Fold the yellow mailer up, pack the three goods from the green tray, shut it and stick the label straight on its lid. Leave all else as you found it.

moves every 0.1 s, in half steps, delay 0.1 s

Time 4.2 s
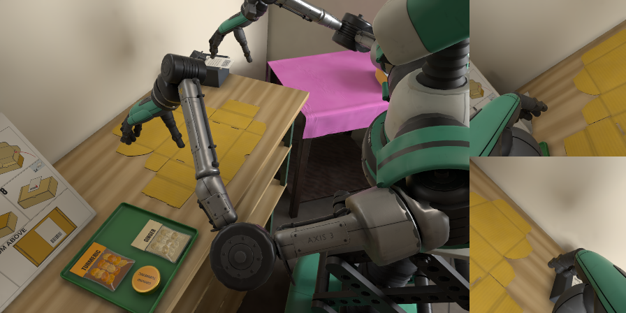C543 R493614481501600500405501531096t515488623i521606624m504606625r487607622l472604602e588604498 L451619392499600500595501469096t515512623i521394624m504394625r487393622l472396602e500612313

hold
B495502494
B484506479
B470512460
R511492495 L511492495 B461515447
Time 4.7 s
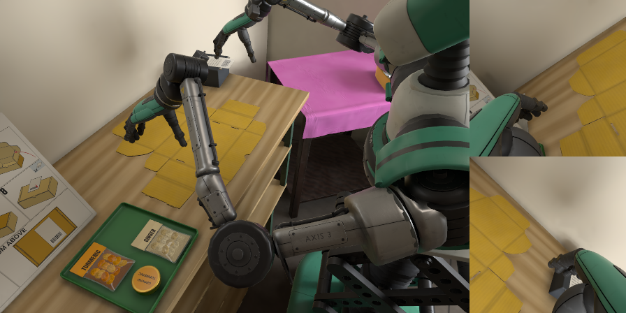C543 R503615483502600499407502536096t515488623i521606624m504606625r487607622l472604602e599604495 L456620397500600500593500464096t515512623i521394624m504394625r487393622l472396602e502612314

B460516447
B468513457
B482507476
hold
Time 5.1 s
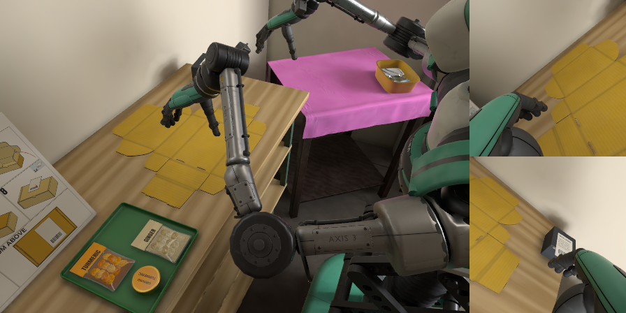C543 R531613483500600500412500547096t515488623i521606624m504606625r487607622l472604602e626604485 L474617403499600501588502453096t515512623i521394624m504394625r487393622l472396602e507612317

hold
hold
hold
hold
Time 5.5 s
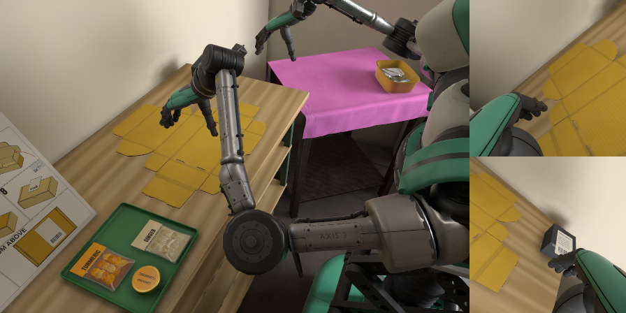C543 R528615485501600499412501547096t515488623i521606624m504606625r487607622l472604602e625604485 L471619404500600500588500453096t515512623i521394624m504394625r487393622l472396602e506612318

hold
hold
hold
hold
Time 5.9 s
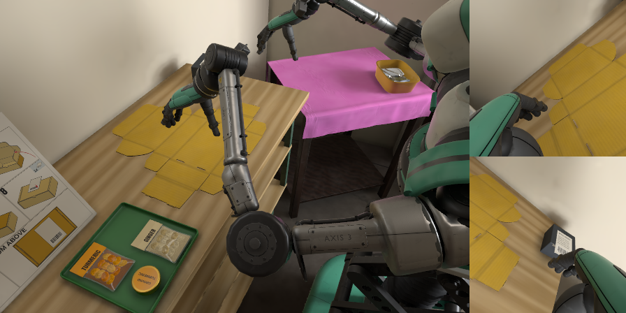C543 R529614484501600499412501547096t515488623i521606624m504606625r487607622l472604602e625604485 L472619404500600500588501453096t515512623i521394624m504394625r487393622l472396602e507612318

hold
R501494499 L501494499
R501484499e504484499 L501484499e507500507
R501466499e507464496 L501466499e516490516
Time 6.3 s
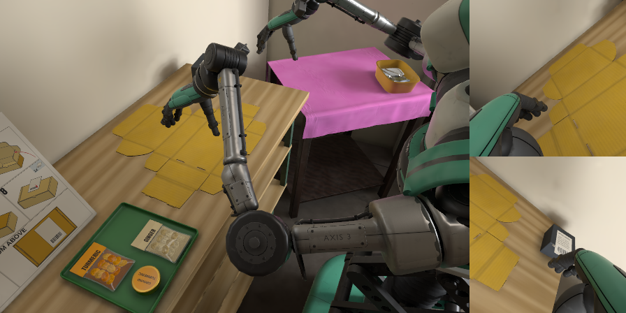C543 R529613484501600499412501547096t515488623i521606624m504606625r487607622l472604602e625603485 L472617404500600500588501453096t515512623i521394624m504394625r487393622l472396602e507612318

R503448500501500501500e508446494 L503448500501500501500e521476518
R503442497e504442493 L504440499e521468518
R503446497e503446494 L504446499e520466517
R499452499e503448494 L500454500e518466516
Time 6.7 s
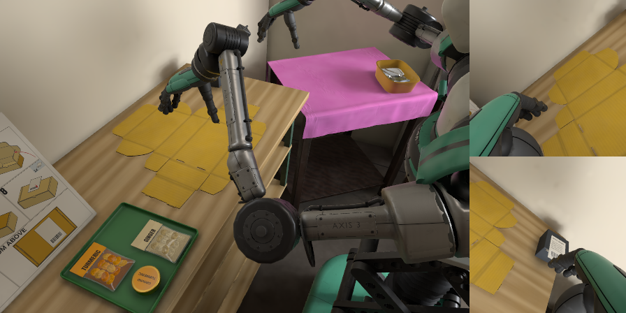C543 R530602484500600500412500547096t515488623i521606624m504606625r487607622l472604602e626592484 L473606404499600501588501453096t515512623i521394624m504394625r487393622l472396602e511606322

R499460501e504452493 L496462501e518466513
R497462503e506452494 L499464501e518468513
R499472501e508454494 L500474500e520474511
R500488500499500499500e506472497 L500488500499500499500e517492511
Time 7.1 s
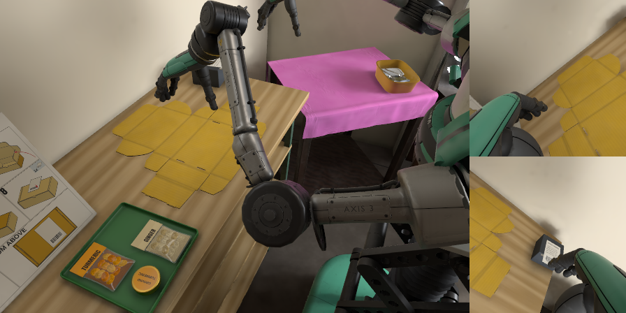C543 R529594484500600500412500547096t515488623i521606624m504606625r487607622l472604602e627582482 L472598404499600501588501453096t515512623i521394624m504394625r487393622l472396602e515600324

R500500500 Le510504510
hold
hold
hold
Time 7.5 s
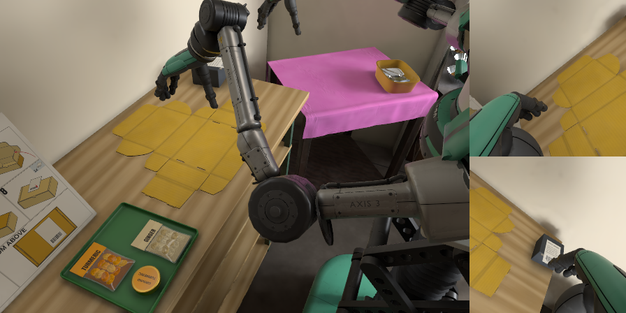C543 R529595484501600499412501547096t515488623i521606624m504606625r487607622l472604602e627581482 L472599404500600500588500453096t515512623i521394624m504394625r487393622l472396602e516600326

E501501
E513516
E535542
E557569
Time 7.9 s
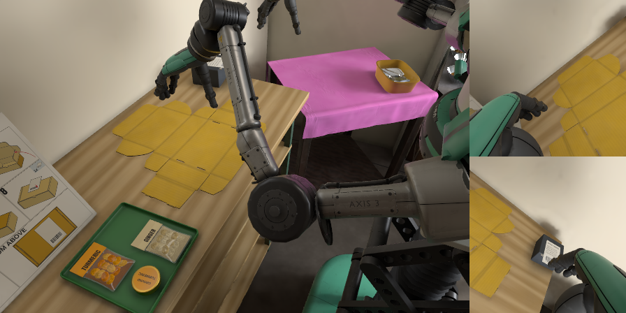C543 R529594484501600499412501547096t515488623i521606624m504606625r487607622l472604602e627581482 L472598404500600500588500453096t515512623i521394624m504394625r487393622l472396602e516600326

E566579
L500500500 E555566
hold
hold
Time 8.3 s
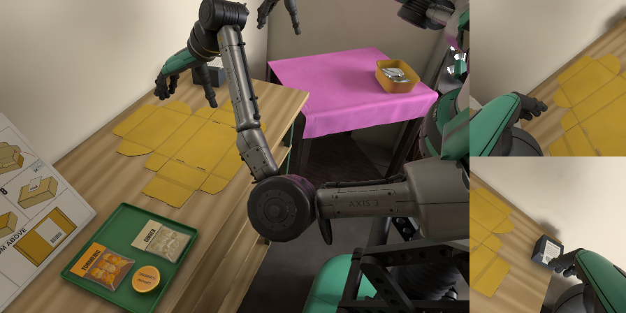C543 R529594484501600499412501547096t515488623i521606624m504606625r487607622l472604602e627581482 L472599404500600500588500453096t515512623i521394624m504394625r487393622l472396602e516600326

hold
hold
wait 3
R501500497
R498504492496500502500
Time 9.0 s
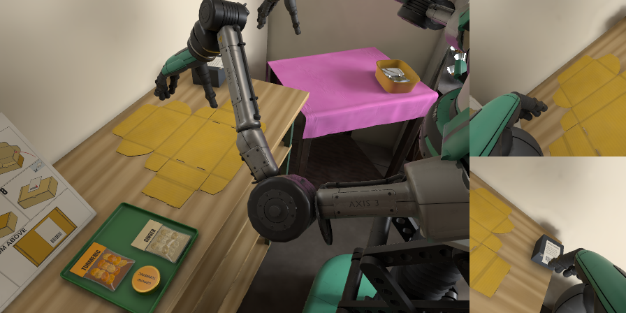C543 R529594484501600499412501547096t515488623i521606624m504606625r487607622l472604602e627581482 L472599404500600500588500453096t515512623i521394624m504394625r487393622l472396602e516600326

R493512483492498502500
R489520472483496502500
R484528457476494502500e497508499
R481536442468494504500e499510498
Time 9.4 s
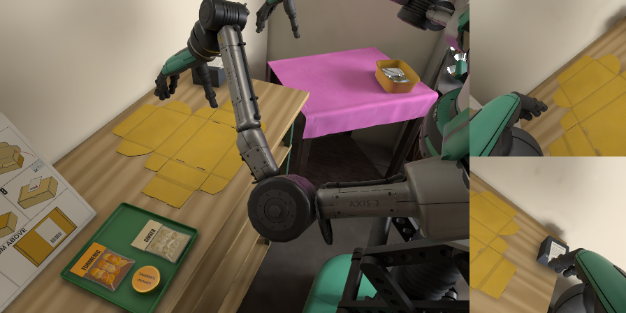C543 R527598478500599489411505544096t515488623i521606624m504606625r487607622l472604602e627583482 L472599404500600500588500453096t515512623i521394624m504394625r487393622l472396602e516600326

R480540429459494504500e499514498
R481542417450494504500e498520496
R480542408443496503500e500526496
R482538398435500501500e499526494
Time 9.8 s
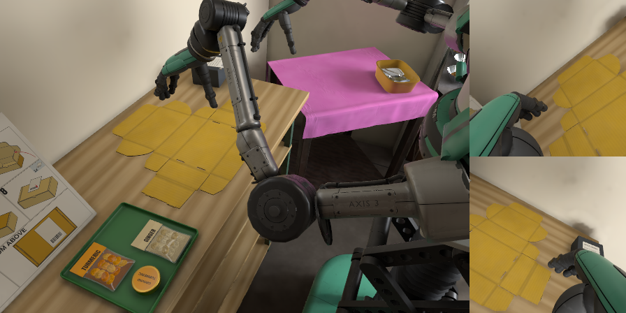C543 R523606463499592462409514539096t515488623i521606624m504606625r487607622l472604602e626586481 L472599404500600500588500453096t515512623i521394624m504394625r487393622l472396602e516600326

R484532393427504498500e499528494
R484524393418508496500e501532493
R484514398409514492500e502534492
R483504409404520486500e504536491
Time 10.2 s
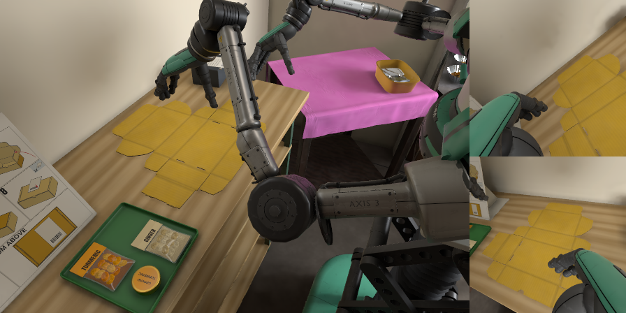C543 R520610440497561421411534529096t515488623i521606624m504606625r487607622l472604602e626593480 L472599404500600500588500453096t515512623i521394624m504394625r487393622l472396602e516600326

R480496424398526480500e505538488
R472488443394534475500e509542486
R458476468385544468500e508540485
R440456503378554463500e503538485
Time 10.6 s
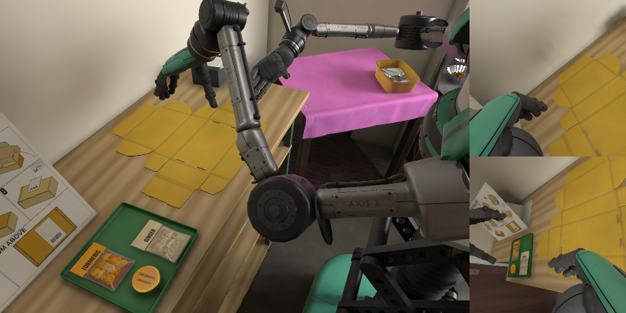C543 R512605424477485404425566508096t515488623i521606624m504606625r487607622l472604602e627601477 L472599404500600500588500453096t515512623i521394624m504394625r487393622l472396602e516600326

R424430541374560463500e497532486
R421410572374560468500
R430406594376558471500
R447414605373554475500
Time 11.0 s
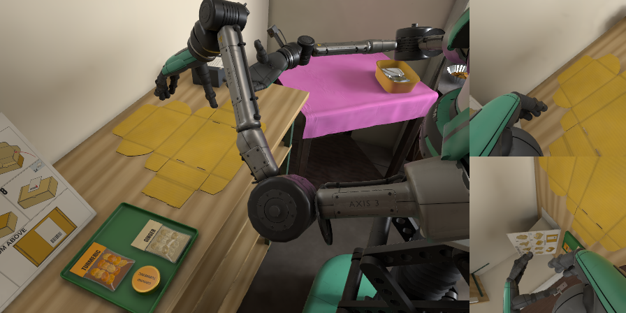C543 R495587440436432463439574471096t515488623i521606624m504606625r487607622l472604602e625606474 L472599404500600500588500453096t515512623i521394624m504394625r487393622l472396602e516600326

R465436609370548477500
R480466606369542479500e484518486
R493492597370540481500e482516487
R504512584372538485500e484516486
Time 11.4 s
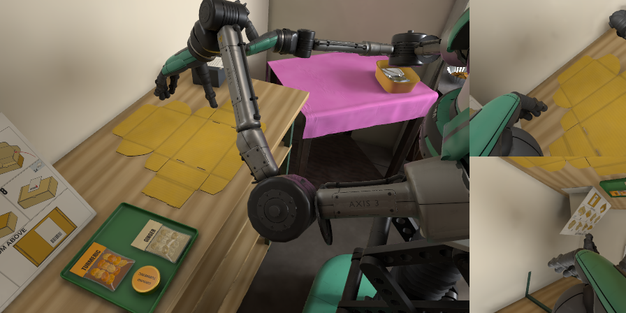C543 R490580461426443536435546439096t515488623i521606624m504606625r487607622l472604602e622609472 L472598404500600500588500453096t515512623i521394624m504394625r487393622l472396602e516600326

R515532567374536486500e484518486
R524546549380536487500e484516486
R529560532384536487500e484516486
R533564519389536487500e484514486
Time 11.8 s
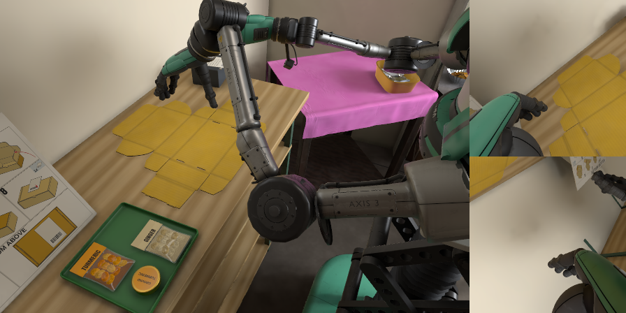C543 R494590476439505579420497439096t515488623i521606624m504606625r487607622l472604602e619613469 L472599404500600500588500453096t515512623i521394624m504394625r487393622l472396602e516600326

R534568509394538484500e482512487
R535568497400538483500e481512485
R535566488409538483500e481510485
R536560483418538483500e484510486
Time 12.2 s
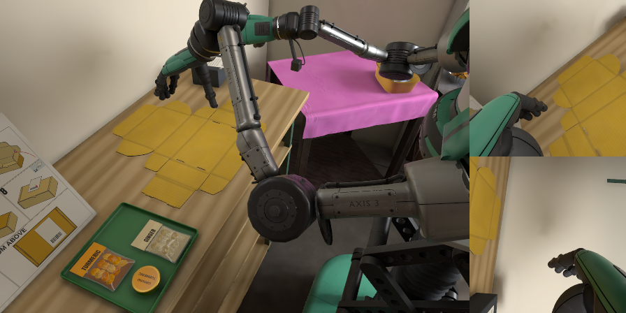C543 R501607476464567565407474475096t515488623i521606624m504606625r487607622l472604602e615615466 L472598404500600500588500453096t515512623i521394624m504394625r487393622l472396602e516600326

R536552478427536482500e484508488
R532542476434532483500e484508488
R529532473446528484500e485506490
R525526475455524483500e486504491
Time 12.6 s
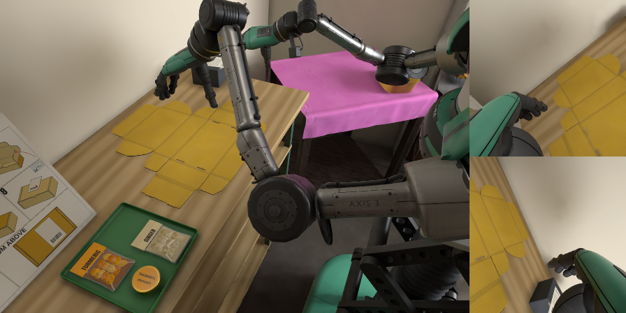C543 R509618470486594530402482510096t515488623i521606624m504606625r487607622l472604602e613617464 L472599404500600500588500453096t515512623i521394624m504394625r487393622l472396602e516600326

R523518479466520487500e490504494
R517512484474516489500e493502495
R512508489483510493500
R506502494491504496500
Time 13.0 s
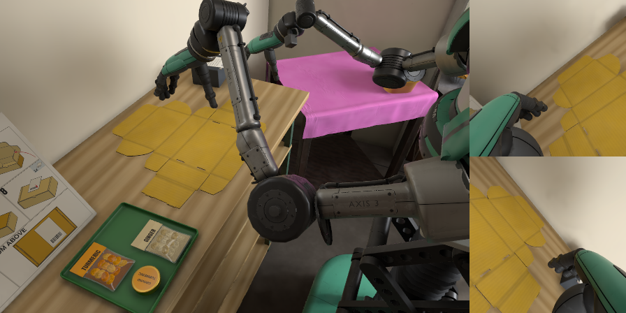C543 R514622465497600508404495526096t515488623i521606624m504606625r487607622l472604602e611617463 L472598404500600500588500453096t515512623i521394624m504394625r487393622l472396602e516600326

hold
hold
hold
R476512519503500496500 L471526484496506502500
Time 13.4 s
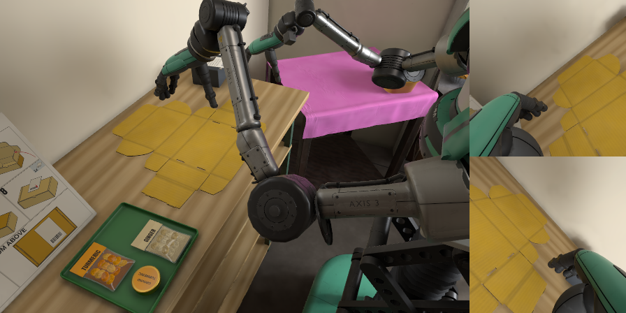C543 R514622465498600506404497527096t515488623i521606624m504606625r487607622l472604602e611618463 L472599404500600500588500453096t515512623i521394624m504394625r487393622l472396602e516600326

R455524538502502492500 L440554469492514502500
R440536545503502489500 L425576461488516499500
R441540543504500491500 L430580463488516499500
R447548542505500493500 L437584468489514501500
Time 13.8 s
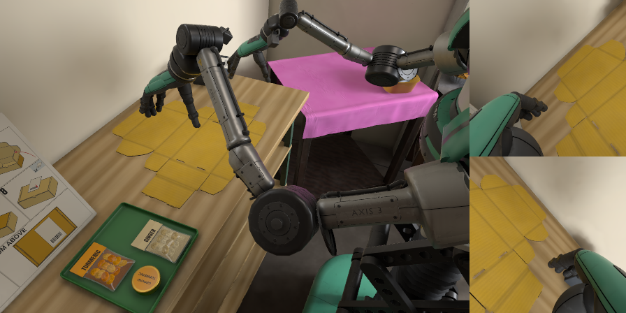C543 R503630474506600508404503528096t515488623i521606624m504606625r487607622l472604602e602614461 L457614396499600492582496443096t515512623i521394624m504394625r487393622l472396602e516602320

R454552541503500494500 L445588470492512502500
R461560532503500494500 L455592474492510502500
R466568525503500496500 L461598478495510503500
R479574516 L471602484496508502500
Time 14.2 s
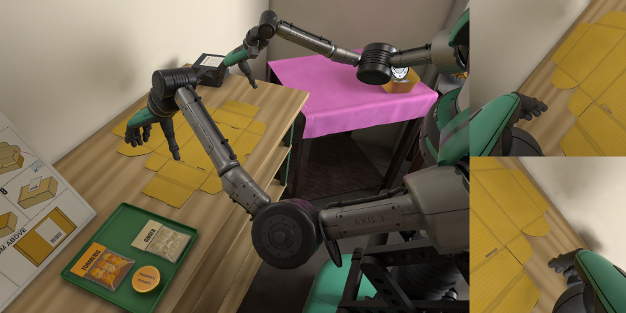C543 R496641480510599509404507528096t515488623i521606624m504606625r487607622l472604602e595612458 L449631392498599487578494438096t515512623i521394624m504394625r487393622l472396602e518606317

R490576507 L481604490498504501500
R498566501 L493598495
R500552500 L499588498
R500538500502500499500 L502566499
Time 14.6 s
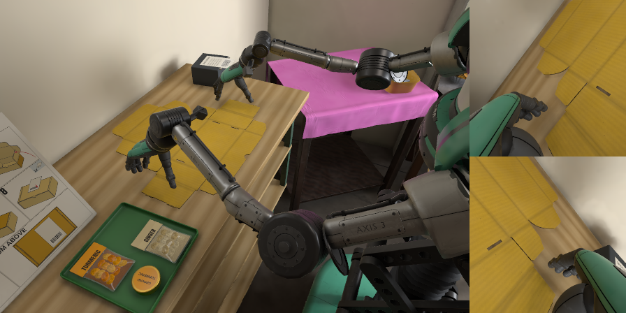C543 R495655481510599509404507528096t515488623i521606624m504606625r487607622l472604602e596615456 L446653390497599487577493437096t515512623i521394624m504394625r487393622l472396602e521612317

R500526500 L502544499
R500514500 L500520500
hold
hold
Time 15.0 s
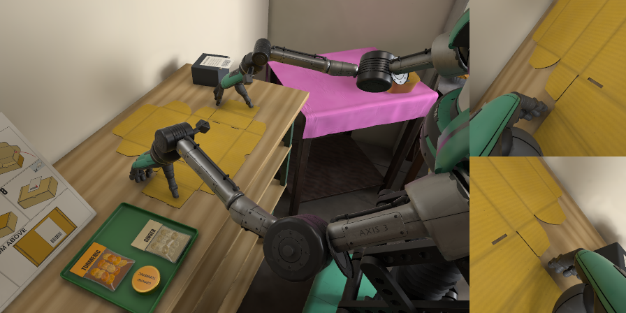C543 R495657481510599510404506528096t515488623i521606624m504607625r487607622l472604602e596616455 L446656390496599488577495436096t515512623i521394624m504394625r487393622l472396602e522614317

hold
R498512501
R500518500
Lm501499501
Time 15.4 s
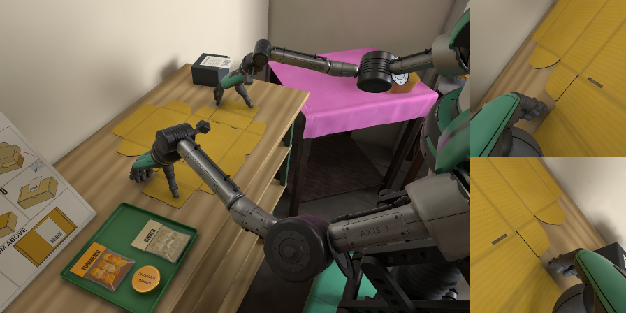C543 R495658481508599511404505528096t515488623i521606624m503606625r487607622l472604602e596616455 L446656390496599488577495436096t515512623i521394624m504394625r487393622l472396602e522614317

hold
R501516502m501500501
hold
L500508500
R505510502m502501502 L507506496
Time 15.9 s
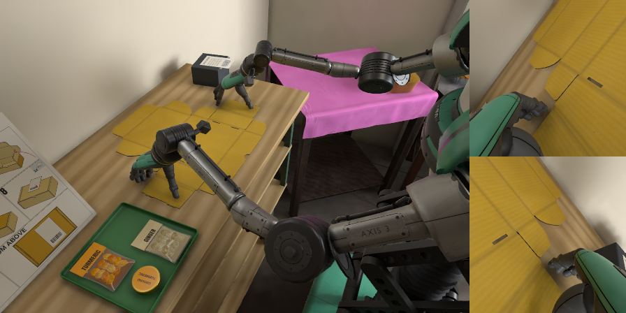C543 R495658481507599511404504528096t515488623i521606624m503606625r487607622l472604602e596616455 L447656390496599488577496437096t515512623i521394624m504393625r487393622l472396602e522614317

R515504499 L518504491
R532504487 L535504481e505510463
R549506476m501497501 L549502474m501504501
R559506471m501494501 L559502466m501505501
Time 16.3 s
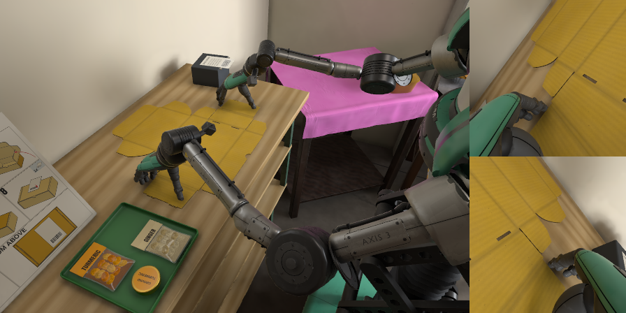C543 R500658479508599511404505528096t515488623i521606624m504612625r487607622l472604602e602619456 L452656387496599488577495437096t515512623i521394624m504390625r487393622l472396602e524616310

R563506469m501493501 L562502467m501506501
R561506470m501492501 L560502468m501506501
R559506471m500492501 L558502469
R559506471 L558502469496500497500m500504501
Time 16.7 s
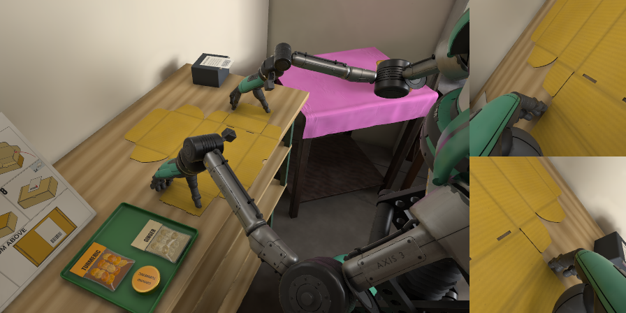C543 R513658472508599511404505528096t515488623i521606624m504608625r487607622l472604602e614624458 L465656380496599488577495437096t515512623i521394624m505393625r487393622l472396602e528620299

R561506470m500493501e556510511 L560502468
R561506470e556506511 L560502468
R561506470 L558502469
R556506473 L553502472m500503500
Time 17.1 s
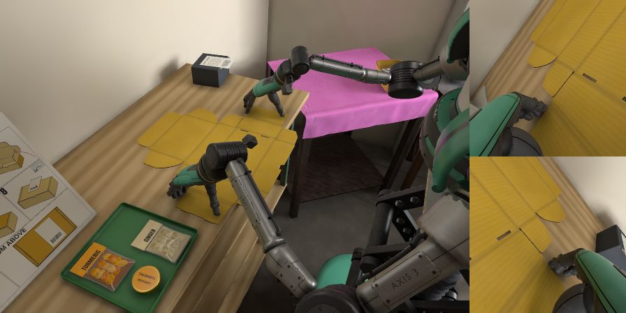C543 R523658467508599511404505528096t515488623i521606624m504606625r487607622l472604602e625626460 L475656375495599487577495437096t515512623i521394624m504394626r487393622l472396602e532621289

R547506477498502496500 L544502476
R528506485 L528502485
R512506493 L512502493498500496500
hold
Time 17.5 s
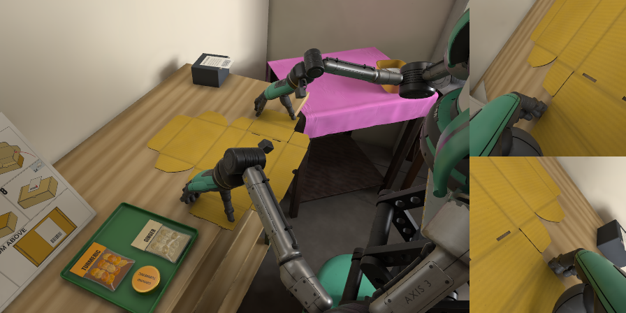C543 R529658463508599511404505529096t515488623i521606624m504606625r487607622l472604602e631626460 L481656371496599487577495437096t515512623i521394624m504395625r487393622l472396602e535621284

hold
R510478481503500505500t500502501i500497501m500494501r500497500l500498501 L496476509499516498500t500498501m500504500r500503500l500502501
R518452461507500517500t500508501i500492501m500490500r500492500l500494503 L492454518499532498500t500492501m500509500r500508500l500506503
R521454434506500528500t500512501i500489501m500489500r500488500l500492504 L487456527501540497500t500488501m500512500r500512500l500508504
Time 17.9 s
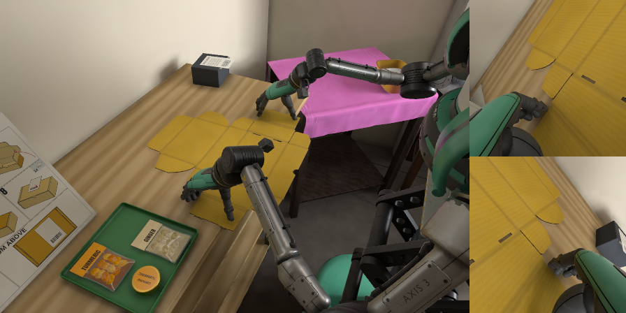C543 R531653460503599513404499529096t515490624i521602625m504599626r488603622l472602604e634626460 L480652373495599487570494429096t515510624i521394624m504400625r488397622l472398604e533619285

R523482411502500533500t500513501i500487500m500489500r500488500 L488480529502542495500t500487501m500512500r500512500
R521500396497502533500i500488500m500488500r500488500l501495502 L487496534503542494500m500512500r500512500l500505502
R518502393493502533500i500488500m500488500r500488500l501493503 L484498538506540494500m500512500r500512500l501507503
R513502393491502534500t500503498i500488500m500488500r500488500l500488503 L484500538505540493500m500505500r500511500l501512503
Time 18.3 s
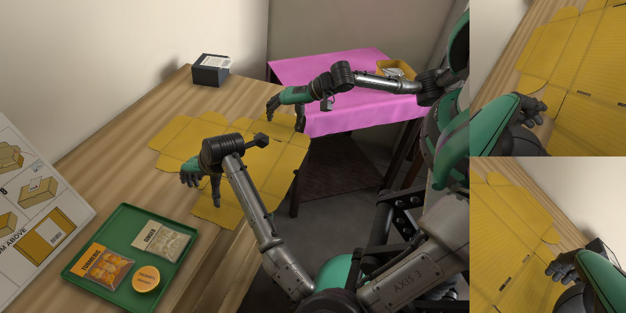C543 R534651440480597512408477530066t515504625i521585625m504584626r488587622l473594607e645631453 L478649380496599490546493411076t515496626i521394624m504416625r488413622l472406607e529617290

R512504391491502534500t500508499i500488500m500488500r500488500l500485502 L485500540505540493500t500498498m500505500r500505500
R510504392491502534500t500510500i500490500m500494500r500489500l500488500 L485500540505540493500t500492499r500503500
R509504393491502534500t500512500i500495500m500495500r500495500l500491499e540528426 L487500539505540493500t500490500l499503499
R505504395491502534500t500511500i500497500r500497500l500496500 L487500539507540492500t500492500i500507502m500503499r500495500l499495500
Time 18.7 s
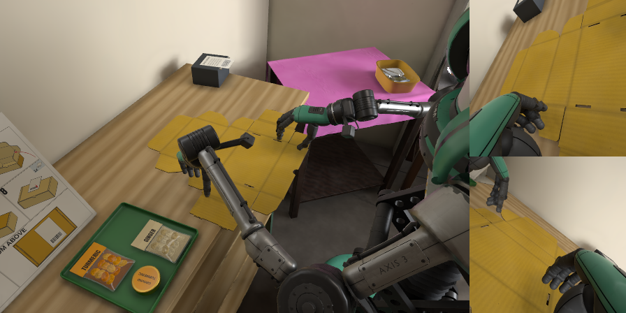C543 R535651415454589506418455534042t515516624i521573625m504573626r488573622l472575609e654638438 L475649389499600494515494401065t515488625i521394624m504421625r488419622l473418609e524616299

R501508400492502536500t500503500i500497500l500497500 L485500540506538490500t499500500i500502501m500501500r500501500l500500499
R498514411497502538500t501515497i500490498m500494498l500499500 L484500538504538491500t500499500i500506501l500502500
R494524421504500537500t500503500i501500500m500499500r500499500e529506423 L486502537504540491500t500499500i500509500m500499501
R493540440511498533500t500509498i500497499m500498499e516502446 L487502534504540491500i500512500m500499500l500501500
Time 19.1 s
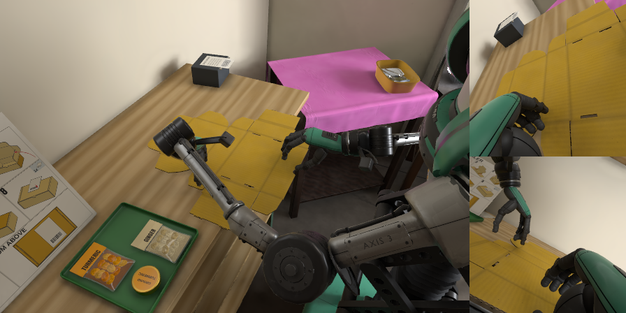C543 R534653399436576506430438536026t516526623i521566625m504569625r488572622l472574609e661641421 L472650396504600497490497401059t515487625i521403626m504421625r488420622l472418609e520612313

R487550459512498527500t499496501i500505501m500503501 L487502532504538491500i500510500
R476538488507498517500 L490512524502538492500i500511500
R463516511t500493502 L494524514501534493500t500498500i500501500m500501500
R470504516t500494501 L498536505499526494500t501481497i500507500m500505500
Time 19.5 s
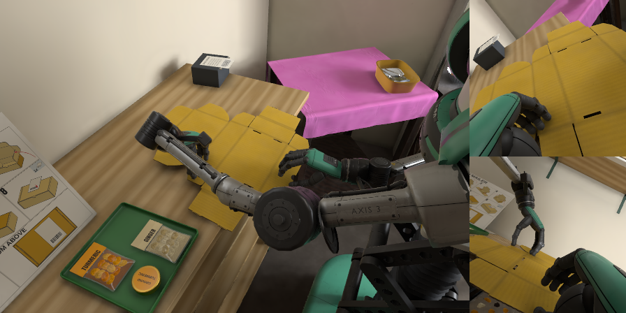C543 R529660395426567508439428532032t515524624i521571625m504571625r488572622l472574609e658642417 L471651402510599497464501407052t515486625i521415626m504421625r488420622l473418609e518603329

Rt500495501 L498544501498514496500t503466491i500514499m500509499
R497504504 L499532498499506498500t502471492i500516499
Rt500493501 Lt499518503i500499500m500495502
L498514492i500493500m500492502r500499500
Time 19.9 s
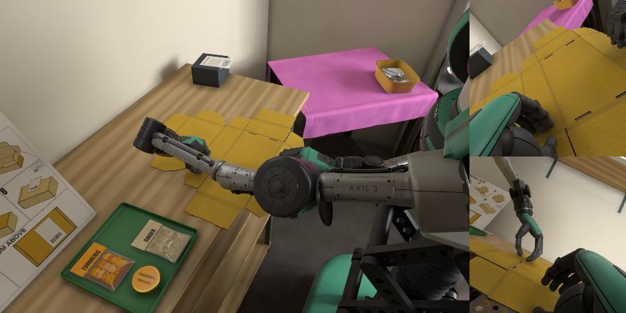C543 R528659396426567508439428532031t516525624i521571625m504571626r488572622l472574609e657643416 L471656402511599497457502410018t517460620i521427625m504427623r488421621l473418609e519600336

Rt499492501 Lm500490502
Rt499491501 Lt499514501i500498500m500490502
Lt499514501m500491502
Rt499490502 Lt499514501m500491503
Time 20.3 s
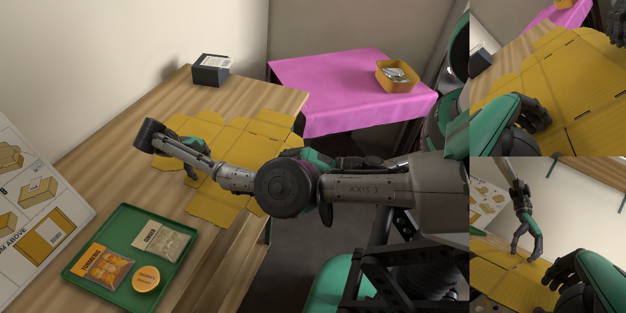C543 R528659396426566508439428532031t515525624i521571625m504571626r488572622l472574609e657643417 L471656402511599497458501409043t515480624i521420625m504423624r488420621l473418609e518600335

R500502500t499485501i500504500m500504500r500504500l500504500 Lt499513501
R503498496t499478500i500510500m500510500r500510500l501507500 Lt499512501m500491503
R508496494t499477499l501507500 Lt500510500
R510494493t500489499l500506500 Lt500508500
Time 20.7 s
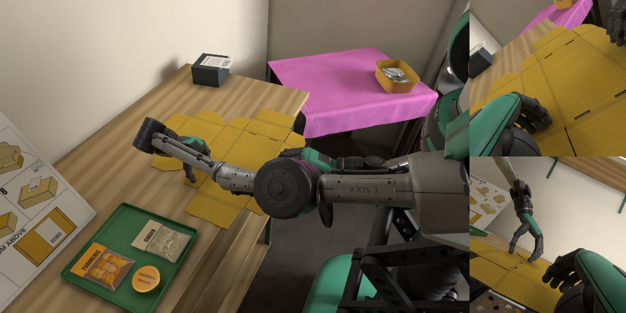C543 R529659395426567508439428532062t514504624i521580626m504581626r488581622l473581609e658642416 L471655402511599497458501409053t515489625i521421625m504422625r488420621l473418609e518600335

R511496492t500504500 Lm499491503
R513500491t501509501 Lt500498500i500502500m499496502
R511502492t500508500 Lt501488499i500505499m500501500
Rt500504500 Lt501479498i500509499m500504500
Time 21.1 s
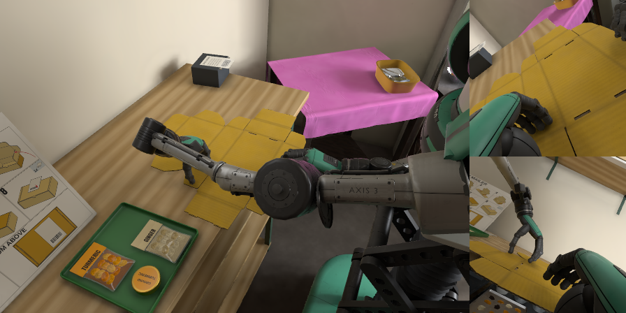C543 R532659393426567509439428532055t515511625i521581625m504581626r488581622l473584609e660642416 L471655402511599497457502410052t515490624i521423625m504422625r488420621l473418609e518600335

Lt502476497i500509499
Lt501484498i500504500
Lt500499500i500498500m500501501
Lt499515502i500492501m499498502r500501500l500501500
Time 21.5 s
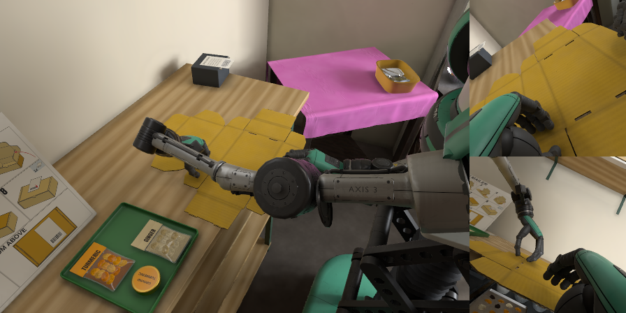C543 R532659393426567509439428532054t515512624i521581625m504581626r488581622l473584609e660642416 L471656403511599497457502410027t516469622i521429625m504424624r488420621l473418609e519600335

Lt499517502i500491501m499496502r499500500l500500499
Lt499515501m499495502r500499500l500499500
R496502500 Lt499513501m500495502r500499500l500499500
Lt499512501m500494502
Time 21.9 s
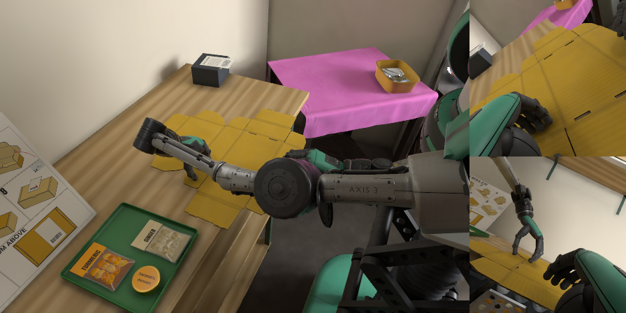C543 R532659393426567509439428532054t515512624i521581625m504581626r488581622l473584609e660642416 L471656402511599497457502410045t515482624i521421626m504423624r487420621l472418609e519600335

Lt499511501
Lt499511501m500494503
Rt500501500i500498500m500498500r500498500l500498500 Lm499493503
R496506500t500505500i500495500m500495500r500495500l500495500
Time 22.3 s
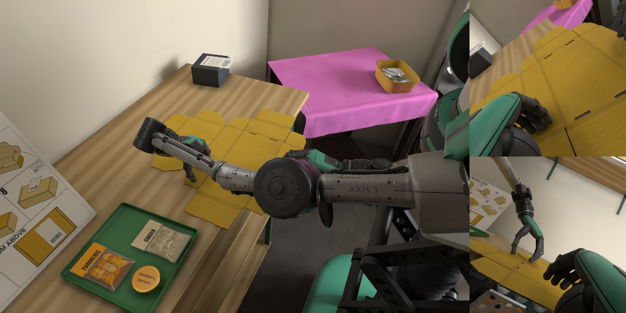C543 R532659393426567509439428532053t515512624i521581625m504581626r488581622l473583609e660642415 L471655402511599497457501410051t515488625i521421626m504423625r487420621l473418609e518600335

R491512500i500495500m500495500r500495500
R486512503t500505500i500495500m500495500r500495500l500495500 Lm500492502
R482510505t500504500i500495500m500495500r500495500l500495500 Lt500503500
R481508508t500504500i500495500m500494500r500495500l500495500 Lt500501500
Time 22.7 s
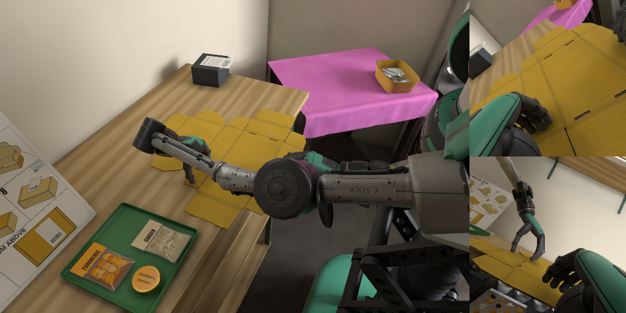C543 R530661393426567509439428532041t515518625i521574625m504574626r488575622l473576609e658642415 L471655402511599497457502410054t515490625i521421626m504422625r487420621l473418609e518600335

R482504509t500504500i500495500m500494500r500495500l500495500 Lm499492503
R482502509t500504500i500495500m500494500r500495500l500495500 Lt500499500
R482502509t500505500i500494500m500494500r500495500l500495500 Lm499491503
R485498506t500505500i500494500m500494500r500495500l500495500 Lt501498499m499491502
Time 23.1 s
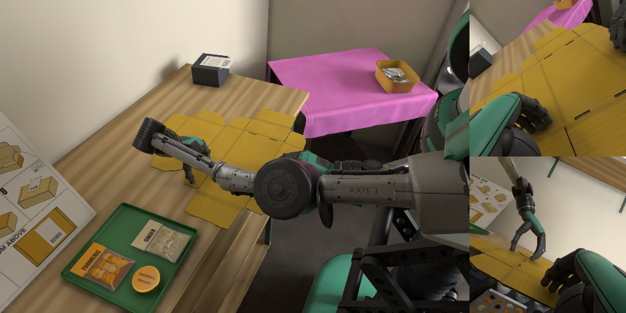C543 R526661395426567509439428532029t515523625i521567626m504567625r488568622l472570609e655643415 L471655402511599497457502410053t515490625i521421626m504422625r487420621l473418609e518600335

R493494504t500505500i500494500m500501500r500495500l500495500 Lt501497499
R496492502t500501500i500494500m500502500r500495500l500495500
R496490502i500494500r500495500l500495500 L499516498t500497500
R496488502t500499500i500494500r500494500l500495500 Lm499491503
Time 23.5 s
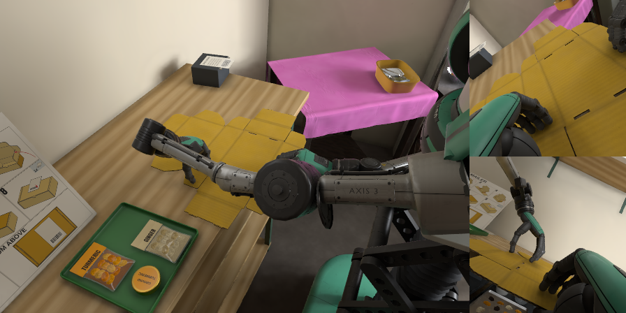C543 R526659395426567509439428532023t515524625i521559626m504566625r488561622l472563609e655643415 L471655402511599497457502410051t515487624i521421626m504421625r487420621l473418609e518600335

R498488501i500494500r500494500l500495500
R499488503i500494500r500500499l500495500 Lt500497501
R498490501t500507499i500496499m500499500r500498499
R496494502t502524493i499490495m500494498r500497499 L500510500
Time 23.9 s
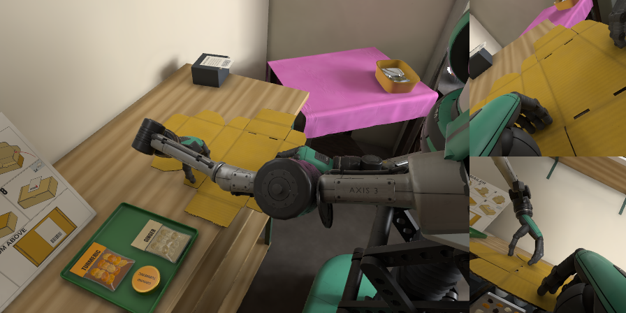C543 R526657395426567509439428532020t515525625i521553626m504566625r488559621l472558609e655643415 L471655402511599497457502410050t515486625i521421626m504421625r487420621l473418609e518600335

Rt504538484i499484491m500490496r500496499 L500504500t500498500
Rt505540480i498480489m500489496r501494498 L500498500
Rt505530485i500478488m500494497r501492497 L502494499t500501500
R504502498t506529486i501475488m500496499l500498500 L502494499
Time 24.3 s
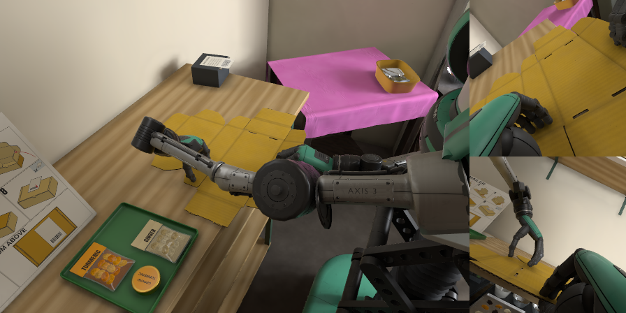C543 R525657395426566509439427532001t515538621i520552624m504557622r488557621l472557609e655643415 L471655402511599496458501409052t515484625i521421626m503414628r487420621l473418609e518600334

R511502494499502498500t505531485i498474487m500495499l500497500 L501494502498502501500m501502499
R515502490t504532484i497473486m500495499r501493497l500496500 L501496502m501507498
R515502490499502498500i497472485m501494498r501493497 L504498503500502500500m501507498
R511502492 L503504501
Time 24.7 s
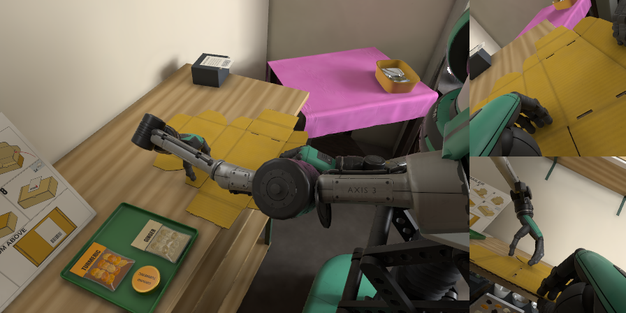C543 R528656394426566510440427533000t516538622i521551625m504555622r488555621l472553609e657643414 L471654402511599495457501410051t515485625i521421626m504419626r487420621l473418609e518600335

L500512500
L499516498m500501500
L500516500
L500516500
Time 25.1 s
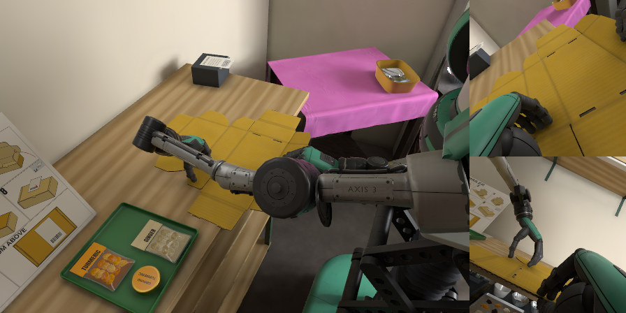C543 R528656393425566510440427533000t516538622i521551626m505555622r488555621l472553609e657643414 L471655402511599496456501410050t515486625i521421626m505421625r487420621l473418609e519600335

L499514498
hold
L498514496497500499500t500499499m499499501
Ri497472484m500494497 Lt499499499
hold
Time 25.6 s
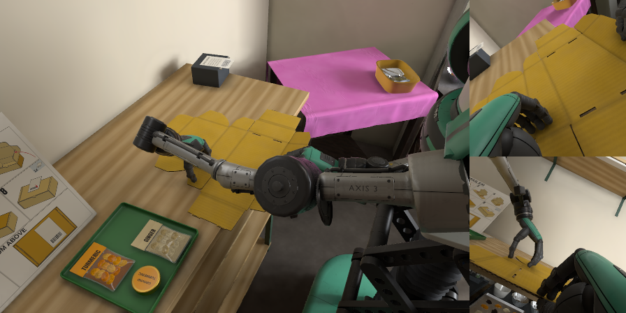C543 R528656393425566510440427533000t516538622i521551626m505555622r488555621l472553609e657643414 L471655402511599496456501410050t516486624i521421626m505421624r487420621l473418609e519599336

R500500500
R496478502497500495500
R491448505495500491500 Lm498499502
R482426509494502489500e477508494
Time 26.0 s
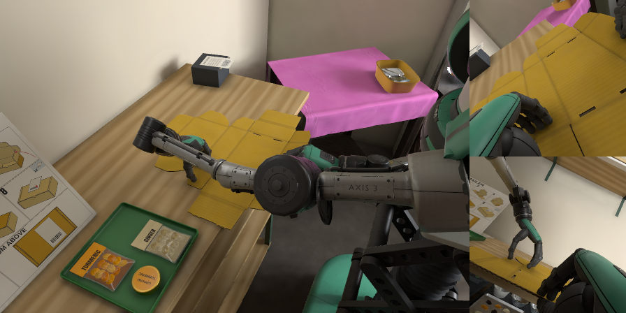C543 R528652394427567509438429533000t516538622i521551625m505554622r488554620l472553609e657643413 L471655402511599496456502410050t515486624i521421626m504421624r487420621l473418609e519599336

R475420513493502488500
R466418518492500486500e435514514
R456416524491500482500e403512543 Lt500499501m499498502
R445418529489500479500e369504568
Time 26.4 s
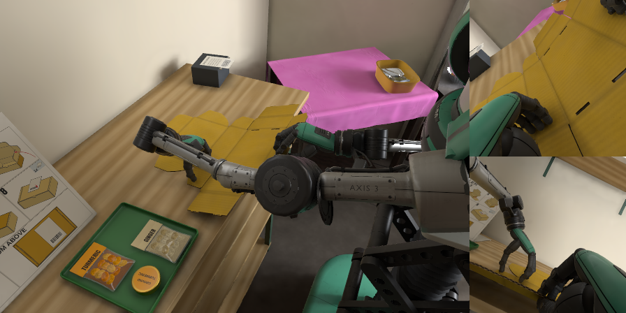C543 R521633397435576505431438538000t516538622i521550625m505552621r488553620l472553609e644645416 L471655402511599496456501410049t514486624i521421626m503421625r487420621l473418609e519599336

R436424532486500474500t503531484e348488577 Lm500498502
R430436535484500470500e345472567
R430442535482500466500i497472484l501498499e352456554
R434454533481500465500e368444546 Lm500497502
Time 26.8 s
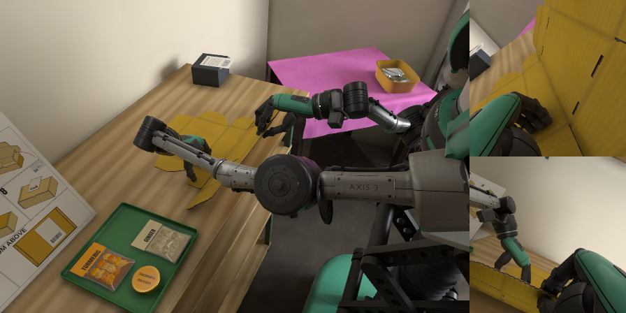C543 R510623403450586498422455543000t516539622i521550625m505552621r488553620l472553609e614641429 L471655402511599496456501410049t515485625i521421626m504421625r487420621l473418609e519599336

R436460532481500465500e382432543
R437470534481500465500e397426541
R435476535481498465500e411420541
R431486537481498465500t503530485i497472483m500496497r500497499e422416537 Lt500501500m499497502
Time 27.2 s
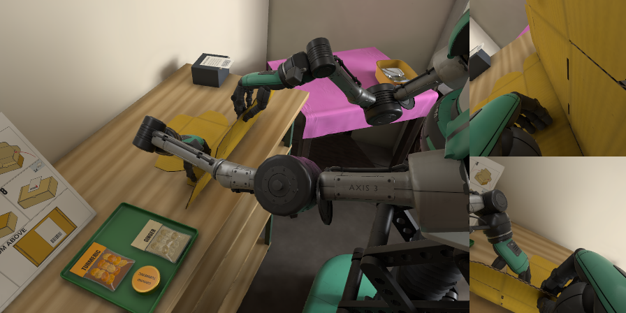C543 R497616410476596484413486547000t516539622i521550625m505552621r488552620l472552609e593626438 L471655402511599496456501410049t515485625i521421626m504421625r487420621l473418609e519599336

R425494538481498465500e430412531 Lt500501499
R423502539481500465500e435408523
R421506540481500465500e439404512
R422508541483502468500e441406491 Lm499496502
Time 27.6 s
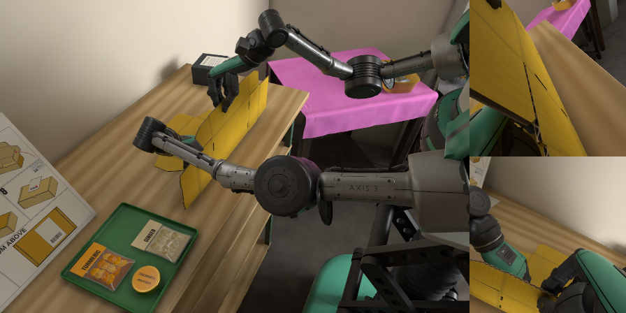C543 R485616416497596473412511546000t516539622i521550625m505552621r488552620l472552609e579607442 L471655402511599497456502410050t515486624i521421626m504421625r487420621l473418609e519600336

R426510540484502470500e445412468
R465506519493502488500e478462484 L497486490495492496500
R518500491507500512500t502529486r500497499l502498499e523536513 L497448481493484490500
R558496473516500530500e555584532 L496428475491476487500t500500501
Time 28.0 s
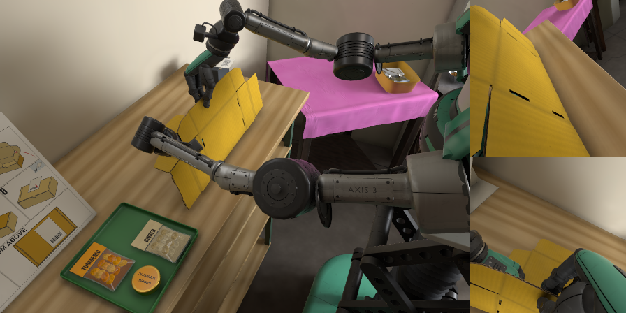C543 R478616420506595468414521546000t516539622i521550625m505552621r488552620l473552609e573599440 L471651401515599495461501408052t515486624i521421626m503418627r487420621l473418609e518600333

R576496464518502534500 L496440468492470484500m501502499
R578500463518502534500 L493468461492468481500m501503498
R575502462518500534500i497471483r501496499l500499500 L486484457492466481500
R572506461518500534500 L484492457492466481500
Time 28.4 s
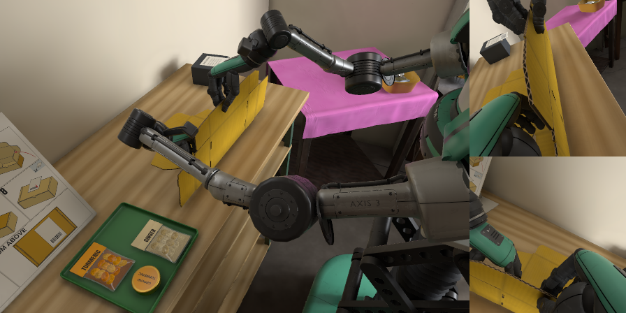C543 R492615413483596480412494547000t516539622i521550625m505552621r488552620l473551608e586614446 L470643393527596494482499402050t515486625i521421626m504420625r487420621l473418609e516601325

R572512461517502532500 L483494455492466481500
R574522460517502532500 L484494457492468481500
R575532462517500532500 L486496457492468481500
R573542463517500532500e580538518 L486498462491468480500
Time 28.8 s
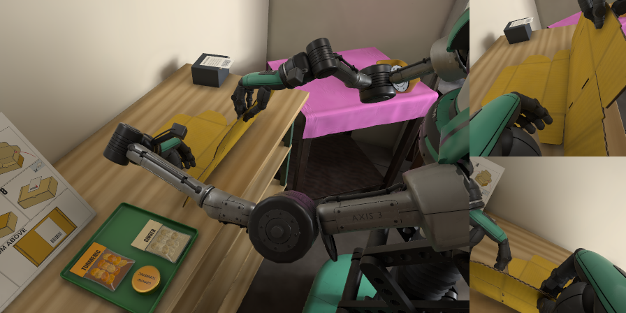C543 R505619406460591492417468545000t516538622i521550625m505552621r488551621l473551609e600624450 L467642384541591497505495400050t515486625i521421626m504421625r487420621l473418609e516603318

R571552462517500532500e581534516 L486498465492466481500
R567560464516500530500e583532510 L487498468491466482500
R563568466515498528500e580530505 L489500472491468482500
R556574470513498525500e572524500 L491498480492468481500e500502475
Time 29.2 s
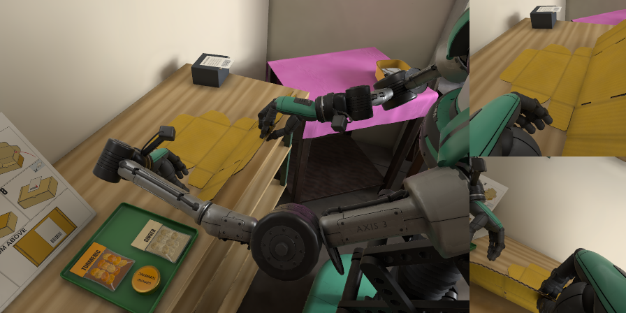C543 R518630399441581502426445540000t516538623i521550625m505551620r488551621l473551609e616630452 L464641378553585503527487405050t515486625i521421626m504421625r487420621l473418609e516604313

R549582474512500523500e563520496 L494500485492466481500e502504474
R540588477510500519500i497472483m500498499r500496498e553514492 L495502491492466481500
R533592480508500516500e543512491 L498504496492468481500
R523586488507500512500 L500506500492468481500
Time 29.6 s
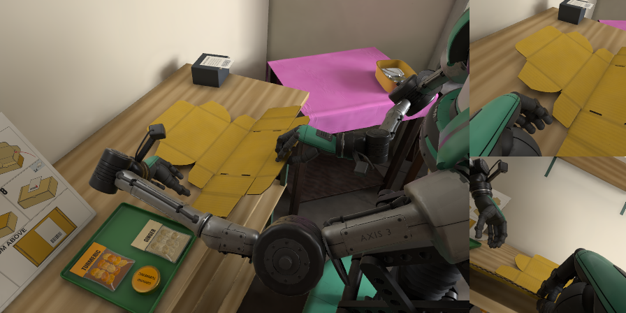C543 R527646394430571508436432535000t515537623i521549625m505551620r488552620l473551609e627634450 L464641376562578512546477414050t515486625i521421626m504421625r487420621l473418609e517605308

R514576492505500509500 L499508503492466481500
R507552496503500505500 L499510503491466482500
L500510504491468482500
Rt504532484i497474484 L502510508492468481500
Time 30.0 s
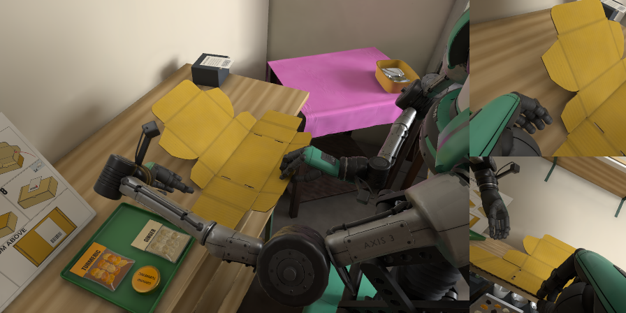C543 R529656393425566511440427532000t514536623i521549625m505552620r487552620l473551609e630635448 L464643377568569525562463431050t515486625i521421626m504421625r487420621l473418609e518607306

R500506500 L503512510492466481500
L504514512492466481500
L505514513493466483500
L505514518492468481500
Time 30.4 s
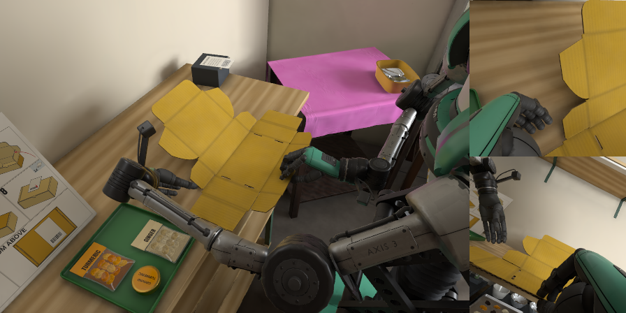C543 R529656393425566511440426532000t514536623i521549625m505552620r487553620l473551609e630635448 L465645381569562538572452449050t515486625i521421626m504421625r487420621l473418609e520610304

L506514520492468481500
L507512517494476485500
hold
L499500503500496500500
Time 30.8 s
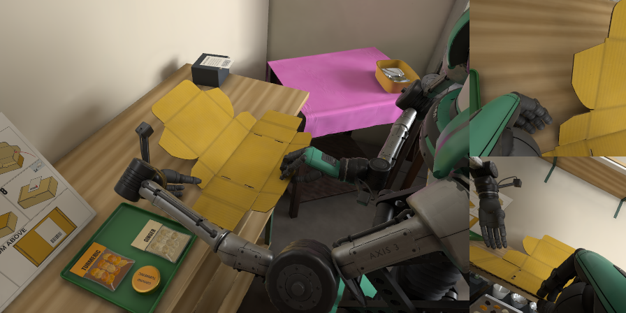C543 R529656393425566511440426532000t514536623i521549625m505552620r487553620l473551609e630635448 L466647383568558545573444461050t515486625i521421626m504421625r487420621l473418609e521612303

hold
hold
Lt500501500i500499500m500499500l500499500
hold
Rt505532484i497473483m500498500
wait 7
L512502530499500498500
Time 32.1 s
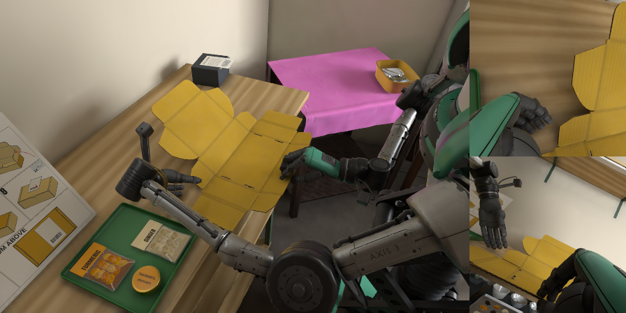C543 R529656393425566511440426532000t515536623i521549625m505552621r487553620l473551609e630635448 L466647383567558546574445461052t515487625i521420626m504420625r487420621l472417609e521612303

L523504560498502496500
L534502577499502498500
L539498572504498503500
L545498562509496509500
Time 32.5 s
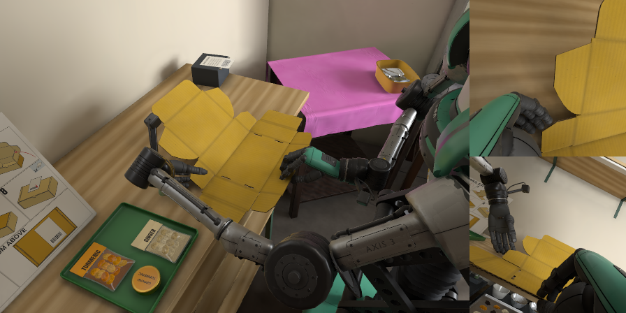C543 R529656393425566511440427532000t515536623i521549625m505552621r487553620l473551609e630635448 L471647395568558545573444461052t515487625i521420626m504420625r487420621l472417609e522614309

L547498550516496514500e524530478
L541498526521496523500
L533498507524498528500i501502499
L526500498524500532500
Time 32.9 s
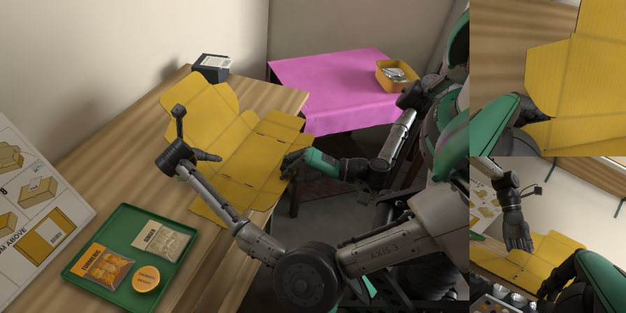C543 R529656393425566511440427532000t515536623i521549625m505552621r487552620l473551609e630635448 L479647403560560554580458458052t515487625i521419625m504420625r487420621l472417609e528621302

L523500497522500533500
L520502494522500533500
L518504495523500535500i500501501
L515506494522500536500i500501502
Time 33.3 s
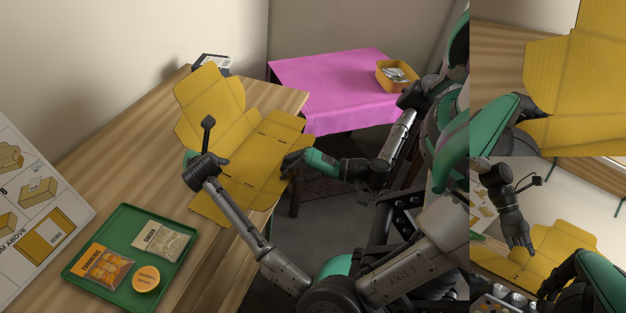C543 R529656393426566511440427532000t516536623i521549625m505552621r487552620l473551609e630635448 L482647402545562564587485453052t515487625i521420625m504420625r487420621l472417609e536626292

L513508495519500535500
L512508496519500535500i499501501
L511510499520500537500i499500500
L508510498518500538500i500500499
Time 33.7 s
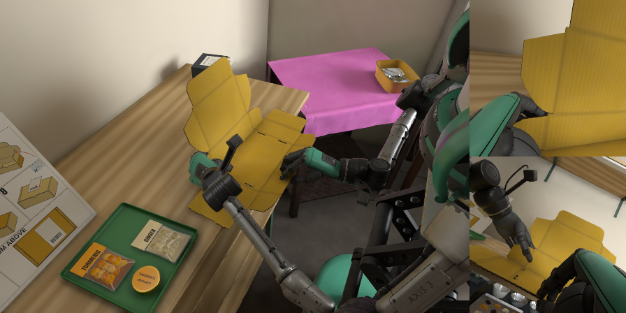C543 R529657393426566511440427532000t515536623i521549625m505552621r487552620l473551609e630635448 L484648402529562573587514454052t515487625i520420627m504420625r487420621l472417609e544630287

L504508500518500538500i501498498
L504506503517502536500i502497498
L504508503517500536500i502499498
L501510502517500536500i503501499e546536523
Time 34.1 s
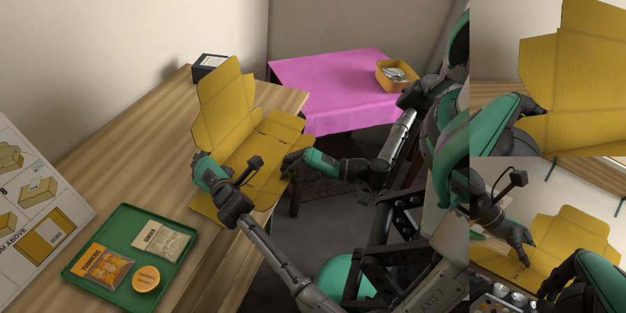C543 R529657393426566511440427533000t516536623i521549625m505552621r487552620l473551609e630635448 L485650402513558581580542457053t515487625i521417624m504420625r487420621l472417609e548631284

L501514502516498534500i502504501
L504522503512500527500t499500499i501507502
L507534501509500520500t495501499i499508502
L506530503506500511500t490503499i498508502
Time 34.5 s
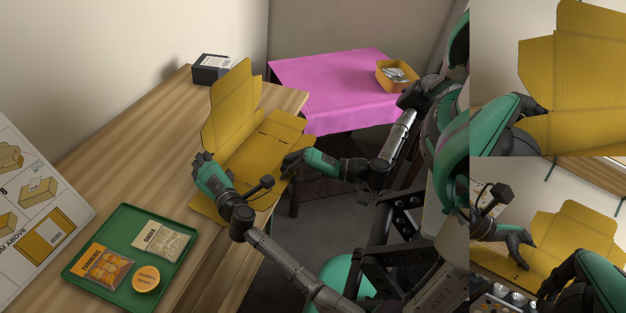C543 R529656393426566511440427533000t516536623i521549625m505552621r487552620l473551609e630635448 L484652402501550586570562463048t520484624i522422625m504420625r487420621l472417609e561641294

L505522504t484508499i498503501
Lt478515499i498498500
Rt503532484i497472482r501495498 Lt474518498i499495499
hold
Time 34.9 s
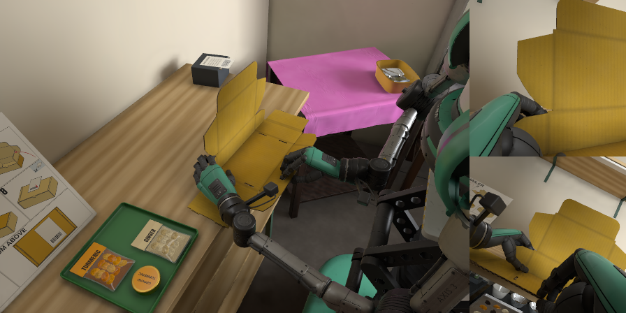C543 R529656393425566512440427532000t516537623i521549625m505552621r487552620l473551609e630635448 L485653402500548588568564465044t519480624i519422626m504420625r487420621l472417609e563642296

hold
Lt496509500i503499499
Lt494516500i500492500m500495500r500494500l501498501
Lt491519500i499487500
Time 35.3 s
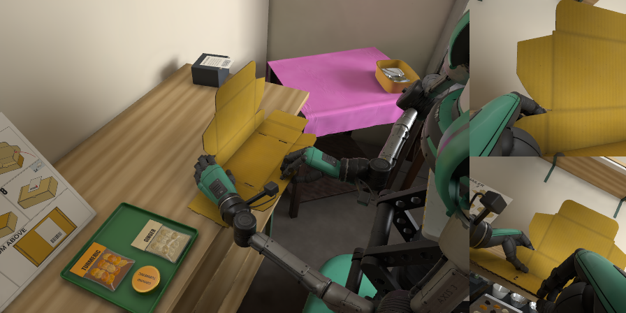C543 R529656393425566512440427532000t516537623i521549625m505552621r488552620l473551609e630635448 L485653401500549587569564465043t520478624i520420625m504420625r487419621l472417609e563642295

Lt484522499i497489499l500497500
Lt479523498i497495500l499497499
Lt473524496i498502500
Lt469524495
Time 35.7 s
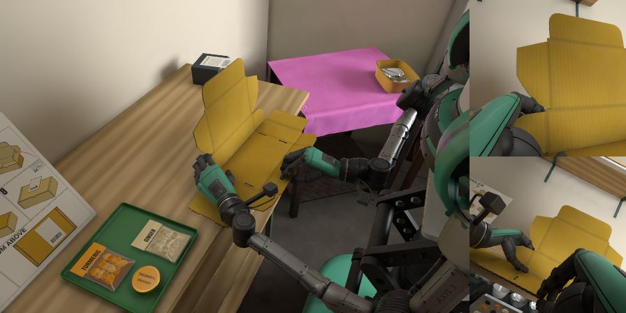C543 R529656393426566512440427532000t516537623i521549625m505552621r488552620l473551609e630635448 L485653401500548588568564465054t520480624i516408626m504415625r487414621l472413609e563642296

hold
Lt494509500
Lt493510499
Lt491510499
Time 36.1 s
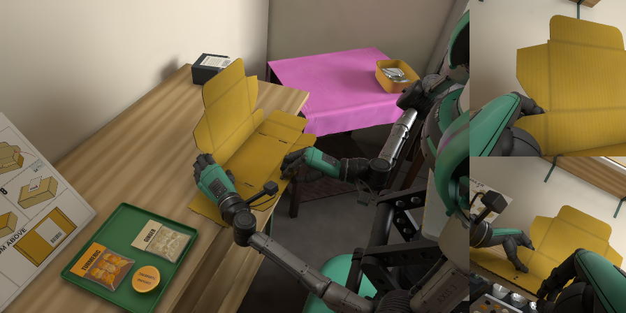C543 R529656393425566512440427532000t516537623i521549625m505552621r488552620l473551609e630635448 L485653401500548588569564465052t519480624i515410625m503415625r487414621l472412609e563642295

Lt488511500
Lt486511500
Lt483510499
L499518507499504503500
R499504507 L499516507499508503500
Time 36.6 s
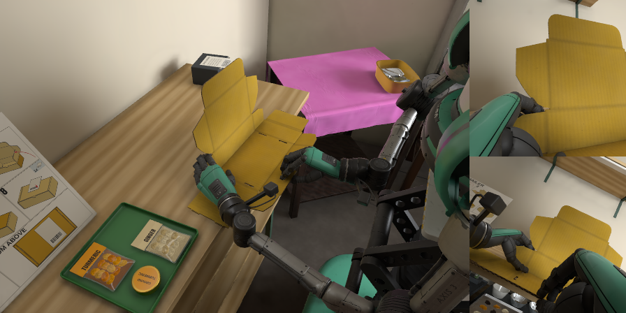C543 R529656393425566512440427532000t516537623i521549625m505552621r488552620l473551609e630635448 L485653402500548588568564464052t520479623i515409625m503414625r487414621l472412609e563642296

R498504510 L498516508498512501500
R500506513 L498514508498514501500t490511500
R501506515 L499512507497514504500t490512500
R500506516 L500510509497516504500t490512500
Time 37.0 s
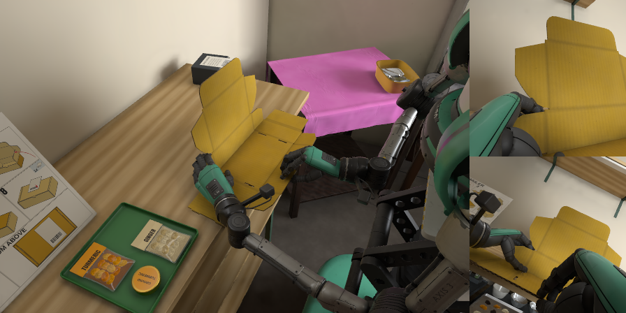C543 R529656394426566511440427532000t516537623i521549625m505552621r488552620l473551609e631635449 L485653402506548587566564460052t519479623i515409625m503414625r487414621l472412609e560641297

R499506514 L502510508498514501500t488512500
Lt487511500
Lt485511500
hold
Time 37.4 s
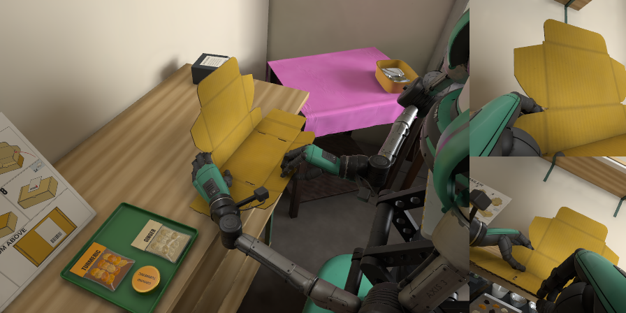C543 R530656395426566511440427532000t516536623i521549625m505552621r488552620l473551609e632634450 L485653403511547587564564457052t519479623i514409625m503414625r487414621l472412609e559641298

hold
R491494509491504482500 L502512504496504505500
R485482510481506469500e482498500 L502516504
R481478510477508462500e473498501
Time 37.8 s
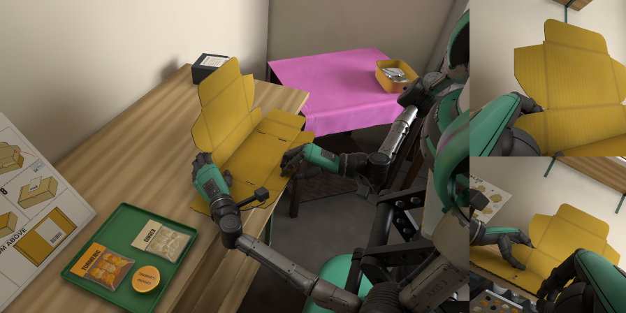C543 R529655395432573508434435538000t515536623i521549625m505552621r488552620l473551609e630634450 L485653403511547588563565457051t518478623i514409625m503414625r487414621l472412609e559641299

R479476511477506462500e468496499
R476476515477504462500e464496501
R473478517477502462500
R469480519477500462500
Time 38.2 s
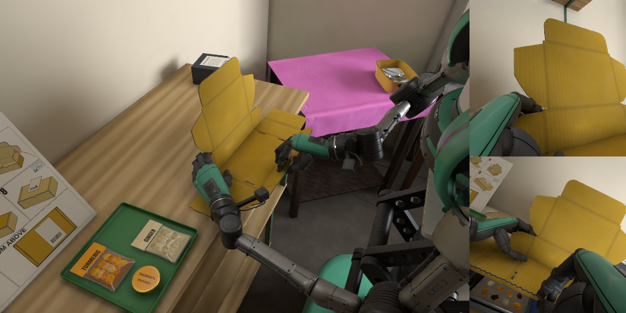C543 R526651397453588498422460548000t515536623i521548624m505551621r488551620l473551609e624634449 L485653403511547587563565457051t519478623i514409625m503414625r487414621l472412609e559641299

R466480521477498462500
R467484522478498464500
R465490523478498464500t503533483i497475484r500498499
R463494524478498464500
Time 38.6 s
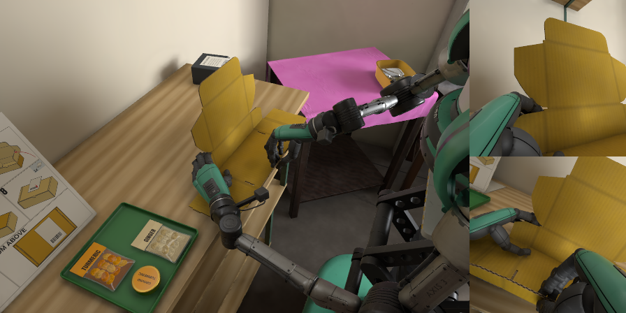C543 R521649400477596483415488551000t515536623i521547624m505550620r488550620l473551609e615632449 L485653403511547587563565457051t518477623i514409625m503414625r487414621l472412609e559641299

R461498525478500464500e448482496
R461502525479500466500
R463506524481500465500
R464510522478500464500
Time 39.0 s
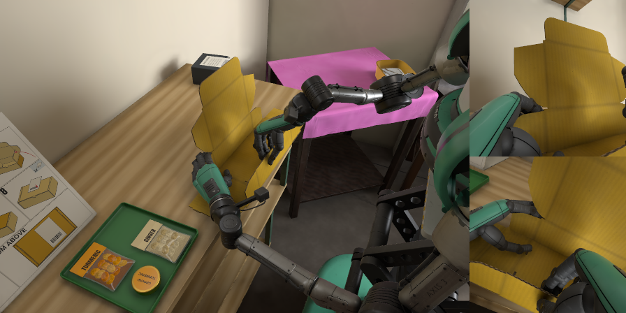C543 R516650403501595469416518551000t515537623i521548624m505551621r488550620l473551609e605629447 L485653403511547587563565457050t518477623i514409625m503414625r487414621l472412609e559641299

R464516522478500464500t503531484i497473483m500499499r501498499l499500500
R464522522479500466500
R467524520482500471500
R487506509494500494500
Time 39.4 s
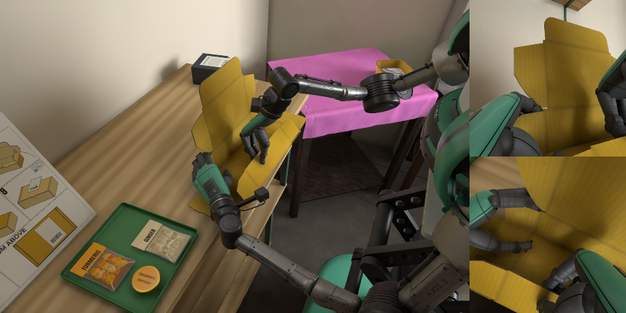C543 R511653405524586456423545546000t515536623i521548624m505551620r488549619l472551609e595625443 L485653403511547587563565457050t518477623i514409625m503414625r487414621l472412609e559641299

R506486499510500519500t502533484m500499500r500500501l501500500
R518476491521500534500t503533484i497474484r500499500
R523476488523500538500
R525482487522500536500t503531485r500497498l499499500
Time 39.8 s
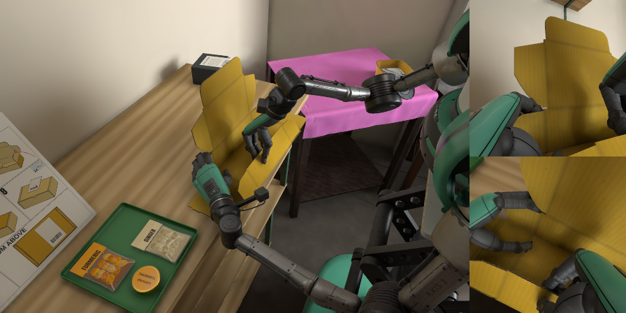C543 R515650403506594467417523550000t515537623i521549625m505551621r488550620l473552609e602628446 L485653403511547587563565457050t518476623i514408625m503414625r487414621l472412609e559641299

R526488486522500536500
R528492485522500536500
R528496485520500537500m500498499l500501500
R530500484519498535500e549508515
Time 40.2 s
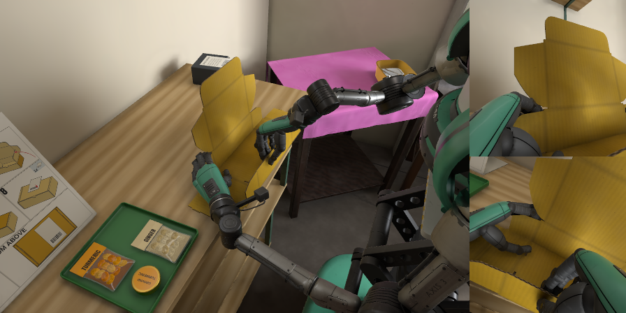C543 R519649401484597480415497552000t515537623i521548625m505551621r488550620l472551609e611631448 L485653403511547587563565457050t518476623i514408625m503414625r487414621l472412609e559641299

R528502485519498531500t503534484i496471483m500496499l501498500e543506513
R518500491513500520500e527504508
R507500496
hold
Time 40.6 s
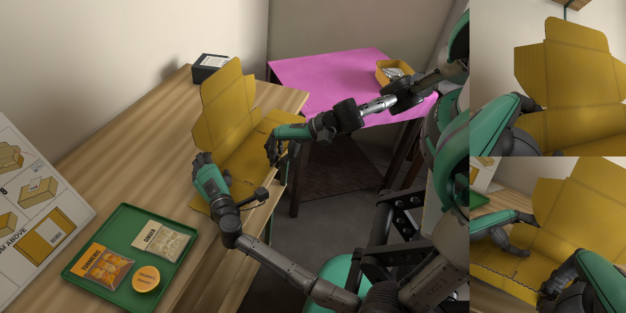C543 R522649399469595489416479551000t515536624i521548625m505550621r488550620l473550609e617632450 L485653403511547587563565457050t518477623i514408625m503414625r487414621l472412609e559641299

hold
Rt504536482m500496498l499499500
Lt494515501i508512500m501504500r500504500l500504500
hold
Lt492515501i506510501
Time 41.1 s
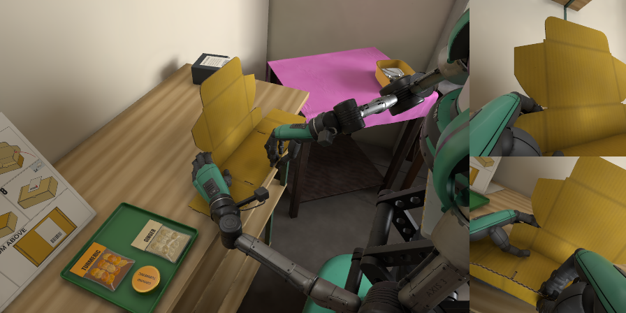C543 R522649399470595489416479551000t515536624i521547625m505549621r488549620l472549609e617632450 L484653403510547587563565457047t520477623i518412625m504416625r487416621l472414609e559641299

Lt487514500i502503501
Lt484514500i502501501
Lt482513499
hold
hold
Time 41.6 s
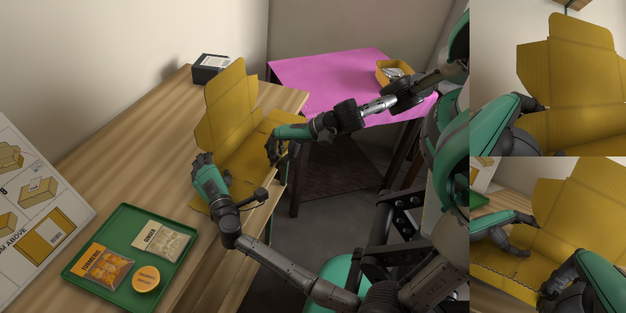C543 R522649399470595488416479551000t515536624i521548625m505549621r488549619l472549609e617632450 L485653403511547588563565458046t519477623i520413626m504418625r487418621l472416609e559641299

Ri496473484r501496498l501499500
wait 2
Rt501519493i498486493m500498499r500498499
Rt500501500i499500500m500499500r499500500l499500500
Rt500499500i500501500m500501500r500501500l499502500
Rt500499499i500501500m500502500r500502500
Rt500499499i500502500m500503500r500503500l500503500
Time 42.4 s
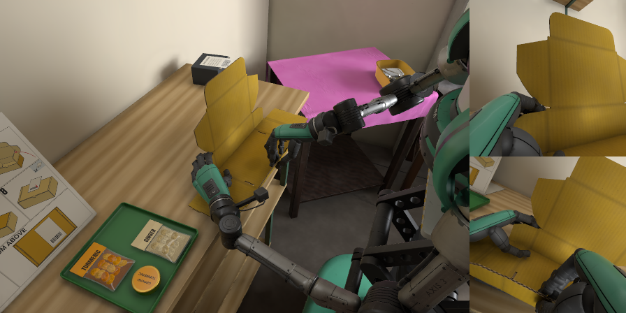C543 R522649399470595488416479550001t515533625i521548625m504550621r488550619l472549609e617632450 L485653403511547588564565458046t519477623i520413626m504418625r487418621l472416609e559641299

Rt500499499i501507502m500503500r500503500l500503500
Rt500495500i501515501m500511502r500510501l500514501
Rt500488500i500526499m500517503r500512501l500517500
Rt500485500i500521500m500517503r500516502l500519500
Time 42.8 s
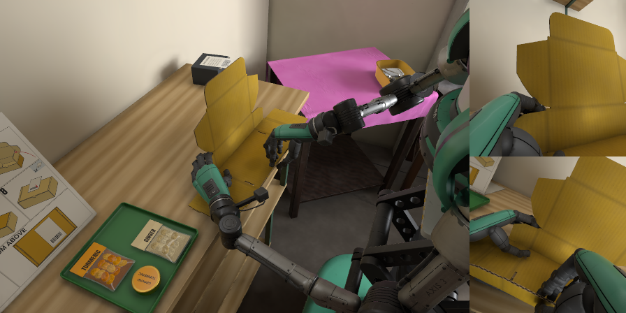C543 R522649399470595488416479550020t515526624i521561626m504562623r488560620l472563610e617632450 L485653403511547588564565458046t519477623i520413626m504418625r487418621l472416609e559641299

Rt500492500i500514500m500513502r500512501l500510500
Rt500498500m500506501r500510501l501509499
Rm500503501
hold
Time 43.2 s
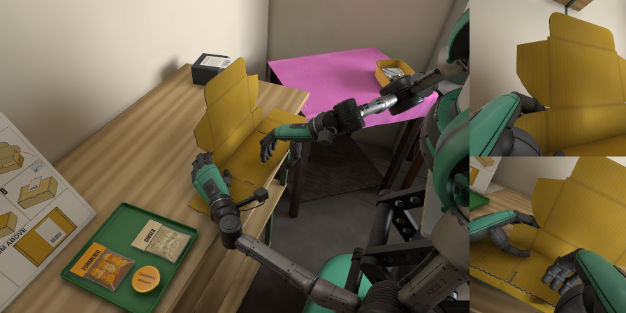C543 R522649399470595488416479550040t515518624i521574626m504573625r488573622l472575609e617632450 L485653403511547588564565458046t519477623i520413626m504418625r487418621l472416609e559641299

Rl500501500
hold
hold
R506484511498500501500
R516454526496502502500
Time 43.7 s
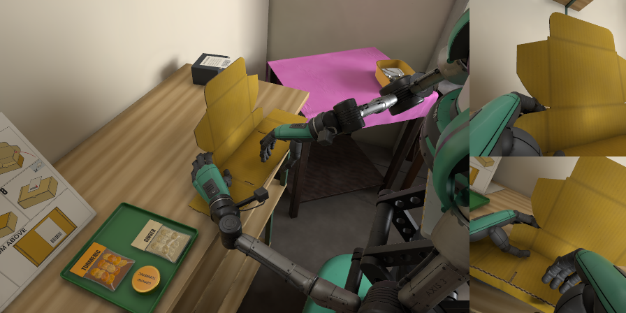C543 R523648400470595488416479551040t515519624i521575626m504574626r488574622l473577609e617632450 L485653403511547588564565458046t519477623i520413626m504418625r487418621l472416609e559641299

R522442550492504502500
R521458577488506502500
R521480598484506504500e573462561
R520492605484506504500e583452562
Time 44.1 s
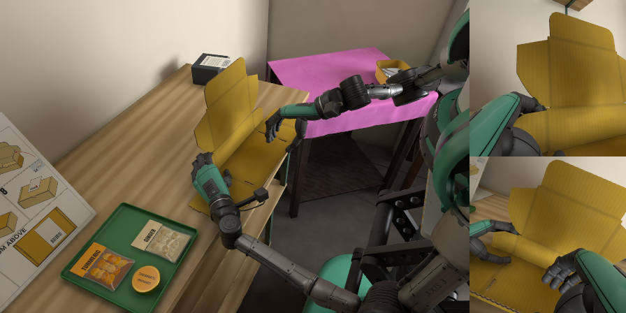C543 R527640413467593482419482555040t515519624i521575626m504574626r488574622l473577609e627627459 L485653403511547588563565458046t519477623i520413626m504418625r487418621l472416609e559641299

R520502605483502502500e586442558
R519510603481498499500
R519518603483496498500
R519524603486496499500
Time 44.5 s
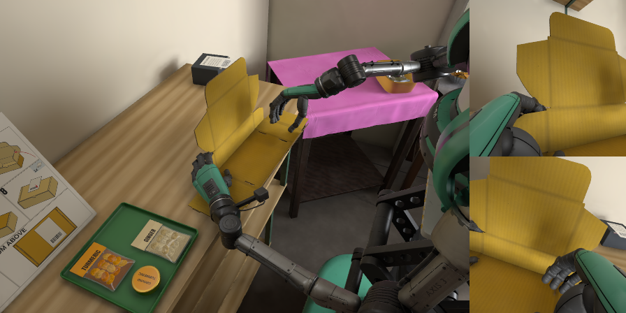C543 R531641434467590470418489557040t515519624i521575626m504574626r488574622l473577609e644614470 L485653403511547588563565458046t519477623i520413626m504418625r487418621l472416609e559641299

R520530601488496499500
R520532596493498499500
R511536592
R497538588
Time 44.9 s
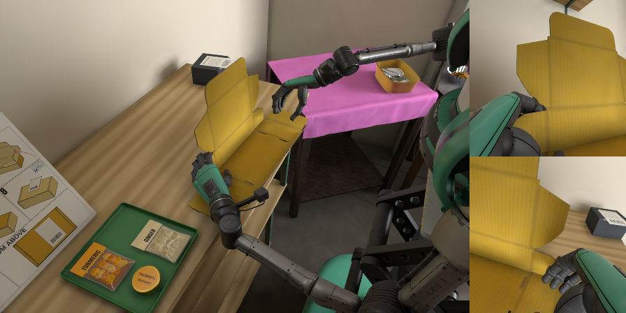C543 R534648455468588465417492556040t515519624i521575626m504574626r488574622l473577609e654602474 L485653403511547588563565458046t519477623i520413626m504418625r487418621l472416609e559641299

R472536574
R438524554
R430512513
R448506467
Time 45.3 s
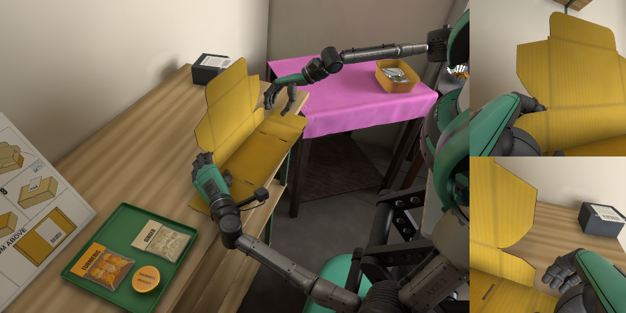C543 R525652464468588464417492556040t515519624i521575626m504574626r488574622l473577609e646608473 L485653403511547588563565458046t519477623i520413626m504418625r487418621l472416609e559641299

R487504434
R524502422e516510492
R530500416
R504500410
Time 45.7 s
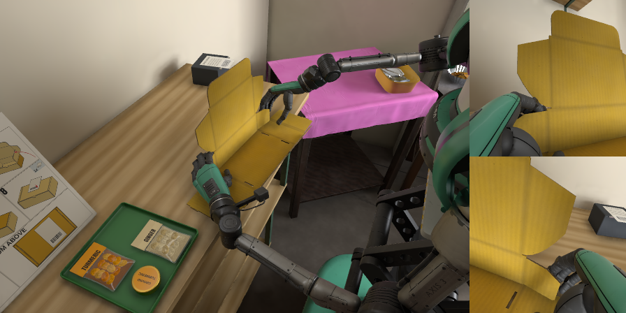C543 R527653450468588465418492556041t515519624i521576626m504574626r488574622l473577609e646612471 L485653403511548587563565457046t517477623i521414626m504418625r487418621l472416609e559641299

R464500415i500498499 Lt495516501i502504500
R429502436 Lt497516501i503505500
R427500453 Li504506500
R453500464i500497500 Lt495516501
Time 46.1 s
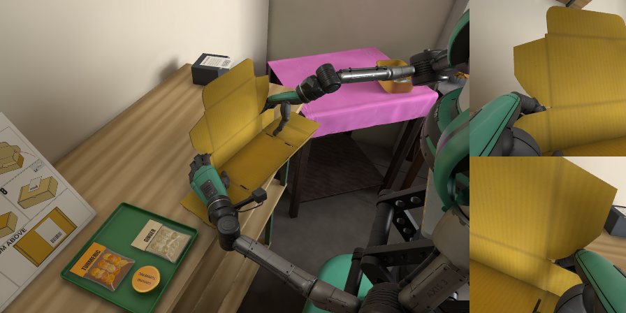C543 R518653439466587464419492559041t513520624i521577625m504575626r488574622l473577609e636621465 L482653400510548587564564458043t517475622i519416625m504418625r487418621l472416609e558641297

Rt503499501i500499500r500499500l500498500
Rt505505500i501496500m500497499r500496500l500495500
Rt506511499i501493499m500495499
Rt506515498i501490499m500494499
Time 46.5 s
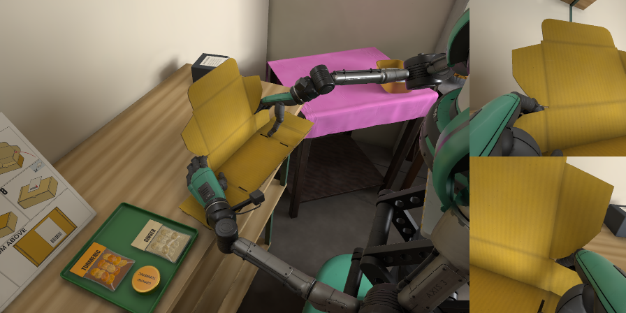C543 R516653438465586463419492559036t513524623i520577625m504575625r488572622l473573609e635622464 L482653400510547588565564458043t518475622i518416625m504418625r487418621l472416609e558641297

R492502486t502495501i501497500m500499500r500503500l500504500
R499504498t500488502i501498501m500501500
R507504512t499484503
R508504514t498485502i501498500
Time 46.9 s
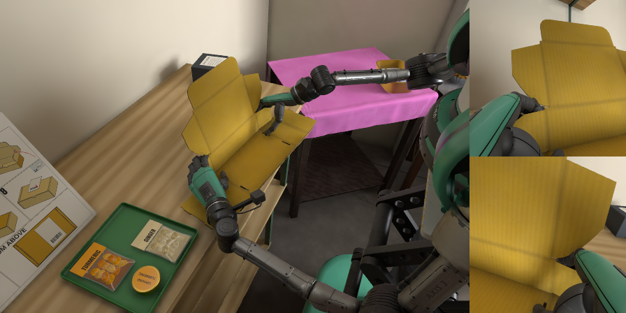C543 R518653440465586463419492558033t519526624i520574626m504574625r488575622l473577609e637621465 L483653401511547587564564457043t520476622i521416626m504418625r487418621l472416609e558641298

R502500508t496485502
Rt494485501i501500500 Lt491516501
Rt492485501 Lt488515501
R500500500500500500500t490484501i501502500 L500500500500500500500t485515501
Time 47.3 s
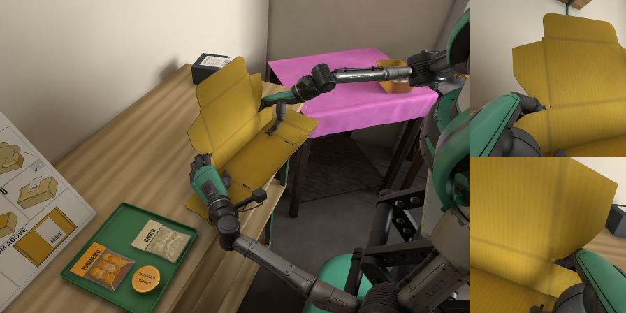C543 R518653441466587463419493558035t521523624i521572625m504574625r488575622l473577609e637620466 L484653402511548587564564457044t521477622i521417626m504418625r487418621l472416609e558641298

Rt489484500 Lt482514500
Rt489486500i501502500 Lt480512499i503501500
Ri501502500 L502506504t481510499i502498500
Rt492491499
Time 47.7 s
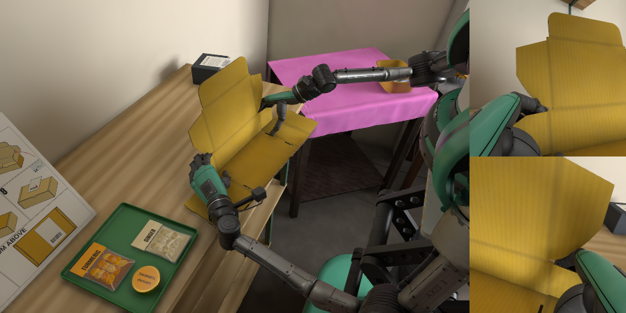C543 R518654441465585462419493559043t516516625i522574625m504574625r488575622l473577609e638620466 L483652401511547588566563458045t518479622i522420626m504418625r487418621l472416609e558641297

Rt491492499
R501498511509494495500
R510498527512490493500t492493500 Lt493512501
R515498540512492493500i500501500 Lt492512501
R516496543509494495500t489495499
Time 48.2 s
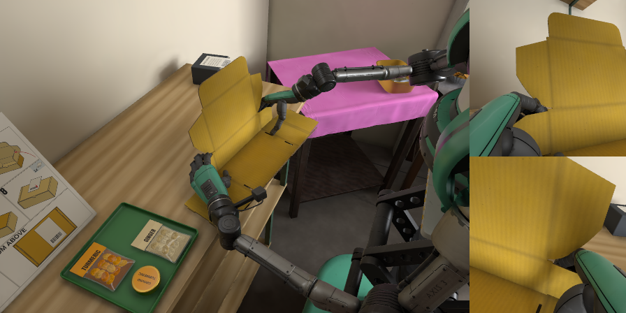C543 R520654445468588465417493556048t510511625i522575625m504574625r488575622l473577609e639618468 L483653402511547588565563458045t518479622i523420626m504418625r487418621l472416609e558641298

R515496537t502505500 Lt490512501i502501500
R513498534t506508500i499500500 Lt489511500
R510500524502500499500t506507500i499499500 Lt488511500
hold
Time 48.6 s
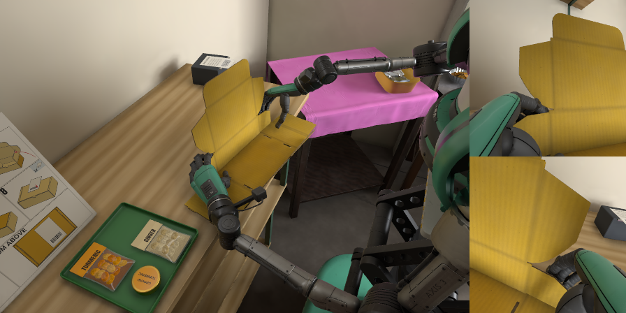C543 R523653452469589466416492554044t512516624i521575625m504574625r488575622l473577609e642614470 L483653402511547587565563458045t518480623i523422626m504418625r487418621l472416609e558641298

Rt502502500
hold
Ri500499500m500499500r500498500l500499500 Lt495512501
R496498500493502499500t500505500i500495500m500495500r500494500l500495500 L499504498
R491496500486504499500 L496506497
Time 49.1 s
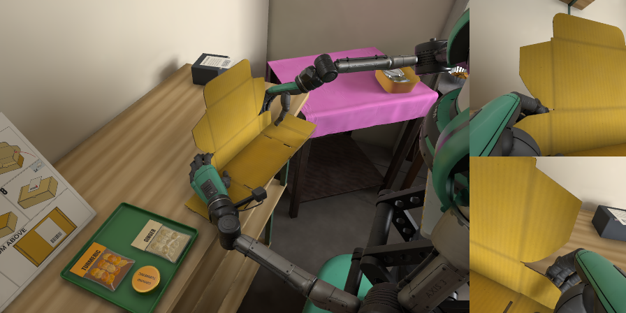C543 R523653452470589466416492554040t515519624i521574625m504574625r488574622l473576609e642614470 L483653402511547588565563458045t518480623i524422626m504418625r487418621l472416609e558641298

R488494502478506498500t500505500i500495500m500495500r500494500l500495500 L495506496
R488492502478506498500t500504500i500495500m500495500r500494500l500495500 L493506495t494508501
R487492500478506498500t500504500i500495500m500495500r500494500l500495500
R487492500478506498500t500504500i500495500m500495500r500494500l500495500
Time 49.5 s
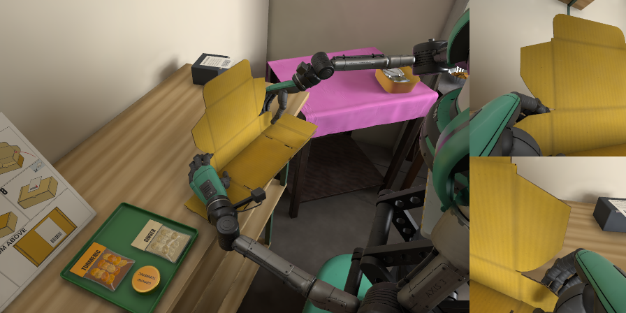C543 R521652452469584455419501558027t515525624i521567625m504567625r488566622l473569609e640614470 L483653401511547587564564458046t520481623i525421626m504418625r487418621l472416609e558641298

R489496501483506498500t500504500i500495500m500495500r500494500l500495500
Rt500505500i500495500m500495500r500494500l500495500
Rt500505500i500495500m500495500r500494500l500496500
Rt500505500i500495500m500495500r500494500l500496500
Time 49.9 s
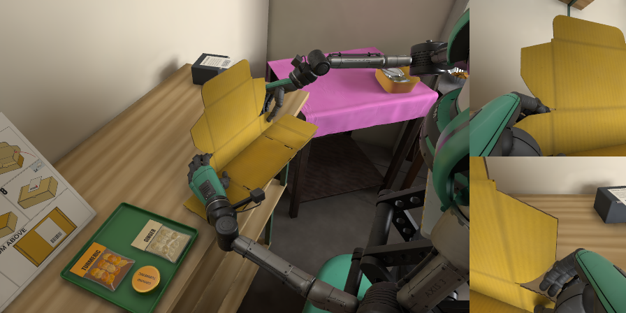C543 R519651452468580448421508560015t515530625i521561626m504561625r488558622l473563609e639615470 L482653401511547587564564458046t520481623i525420626m504418625r487418621l472416609e558641298

Rt500505500i500494500m500495500r500494499l500496500
Rt500501500i500494500m500495500r500495499l500496500
Ri500494500m500494500l500495500
Rt500504499i500498499m500499499r500497500l500493500 L499506498
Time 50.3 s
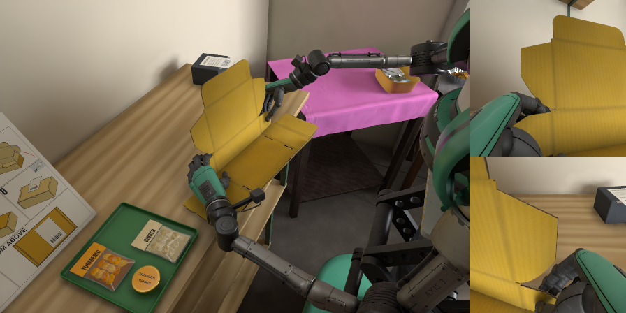C543 R519651452468580448421508560005t515533625i521553626m504553626r488551621l473557609e639615470 L482653401511547587564564458046t520481623i525420626m504418625r487418621l472416609e558641298

Rt501514496i500494497m500498498r500500501l500496500
Rt502524491i499490495m500496497r500497500l500495500
R495500503500498500500t503531486i499485493m501493497r501495498 L499506498498500501500
R488500507500494500500r501493497 L499506498498496501500
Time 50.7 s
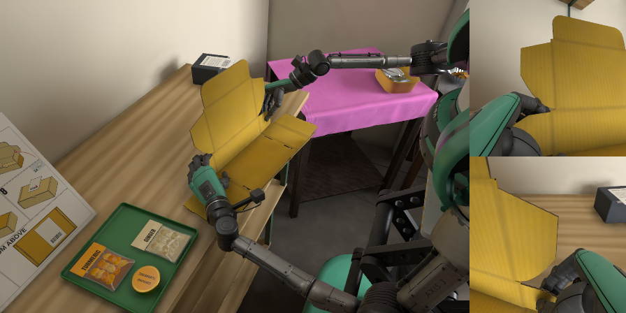C543 R519651452469580448420508560000t515538624i519551625m504551624r487550622l473551609e638615470 L482653401510547587565564458046t520481623i524420626m504418625r487418621l472416609e558641298

R482500512500490500500i500484493 L501506497498492501500i501502500
R476502515499488498500 L501506497500490500500t495505501i502505500
R474502516499488498500 L501506497501488502500i502507499
R473500512500488500500 L501506497499488503500i502508499
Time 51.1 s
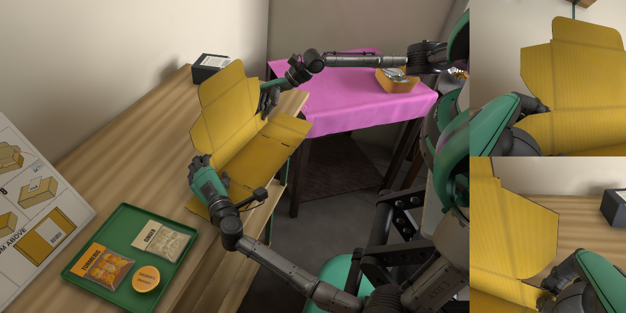C543 R515651454473579445416508553000t517538624i524550625m505550624r488549622l473550609e633615470 L482653400504547588568563463046t521481623i526421626m504418625r487418621l472416609e561642297

R476498510502490499500 L502506499498490501500i501505499
R479498507500490500500 L503506501498492501500
R487498505
R494498501501498502500
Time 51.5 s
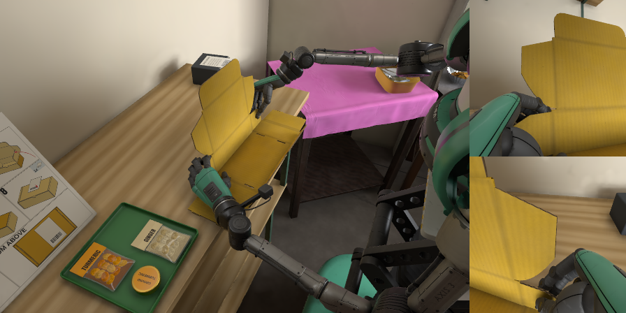C543 R511651456477580444412508547000t517538624i524550625m505550624r488549622l473550609e628615470 L482653400497547588570563468044t521481623i527424625m504418625r487418621l472416609e564642296

hold
hold
R504500498501516497500 L501510502
R510498493503532496500 L502514504
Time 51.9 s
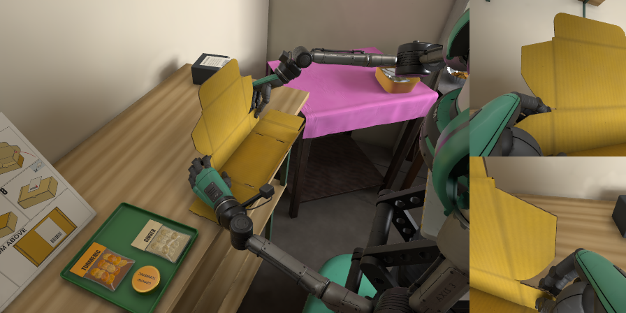C543 R511651456477580445413508548000t517538624i524550625m505550624r488549622l473550609e629615470 L482653400497547588570564468044t521480623i527424625m504418625r487418621l472416609e564642297

R512498489505540497500
R512498489507540496500 L502514504
R510498488507540496500
R507498487505540497500
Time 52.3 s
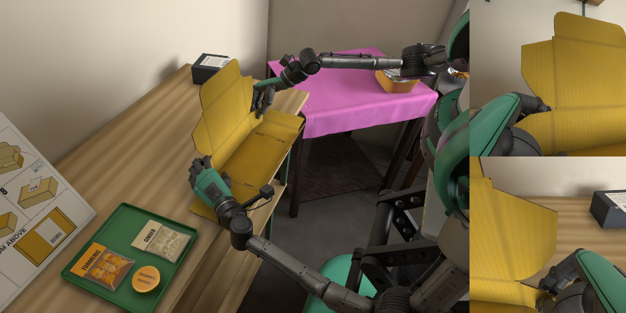C543 R513650454465583456429507570000t517538624i524550625m505550624r487549622l473550609e632618468 L482654400497547588570564468044t522479623i527423625m504418625r487418621l472416609e564642297

R506498486505540497500i495484492r501494497e491522482
R506498486504542495500e482522480 L502512504
R506498486504542495500
R504498486505542497500
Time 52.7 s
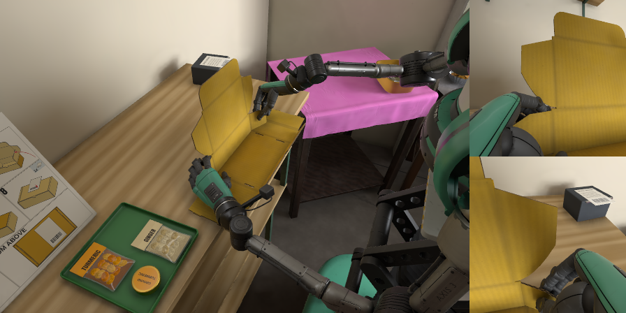C543 R515650452456585472454505589000t516538624i520550625m505551624r487549622l473550609e629622464 L482654400498547588570564468044t522479623i527422625m504418625r487418621l472416609e564642297

R503498485507540496500
R503498485506540494500i499485492r502493496
R502498483506542494500
R500500484506542494500
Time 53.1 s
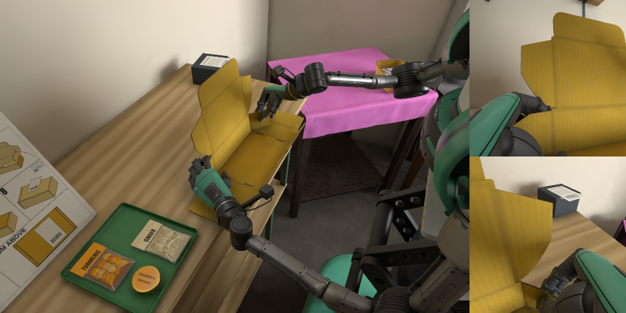C543 R516649450453587487477502597000t516538624i522550625m505550624r488549622l473550609e622628457 L482654400498547588570564468044t522479623i527422625m504418625r487418621l472416609e564642297

R500500482505540497500i496484492r501495497
R497500481505540497500e446510463
R497500481507540496500e442506463
R496498484506540494500
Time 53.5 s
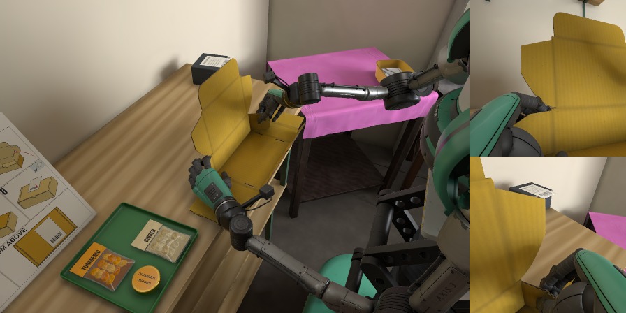C543 R516649447453588504505498600000t517538624i523551625m505550624r488549621l473550609e611630449 L482654400497547588570564468044t522479623i527422625m504418625r487418621l472416609e564642297

R494500485506542494500
R492498484505542497500e447512431
R491498482505540497500e457532382
R494502485504538495500e466534364
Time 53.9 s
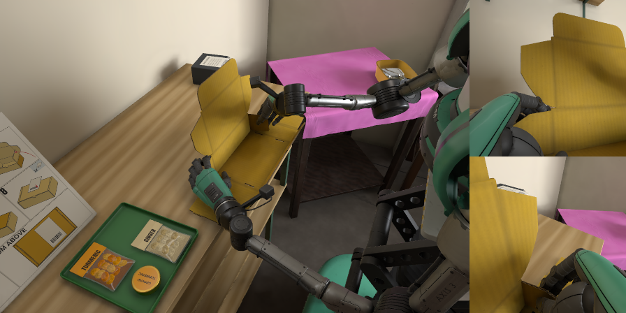C543 R515649445458589520533494594000t517539624i522551625m505550624r488549621l473550609e601633435 L482654400497547588570563468044t523479623i527422625m504418625r487418621l472416609e564642297

R499504489503526494500e479518405
hold
R500502500t501527487i497482491r500496498
hold
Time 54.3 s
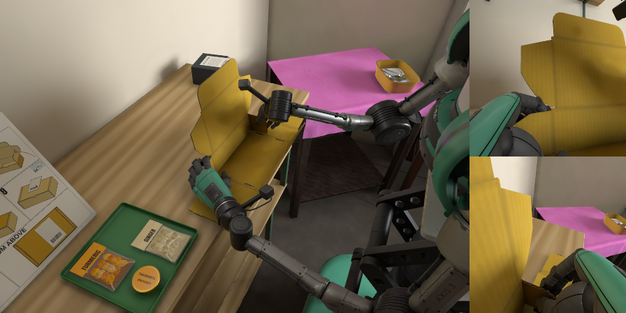C543 R514649443464589528546491588000t517539624i522551625m505550624r488549621l473550609e599636423 L482654400498547588570564468044t523479623i527422625m504418625r487418621l472416609e564642297

hold
hold
R500500500500484500500t501514495i500491497m500497499r501498499
R502500499500470500500t501500500i501500500m500499500r501500500
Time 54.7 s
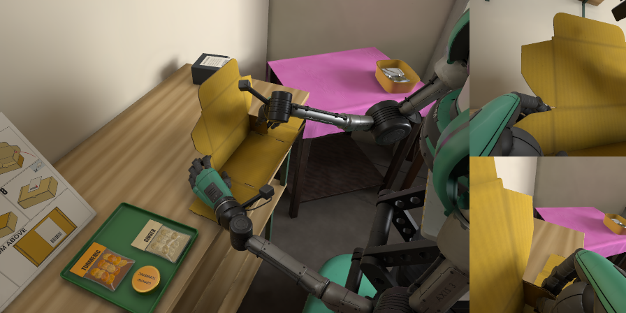C543 R514649443464589528545491589000t516539624i520551625m505550624r488549621l473550609e600636423 L482654400498547588570564468044t523479623i527422625m504418625r487418621l472416609e564642297

R505502497500462500500t500499500i500500499m500501500r500501500l500501500
R506504494500462500500t499498500i499501499m500502500r499503500l500502500
R506504490500460500500i499500499m500503499r499504500l500503500
R506506486499460498500t499498500i500500499m500503500r500504500l500504500
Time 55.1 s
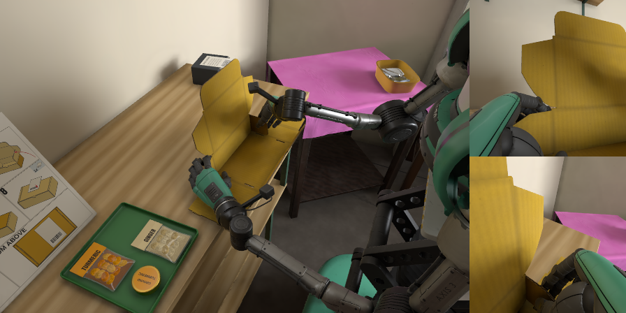C543 R516649442458589518521491597002t517536624i521556626m505552624r488550621l473551609e609639429 L482654400498548588570564467043t522479623i527423625m504418625r487418621l472416609e564642297

R508508485499460498500t499492500i500508499m500510501r500509500l500510500
R507510483500462500500t499484500i500514499m500515501r500513500l499519500 Li500502500
R505508484498462501500t499481500i500519499m499518501r500516501l499516501e543500534 Lt494508501i500501500
R505508484498462501500t499490500i500516498l500513500
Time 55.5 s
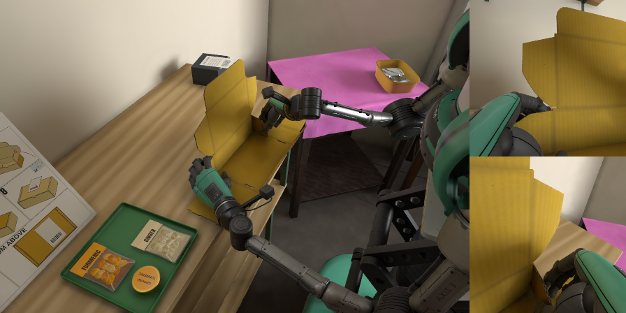C543 R517651438455589505493491599027t516525624i521569625m505565625r488562621l472566609e618640434 L482654400498548588570564467042t522478623i527424625m504418625r487418621l472416609e564642297

R503506485500462500500i501510498r500510501l500508500
R500508484500460500500t500501500i501504499l500505499
R498506488500460500500i501499501m500501500
R495506491500462500500t500501500i500496501
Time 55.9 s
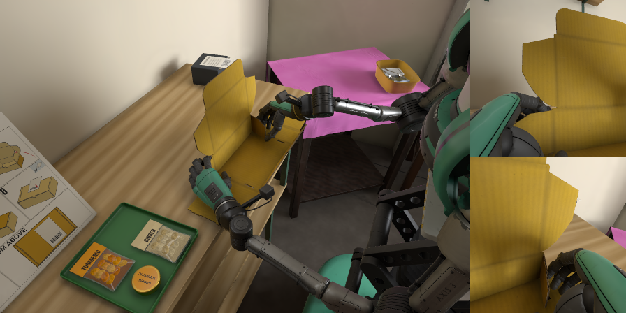C543 R518652434456589490463491592045t515519624i521583624m504574625r488574622l472577609e626639441 L482654400498548588570564467043t522478623i527423625m504418625r487418621l472416609e564642297

R491504496500462500500i500494501
R488502499499460498500i500494501
R488502504499460498500i501495501e515474544
R488502507498462501500i501496501e513472545
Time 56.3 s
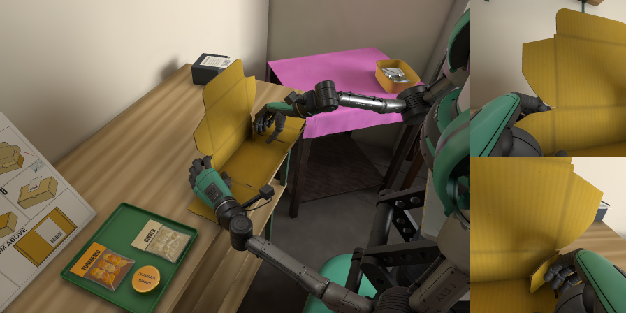C543 R517653433461589479439492579041t515519624i521576625m504574625r488574622l472577609e629635448 L482654400498548588570564467043t522479623i527423625m504418625r487418621l472416609e564642297

R486502508498462501500
R484500508500462500500i500499501
R482500509500460500500
R482500509500464500500
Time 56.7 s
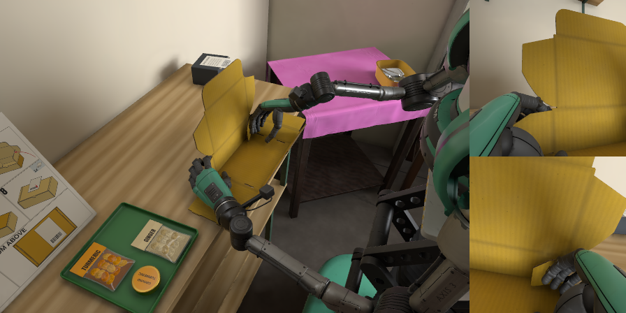C543 R514653434467589470422492562040t515519624i521574626m504574625r488574622l472577609e630630456 L482654400498548588570564467043t522478623i527423625m504418625r487418621l472416609e564642297

R489502506500476500500i500500499 Lt496505501
Ri500501499
R498500501
Rm500501500
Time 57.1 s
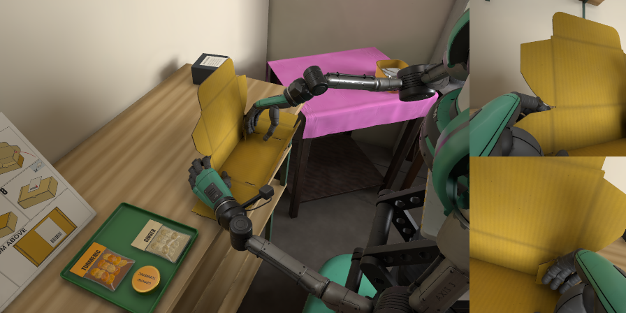C543 R513653434471589465414492550040t515519624i521574625m504574625r488574622l472577609e630627459 L482654400498547588570564468042t524478623i527422625m504418625r487418621l472416609e564642297

hold
L502510504
Rm500502500 L502518504
L502526504
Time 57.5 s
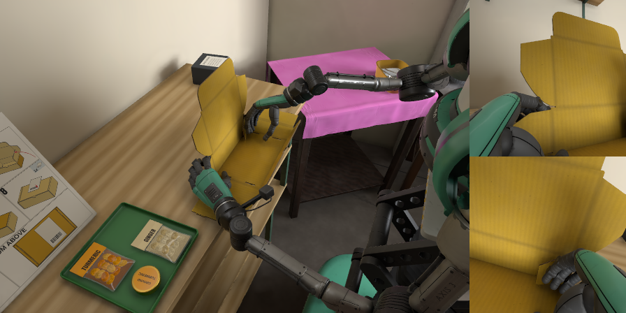C543 R513653434471589465414492551040t515519624i521574625m504574625r488574622l472577609e630627459 L482654400498547588570564468042t525477623i527422625m504418625r487418621l472416609e564642297

R495502503500498500500 L504526503
R488502507500494500500
R482502509500492500500 L503522505t493508501
R486500508500490500500 Lt493509501
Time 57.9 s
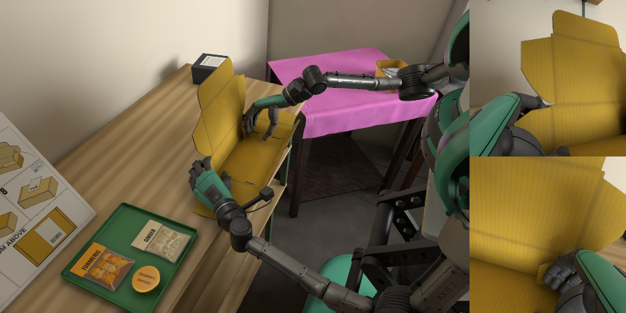C543 R512653435472589464413492548040t515519624i521574625m504574625r488574622l472577609e628627459 L482655399498548588570563467040t527475623i528422625m504418625r487418621l472416609e564642297

R518488500502494499500m500501501 Lt493509501
R553474492505498497500
R569454497512500496500 Lt493509501
R566438510517500498500
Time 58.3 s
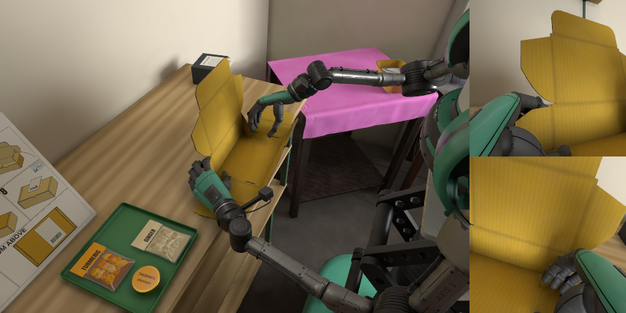C543 R521646435474591469411490545041t515519624i521574625m504575626r488574622l472577609e634624462 L482655399498548588570563467039t529474623i527422625m504418625r487418621l472416609e564642297

R565442520524500503500m500499499
R567462523531500506500
R572488516529498507500e577452525
R573506509524498507500e586448520
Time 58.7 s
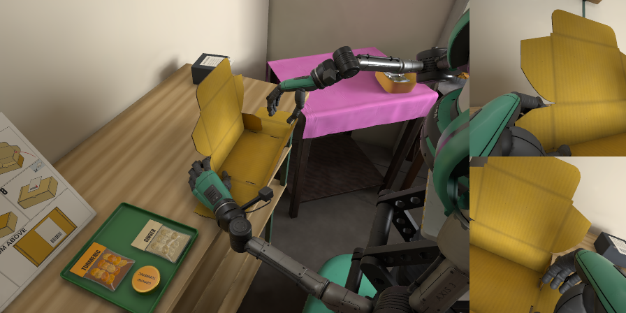C543 R533639439470594485412479542040t515519624i521574625m504574625r488574622l472577609e647616468 L482655399498548588570563467039t529474622i527422625m504418625r487418621l472416609e564642297

R562530501519500510500e579462503
R542548498515502515500e566482487
R520554496516496517500e546502480
R504548495520488516500 L503518505501500502500
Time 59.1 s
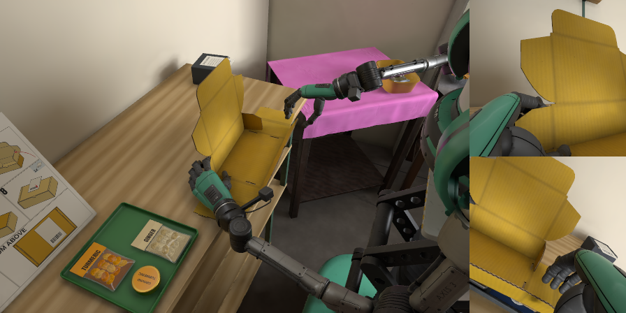C543 R543647439461592496414465538040t515519624i521574625m504574625r488574622l472577609e661611467 L482655399498548588570563467039t529474622i527422625m504418625r487418621l472416609e564642297

R495532496516490512500
hold
hold
hold
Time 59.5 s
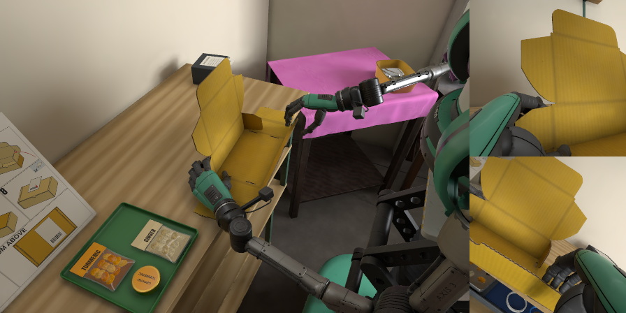C543 R542651438456590500415458532040t515519624i521574625m504574625r488574622l472577609e663613464 L482655399498548588570563467039t529474622i527423625m504418625r487418621l472416609e564642297

hold
hold
R497502504
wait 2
R499500503
hold
Rt500502500i500499500m500498500r500497500l500497500
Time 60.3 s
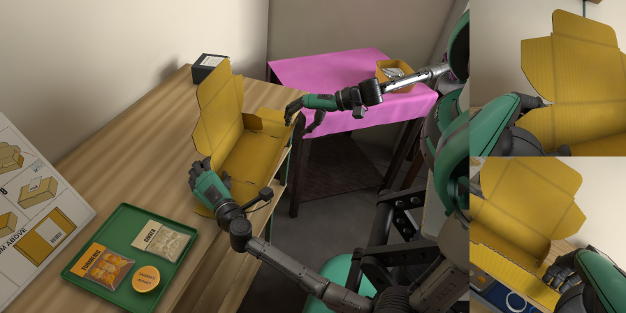C543 R543651439456590501415458532040t515519624i521574625m504574625r488574622l472577609e663613465 L482655399498548588570563467039t529474622i527423625m504418625r487418621l472416609e564642297

R495502503500498500500t500505500i500496500m500496500r500494500l500494500
R492502506500496500500m500496500l500494500
R490500512t500504500i500496500m500496500r500494500l500494500
R490500512499496498500t500504500i500496500m500496500r500494500l500495500
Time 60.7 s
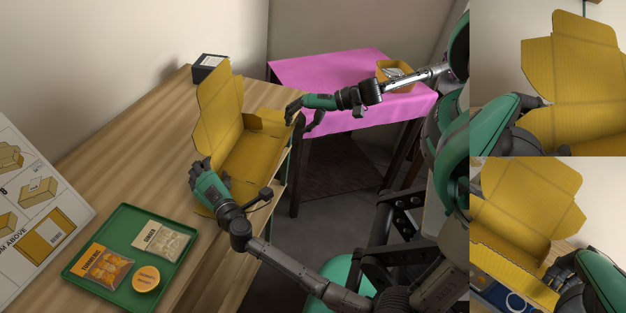C543 R542651439456590500415458530032t515523624i521571625m504570625r488569622l472571609e662612465 L482655399498548588570563467039t529474622i527423625m504418625r487418621l472416609e564642297

R490500512499496498500t500504500i500496500m500496500r500494500l500495500
R492502511500496500500t500504500i500496500m500496500r500494500l500495500
R495502507t500504500i500496500m500496500r500494500l500495500
Rt500504500i500496500m500496500r500494500l500495500
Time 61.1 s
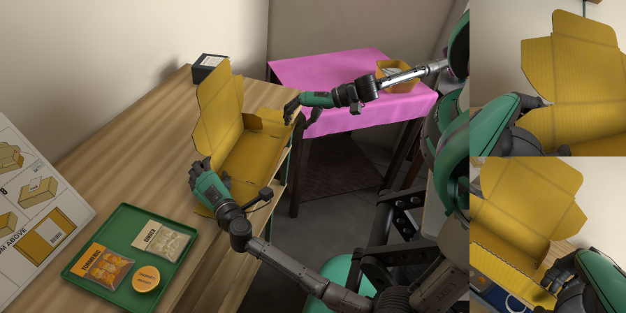C543 R540651441456590499414458528023t515528624i521566625m504565625r488561622l472565609e662610467 L482655399498548588570563467039t529474622i527423625m504418625r487418621l472416609e564642297

Rt500504500i500496500m500496500r500494500l500495500
Rt500504500i500496500m500496500r500494499l500495500
Rt500504500i500496500m500496500r500494499l500495500
Rt500505500i500496500m500496500l500495500
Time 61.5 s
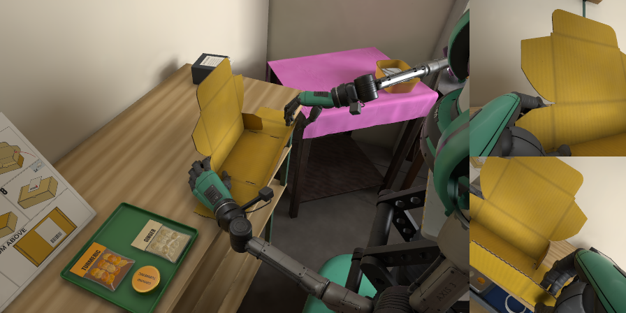C543 R540651441456590499414458528013t515533624i521561625m504560625r488553622l472558609e662610467 L482655399498548588570563467039t529474622i527423625m504418625r487418621l472416609e564642297

Rt500505500i500496500m500496500l500495500
R496500502501498497500t500505500i500495500m500495500l500497500
R490498503502488490500t499505500i500495500m500495500
R483496507503476480500t499500500i500495500m500495500
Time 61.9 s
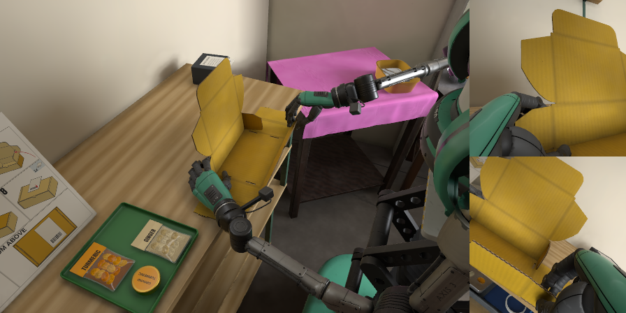C543 R540651441457590498413459527003t515537625i521556625m504555625r488551621l472553609e660609468 L482655399498548588570563467039t529474622i527423625m504418625r487418621l472416609e564642297

R478494510503470476500t500505498i500498499m500500499l500498500
R478494510502468474500t502517493i499493497m500498498r500499499
R477494508500466475500t504529487i499489494m501495497r500498499
R477494508499464478500t504531485i499486493m501494497r501497499
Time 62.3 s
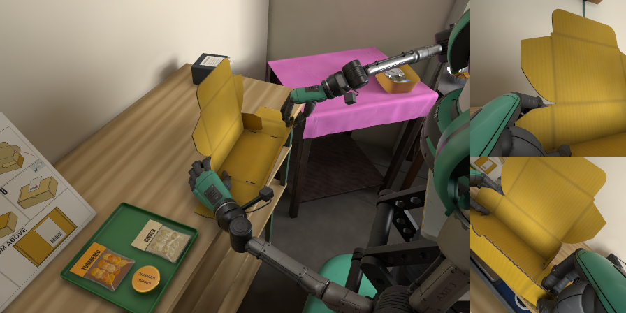C543 R538650443474596493404474507000t515539624i521553625m504553624r488551621l472551609e651602475 L482655399498548588570563467039t529474622i527423625m504418625r487418621l472416609e564642297

R478496505499464480500t503529486
R480498504500462482500i498485493m500494497
R480500501500462484500r500496498
R482500500500460487500i496485493
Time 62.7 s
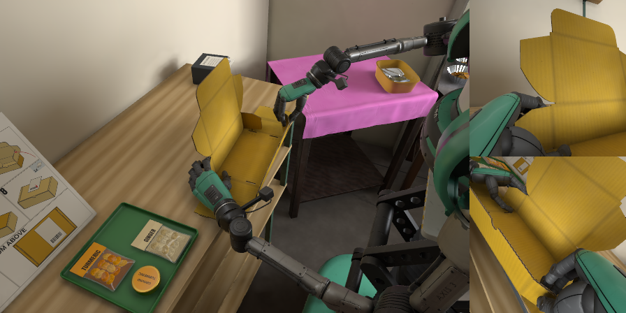C543 R534650444491599488403489478000t516540624i524553625m504552624r488550621l472551609e642602477 L482655399498548588570563468038t529474622i527423625m504418625r487418621l472416609e564643297

R483500498501460488500
R483500498500460491500
R483500498500460491500
R483500498501458493500
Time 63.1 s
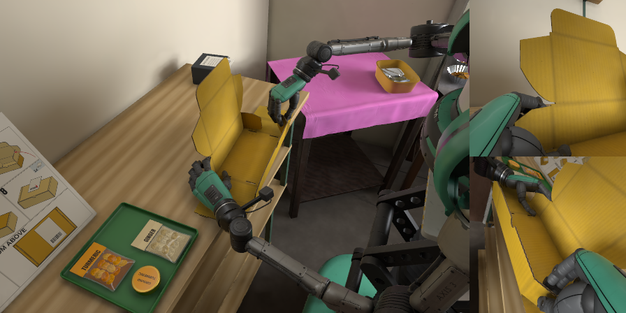C543 R532649443500599487411494455000t515541624i519554625m504552624r487550621l472551609e633604476 L482655399498548588570563468038t529474622i527423625m504418625r487418621l472416609e564643297

R483502498501458493500
R485502497502460495500
R486502496502460495500
R486502494502460495500
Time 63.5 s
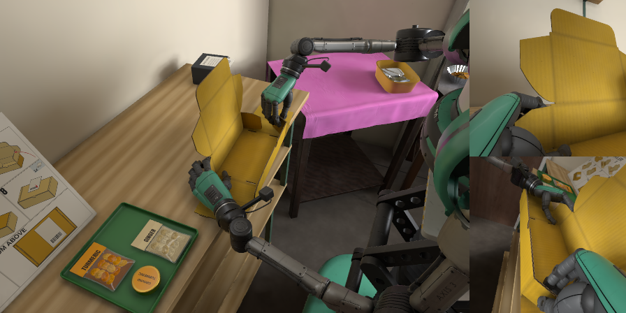C543 R530649443508599488427498431000t515541624i519554625m504552624r487550621l472551609e622606474 L482655399498548588571563468038t529474622i527423625m504418625r487418621l472416609e564643297

R487502493503460496500
R489502492501460497500
R491504491502458499500t503527487m500493497
R490504490504458498500
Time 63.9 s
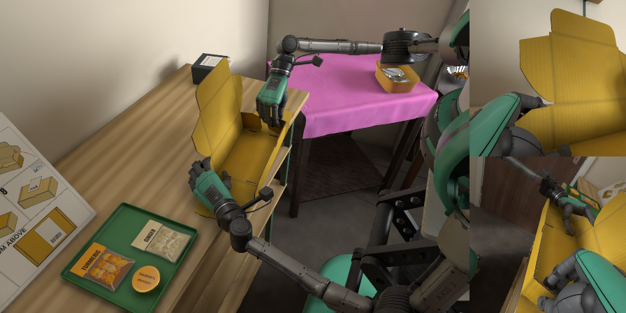C543 R528649441513599491450499413000t515541624i519554625m504552624r487549621l473551609e612606471 L482655399498548588571563468038t529474622i527423625m504418625r487418621l472416609e564643297

R495502487504462498500 L503518505499504503500
R500502482504466498500 L503518505499506503500
R504504478502468499500 L503518505501506502500
R506504477501470497500 L503518505501508502500
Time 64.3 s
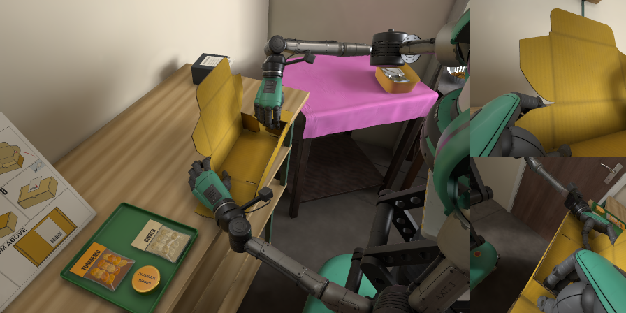C543 R528649439514599497475501403000t515541624i519554625m503552624r488549620l472551609e605606468 L482655399499548588570563466038t530474622i527423625m504418625r487418621l472416609e563642298

R507502478 L502518508501508502500
R507502483502498499500 L502516508501508502500
R506504490
hold
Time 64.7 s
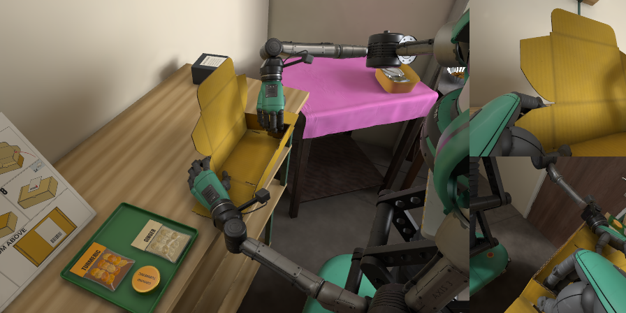C543 R530649435515599499484501401000t515540624i519553625m503552624r487549621l472551609e604606468 L482655400504548588568563463039t529475622i527423625m504418625r487418621l472416609e561642298

hold
hold
R495504498497510495500t501516494i500492497m501496498r500499500
R489504497495518491500t500502500i500499500m500499500r500499500
R482506496497522490500t500499500i500501500m500501500r500501500l500501500
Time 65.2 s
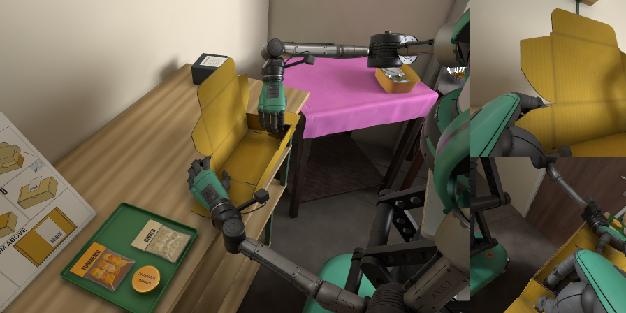C543 R529649435516599497481500402000t515539624i519553625m504552624r487550621l472551609e604606467 L482655400504548588568563463039t529475622i527423625m504418625r487418621l472416609e561642298

R478506496497522490500t500500499i500503500m500502500r500501499l500502500
R474506494497522490500t499501499i500504500m500503500r500502499l500503500
R473506487495522491500t499501499i500504500m500503500r500502499l500503500
R476508476495522491500t499497499i500508501m500509501r500513501l500511500
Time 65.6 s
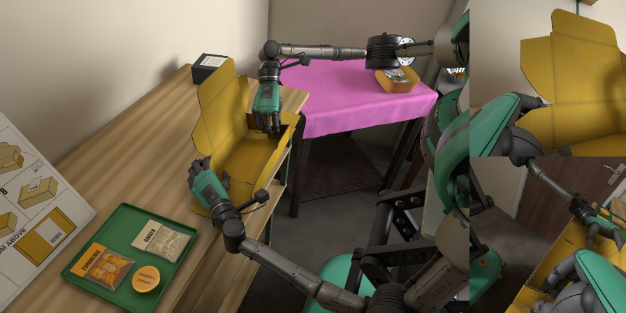C543 R526650433522597492467500406006t515534625i519556624m503554624r487552620l473553609e601607465 L482655400504548588568563463039t529475622i527423625m504418625r487418621l472416609e561642298

R483508468495522491500t499489499i501513501m500510500r500516501l500516500
R491506462497520490500t499483498i501516500m500516500r500518501l499517501e501506497
R496506459495520491500t500484498i501511500m500513500l500511500e506506499
R503506462495520491500t500488498r500507500l500508500
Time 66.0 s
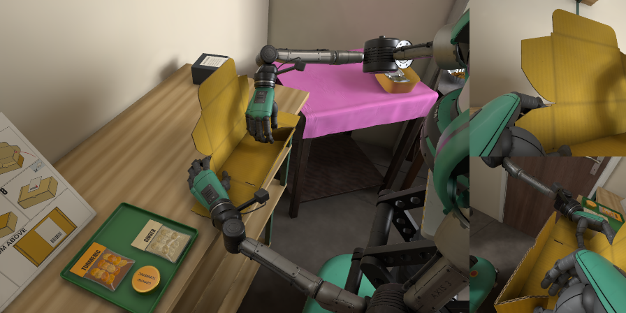C543 R523651425527595485452500412039t514518623i520573625m503571625r487572622l472572610e600608464 L482655400504548588568563463039t529475622i527423625m504418625r487418621l472416609e561642298

R506504469495520491500t501494499
R505502484t501498500
R498498496499506498500t501501501
R482484512501510502500t501503501
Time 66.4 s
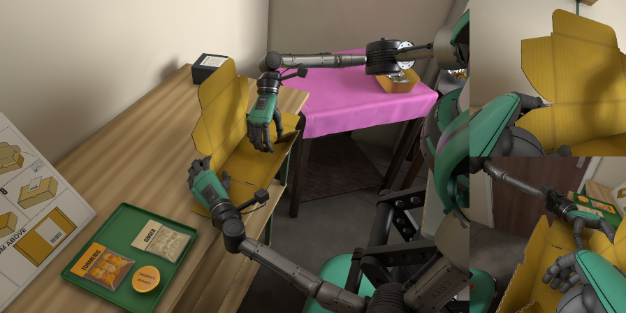C543 R524651421529594480444500417048t514512623i521574625m503574625r487575621l472577609e602610464 L482655400504548588568563463039t529475622i527423625m504418625r487418621l472416609e561642298

R467468522502518504500t501505501
R469454530501528506500t501506501
R481452533499534507500t501506501
R498458535498538508500 L505518504
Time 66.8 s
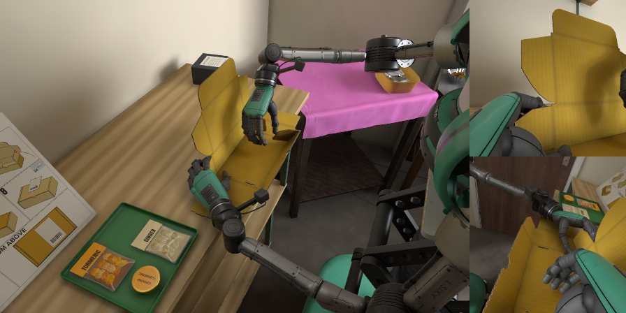C543 R519644425524595478433499426043t515516624i521574625m503574625r487575621l472577609e604607467 L482655400504548588568563463039t530475622i527423625m504418625r487418621l472416609e561642298

R507470535498538510500
R513482534498538510500
R517492532497536511500t499500500
R521496532496536509500
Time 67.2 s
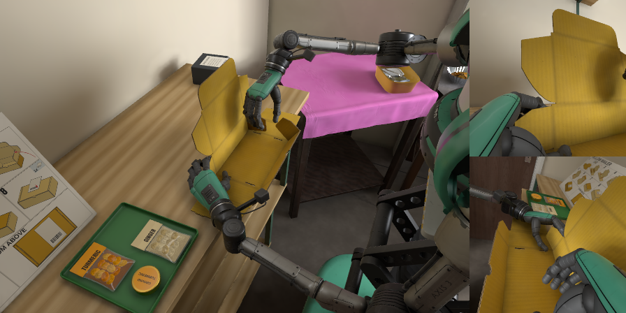C543 R521638432508595471414492449040t515519624i521574625m503574625r487575621l472577609e617607472 L482655400504548588568563463039t529475622i527423625m504418625r487418621l472416609e561642298

R523498531496536509500
R528498531498538510500
R529500530498538510500e578474519
R530500531497536511500
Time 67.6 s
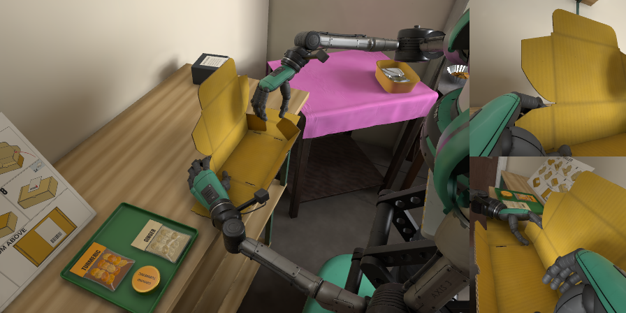C543 R526637438493595470405485474040t515519624i521574625m503574625r487575621l472577609e633604476 L482655400504548588568563463039t529475622i527423625m504418625r487418621l472416609e561642298

R530500531497536511500
R529502530499536512500
R530506527499536512500
R532512526499536512500
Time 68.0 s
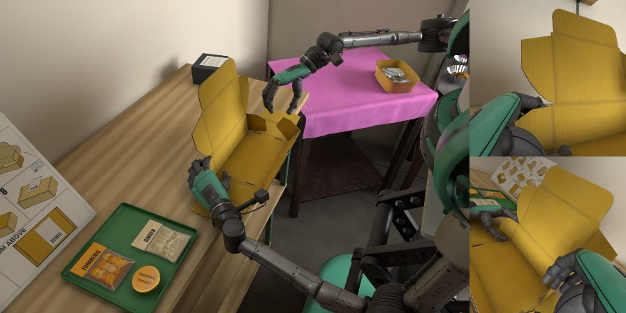C543 R531637443480594472403478496040t515519624i521574625m503574625r487575621l472577609e648597478 L482655400504548588568563463039t529475622i527423625m504418625r487418621l472416609e561642298

R532516526499536512500
R534522525499536512500
R535526522500536513500
R535528520500536513500
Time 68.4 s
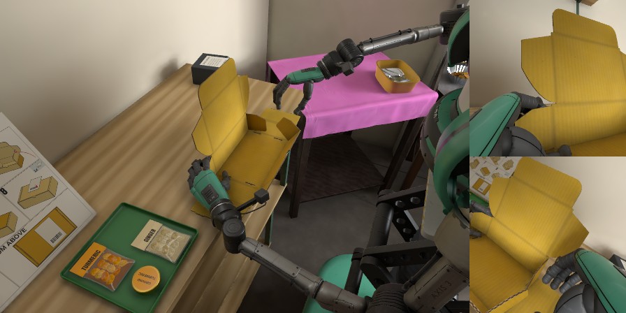C543 R538641448466592479407470520040t515519624i521574625m503574625r487575621l472577609e658591477 L482655400504548588568563463039t529475622i527423625m504418625r487418621l472416609e561642298

R534530521500536513500
R535534522500536513500
R533532519502534512500
R522522511502522508500e514506492
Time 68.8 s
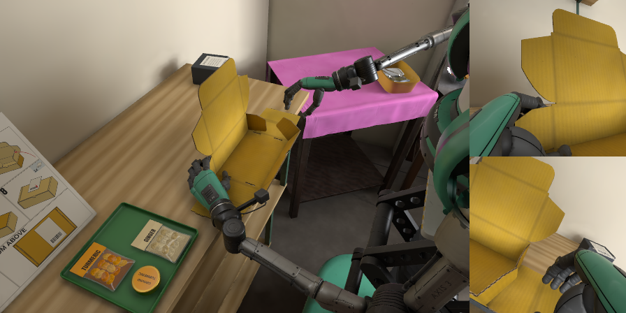C543 R545647452453588490418461542040t515519624i521574625m503574625r487575621l472577609e665591474 L482655400504548588568563463039t529475622i527423625m504418625r487418621l472416609e561642298

R507508505500510504500
hold
R498502501500500500500
R498502501
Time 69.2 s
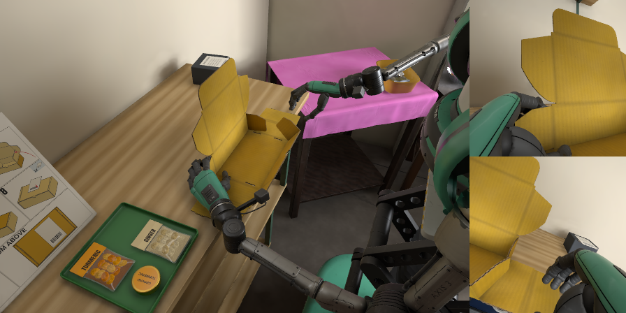C543 R547648453450586494422458547040t515519624i521574625m503574625r487575621l472577609e666591474 L482655400504548588568563463039t529475622i527423625m504418625r487418621l472416609e561642298

hold
Ri500509500m501492500r501493500l500493500
Ri500517500m500489500r499491502l500484499
Ri500511501m501483493r499490501l500484499
Ri500506501m501484492r500489500l502485497
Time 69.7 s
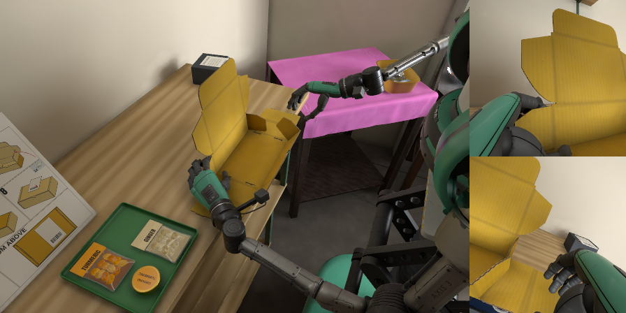C543 R547648453450586494422458547041t515519624i521588626m504562623r486567623l472563609e666591474 L482655400504548588568563463039t529475622i527423625m504418625r487418621l472416609e561642298

Ri500503501m501484491r501491499l504486495
Ri500505500m500486490r501494499l505487494
Ri500506500m500487489l505488493
Ri500506500m500488488l505488492
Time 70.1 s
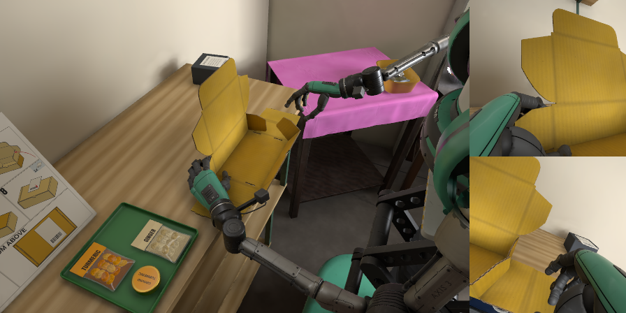C543 R547648453450586494422458547033t515519624i521593626m505542610r487558622l478546602e666591474 L482655400504548588568563463039t529475622i527423625m504418625r487418621l472416609e561642298

Ri500505500m500489488l504489491
Ri500506499m501490487l504490491
Ri500508498m500492487l503491490
Rm500495489l503493490
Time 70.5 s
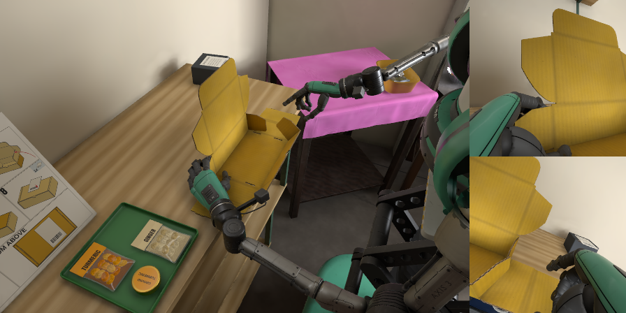C543 R547648453450586494422458547031t515519624i521603625m505528591r487558622l484531588e666591474 L482655400504548588568563463039t529475622i527423625m504418625r487418621l472416609e561642298

Rm500498492l502495492
R503504501501500502500m500500493l501498494
R526518493509494509500m500501494l500499495
R550534483517488516500m500502494l500500496
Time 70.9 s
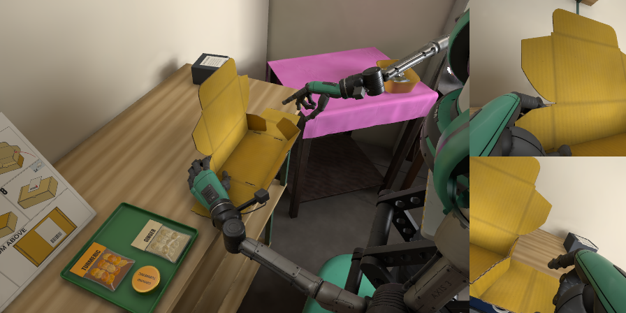C543 R549649453448585495423455545032t515519624i521604625m505527583r487558622l485527580e667590474 L482655400504548588568563463039t529475622i527424625m504418625r487418621l472416609e561642298

R559548475522484520500m500502495l499500496
R556554477522486524500m500502495l499500496
R542560482523488526500m500502495l499500495e538556461
R527564488521492527500m500503495l500501495e537582446
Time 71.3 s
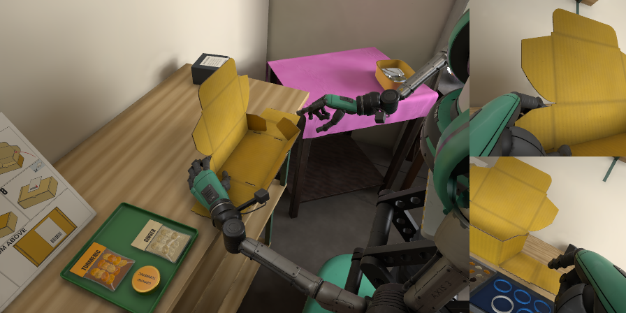C543 R559659449435576502428437530033t515519624i521604625m505530576r487558622l484527575e673592469 L482655400504548588568563463039t529475622i527423625m504418625r487418621l472416609e561642298

R510570493522496529500m500503496l500501496e525600437
R496576497522500529500m500503496l500501496
R480572501520502528500m500503496l499501496
R467560506515502524500m500503496l499501496
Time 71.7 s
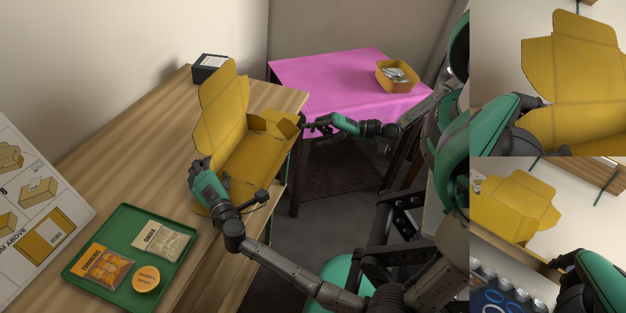C543 R558675449419557513445419518035t515519624i521604625m505535569r487558622l484529568e674613457 L482655400504548588568563463039t529475622i527423625m504418625r487418621l472416609e561642298

R455538513509502518500m500503496l499501496
R449516518505500509500m500504496l499502496
R459480508497500504500m500504497l499502496
R478450493488502504500l499502496
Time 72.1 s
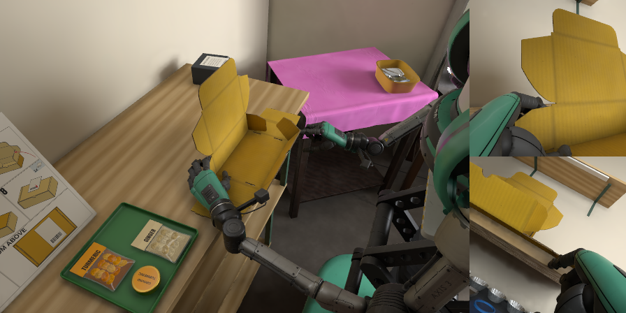C543 R550676451416552515451415516038t515519624i521604625m505539564r487558622l482531563e667622453 L482655400504548588568563463039t529475622i527424625m504418625r487418621l472416609e561642298

R489438479477500503500l499502496
R489444474469496505500i501502499l499502497
R482456471463494506500i501504498l499503497
R480466467463494506500i503508497l499503497
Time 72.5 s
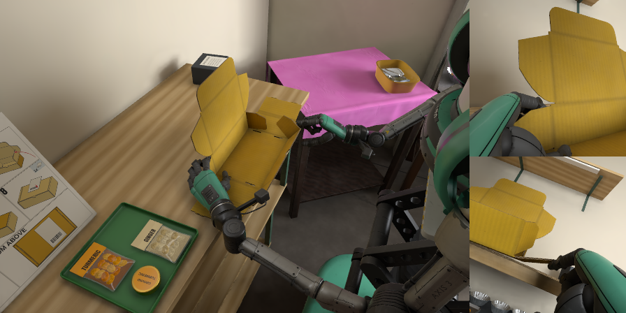C543 R548665446414550503453418533037t515519624i520602625m505540564r487558622l481534559e670619455 L482655400503548588568563463039t530475622i527424625m504418625r487418621l472416609e562642298

R477472462463494506500l499503497
R478474459464494508500i504508497l499503497
R477472460462496502500i504508497l499502498e499518480
R472468465464498497500e504516478
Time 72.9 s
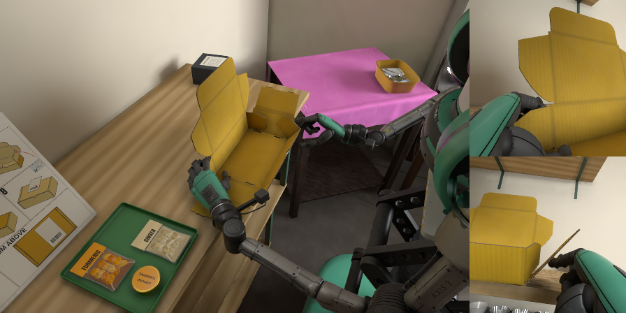C543 R544659437412546487455428552040t515519624i522608623m505540564r487558622l480538555e669622453 L482655400503548588568563463039t530475622i527424625m504418625r487418621l472416609e562642298

R466456479470494491500i502505498e500506491
R463444495477490487500i500499500e493494513
R462444505483484482500i498492503e486478537
R464452505490478478500i498492503
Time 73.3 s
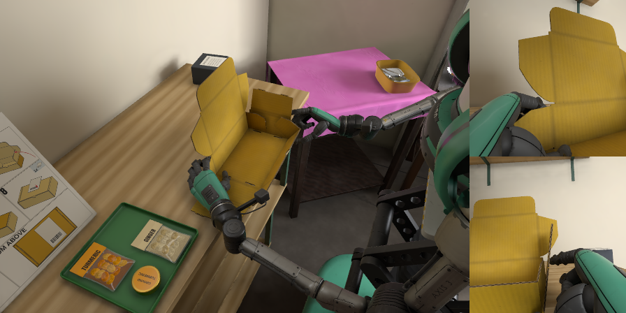C543 R536649434419551471443444561041t514518624i521607624m505540564r487558622l479538554e668621454 L482655400503548588568563463038t530474622i527424625m504418625r487418621l472416609e562642298

R468466504498474474500t501501500i499494502
R474480502503474471500t503504500i500497501
R479492502505474470500i501500500
R479500502503474471500t503504500
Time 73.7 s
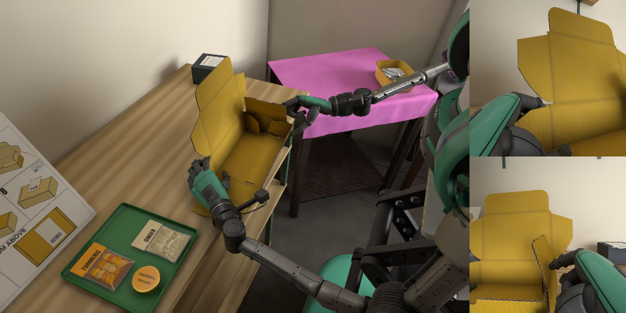C543 R533645434434564461427454550038t515518625i518603625m505540564r487558622l479538554e659608469 L481655400503548588569563463038t530474622i527424625m504418625r487418621l472416609e562642299

R485504501501480481500t503502500i503501500 L505516504499502503500
Rt504502500i503497501
Rt504502500i503497501 Lt493510501
Rt503503500
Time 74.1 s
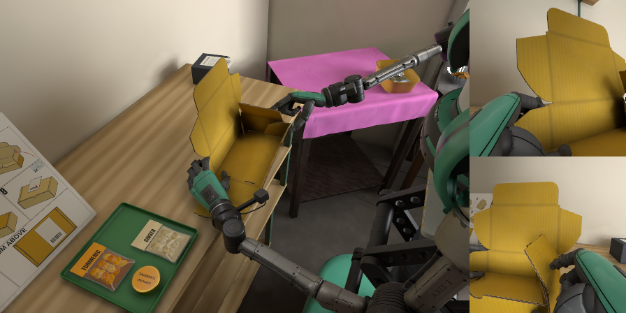C543 R532645435441568456420459544037t519520625i518604624m505540564r487558622l479538554e655602474 L481656400503548588569563463038t530474622i526423625m504418625r487418621l472416609e561642298

Rt501503500i503498501
R498506496498502501500t499503500 Lt494510502
R500504500494508506500t498503500
R499504503492512506500t497504500
R500504504493512508500 L507516505
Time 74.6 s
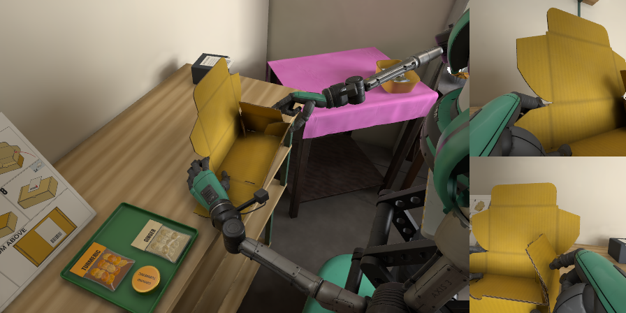C543 R532645435437565457423458549036t518521625i518604625m505540564r487558622l479538554e658605471 L481656400503548588569563463038t530474622i527423625m504418625r487418621l472416609e561642298

R501504506494514510500
R502504508492514511500
hold
Rt501503500
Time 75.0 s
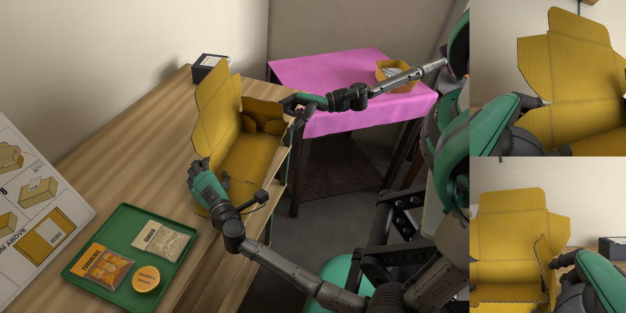C543 R532645436430559460430456556035t517521625i520603625m505540564r487558622l479538554e661611466 L481656400503548588568563463038t530474623i527423625m504418625r487418621l472416609e562642298

hold
Rt502504500
Li497502500m500504500r500504500l500501500
R499500503t500504500 Lt494510502i495506501m500508500r500505500
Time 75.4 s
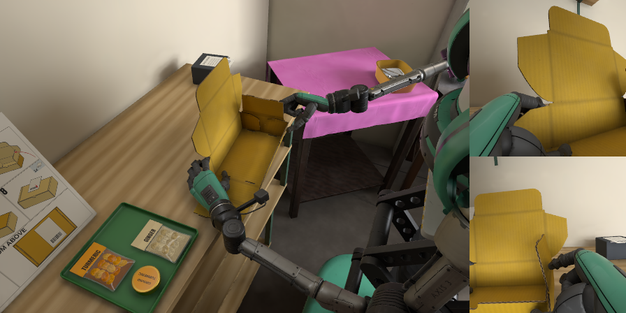C543 R532645436430559460431456557034t518522626i520603625m505540564r487558622l479538554e661611466 L481656400503548588568563463038t530474623i527423625m504418625r487418621l472416609e562642298

Li495505501
Li496505501
Li496507500
Lt495510501i496508499
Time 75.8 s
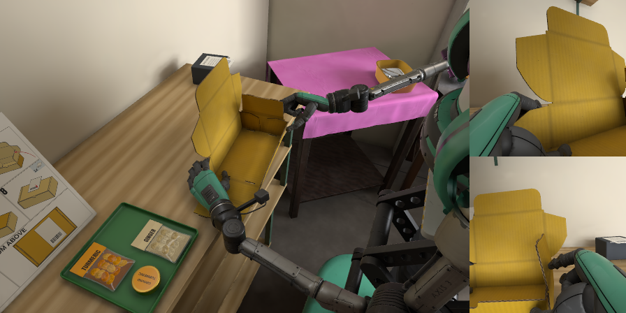C543 R532645436430559460431456557033t519524626i520603625m505540564r487558622l479538554e661611466 L481655400503548588568564463032t530474623i520426626m504426625r487422622l472417609e562642298

Li498506498
hold
hold
hold
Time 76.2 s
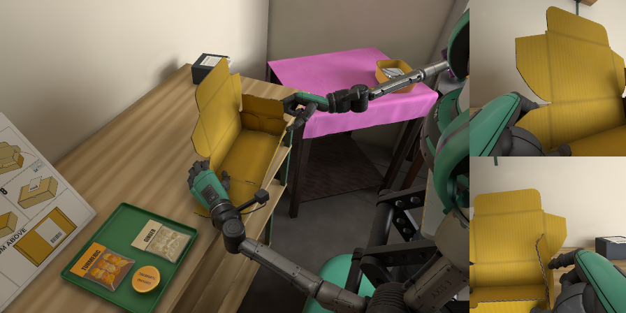C543 R532645436430559460431456557033t518524626i520603625m505540564r487558622l479538554e661611466 L481656400503548588568563463030t530474622i518431625m504426625r487422622l472417609e561642298

R492502502
R485502506
R482500505
R481502503501496497500
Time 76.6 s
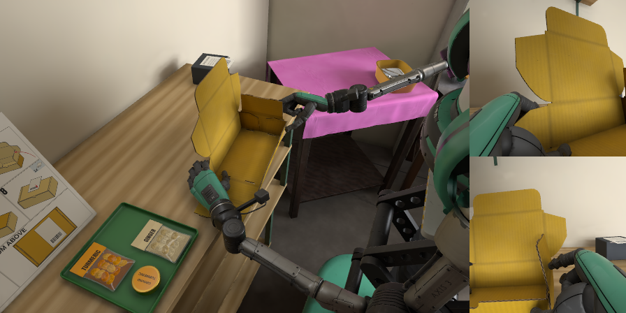C543 R530645437430559460431456557033t517524626i520603625m505540564r487558622l479538554e660612467 L482656400503548588568563463030t530473622i518431625m504426625r487422622l472417609e562642298

R480502501504486495500
R479502500511472492500t500502500
R482502496511466487500
R486502496509466484500t500502500
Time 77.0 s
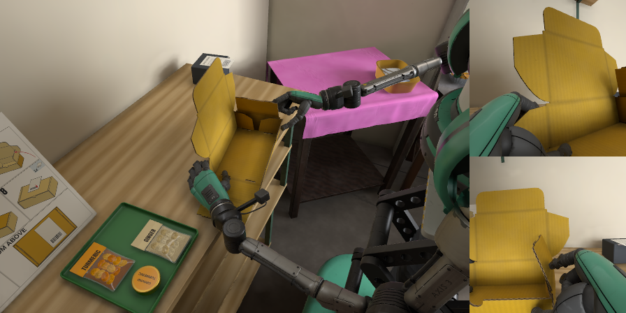C543 R527645438439565454421456544032t517525626i518605624m505540564r487558622l479538554e654606472 L481656400503548588568563463030t531473622i518431625m504426625r487422622l472417609e562642298

R494502497506478486500
hold
hold
Rt500501500
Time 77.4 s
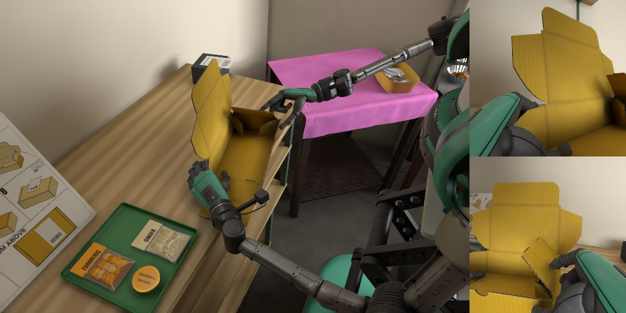C543 R527645438446569451416460536031t517526626i518604624m505540564r487558622l479538554e650599477 L481656400503548588568563463030t531473622i518431625m504426625r487422622l472417609e562642299

R500504491
R506504486499502498500
R513504477499508498500
R520504469499512498500
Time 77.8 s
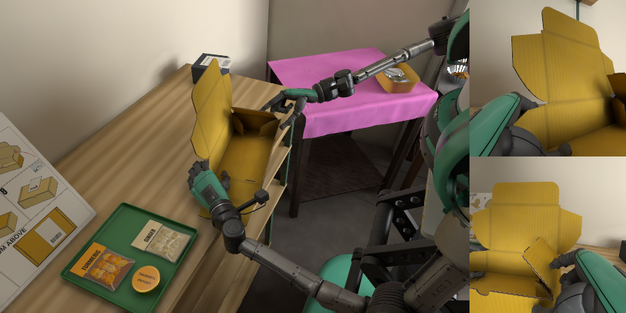C543 R528645437445569453417460539031t517527626i518606624m505540564r487558622l479538554e652600476 L481656400503548588568563463030t531473622i518431625m504426625r487422622l472417609e562642298

R523504463500516500500 Li504494501
R524504460500518500500 Li504490501
R522502461500518500500 Lt494511502i505488501
R518502466499514498500 Li505491501
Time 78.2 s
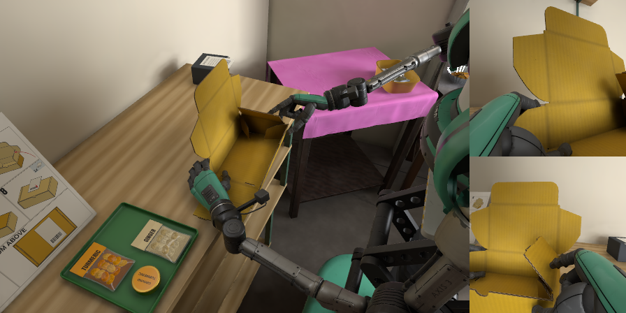C543 R533645431439569461423460550031t517527626i518607624m505540564r487558622l479538554e655603473 L482656400503548588568563463036t532474622i522421626m504426625r487422622l472417609e562642299

R514502467499510498500 Lt494510502i504499501
R507502476497506499500t501501500r501497499 Li501507500
Rt502502500r502494498
Rr502492497
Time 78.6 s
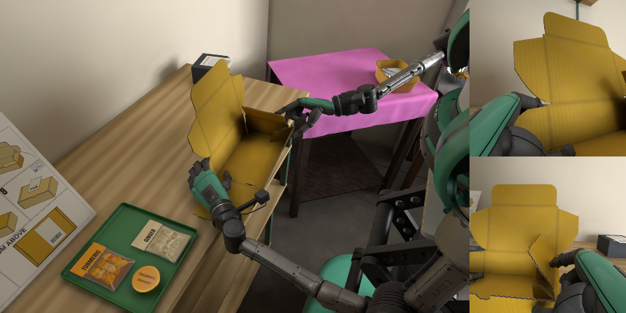C543 R535645428436569466427460555032t517527626i520607624m505540564r487560622l479538554e656605472 L482656400503548588568563463038t534477622i525421626m504426625r487422622l472417609e562642299

Rt502503500r502490496 Li500503500
Rt502504499r502489496 Lt493508502i500502500
Rr501489496
Lt494508502
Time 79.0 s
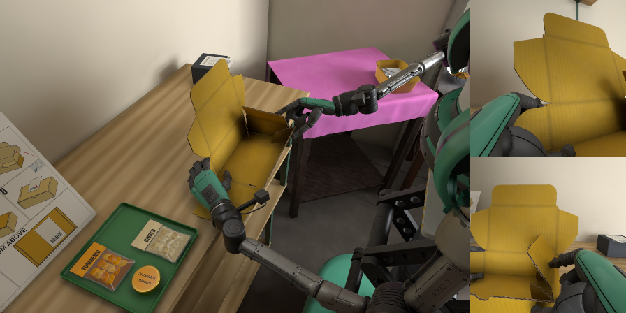C543 R535645428436569465427460555032t518526626i520606624m505540564r488553620l479538554e656605472 L482656400504548588568563463038t534477622i525421626m504426625r487422622l472417609e562642298

R497504490
Li500502500
hold
hold
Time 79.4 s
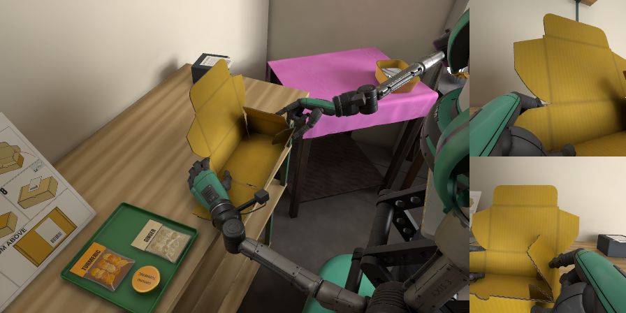C543 R535645428436569465427460555032t518526626i520606624m505540564r488551619l479538554e656605472 L482656400504548588568563463038t535477622i525421626m504426625r487422622l472417609e561642299

hold
Rt505485502i499500500r499513504
Rt509484502i500501500r499516505
Rt509486501i500499500r499518506
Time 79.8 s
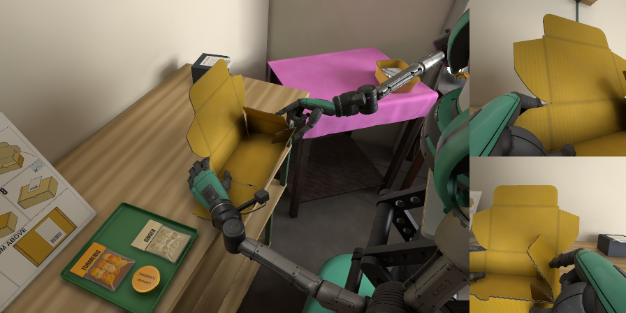C543 R535645428437569465426460555046t525512628i519607623m505540564r487562623l479538554e656605472 L482656400504548588568563463038t535477622i525420626m504426625r487422622l472417609e561642299

Rt499487499r499515504
Rt494494500r500506502
Ri502501500r501497500
Rt497501500i502501500r500498500
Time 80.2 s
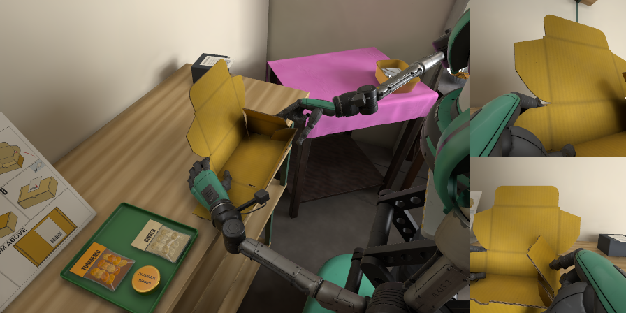C543 R535645427436569465427460555053t521505627i518605624m505540564r487571625l479538554e656606472 L482656400504548588568563463038t535477622i525420626m504426625r487422622l472417609e561642299

Rr501500500
Ri501499500r500501500
Ri501498501
hold
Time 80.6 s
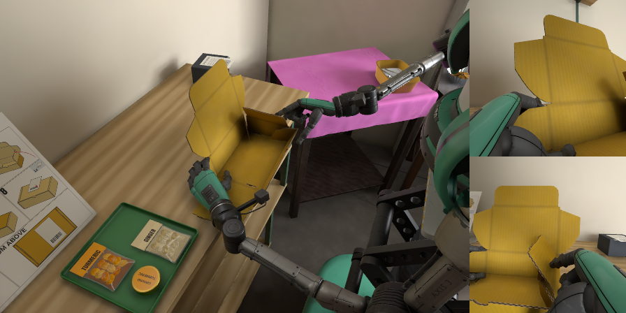C543 R535645427436569465427460555053t520506627i519607624m505540564r487571625l479538554e656606472 L482656400504548588568563463038t535477622i525420626m504426625r487422622l472417609e561642299

Ri501497501r500502501
R498502501500496500500r500503501
R504502525500490504500
R512506552498486510500i502499500r500501500
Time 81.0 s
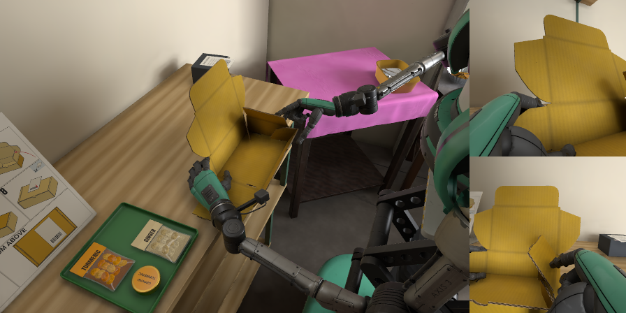C543 R536645430436567463426458552052t520506627i519605624m505540564r487574626l479538554e657604472 L482656400504548588568563463038t535477622i525421626m504426625r487422622l472417609e561642299

R520512562497494511500 L504512503
R522518558493506508500 L504508503
R518524551492512506500 L502504504
R513532550493514504500 L502502504
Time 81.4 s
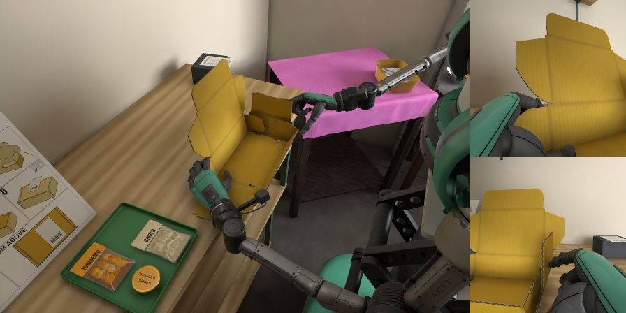C543 R540649442431562462430456556052t520506627i520605624m505540564r487574626l479538554e664600471 L482655400503548588568563463039t534478623i525422626m504426625r487422622l472417609e562642298

R496532548
R482528546t498494499
R482516530t497487498 Lt495505501
Rt496484497
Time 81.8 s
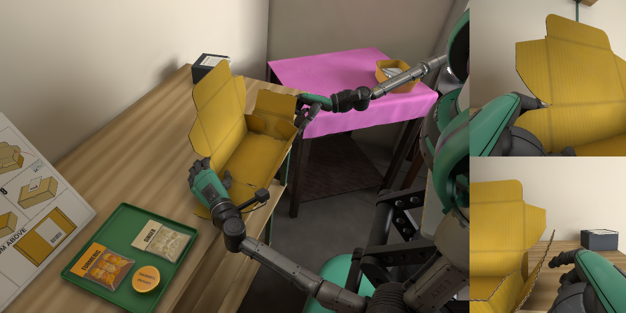C543 R537653449430561463432457559060t518497626i520605624m505540564r487574626l479538554e664605469 L482655400503548588568563463040t534479623i524422626m504426625r487422622l472417609e562642298

R498500501500502500500t497487497 L503506501
Rt498491498
Rt499495498
Rt499497499
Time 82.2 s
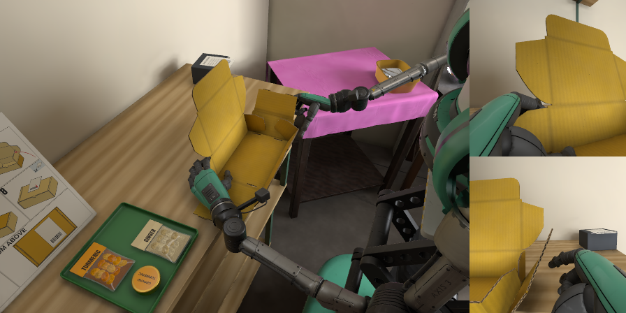C543 R537653449429561464432457559072t516486622i520605624m505540564r487574626l479538554e664605469 L482655400503548588568563463040t534479623i524422626m504426625r487422622l472417609e562642298

hold
hold
R501500497
hold
hold
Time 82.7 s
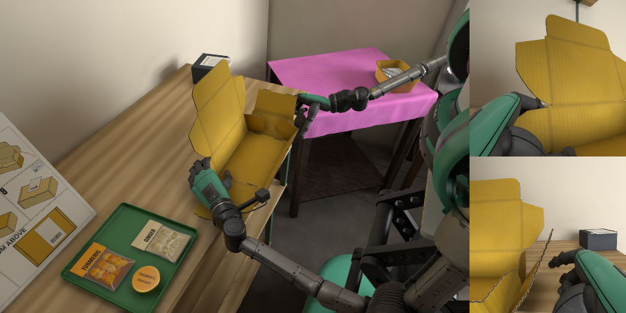C543 R538653449429561464432457559073t515485622i520605624m505540564r487574626l479538554e664605469 L482655400503548588568563463040t534479623i524422626m504426625r487422622l472417609e562642298

hold
Li496508500m500508500r500503500
hold
Lm500507500
Li500503500
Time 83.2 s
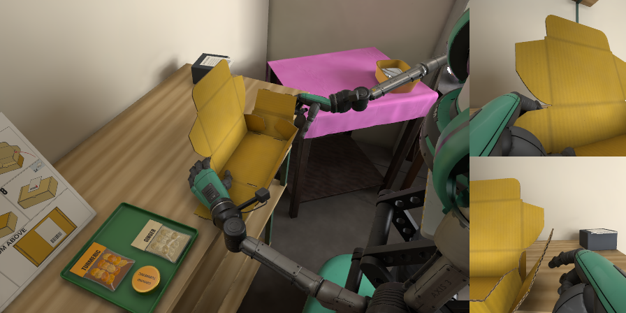C543 R538653449429561464432457559073t515485622i520605624m505540564r487574626l479538554e664605469 L482655400503548588568564463034t533480623i521427626m504434625r487425622l472417609e562642298

hold
Lm500501500
hold
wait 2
Li500509500m500503500
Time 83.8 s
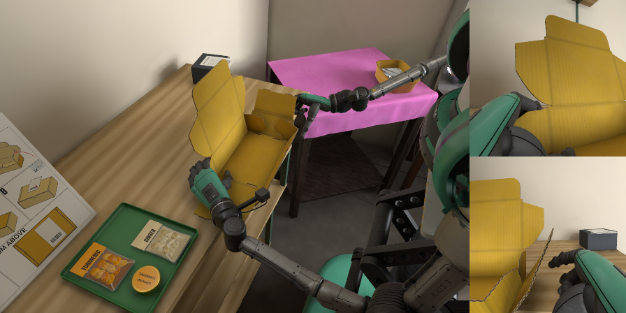C543 R538653449429561464432457559073t515485622i520605624m505540564r487574626l479538554e664605469 L482655400503548588568564463034t533480623i521427626m504435625r487425622l472417609e562642298

hold
Li500507499m500502500
Lt496504501
Li500502500
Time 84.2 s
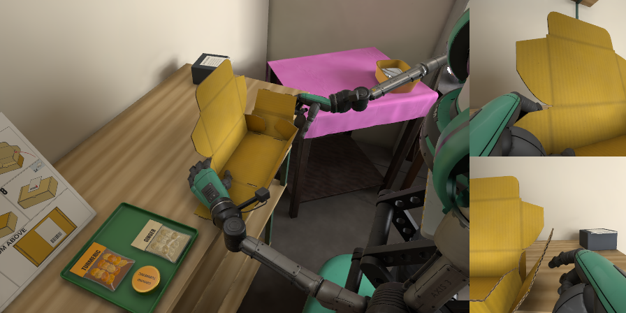C543 R538653449429561464432457559073t515485622i520605624m505540564r487574626l479538554e664605469 L482655400503548588568564463031t533480623i522431627m504438625r487425622l472417609e562642298

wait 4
L503508501500502504500
L504506500501502511500
L504506500500500513500
L504506500500500513500
L505504502499502512500i500503500
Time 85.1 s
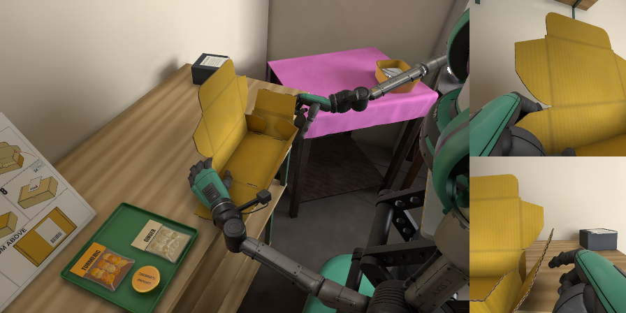C543 R538653449429561464432457559073t515485622i520605624m505540564r487574626l479538554e664605469 L482654400500547588563568464030t534480623i522432627m504438625r487425622l472417609e564643300

L504504503499502512500i500503500
hold
hold
L504508503499502503500
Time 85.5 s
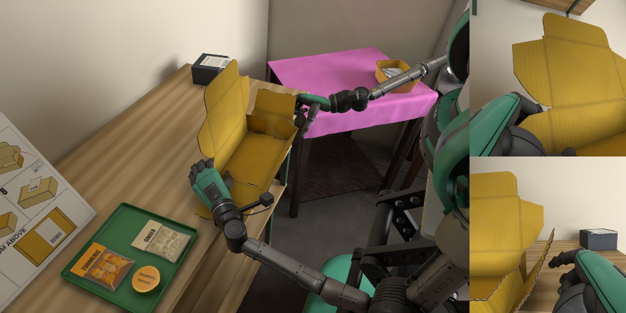C543 R538653449429561464432457559073t515485622i520605624m505540564r487574626l479538554e664605469 L482654400497547588559572464028t534480623i521434627m504438625r487425622l472417609e565643301

hold
hold
Li500505499m500503500
Li500511499
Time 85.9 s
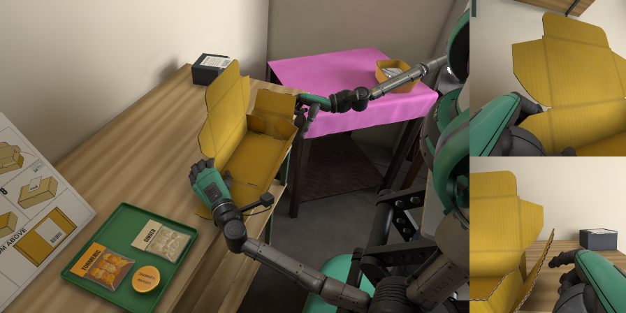C543 R538653449429561464432457559073t515485622i520605624m505540564r487574626l479538554e664605469 L482654400497547588559572464028t534480623i521435627m504438625r487425622l472417609e565643302

Lt495505501i500510499m500502500
Li500506499
Lt495506501i500501500
Li500499500
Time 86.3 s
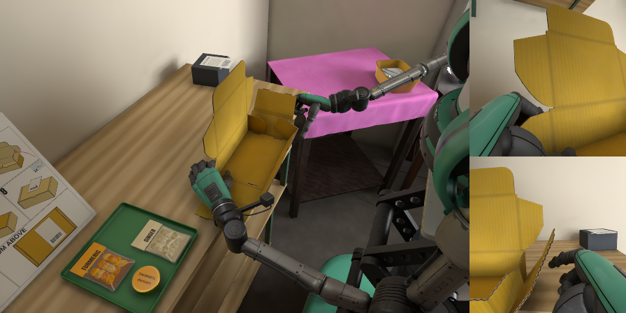C543 R538653449429561464432457559073t515485622i520605624m505540564r487574626l479538554e664605469 L482654400497547588558572464023t534480623i521442626m504441625r487425622l472417609e565643302

hold
hold
hold
Ri500497502r501492497
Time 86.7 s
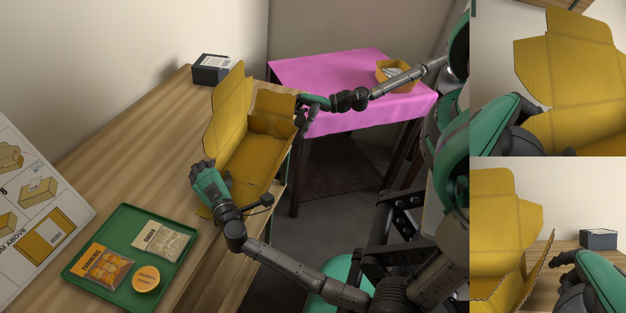C543 R538653449429561464432457559073t515485622i520605624m505540564r487573626l479538554e664605469 L482654400497547588558572464024t534480623i521440626m504441625r487425622l472417609e565643302

Rr501485496
Ri501499501r501486496
Ri501502499r500492498
hold
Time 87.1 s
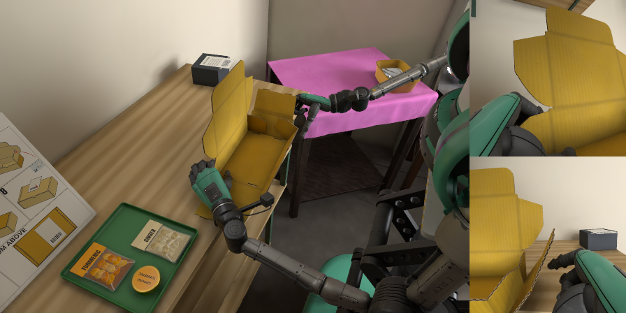C543 R538653449429561464432457559072t515485622i521603625m505540564r488558622l479538554e664605469 L482654400497547588558573464024t534480623i521440626m504441625r487425622l472417609e565643302

hold
hold
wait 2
R489484488500498500500
R480468475500496500500
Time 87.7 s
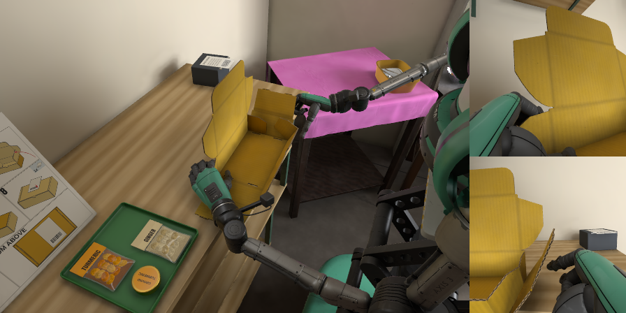C543 R537652448430561463432457559071t515485622i521601626m505540564r487558622l479538554e664605469 L482654400497547588558573464024t534480623i521440626m504441625r487425622l472417609e565643302

R475464461
R476472456i500507498
R478482455502494499500i500508497
R481488460504490498500i500508497
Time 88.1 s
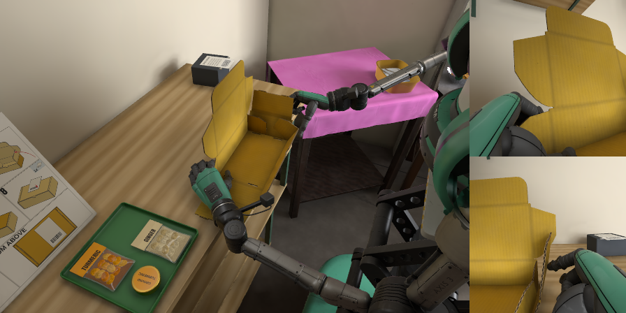C543 R533647440431561462430456557073t515485622i521605625m505540564r487558622l479538554e659606471 L482654400497547588558573464024t534480623i521440627m504441625r487425622l472417609e565643302

R488494477i501508497
Ri502508497
Rt500499500i502505498
Ri502498501
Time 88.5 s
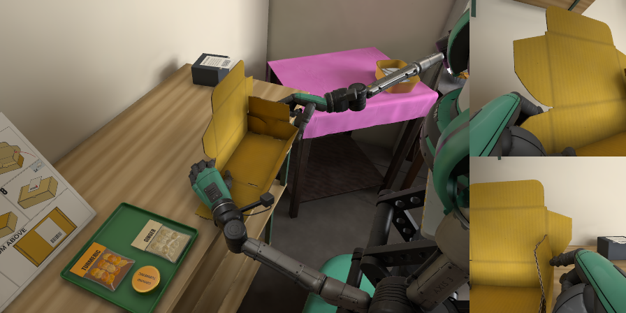C543 R531646437432562461428456554076t515485622i521612622m505540564r487558622l479538554e657606471 L482654400497547588558572464024t534480623i521440627m504441625r487425622l472417609e565643302

Ri501491504
Ri500485505
R498502501i499486504
hold
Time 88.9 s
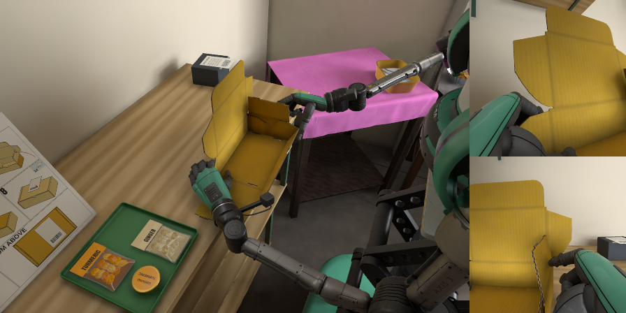C543 R531646437432562461428456554072t515484621i522601626m505540564r487558622l479538554e657606471 L482654400497547588558572464024t534480623i521440627m504441625r487425622l472417609e565643302

Rt500501501
Rt500502501
Rt500502501
Rt501500500
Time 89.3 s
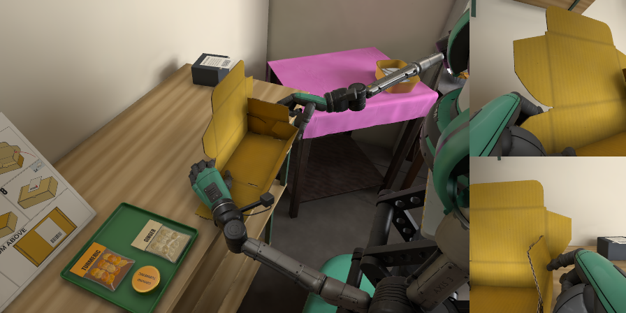C543 R531646437432562461429456555070t515485622i521599626m505540564r487558622l479538554e657606471 L482654400497547588558572464024t534480623i521440627m504441625r487425622l472417609e565643302

Rt499520502
Rt494522503
Rt491517502
Rt498502500i501497501
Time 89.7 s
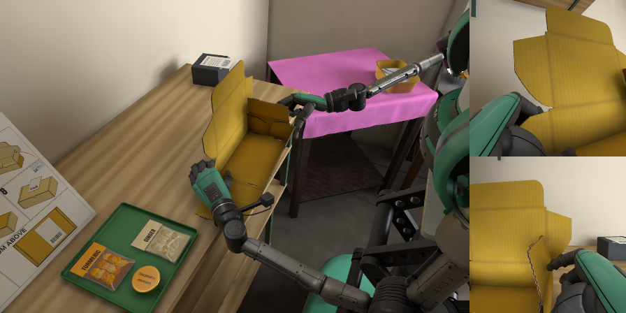C543 R531646437432562461429456555054t511501624i521599626m505540564r487558622l479538554e657606471 L482654400497547588558572464024t534480623i521440627m504441625r487425622l472417609e565643302

Rt506498499
Rt511494499i501498501
Rt504505501i500497501
Rt499507501
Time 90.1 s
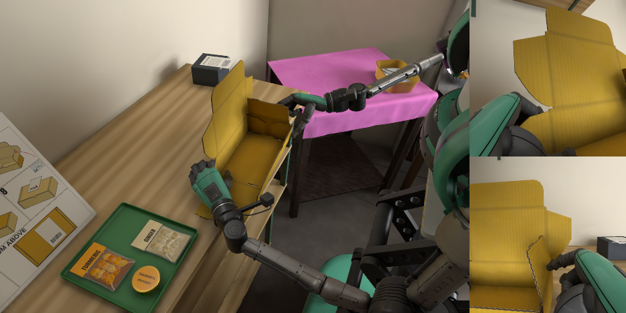C543 R531646437432562461429456555056t518499625i522599626m505540564r487558622l479538554e657606471 L482654400497547588558572464024t534480623i521440627m504441625r487425622l472417609e565643302

hold
Rt496504500
Rt495504500
Rt493504499
Rt493505499
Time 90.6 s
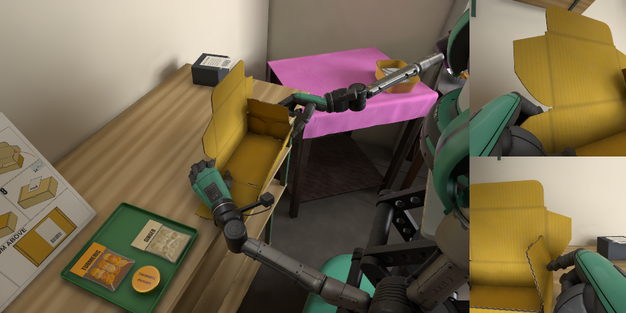C543 R531646437432562461429456555052t513503625i521599626m505540564r487558622l479538554e657606471 L482654400497547588558573464024t534480623i521440627m504441625r487425622l472417609e565643302

hold
R499502503502504499500t498504500i500496501
R499502503502506499500
R501500502500508500500t502503501
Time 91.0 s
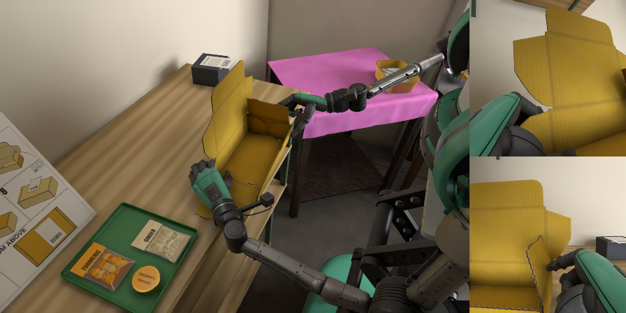C543 R531646437431562463430456557050t511504625i521598627m505540564r487558622l479538554e657606471 L482654400497547588558573464024t534480623i521440627m504441625r487425622l472417609e565643302

Rt504503501i500499501
Rt505502500
Rt504502500
Ri501501500
Rt500502500
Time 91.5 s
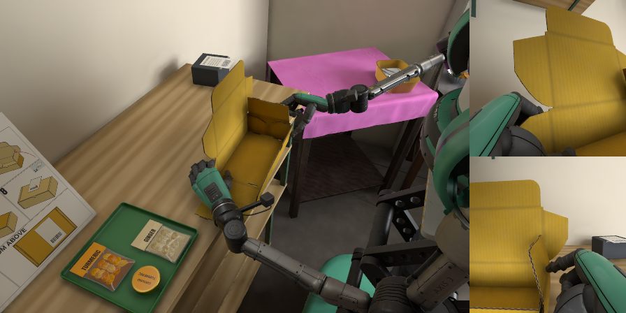C543 R532646437430562464431456558050t514504625i522598627m505540564r487558622l479538554e658607471 L482654400497547588558573464024t534480623i521440627m504441625r487425622l472417609e565643302

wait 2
Rt501513500
Ri499498501
Rt500513499i499496501
Rt499509499i499494501
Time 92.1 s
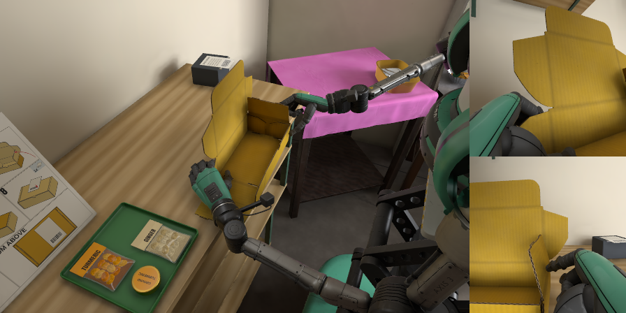C543 R532646437430562464431456558042t514512625i521597627m505540564r487558622l479538554e658607471 L482654400497547588558573464024t534480623i521440627m504441625r487425622l472417609e565643302

Ri500491502
Ri501491502
Ri501492502
hold
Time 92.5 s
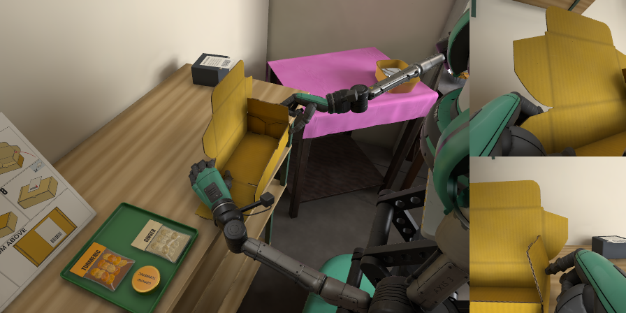C543 R532646437430562464431456558038t514513624i521592628m505540564r487558622l479538554e658607471 L482654400497547588558573464024t534480623i521440627m504441625r487425622l472417609e565643302

R498502501
Rt503505500i501512497
Rt504505500i501515496
Rt505505500i501515496
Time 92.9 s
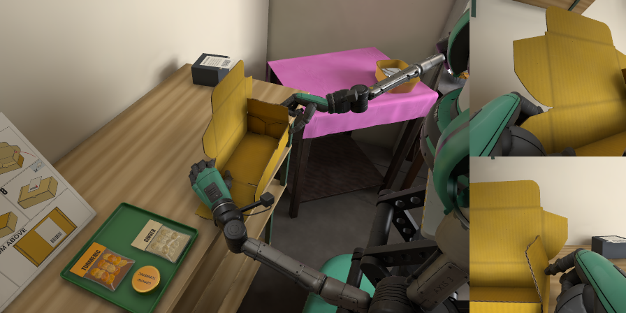C543 R532646437430562464431456558040t516514625i522599626m505540564r487558622l479538554e658607471 L482654400497547588558573464024t533480623i521440627m504441625r487425622l472417609e565643302

Ri501514495
Ri501508497
Rt502503500i500498501
Rt500503500i500490503
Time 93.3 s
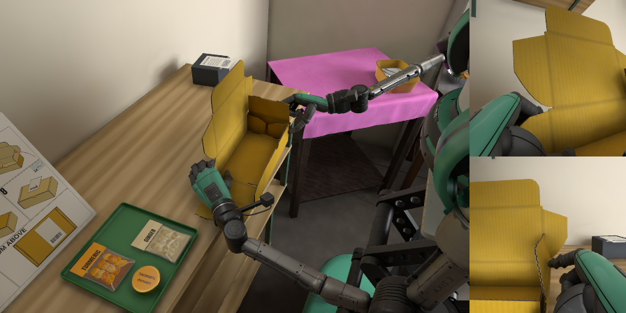C543 R532646437431562464431456558043t518514625i522605624m505540564r487558622l479538554e658607471 L482654400497547588558573464024t533480623i521440627m504441625r487425622l472417609e565643302

R494498497502492499500t499504500i500488503
R490494490504480500500t498504500
R489496488509472495500t498504499i499492502
R488498486510470488500i500492502
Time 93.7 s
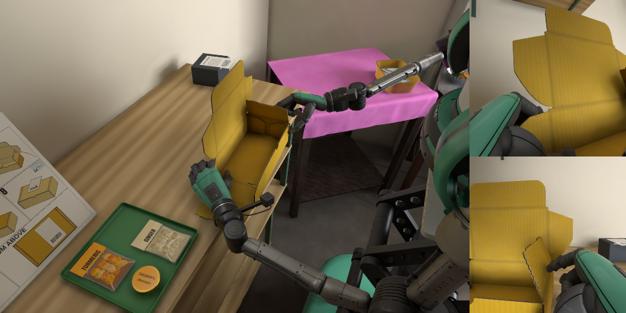C543 R531645436437565458423456546039t514514624i519597627m505540564r487558622l479538554e656605472 L482654400497547588558573464024t533479623i521440627m504441625r487425622l472417609e565643302

R485500485513478482500i502492502
R484498483519490476500t501504500i505489502
R490500485524500476500
R493502488525506475500t504505500i501505499
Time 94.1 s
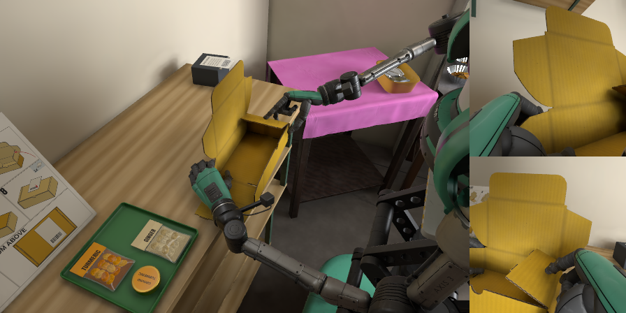C543 R529645435449578465415462537038t513513624i523592628m505540564r487558622l479538554e649596478 L482654400497547588558573464024t533479623i521440627m504441625r487425622l472417609e565643302

R496504488519506481500t506505500i498508498
R496504493510504488500t507504500i497507498
Rt506503500i497502499
Rt504503500
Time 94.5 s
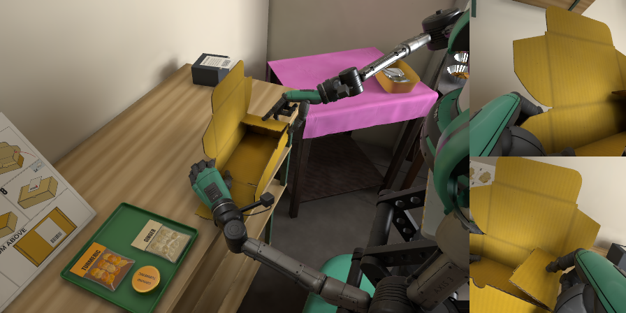C543 R529645434453584471414465537038t520516624i521597627m505540564r487558622l479538554e646596479 L482654400497547588558573464024t533479623i521440627m504441625r487425622l472417609e565643302

Rt501506499
R497506499502500495500t498506499i500503499r501499500
R495508498511504487500
R493510495520506478500t498505499i501502500
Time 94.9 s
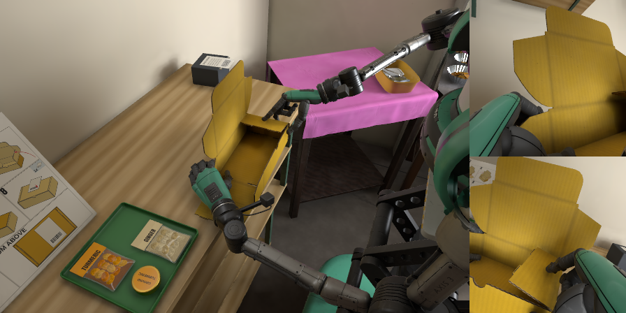C543 R529645434455586474413466537036t520517624i521597627m505540564r488558622l479538554e644596479 L482654400497547588558573464024t533479623i521440627m504441625r487425622l472417609e565643302

R493510495523506472500t496505499i501503499r500499499
R491512496521504468500t494505499e443502503 L501508502
R489514497521502466500t493505499i500499500r499499499e437500502
R490514498520500465500t493504499i500492502
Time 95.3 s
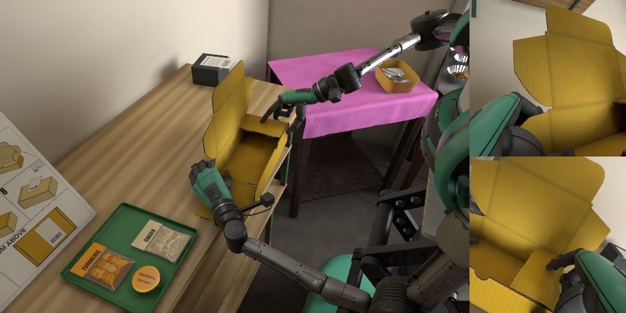C543 R529646433471595489409476535036t517519623i522600626m505540564r487557621l479538554e634596479 L482654400497547588558573464024t532479623i521440626m504441625r487425622l472417609e565643302

R490514498519496463500t495504499r500500501
R491514500516494462500t497504500r500501501
R494514501514492463500t503504500i500499500
R495514503510492463500t505504501i499496501r501503501
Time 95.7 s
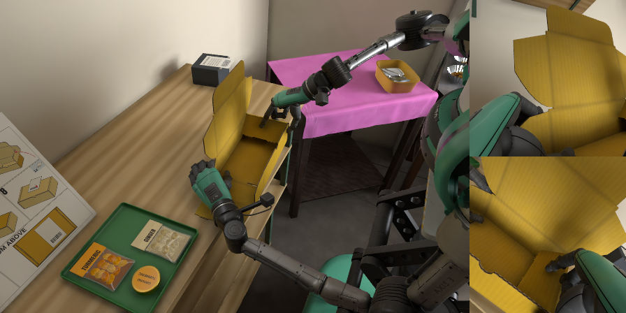C543 R529647433496600501404496529036t517518624i522598627m505540564r487556621l479538554e622596478 L482654400497547588558573464024t532479623i521440627m504441625r487425622l472417609e565643302

R492512502509494461500t506503500i498492502r501504501
R491510500506496460500t505503500i497492502r501505501
R493508499503500460500t502503500i497490502r501505501
R494506497501502463500t499504500i497491502r500506502
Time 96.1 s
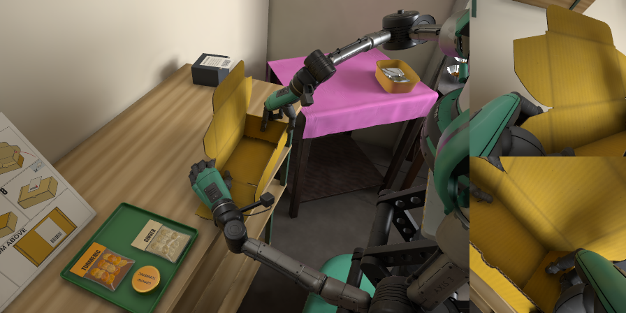C543 R528648434518598505405516528034t521518624i521593628m505540564r488557621l479538554e611595476 L482654400497547588558573464024t533479623i521440626m504441625r487425622l472417609e565643302

R495506496498502476500t496504500i498496501r500506502
hold
hold
hold
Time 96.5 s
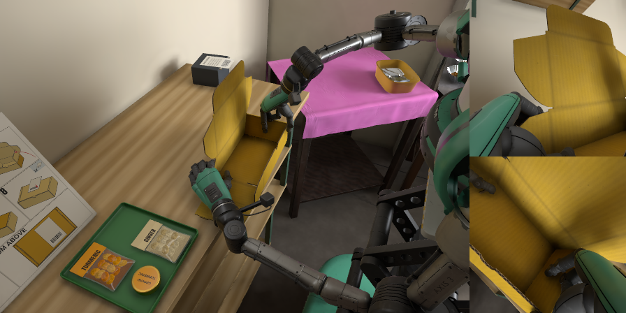C543 R529647434527596505408525529032t519518625i520590628m505540564r488558622l479538554e607595474 L482654400497547588558573464024t533479623i521440626m504441625r487425622l472417609e565643302

R502510495502514492500
R504512491504528486500
R506514490507538487500e462502480
R503512494509540491500t499504499i503509498r500492498 Le498500496
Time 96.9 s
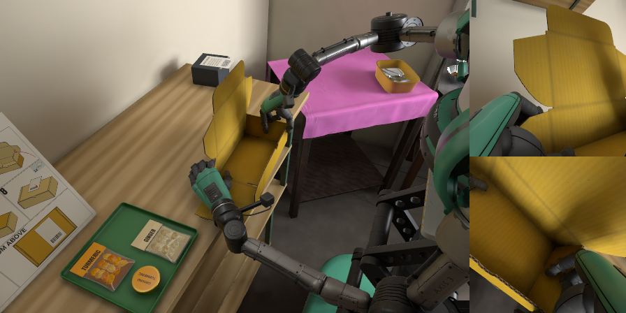C543 R529649432533594502415528544029t517521625i520590628m505540564r487564623l479538554e603595472 L482654400497547588558573464024t533479623i521440627m504441625r487425622l472417609e565643302

R503508496512540496500t499505499i505512497r500490497
R504508498513540500500t499505499i505512497r500492497
R507508501514538506500i502503499m501500499r501497499
R508508502514538513500t504504499i497492502r501497499
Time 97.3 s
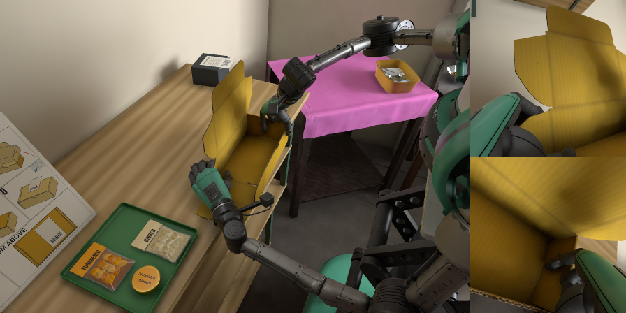C543 R529649431532595502429523567033t513522624i526600626m505540564r486560623l479538554e597596468 L482654400497547588558572464024t534480623i521440627m504441625r487425622l472417609e564643301

R511508503513536520500t508503500i492492502m502500500
R511508503514532526500
R511508503512526532500t506505500i495504499m500500501 Li500502500
R512506505510520531500t507506500i492509498m498501502 Li500504499
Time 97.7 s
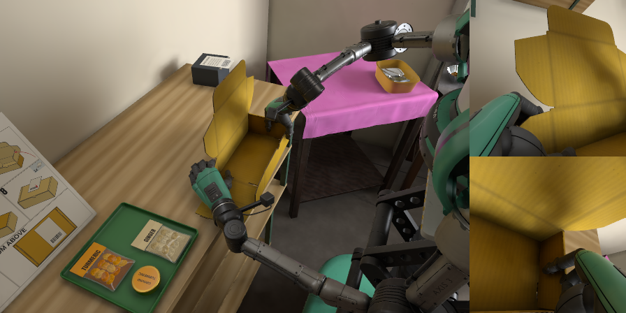C543 R530650431513599507441502581031t514519624i526589629m506540563r486562623l479538554e598599468 L482654400497547588558573463024t534480623i521440627m504441625r487425622l472417609e564643301

R508508507502512512500t508506499i492514496m497501502e509502504 Li500506499
R502510508498508492500t509505499i492518495m498501502r501493498 Li500506499
R498510508493506479500i491516495r502491498 Lt496507501
R498512508490504476500i491516495m502499499
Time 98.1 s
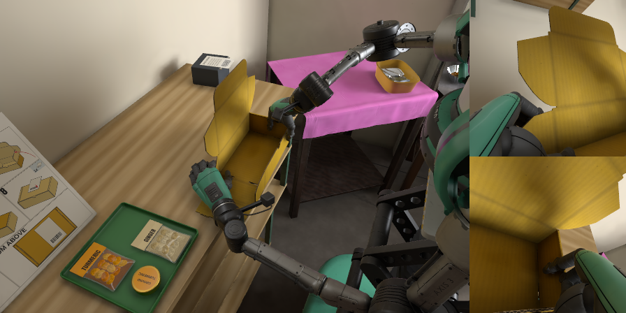C543 R531650431515599505442505581033t517519624i525594628m504541565r485564624l479538554e599599468 L482654400497547588558572463023t533480623i522443627m504441625r487425622l472417609e564643301

R498516508487504475500t505505500i491516495m503499498
R499518507488504477500t500506500i496501500m501499499
R501518506492506484500t498506499i492497500m501500499
Rt497506499i491494501m500501501
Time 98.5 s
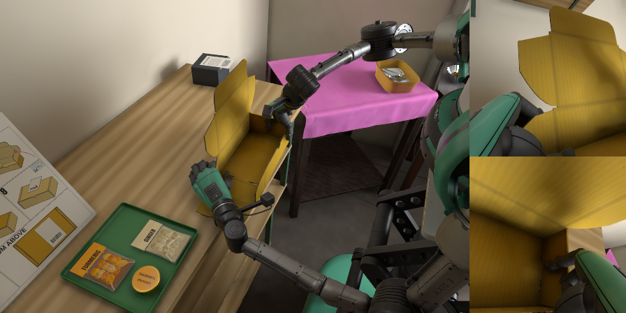C543 R530650431528596499442518579033t517519625i525595627m506539562r485564624l479538554e597598467 L482654400497547588558572463022t533480623i522444626m504441625r487425622l472417609e564643301

R503516505t497507499i491494501m500503503
Ri491492501m499504505r503492498
Rt500506499m499504506
Rt502505499i492500499
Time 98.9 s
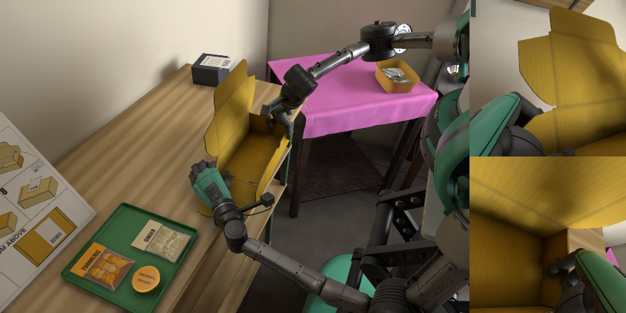C543 R530650431528596499442518580029t515520625i521587629m505540562r485564624l479538554e596599467 L482654400497547588558573463022t533480623i522444626m504441625r487425622l472417609e564643301

R503516505495502496500
R506516508492490498500
R509516509489474501500
R510512510488466502500
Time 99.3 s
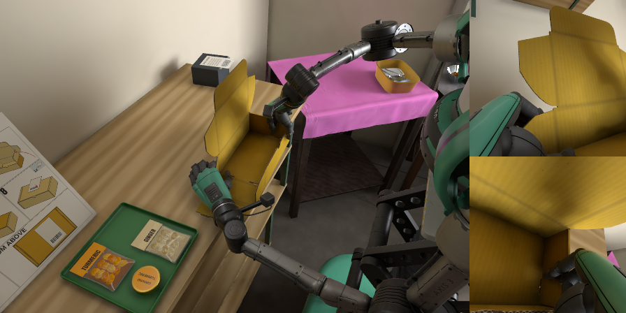C543 R531650431527596501432518571025t517523624i517585629m505541563r486563624l479538554e599598469 L482654400497547588558573463022t533480623i522444626m504441625r487425622l472417609e564643301

R511508512487464500500i506514498m501499502
R504494516482468500500i509514498e545482528
R499476519477472499500i510514497m502499503
R494452519476480497500i502506499 Li500504499
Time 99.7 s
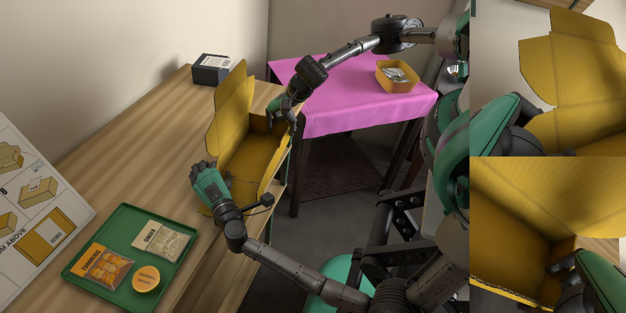C543 R532647433526596497419524554029t517524624i525598627m506539565r488557622l479538554e607595474 L482654400497547588558572463023t534481623i521445626m504441625r487425622l472417609e564643301

R495436516477486494500i497501500m501501501r500497499 Li500505499
R501444520482492492500t499501500m499501499 Li500506499
R510464522491494491500i497503499m499501498
R511484517i497505498 Li499504498
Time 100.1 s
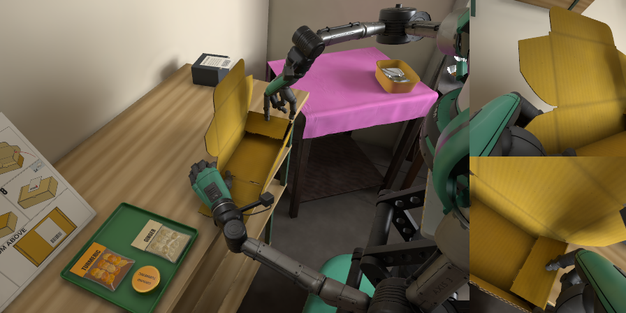C543 R532637437531594488417533544031t516525624i522601626m506540565r488554621l479538554e610591477 L482654400497547588559572463022t534481623i522447626m504441625r487425622l472417609e564643301

Ri496503499
R500500500499500498500t501500500i497500500
Ri499493502
Ri502491503
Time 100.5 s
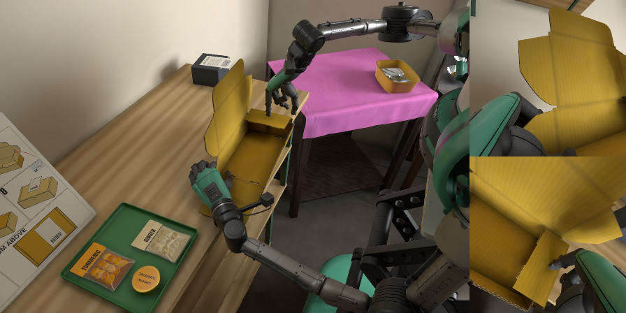C543 R533636438532594487417534543031t517525624i518602625m506541564r488554621l479538554e611590477 L482654400497547588559572463022t534481623i521447626m504441625r487425622l472417609e564643301

R503502501499500503500i504490503
R509502500499504514500i506495502
R516504500499508528500i506503499 L503506501
R521504500498510535500i504512497
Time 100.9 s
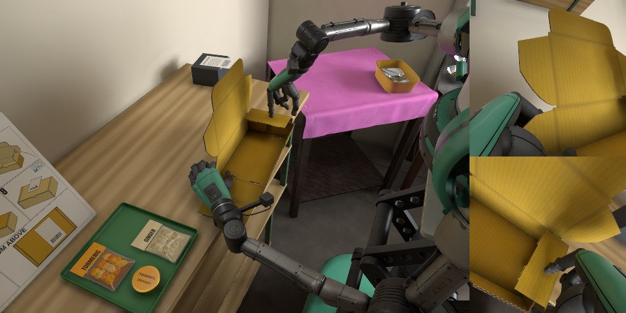C543 R535637438519597486415524546027t517525624i525593628m506541564r488554621l479538554e616591478 L482654400497547588559572463022t534481623i521447626m504441625r487425622l472417609e564643301

R521504500499510537500i499515496
R518504500497510536500i497511497
R516506500495510537500i496503499
R515508503495508537500
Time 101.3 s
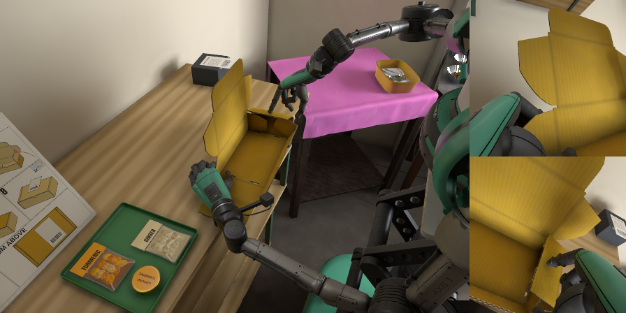C543 R537637437496599484414505552033t517525624i523606624m506541564r488554621l479538554e631591481 L482654400497547588559572463022t535481623i521447626m504441625r487425622l472417609e564643301

R515510503495508537500
R514512506494510535500i499500500
R514514504492510536500
R511516503492510536500
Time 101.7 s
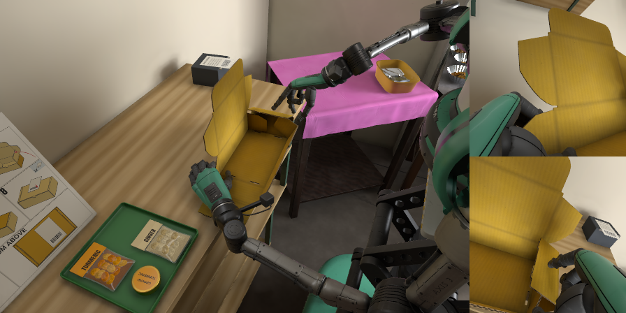C543 R539639438470593481419486557033t517525624i521605624m506541564r488554621l479538554e645590480 L482654400497547588559572463022t535481623i521447626m504441625r487425622l472417609e564643301

R511518503494510535500
R508518502497510536500
R504520500497508536500
R499522498498502530500
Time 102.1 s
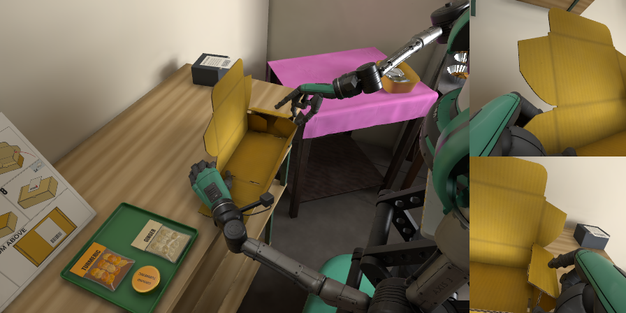C543 R540642439446582480429469563031t517527623i521605624m506541564r488554621l479538554e652591479 L482654400497547588559572463022t534480623i521447626m504441625r487425622l472417609e564643301

R487526498501496522500t502498501e498518496
R475524500503490510500t503494502e484514500
R463522499505484497500t503490503
R460520494510476488500t503487504
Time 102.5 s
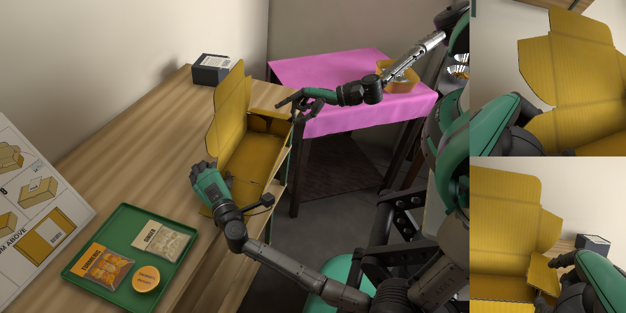C543 R538643439440577478429461558020t522538620i521605624m506541564r488548618l479538554e652592478 L482654400497547588558572463021t533480623i521448625m504441625r487425622l472417609e564643301

R463520486511470483500
R467518481512470480500
R469520480511472478500t500483505
R475520484508480485500
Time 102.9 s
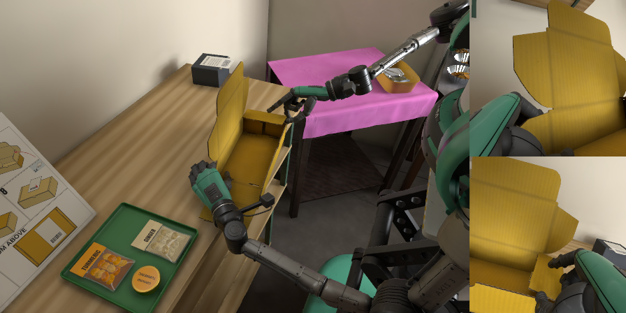C543 R533644437456586475414467538014t521544617i521605624m506541564r489544616l479538554e648590480 L482654400497547588558573463020t532480623i521448625m504441625r487425622l472417609e564643301

Lt497507501
R488520490498496496500
hold
hold
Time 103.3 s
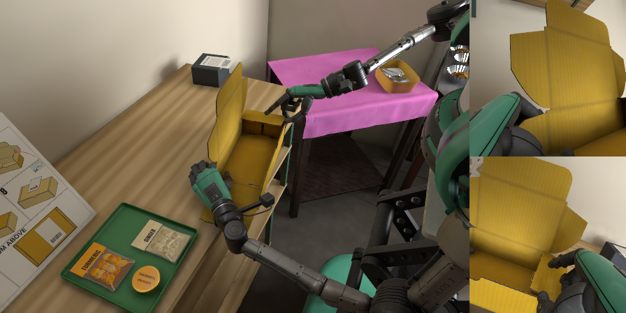C543 R533643437457587475413468537015t520543617i521605624m506541564r489543616l479538554e647590480 L482654400497547588558572463020t532480623i521448625m504441625r487425622l472417609e564643301

R493506495
R498492501
R499482514495498503500
R497478529490502507500t497491503
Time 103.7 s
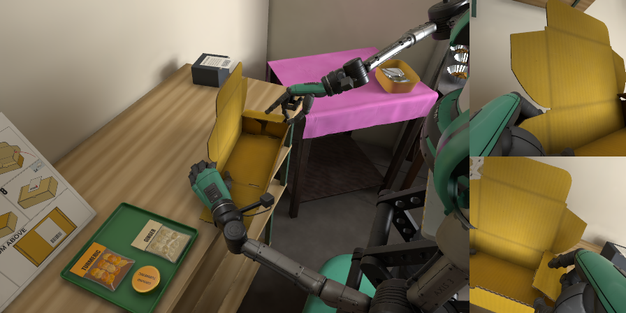C543 R533641438457586472413468537032t521526623i521605624m506541564r488552621l479538554e648588480 L482654400497547588559572463020t533480623i521448625m504441625r487425622l472417609e564643300

R497478538483504516500t496497501
R498486539479504520500t497499500
R499498541476504524500
R501508540476504524500
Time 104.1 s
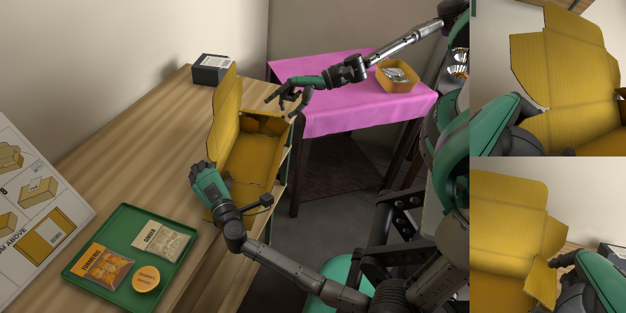C543 R533638445446576464418463544033t518525624i521605624m506541564r488554621l479538554e654586479 L482654400497547588559572463020t533480623i521448625m504441625r487425622l472417609e564643300

R503518535478504523500
R505526531482504521500
R507528526486502516500
R506518515491502509500
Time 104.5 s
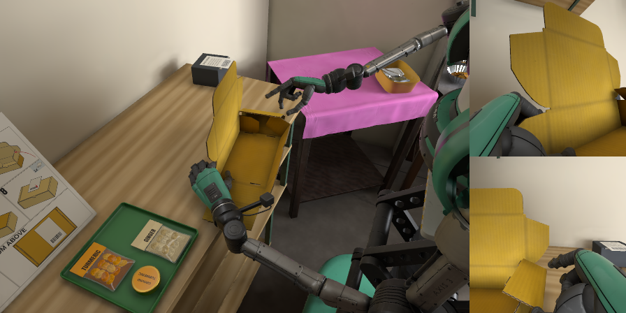C543 R533642451435563456425458551033t518524624i521605624m506541564r488554621l479538554e658591477 L482654400497547588559572463020t534480623i521448625m504441625r487425622l472417609e564643301

hold
hold
hold
hold
Rt497486501r500504500
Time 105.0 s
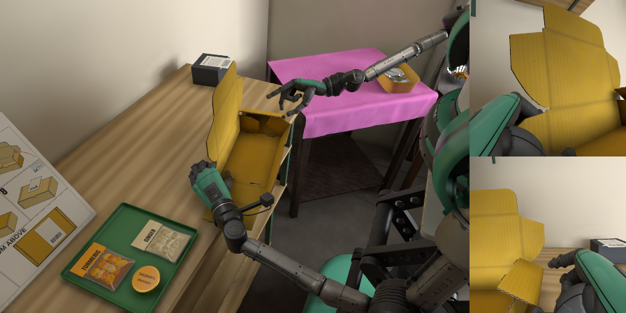C543 R534643451434561456426457552034t518524624i521605624m506541564r488554621l479538554e659592476 L482654400497547588559572463020t534480623i521448625m504441625r487425622l472417609e564643301

Rt497471501
Rt499472501
Rt500476498
Rt500485496
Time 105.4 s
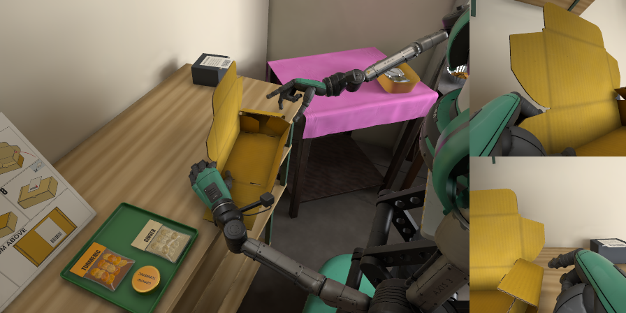C543 R534643451434561456426457552067t516491624i521605624m506541564r488558621l479538554e659592476 L482654400497547588559572463020t534480623i521448625m504441625r487425622l472417609e564643301

hold
hold
hold
hold
R482522487500494500500e493544488
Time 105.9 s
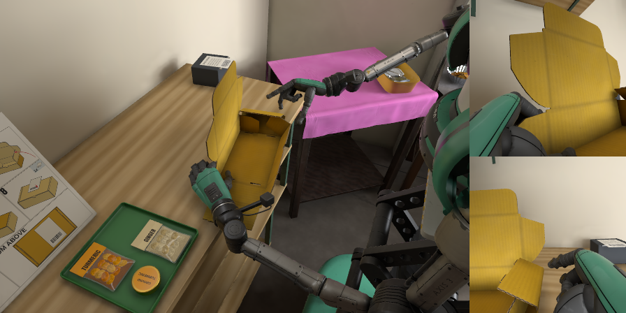C543 R534643451434561456426457552073t515484622i521605624m506541564r488558621l479538554e659592476 L482654400497547588559572463020t534480623i521448625m504441625r487425622l472417609e564643301

R466538475500492500500e483576477
R469530467500494500500
R478502464
R486488465502498499500
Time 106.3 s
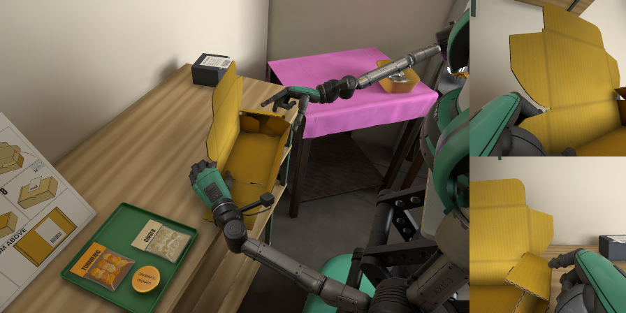C543 R528647445436561453424457549074t515484622i521605624m506541564r488558621l479538554e655602474 L482654400497547588559572463021t534480623i521448625m504441625r487425622l472417609e564643301

R488488465504496498500
R490490469511492492500
R490494473517488484500r499499501
R494496485514490488500
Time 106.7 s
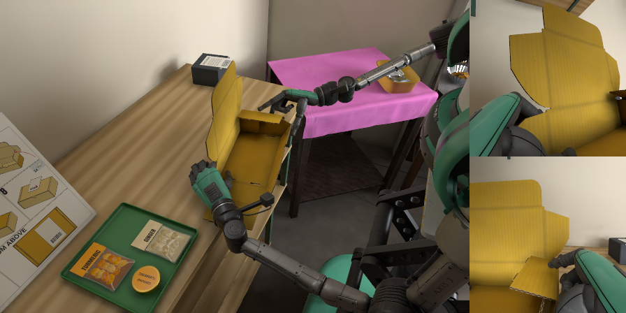C543 R527646439440565454421458544074t515484622i521605624m506541564r488558621l479538554e649597477 L482654400497547588559572463021t534480623i521448625m504441625r487425622l472417609e564643301

Rr500499501
hold
Rr501500500
Rt500513503r501501499
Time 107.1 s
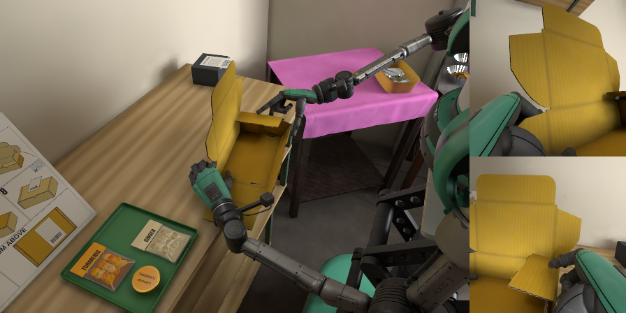C543 R527646438444570455418459539074t515484622i521605624m506541564r487557622l479538554e648596478 L482654400497547588559572463021t534480623i521448625m504441625r487425622l472417609e564643301

Rt499528503
Rt499529503r500500499
Rt500531498
Rt502534494r500498499
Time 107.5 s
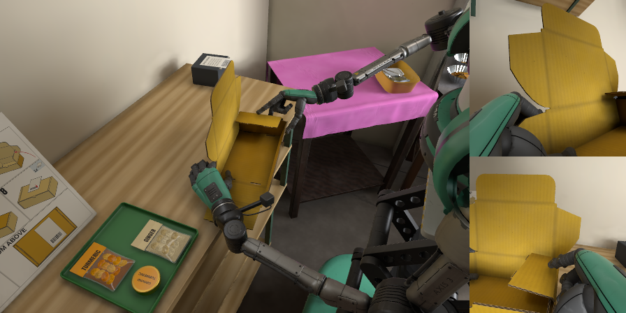C543 R527646438444570455418459539045t514513625i521605624m506541564r487558621l479538554e648596478 L482654400497547588559572463020t534480623i521449625m504441625r487425622l472417609e564643301

Rt504534490r500497499
Rt505525490
Rt503508497r501496500
Rt501487505r501495500
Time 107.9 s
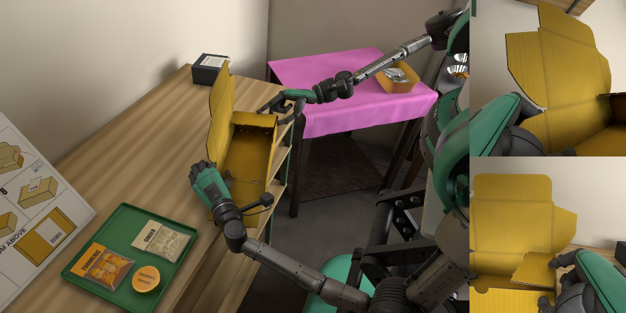C543 R527646439444570455418459539020t517538619i521605624m506541564r487557622l479538554e648596478 L482654400497547588559572464020t534480623i521449625m504441625r487425622l472417609e564643301

hold
hold
Rt495478502r500506500 L504510503
Rt493473501r500510500 L502512504
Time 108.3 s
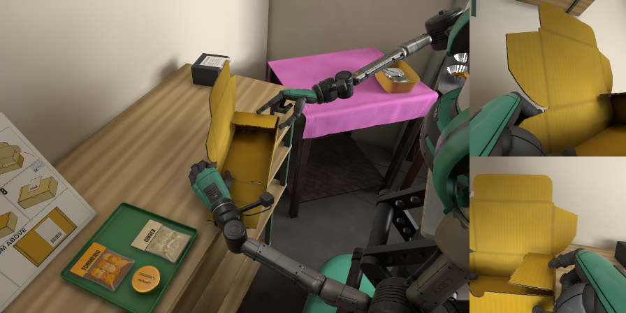C543 R527646439444570455418459539036t516522624i521605624m506541564r488554621l479538554e648596478 L482654400497547588559572463020t534479623i521448625m504441625r487425622l472417609e564643301

Rt496485501r500510500 L502514504
Rt501504500r500509501 L502514504
Rt503513500r500503502
Rt502511499r500495502
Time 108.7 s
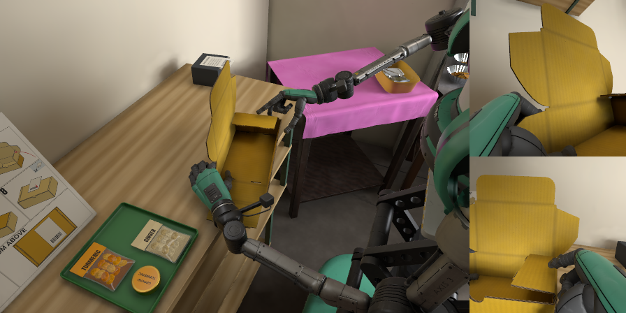C543 R527645438444570455418459539045t514513625i521605624m506541564r487565622l479538554e648596478 L482654400497547588559572463019t535478622i521448625m504441625r487425622l472417609e564643301

Rr499491501 Lt495509501
Rr499491500 L502512504
Rt500496500r501490498
Rr502491496
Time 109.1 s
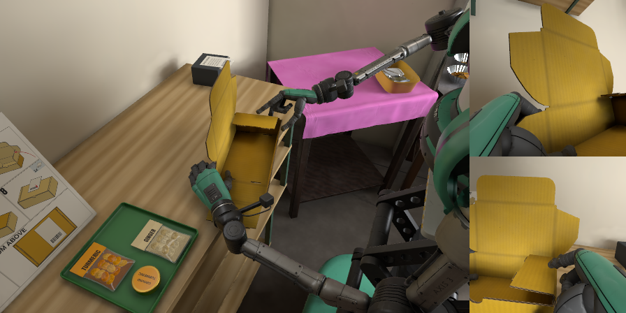C543 R527645438444570455418459539042t515516624i521605624m506541564r487555623l479538554e648596478 L482655400498547588559572463019t536478622i521448625m504441625r487425622l472417609e564643301

Rt500496500r503494496
Rr502501498
R498500501r502507499
Rr501510500
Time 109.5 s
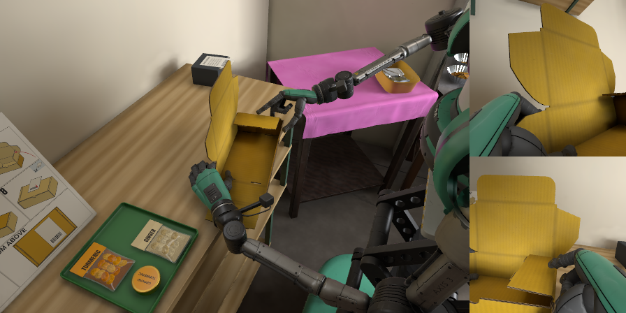C543 R527646438444570455418459539045t515513624i521605624m506541564r489556619l479538554e648596478 L482655400498547588559572463019t536478622i521448625m504441625r487425622l472417609e564643301

Rr499512502
Rr496511504
Rr496502503
Rt501501500r497491501
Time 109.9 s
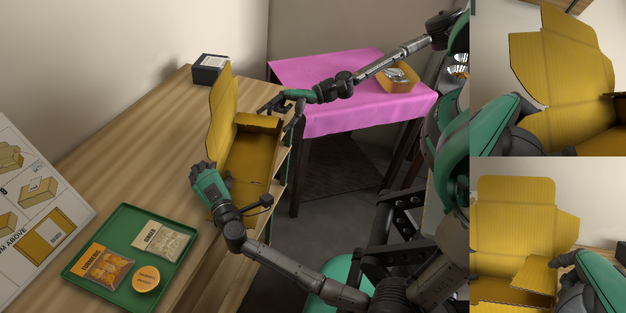C543 R527645438444570455418459539045t515513624i521605624m506541564r486566623l479538554e648596478 L482655400497547588559572463019t536478622i521448625m504441625r487425622l472417609e564643301

Rt501502500r498491501
Rr501490500
Rt501503500r503492499
R496500500501498497500t502505500
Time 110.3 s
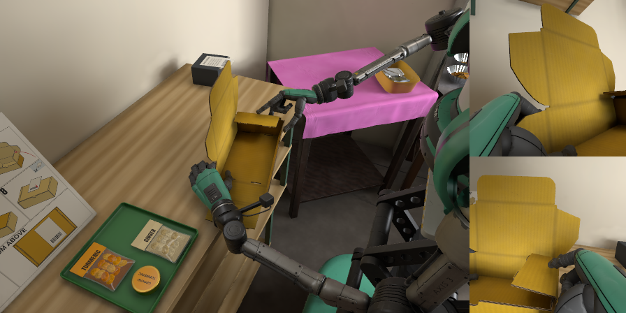C543 R527645438444570455418459539045t515513624i521605624m506541564r486554623l479538554e648596478 L482655400498547588559572463019t536478622i521448625m504441625r487425622l472417609e564643301

R488500504506488494500t501506500
R481498508513480491500t501507499
R480496504519482485500
R485496497525490482500
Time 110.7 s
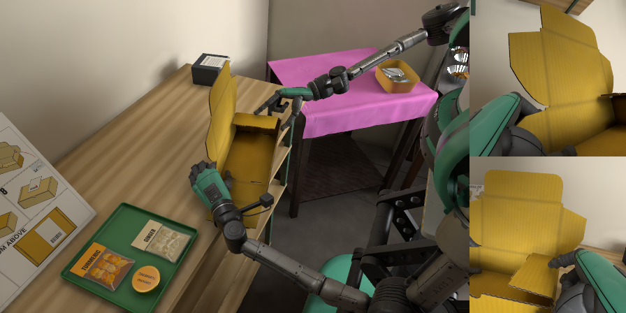C543 R524646440453576456412462528042t517516624i521605624m506541564r487552622l479538554e642590481 L482655400497547588559572463018t536478622i521448625m504441625r487425622l472417609e564643301

R490498490528496480500t498496501e455448513
R493502488529500478500t496493501
R494504489531502477500t495492501
R494504489531502477500t498497500i500501500
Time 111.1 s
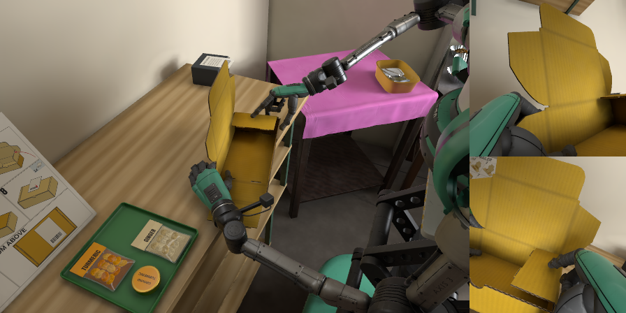C543 R523646439465589472407470520048t513510625i521606624m506541564r487551622l479538554e634580483 L482655400497547588559572463018t536478622i521448625m504441625r487425622l472417609e564643301

R494506489530502475500t501502500
R494506492529502473500t502504500
R494506494525500471500e434460490
R493506495521496468500i501501500
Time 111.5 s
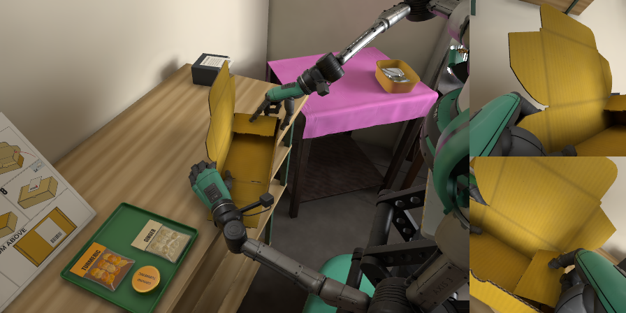C543 R523647438484598492402485516046t514512625i521606624m506541564r487551622l479538554e623573482 L482655400497547588559572463018t536478622i521448625m504441625r487425622l472417609e564643301

R494506497521494466500t501502499
R494508497519492467500t501502499
R494506497516492466500t501503498
R492504498515494465500t501503499i499497501
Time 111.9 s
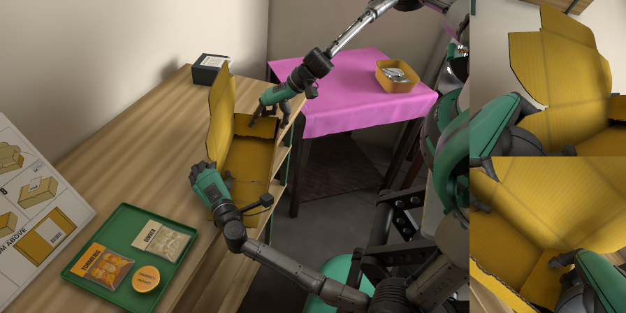C543 R523648438507600504401507510046t516513624i522608624m506541564r487550622l479538554e611566479 L482655400497547588559572463018t536478622i521448625m504441625r487425622l472417609e564643301

R492504498512500464500t500503499i498496502
R491504496508504464500t499503500i497494502
R493502495505504475500t498503501i497494502
R495502496502500487500
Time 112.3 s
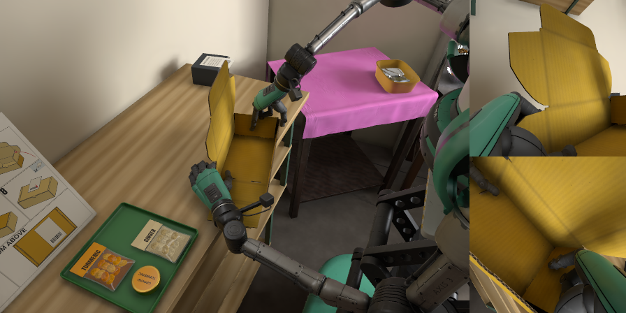C543 R523648438527596510404525512043t515514624i520603625m506541564r487549622l479538554e600562473 L482655400497547588559572463018t536478622i521448625m504441625r487425622l472417609e564643301

R498502496
hold
hold
R496504497502506499500
R497504499504516498500e486494491
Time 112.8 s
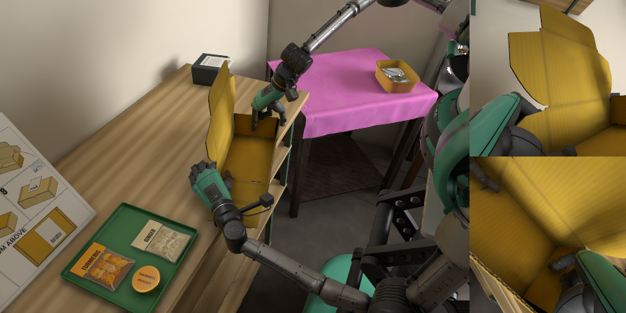C543 R523648438527596510404526512042t515514625i519603625m506541564r487550622l479538554e599562473 L482655400497547588559572463018t536478622i521448625m504441625r487425622l472417609e564643301

R498506501505520497500
R499506503505522497500t501499500i502504499
R502504504504516500500t503498500i503508498
Rt504497499i504510496
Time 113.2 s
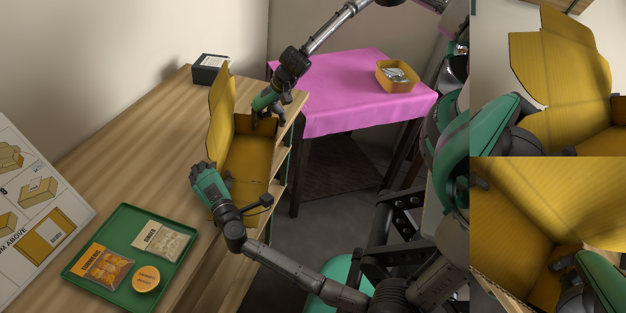C543 R523649439530595510407526526043t514514625i521603625m506541564r487551622l479538554e596561471 L482655400497547588559572463018t536478622i521448625m504441625r487425622l472417609e564643301

Rt502498500i503510496m499499500
Rt499500500i499503499m499499499
Rt498502500i497501500m499499499
Rt499507500i494491503
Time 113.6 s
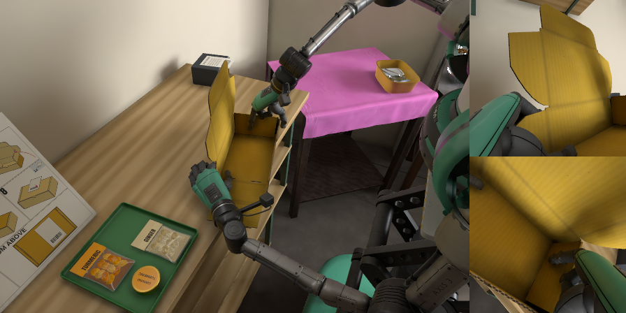C543 R523649439529595510407526527049t516512624i525612622m505540564r487552622l479538554e596561471 L482655400497547588559572463018t536478622i521448625m504441625r487425622l472417609e564643301

Ri492489503m501500499
Ri492488503m501501500
Rt499506500i495493502m502502501
R499502503t499508499i498502499m502502502
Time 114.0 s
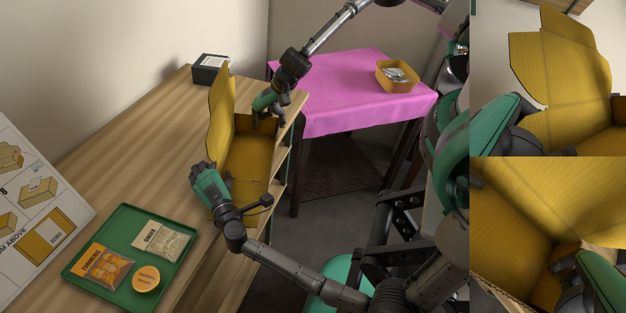C543 R523649439529595510407526527038t515516624i517597626m505540563r487551622l479538554e597561471 L482655400497547588559572463018t536478622i521448625m504441625r487425622l472417609e564643301

Rt500510499i503510497m501502503
Rt501509499i508513496m500501503
Rt503507499i511517493m498500502r500498499
Rt504504500i510512495m497499501
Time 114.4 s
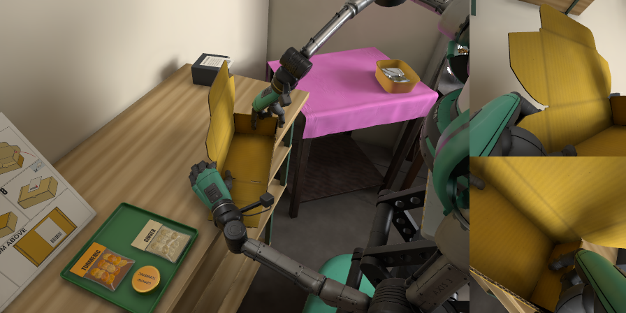C543 R524649439529595510407526527038t515522624i525610622m506541565r487553623l479538554e597561471 L482655400497547588559572463018t536478622i521448625m504441625r487425622l472417609e564643301

hold
Rt503503500i489493503m501499497
Rt505504500i488493503m503499496
Ri489491503m504500495
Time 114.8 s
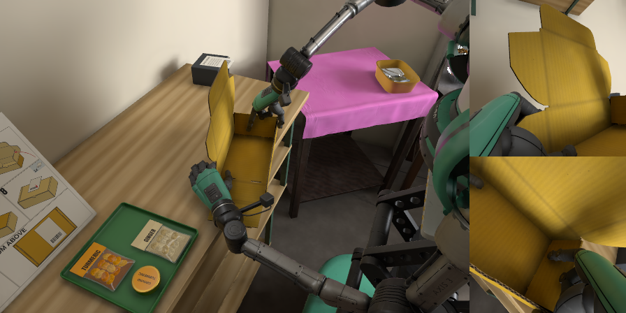C543 R523649439529595510407526527040t517522624i525613621m505540564r487551622l479538554e597561471 L482655400497547588559572463018t536478622i521448625m504441625r487425622l472417609e564643301

Rt505505499i490491502m503500497
Rt502505499i491492502m501500500
Rt500505499i495492503m498500504
hold
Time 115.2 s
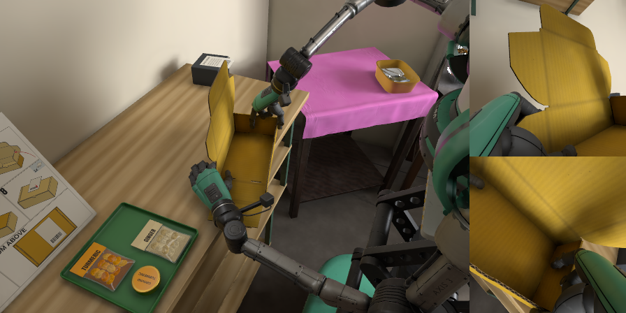C543 R523649439529595510407526527035t519523625i514606623m508540561r487551622l479538554e597561471 L482655400497547588559572463018t536478622i521448625m504441625r487425622l472417609e564643301

hold
hold
Rt496494500i510505499m499501501r501502498
Rt495492500i510508498m499502501
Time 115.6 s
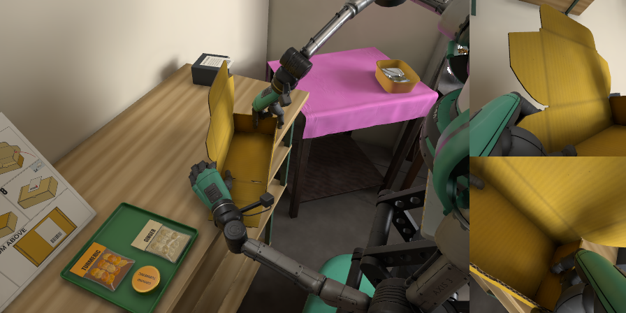C543 R523649439529595510407526527032t518522624i517600626m506540564r487551621l479538554e597561471 L482655400497547588559572463018t536478622i521448625m504441625r487425622l472417609e564643301

Rt496493500i510508498m499502502
Rt498496500i509507497m499502502r501502499
R497502499499500498500t499498500i504507497r501502499
Ri496502499m500500501
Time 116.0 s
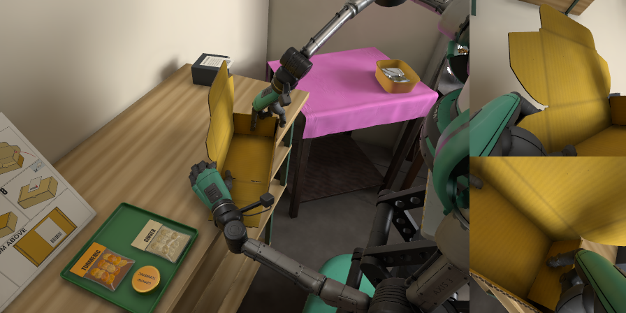C543 R524649439529595510407525528044t514515624i529607624m504541564r488553619l479538554e597561471 L482655400497547588559572463018t536478622i521448625m504441625r487425622l472417609e564643301

Rt499499500i489495502m502499501r500500501
Ri489488504m503498500r499499502
Ri490487503m503498499r499498502
R498502501i492483503m502499498r499498501
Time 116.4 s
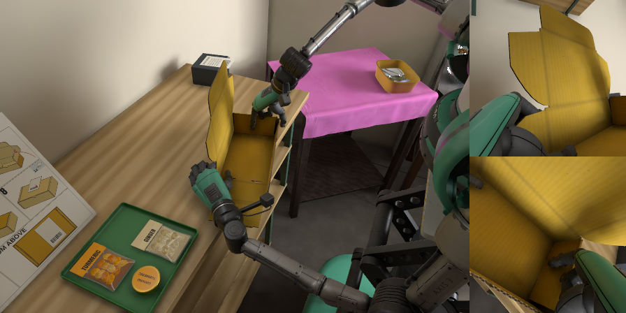C543 R523649439529595510407526527040t513514624i519600626m507539564r487552621l479538554e596561471 L482655400497547588559572463018t536478622i521448625m504441625r487425622l472417609e564643301

Ri495487502m500500498
Ri500495501m498501499r500500499
Ri505507499m497501500r501502498
R495502503504508498500i510516496m498501501r502504498
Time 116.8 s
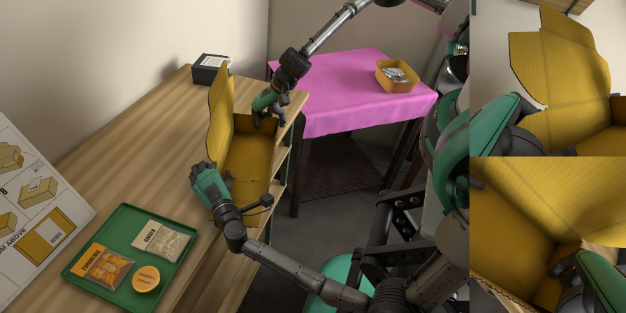C543 R523649439530595510407526527037t513514624i518593627m506540563r487551620l479538554e596561471 L482655400497547588559572463018t536478622i521448625m504441625r487425622l472417609e564643301

R484502504504520495500i511518495m499501502r502504498
R480502504507530496500i511517493m500501503r502503500
R487504500510536502500i504512495m501502504r501501501
R495504498511536508500t501499500i493503499m502502505r500497502e476496481
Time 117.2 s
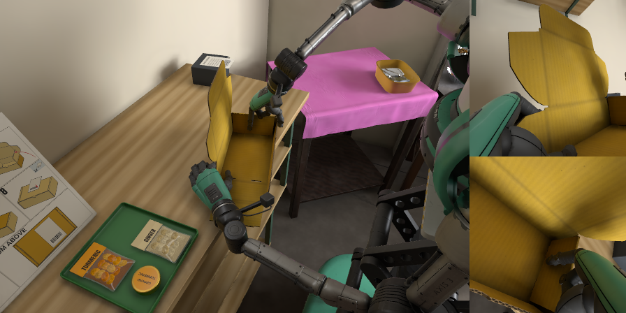C543 R521649439532594510414525544047t512513624i532611622m504540563r489557620l479538554e591561468 L482655400497547588559572464018t536478622i521449625m504441625r487425622l472417609e564643301

R499506498509536513500t503497500i489499501m503503505r500492500
R503508501508534519500t505496500i491497502m503502504r500491500
R508510502504532525500i490500500m502501501r501488497
R511510503503528530500t503499500i489504498m500500498r502485494
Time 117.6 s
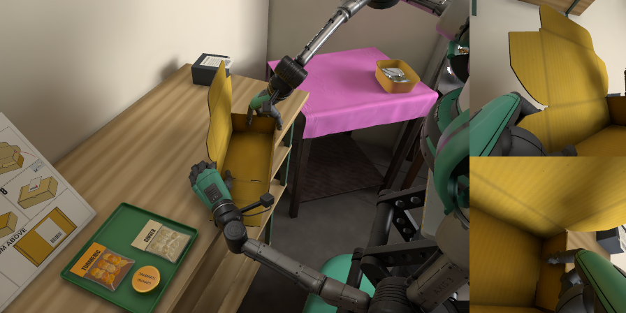C543 R521649438522597510422511561050t514508624i532604625m508542567r486557623l479538554e590561467 L482655400497547588559572464018t536478622i521448625m504441625r487425622l472417609e564643301

R509508504503524535500t500501500i489510496m497499495r503487494e513506511
R505508504500518525500e508502507
R500508504497512504500t499503500m498499499
R494508506494508485500t498503500
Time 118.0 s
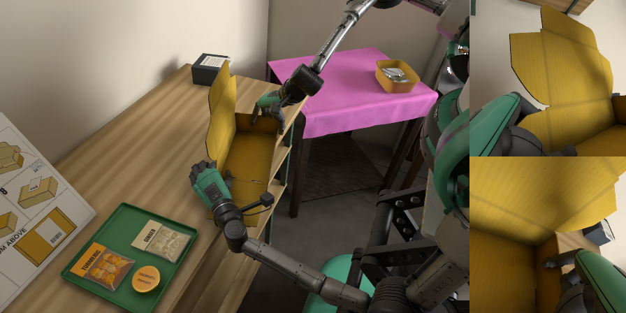C543 R522649438508599508425501566050t513506624i533600626m505541563r486555622l479538554e592561468 L482655401497547588559572463018t536478622i521448625m504441625r487425622l472417609e564643301

R494512506495508478500
R494516506494508476500t497501500i488512496m501500501
R494518506491506475500t499501500i487509497
R494518506491506480500t498500500i488511496m501501503
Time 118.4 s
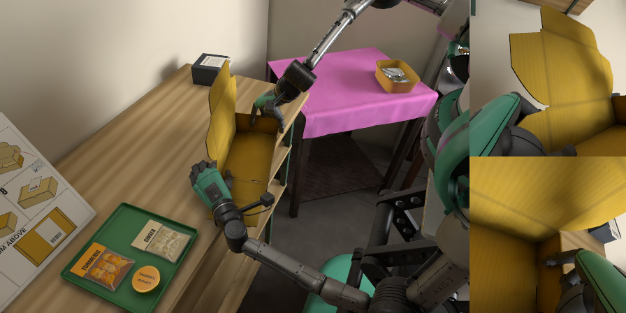C543 R522649438521598506425512565051t511506624i533604625m505540562r486555622l479538554e590561467 L482655401497547588559572463018t536478622i521448625m504441625r487425622l472417609e564643301

R497520506495508487500
R497520506 Lt495510501
hold
Rt502498500m499503503
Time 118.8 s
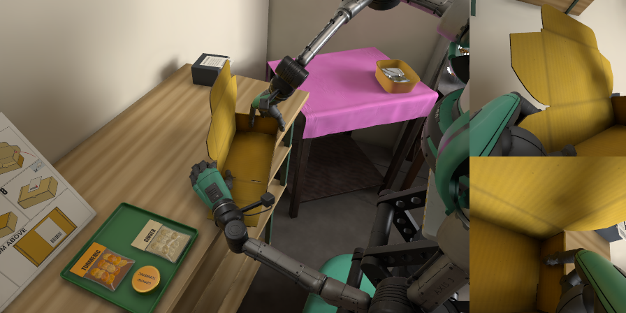C543 R522649438526596504426517565052t509505624i533605624m506539562r486555622l479538554e590561466 L482655400497547588559572463018t535477622i521448625m504441625r487425622l472417609e564643302

Rm498504505
Rt503498500
Rm498504506
Rt498500500m499503507
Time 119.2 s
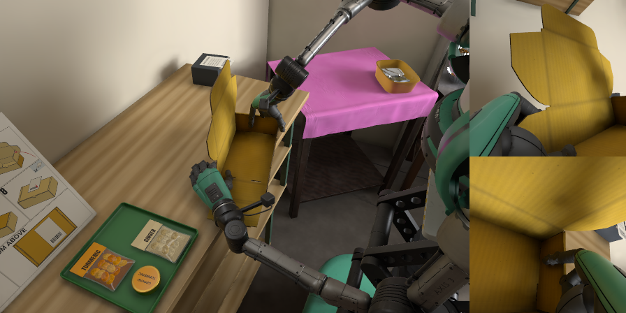C543 R522649438526596504426517565054t512503624i534605624m504540562r486555622l479538554e590561466 L482655400497547588559572463018t535477622i521448625m504441625r487425622l472417609e564643302

Rt496501500
Rm501503507
Rm502503507
R497522506m503504507
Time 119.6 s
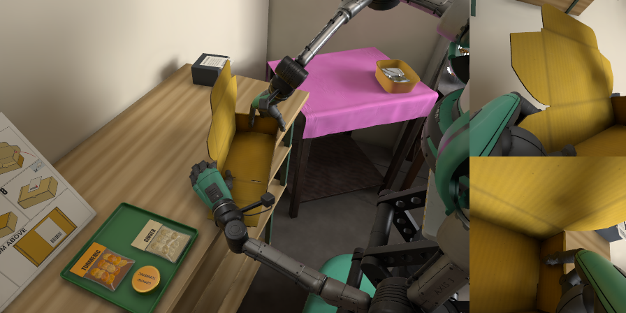C543 R522649438526596504426518565053t508504624i533605624m504539563r486556623l479538554e589561466 L482655400497547588559572463018t535477622i521448625m504441625r487425622l472417609e564643301

R497526506m503504506
R498528508m502505505
R498530508m500505505
R498532508t502499500m498505505
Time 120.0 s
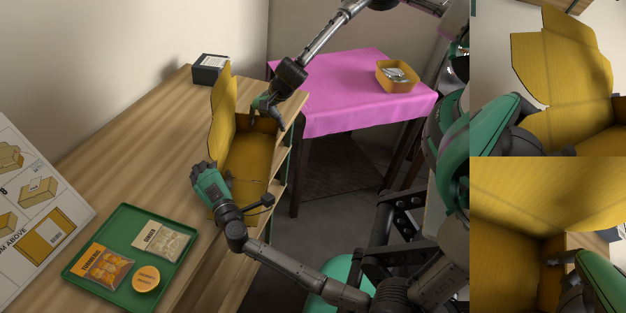C543 R522649438526596505425517564054t508504624i532605624m508540563r485556623l479538554e589561466 L483655400497547588559572463018t535477622i521447625m504441625r487425622l472417609e564643302

R498534510t504499500m497504505
Rt506498500m497504506
Rt499500500m497503507
Rt499500500m498502508
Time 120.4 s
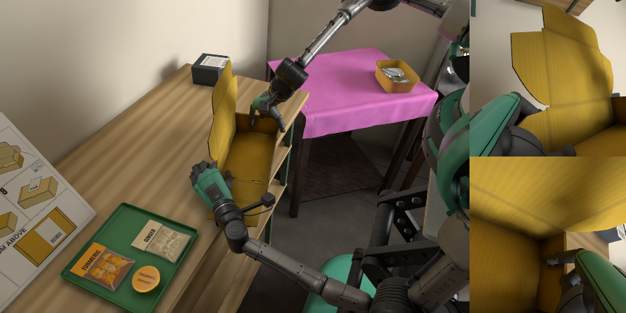C543 R522649438526596506426516565056t512502624i533605624m504540562r485556622l479538554e589562466 L483655400497547588558572463018t535477622i521447625m504441625r487425622l472417609e564643302

Rt498501500m500501508
Rt498501500m503502508
Rt497501499
Rt497501500m504505505
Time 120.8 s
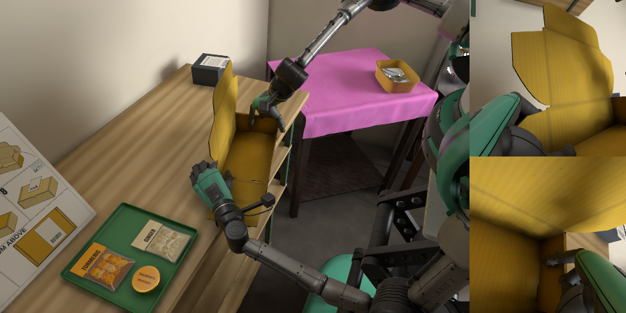C543 R521649438526596506425516565053t508503623i532604624m504538565r485556623l479538554e589562466 L483655400497547588558572464018t535477622i521447625m504441625r487425622l472417609e564643302

Rm503507503
R500526509t499500500m503508503
R501520511m502508503
R500516513m501505504
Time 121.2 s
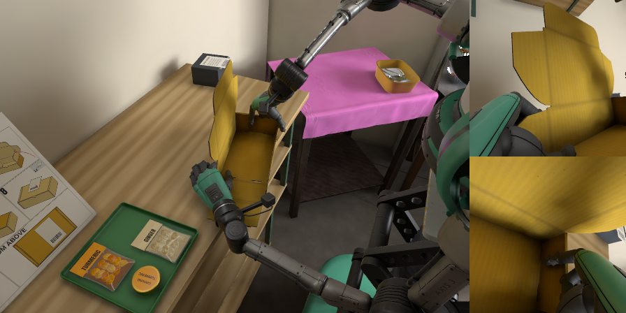C543 R521649438527596506425517564056t506503623i531606624m507543562r484557623l479538554e588562465 L483655400497547588559572464018t535478622i521448625m504441625r487425622l472417609e564643301

R502512512492512498500m500502506
R509512504494518497500m498499508e500500500
R516514496495522498500m497498507e496502497
R521516489496526497500m496497505e496500497
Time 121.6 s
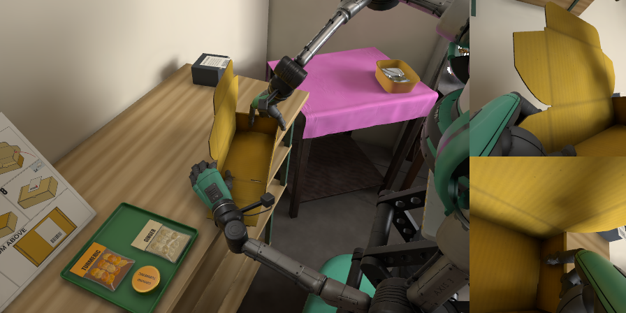C543 R522649438528596504428518567056t506503623i533607623m506541566r485559624l479538554e589561466 L482655400497547588559572463019t535478622i521447625m504441625r487425622l472417609e564643301

R526516484496526497500m496497502
R526516481498526496500m497498497
R525516480498526496500m501501493
R522514482498524496500m504502493
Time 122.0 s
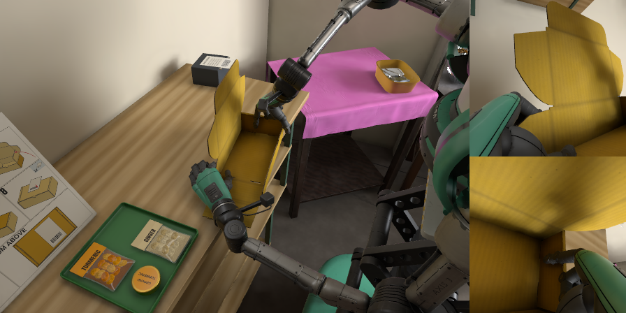C543 R526649434527596500436518574054t506503623i534607624m502538566r485558623l479538554e588561465 L482655401497547588559572463018t535478622i521448625m504441625r487425622l472417609e564643301

R517514484498522496500m504503495
Rm504503499
Rm501501502 L502512499
Ri487506498m499499504 Lt495509501
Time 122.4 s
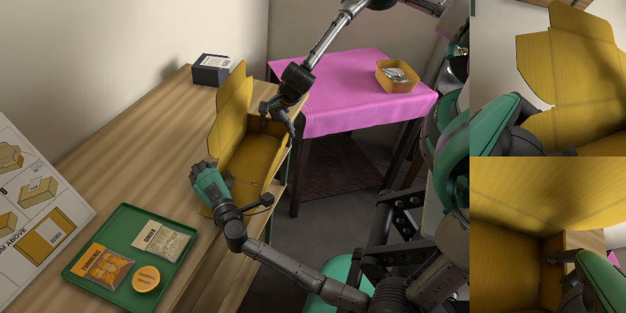C543 R529649432527596498441518579056t506503623i534607623m507541561r485560623l479538554e588561465 L482655401497547588558572463018t536478622i521449625m504441625r487425622l472417609e564643301

Rm498499504
Rm497499505
Rm498500506
R505512497497506499500m499502506 Lt496509501
R507510501496494500500m500504504
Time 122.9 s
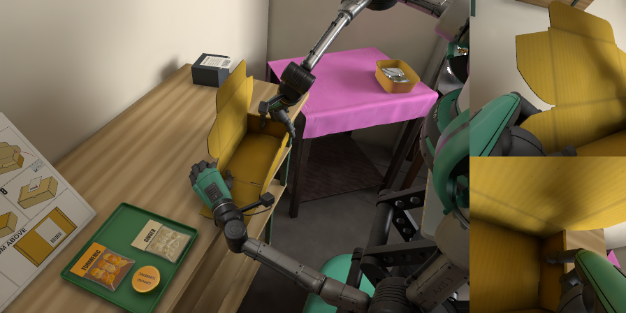C543 R529649432528596498441519579055t506503623i534608623m504538565r485560623l479538554e588561465 L482655401497547588558572463018t536478622i521449625m504441625r487425622l472417609e564643301

R508508507493482499500m502505502
R510506510493476499500m503506501
R508504511492474502500i491503499m503506501
R510500510490474503500m503504501
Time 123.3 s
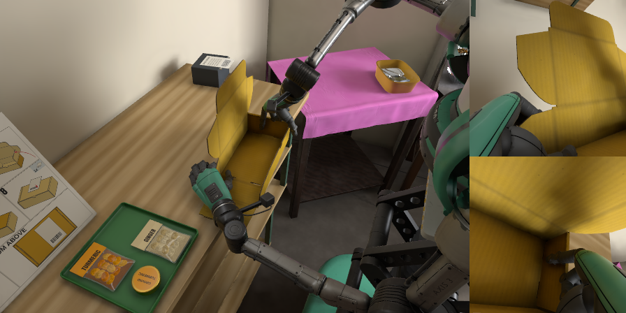C543 R530649433527596500427521565059t506503623i526610622m506543564r486556623l479538554e594560469 L482655400497547588559572464018t536479622i521449625m504441625r487425622l472417609e564644301

R509496509490474503500i497501499m501500501r502489495e536494521
R508492507490472503500i498500500m499496502r501493497
R504490503490474503500i497499500m497494499r500501501
R501494502i497502499m497495499r501496498
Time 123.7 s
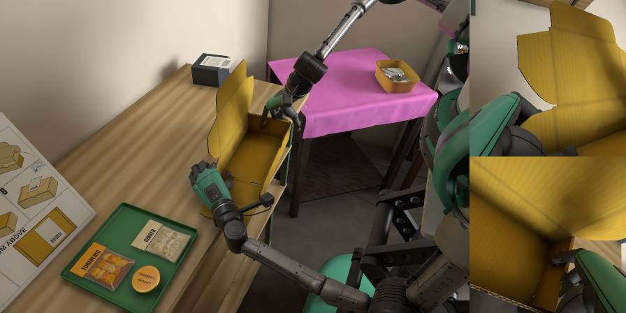C543 R532647434525597499416522550058t506503623i523611622m507542565r488546618l479538554e601559473 L482655400497547588559572463018t537479622i521449625m504441625r487425622l472417609e564643301

R500496500498496501500m499499499
Ri499503499m500501500 Lt496509501
hold
R498502501497496499500
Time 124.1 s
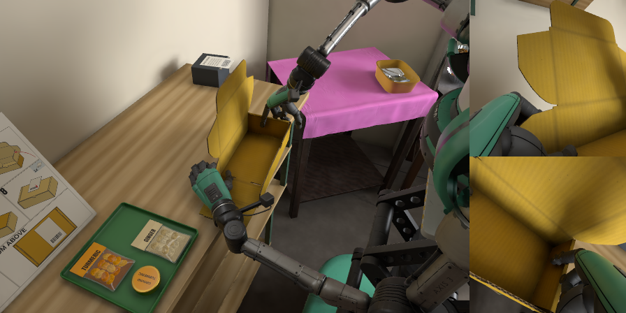C543 R532647434524597498414522546058t506503623i520614621m505539564r489542617l479538554e602559474 L482655400497547588559572463018t537478621i521449625m504441625r487425622l472417609e564643301

R499500503496484500500
R500498504493472504500
R500496504491466505500
R500496504490468503500
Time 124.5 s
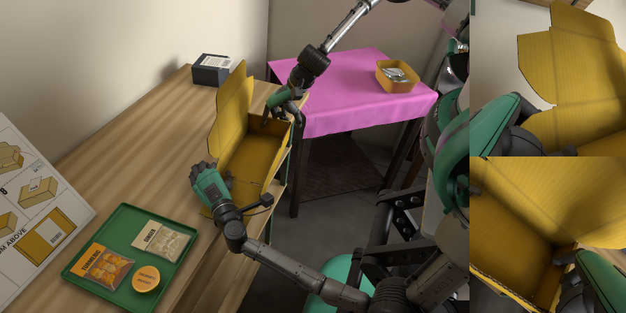C543 R532646435523597497407523530058t506503623i520613621m505540564r489542616l479538554e607560476 L482655400497547588559572463018t537478621i521449625m504441625r487425622l472417609e564643301

R499498503
R499500503498494501500
hold
hold
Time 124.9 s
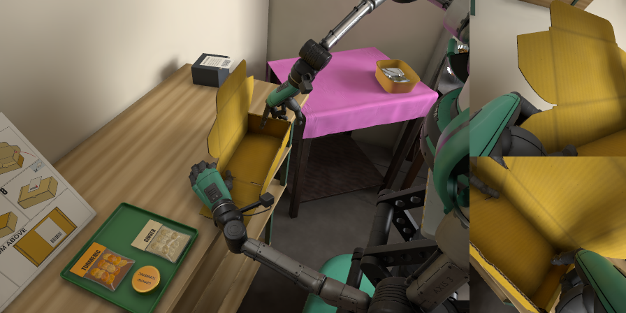C543 R532646435522597497405522522058t506503623i520613621m505540564r489542616l479538554e609561477 L482655400497547588559572463018t537478621i521449625m504441625r487425622l472417609e564643301

R498480501496510493500 Lt496509501
R498460501492518486500e497476495
R498448501494524485500e493468490
R501454502499524485500
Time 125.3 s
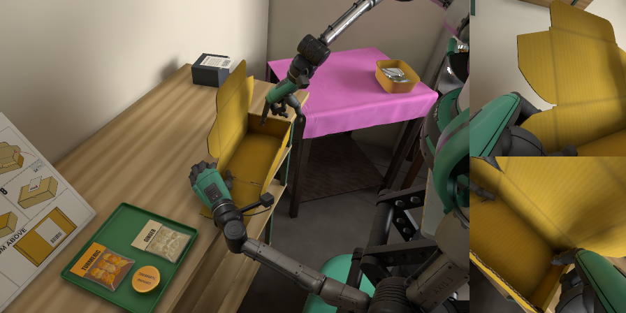C543 R532640435528595491409530530058t506503623i520613621m505540564r489542616l479538554e608557476 L482655400497547588559572463018t537478621i521449625m504441625r487425622l472417609e564643301

R503470510501520488500
R507488517501514493500
R506498515
hold
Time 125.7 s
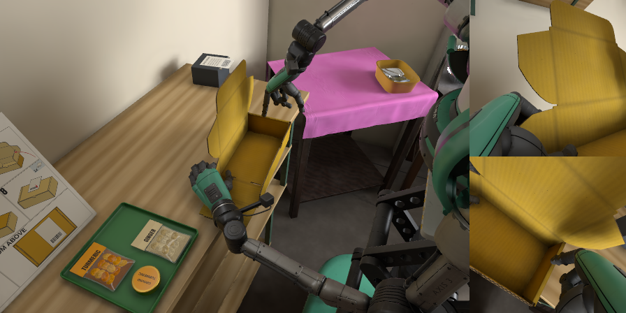C543 R533635438532594488415534540058t506503623i520613621m505540564r489542616l479538554e609555476 L482655400497547588559572463018t537478621i521449625m504441625r487425622l472417609e564643301

hold
hold
Rt509510501i501492503r499512504
hold
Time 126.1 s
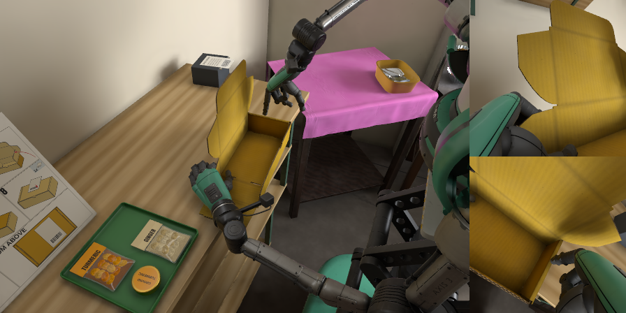C543 R533635438533594488415534540055t508505624i520611622m505540564r489545618l479538554e609555476 L482655400497547588559572463018t537478621i521449625m504441625r487425622l472417609e564643301

Rr499513504
hold
Ri500504499
hold
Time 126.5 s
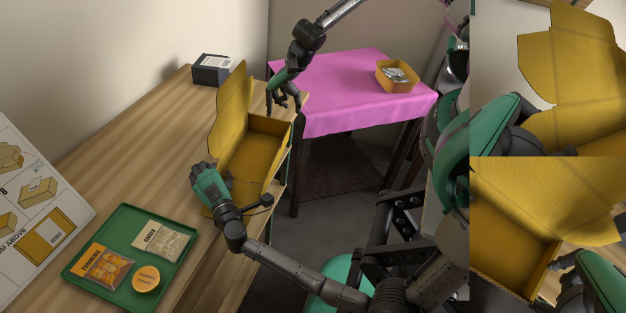C543 R533635438533594488415534540043t515513624i521602625m505540564r488557621l479538554e609555476 L482655400497547588559572463018t537478621i521449625m504441625r487425622l472417609e564643301

hold
hold
hold
R498508501
R496518500
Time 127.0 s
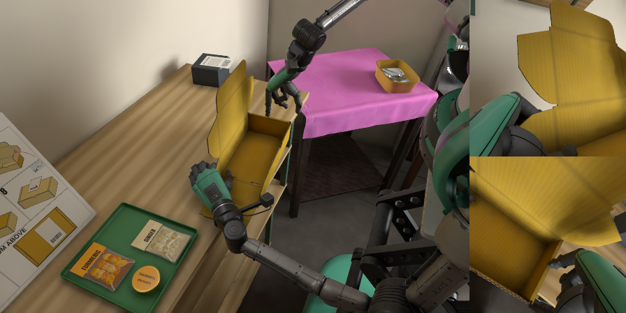C543 R533636438532594488415534540044t515513624i521605625m505540564r488557621l479538554e609556476 L482655400497547588559572463018t537478621i521449625m504441625r487425622l472417609e564643301

R496524500
R500526500i501503499
R503534501500500496500i502507497
R502538504i504511496 Lt497510501
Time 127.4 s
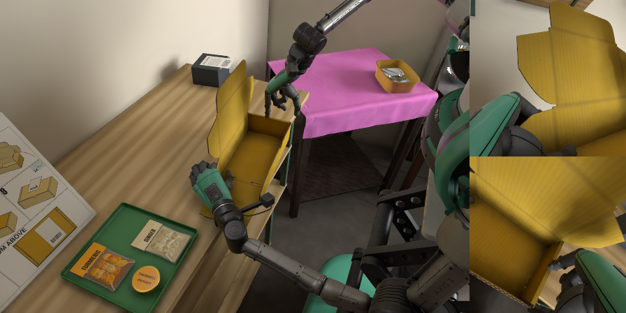C543 R532638437529595490414531540042t515513624i519601626m505540564r488557621l479538554e608557476 L483655400497547588558572463018t536478621i521449625m504441625r487425622l472417609e564643301

R502536504i505510496
R505536504i506508497
Ri508513495
Ri509511496
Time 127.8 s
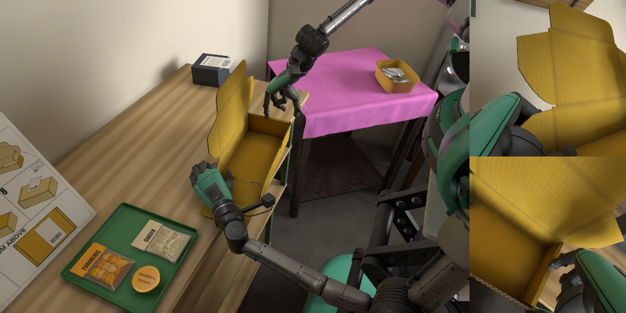C543 R532638438527596491413528540042t515513624i520601625m505540564r488557621l479538554e609557476 L483655400497547588558572463018t536478621i521449625m504441625r487425622l472417609e564643301

Ri508507498
Ri507502500
R502530499t500495500i501486501m500499517r499516501l501496511
R502500495495496487500t500491500i499487500m499527554r500529501l501501537
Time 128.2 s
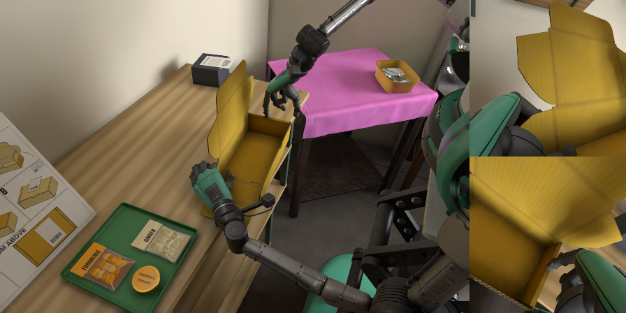C543 R532638438526596491413528541042t515512624i522599625m505538568r488561622l480536557e608557476 L483655400497547588558572463018t536478621i521449625m504441625r487425622l472417609e564643301

R499472489496490488500i499485499m499550557r500525500l496528553e497482495
R491464487497480499500i499488499l491554540
R484476488498472510500i500499500m499526509r500507499l492545516
R484496491501466515500i500504501m500508501l497527499 Lt495509501
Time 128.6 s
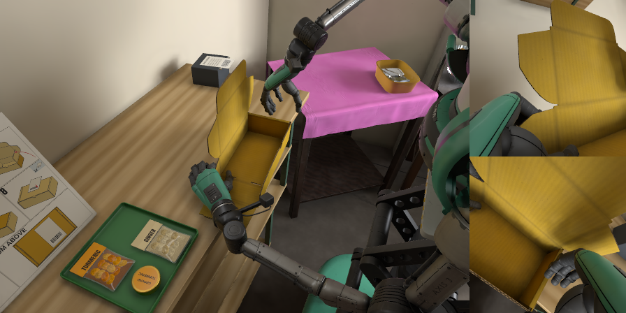C543 R530633436527596493409528530066t515504624i521584625m504586625r488587622l473580611e609555476 L482655400497547588559572463019t538479621i521450625m504441625r487425622l472417609e564643301

R481500494500464518500i500505501l499511497 Lt496509501
R481502494500464518500
R483502493500464518500r500501500
R483502493502464517500
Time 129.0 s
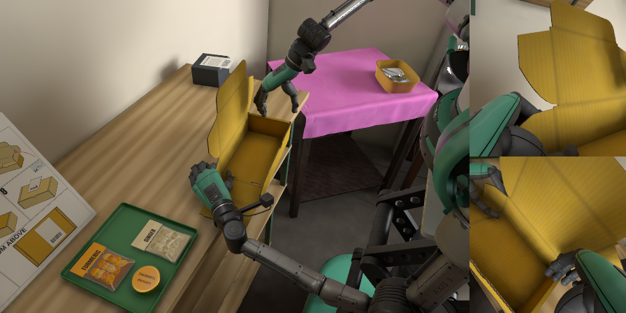C543 R526633435515599499401515505070t515504624i521589626m504589625r488589622l473588610e612558478 L482655400497547588559572463019t538479621i521450625m504441625r487425622l472417609e564643301

R483502493501464515500e512504505
R481502494500464516500
R481502494499462514500
R483502493499462512500
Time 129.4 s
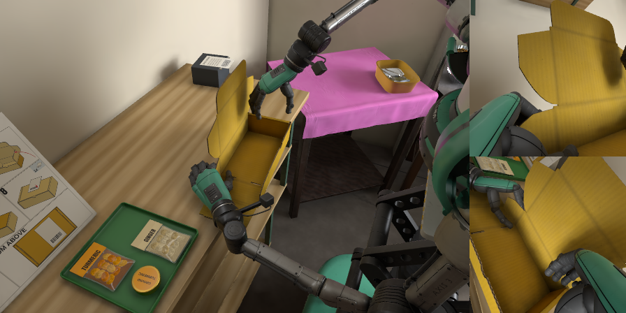C543 R522634433504600502402504479070t515504624i521589626m504589625r488590622l473588610e614559479 L482655400497547588559572463019t538479621i521450625m504441625r487425622l472417609e564643301

R483502493500462509500
R482504492500460504500
R484508491500460500500
R484510491500460500500
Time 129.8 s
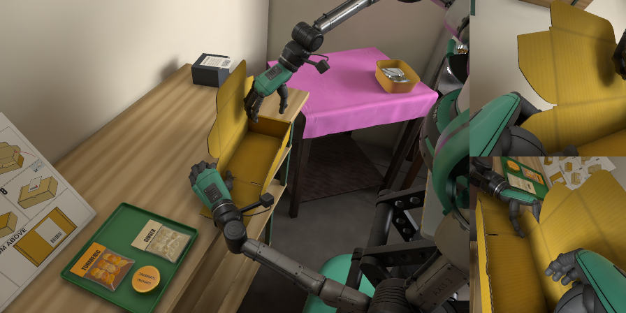C543 R519635432500600502412501453070t515504624i521589626m504589625r488590622l473588610e612562479 L482655400497547588559572463019t538479621i521450625m504441625r487425622l472417609e564643301

R484512491500460500500
R485516490500458500500
R485518490500458500500
R486520491500460500500e472528490
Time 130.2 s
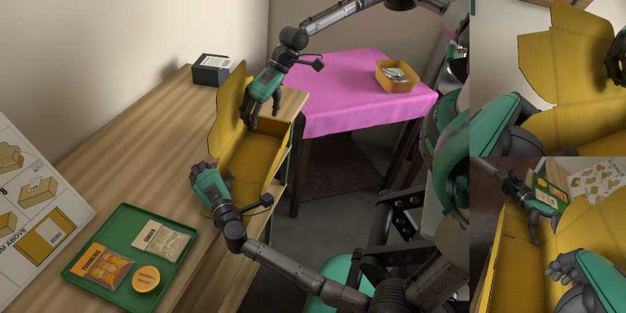C543 R516638429499600502431501428070t515504624i521589626m504589625r488590622l473588610e607568477 L482655400497547588559572463019t538479621i521450625m504441625r487425622l472417609e564643301

R486526491500462500500e471526488
R489546492501466502500e467532486
R492568493500470500500
R494582497500482500500
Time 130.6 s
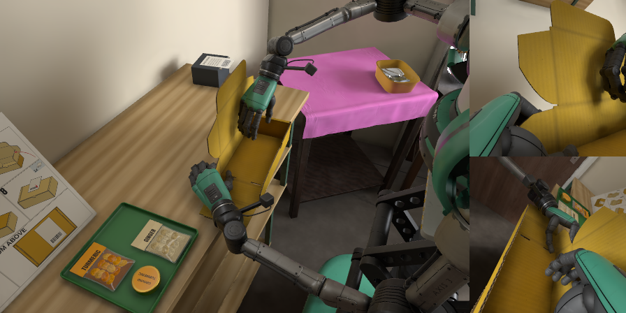C543 R514648427499600501449500414070t515504624i521589626m504589625r488590622l473588610e600575475 L482655400497547588559572463019t538479621i521450625m504441625r487425622l472417609e564643301

R497586499
R499572503
R498548501
R501534502
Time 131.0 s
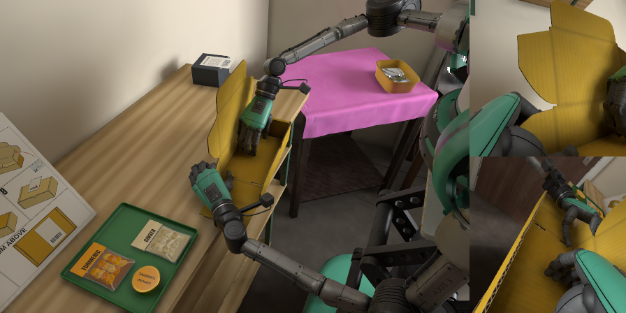C543 R513657427497600500450499413069t515503624i522587625m504588625r488590622l473588610e598582473 L482655400497548588558572463019t537479621i521450625m504441625r487425622l472417609e564643301

Ri499502500m500501500
Rt500502501
Ri499504500m500502500
L499508503499500498500t498507501
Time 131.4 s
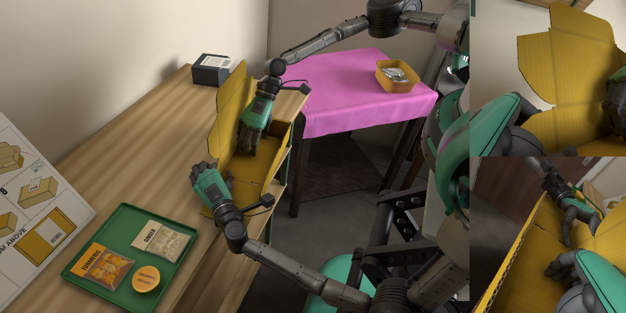C543 R513657427497600500450499413070t515503624i521587625m504589625r488590622l473588610e598582473 L483655400497547588559572463019t537479621i521449625m504441625r487425622l472417609e564643301

R503530505t500503500i499505500 L500496500494500485500t499502500
L501484497488500473500t500501500i500499500r500499500
R502528504i499506500 L499478494485498467500t501500500i500499500m500498500r500498500l500498500
R502528504m499500500 L501480493483492468500t501501500i500499500m500497500r500497500l500497500e417428404
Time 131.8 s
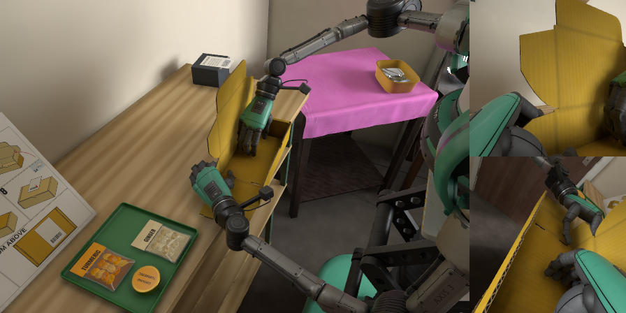C543 R513657427498600500450499413070t515503624i521588625m504590625r488590622l473588610e598582473 L483652399503554584569560459022t536481621i521447625m504440625r487424622l472416609e557639291

Rt500503501i499506500 L502488490483490473500t501502500i500499499m500496500r500497500l500497500e418418415
L502490490487492480500t497506501i500494499m500493500r500495500l500495500e449442448
Ri499506500 L501492493489492483500t488507502i500484499m500488500r500495500e494488485
L502496495488490482500t487505502i500479498r500498500l501499500
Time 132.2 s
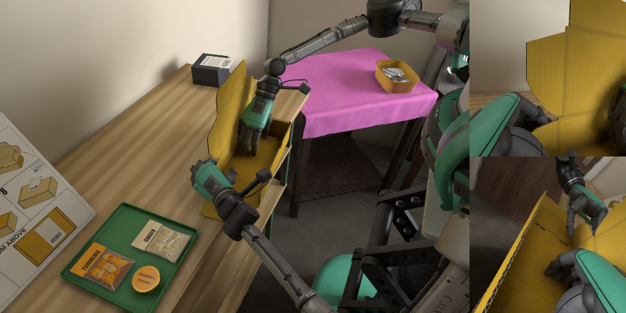C543 R513657427498600501450499413070t515504625i521588625m503590625r488590622l473588610e598582473 L484650397507561579580543459040t529487623i521434625m504429625r487419622l472410609e547628279

Ri499507500m501499500 L497496490483486477500t487500502i500483499r500501500l500501500
Rt500503500 L495496487478484476500t490497501i500495501r500503500l500503500
L493496483473484476500t492496501r500504500l500504500
Rt500502500i499507499 L492498481470484478500t495496500i500503501r500505500l500502500
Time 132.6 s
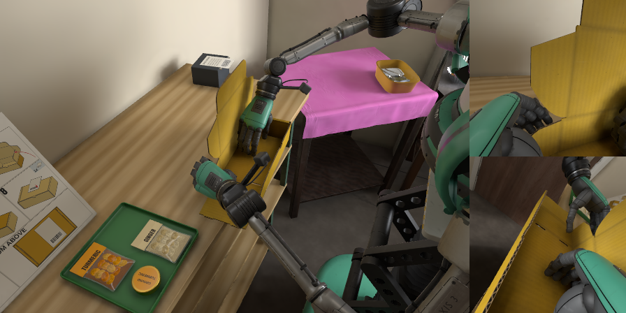C543 R513657427498600500450499413069t515505625i521589626m504590625r488590622l473588610e598582473 L485649394510570571589526462045t517485624i521424625m504426625r487421622l472413609e553634284

L489500479465486485500t498496500i500502500l500504500
L490502476464486492500l500504500
L499504473467490497500l500506500
L515504474472492499500l500505500
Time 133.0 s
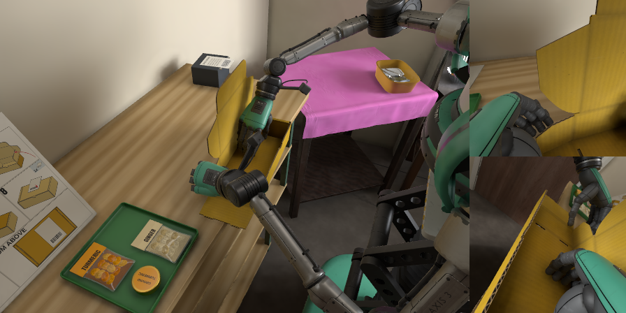C543 R513657427498600501450500413071t515504624i521591625m504589625r488590622l473588610e598582473 L484650387509585552594510468040t516481624i521425625m504426625r487425622l472420609e551634286

Ri499503500m499501501 L538504482482496500500l500504500
L558504494493500499500
L567504514
Ri500502500 L562504535i500502500
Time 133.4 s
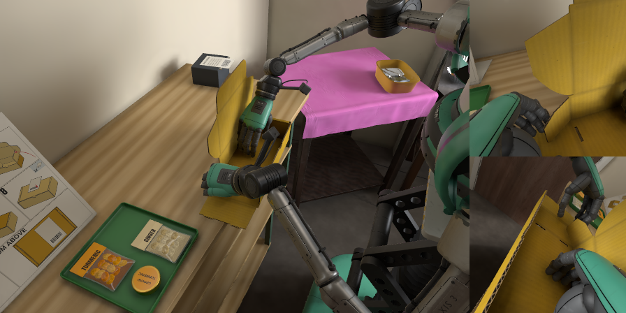C543 R513657427498600501450500413071t515504624i520591625m504589625r488590622l473588610e598582473 L494650386508588548595509469041t515481624i521424625m504426625r487425622l472423609e555635284

L545504558i500503500
L526504570
Ri500502500 L500502577i500503500
Ri500501500m499502501 L483502570
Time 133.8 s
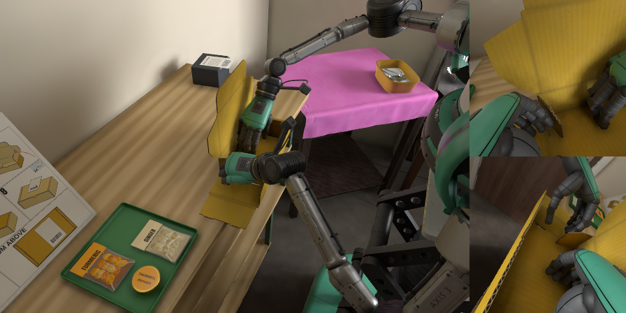C543 R513657427497600501450500413071t515504624i520591625m504589625r488590622l473588610e598582473 L501650400508588547594508468039t515481624i521427625m504426625r487425622l472423609e556639294

Rt500504500 L480502547
Li500499500
Ri501500500
Rt499504501m500503501 Li500498500
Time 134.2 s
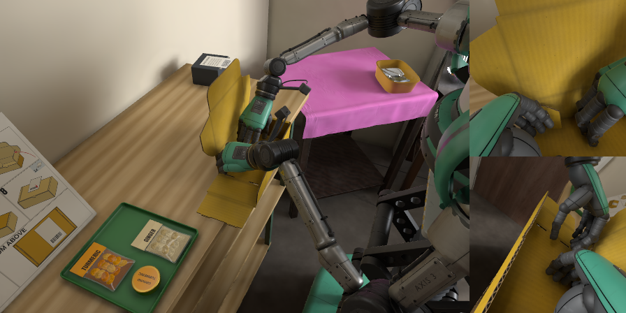C543 R513657427497600501450499413071t515503624i520591625m503588625r488590622l473588609e598582473 L499650404508588548595508468039t515481624i521427625m504426625r487425622l472423609e554639300

Ri501499500 Lm501499500
Rt499505501
Rm500504501 Lm501498500
Ri502498500 L501500497
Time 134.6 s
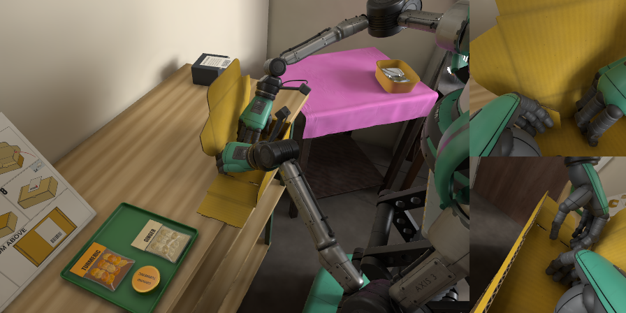C543 R513657427497600501450500414071t515503625i520591625m504588625r488590622l473588609e598582473 L499650404508588548595508469040t515481624i521426625m504426625r487425622l472423609e554639300

Ri502498501m501504501 L521486475498504501500
L534474450496504500500
Rt499505500i501497501m500505501 L522470427496504500500m500501500
Rt498505500 L496476416
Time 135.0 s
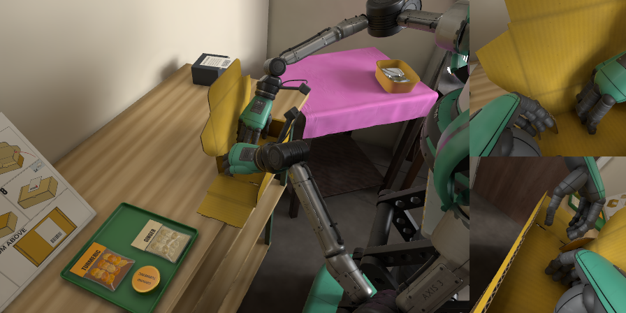C543 R513657427497600501450500414071t516504625i522591626m504589625r488590622l473588609e598582473 L504646395508588546594509467041t515481624i521426625m505425625r487425622l472423609e556638292

Rt499504500i500497500m500500501 L472492410e506466413
Rt500509500i499494500m500498500 L468510411497502499500
Rt500511500i499493500m500498500 L482526419490504494500
Rt500510500i500494500 L503534437485506492500
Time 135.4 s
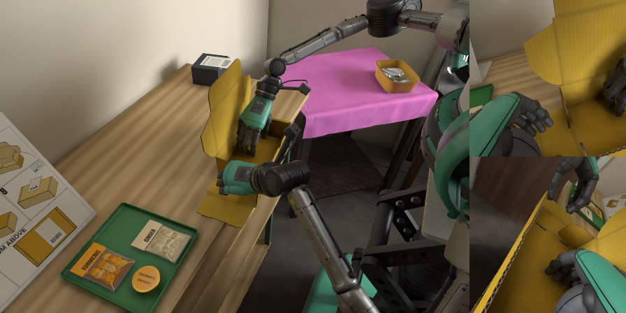C543 R513657427497600501450499414071t516503624i521590625m504588625r488590622l473589609e598582473 L500647377510589544593507465040t516481624i521426625m505426625r487425622l472423609e558631275

Rt500508500i500496500 L523524483486504494500
Rt500507500m500500501 L530512527
Rt500506501i500497501 L502502551
Rt500505501 L471498556
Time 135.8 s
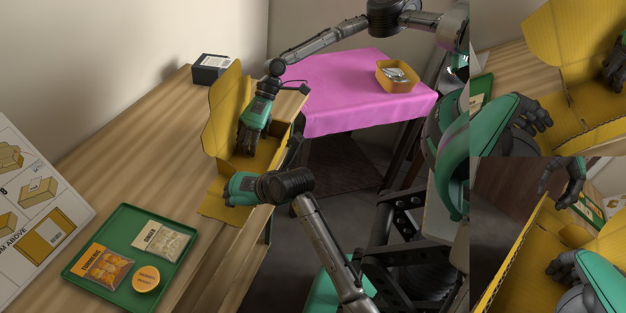C543 R513657427497600501450499414071t515503624i521590625m504588625r488590622l473589609e598582473 L504650379513592538593502463040t515481624i521426625m505426625r487425622l472423609e557632277

Rm500501500 L459498563
Rt500504500i500498500 L470498571t500499500
Ri500498500 L490500575
Rt500506500i500497500 L513500575
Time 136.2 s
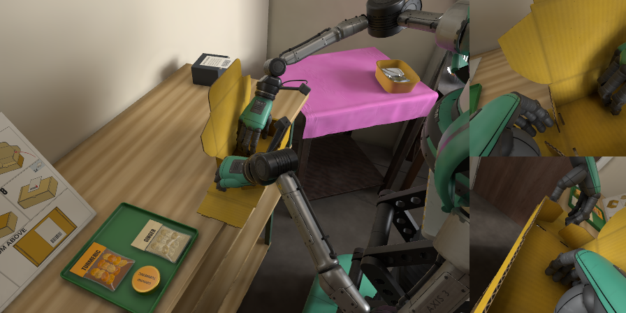C543 R513657427497600501450499413071t515503624i521590625m504588625r488590622l473589609e598582473 L500649393513592537593502463041t513482624i521426625m505426625r487425622l472423609e550635291

Rt500505500 L535502565t502498500
Ri500498501 L544504553t503498500
Rt500504501 L532504530
Lt503501500
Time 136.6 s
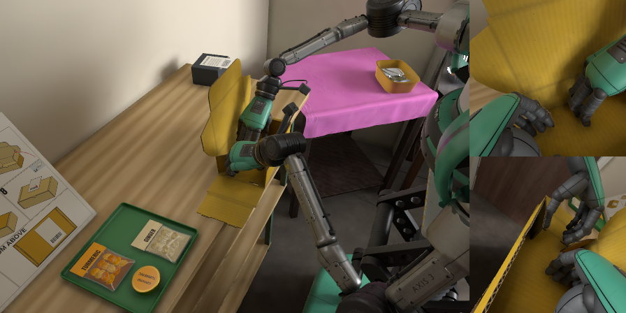C543 R513657427497600500450499413071t515503624i521591625m504588625r488590622l473589609e598582473 L507649401513592538593502463038t515479624i521426625m505426625r487425622l472423609e551638299

Ri500498500
Rt500503500
Rt500505500i500497500 Lt501503500
Rt500506500
Rt500505501 L495502496
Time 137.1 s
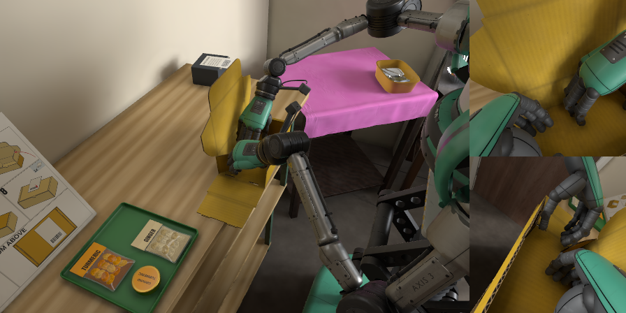C543 R513657427497600501450499413072t515503624i521590625m504589625r488590622l473589609e598582473 L507649401513592538593502463038t516479624i521426625m505426625r487425622l472423609e552638299

Rt500504501i500498501 L482504466t500504500
L468504436
Rt500503500 L466504416t498504501
Rt500505500i500497500 L475504411501500502500
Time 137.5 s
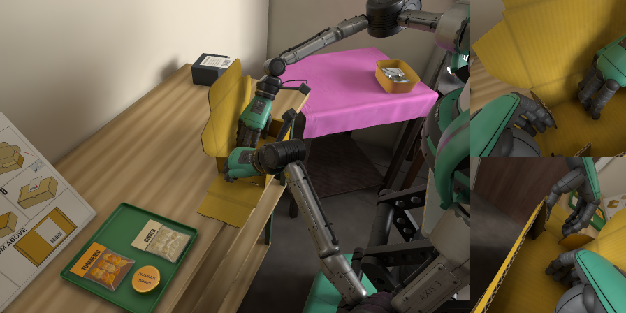C543 R513657427497600501450499413071t515503624i521590625m504589625r488590622l473590609e598582473 L502650390513592538593502463041t516482624i521426625m505426625r487425622l472423609e553636289

Rt500508500i500496500m500499500 L487504412501498506500t499499500
L497502418502496512500
Rt500506501 L505500436504496520500
Rt500505501i500497501 L509496454506494528500t500499500
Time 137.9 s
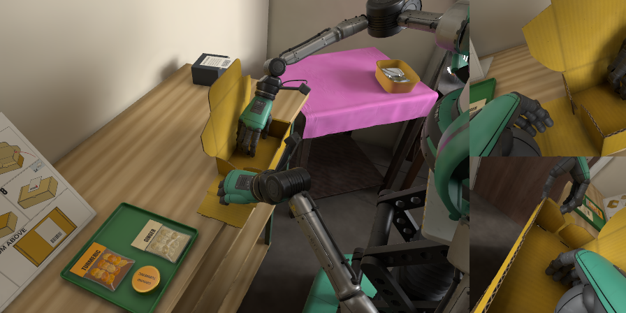C543 R513657427497600501450499413072t515503624i521590625m504589625r488590622l473590609e598582473 L502650372501591541593514466040t515481624i521426625m505426625r487425622l472423609e561631272

Rm500500501 L514496470506492533500e569490454
Rt500504500i500498500 L517494477507492535500
Rt500505500 L520492482507492535500
Rt500508500i500496500m500499500 L521490484507492530500
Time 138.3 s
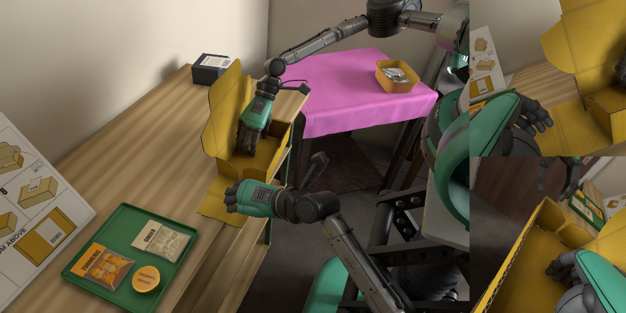C543 R513657427497600501450499413072t515502624i521590625m504588625r488590622l473590609e598582473 L504648368480587544589535472040t515481625i521426625m505426625r487425622l472423609e576629265

Rt500507500 L514494492505494518500
Rt500506501i500497501
Rt500505501m501500501 L495502503500500500500
Rt500504501i501498501
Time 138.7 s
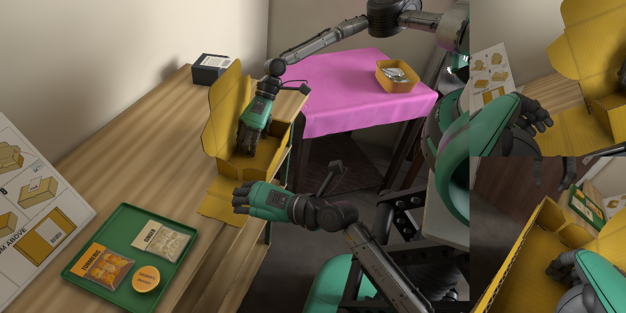C543 R513657427497600501450499413072t515503624i521590625m504589625r488590622l473590609e598582473 L506647366471584546587543475040t515481625i521426625m505426625r487425622l472423609e584629265

L496502502t500510500i500490500m499508500r500509500l500509500
Rt500505500i500497500 Lt500523500i500483500m499512499r499510501l500516499
Rt500509500i500495500m500499500 Li499489501m500517494r499510501l500516498
Rt500511500m500498500 Lt500516499i500494500m501516492r500511500l503515497
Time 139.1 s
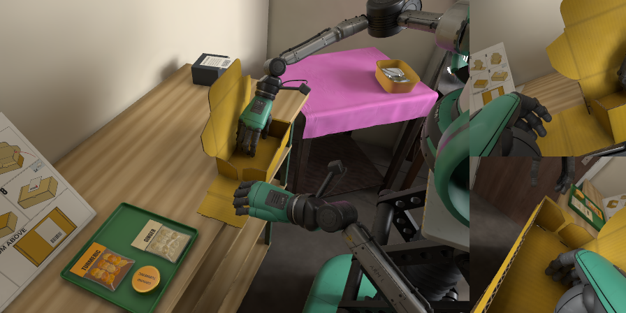C543 R513657427497600501450499413072t516503624i521590625m504589625r488590622l473590609e598582473 L506647366472584546587543475060t515500625i521411626m504438623r487434623l472437608e584629265

Rt500509500m500499500 Li500496500m501516491r501508499l505514495
Rt500507500i500496500 Lt500504500i500495500m501514490l505513494
Rt500506500i500497500 Lm501513489l505512493
Rt500505501 Li500497500m501512488l504512492
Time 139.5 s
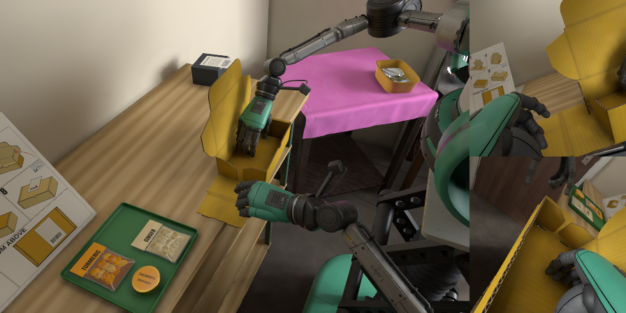C543 R513657427497600501450499413072t515503624i521590625m504589625r488590622l473590609e598582473 L506647366472584546587543475060t515508624i521406626m505458610r487442622l478454601e584629265

Rm500500501 Li500497500m500511488l504511491
Rt500504501i500498501 Li500497500m500510487l503510491
Li500497500m500509487l504509490
Li500496500m500505489l503507490
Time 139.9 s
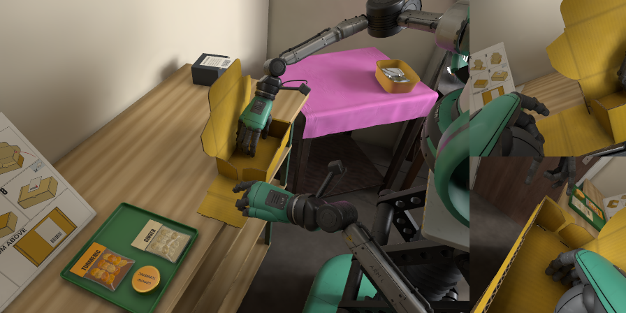C543 R513657427497600501450499413072t515503624i521590625m504589625r488590622l473590609e598582473 L506647366472584546587543475055t515508624i521402626m506471594r487442622l483468590e584629265

Li500496499m500502492l502504492
Rt500506500i500497500 Li500494498m500499494l501502494
Rt500507500i500496500m500499500 Lm500499495l500501495
L495502503m500498495l500500495
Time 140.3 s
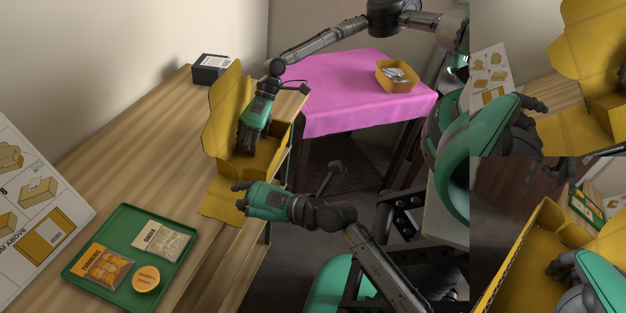C543 R513657427497600501450499413072t515503624i521590625m504589625r488590622l473590609e598582473 L506647366472584546587543475058t515507625i521396624m506473584r487442622l485473580e584629265

Rt500506500i500497500 L493502504m500498495l500500495
Lm500498495l500500495
Rt500505501i500498501m500500501 Lm500498495l499500495
Rt500504501 Lm500498495l499499496
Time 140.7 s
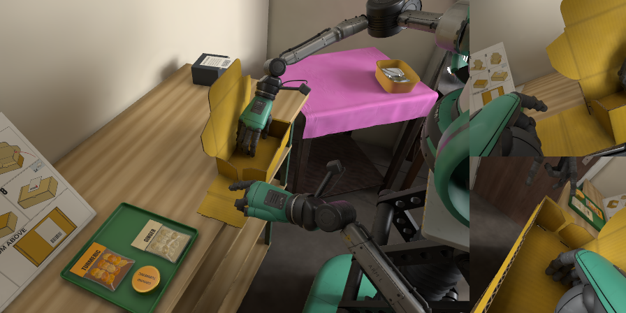C543 R513657427497600501450499413072t515503624i521590625m504589625r488590622l473590609e598582473 L506647367472584546587543475060t515507625i521395624m506470577r487442622l484473573e583630265

Lm500497496l499499496
Rt500503500i500498500 L514514492502504508500m500497496l499499496
Rt500505500i500497500 L541530478502510521500m500497496l499499496
Rt500507500 L556544470504514529500m500497496l500498496
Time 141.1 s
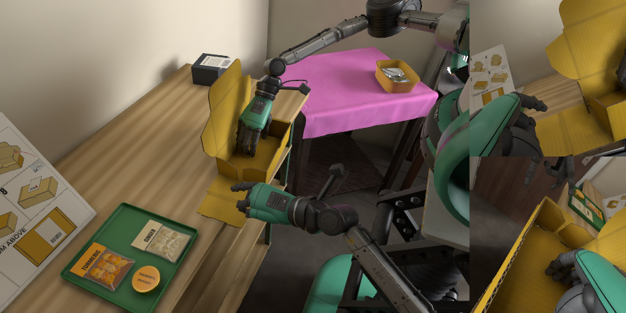C543 R513657427497600500450499413072t516502624i521590625m504588625r488590622l473590609e598582473 L509649364467582547583549473061t515507625i521395624m506466571r487442622l483471568e591627263

Rt500506500 L557550472505516534500m500497496l500498496
Rt500505501 L542558477505512536500m500497496l499498496
Ri500498500 L528566485505508536500m500497496l499498496
Rt500504501 L515574494507504535500m500497497l499498496
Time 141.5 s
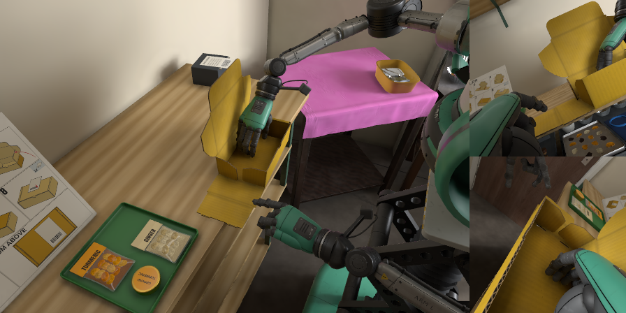C543 R513657427497600501450499413072t515503624i521590625m504588625r488590622l473590609e598582473 L518660359453570553566568468064t515507624i521395624m505462566r487442622l482469562e619624274

L503580505510502536500l499498497e559532636
Rt500503500 L485574515511498533500l499498497e508542609
L468560521511496528500l499497497e470546571
L454540525508496519500l499497497e449544532
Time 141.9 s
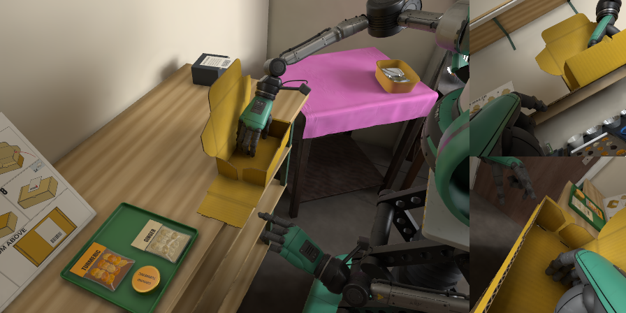C543 R513657427497600501450499413072t515503624i521590625m504588625r488590622l473590609e598582473 L516674362438554557548584474065t515507624i521395624m505460564r487442622l481466558e624632296

L446522527505498509500l499497497e441538504
Rm500501500 L460490526504500500500l499498498e456522481
L484458522508500494500e484500470
L503440519513502486500
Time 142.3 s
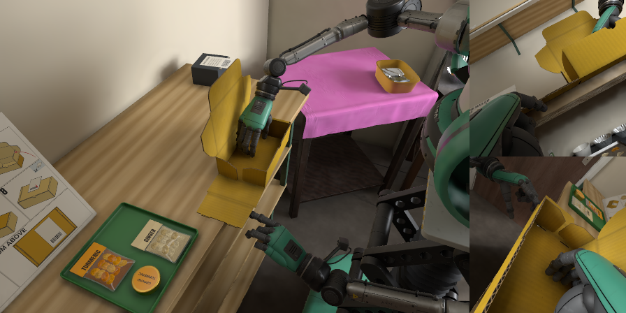C543 R513657427497600501450499413072t515502624i521590625m504588625r488590622l473590609e598582473 L509671367436549559547586479064t515507624i521396624m505460564r487442622l480462555e615636294

L508440519519504476500i501505502
L504448520522506470500i501508503
L499452523523506467500i501508502
L495456525523504467500i501500500
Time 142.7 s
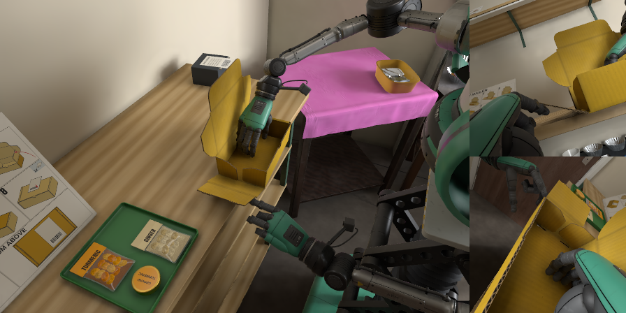C543 R513657427497600501450499413072t515503624i521590625m504589625r488590622l473590609e598582473 L510662370447551568561578489059t515507624i521406627m505460564r487442622l480462555e615634287

L493458529521504466500i501490497
L487458532518506466500i500485496
L482458534517510464500i499483494
L481458540512510464500
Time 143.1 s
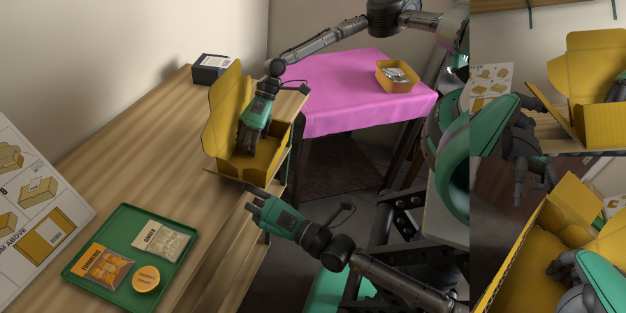C543 R513657427497600501450499413072t515503624i521590625m504589625r488590622l473590609e598582473 L509653377463552577578562495066t515507624i520393624m505460564r487442622l480462555e608635283

L483458548505508463500
L492462552497510470500i502502501
L501470552491512480500i503509504
L504484537490510490500
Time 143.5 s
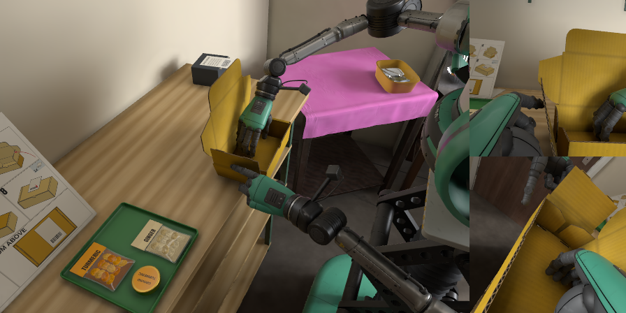C543 R513657427497600501450499413072t515503624i521590625m504589625r488590622l473590609e598582473 L509645386480557580589544490067t515507625i521390623m505460564r487442622l480462555e596639282

L501494520
hold
hold
Li501503501
Li501504502
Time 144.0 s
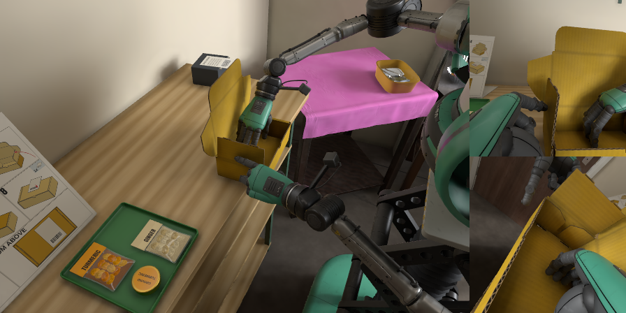C543 R513657427497600501450499413072t515502624i521590625m504589625r488590622l473590609e598582473 L509644388483559579590543487065t515507625i522394624m505460564r487442622l480462555e593639283

Li501505502
hold
L497504504
hold
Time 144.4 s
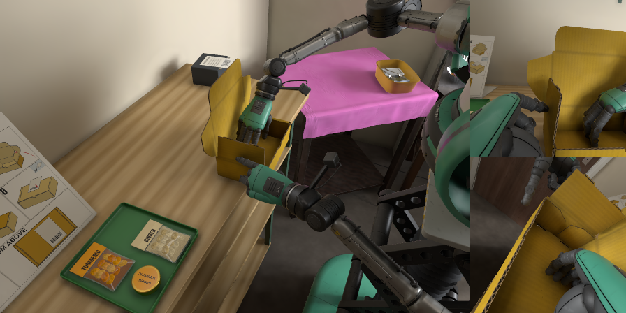C543 R513657427497600501450499413072t515502624i521590625m504589625r488590622l473590609e598582473 L509644388483559579589543487063t515507624i523397625m505460564r487442622l480462555e593639283

hold
L497502504499504498500
L499498514494514501500
L499496523488524504500
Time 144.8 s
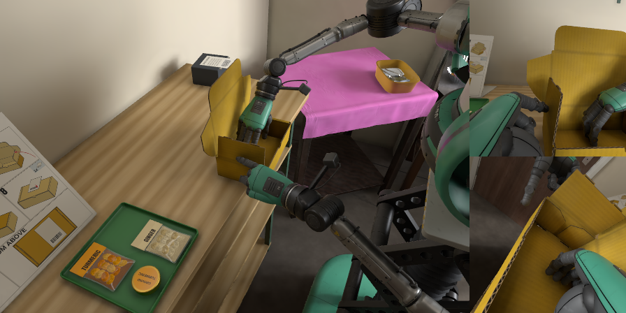C543 R513657427497600501450499413072t515502624i520590625m504589625r488590622l473590609e598582473 L510644390487561578588543481063t515507624i522397625m505460564r487442622l480462555e590639281

L499498523480522501500
L500500521472514499500
L503500519465504498500e453508518
L503500519462496500500e466514534
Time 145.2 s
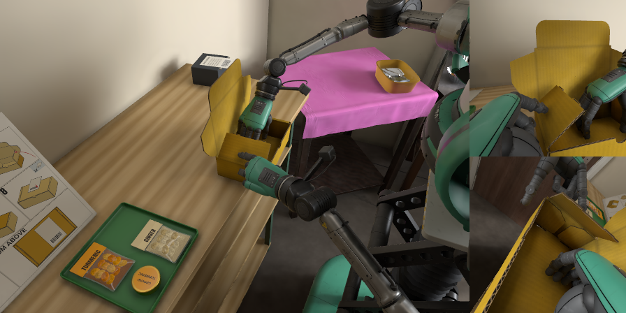C543 R513657427497600501450499413072t515502624i520590625m504588625r488590622l473590609e598582473 L510644391492573568586539468063t515507624i521398625m505460564r487442622l480462555e577639280

L501500515460494501500e469516544
L500502513460496501500e465514548
L499506512460498501500
L499508512461498498500
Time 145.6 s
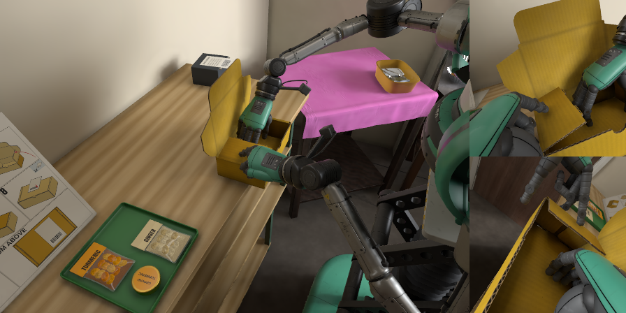C543 R513657427497600501450499413072t515502624i520590625m504589625r488590622l473590609e598582473 L511644393488588546587532463063t515507624i522397625m505460564r487442622l480462555e571641289

L498508513460498497500
L497508511459498495500
L496510509461502491500
L493510508461504487500
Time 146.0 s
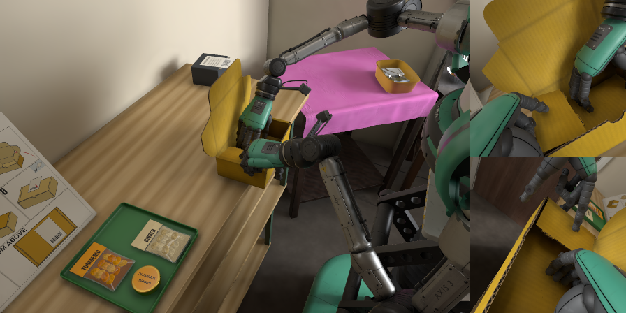C543 R513657427497600501450499413072t515503624i520590625m504589625r488590622l473590609e598582473 L511645393490597522588519457063t515507624i523397625m505460564r487442622l480462555e563642300

L493510508462508484500
L491510509463510481500
L490512507465508480500
L490510507465504478500
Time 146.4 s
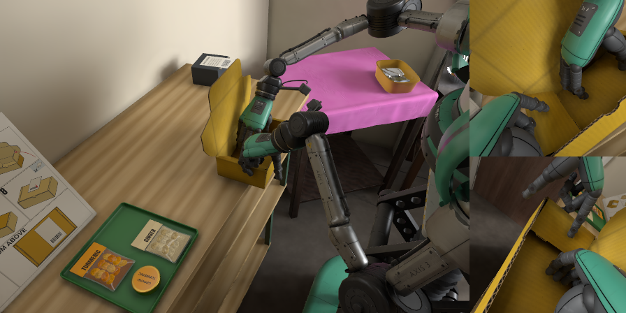C543 R513657427497600501450499413072t515503624i520590625m504589625r488590622l473590609e598582473 L511646394502600495586496449064t515507624i524397625m505460564r487442622l480462555e553640311

L490508507467498477500e451474556
L490504507470492478500e447468549
L491504505480494484500e464478531
Le487490514
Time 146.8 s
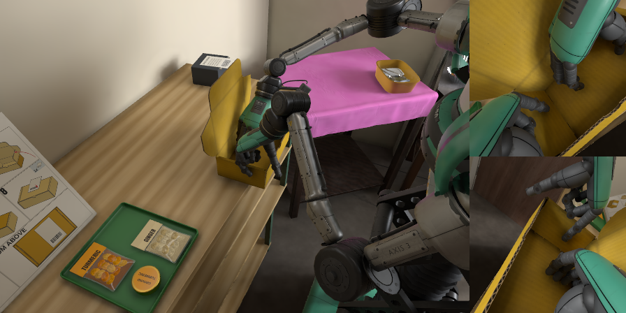C543 R513657427497600501450499413072t515503624i521590625m504589625r488590622l473590609e598582473 L510647394514597479586477454063t515507624i524398625m505460564r488443621l480462555e545635321

hold
Lr500499501
L498504501499496498500
L502504504495484498500e485490506
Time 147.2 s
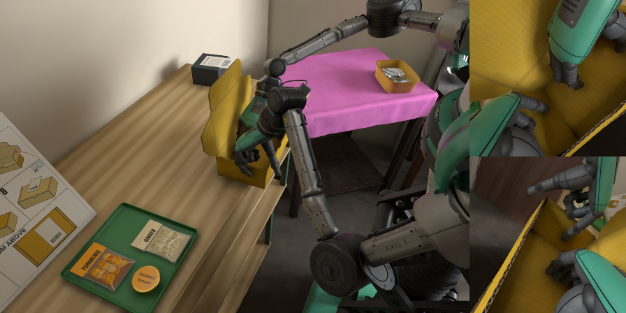C543 R513657427497600501450499413072t515503624i521590625m504589625r488590622l473590609e598582473 L510647394515596479587476456063t515507624i524397625m505460564r487442622l480462555e544635321

L504506507489472497500e449466502
L501506506488464499500r500501499e405426487
L499506503489460501500r501503498e393404482
L497508499488458504500r501506496e410402494
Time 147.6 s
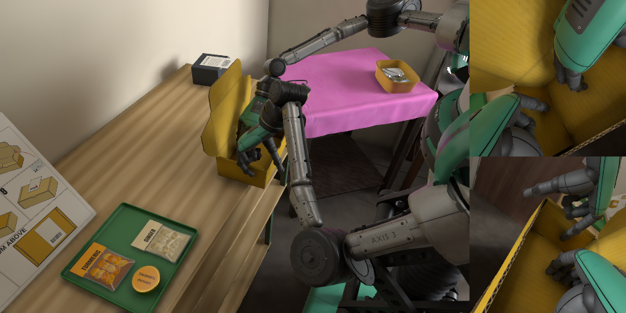C543 R513657427497600501450499413072t515503624i521590625m504589625r488590622l473590609e598582473 L512647395519595477595476479063t515507624i530398625m505460564r487438623l480462555e529622319

L498510496490458507500r502509495e435412505
L496512493494460514500r503514494e455430508
L498512492499462519500i491499500r503516494e469444510
L500510491502464521500i489495499e479458511
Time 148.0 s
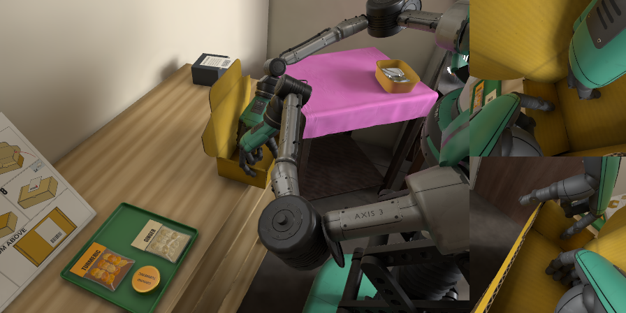C543 R513657427498600501451499413072t514504624i522591625m504590625r488590622l473590609e598582473 L512648395513597481599487502059t515507624i534405627m505460564r487439622l480462555e518607320

L498508492507466526500i488491498r502514494e485466510
L500506496513472529500i490487497m500499500r502510496e491482505
L501506497515480528500e496492500
L499506498507488510500t502497501i493489497m500498501r501508497e496488500
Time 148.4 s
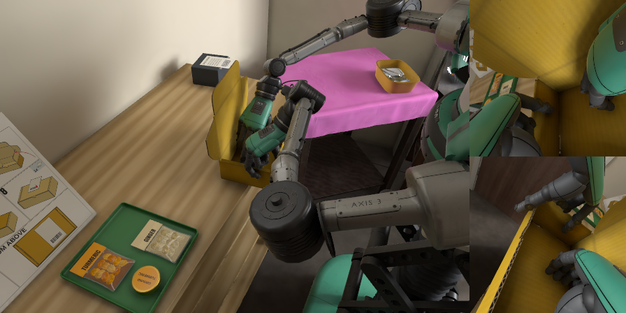C543 R513657427497600501451500413071t513504624i521591625m504590625r488590622l473590609e598582472 L512648395497600491599504515062t514509624i532403627m505459564r488442620l480462555e516602320

L496508500497494490500t502496501e494478506
L492510502491496480500t503495501e491474509
L492514502491496475500t503494500m500501500e491474509
L492516502492496472500m500502500e492476506
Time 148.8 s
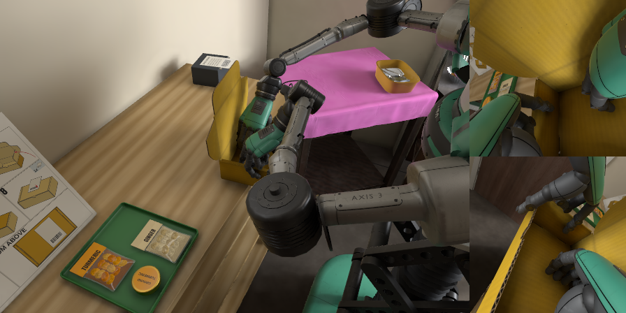C543 R513657427497600501450500413071t513505624i521591625m504590625r488590622l473590609e598582472 L512648395507599488599495514060t516505625i532401626m506459564r488442620l480462555e514596321

L490518503493498474500e494478506
L492518502495498482500e498490505
Lt498506500m499498502
Lt497504501m499497504
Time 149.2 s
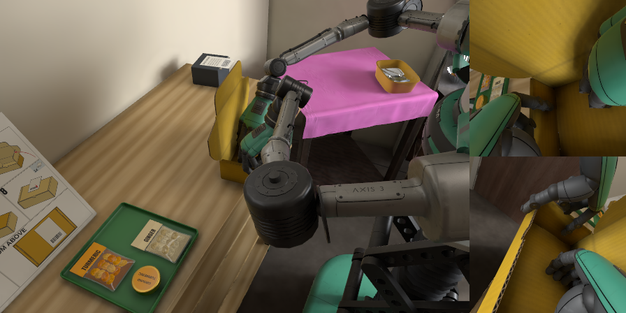C543 R513657427497600501450500413071t513505624i521591625m504590625r488590622l473590609e598582472 L511648395517597485598485513059t516505624i532400626m506461562r488444620l480462555e512592321

Lt496499501m499495505
L496518500497496495500t496500499
Lt498500499
L494518501497494495500t500501499m499497507
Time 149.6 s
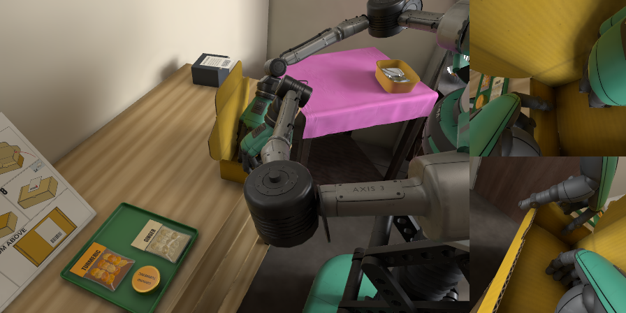C543 R513657427497600501450500413071t513505624i521591625m504590625r488590622l473590609e598582472 L512648395517597485598485513062t512507624i532400626m505459562r488443621l480462555e513592321

L495518503497490495500t502501501m499498508
L493518504497486495500t503500501m500499509e499498512
L493518504497484495500e499492514
L493520504498484496500e499494512
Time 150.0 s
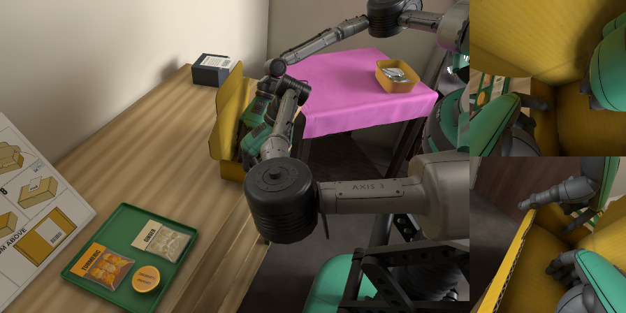C543 R513657427497600501450500413071t513505624i521591625m504590625r488590622l473590609e598582472 L512648395518597485597485519062t514508624i534400626m505462565r487441621l480462555e512590323

L492522502m501495505e501498506
L492526502t503498501m501494504e501496506
L492528502t505497501m500493503e501496506
L494532501t506495501m499494503e500500504
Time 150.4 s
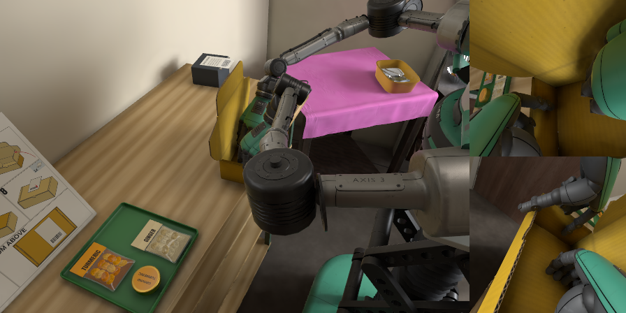C543 R513657427497600501450500413071t512505624i521591625m503590625r488590622l473590609e598582472 L511648396518597486597485521064t514509624i534401626m506459563r487440621l480462555e512587324

L494536501t507494501e502508504
L494538501t508494500m499498506
hold
hold
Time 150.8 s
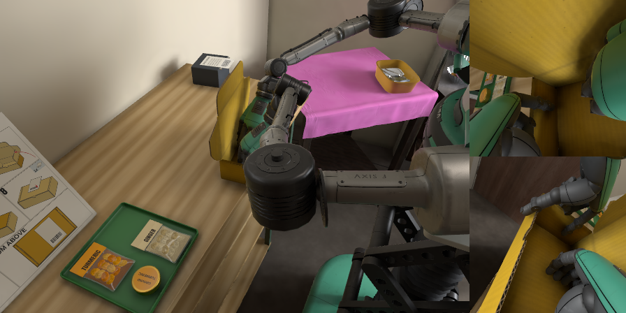C543 R513657427497600501450500413071t512505624i520592625m503590625r488590622l473590609e598582472 L511648395517598486597486520059t517504624i534401626m506458563r487441621l480462555e512586324

hold
hold
L495520498502504490500
L496506497503516489500
L495502496507526492500t495505500m500502501
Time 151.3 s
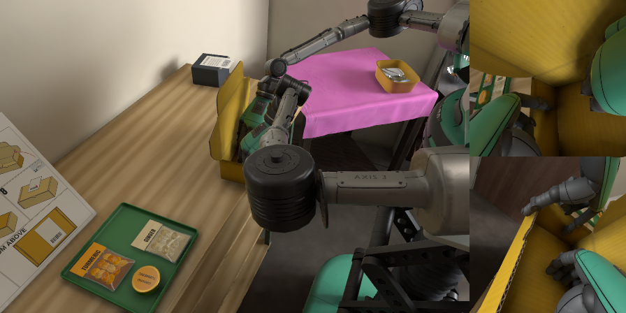C543 R513657427497600501450500413071t513505624i521591625m504590625r488590622l473590609e598582472 L511647395518597485598484511059t521503624i531399626m505458565r488443621l480462555e511586322

R503528505501500497500 L495500496510530493500t489501501m501503500
R504528507 L497496495512534493500t493505499m501504499
L498494496511536494500t499502500r501504498
L499492498512536496500t503501500i497496499r500501500
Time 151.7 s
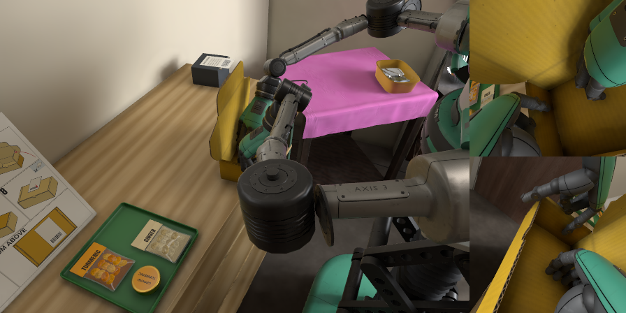C543 R513657427497600501451500413071t513505624i521591625m504590625r488590622l473590609e598582473 L511647393518598488597480486064t513508624i525395625m506462564r489450618l480462555e510585313

L500492500512538496500i498497499m499498500r500501499e500488457
L502494499511538494500r500501499
L499494498509536495500
L498496501507522496500
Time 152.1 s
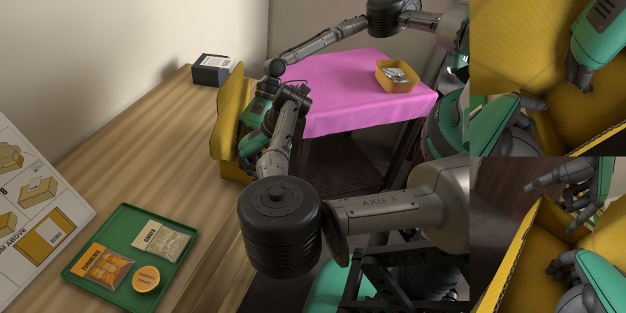C543 R513657427497600501451500413071t513504624i521591625m504590625r488590622l473590609e598582473 L511645392518598490590480461066t515508624i523393624m505460564r489450617l480462555e510583304

L498500501
L497502504500502500500
L497502504
L497500504499500498500
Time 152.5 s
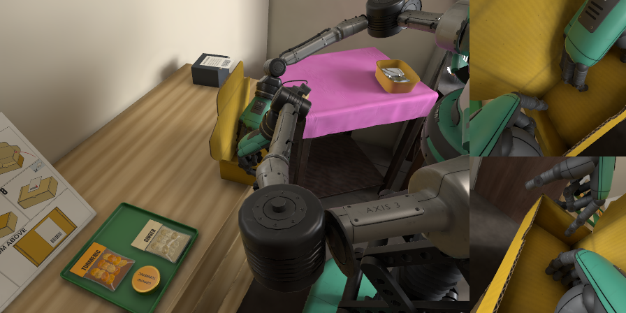C543 R513657427497600501451500413071t513504624i521591625m504590625r488590622l473590609e598582473 L512645392518598490589480459066t515508624i523393624m505460564r489450617l480462555e511583302

L500482500500494491500
L502462499499488485500
L502452499494482485500
L501456497491480487500
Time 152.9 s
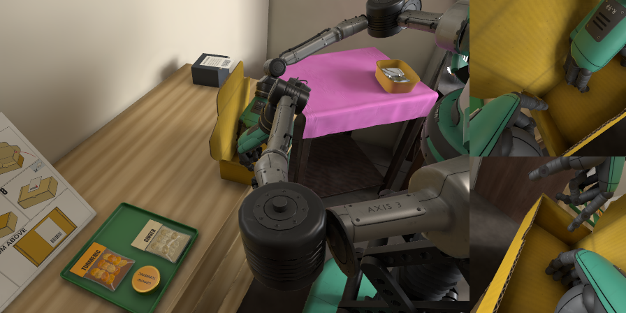C543 R513657427497600501451500413071t513504624i521591625m504590625r488590622l473590609e598582473 L513638392526596491590473466066t515507624i523393624m505460564r489450617l480462555e510581302

L499474489491484491500
L496494484495490496500
L495504487
L495504496499498498500
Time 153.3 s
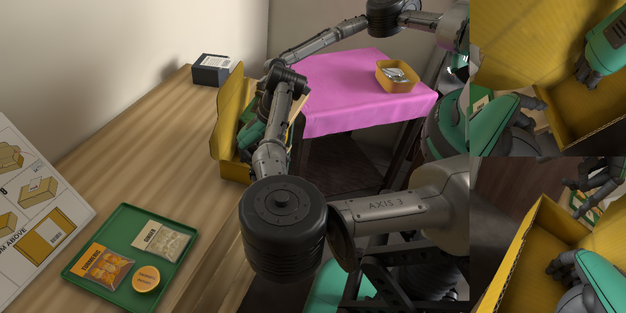C543 R513657427497600501451500413071t513504624i521591625m504590625r488590622l473590609e598582473 L513635389530595490591468475066t515507624i523393624m505460564r489450617l480462555e510580302

hold
hold
L499510503
L499518503
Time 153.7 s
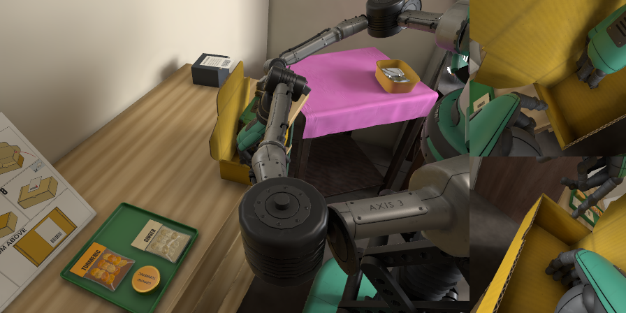C543 R513657427497600501451500413071t513505624i521591625m504590625r488590622l473590609e598582473 L513636389530595490591468475066t515507624i523393624m505460564r489450617l480462555e510580302

L499522503
L498528501i501500500e500502504
L498536501
L497542499
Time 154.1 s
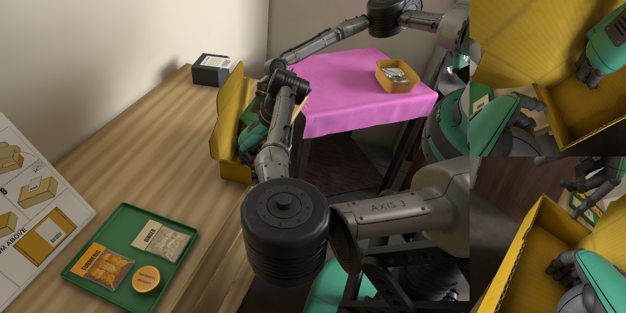C543 R513657427497600501450500413071t513505624i521591625m503590625r488590622l473590609e598582472 L513636389526596492593473475065t515507624i521394624m505460564r489450617l480462555e510580302

L496542497
hold
hold
hold
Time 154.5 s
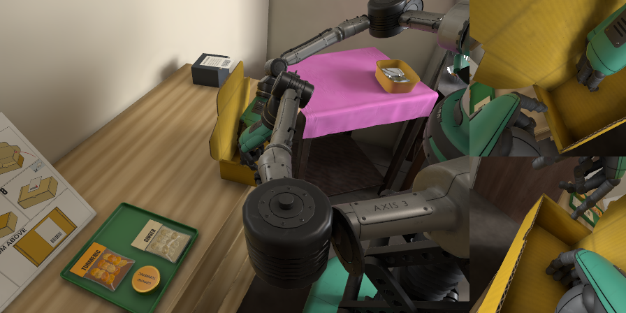C543 R513657427497600501450500413071t512505624i520591625m503590625r488590622l473590609e598582472 L513637389524597493593475474064t515507624i521395625m505460564r489450617l480462555e510580301

L496506497t500495500i500505501m500492538r498465505l502505523
R501524506501500497500 L497476495492500486500t500489500i500511501m499450562r498460504l499489548
R502512504505496504500e507492505 L499462489501502497500t500490500l493453551
R504498500508492514500e514486509 L507462478509502513500t500497500i500510500r500488499l491441528
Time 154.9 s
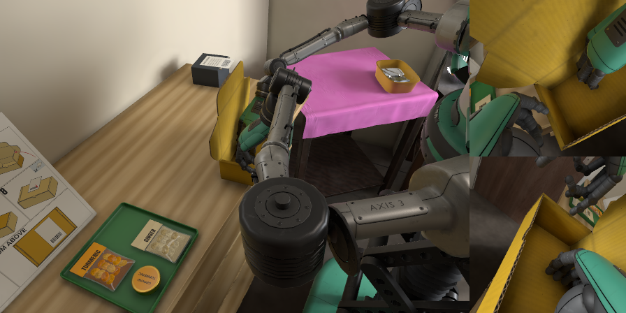C543 R513657427494600503452500412071t515505624i521591625m504590625r488590622l473590609e599582473 L513632387524597493593474474070t515497625i521406626m504416625r487412621l476436610e510578300

R503492494511492524500 L513476468514504522500t500498500i500504500
R499490489511496528500 L516486466517504527500t499500500i500500499
R492492484512498530500t500499500i500500501 L515494465518504529500t500494500i500499500m500501499
R486498482512500530500i500501500 L516498466516504526500t500499500i500502500m500500499
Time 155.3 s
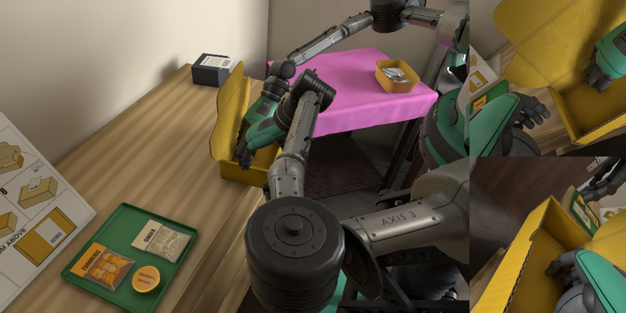C543 R512656425478597509455498411069t515505624i521589625m504589625r488590622l473590609e602579475 L515629382507600503595494470071t515496625i521408625m504411625r488411621l473410609e513578289

R481500481512500530500 L509500479510502515500t500496500i500504501m500501500
R475502484510500527500e488484495 Lt500502500i500502500m500499501
R464500501505504518500e479488491 L500502500
R453500518502512508500 L501502502500500500500
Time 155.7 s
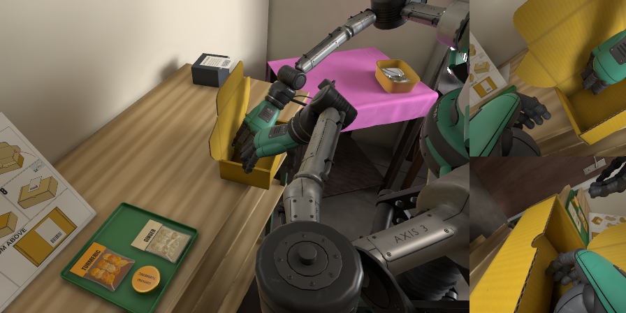C543 R505656424461591516453495412070t515505624i521589625m504589625r488590622l473590609e600576474 L516629379501600507595502469069t515495625i521411625m504410626r488411621l473410609e515578285

R447500528501516502500
R446498531500516500500
R454500529500514500500
R464500522500510500500
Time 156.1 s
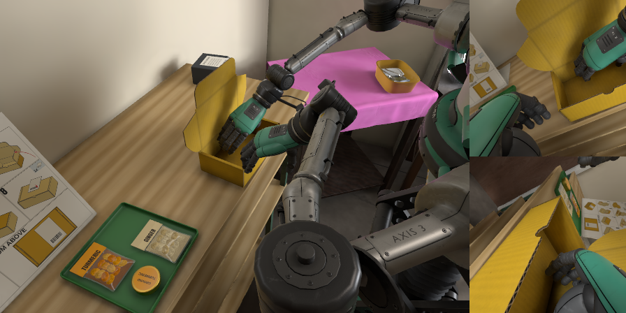C543 R496656429462591520445496416070t515505624i521589625m504589625r488590622l473590609e595578471 L516629379500600508595502469070t515496625i521411625m504410626r488411621l473410609e515578285

R479500511
hold
hold
hold
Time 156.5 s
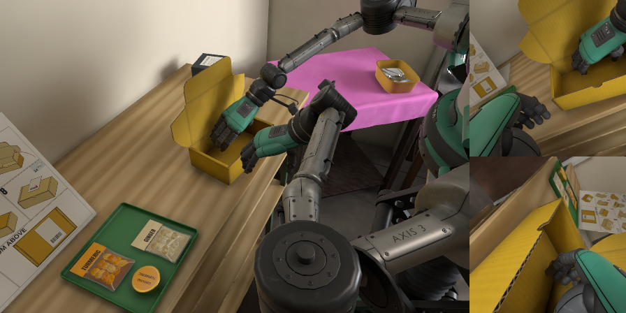C543 R493656431463591521444496418070t515505624i521589625m504589625r488590622l473590609e594579470 L516629379501600508595502469070t515496625i521411625m504410626r488411621l473410609e515579285

hold
hold
R502500499 L501498497
L503498496
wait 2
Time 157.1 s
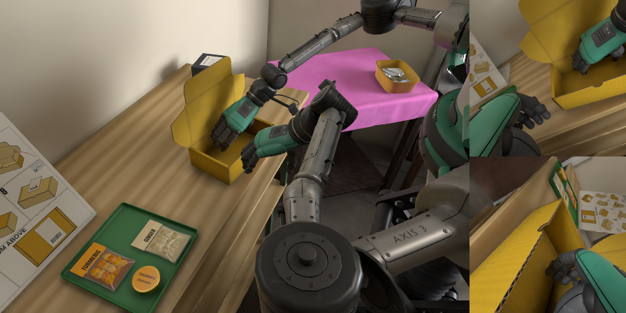C543 R493656430463591521443496418070t515505624i521589625m504589625r488590622l473590609e594578470 L516629379501600508595502469070t515496625i521411625m504410626r488411621l473410609e515578285

hold
R505490497494510492500 L473498496499516503500t500497500i500504500m500504500r500505500l500503500
R510478493488520482500 L445496491500532504500i500505500m500505500l500503500e525484446
R510468490485522476500 L429494486501540506500t500497500l500502500
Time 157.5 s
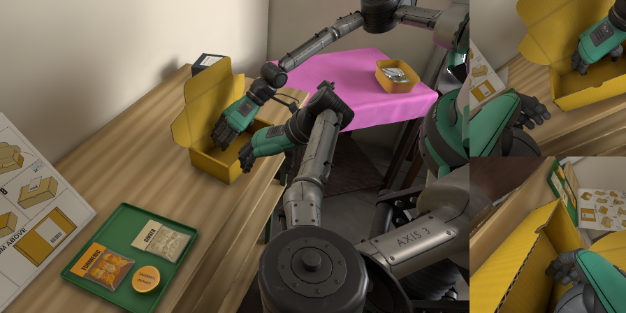C543 R495653430472594519436496423070t515505624i521589625m504589625r488590622l473590609e593577470 L510629378500600507590503456064t515494625i521415625m504414626r488415621l473415610e517577280

R512464489484520474500 L431496485501542506500t500500499i500501500m500500499r500501500
R515456494480514472500 L432496487500542504500t500493500i500504500m500502499
R522446502480510472500e505482504 L432496487500542504500t500499500i500501500m500501500l499495499
R534438509481506476500e518476513 L432494487501542506500t500494500i500503500m500502500l499497499
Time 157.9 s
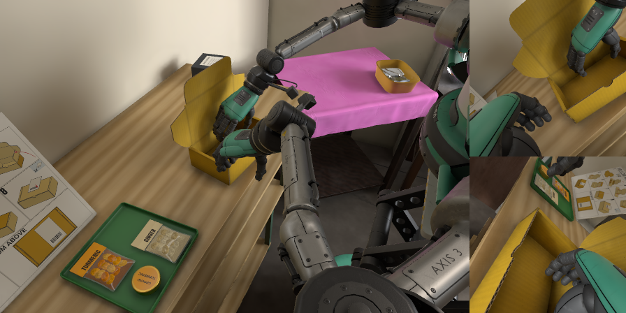C543 R499644429492599508429500430070t515505624i521589625m504589625r488590622l473590609e593573470 L496628375498600507573506431058t515490625i521417625m504416625r488415621l473414610e522576270

R548434509485506481500 L432496487501542506500t500501500i500498500m500499500l499497499
R566436496489508488500 L432494487501540506500m500499500l499498499
R582448483495510496500 L436496487501538506500i500498500l499497499
R593464475499510498500 L459496490501524506500
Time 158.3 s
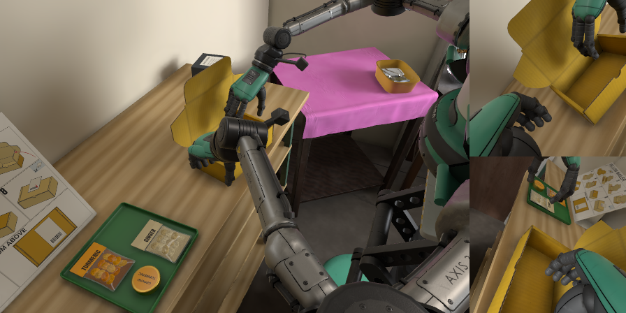C543 R513632427498600502425500434070t515505624i521589625m504589625r488590622l473590609e604566476 L482627373497600508551509414059t515490625i521416625m504415625r488415621l473416611e524575268

R592474476500512500500e572466525 L485498497
R578486510497520504500e579480526 L500500500500502500500
R562492548495530507500e594496522
R554500571493536508500e602514520
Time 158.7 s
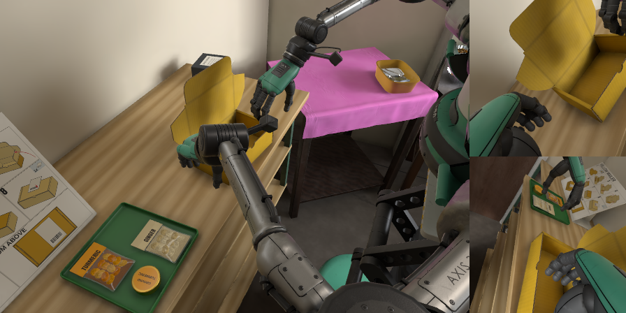C543 R527629429496600501417497445070t515505624i521589625m504589625r488590622l473590609e621563481 L481627373496600508549509413060t515490625i521416625m504415625r488415621l473416611e524575268

R550498573491536509500e605520514
R549498571492536511500e603524506
R549496571492536511500
R548496569494536510500
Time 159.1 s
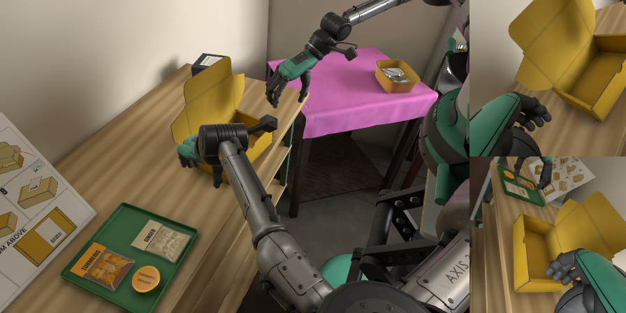C543 R537629444488599497406487468070t515505624i521589625m504589625r488590622l473590609e642567482 L481627373496600508549509414060t515490625i521416625m504415625r488415621l473416611e524575268

R550498568493536508500
R548498569493534508500
R549498571494536510500
R548498569494536510500
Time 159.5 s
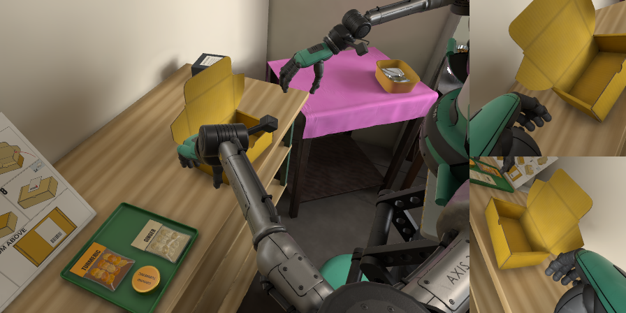C543 R546628458480598497402480494070t515505624i521589625m504589625r488590622l473590609e661574478 L481627373496600508549509414060t515490625i521416625m504415625r488415621l473416611e524575268

R550498568494536510500
R550498568494534510500e570528458
R549498571494536510500e565530456
R549496571492536511500e561530454
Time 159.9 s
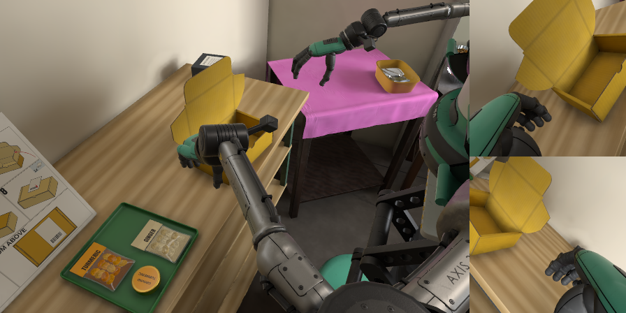C543 R556627472472596498406473520070t515505624i521589625m504589625r488590622l473590609e677580470 L481627373496600508549509414060t515490625i521416625m504415625r488415621l473416611e524575268

R547498568493534508500
R533498544497522506500
hold
hold
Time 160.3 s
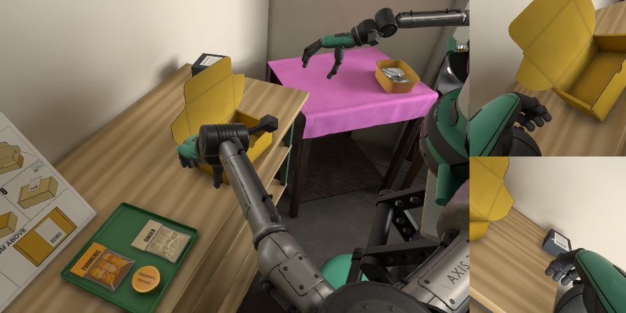C543 R563627481467594500412469535070t515505624i521589625m504589625r488590622l473590609e684583463 L481627373496600508549509414060t515490625i521416625m504415625r488415621l473416611e524575268

R497500499
hold
hold
Lt500501500i500499500
Lt500506501i501494501m500497501r500506499l499497499
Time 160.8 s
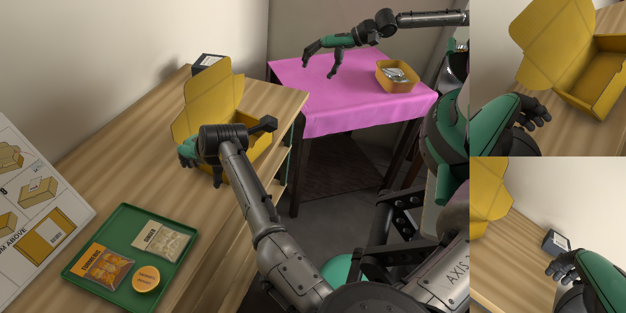C543 R562627481467595500412469535070t515505624i521589625m504589625r488590622l473590609e684583464 L481627373496600508549509414061t515491625i521415625m504415625r488415621l473416611e524575268

Lt500513501i502487501m501490501r500527489l501515499
Lt500518499i502482499m502483500r502543465l505540484
Lt500515497i502489498m502483499r502534451l506544459
Li501493498r502515460l504524453
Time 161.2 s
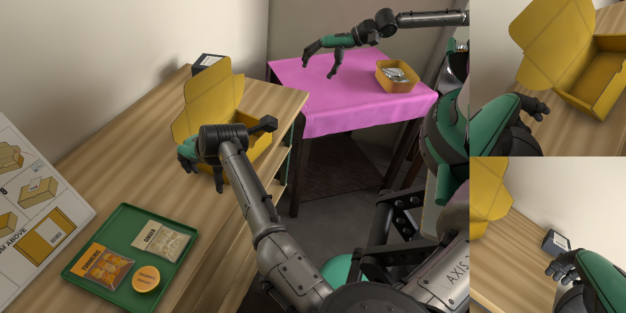C543 R562627481467595500412469535070t515505624i521589625m504589625r488590622l473590609e683583464 L481627373496600508549509414095t515508624i523398625m506399626r489458586l479457592e524575268

Lt500504499l500504468
Lm500498500l500498491
Lr500500498l501500498
Rt500499500 Ll501500498
Rt500496501i501504501m501502501r500495499l500501500 Ll500499497
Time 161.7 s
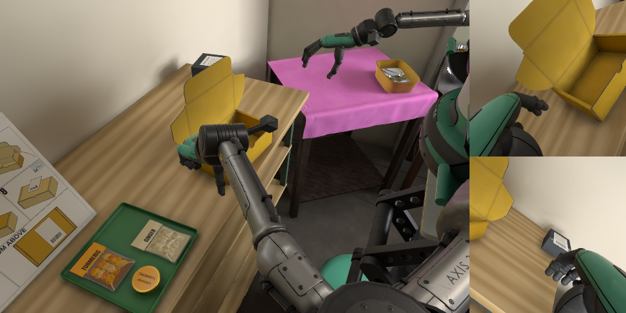C543 R562627481467595500412469535070t515504624i521590625m504590625r488590622l473590609e683583464 L481627373496600508549509414096t515512623i524394624m506394625r490460566l479462561e524575268

Rt500491500i502508501m501508501r500476492l502485502
Rt500487499i502514499m502513500r501455471l505459492
Rt500488498i502509499m502513499r502459456l506449466
Ri501507498m501509499r502478457l504469452
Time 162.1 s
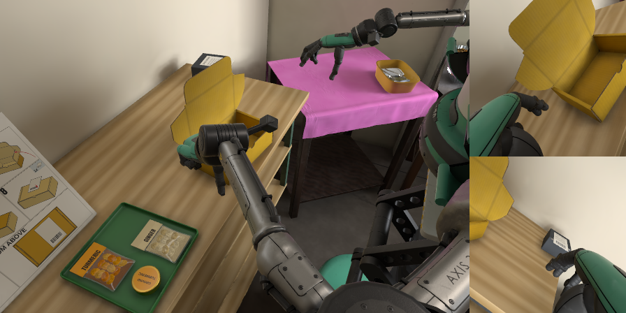C543 R562627481467595500412469535096t515491624i523603625m506602625r489545593l478547598e683583464 L481627373496600508549509414096t515512623i524394624m506394625r490460566l479461560e524575268

Rr501495478l500491463
Rr501500490l500502486
Rr500501496l501500498
Rl501500498 B502502500
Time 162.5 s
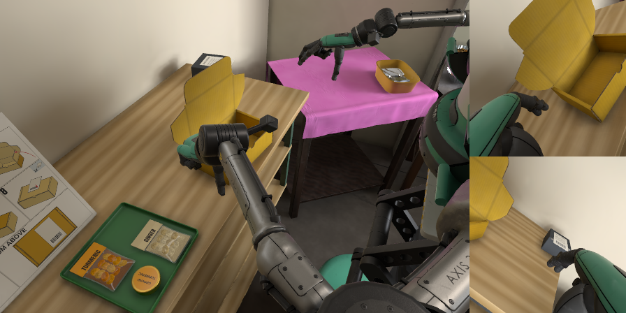C543 R562627481467595500412469535096t515488623i524606624m506606625r490540568l479538563e683583464 L481627373496600508549509414096t515512623i524394624m506394625r490460566l479461560e524575268

Rr500500498 B509509500
B518520500
Rl500501499 L492504498500500500500 B527529500
B530533500
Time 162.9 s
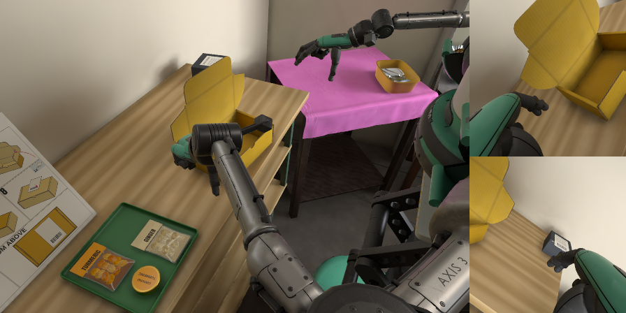C543 R555627479467594500412469535096t515488623i524606624m506606625r490540566l479538560e675583461 L474626370495600508549509414096t515512623i524394624m506394625r490460566l479461560e515575265

Rl500501499 B527529501
B517519501
hold
hold
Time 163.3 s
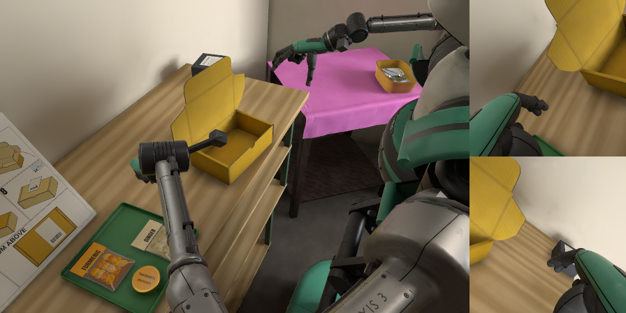C543 R541627474468595500411470535096t515488623i524606624m506606625r490540566l479539560e663583457 L460628365497600508550509414096t515512623i524394624m506394625r490460566l479461560e504575261

hold
hold
hold
hold
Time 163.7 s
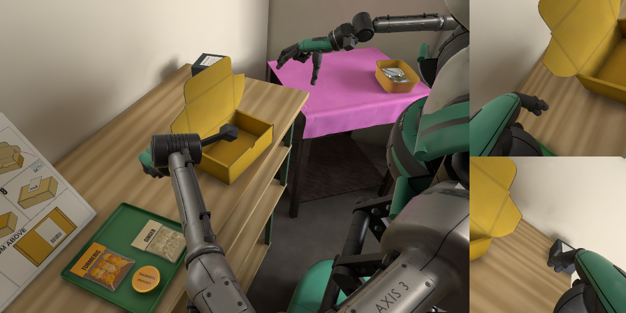C543 R544627475467594500412469535096t515488623i524606624m506606625r490540566l479539560e664583457 L463627366496600508550509414096t515512623i524394624m506394625r490460566l479461560e505575261

hold
hold
hold
hold
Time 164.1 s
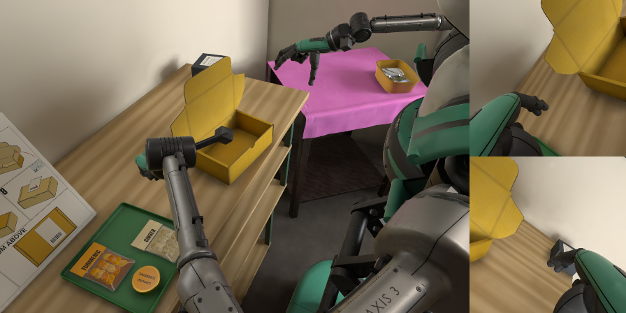C543 R543627475467594500412469535096t515488623i524606624m506606625r490540566l479539560e664583457 L462627366496600508550509414096t515512623i524394624m506394625r490460566l479461560e505575261

hold
hold
hold
hold
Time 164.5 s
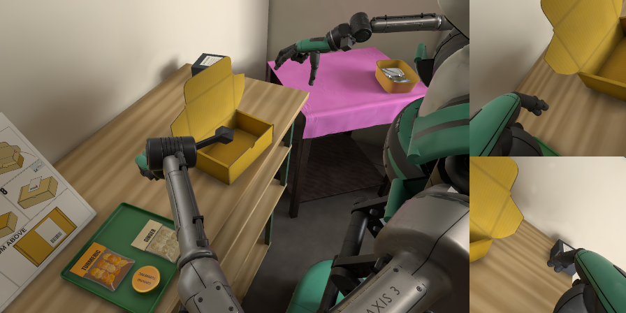C543 R543627475467595500411469535096t515488623i524606624m506606625r490540566l479539560e664583457 L462627366496600508550509414096t515512623i524394624m506394625r490460566l479461560e505575261

hold
hold
hold
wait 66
L494500485497514499500t500496501i500508501m500505500
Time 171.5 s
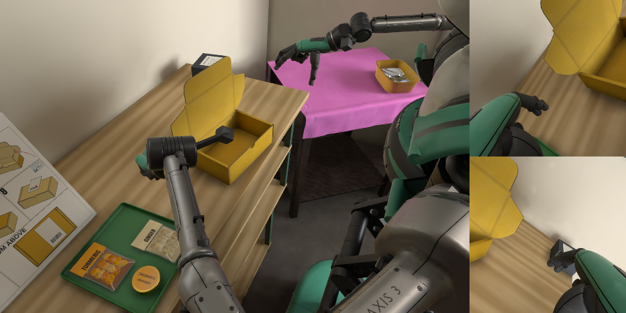C543 R543627475467595500411469535096t515488623i524606624m506606625r490540566l479539560e664583457 L462627366496600508550509414096t515512623i524394624m506394625r490460566l479461560e505575261

L491502471495528498500t500490501i500514501m500510500
L486502460495534498500t500489501i500507501m500512500
L486504457495536498500t500494500i500505500m500510500
L484506452495536498500t500495500i500503500m500505500
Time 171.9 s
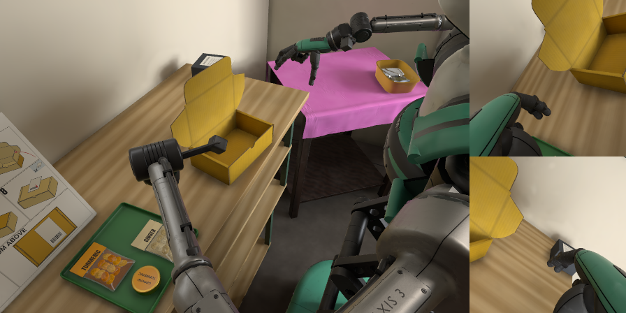C543 R543627475467595500411469535096t515488623i524606624m506606625r490540566l479539560e664583457 L460628360498600505533506406082t515502624i524405626m506405625r490460566l479461560e507575259

L483508446493536499500t500494501i500503500
L478514433495532498500t500483501i500507501m500506500r500499498l500500498
L474520421495526498500t500496500i500502500m500502500r500500499l501500500
L472532413497516499500t500504499i500499500m500499500r500500501
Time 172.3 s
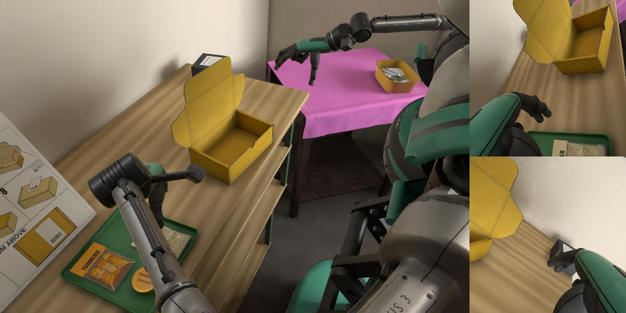C543 R543627475467595500412469535096t515488623i524606624m506606625r490540566l479539560e664583457 L456630348500600502510502401064t515491625i524412626m506411625r490460565l479461559e509576257

L474542412r500500501l500500501
L475554414
L476556425
L485538454
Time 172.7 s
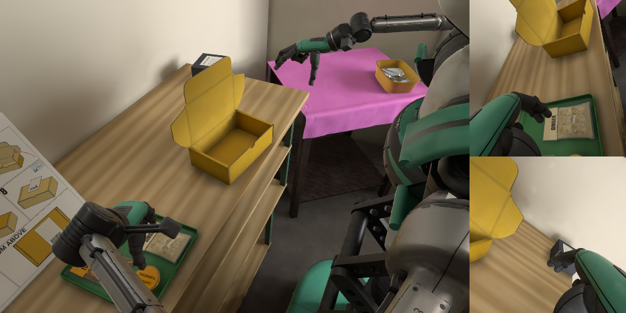C543 R543627475467595500412469535096t515488623i524606624m506606625r490540566l479539560e664583457 L451639330500600501505501400073t515498624i524409626m506408625r490460566l479461560e513578253

L493514483
hold
hold
hold
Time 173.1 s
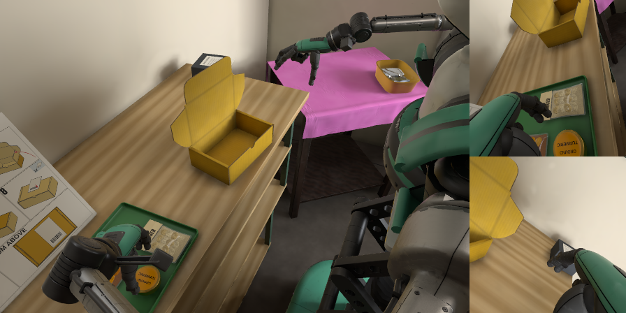C543 R543627475467595500412469535096t515488623i524606624m506606625r490540566l479539560e664583457 L449643326500600501505501400074t515498624i524409626m506408625r490460566l478461560e513578252

hold
hold
hold
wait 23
L502534499
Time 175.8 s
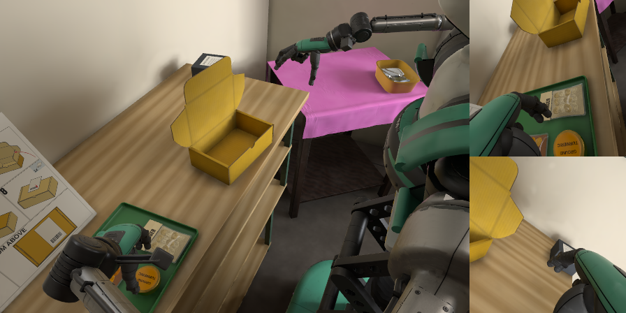C543 R543627475467595500411469535096t515488623i524606624m506606625r490540566l479539560e664583457 L449643326500600501505501400074t515498624i524409626m506408625r490460566l478461560e513578252

L504566495
L504570495
L501548497
L500524500e496498505
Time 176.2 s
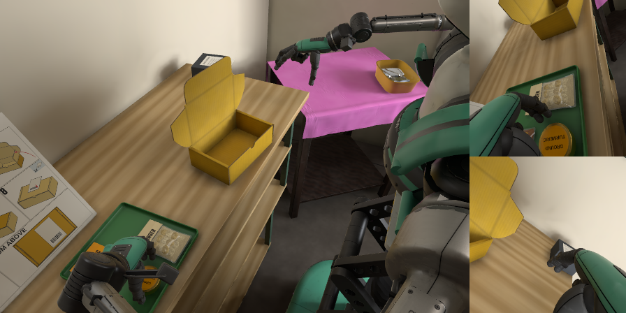C543 R543627475467595500411469535096t515488623i524606624m506606625r490540566l479539560e664583457 L450654326500600501505500400074t515498624i524409626m506408625r490460566l478461560e512581254

hold
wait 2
Lt500496500m500502500
Lt500494500i500503500m500505500
Lt500494500
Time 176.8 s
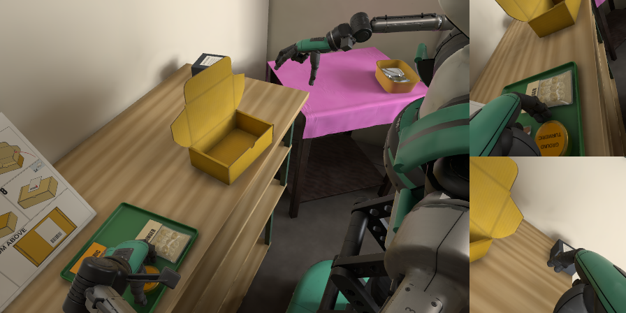C543 R543627475467595500411469535096t515488623i524606624m506606625r490540566l479539560e664583457 L450655326500600501505501400072t515496624i524409626m506409625r490460566l478461560e511580254

Lt500494500i500503500m500505500
Lt500495500i500503500m500505500
Lt500495500i500503500m500505500
Lt500496500i500503500m500505500
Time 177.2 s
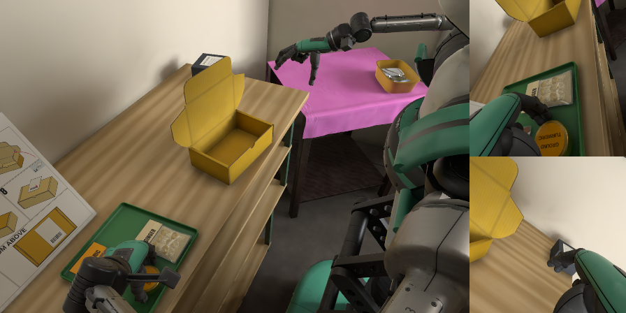C543 R543627475467595500411469535096t515488623i524606624m506606625r490540566l479539560e664583457 L450655326500600501505501400058t515488624i524414626m506417625r490460566l478461560e511580254

Lt500496500i500504500m500505500
Lt500501500m500501500
Li500504500
Li500504500
Li500504500
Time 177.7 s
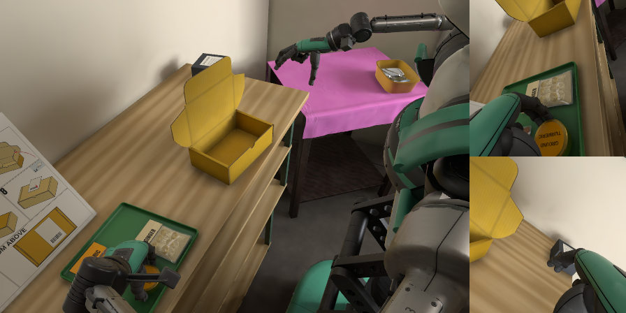C543 R543627475467595500411469535096t515488623i524606624m506606625r490540566l479539560e664583457 L450655326500600501505501400055t515488624i524419626m506418626r490460566l478461560e511580254

Lt500499500i500500499
Lt500491499i500502499m500504499r500500499l500500499
Lt501484498i499506499m500507498r500500497l501500497
Lt501480497i499509499m500509498
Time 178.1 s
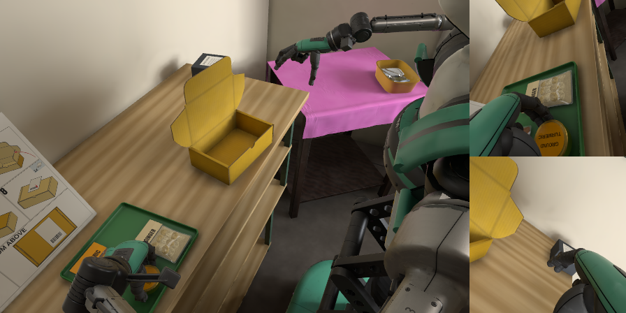C543 R543627475467595500411469535096t515488623i524606624m506606625r490540566l479539560e664583457 L450655326500600500505500400052t515487624i524419625m506419625r490460565l478461559e511580254

Lt501482498i499510499r500500497l501499497
Lt501482498i499511499m500510498r500500497
Ll500500498
Lr500500497l500500498
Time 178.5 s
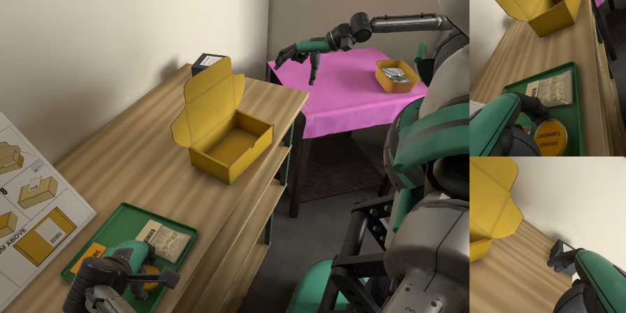C543 R543627475467595500411469535096t515488623i524606624m506606625r490540566l479539560e664583457 L450655326500600500505500400050t515486624i524421625m506421625r490460561l479460555e511580254

Lt501481497l500500498
Lr500499497l500499498
L500496500
L500474500r500499498l500499498
L500446500500498500500
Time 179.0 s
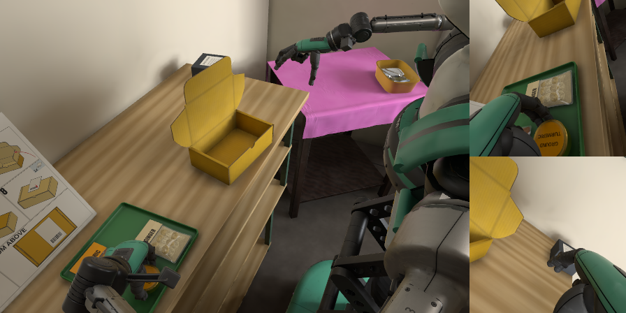C543 R543627475467595500411469535096t515488623i524606624m506606625r490540566l479539560e664583457 L450652326500600501505501400050t515486624i524421625m506421625r490459557l478459552e512580254

L507420510500494500500
L519408524500490500500t502481497r499499499l500499499
L533414546500482500500
L546430561499474498500
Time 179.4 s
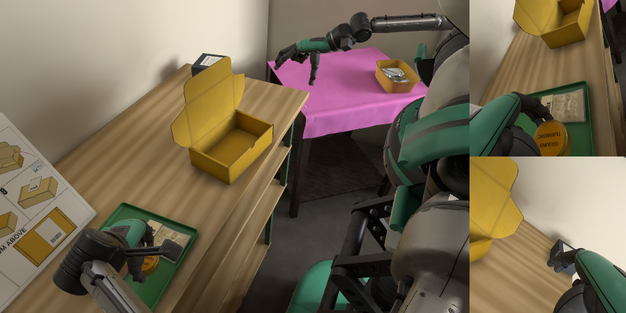C543 R543627475467595500411469535096t515488623i524606624m506606625r490540566l479539560e664583457 L453637330500600500513500401050t515486624i524421625m506421625r490458556l478458551e515576250

L553454574499468498500r500499499
L557476576500464500500
L557490576500462500500
L557492576502460499500
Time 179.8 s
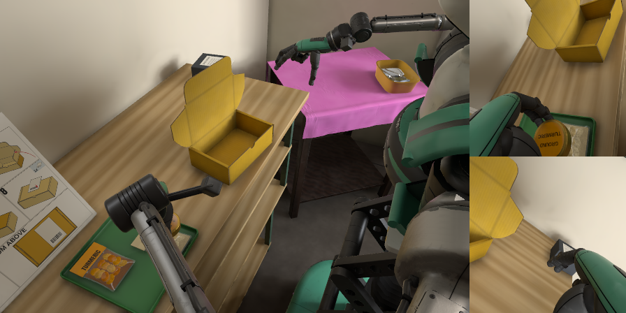C543 R543627475467595500411469535096t515488623i524606624m506606625r490540566l479539560e664583457 L466631347500600500539500408050t515486624i524421625m506421625r490457556l478458551e515575250

L557494578502460499500
L558496580500460500500e460498540
L561498585500462500500
L563496589500466500500
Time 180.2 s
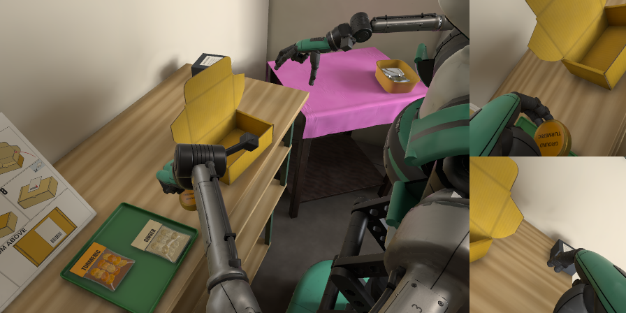C543 R543627475467595500412469535096t515488623i524606624m506606625r490540566l479539560e664583457 L478630364500600500562500422050t515486624i524421625m506421625r490457556l478458551e508575258

L563498593500472500500
L560498595500478500500
L551500600500484500500
L541502603500488500500
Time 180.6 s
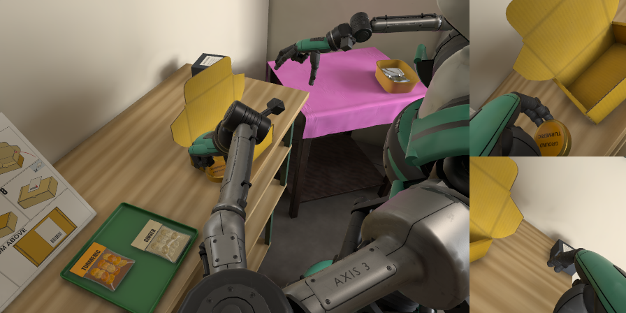C543 R543627475467595500412469535096t515488623i524606624m506606625r490540566l479539560e664583457 L489630381500600500572500431050t515486624i524421625m506421625r490457556l478458551e496578278

L534504606500488500500e467506629
L529504609502490499500e478504625
L524502609502490499500e490504626
L522506609500492500500e500508623
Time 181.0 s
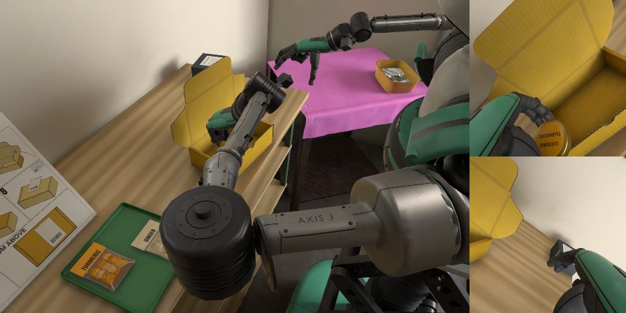C543 R543627475467595500411469535096t515488623i524606624m506606625r490540566l479539560e664583457 L496631406501600500578500437050t515486624i524421625m506421625r490457556l478458551e490579304

L523506610501492502500e510506621
L522510609501494502500
L525518602
L526530591
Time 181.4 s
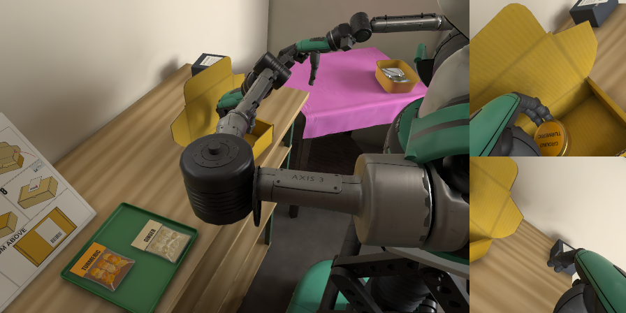C543 R543627475467595500411469535096t515488623i524606624m506606625r490540566l479539560e664583457 L500633428500600499580500440050t515486624i524421625m506421625r490457556l478458551e494581327

L521550566
L514570538e522532538
L504578516e515530519
L499574503e511530508
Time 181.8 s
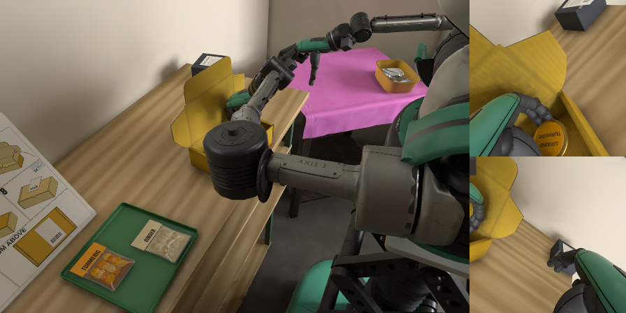C543 R543627475467595500412469535096t515488623i524606624m506606625r490540566l479539560e664583457 L503645435500600500580500440050t515486624i524421625m506421625r490457556l478458551e499587337

L499562498502498499500e508528502
L501546497
L502526499
hold
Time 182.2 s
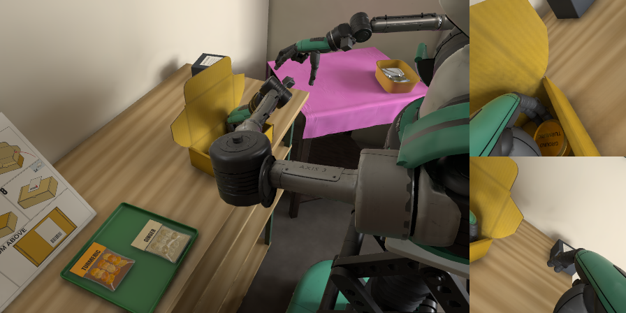C543 R543627475467595500411469535096t515488623i524606624m506606625r490540566l479539560e664582457 L503655435500600500580500440050t515486624i524421625m506421625r490457556l478458551e500591338

L499500498
L499500498
hold
hold
Lt501487498i499506499m500506499
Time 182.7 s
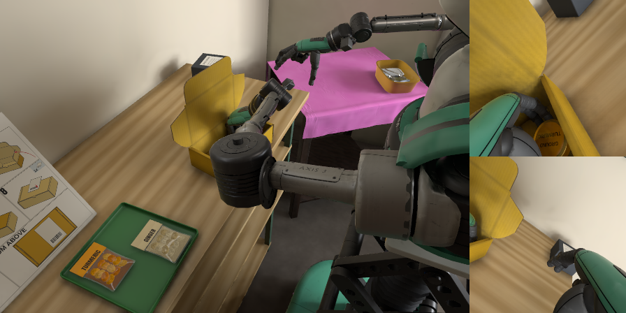C543 R543627475467595500411469535096t515488623i524606624m506606625r490540566l479539560e664582457 L503655435500600500580500440050t515486624i524421625m506421625r490457556l478458551e500591338

Lt500497500i500502500m500501500
Lt500501500i500499500m500499500
Lt500501500i500499500m500499500
Lt500501500i500498500m500498500
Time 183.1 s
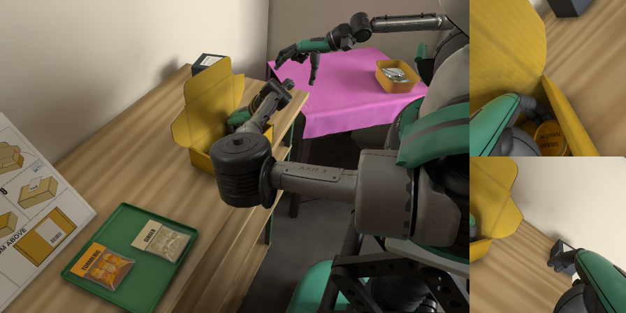C543 R543627475467595500411469535096t515488623i524606624m506606625r490540566l479539560e664582457 L503655435500600500580500440054t515488624i524419625m506419625r490457556l478458551e500591338

Lt500502500i500497500m500498500
Lt500504500i500496500m500496500
Lt500503500i500498500m500497500
hold
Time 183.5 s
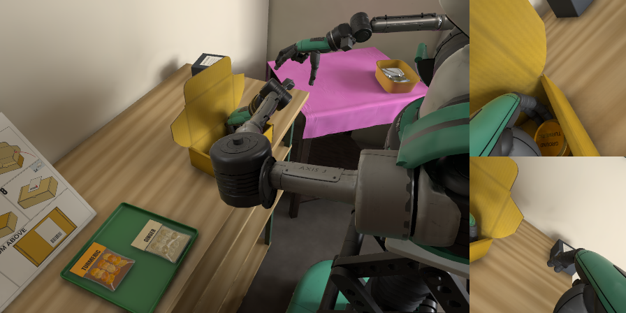C543 R543627475467595500412469535096t515488623i524606624m506606625r490540566l479539560e664582457 L503655435500600500580500440061t515492624i524416625m506416625r490457556l478458551e500591338

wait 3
L500486500
L500444500
L497404495r500500501l500500501
L493392474r500500503l500502503e477448474
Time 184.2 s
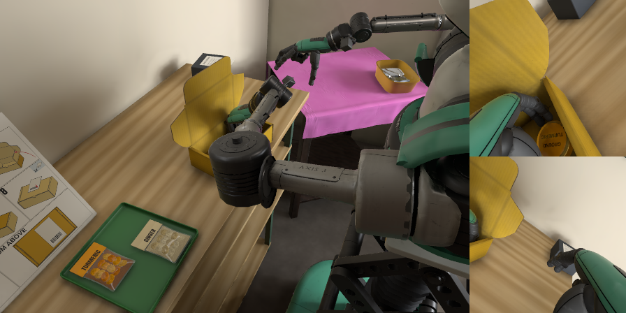C543 R543627475467595500411469535096t515488623i524606624m506606625r490540566l479539560e664582457 L503648435500600501580500440061t515492624i524416625m506415625r490457556l478458551e499588337

L488408448498502501500r500501503e470450452
L476442417500506500500r500503504l501502505e465468417
L466470398499510498500t500499500r500503504l501500503e467484391
L459488388499516498500r500502504l501500503e474488375
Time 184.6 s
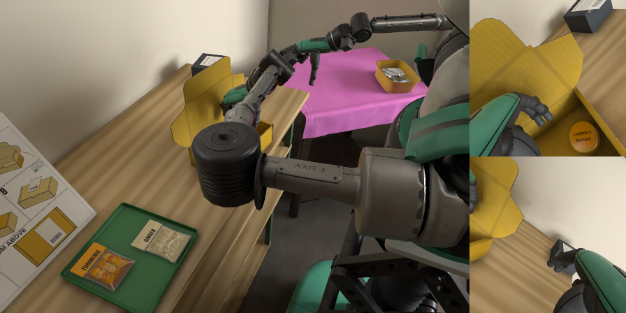C543 R543627475467595500412469535096t515488623i524606624m506606625r490540566l479539560e664583457 L499632420500600501578501437061t515492624i524416625m506415625r490460561l478460556e492580321

L458492387500522500500r500500502
L457494389500526500500r500500502l500500502
L456494392499528498500r500500502
L453496394499532498500
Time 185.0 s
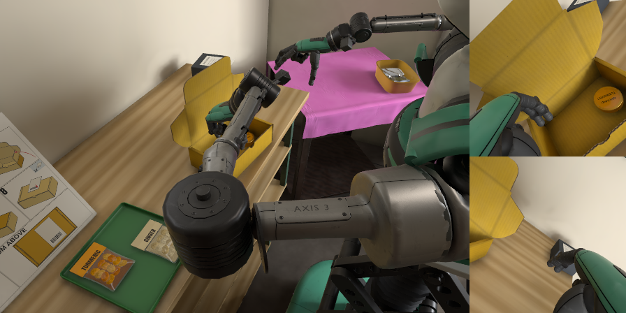C543 R543627475467595500411469535096t515488623i524606624m506606625r490540566l479539560e664583457 L491631400499600501568501427060t515491624i524416625m506415625r490461564l478460558e491579293

L448498394499534498500r500499501l500501501e534488377
L443498397500536500500r500499501e542482387
L440500405500538500500r500499501
L442504417500540500500l501500501
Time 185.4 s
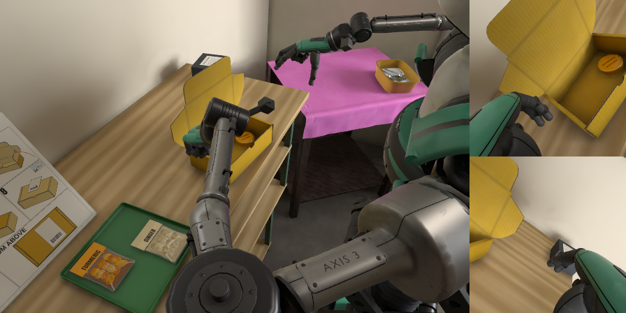C543 R543627475467595500412469535096t515488623i524606624m506606625r490540566l479539560e664583457 L480630379500600501548501413060t515491624i524416625m506415625r490460565l478461559e499576270

L448508428500542500500r500500501
L454512439500542500500
L460516446500542500500
L466520453500542500500
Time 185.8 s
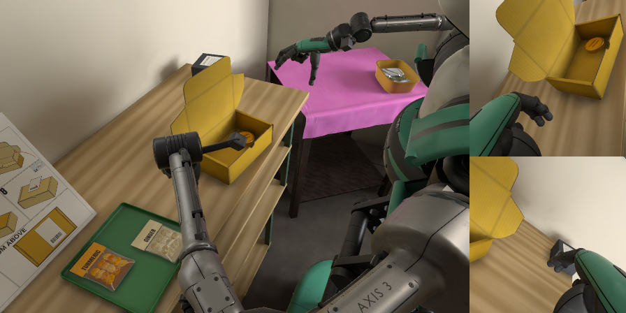C543 R543627475467595500412469535096t515488623i524606624m506606625r490540566l479539560e664583457 L469632365500600501522501402060t515491624i524416625m506415625r490460566l479461560e504577262

L468522456498540501500
L469520460498540501500
L473522462500542500500
L474524464500542500500
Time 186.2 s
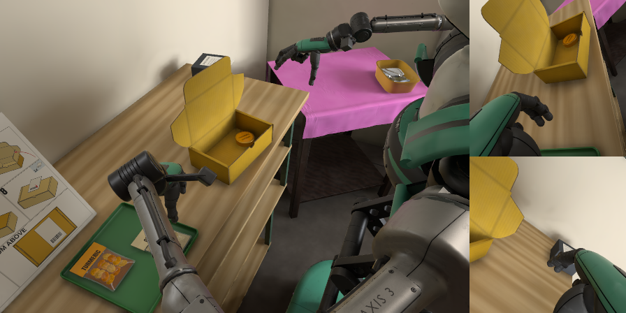C543 R543627475467595500412469535096t515488623i524606624m506606625r490540566l479539560e664583457 L462637355500600500490500401060t515491624i524416625m506415625r490460566l479461560e504579263

L475524466500542500500
L476524468500542500500
L479520473500536500500
L489514483500522500500
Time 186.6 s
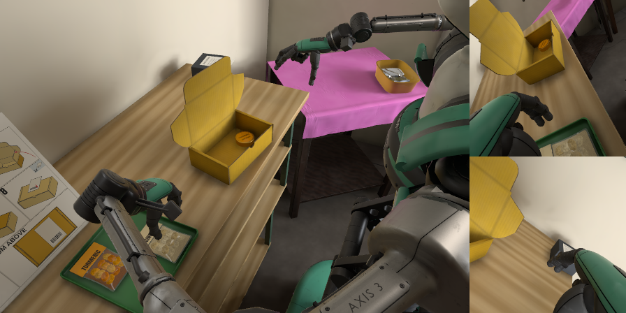C543 R543627475467595500412469535096t515488623i524606624m506606625r490540566l479539560e664583457 L458641349501600500465501406060t515491624i524416625m506415625r490460566l479461560e501582267

hold
hold
hold
L500498500
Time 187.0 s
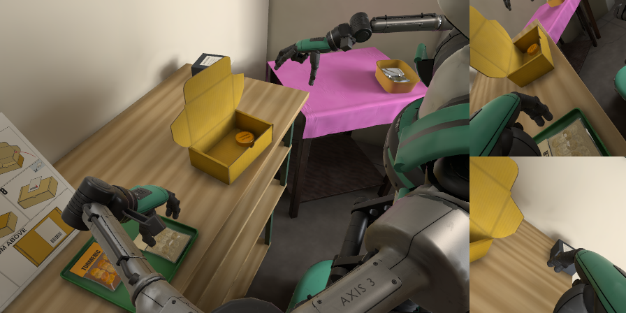C543 R543627475467595500412469535096t515488623i524606624m506606625r490540566l479539560e664583457 L457643348501600500459501409060t515491624i524416625m506415625r490460566l479461560e501582268

hold
hold
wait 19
L503536494t500504500i500495500m500496500e502502499
L508570489t500508500i500492500m500492500
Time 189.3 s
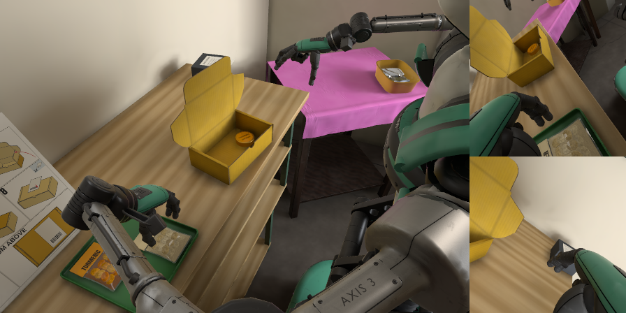C543 R543627475467595500412469535096t515488623i524606624m506606625r490540566l479539560e664583457 L457645348500600500459501409062t515492624i524415625m506414625r490460566l479461560e501583268

L509574491t500507500
L504550495
L500524500
hold
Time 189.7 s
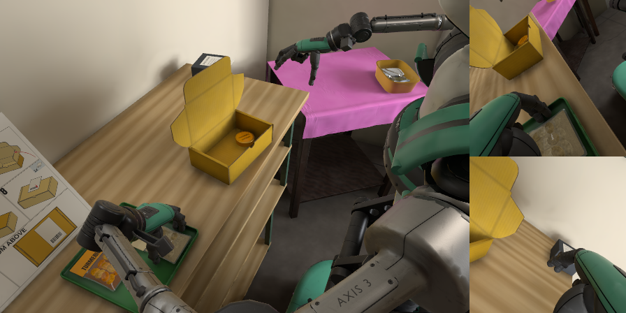C543 R543627475467595500411469535096t515488623i524606624m506606625r490540566l479539560e664583457 L458656346501600501459501409075t515499624i524408625m506408625r490460566l479461560e501586269

L500502500498500501500
hold
Lm500499501
Lt500498500i500503500m500502501
Lt500495500i500506500m500505500
Lt500495500i500506500m500505500
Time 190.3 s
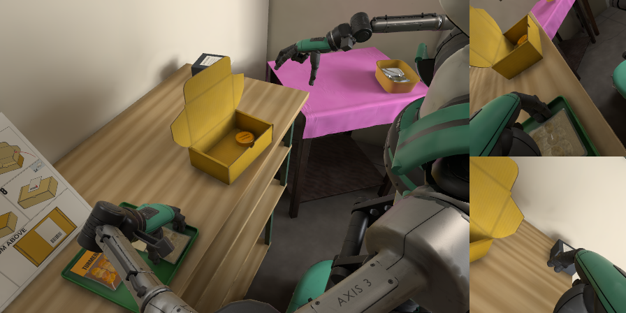C543 R543627475467595500412469535096t515488623i524606624m506606625r490540566l479539560e664583457 L458656347500600501459501409072t515497624i524410625m506410625r490460566l479461560e501586269

Lt500499500i500501500m500505500
Lt500494500i499503500m500502500
Lt501486500i499507500m500505500r500500497l500500498
Lt501479499i499511500m500508499
Lm500509499r500500497l501500497
Lt501480499i499513500m500511499r500500497
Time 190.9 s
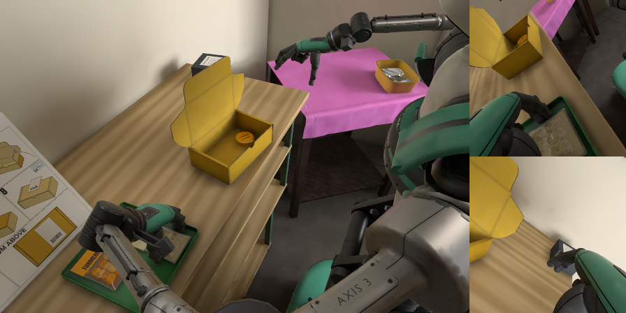C543 R543627475467595500412469535096t515488623i524606624m506606625r490540566l479539560e664583457 L458656347500600500459500409067t515494624i524412625m506412625r490460563l479461558e501586269

Lt501480499i499513500m500511499r500500497l501499498
L502500499t501480499r500500497l500500498
L502478499r500500497l500500498
L500450500
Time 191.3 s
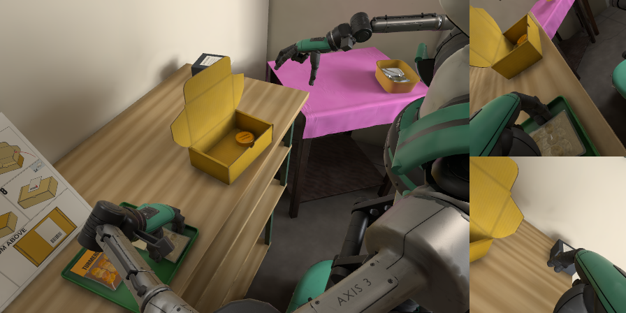C543 R543627475467595500411469535096t515488623i524606624m506606625r490540566l479539560e664583457 L458655346500600500459500409063t515492624i523415625m506414625r490460560l479460555e501585268

L507420512500494500500r500499497l500499498
L518404525500486500500
L530410539500476500500e509466479
L538428550500466500500r499499499l500499498
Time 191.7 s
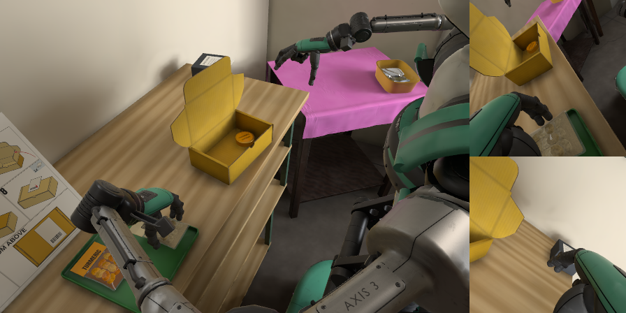C543 R543627475467595500412469535096t515488623i524606624m506606625r490540566l479539560e664582457 L461637351500600500468500405062t515492624i523415625m506415625r490459557l479459553e503580265

L536454551500460500500
L530476543500460500500
L524490532502460499500i500510499r500498499
L521494527502460499500
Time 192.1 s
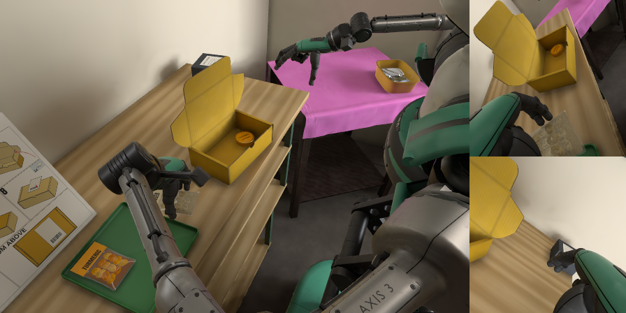C543 R543627475467595500411469535096t515488623i524606624m506606625r490540566l479539560e664582457 L467631359500600500491500400062t515492624i523415625m506415625r490459557l478459551e504577262

L519494524500458500500
L518494525500458500500
L518496525500460500500
L519498526500460500500
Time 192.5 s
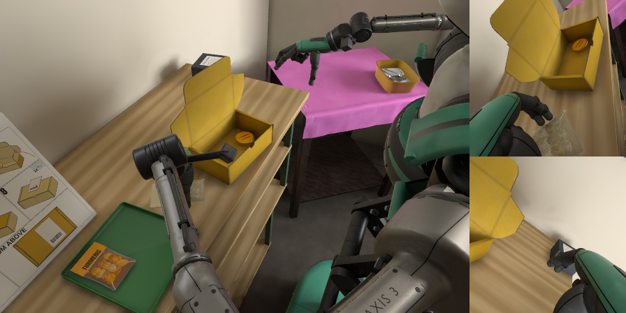C543 R543627475467595500411469535096t515488623i524606624m506606625r490540566l479539560e664582457 L471630365500600500524500403062t515492624i524415625m507415625r490457556l478458551e505576262

L519498526500460500500
L521496527500458500500
L525496534500458500500e481496528
L530498543500458500500e473492539
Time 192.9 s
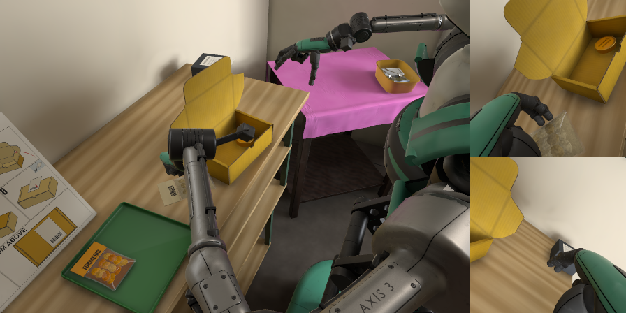C543 R543627475467595500411469535096t515488623i524606624m506606625r490540566l479539560e664582457 L475630369500600500547500412062t515492624i524415625m507415625r490457556l478458551e502576265

L537500564500460500500e461500568
L542502587500464500500e454508597
L539502606500468500500e453510620
L532506612500472500500e461508632
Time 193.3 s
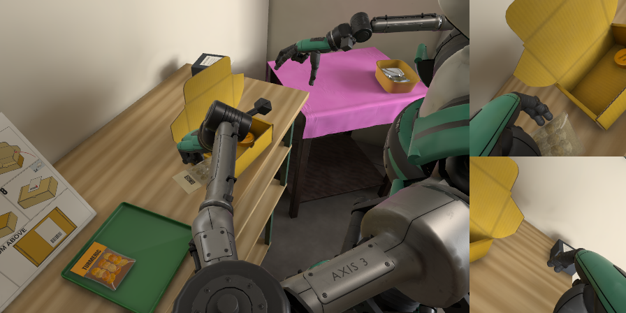C543 R543627475467595500412469535096t515488623i524606624m506606625r490540566l479539560e664582457 L483630387500600500571500429062t515492624i524415625m507415625r490457556l478458551e494577283

L527508615500478500500e474510634
L523510612500482500500e488510631
L525518607500488500500e500512623
L528528599500492500500e509514611
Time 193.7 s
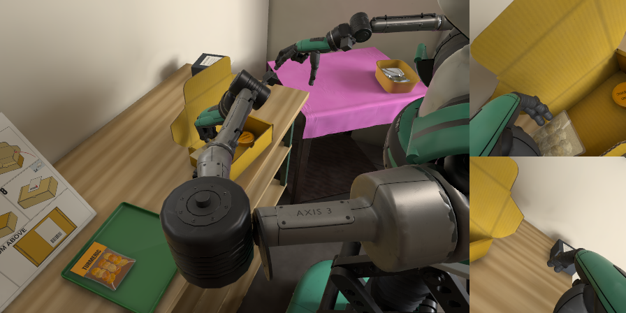C543 R543627475467595500411469535096t515488623i524606624m506606625r490540566l479539560e664583457 L488632407500600500579500439062t515492624i524415625m507415625r490457556l478458551e491579310

L523550574t503481499m499508500
L515568546
L506582520
L502578504
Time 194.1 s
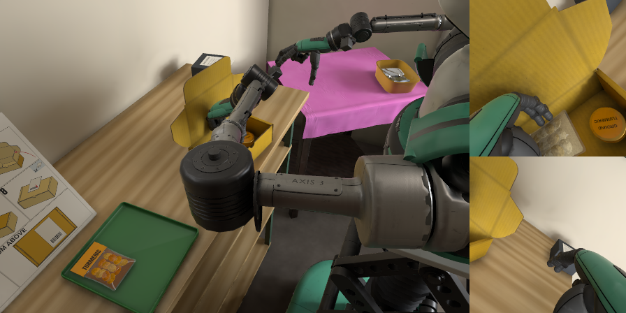C543 R543627475467595500412469535096t515488623i524606624m506606625r490540566l479539560e664583457 L492643421500600499581500441062t516492625i524415625m506415626r490457556l478458551e493585322

L501566497
L501550497t500481498i499510500e505520502
L500530500e503510501
L500512500e501502502
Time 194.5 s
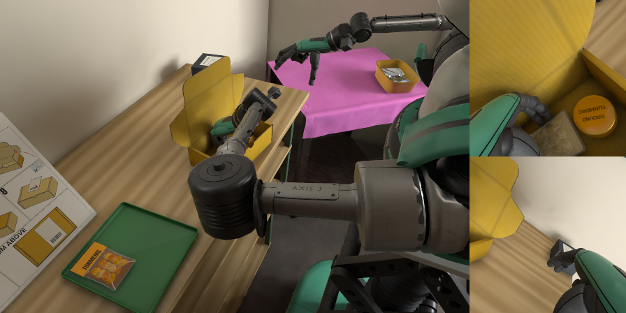C543 R543627475467595500412469535096t515488623i524606624m506606625r490540566l479539560e664583457 L492655421500600500580500441061t516492625i524415625m506415626r490457556l478458551e494590323

hold
hold
Lt500482499m500507499
Lt500492500i500504500m500503500
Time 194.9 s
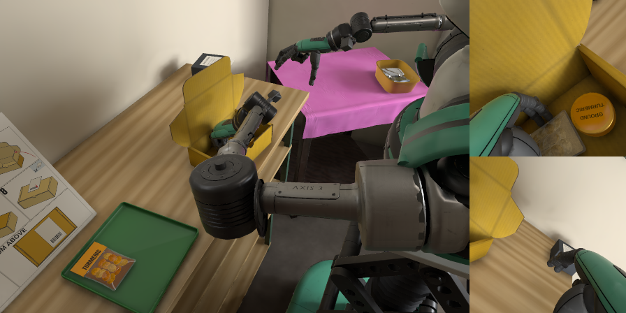C543 R543627475467595500412469535096t515488623i524606624m506606625r490540566l479539560e664583457 L492655421500600500580501441061t515492625i524415625m506415625r490457556l478458551e494590323

Lt501500500i500499500m500500501
Lt500501500m500499500
Lt500501500i500498500m500498500
Li500498500m500497500
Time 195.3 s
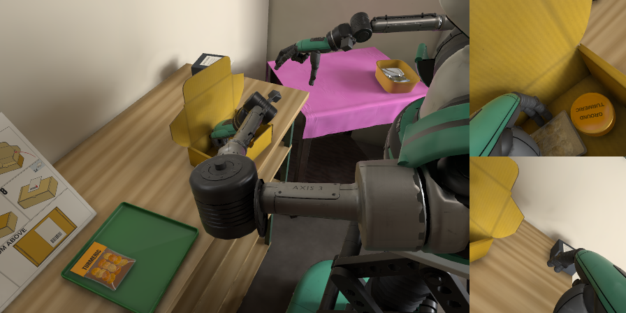C543 R543627475467595500412469535096t515488623i524606624m506606625r490540566l479539560e664583457 L492656421500600500580501441067t516496625i524413625m506415625r490457556l478458551e494590323

Lt500501500i500497500m500495500
Lt500501500i500496500m500495501
Lt500501500m500495501
Li500499500
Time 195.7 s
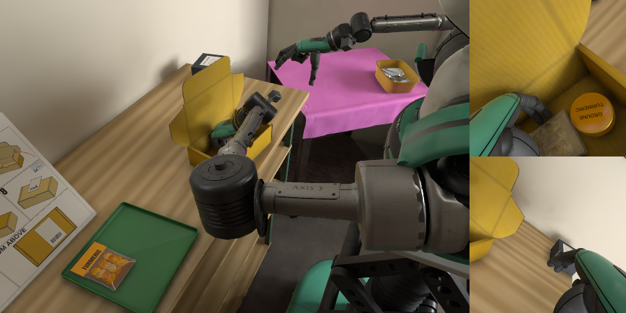C543 R543627475467595500412469535096t515488623i524606624m506606625r490540566l479539560e664583457 L492655421500600500580501441072t516497625i524409625m506411625r490457556l478458551e494590323

Lm500496501
L499472498
L497426499
L495394487m500500499r500501502l500501501e486452478
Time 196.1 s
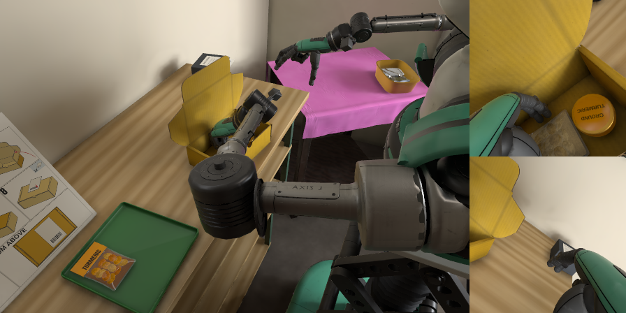C543 R543627475467595500411469535096t515488623i524606624m506606625r490540566l479539560e664583457 L492646421500600500580500441074t516498625i524409625m506407626r490457556l478459551e494587322

L492394464m500501499r500503503l500501503e483446459
L483418434500506500500m501502500r500502506e483458425
L472450409500516500500t499499500m501501500r500501504l501501505e487474391
L461476394499526498500r500500503e497482370
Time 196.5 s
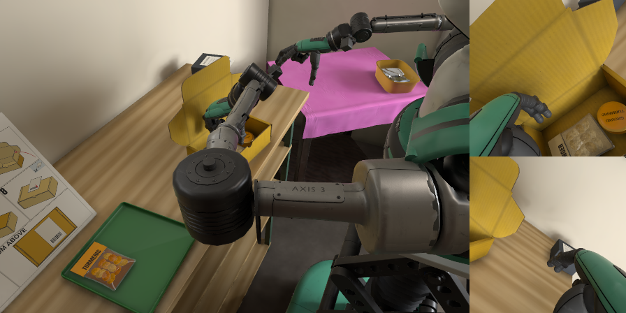C543 R543627475467594500412469535096t515488623i524606624m506606625r490540566l479539560e664583457 L489632410499600501578501437073t516497625i524409625m506409626r490460561l478460555e491579309

L459488393499536498500r500500502l500500503e508486366
L458492400499540498500r500500502l500500502
L457494407500542500500r500500502l500500502
L449494409500542500500r500500502
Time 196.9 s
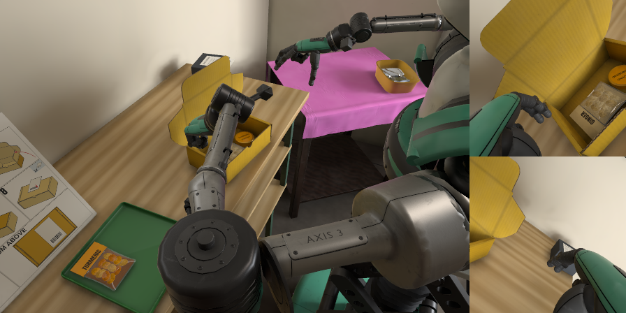C543 R543627475467595500411469535096t515488623i524606624m506606625r490540566l479539560e664583457 L480631389500600500558500419072t515497624i524409625m507409625r490460564l478460558e494577283

L441498407500540500500r500500502
L432500407500538500500l501501501
L424500409500538500500
L417500413500536500500e523496463
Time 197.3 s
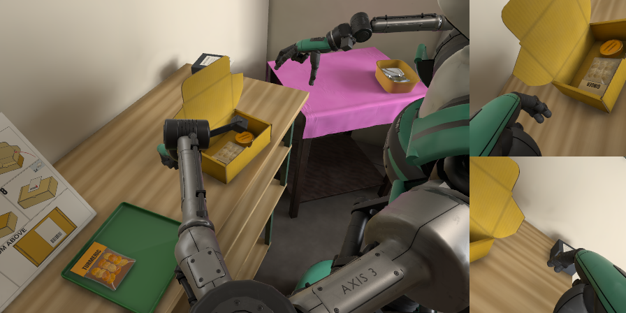C543 R543627475467595500412469535096t515488623i524606624m506606625r490540566l479539560e664583457 L467630370500600501534501406072t515497624i524409625m507409625r490460566l479461560e501577267

L415502416499536498500e514498479
L414502419500538500500e503502496
L417504420500540500500
L419504425500540500500
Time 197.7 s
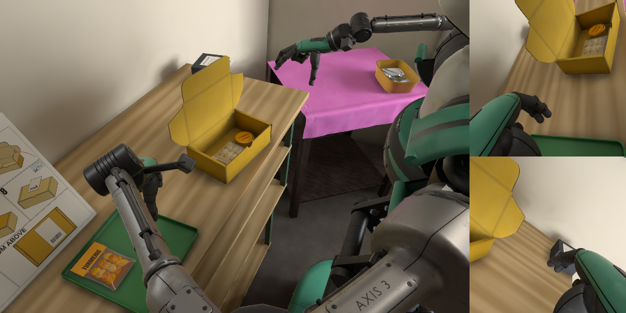C543 R543627475467595500412469535096t515488623i524606624m506606625r490540566l479539560e664583457 L449631353500600501509501400072t515497624i524409625m507409625r490460566l479461560e503577265

L428510429498542501500
L439522440498542501500
L447534447500542500500
L452544453501542502500
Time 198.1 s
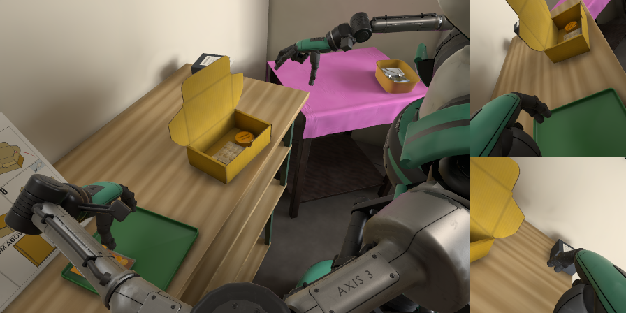C543 R543627475467595500412469535096t515488623i524606624m506606625r490540566l479539560e664583457 L435636339501600501476501403072t515497624i524409625m507409625r490460566l479461560e498580274

L456552456499542503500
L470540469498530501500
L485520485498514501500
hold
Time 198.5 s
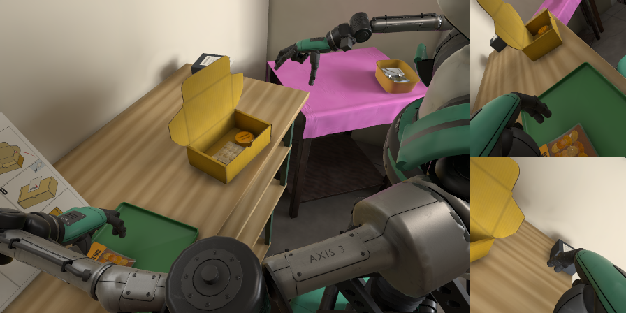C543 R543627475467595500411469535096t515488623i524606624m506606625r490540566l479539560e664583457 L430643334501600501460501408072t515497624i524409625m507409625r490460566l479461560e494584286

hold
hold
L500500500
hold
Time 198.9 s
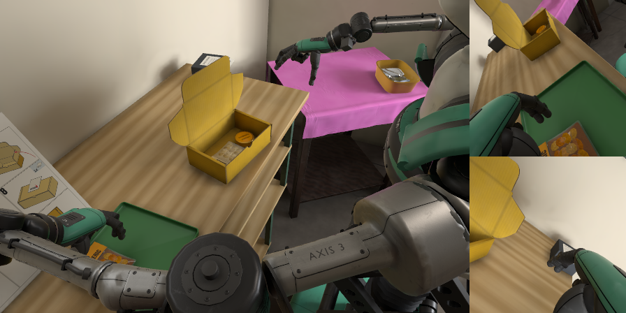C543 R543627475467595500412469535096t515488623i524606624m506606625r490540566l479539560e664583457 L430642334500600500460500409072t515497624i524409625m507409625r490460566l479461560e494584286

hold
hold
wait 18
L501536497500498500500t500502500i500498500m500498500
L502570495500494500500
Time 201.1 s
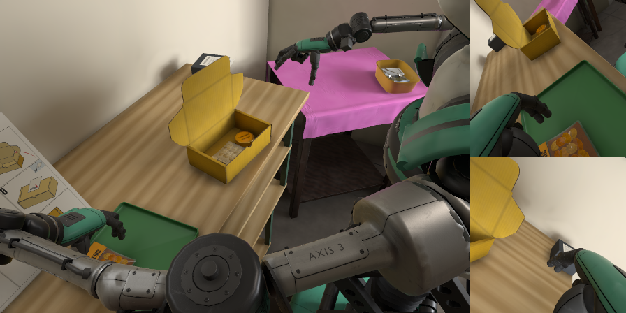C543 R543627475467595500411469535096t515488623i524606624m506606625r490540566l479539560e664583457 L430643334500600500460500408072t515497624i524409625m507409625r490460566l479461560e494585286

L503574496i500499500m500499500e501524511
L499548498
L500522500
hold
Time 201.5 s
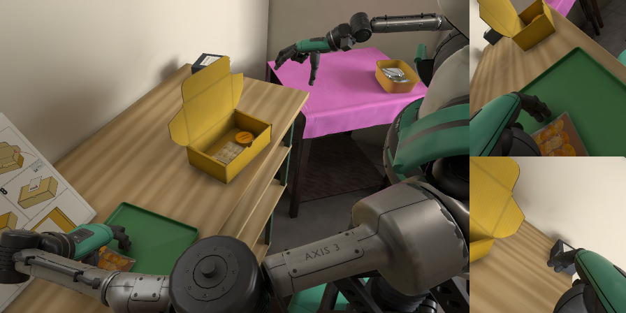C543 R543627475467595500411469535096t515488623i524606624m506606625r490540566l479539560e664583457 L430655334500600500462500407076t515499624i524408625m507408625r490460566l479461560e494589289

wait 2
Lt500499500i500501500m500502501
Lt500495500i500505500m500505500
hold
Lt500501500i501500500m500505500
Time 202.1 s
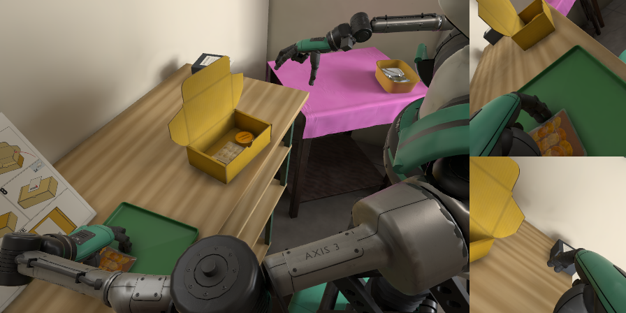C543 R543627475467595500412469535096t515488623i524606624m506606625r490540566l479539560e664583457 L430656334500600501462501407072t515498624i524410625m506410625r490460566l479461560e494589288

Lt500494500i500502500m500502500l500500499
Lt501486500i499506500m500506500r500500497l500500498
Lt501479499i499509500m500509499l501500497
Li499509500r500500497
Lt501480499i499512500m500512499r500500497l501499497
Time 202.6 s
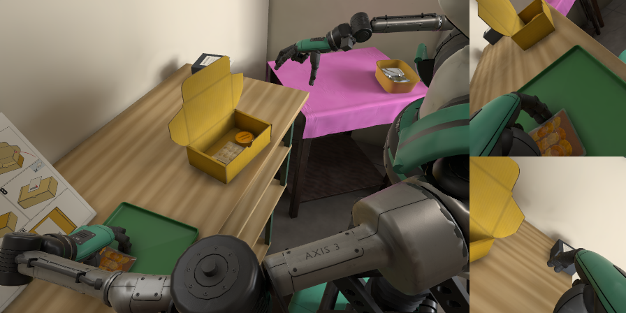C543 R543627475467595500412469535096t515488623i524606624m506606625r490540566l479539560e664583457 L430656334500600500462500407067t515494624i524412625m506412625r490460563l479461557e494589288

Lt501480499r500500497
L499500498t501480499i500511500m500511499r500500497l500500498
L499480498r500500497l500500498
L500450500500498500500
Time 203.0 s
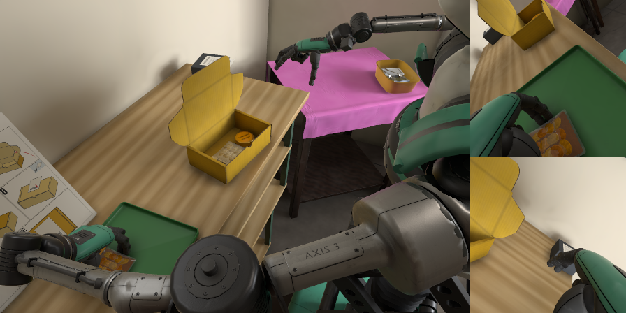C543 R543627475467595500411469535096t515488623i524606624m506606625r490540566l479539560e664583457 L430653333500600500462500407063t515492625i524414626m507414625r490460559l479460554e494588288

L507418510500492500500r500499498l500499498
L520402521500486500500
L536408538500476500500
L548428552500466500500r499499499l500499499e527466431
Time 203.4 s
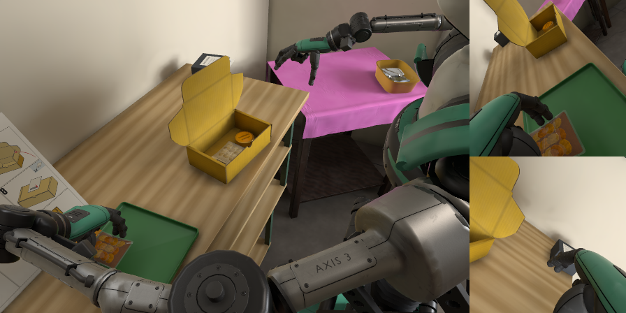C543 R543627475467595500411469535096t515488623i524606624m506606625r490540566l479539560e664583457 L433637338500600500471500404062t515492625i524415626m507414625r490459558l479460552e496582277

L553456558499460498500
L554478559501458497500
L555490557502458499500r500499499l500499499
L554492555502460499500
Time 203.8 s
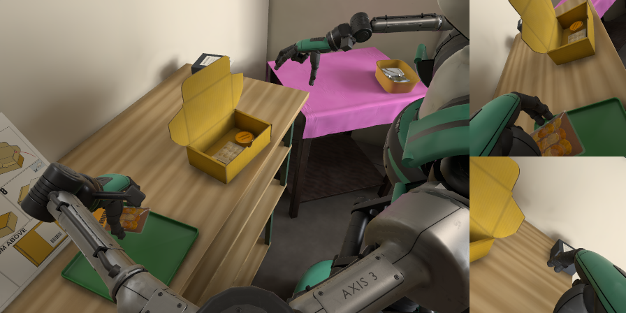C543 R543627475467595500411469535096t515488623i524606624m506606625r490540566l479539560e664583457 L444631349500600499500499400062t515492625i524415626m507414625r490458557l478458551e501578267

L554494555502460499500
L554496555502458499500
L553496558500458500500
L554496559500458500500e495486507
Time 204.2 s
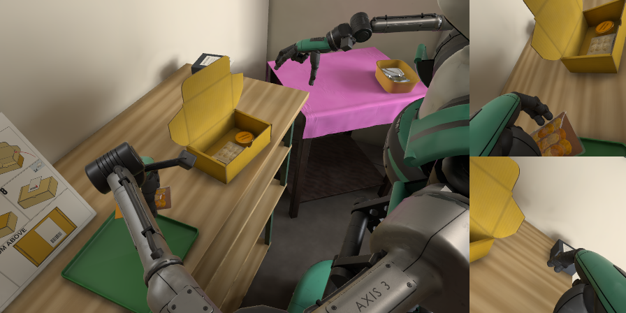C543 R543627475467595500411469535096t515488623i524606624m506606625r490540566l479539560e664583457 L455630360500600500528500404062t515492625i524415626m507414625r490458556l478458551e503576264

L557496565500460500500
L562496569500460500500
L566498578500460500500
L567498587500460500500
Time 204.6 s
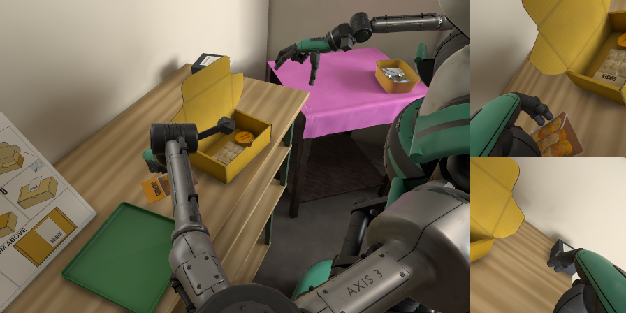C543 R543627475467595500411469535096t515488623i524606624m506606625r490540566l479539560e664583457 L468630374500600500554500416062t515492625i524415626m507414625r490458556l478458551e499575270

L564502595502464499500e461500589
L559502602502468499500e462500604
L552504606500472500500e468502619
L547506609500476500500e478508629
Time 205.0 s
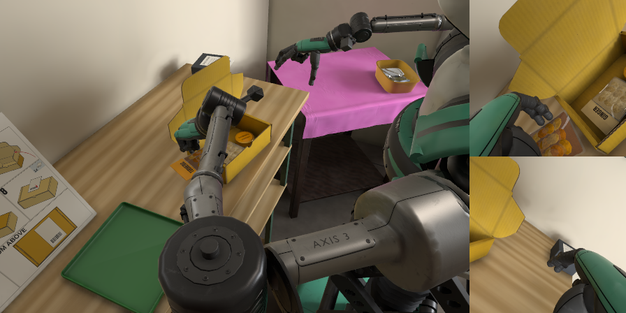C543 R543627475467595500411469535096t515488623i524606624m506606625r490540566l479539560e664583457 L480630395500600500572500430062t515492625i524415626m507414625r490458556l478458551e492575291

L544512608500480500500e490510630
L541516607500484500500e501512626
L535534592500490500500e509518606
L529554571e514528581
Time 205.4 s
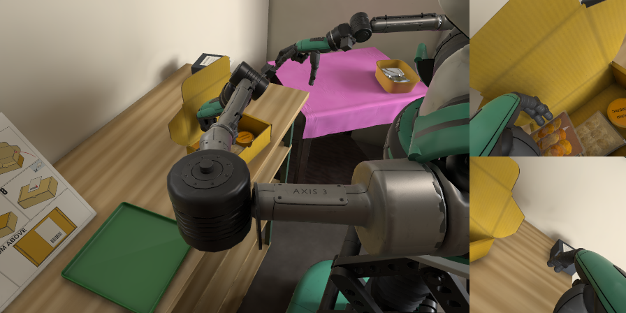C543 R543627475467595500411469535096t515488623i524606624m506606625r490540566l479539560e664583457 L489636418500600500579500439062t515492625i524415626m507414625r490458556l478458551e491578316

L517572541e512536548
L507576517e510536524
L501568502e506532508
L502552499e505524504
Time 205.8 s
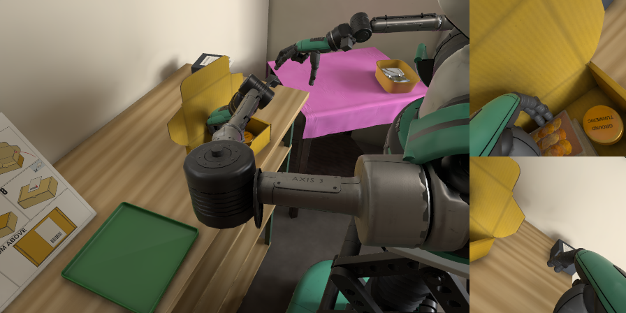C543 R543627475467595500412469535096t515488623i524606624m506606625r490540566l479539560e664583457 L491648422500600500579500439062t515492625i524415626m507414625r490458556l478458551e493584323

L502532499
L500512500
hold
hold
hold
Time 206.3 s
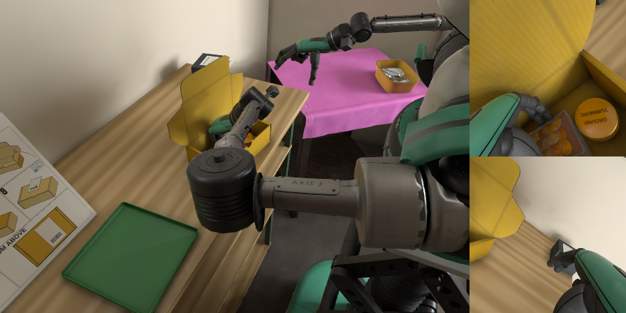C543 R543627475467595500412469535096t515488623i524606624m506606625r490540566l479539560e664583457 L491652422500600500579500439062t515492625i524415626m507414625r490458556l478458551e494587323

hold
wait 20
R485486501486504503500t500508501i500494501m500497500 Lt501485499i500507500m499507500r500499500
R470472503472508508500t500513501i500487501m500491500 Lt500494500i500503500m500503500
R462466505466510509500t500516501i500484501m500487500 Lt500501500i500499500m500499500r500501500
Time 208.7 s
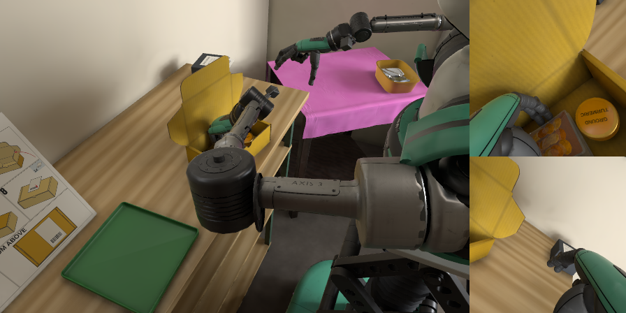C543 R541625475466594495413470538095t515493624i523602625m506604625r490540566l479539560e662582459 L491652422500600500579500439062t515492625i524415626m506414625r490457556l478458551e494587323

R463468504466510509500t500514500i500487500m500487500 L500494500t500501500i500499500r500501500
R463468504466510509500t500514500i500487500m500487500 L500464500t500501500i500498500m500498500
R463468504464510510500t500513500i500487500m500488500 L500428500t500501500i500498500m500498500
R465468503464510510500t500506500i500489500m500488500 L506410494t500503500i500496500m500496500
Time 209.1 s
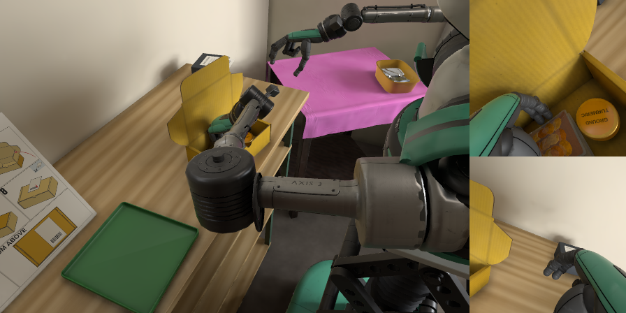C543 R533619475459588476418476551059t515511624i523583625m506587625r490540566l479539560e656580464 L491648422500600500579500439068t515495624i524412626m507412625r490458556l478458551e493584323

R468470504468510508500t500503500i500495500m500489500 L511416492e494456492
R479480502480506504500t500503500i500497500m500495500 L510446493i500499500e496472493
Ri500499500m500497500 L504478498r500500503l500502504e499486498
Rt500499500m501500500 Li499500500r500501504l500501503
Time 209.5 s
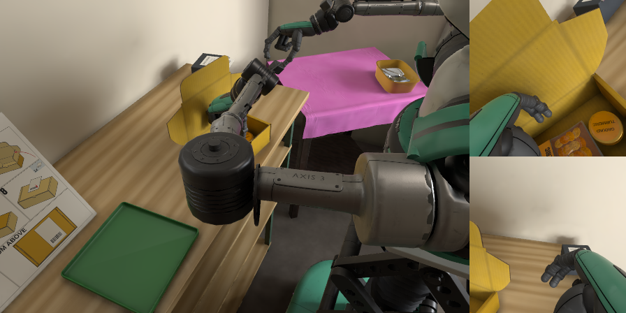C543 R527614475454580462421483559043t515517624i523575625m506576625r490540566l479539560e653578466 L492634420500600500579500439074t515498625i524409626m507408625r490458556l478458551e492578321

Rt500504500i500497500m500497500r500500499l500500499 Lr500501507l501502506
R499498498498502501500t500502500i500498500m500498500r500500501l500499500 L500492500501500502500t500498500i500502500m500503500r500501507l501502506
R487488500487504505500t500505500i500496500m500496500r500500501l500499500 L502454499507500510500t500492500i500508500m500509500
R473478501474508507500t500504500i500496500m500496500l500500501 L503412501514500518500t500489500i500511500m500512500
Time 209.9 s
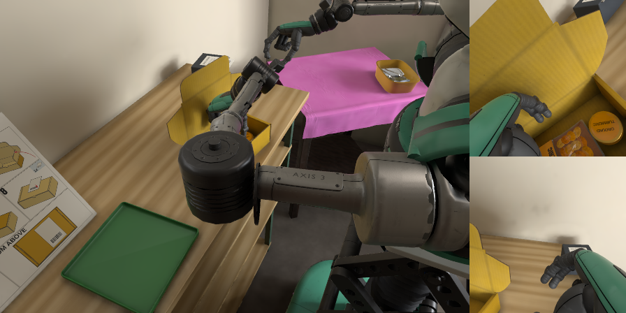C543 R527613475453579461422483560038t515520624i523572625m506573625r490540566l479539559e652577466 L492633421499600501579501439071t515497624i524410626m507410625r490460565l479461558e492577321

R465470503468510508500t500504500m500496500 L504390503517502523500t500489500i500511500m500512500
R463468504466510509500t500501500i500501500m500500501 L503388505517502523500t500490500i500512500m500512500e498452488
R463470504464510510500t500505500i500498500m500498500r500500499l501500499 L501390511516500521500t500490500i500512500m500511500e502450499
R462476497466510509500t500501500i500499500 L498392522514500518500t500491500i500506500m500505500e506454511
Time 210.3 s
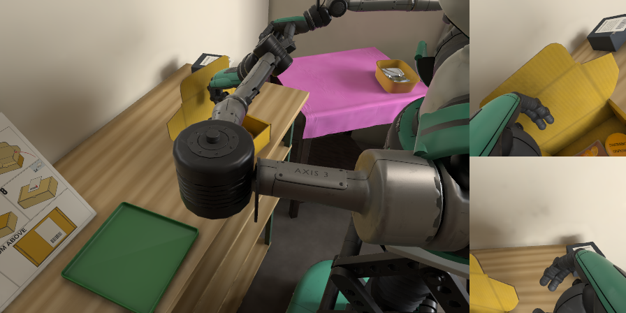C543 R520607475446566448427494568032t515523624i523570625m506570625r490540566l478539560e646575469 L492611422484598513577521440042t515483625i524426626m507426625r490460566l479461559e492568318

R450504479477508503500t500504499i500498500m500497499 L491398534513500516500t500501500e509460520
R440536459489504497500t499500500i501500500m500499500 L478410544513500516500t501496499i500505499m500504499r500500499l500499499e510464524
R434558444495502496500r500500501 L456452553509500513500t500498500i500502500m500502500r500500501l500499500
R436558443m500501500 L438496558506500508500t500497500i500502500r500500501
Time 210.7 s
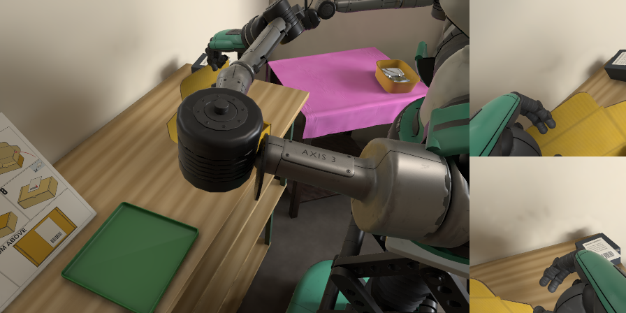C543 R509610469443558442430503571027t515526624i524568625m506568625r490540566l479539559e635571474 L489591429473594521574535442031t515478624i524432625m507431625r490460565l479461559e494561323

R448554449 L447540546t500490498i499504499m500504499r500500499l501500499
R460538460500500500500i499500500 L468552526t500498500i500501500m500501500r500501500l501500500
R479518477 L489540508501500502500i500498500m500499500r500501500
R495504491 L500516500r500500501l500500501
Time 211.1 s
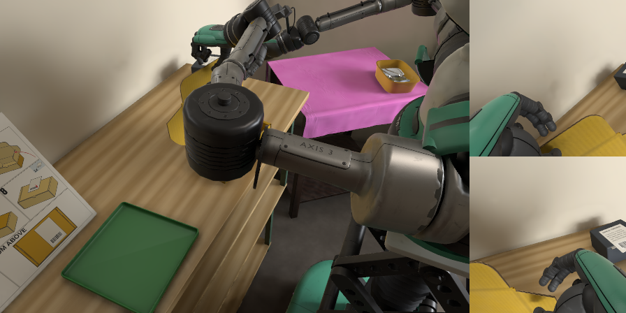C543 R499620460443558441430504572028t515525624i524568625m506568625r490540566l479539559e625570476 L480598438471593523573537443023t515472624i523434625m507434625r490460566l479461559e494566327

hold
hold
R500500500
hold
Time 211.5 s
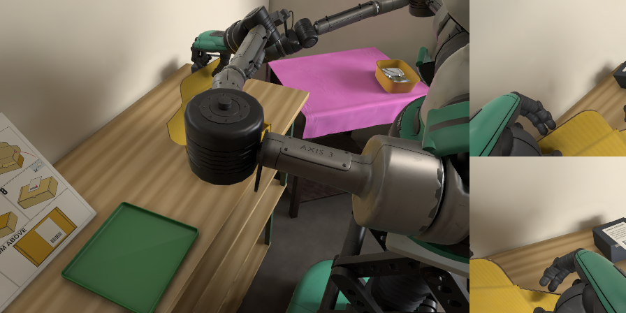C543 R499620459443558442430504572028t515525624i523568625m506568625r490540566l479539559e625570476 L480599437470593523573538443028t515474624i524432625m507432625r490460566l479461559e494566327

hold
L499500498
hold
L500500500
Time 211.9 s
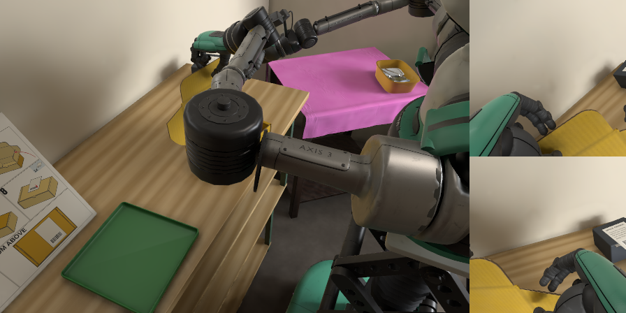C543 R499620459443558442430504572028t515525624i523568625m506568625r490540566l479539559e625571476 L480599437470593523573538443028t515474624i524432625m507432625r490460566l479461559e494566327

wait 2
Rt500505500i500496500m500496500 L500500500501500502500t500494500i500504500m500504500
R498498501 L502500499504500503500
Ri500496500m500496500 L501500497505500504500t500495500i500504500m500504500
Rt500504500i500496500m500496500 L501500497503500505500t500496500i500505500m500504500
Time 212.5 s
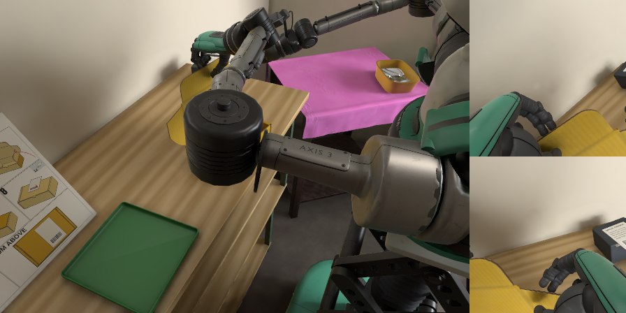C543 R499620460443558442431504572020t515530624i523565625m506565625r490540566l479539559e625570476 L480599437469592524573539444019t515469624i524435625m507435625r490460566l479461559e494567327

R501500502t500504500i500496500m500496500 L502502499503500505500t500496500m500504500
Rt500504500i500495500m500496500 L502502499505500504500t500496500i500505500m500505500
Rt500504500i500495500m500496500 L500500500505500504500t500496500i500505500m500505500
R498498501t500504500i500495500m500496500 L499500498503500505500t500495500i500505500m500505500
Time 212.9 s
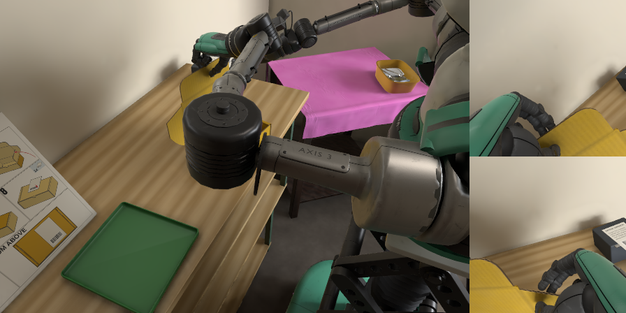C543 R499620460443558442430504572011t515534624i523559625m506560625r490540566l479539559e625570476 L480599437466590527571543445010t515465625i524440625m507440625r490460566l479461559e494568326

Rt500504500i500495500m500496500 L501500497503500505500t500495500i500505500m500505500e499494498
Rt500504500i500495500m500496500e498496501 L501500497506500506500t500495500i500505500m500505500
Rt500504500i500495500m500496500 L506502494513500516500t500500499i500501500m500505500
Rt500505500m500495500 L512504489519500526500t500492497i499504498m499503498r500500499
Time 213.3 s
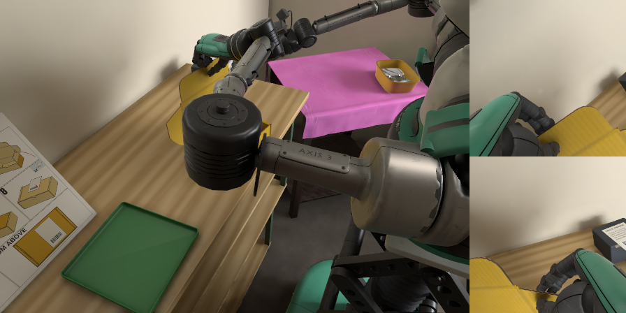C543 R499620460443558442431504572002t515538625i524554626m506556625r490540566l479539559e625570476 L480599437462588530569548446002t515463625i524444626m507445626r490460566l479461559e493567325

Rt500502500i500498500m500499500 L518508486523500531500t502479492i498509496m499506496r500500497l500500498
Rt502513495i498494497m500495497r500500498 L519508485526500532500t504469486i497514494m499511493
Rt503524489i497489495m499490494r500500497l500500498 L518510486526500532500t504469485i496515494m499513493r500500497l501500497e498522496
Rt504531484i496485493m499486492r500500497 L518512486524500532500i496516493m498514492r500500497
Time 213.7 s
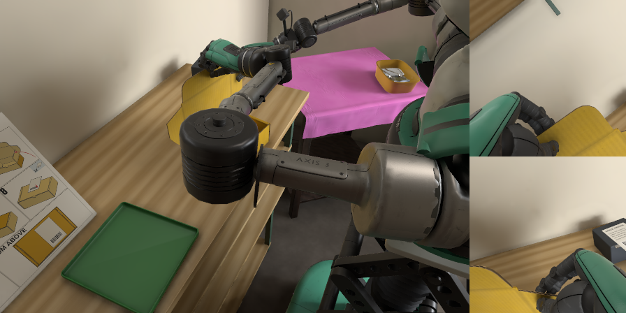C543 R499619460443558442430504572000t514540624i523551625m507554625r490540565l479539559e625570476 L483600434443569545555572458000t515460624i524446625m507446625r490460563l479461557e492572323

Rr500500497l501500497 L518516488524500532500r500500497l501499498
Rm497485491r500500497 L519520485525500534500r500500497l500500498
Rr500500497l501501497 L522532482525500534500r500500497l500500498e507534517
Rr500500497 L523542479524498532500
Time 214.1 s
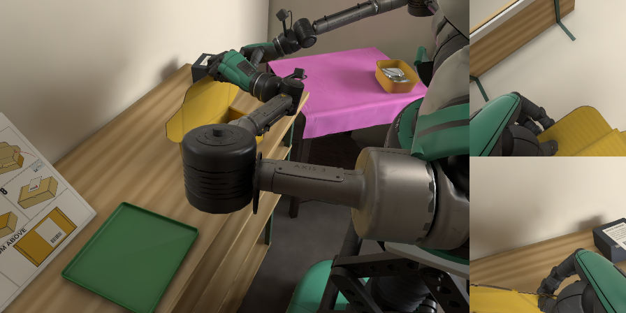C543 R498620460443558442430504572000t513540624i521550625m509554625r490540561l480539555e625570476 L487603432430546555536589472000t515459624i524446625m501446625r490460560l479460554e493578324

L518556483523498531500t504472486m504514491r500499497l500499498
Rt507530485r500501497l500500498 L510566490523498531500
L498570496523498531500e524574524
L491562505520500530500t502473487m500514493r499499499l500499498e527582517
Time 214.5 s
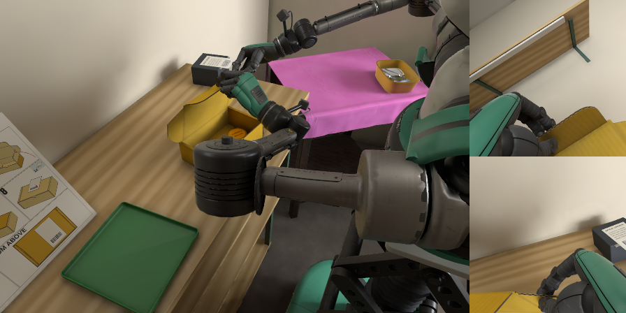C543 R499620460443558442431504572000t513540624i521551625m509554625r491541558l479540553e624570476 L490611430423518561515598489000t516459624i525447625m506446624r490459557l479459552e496589329

Rm496484491r499501498l500501499 L491544505512500518500e520558508
hold
Lm497515493r500498499
Rt509530485m501485492r500502499l500501499
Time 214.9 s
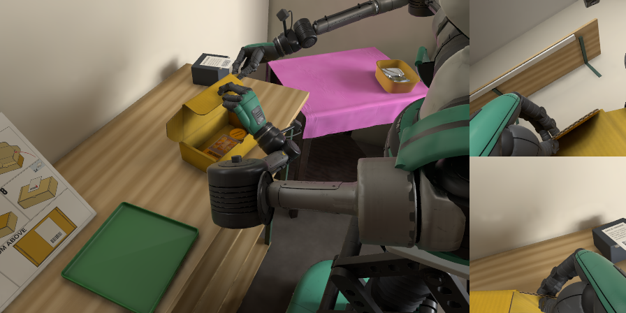C543 R499620460443558442431503572000t512540624i521551625m504554625r490541556l479541552e625570476 L490614430422506562505600497000t516459624i525446625m508444625r490459556l478458551e499596330

L490514503
R491500509497500495500t510531485i499487494m503486493 L484508508490498490500t504472486m502517491e498506488
R483498516492500489500 L474500516485498485500e496508480
R476496519491502487500 L467500520485498485500
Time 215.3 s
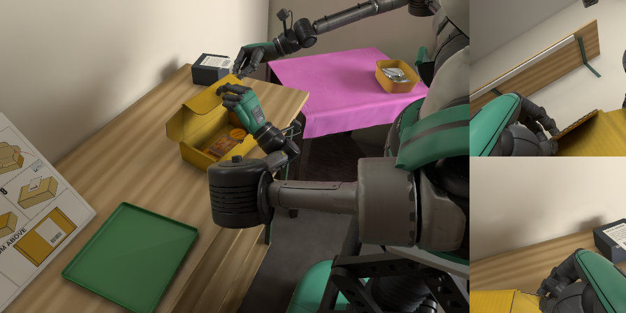C543 R498620461444558441430505572000t513540624i524550625m505554625r490543556l478542551e622568476 L489614431422509562507600495000t515459624i525446625m502444625r490457556l478458551e498597329

R475494518491500487500i496488495m498485491 L465502523489498488500
R477494517491500487500 L465506523493498490500
R479494516490500490500 L467510522
R483496511492500493500 L473520517500500500500
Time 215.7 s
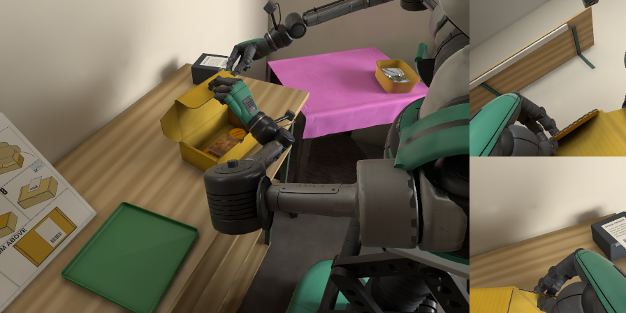C543 R493619465450559437432518571000t515540624i526551626m505554625r490543556l478542551e616566476 L482612436423516561513599490000t515459624i525446625m502445625r490457556l478458551e498596329

R491496505495500496500 L480528513503500505500t502472486i495516492m502517490
R495496503i494486493m500486492 L486534508505498509500
L489536506505498509500
R496494502500500500500 L492532502502498504500t504473487i501516494m497516492
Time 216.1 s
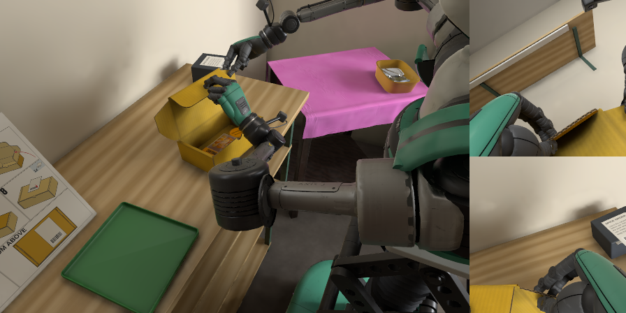C543 R492620465451559435432521571000t515540624i528551625m504553625r490543556l478542551e614566476 L480614438422507562506600496000t513459624i519445625m508443625r490457556l478458551e501599332

Lt506471486i501516494
hold
Rt508531485i491485493m501487493
R500496500t506524490i492488495m501490495 L496518500494498492500t504479490i499513495m503515493
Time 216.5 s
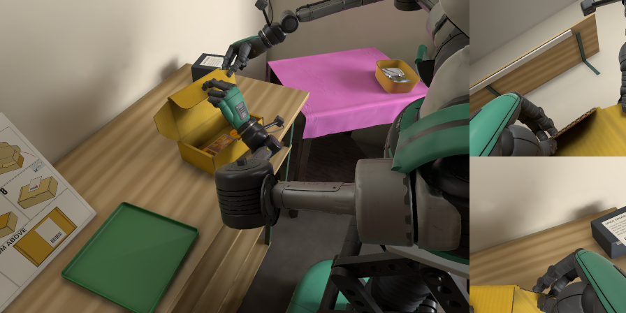C543 R492620465451559436432521571000t514540624i528551625m504553625r490543556l478542551e614566476 L480615438422503563503600498000t514457624i522443626m502442626r490457556l478458551e501600333

R502496499502500504500t502508497i497497498m501496498 L498504496487502484500t501493497i500505498m501505498
R503498496506502506500t501500500i501501500m501501500 L502486492480504475500t499501500i500499500m499500500e472464465
R504498495507504510500t501499500i503501500m500501500 L506472490474504468500t499501500m499499500
R508500494507504510500t501499500i502501500m500502500 L508464489474504468500t499502500i500499500m499498500
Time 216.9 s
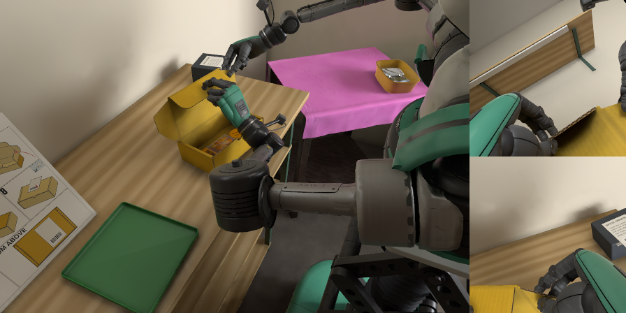C543 R492619465448559438433516572001t514538625i528553626m503555625r490543556l478542551e615566476 L481613437425520563515598487003t514459624i522441626m502441626r490457556l478458551e497595328

R509502495506502508500t501498499i501502499m500502499e515508499 L513462486480502475500t500502500i500498500m500498500
R506502494506502508500t501495500i502508500m500506500r500499501l500499501e516516500 L517462482485500481500t500507500i500495499m500495499r500501501l500501501
R507504496506504508500t501489500i500512500m501511500r500499502e512516501 L522462468488500482500t501513500i500489499m502490499r500501502
R506502494506502508500t500484500i498515500m502516501r500498506l500499504 L521460455491500480500t501518500i501485499m502485499r500502506l500501504
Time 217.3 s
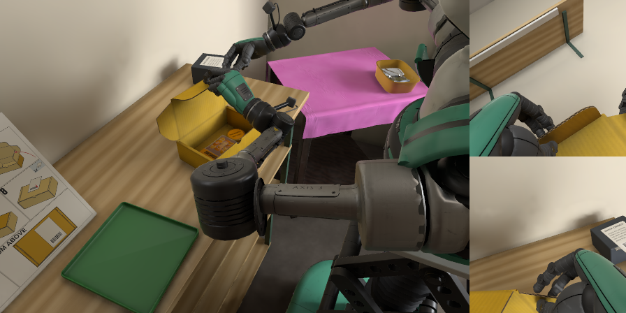C543 R493619464443558442434509574013t515532624i530560625m503561625r490542557l478541551e618568476 L484607432430539560530592475016t514466624i522435625m503435625r490458557l478459551e493588320

R504500495505502504500t500484500i497516500m502516500r500499504 L513464448493500474500t501518501i501485500m503484500r500501504
Rt500490500i498511500m502510500r500499507l501499506 L500474448492500468500i501492500m502491500l501501506
Ri497506500 L482482453492504464500t500507500m502498500r500502503e490472430
Ri497502500r500499503l501499504 L468490453494508463500m501501500r500502503l501501504e494470421
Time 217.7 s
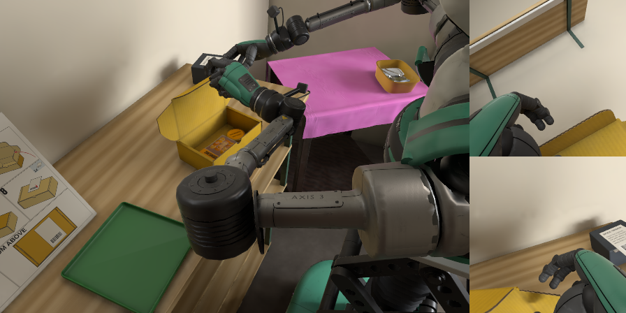C543 R493619464441558444434506575043t515518624i527575625m506576625r490541563l479540557e620569476 L486602423439553558546584471046t515483625i523422625m505421625r490459561l478460557e491583308

Rr500500502 L460496451495510462500r500501503l500500502e499474410
Rl500500501 L457498448495512462500l500500501e507472410
L453500446496512463500r500499501
L453500446496512463500r500499501
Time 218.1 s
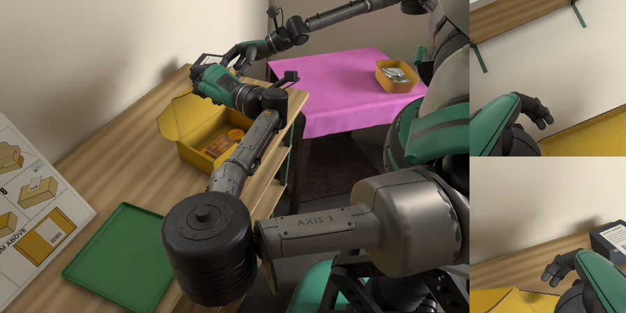C543 R493619464441558444434506575044t515517624i524576625m506577625r490540566l479539560e620569476 L477602412463571560565566463048t515485624i523422625m506422625r490461565l479461559e492578290

L454504447496512463500r500499501
L456502451499514464500
L459506456503514462500r500500501
L461506462505512463500
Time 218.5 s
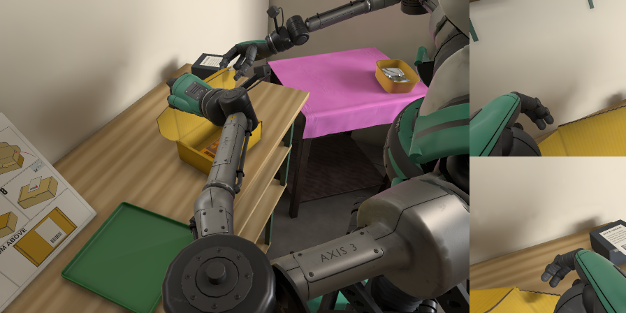C543 R493619464441558444434506575044t515517624i524576625m506577625r490540566l479539560e620569476 L470603403484578561575550456048t515485624i523422625m506422625r490460566l479461559e497574275

L463508472505512463500e514474470
L458510481505512463500
L452510491506510465500
L450512499508508464500
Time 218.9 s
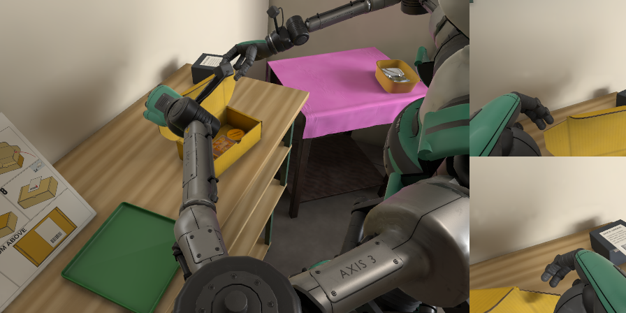C543 R493619464441558444434506575044t515517624i524576625m506577625r490540566l479539560e620569476 L463605398510576564581531451048t515485624i523422625m506422625r490460566l479461559e498569272

L449514507509506466500e487498527
L447514510508506468500
L447518515510506468500
L446516517511506465500
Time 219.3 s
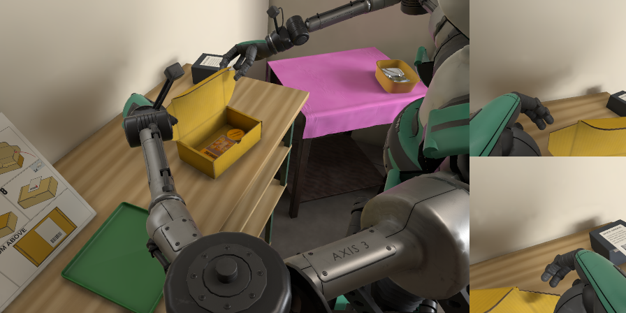C543 R493619464441558444434506575044t515517624i524576625m506577625r490540566l479539560e620569476 L452607399530568567584514448048t515485624i523422625m506422625r490460566l479461559e495572279

L458516515510504472500
L480508509506502486500
L495500503503500496500
hold
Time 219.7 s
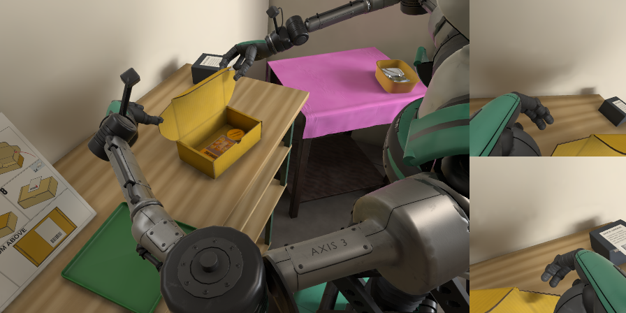C543 R493619464441558444434506575044t515517624i524576625m506577625r490540566l479539560e620569476 L446609402542558570584503446048t515485624i523422625m506422625r490460566l479461559e493579284

hold
L502500499
Rt500503500i500497500m500497500 L501502502t500497500i500502500m500503500
R500500500501498502500t500505500i500495500m500495500 L508512516499500498500t500495500i500505500m500505500
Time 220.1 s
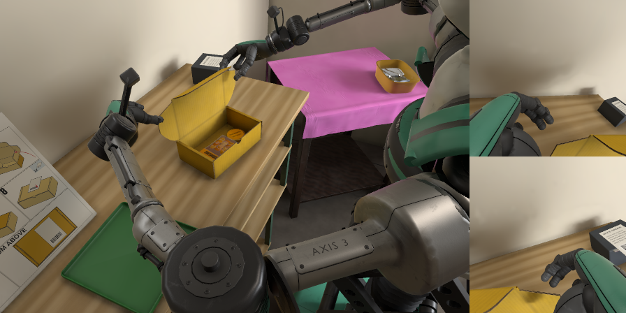C543 R493619464441558444434506575044t515517624i524576625m506577625r490540566l479539560e620569476 L446609402542558570584504446048t515485624i523422625m506422625r490460566l479461559e493579284

R500500500502498504500t500505500 L516524530498498496500m500505500
R500500500502498504500t500505500i500495500m500495500 L519530540498496496500t500496500i500504500m500505500
R499500498502498504500t500504500i500495500m500495500 L519530540498496496500t500496500i500504500m500505500e493494529
Rt500504500i500495500m500495500 L518530538498498496500i500504500m500505500e494494528
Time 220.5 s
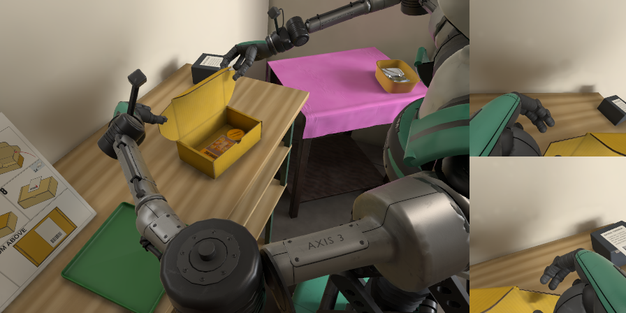C543 R493619464441558444433504574032t515523625i524570625m506570625r490540566l479539560e620569476 L449614408542558570585501448036t515479624i523427625m506428625r490460566l479461559e492579289

R499498498504498503500t500505500i500495500m500495500 L517528536498498496500t500496500i500504500m500505500
Rt500505500i500495500m500495500 L512518523498498496500t500496500i500504500m500505500
Rt500505500i500495500m500495500 L505506509t500496500i500504500m500505500
Rt500505500i500495500m500495500 Lt500496500i500504500m500505500
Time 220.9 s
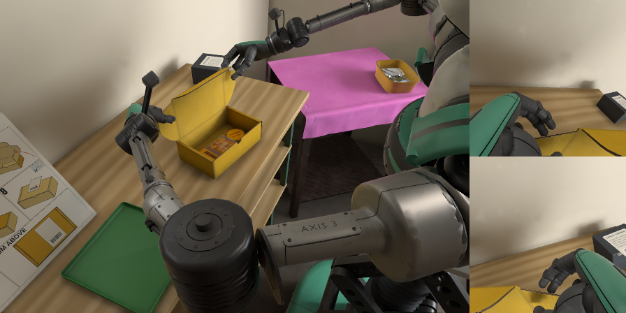C543 R493619464441558444432501573020t515528625i524564625m506564625r490540566l479539560e620570476 L452618414543557570586498449026t515475624i523433625m506435625r490460566l479461559e491578293

Rt500505500i500495500m500495500 Lt500496500i500504500m500505500
Rt500505500i500495500m500495500 Lt500496500i500504500m500505500
Rt500505500i500495500m500495500 Lt500496500i500504500m500505500
Rt500505500i500495500m500495500 Lt500496500i500504500m500505500
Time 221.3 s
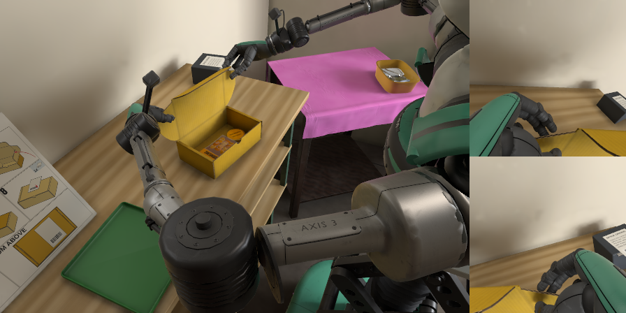C543 R493619464441558444432501573008t515534625i524557625m506557625r490540566l479539560e620570476 L452618414543557570586498449016t515470624i523438625m506441626r490460566l479461559e491578293

Rt500505500i500494500m500495500 Lt500496500i500504500m500505500
Rt500505500m500495500 Lt500495500i500504500m500505500
Rt500506498i499497499m500497498 Lt500495500i500504500m500505500
Rt502518492i498493496m500493495r500500497l500500498 Lt500495500i500505500
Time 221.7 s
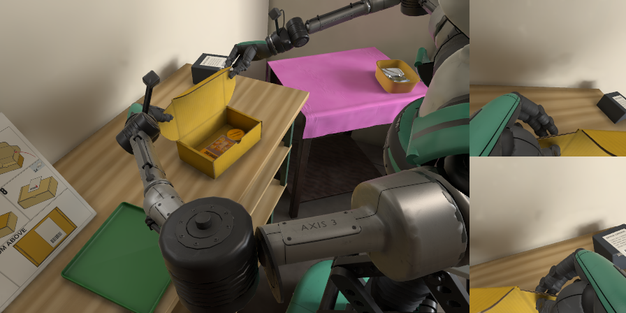C543 R493619464441558444432501573000t515538625i524552626m506553626r490540566l479539560e620570476 L452618414543558570586499449005t515465624i523443625m506447626r490460566l479461559e491578293

Rt503528486i496488494m499488492 Lt500500499i500505500m500501499
Rt504530485i496487493m499486492r500500497l501500497 Li500505500
Ri497486494r500500497 Lt500492498i500502499m500505498
Rt504528486m499485492r500500497l501501497 Lt502480494i498506497m499511495r500500497l500500498
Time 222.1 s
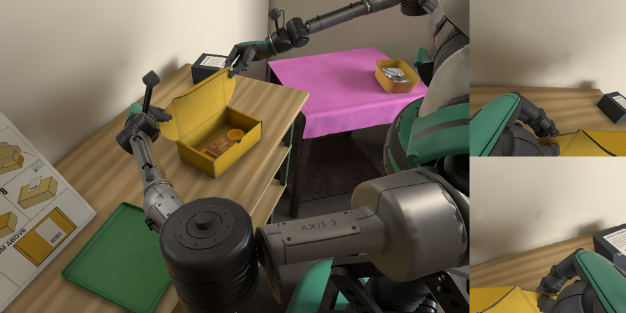C543 R493619463441558444432501573000t515541624i522552625m506553625r490540563l479539557e620570476 L452619414543558570586498449002t515465624i523448626m506448626r490460566l479461559e491578293

R501498502r500500497 L502498499t503470488i497510494m498516492l501500497
Rr500500497l500500498 Lt504470486i497512494m498517490r500500497
Rm501486492l500500498 L500498500m498518489r500500497l501499497
Ri494488494r500501497l500500498 Lr500500497
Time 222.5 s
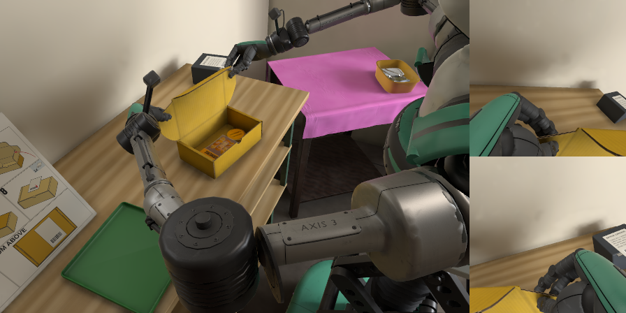C543 R493619464441558444432501573000t515540624i526551625m505552625r490540559l479540554e620570476 L452618414543558570586499449000t515461624i522449624m506448626r490460562l479460556e491578293

Lm498518489r500500497l500500498
Lr500500497l500500498
Ri497486494m496487493r499501499l500501499 Le503520496
Lr500499498l500499498e504538495
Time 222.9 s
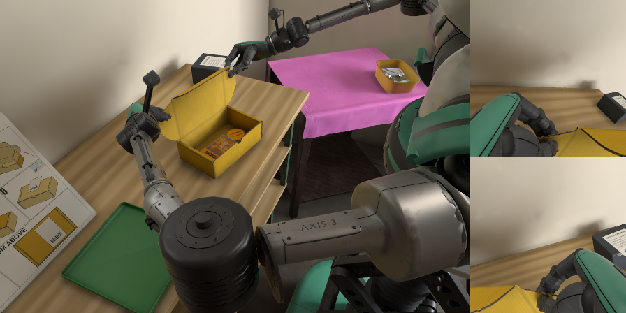C543 R493619464441558444432501573000t516540624i523552625m509552625r490541557l479540552e620570476 L452618414543558570586499449000t515461624i522449624m507448626r490460559l479460554e492580293

Le507548496
Rm496487492r500501499l500501499 Le508548498
Lr499499499l500499499e510550502
Le512552505
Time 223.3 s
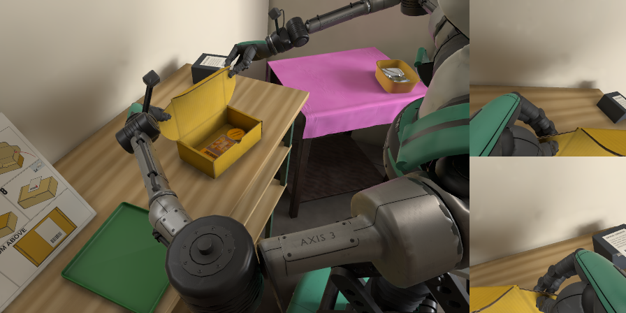C543 R493619464441558444432501573000t516540624i527551625m508553625r490542556l478542551e620570476 L452618414543558570586499449000t515461624i522449624m507448626r491459558l479459552e493589293

Le514552509
Li498511495m497519489r500499499e516554512
L503500501e517556516
Le519556519
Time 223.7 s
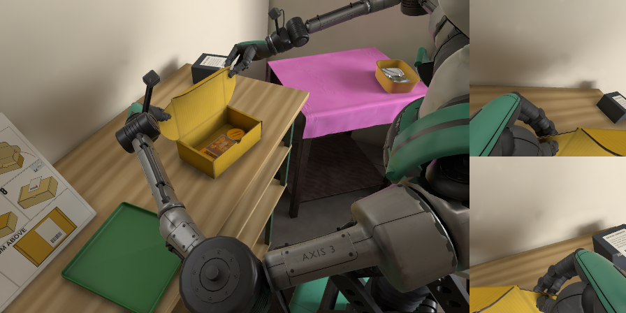C543 R493619464441558444432501573000t516540624i527551625m507553625r490543556l478542551e620570476 L452618414543557570586498449000t515461624i522449624m507448626r490458556l478458551e496600295

Rt504529485i493487493 Le522554524
Le524554528
Le527552533
L500500500500500500500e530552539
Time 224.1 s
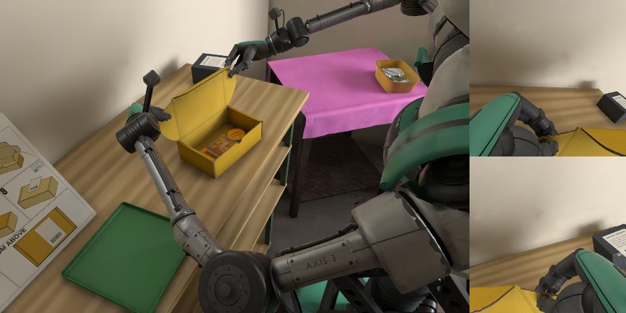C543 R493619464441558444432501573000t516541624i524552625m507553625r490543556l478542551e620570476 L452618414543557570586498449000t515461624i522449624m507448626r490458556l478458551e501611300

R503500494499506498500 L504500498498494501500e528544528
R509502486499520498500 L513500495498480501500e526536498
R511500483500532500500 L522500495500468500500
R511496478501538502500t504527487i496485493m498486492 L528500497500464500500
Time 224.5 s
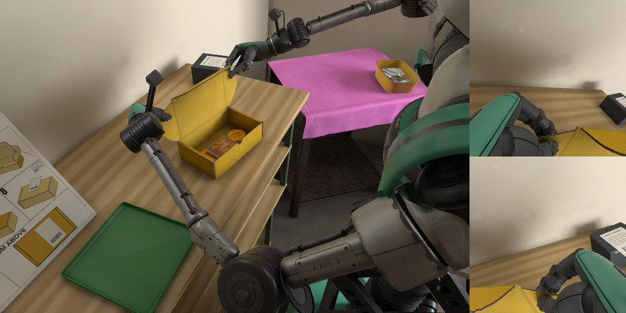C543 R494620463437558449439502579000t516541623i524552625m507553625r490543556l478542551e622573476 L453618414536558573590499457000t515460624i522449624m507448626r490458556l478458551e507619301

R507496476498538501500 L530500500500464500500
R504498473498538501500 L531500506500464500500t504472486m497520487r500499499
R500498470498536501500 L532500510500464500500
R496500468500536500500 L534500513499466498500
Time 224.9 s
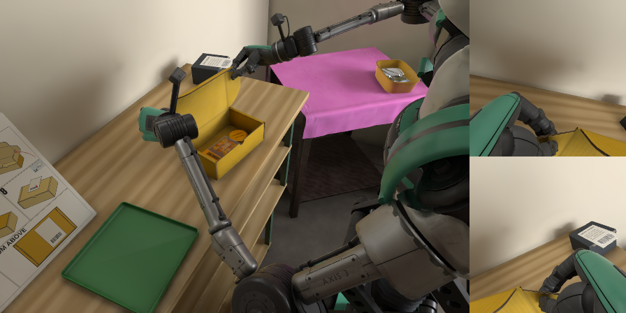C543 R496619460425559469462502593000t513542623i519553625m506554625r490543556l478542551e620576476 L456618412515558580598499482000t514460624i522448624m507448626r490457556l478458551e512625300

R494500463500536500500 L536500517502466499500
R490500460499536503500 L535502520502466499500
R488500461499536503500t507526488i501483492m498485492 L535502522503466501500m498518489
R487502464501534502500 L536502524501466502500e527520547
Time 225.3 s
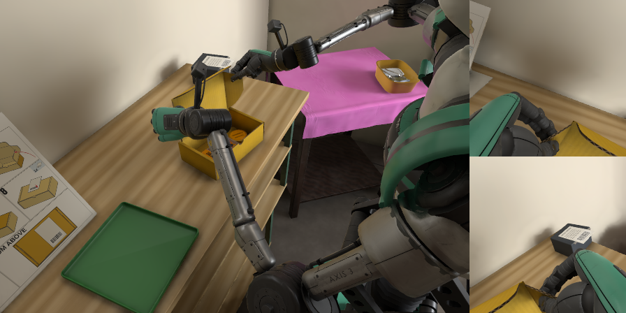C543 R496619456419558490489501599000t515541624i518554625m506553624r490543556l478542551e608579476 L459618413493558581600499509000t516461624i522447625m507449625r490457556l478458551e518631306

R485502463501534502500e415528482 L537504528501466502500e526516549
R483502459502534504500t502530485i500485493m496487493e413540474 L538504529503468501500t503471486i499514494m499516491e520510550
R488506456505528509500e426550471 L541508526507474505500e520510533
R500514453513514516500e452554473 L547516516511486517500e530520500
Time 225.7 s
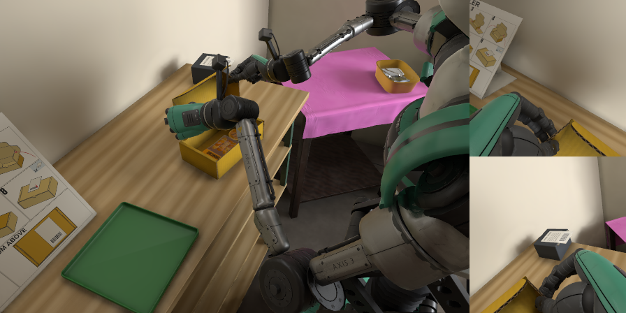C543 R495619453419557514516498599000t517540624i521556626m507554625r490543556l478542551e593586472 L463618414470557576593502536000t517460624i524445626m506448626r490457556l478458551e522633314

R512520450520504521500e474558477 L553522506516496526500e545530474
R517526450525498521500e486560478 L555526500518502529500e548532459
R516530453525498521500e490560476 L550532501518506529500
R513536457525496521500e493560474 L547536502516506530500
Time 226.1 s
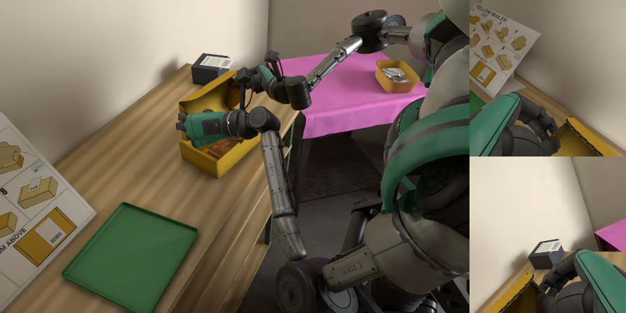C543 R499622448414542530526485595000t519543623i521559626m505555626r490543556l478542551e590597468 L469621411453542577588514546000t519458623i525443626m506447627r490457556l478458551e531639307

R512540459525496521500e497558472 L545542503516506530500
R512546462525494521500e498558471 L542546502515506528500
R506550465525494521500e503562467 L539550504515508528500
R504552469524496519500e513572461 L533554507512506527500
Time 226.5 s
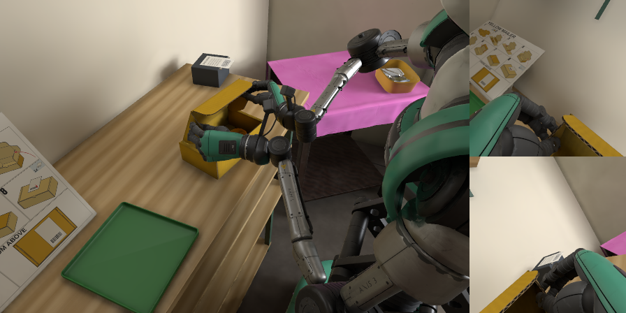C543 R505628443410518539533471590000t520544623i522561627m504555626r490543556l478542551e591609462 L475627407443518580581529551000t520458623i526441626m506447627r490457556l478458551e537641299

R499544473519496515500e516564462 L529548512510506522500
R494530480510494506500e511536478 L520534516504508512500
hold
hold
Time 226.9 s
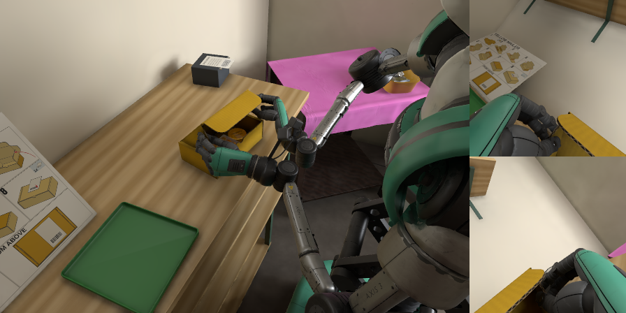C543 R506633441410507542538465586000t520545623i522562627m504555625r490543556l478542551e593617457 L477631405440506580576535555000t520457623i526441627m506447627r490457556l478458551e539642298

L511510521
R488508490 L510510519t499485494i496511497m499510495
R493510495 L508512514493510495500t500499500i500501500m500501500
R497512499e517504502 L504512507491510491500t500501500i501500500m500499500
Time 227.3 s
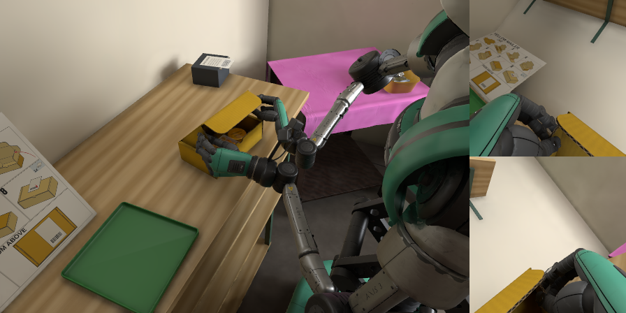C543 R506633441409507541537466587000t520544623i522561627m504554625r490543556l478542551e593617457 L477632406441508581578534553002t522458624i526436628m506446628r490457556l478458551e539642298

R502510504e524506503 L500508500491508491500t499502500i501501499m501499500
R505508504e522506502 L507502487489506488500t499502499i499502498m500498499
R503508501 L522494470482504480500t499502500i499501499m500497500
Rt501526486i498481493 L532486454474506477500t498508501i499497499m500489499r500501502l500501501
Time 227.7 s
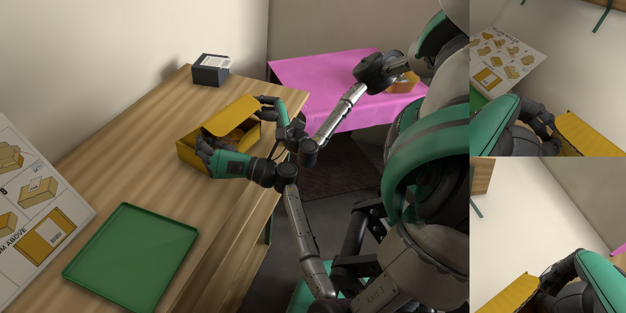C543 R507634442409507540535466587000t519543623i522558626m505553625r490543556l478542551e597618458 L479633401445522581582530548006t521461623i526436627m506443627r490457556l478458551e540641293

L525480446470514486500t496514501i498492499m500485498r500502506l500501503
L513476448469522496500t496518501i498488499m500484499r500501505l500501503
L503476455467526502500t497519500i498486499m500485499r500501503l501501506
L499472469468526504500t498512500i499492500r500500502
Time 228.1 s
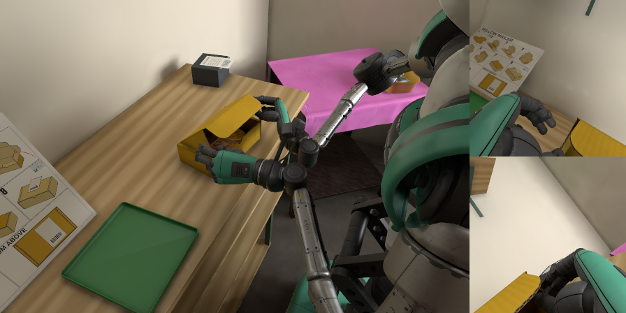C543 R507634442408508539535466587000t520543623i524558627m505552625r490543556l478542551e597618458 L482629392456540580588535531039t517479625i524424625m506425626r490459561l478460555e536635278

L499466485468526504500r500500502l501501504
L500456496467524502500t499502500r500500502l500500502e438448474
L501448502467524502500t499501500r500500502l500501501e433448488
Rt501527485i496481492m500489494 L501442506467524502500r500500502e433448497
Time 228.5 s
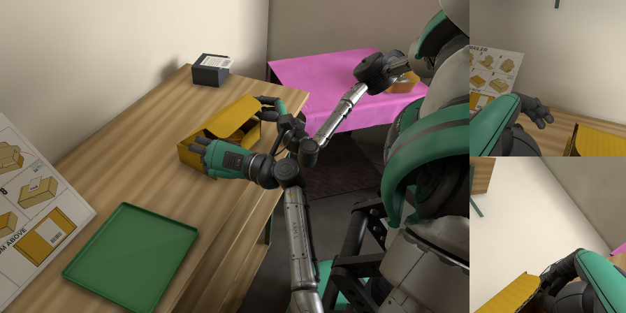C543 R507634442408508539535466587000t520543623i524558627m505552625r490543556l478542551e597618458 L483621390468557576591541507050t515485625i524421626m506420625r490459564l479461559e525625271

L503442510467526502500r500500502
L506444511467526502500
L506456511467526502500r500501501
L508466514467524502500
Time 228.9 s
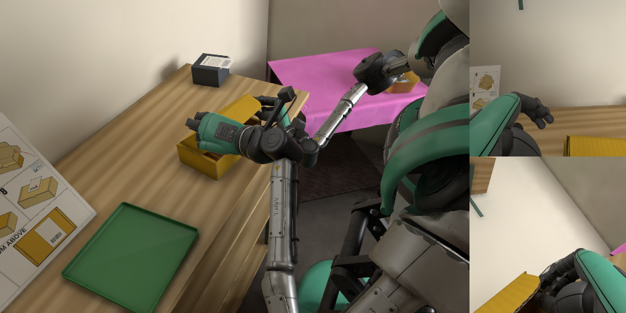C543 R507634442408508539535466587000t520543623i525558627m503550624r490543556l478542551e597618458 L485610391481575563588541478050t515486625i524421626m506420625r490460566l479461559e513616274

L507478521466524500500
Rt501528485i495480492m503491495 L510486531466524500500
L512490539467524502500
L515492549469524501500
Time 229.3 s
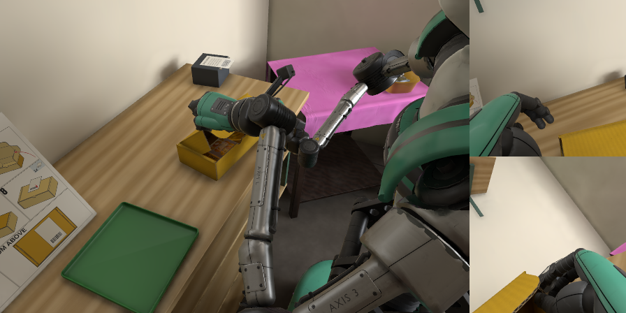C543 R507635442408508539534466587000t523542623i528557626m507551624r490543556l478542551e597618458 L487608396488587548583535457050t515486625i524421626m506420625r490460566l479461559e504611284

Rt498528485i492480491m498492495 L516492555469526501500
L519494560467526502500
L520496564467524502500
Rt500529484m500493496 L522506567470524503500e479466593
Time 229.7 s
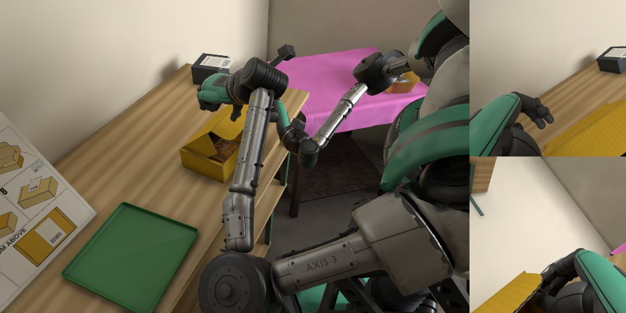C543 R507634441408508539534466587000t522542623i527557626m505550624r490543556l478542551e597618458 L491608408494596528573523436050t515486625i524421626m506420625r490460566l479461559e498606302

L524522571470524503500
L523538569471522502500
L523546565476518502500
L518540547485512501500
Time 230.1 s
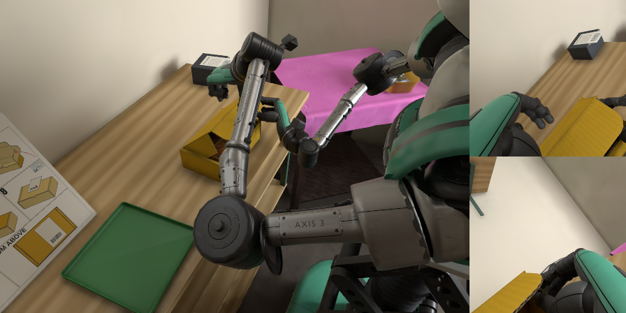C543 R507635441408508539534466587000t522543623i527557626m506551624r490543556l478542551e597619458 L496614421496600509562509422050t515486625i524421626m506420625r490460566l479461559e497601319

L510522524
hold
L499500498500500500500
Ri493479491m499493497
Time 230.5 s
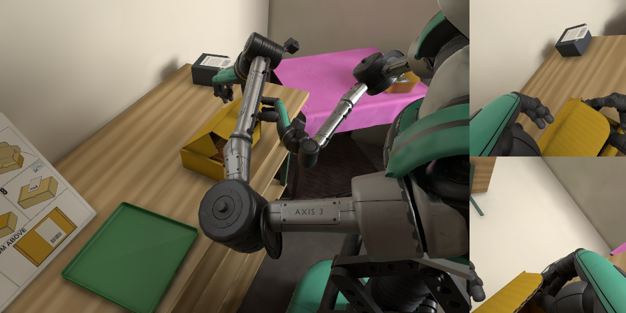C543 R507635441408508539534466587000t522543623i527557626m506551624r490543556l478542551e597618458 L497617424496600506560507420050t515486625i524421626m506420625r490460566l479461559e498602322

hold
Rt500517493i497488496m500496498 L502502499504496503500
Rt500501500i503498500m500499500 L505504493508488507500
Rt500498500i504501500m500500499 L509508486512482510500
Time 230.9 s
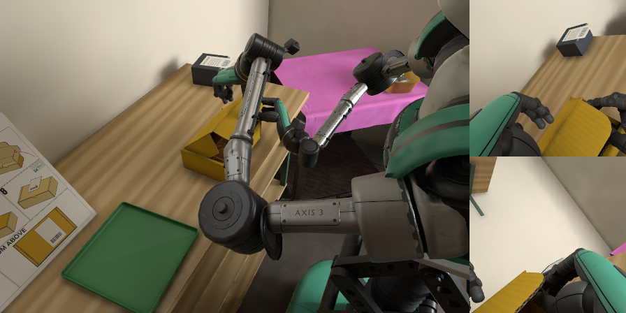C543 R507635441408509539534465587000t523542623i524557627m506551625r490543556l478542551e597618458 L497618423493599508563510423050t515486625i524421626m506420625r490460566l479461559e498602321

Rt500498500i502502500m500501500 L511510483513480511500
Rt499498499i501502499m501502499e509506495 L508510485512484510500
Rt499498500i501502500m501503500e526526484 L504506491
Rt497492500i500507499m500509500r500498502l500499501e542542473
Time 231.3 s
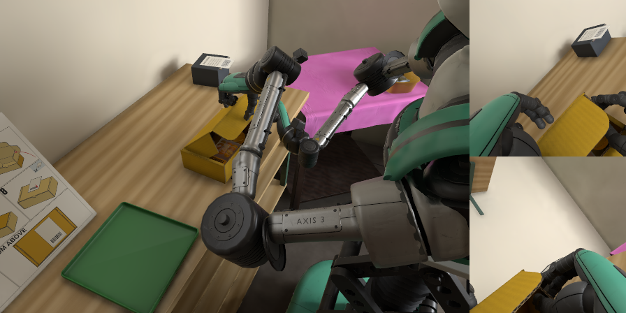C543 R507635441408509539534465588002t522539623i526560626m506554624r490543556l478542551e599620457 L498619421486598515569520431050t515485624i524421626m506420625r490460566l479461559e499605318

Rt495486501i499512498m500514501r500498506l501498505e549550465
Rt495482501i499514499m500518501r500500505l500499504e548548459
Rt496481501i498515500m500518501r500500503l501498504e547548452
Rt497481500i498515500m500518500r500500502l501498503e546546446 Lt500501500
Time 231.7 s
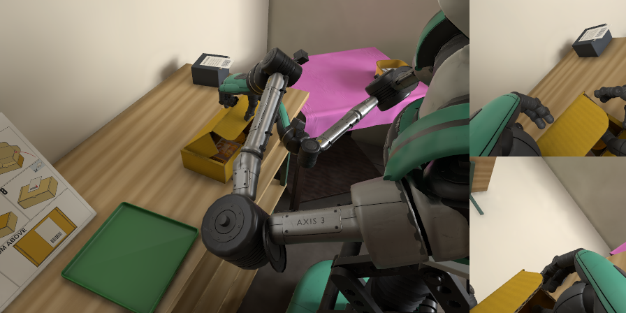C543 R507635441408509539534466588039t517521624i525576625m506573625r490541561l478540555e609630448 L498619421486598514569520431050t515485624i524421626m506420625r490460566l479461559e499605318

Rt498481500i499516500m500518500r500500502l501499503e545544440
Rt499481500i500516500m500518500r500500502e542540435
R503500501t500486500i500514500m500514500r500500502e539538429
Rt500492500r500500502l500500501e537536424
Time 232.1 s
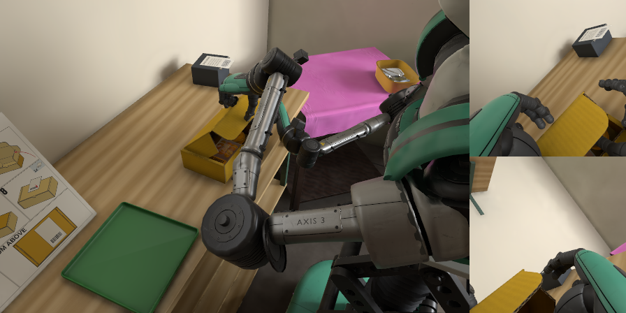C543 R507635441408509539534465588087t515496625i524598626m506597626r490541564l479539558e618639435 L498619421486598514569520431050t515486624i524421626m506420625r490460566l479461559e499605318

Rr500500502l500500501e533532417
R500500500e529528410
Rm500501500r500499501e523522404 Lt501500500
R502502499e517516400
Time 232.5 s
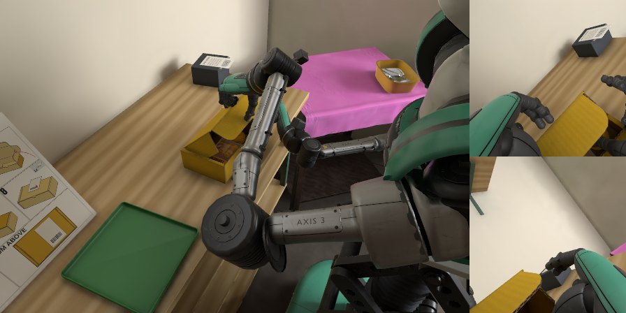C543 R507635441408508538533466588090t515494625i524600625m506599625r490540566l479539559e624645417 L498619421487598514569520431050t515486624i524421626m506420625r490460566l479461559e499605318

R508500498498502496500e519508404
R530494493492502484500e537498424
R553486492489498474500e559490453
R563482503498488474500
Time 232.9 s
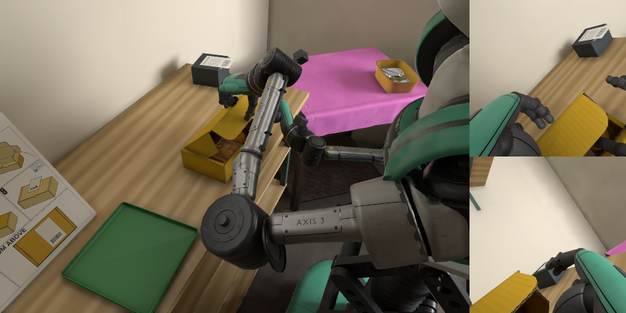C543 R514633440410522537528466590090t515494625i524600625m506599625r490540566l479539559e631645402 L498619421487598514569520431050t516486624i524421626m506420625r490460566l479461559e499605318

R559484516511478478500
R545484526518472483500
R533486528520470487500 Lt499500500
R525488525522470486500
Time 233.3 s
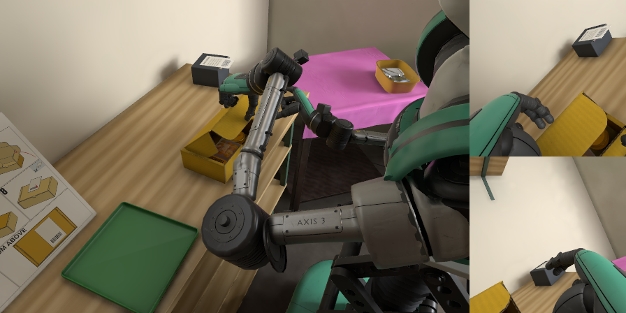C543 R522631444407528524509455589090t515494625i524600625m506599625r490540566l479539559e648638412 L498619421486598514569520431050t515486624i524420626m506420625r490460566l479461559e499605318

R520488525522470486500
R515484528522470486500
R508482532521470484500e535440588
R500482534521470484500e523436590
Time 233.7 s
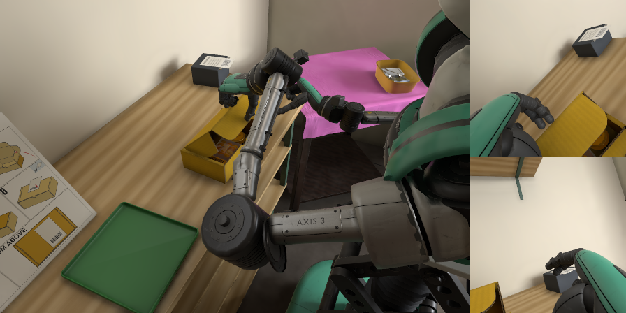C543 R525628449407536508485442580090t515494625i524600625m506599625r490540566l479539559e658627429 L498619421486598514569520431050t515486624i524420626m506420625r490460566l479461559e499605318

R492482536519470485500e512434586
R485482540519470485500e501434583
R480480540521470484500e492434579 L500500500
R476482540521470484500e485436574
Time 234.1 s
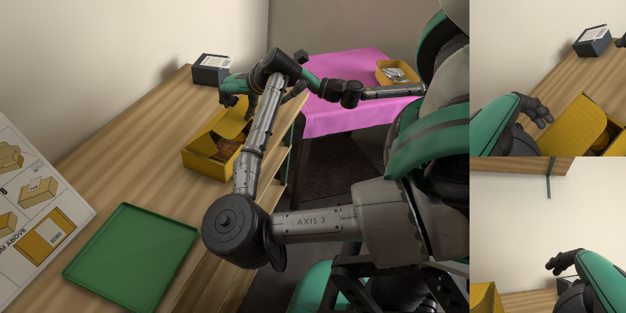C543 R523625456411546494462434565090t515494625i524600625m506599625r490540566l479539559e658614446 L498619421486598514569520431050t515486624i524420626m506420625r490460566l479461559e499605318

R473482539521470484500e478440566
R470488534521470484500e472448558
R468490529521470484500
R463492524521470484500
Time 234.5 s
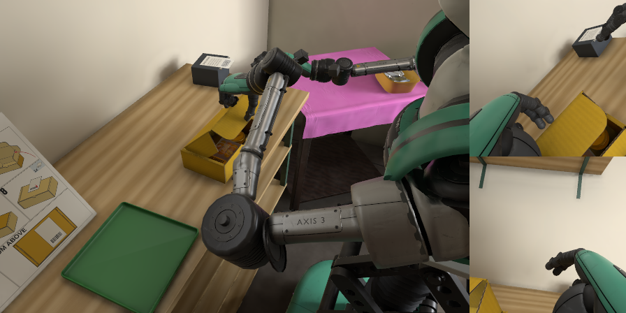C543 R517623462420557483442432544090t515494625i524600625m506599625r490540566l479539559e653603459 L498619421486598514569520431050t515486624i524420626m506420625r490460566l479461559e499605318

R458494520521470484500
R453494514521470484500
R449496511521470484500 Li500501499
R446496509521470484500e432494529
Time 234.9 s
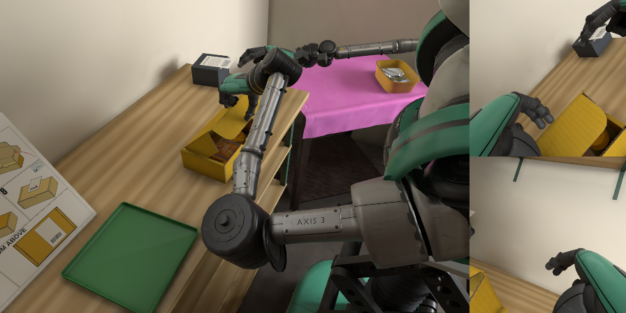C543 R508623465431568476428434520090t515494625i524600625m506599625r490540566l479539559e641598467 L498619421486598514569520431050t515486624i524421625m506420625r490460566l479461559e499605318

R444496505521472484500
R441496500519472485500 Lt501500500
R442496497519470485500
R443496492521468484500
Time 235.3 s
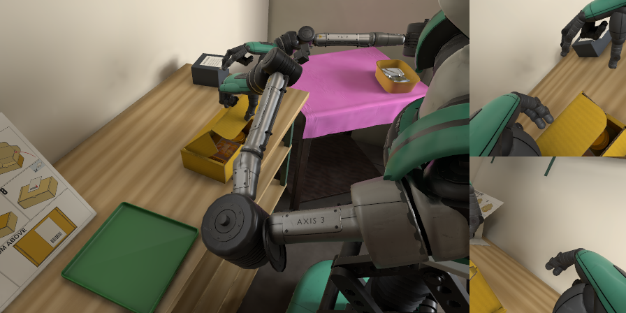C543 R496623466446580473419442492090t515494625i524600625m506599625r490540566l479539559e625601470 L498619421486598514569520431050t515486624i524421625m506420625r490460566l479461559e499605318

R446496488522470486500 Li500500501
R452496482522470486500
R457498480521470484500
R459502474523470483500
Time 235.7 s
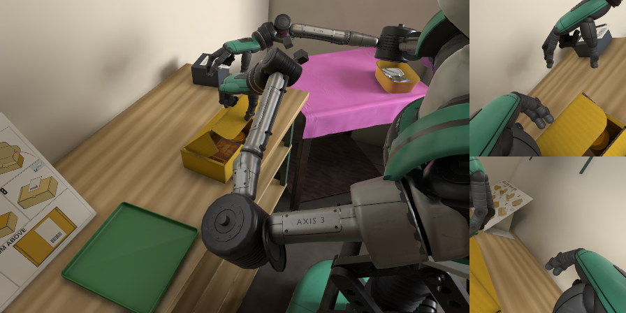C543 R487623463461589475418455466090t515494625i524600625m506599625r490540566l479539559e607602470 L498619421486598514569520431050t515486624i524420626m506420625r490460566l479461559e499605318

R459510470523470483500
R459516465521470484500
R457520462521470484500
R458524459521470484500 Lt499500500
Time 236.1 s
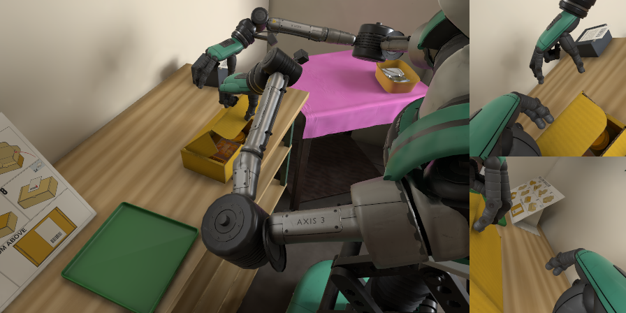C543 R478627456477596482424471442090t515494625i524600625m506599625r490540566l479539559e589599466 L498619421486598514569520431050t515486624i524420626m506420625r490460566l479461559e499605318

R460528455521470484500
R460534451522470486500 Li500501499
R463542447522470486500
R473558444521472484500 Lt500499500
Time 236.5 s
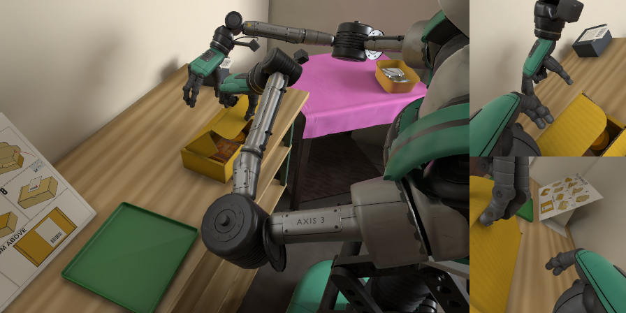C543 R472634448488599492434486426090t515494625i524600625m506599625r490540566l479539559e572595458 L498619421486598514569520431050t515486624i524421625m506420625r490460566l479461559e499605318

R483570443519474485500
R499570446513480491500
R511558453509488495500
R513534473 Li500500501
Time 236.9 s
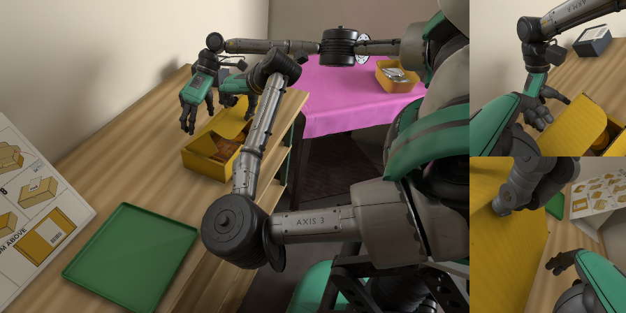C543 R472648436497600501446499416090t515494625i524600625m506599625r490540566l479539559e566597451 L498619421487598514569520431050t515486624i524421625m506420625r490460566l479461559e499605318

R506512490
Ri500499500
R502502499
hold
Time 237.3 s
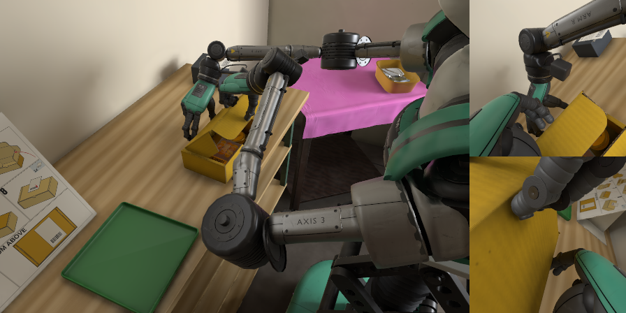C543 R472649436496600501446499416090t514494625i524599625m506599625r490540566l479539559e566598451 L498619421487598514569520431050t515486624i524421626m506420625r490460566l479461559e499605318

hold
Rt501500499 L502502499511498512500
Rt502500499 L501506497522496524500
L501514497528496531500
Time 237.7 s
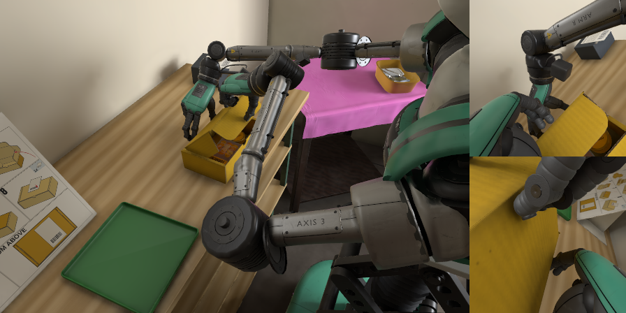C543 R472649436497600501445499416089t515496624i523599625m506599625r490540566l479539559e566598451 L498620421479595521568530433050t515486624i524421626m506420625r490460566l479461559e499607316

Rt502498500 L497520499527498529500
L493532504520500521500
Ri500501500 L488542507511500512500e507514478
L479546511499500498500
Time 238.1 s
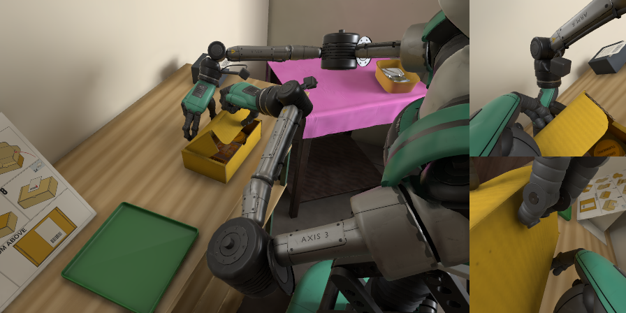C543 R472649436496600501445499416090t515494624i523599625m506599625r490540566l479539559e566598452 L496625422465587533563549439050t515485624i524421626m506420625r490460566l479461559e501612310

Ri501501500 L474540514489500488500
L482524512489500488500
hold
hold
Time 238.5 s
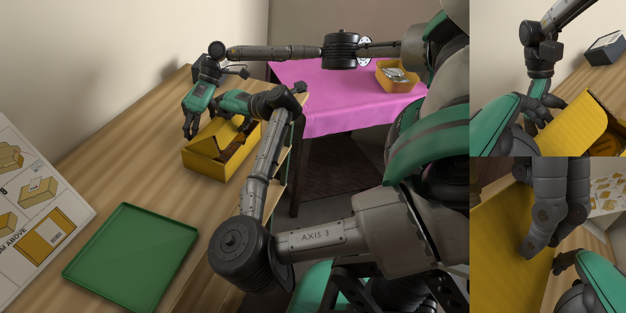C543 R472649436496600501445499416091t514494624i523600625m506599625r490540566l479539559e566598451 L494629423470591528566541437053t515488624i524421626m506420625r490460563l479461559e501611312

L494508501
Ri502500500 L496510500t500496499r499500504
L503522496504502503500t500495499
L509534491507504505500r500500505
L509536491508502507500t500494500
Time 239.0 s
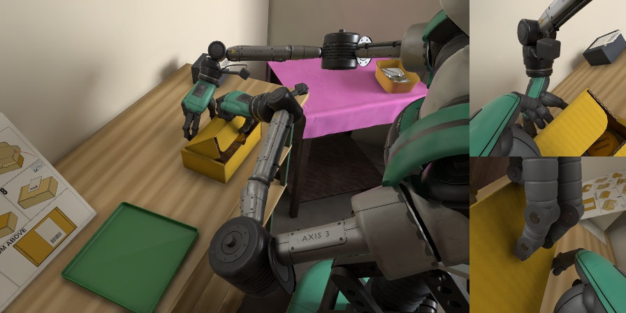C543 R472649436496600501445499416090t514494624i523600625m506599625r490540566l479539559e566598451 L495632423469590530564544437053t515488624i524421626m506420625r490461563l478461559e502613310

L503528494
R500500500500498500500t503500501i502500500 L500516500494500494500t500493500r500499504
L496508502483500482500t500493500
L503506501475500475500t499495500r500499500
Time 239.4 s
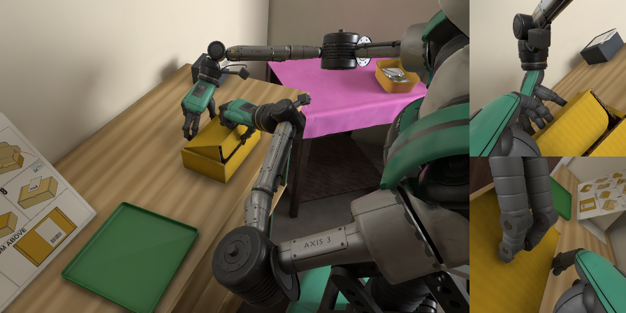C543 R472649436496600501446499416092t515492624i524600625m506599625r490540566l479539559e566598451 L496635422472592528565540436052t516487624i524419626m506420625r490460569l479461559e503613310

Rt501502501i501499500m500499500 L510508497473500471500t500493500i500503500m500503500r500500497e491480530
Rt500508502i500496501m500496500r500500499 L513508495472500472500t500492499i500504499m500505499l501499498
Rt500515502i499493501m500493500r500500497l501501498 L512504496472500474500m500505499r500500497
Rt500517502i499492501m500492500 L508506498472500474500t499493499m500506499r500500497l501500497
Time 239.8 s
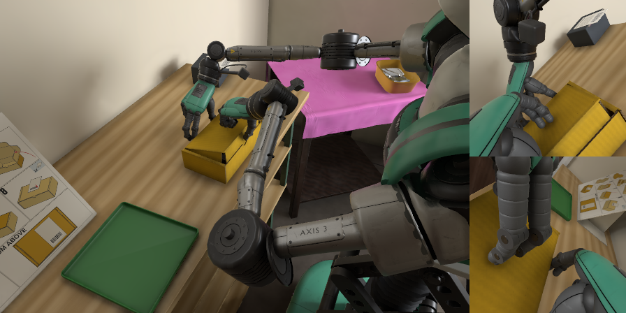C543 R472649436497600501446499416080t515500626i524596626m506595625r490540565l479539559e566598451 L498636421489599511571516431049t516484624i524419625m506419625r490460566l479461558e501610316

Rt500494498i500504499m500504500r500500501l500500501 L504510500473500471500t499493499i500506500m500506500r500500497l500500498
R500498500 L503518501473502471500t500493500r500500497l500500498
Ri500506499 L501526502475502475500t500496500r500500497l500500498
L503522501484500483500t500508501i500499501m500496501r500500502l500500502
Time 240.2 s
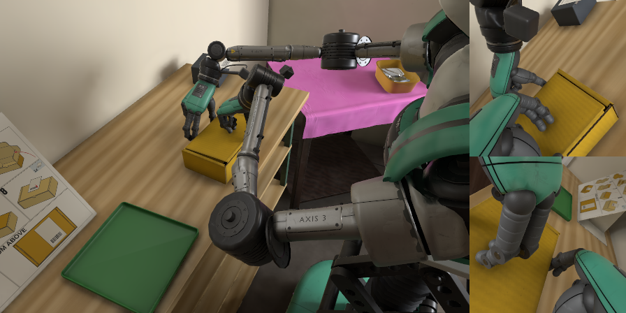C543 R472649436496600501446499416089t515495625i524599625m506599625r490540566l479539559e566598451 L499639421508599492571489430037t516477624i524424625m506425625r490460562l479461555e502608323

Lr500499503
hold
Li500496500m501497500r500500502l500500502
R499494503t500503500i500497500m500497500 L500506496498502501500t500497500i500502500m501502500l500500502
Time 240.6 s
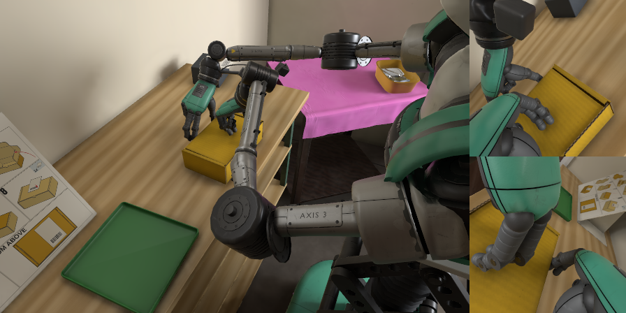C543 R472649436496600501446499416090t515495624i524599625m506599625r490540566l479539559e566598451 L499639421509599492571488431049t515486625i523422625m506422625r490459565l479461558e502608324

R495456512t500509500i500492500m500492500 L495478482502502508500t500491499i500504500m500503500r500501500
R496414522t500512500i500488500m500488500 L488446465507504517500t501482497i500509499m500508498r500500497l500500499
R516396534t500511500i500489500m500488500 L472438456508516514500t502473493i499514497m499513496l501500497e475474445
R541408546t500511500i500488500m500488500 L459458456503530505500t499505501i500498500m500499501r500500501l500500501
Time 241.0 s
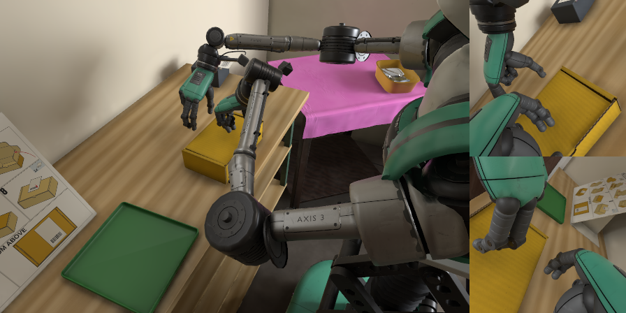C543 R472635440496600501446499416066t515506625i523587625m506587625r490540566l479539560e567592454 L496631415501600495568496427022t516468622i523431624m506430623r491460564l479461558e499605317

R555440570498506501500t500511500i500488500m500488500 L451478467499538498500l500500502
R558468592495510503500t500510500i500494500m500495500 L454486477498540496500
R558488605490518507500t500502500i500495500m500495500 L455492483496540497500
R554492605487526514500t500502500m500497500 L458494484497538499500
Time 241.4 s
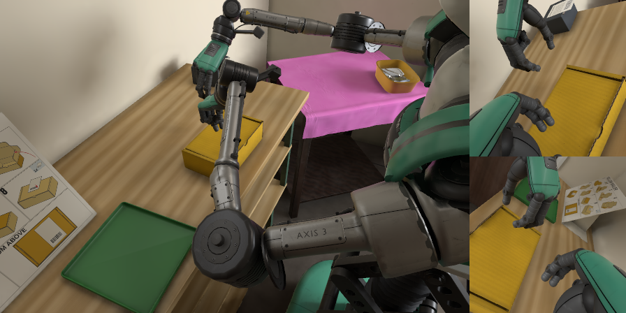C543 R484626457493600499440495420045t515517625i523577626m506577625r490540566l479539560e579591464 L487628409501600494546494411041t515481625i523425625m506425626r491460566l479461560e496602308

R549496596486532516500t500502500 L458494486497538499500
R546496586486534516500t500513498i500493499m500494498r500500498l500500498 L461494487499538498500
R542496579486534516500t500502500i500499500m500499500r500500501l501500500 L459496488499538498500
R538498575484534517500i500501500m500501500r500500501l500500501 L459498488497538499500
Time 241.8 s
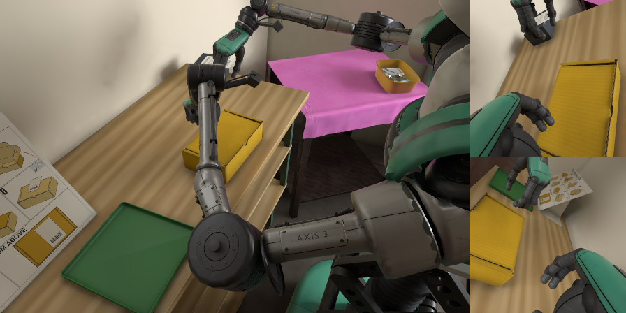C543 R493625475480598492425480437032t516524624i523571625m506572624r490540565l479539559e596594470 L479627407500600492520492402041t515481625i523425625m506425626r491460566l479461560e495600306

R533498571484532517500l500500501 L460498492496540497500
R532500569484532517500 L460498492496540497500
R533500566485534519500 L459498490495538498500
R531500563485534519500 L459498490496538500500
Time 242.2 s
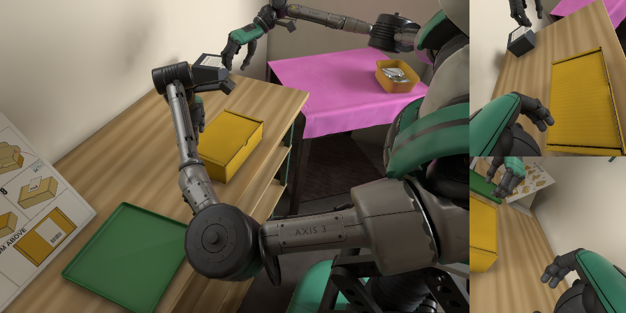C543 R499625489466593488416464459039t515520625i524574625m506574625r490540566l479539560e609596472 L470627405498599489493489401041t515481625i523425625m506425626r491460566l479461560e494597310

R531498558485532519500 L460498492496538500500
R528500557485532519500 L460500494496536500500
R527502556485532519500e546514493 L475500495497524499500
R527502556486532521500
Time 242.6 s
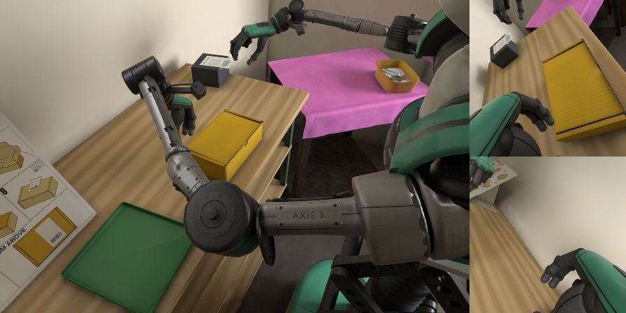C543 R505624503449585488416448487039t515520625i524574625m506574625r490540566l479539560e619598472 L462627403496599487469487406041t515481625i523425625m506425626r491460566l479461560e494593317

R528502553486532521500
R527500551487532523500
R525500548487530523500
R522502545488528524500
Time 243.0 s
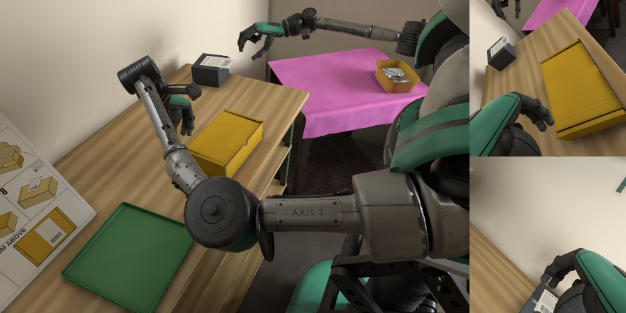C543 R509624512436576493423436507039t515520625i524574625m506574625r490540566l479539560e627601470 L463627403496599487469486406041t515481625i523425625m506425626r491460566l479461560e494593317

R514508538490526528500
R502518533493522529500
R478538527499512523500
R457550521504504516500
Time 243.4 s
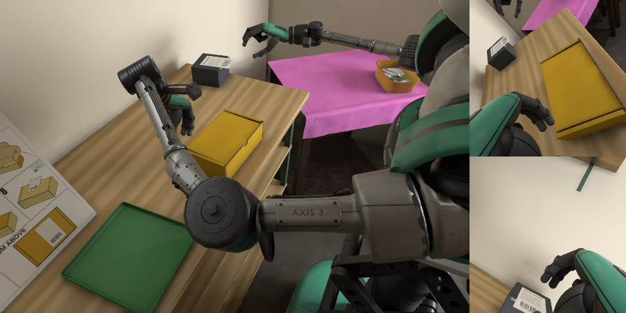C543 R509627520422563500438424521039t515520625i524574625m506574625r490540566l479539560e625612464 L463627403496599487469486406041t515481625i523425625m506425626r491460566l479461560e494593317

R459536508505500509500
R480514501
hold
L502498499
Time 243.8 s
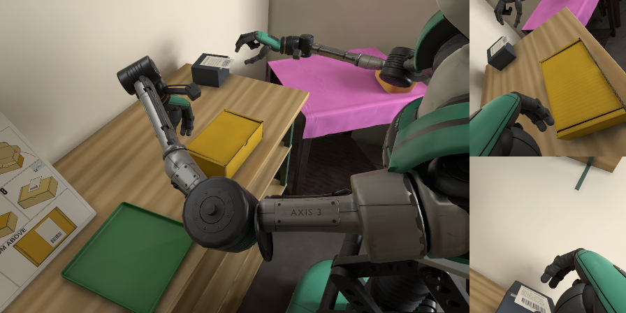C543 R504632521420560501442421519039t515520625i524574625m506574625r490540566l479539560e617616462 L462627403496599487469486406041t515481625i523425625m506425626r491460566l479461560e494593317

hold
hold
hold
R499500498
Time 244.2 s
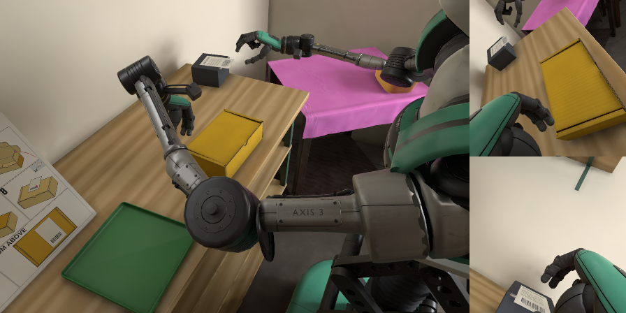C543 R504632521420560501441421519039t515520625i524574625m506574625r490540566l479539560e617616462 L462627403496599487469486406041t515481625i523425625m506425626r491460566l479461560e494593317

hold
hold
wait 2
R491522505502500508500t500506500i500495500m500495500
R482544512504498516500
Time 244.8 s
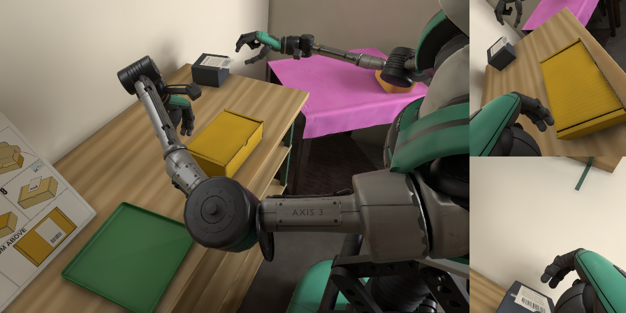C543 R504632521420560501442421519039t515520625i524574625m506574625r490540566l479539560e616617461 L462627403496599487469486406041t515481625i523425625m506425626r491460566l479461560e494593317

R466548513504498516500t500506500i500495500
R454532515503500510500t500505500i500495500m500495500
R448516514t500505500i500495500
R454506511t499505500i500495500m500495500
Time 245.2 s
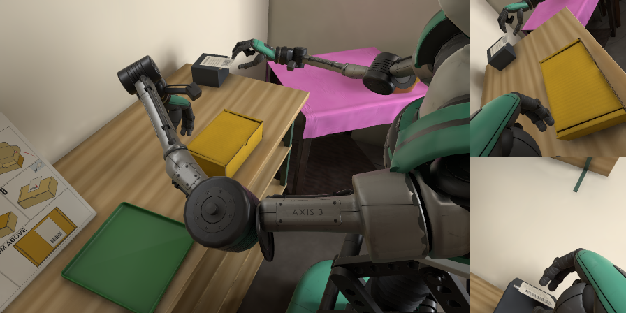C543 R496640524414552502449415517024t516528625i524567625m506568625r490540566l479539560e598617459 L462627403496599487469486406041t515481625i523425625m506425626r491460566l479461560e494593317

R472500508t499505500i500495500m500495500
R490500503500500500500t500505500i500495500m500495500
Rt500505500i500495500m500495500
Rt500505500i500495500m500495500
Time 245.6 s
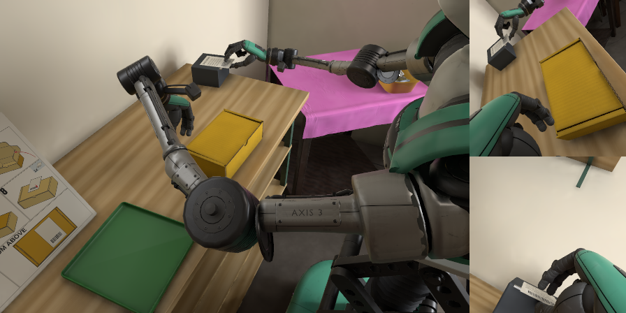C543 R491640526414551502450415517012t515534625i524560626m506561625r490540566l479539560e591613459 L462627403496599487469486406041t515481625i523425625m506425626r491460566l479461560e494593317

Rt500505500i500495500m500495500
Rt500505500i500494500m500495500
Rt500505500i500494500m500495500
Rt500504500m500495500
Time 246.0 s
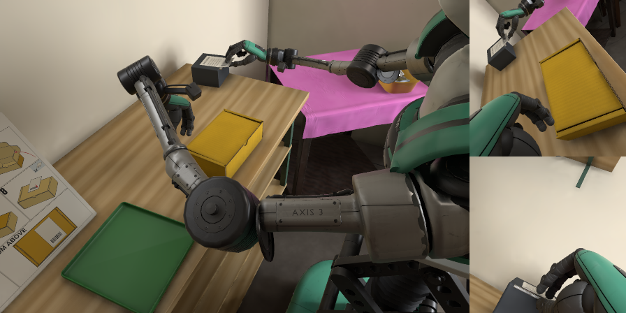C543 R491640526414551502450415517001t515539625i524554626m506556625r490540566l479539560e591613459 L462627403496599487469486406041t515481625i523425625m506425626r491460566l479461560e494593317

Rt501507497i499497498m500498498r500500499
Rt501514494i498495497m499495496r500500497l500500498
Rt502519492i498492496m499493495l501500497
R500496500t502516493m499492496r500500497 L501500502
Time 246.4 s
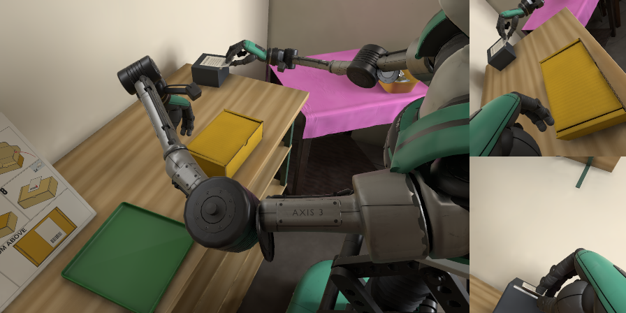C543 R491640526414551502450415517000t515542624i524553625m506555625r490540564l479539558e591613459 L462627403496599487469486406041t515481625i523425625m506425626r491460566l479461560e494593317

R501482502t502515494r500500497l501501497 L505502509
R498464501r500500497 L510504519
R496448502r500500497l500500498 L515506524
R495438503r500500497l500500498 L515506524
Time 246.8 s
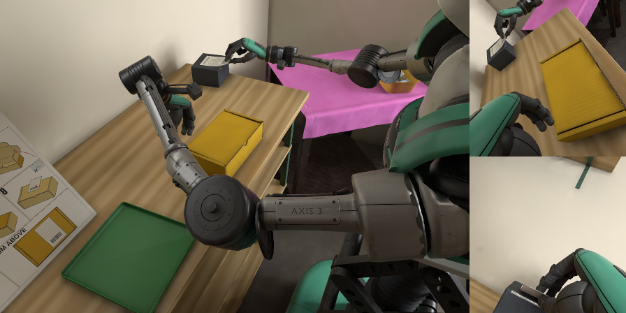C543 R490634526414552502449415517000t515543624i524553625m506554625r490540560l479540555e594614460 L464628407496599487469486406041t515481625i523425625m506425626r491460566l479461560e495594319

R495430503 L512506523
R498426501i497491496r500501498l500501498 L511506526
R514424497 L513508525
R532428488 L512508523
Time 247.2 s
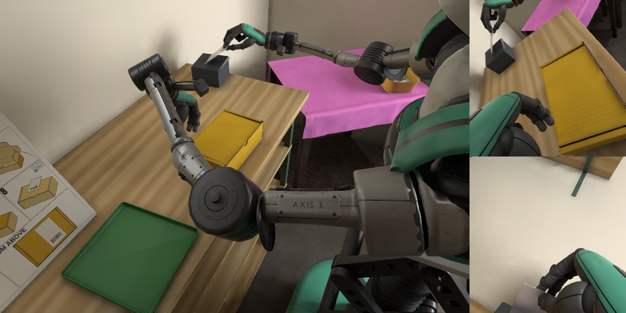C543 R490622526414552502449415517000t515543624i523553625m506554625r491540558l479540553e601612463 L466629411496599487469486406041t515481625i523425625m506425626r491460566l479461560e496594323

R546452459501504502500r499501499l500501499e594520502 L509504513
R552480427499506503500e611532486 Le498494501
R547498405498508501500e612530477
R539498398498510501500t502514495r500501499l500501499e600516474
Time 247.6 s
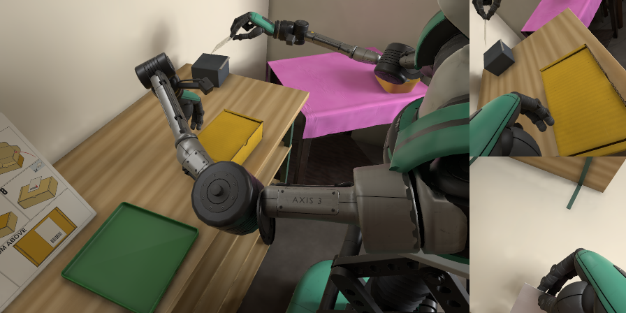C543 R500614513414552505450415519000t515543623i523553625m506554625r490541557l478541552e622616462 L468630413496599487469486406041t515481625i523425625m506425626r491460566l479461560e496593324

R529500394499510503500e584510475 L500502500
R525500394497510504500e571504476
R519504395496510502500e559502480
R516500394496510502500e547498482
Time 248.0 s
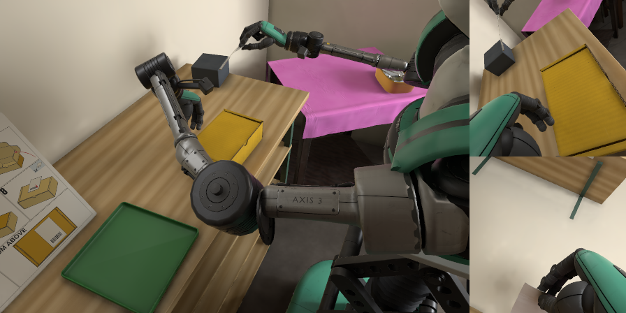C543 R505614495414551510453415524000t515543624i523553625m506554625r490542556l478542551e638617458 L467630413496599487469486406041t515481625i523425625m506425626r491460566l479461560e496593324

R511502392498510501500
R508500392499508503500
R503502392498508501500
R499502392496508502500e500516487
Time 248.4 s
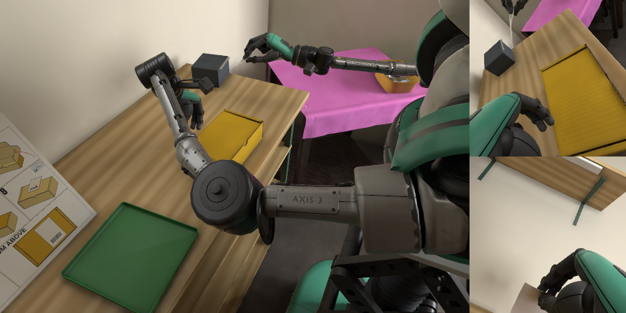C543 R507615473415550516455415528000t515543624i523553625m506554625r490542556l478542551e643618454 L467630413496599487469486406041t515481625i523425625m506425626r491460566l479461560e496593324

R495502392498508501500
R490502392498508501500
R484504393498506501500
R476504395498506501500e451556458
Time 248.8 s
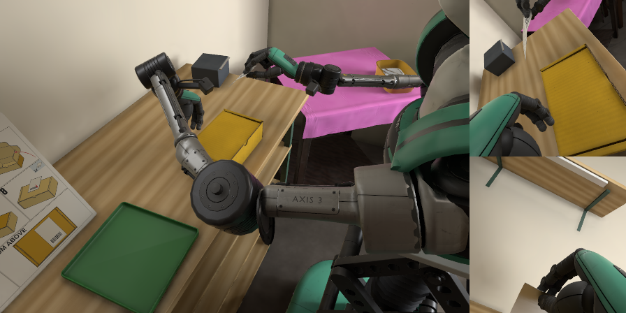C543 R506615451416550520458415532000t515543624i523553625m506554625r490542556l478542551e638626449 L467630414496599487469486406041t515481625i523425625m506425626r491460566l479461560e496593324

R466508402
R459512411
R460528424
R466542441
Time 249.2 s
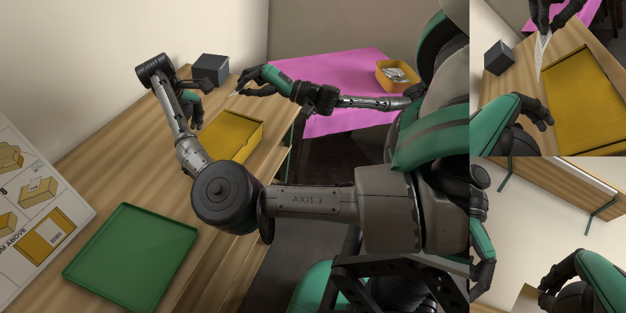C543 R499617432416550522459415534000t515543624i523553625m506554625r490542556l478542551e627636438 L467630414496599487469486406041t515481625i523425625m506425626r491460566l479461560e496593324

R478550464e485520467
R492546484
R498530496
hold
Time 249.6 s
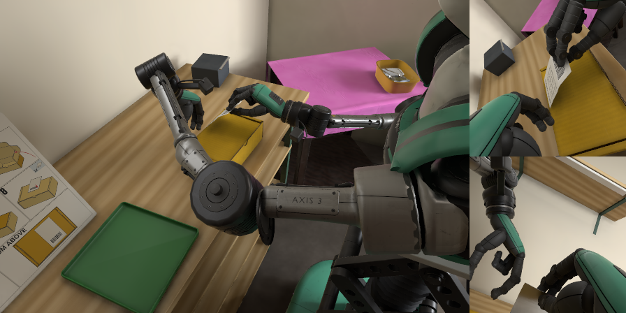C543 R495627425416550522459415534000t515543624i523553625m506554625r490542556l478542551e625639433 L467630414496599487469486406041t515481625i523425625m506425626r491460566l479461560e496593324

hold
hold
R511510492500498500500 L505502502
R521522484500496500500 L510504506
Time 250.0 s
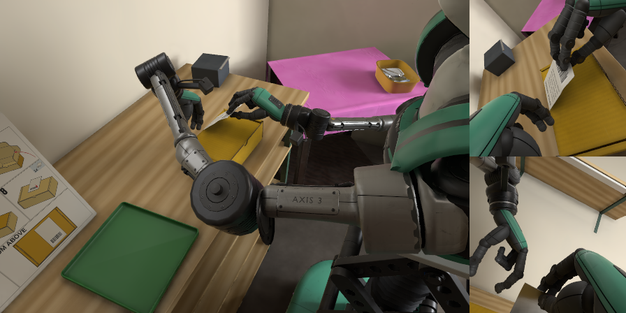C543 R496629424416550521458415533000t515543624i523553625m506554625r490542556l478542551e626639433 L468630414496599487469486406041t515481625i523425625m506425626r491460566l479461560e496593324

R523534483500496500500 L514506509
R518538488 L514506509
R513542491 L514508509
R510540493 L511506508
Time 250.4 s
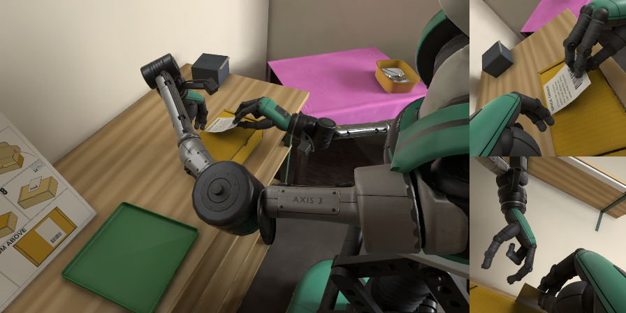C543 R500635422415550520458415533000t515543624i523553625m506554625r490542556l478542551e631639430 L470632415496599487469486406041t515481625i523425625m506425626r491460566l479461560e496594325

R505524497t501513495m500492496r500501500 L507502505
R502510499 L504500503
L501500502
hold
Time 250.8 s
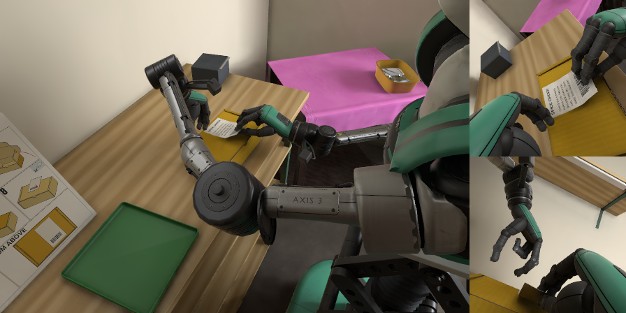C543 R500639421415550520458415533000t515543624i523553625m507554625r490543556l478542551e632639430 L471632416496599487469486406041t515481625i523425625m506425626r491460566l479461560e496595325

L504500507502502499500
L524500537510508497500
L547506570519516492500
L551522579519516492500
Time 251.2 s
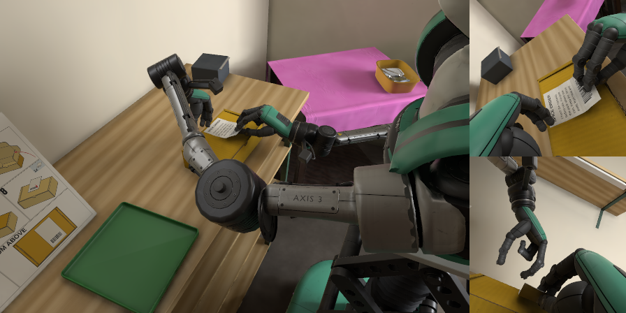C543 R500639421416550520458415533000t515543624i523553625m507554625r490543556l478542551e632639430 L476633423498600493464493407041t515481625i523425625m506425626r491460566l479461560e498596330

L543536568513510495500
L524540541508504498500
L511534517
L501522502
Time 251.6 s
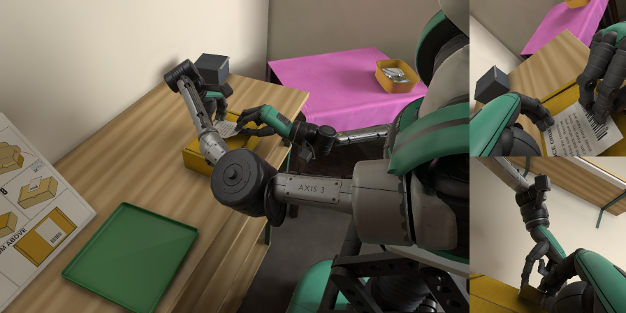C543 R500639421415550520458415533000t515543624i523553625m507554625r490543556l478542551e632639430 L482639433500600500459500409042t515482625i523425625m506426625r491460566l479461560e502599336

L501512497
L501498497
L504484495t501499500m500498500
L517482489t501500500
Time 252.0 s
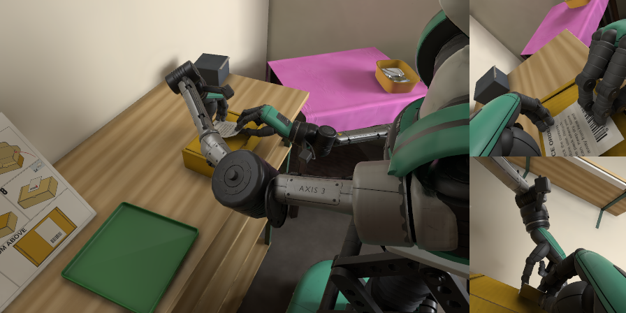C543 R500639421415550520458415533000t515543624i523553625m507554625r490543556l478542551e632639430 L483638433500600500459500409042t515482625i523425625m506425625r491460566l479461560e502599336

L528488480
L531504481e492512468
L524514485m500501500
L514522492
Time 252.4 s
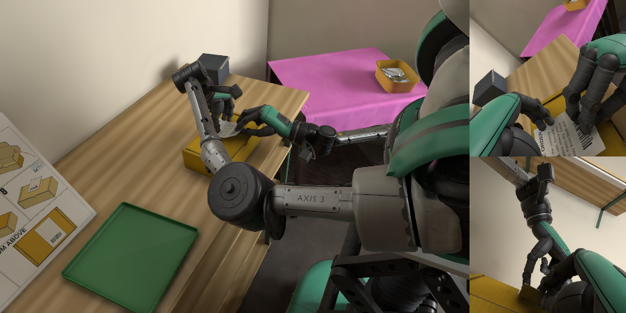C543 R500639421415550520458415533000t515543624i523553625m507554625r490543556l478542551e632639430 L488639430500600500459500409042t515482625i523425625m506424625r491460566l479461560e501601330

L505522497
L501518497
L501516497
Lm500499501
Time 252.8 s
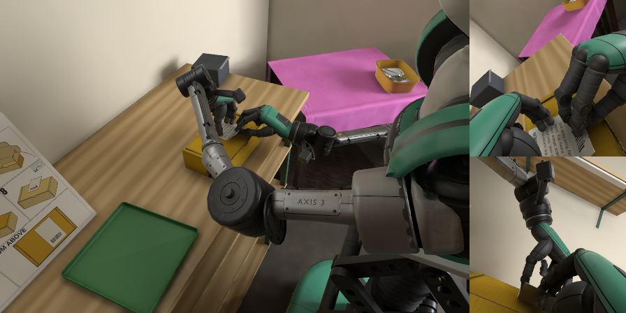C543 R500639421416550520458415533000t514542624i523553625m506553624r490543556l478542551e632639430 L489639430500600501459500409043t515483624i523425625m506425624r491460566l479461560e501602329

hold
Rt501511496i499494498m499495497 Lt500498500
R501494502497500495500t500504499i500498499m500498499
R501490502494500489500t500499500i500501500m500501500
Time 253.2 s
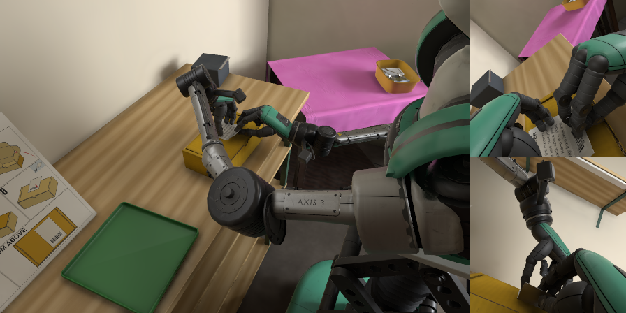C543 R500639422417552519456417534000t514541624i523553625m506554624r490543556l478542551e632639430 L489639430500600500459500409043t515483624i523425625m506425625r491460566l479461560e501602329

R499488503492500489500t500499500i500501500m500501500 Lm501498502
R499490503492500489500t500499499i500502500m500503500
R499490503493500488500t501500499i500503500m500503500 Lt500497500
R498490501492500486500t501496499i500506500m500506500r500499501l500499501
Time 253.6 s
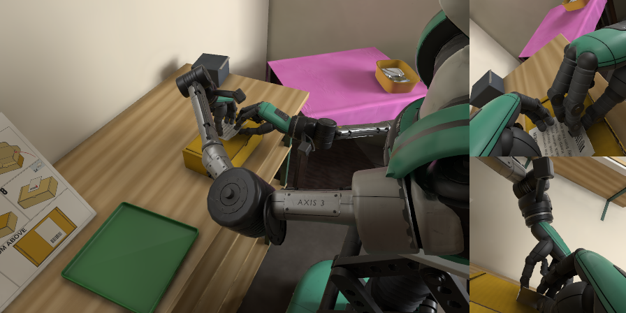C543 R500638422421559517450422538004t514536625i523555625m506556624r490543556l478542551e631639431 L489639430500600501459501409043t515483624i523425625m507425625r491460566l479461560e501602329

R498490501492500486500t501492499i500509500m500508501r500498504l500500503 Lm500498502
R502490499493500488500t502492499r500499503l500499504 Lt499497500
R512484496494500489500r500499507l501498506
R522478490495498491500t503499499i501502500r500499505 Lt499496500m500497502
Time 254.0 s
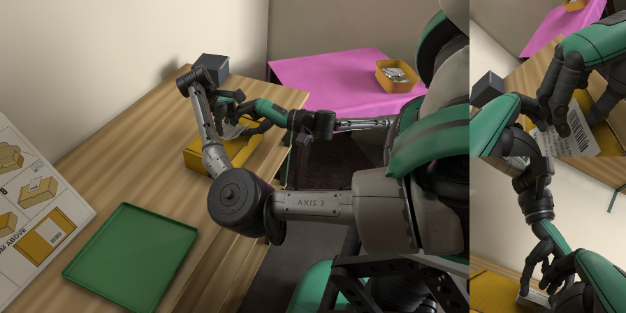C543 R500636422426566514444428541023t513526624i523564625m506564625r490541561l478541555e628638434 L489639430500600501459501409042t516482625i523425625m507426625r491460566l479461560e501602329

R539472484498498496500r500499505l500499502
R550470480502500504500t504503499l500500502e540488506 Lt497497499m499496502
R540476486t504506499e533490503 Lt496499499
Rt504508498 Lm499496501
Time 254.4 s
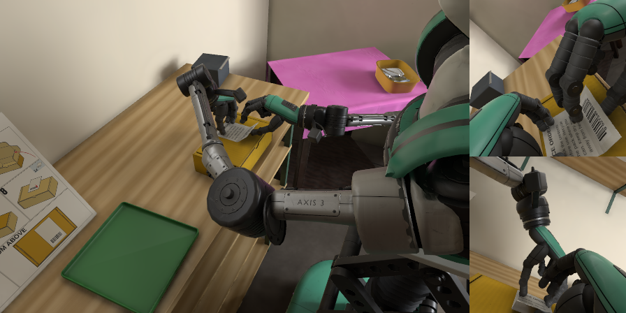C543 R508632419426566514444428541026t514523625i524565625m506564625r490540566l478540559e634637435 L489639430500600501459501409039t517479624i524425625m507424626r491460566l479461560e501602329

Rt504509498l501499501 Lt494502500
Rt504509498 Lt494502501
R504496500498498501500t504509499 Lt494503501m500498501
R519494510502498508500 Lt494503501
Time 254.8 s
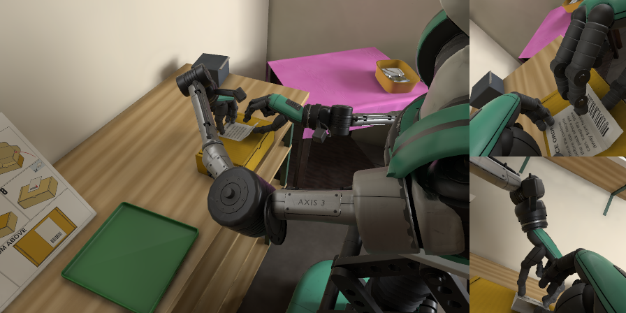C543 R508632419425565513444428541021t516528624i524565625m506564625r490540566l479539560e635636435 L489639430500600501459501409040t515479624i524424625m506423626r491460566l479461560e501602329

R536494526505494513500t503507499 Lt495504501
R549488553508486514500t500506499 Lm500499500
R551490579507478512500t497498500e585410566 L495516498
R546488595506476511500t497496501e581400559 L495506498t497504500m499500500
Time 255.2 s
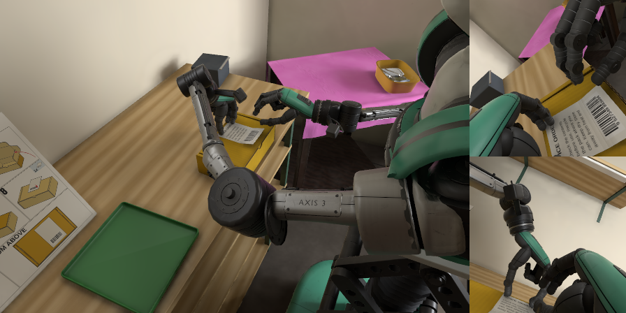C543 R518629430418557508448421531017t517532624i524565625m506564625r490540566l479539560e649625443 L489639430500600500459500409041t514480625i523424625m506423625r491460566l479461560e501602330

R543486597506476506500e573420522 L495494498t498505500m500500501
R534484589505478504500e560466477 L495484498
R530486582501482502500e537536417 L499476498t502500500m500501500
R529490584499486498500e504584380 L507474496t503498500m500502499
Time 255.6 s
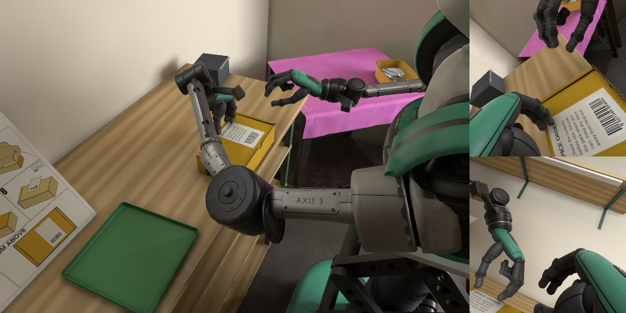C543 R524626448416554496446419522020t515529624i524565625m506564625r490540566l479539560e661617440 L489636429500600500459500409045t513484625i523424625m506423626r491460566l479461560e500601329

R532490594499486498500e478574412 L525478491500498500500t503498500
R527492590498484496500e472540472 L542484485500496500500
R516490555 L550498478500496500500t501499500
L545510478
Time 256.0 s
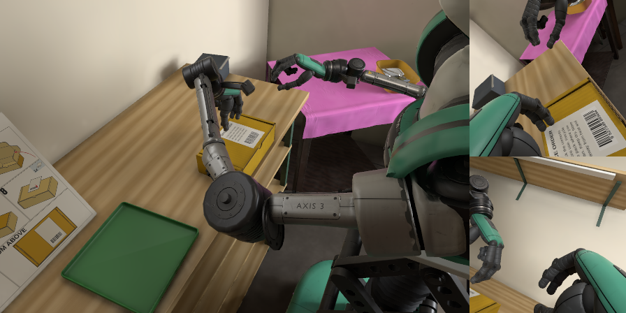C543 R529624462418555489443419518020t515529624i524565625m506564625r490540566l479539560e657628429 L496634427500600500461500408043t515482625i523424625m506425625r491460566l479461560e499603325

L530528484
L513538491
R499500498 L503538496
L500526500
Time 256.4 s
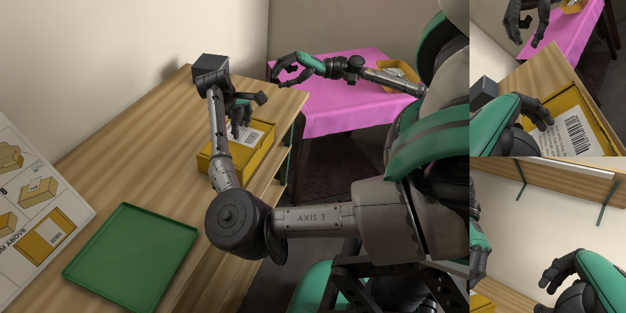C543 R529624462418555489443419518020t515529624i524565625m506564625r490540566l479539560e657627430 L500640425500600501461501408042t515482625i523424625m506425625r491460566l479461560e500606321

L500516500
hold
Lm501498501
hold
hold
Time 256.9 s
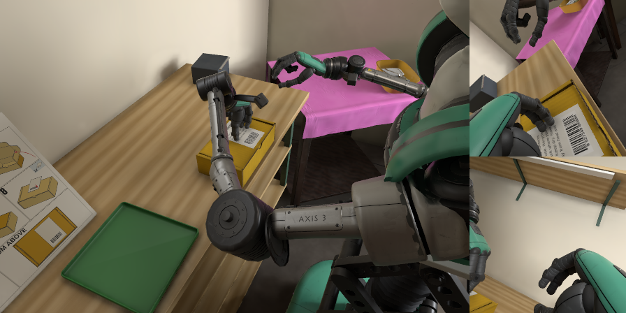C543 R529624462417555489443419518020t515529624i524565625m506564625r490540566l479539560e657627430 L500640425500600501462501408042t515482624i523424625m506426625r491460566l479461560e500606322

Lt500498500
Lm500497501
hold
R497502504
hold
Lm500497502
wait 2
R498500501 L499506498t501498500m501496502
L497496499
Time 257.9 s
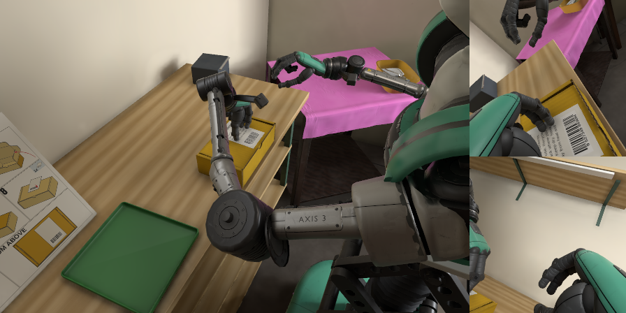C543 R529624462417555489444419518020t515529624i524565625m506564625r490540566l479539560e657628430 L500640425500600501462501408042t515482624i523424625m506425625r491460566l479461560e500607321

L498486501
L503480501t500501500
L518478491m500501499
L534484482m499502499
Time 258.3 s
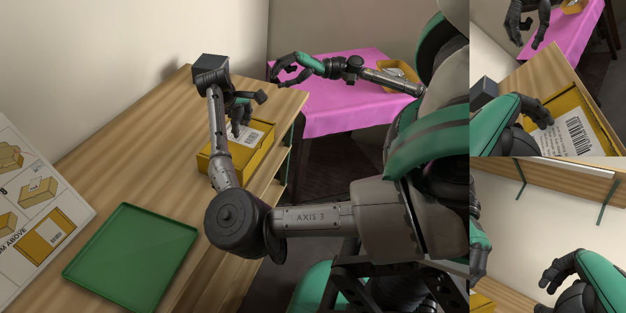C543 R529624462418555489443419518020t515529624i524565625m506564625r490540566l479539560e657628430 L502636424500600500462500408043t515482624i523424625m507423626r491460566l479461560e500606321

L541498478m499502499
L539510479
L525520487
L511526494
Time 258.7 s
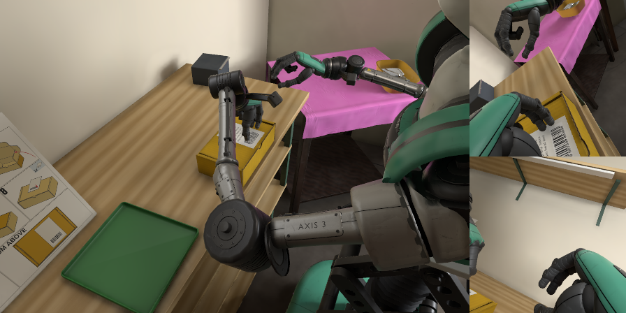C543 R529624462418555489443419518020t515529624i524565625m506564625r490540566l479539560e657628430 L508638420500600501462500408042t515482624i523424625m506424625r491460566l479461560e500608317

L504526498
L502518499
L501514497
hold
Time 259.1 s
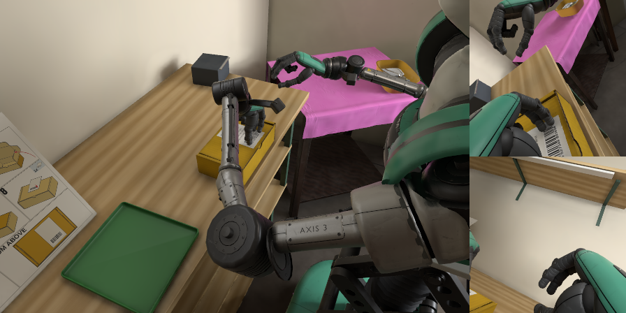C543 R529624462418555489443419518020t515529624i524565625m506564625r490540566l479539560e657628430 L508640420500600501462501408042t515482624i523424625m506425625r491460566l479461560e501609316

Lm501500501
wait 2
L499494498t500499500
L498472496
L493442488e484472495
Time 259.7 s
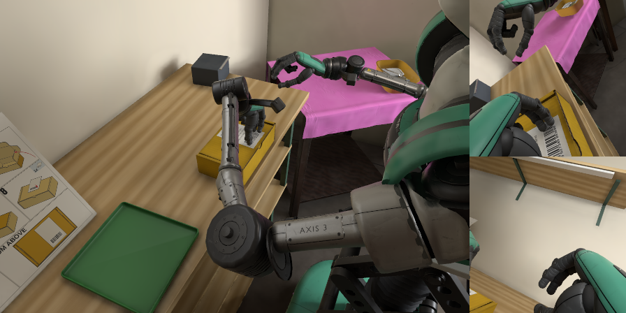C543 R529624462418555489443419518020t515529624i524565625m506564625r490540566l479539560e657628430 L508637420500600500461500408042t515481624i523424625m507425626r491460566l479461560e500609316

L485424472500498500500
L472428447500488500500
L461442426500476500500
L455460415499468498500
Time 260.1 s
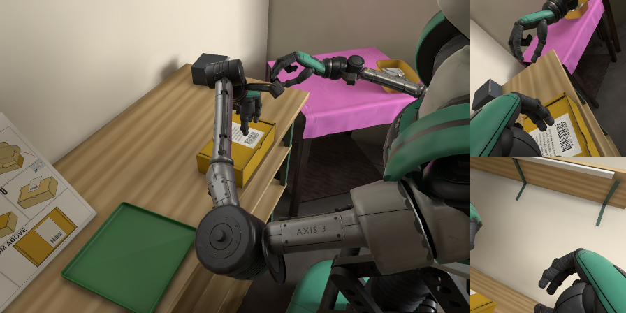C543 R529624462418555489443419518020t515529624i524565625m506564625r490540566l479539560e657628430 L503624410500600501469501405042t515481624i523424625m507425626r491460566l479461560e497603308

L457474414497464499500
L459486418497462499500
L461492426498464501500
L475498452500476500500
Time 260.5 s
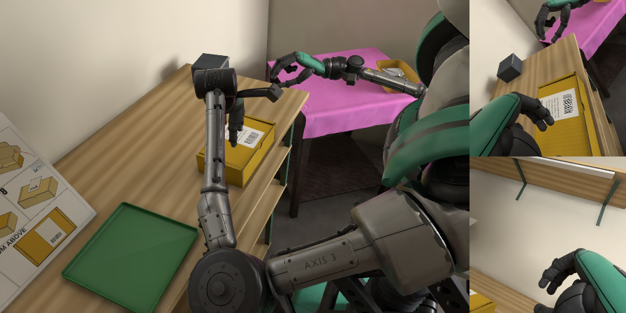C543 R529624462418555489443419518020t515529624i524565625m506564625r490540566l479539560e657628430 L493621392500600500497500400042t515481624i523424625m507425626r491460566l479461560e497601290

hold
hold
hold
hold
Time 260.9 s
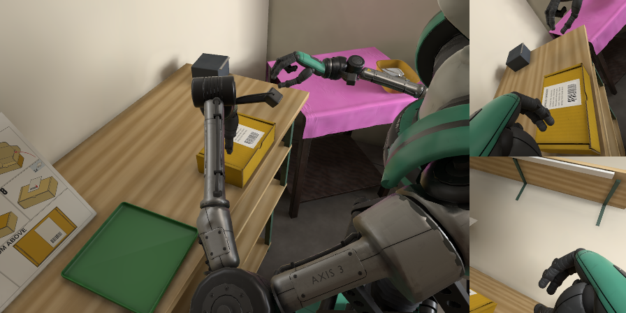C543 R529624462418555489443419518020t515529624i524565625m506564625r490540566l479539560e657628430 L493621391500600501499501400042t515481624i523424625m507425626r491460566l479461560e498601288

Rt500497500i500503500m500503500 L494496489t500503500i500498500m500497499
Rt500491500i500508500m500509500 L489492479t500509500i500492500m500492499
Rt500486500i500513500m500514500 L485492472t500514500i500487500m500487500
Rt500485500i500514500m500515500 L488492473t500512500i500488500m500488500
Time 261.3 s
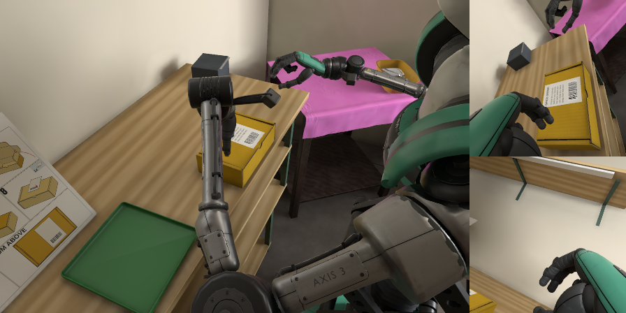C543 R529624462418555489443419518036t515521624i524572625m506573625r490540566l479539560e657628430 L491620388500600501499501400058t515489624i523417625m507417625r491460566l479461560e498600285

L486492474
L487492475
L486494474
L486492474
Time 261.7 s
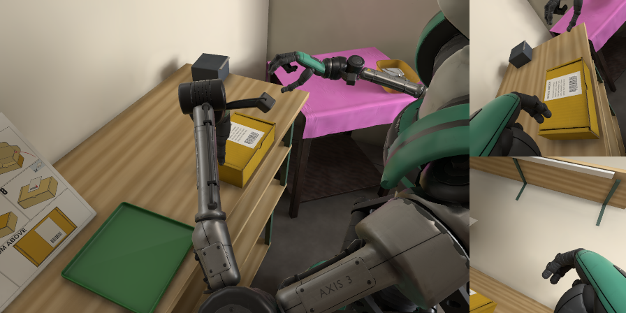C543 R529624462418555489443419518056t515511624i524582625m506582625r490540566l479539560e657628430 L488618382500600501499501400072t515497624i523410625m507410625r491460566l479461560e499599280

L486492474
L488492477
L492496484
hold
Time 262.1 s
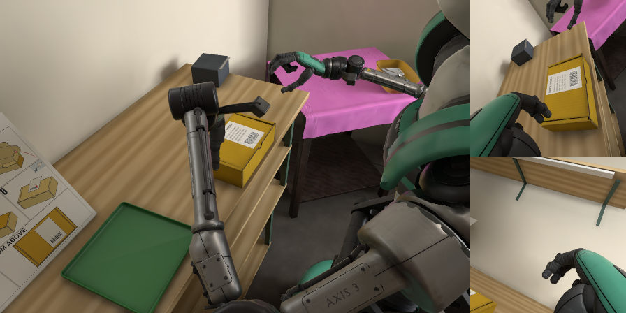C543 R529624462418555489443419518056t515511624i524582625m506582625r490540566l479539560e657628430 L486617378500600501499501400072t515497624i523410625m507410625r491460566l479461560e501597276

hold
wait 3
R502498499
hold
hold
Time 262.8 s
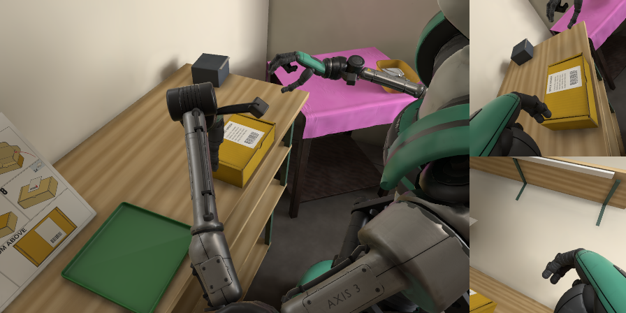C543 R529624462418555489443419518056t515511624i524582625m506582625r490540566l479539560e657627430 L486617378500600500499500400072t515497624i523410625m507410625r491460566l479461560e501597276

hold
hold
hold
hold
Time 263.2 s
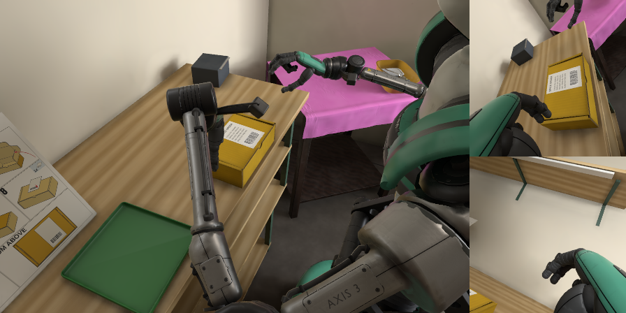C543 R529624462418555489443419518056t515511624i524582625m506582625r490540566l479539560e657627430 L486617378500600500499500400072t515497624i523410625m507410625r491460566l479461560e501597276

hold
hold
hold
hold
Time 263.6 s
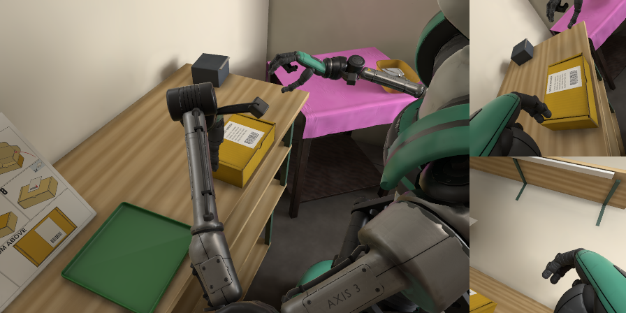C543 R529624462418555489443419518056t515511624i524582625m506582625r490540566l479539560e657627430 L486617378500600500499500400072t515497624i523410625m507410625r491460566l479461560e501597276

done
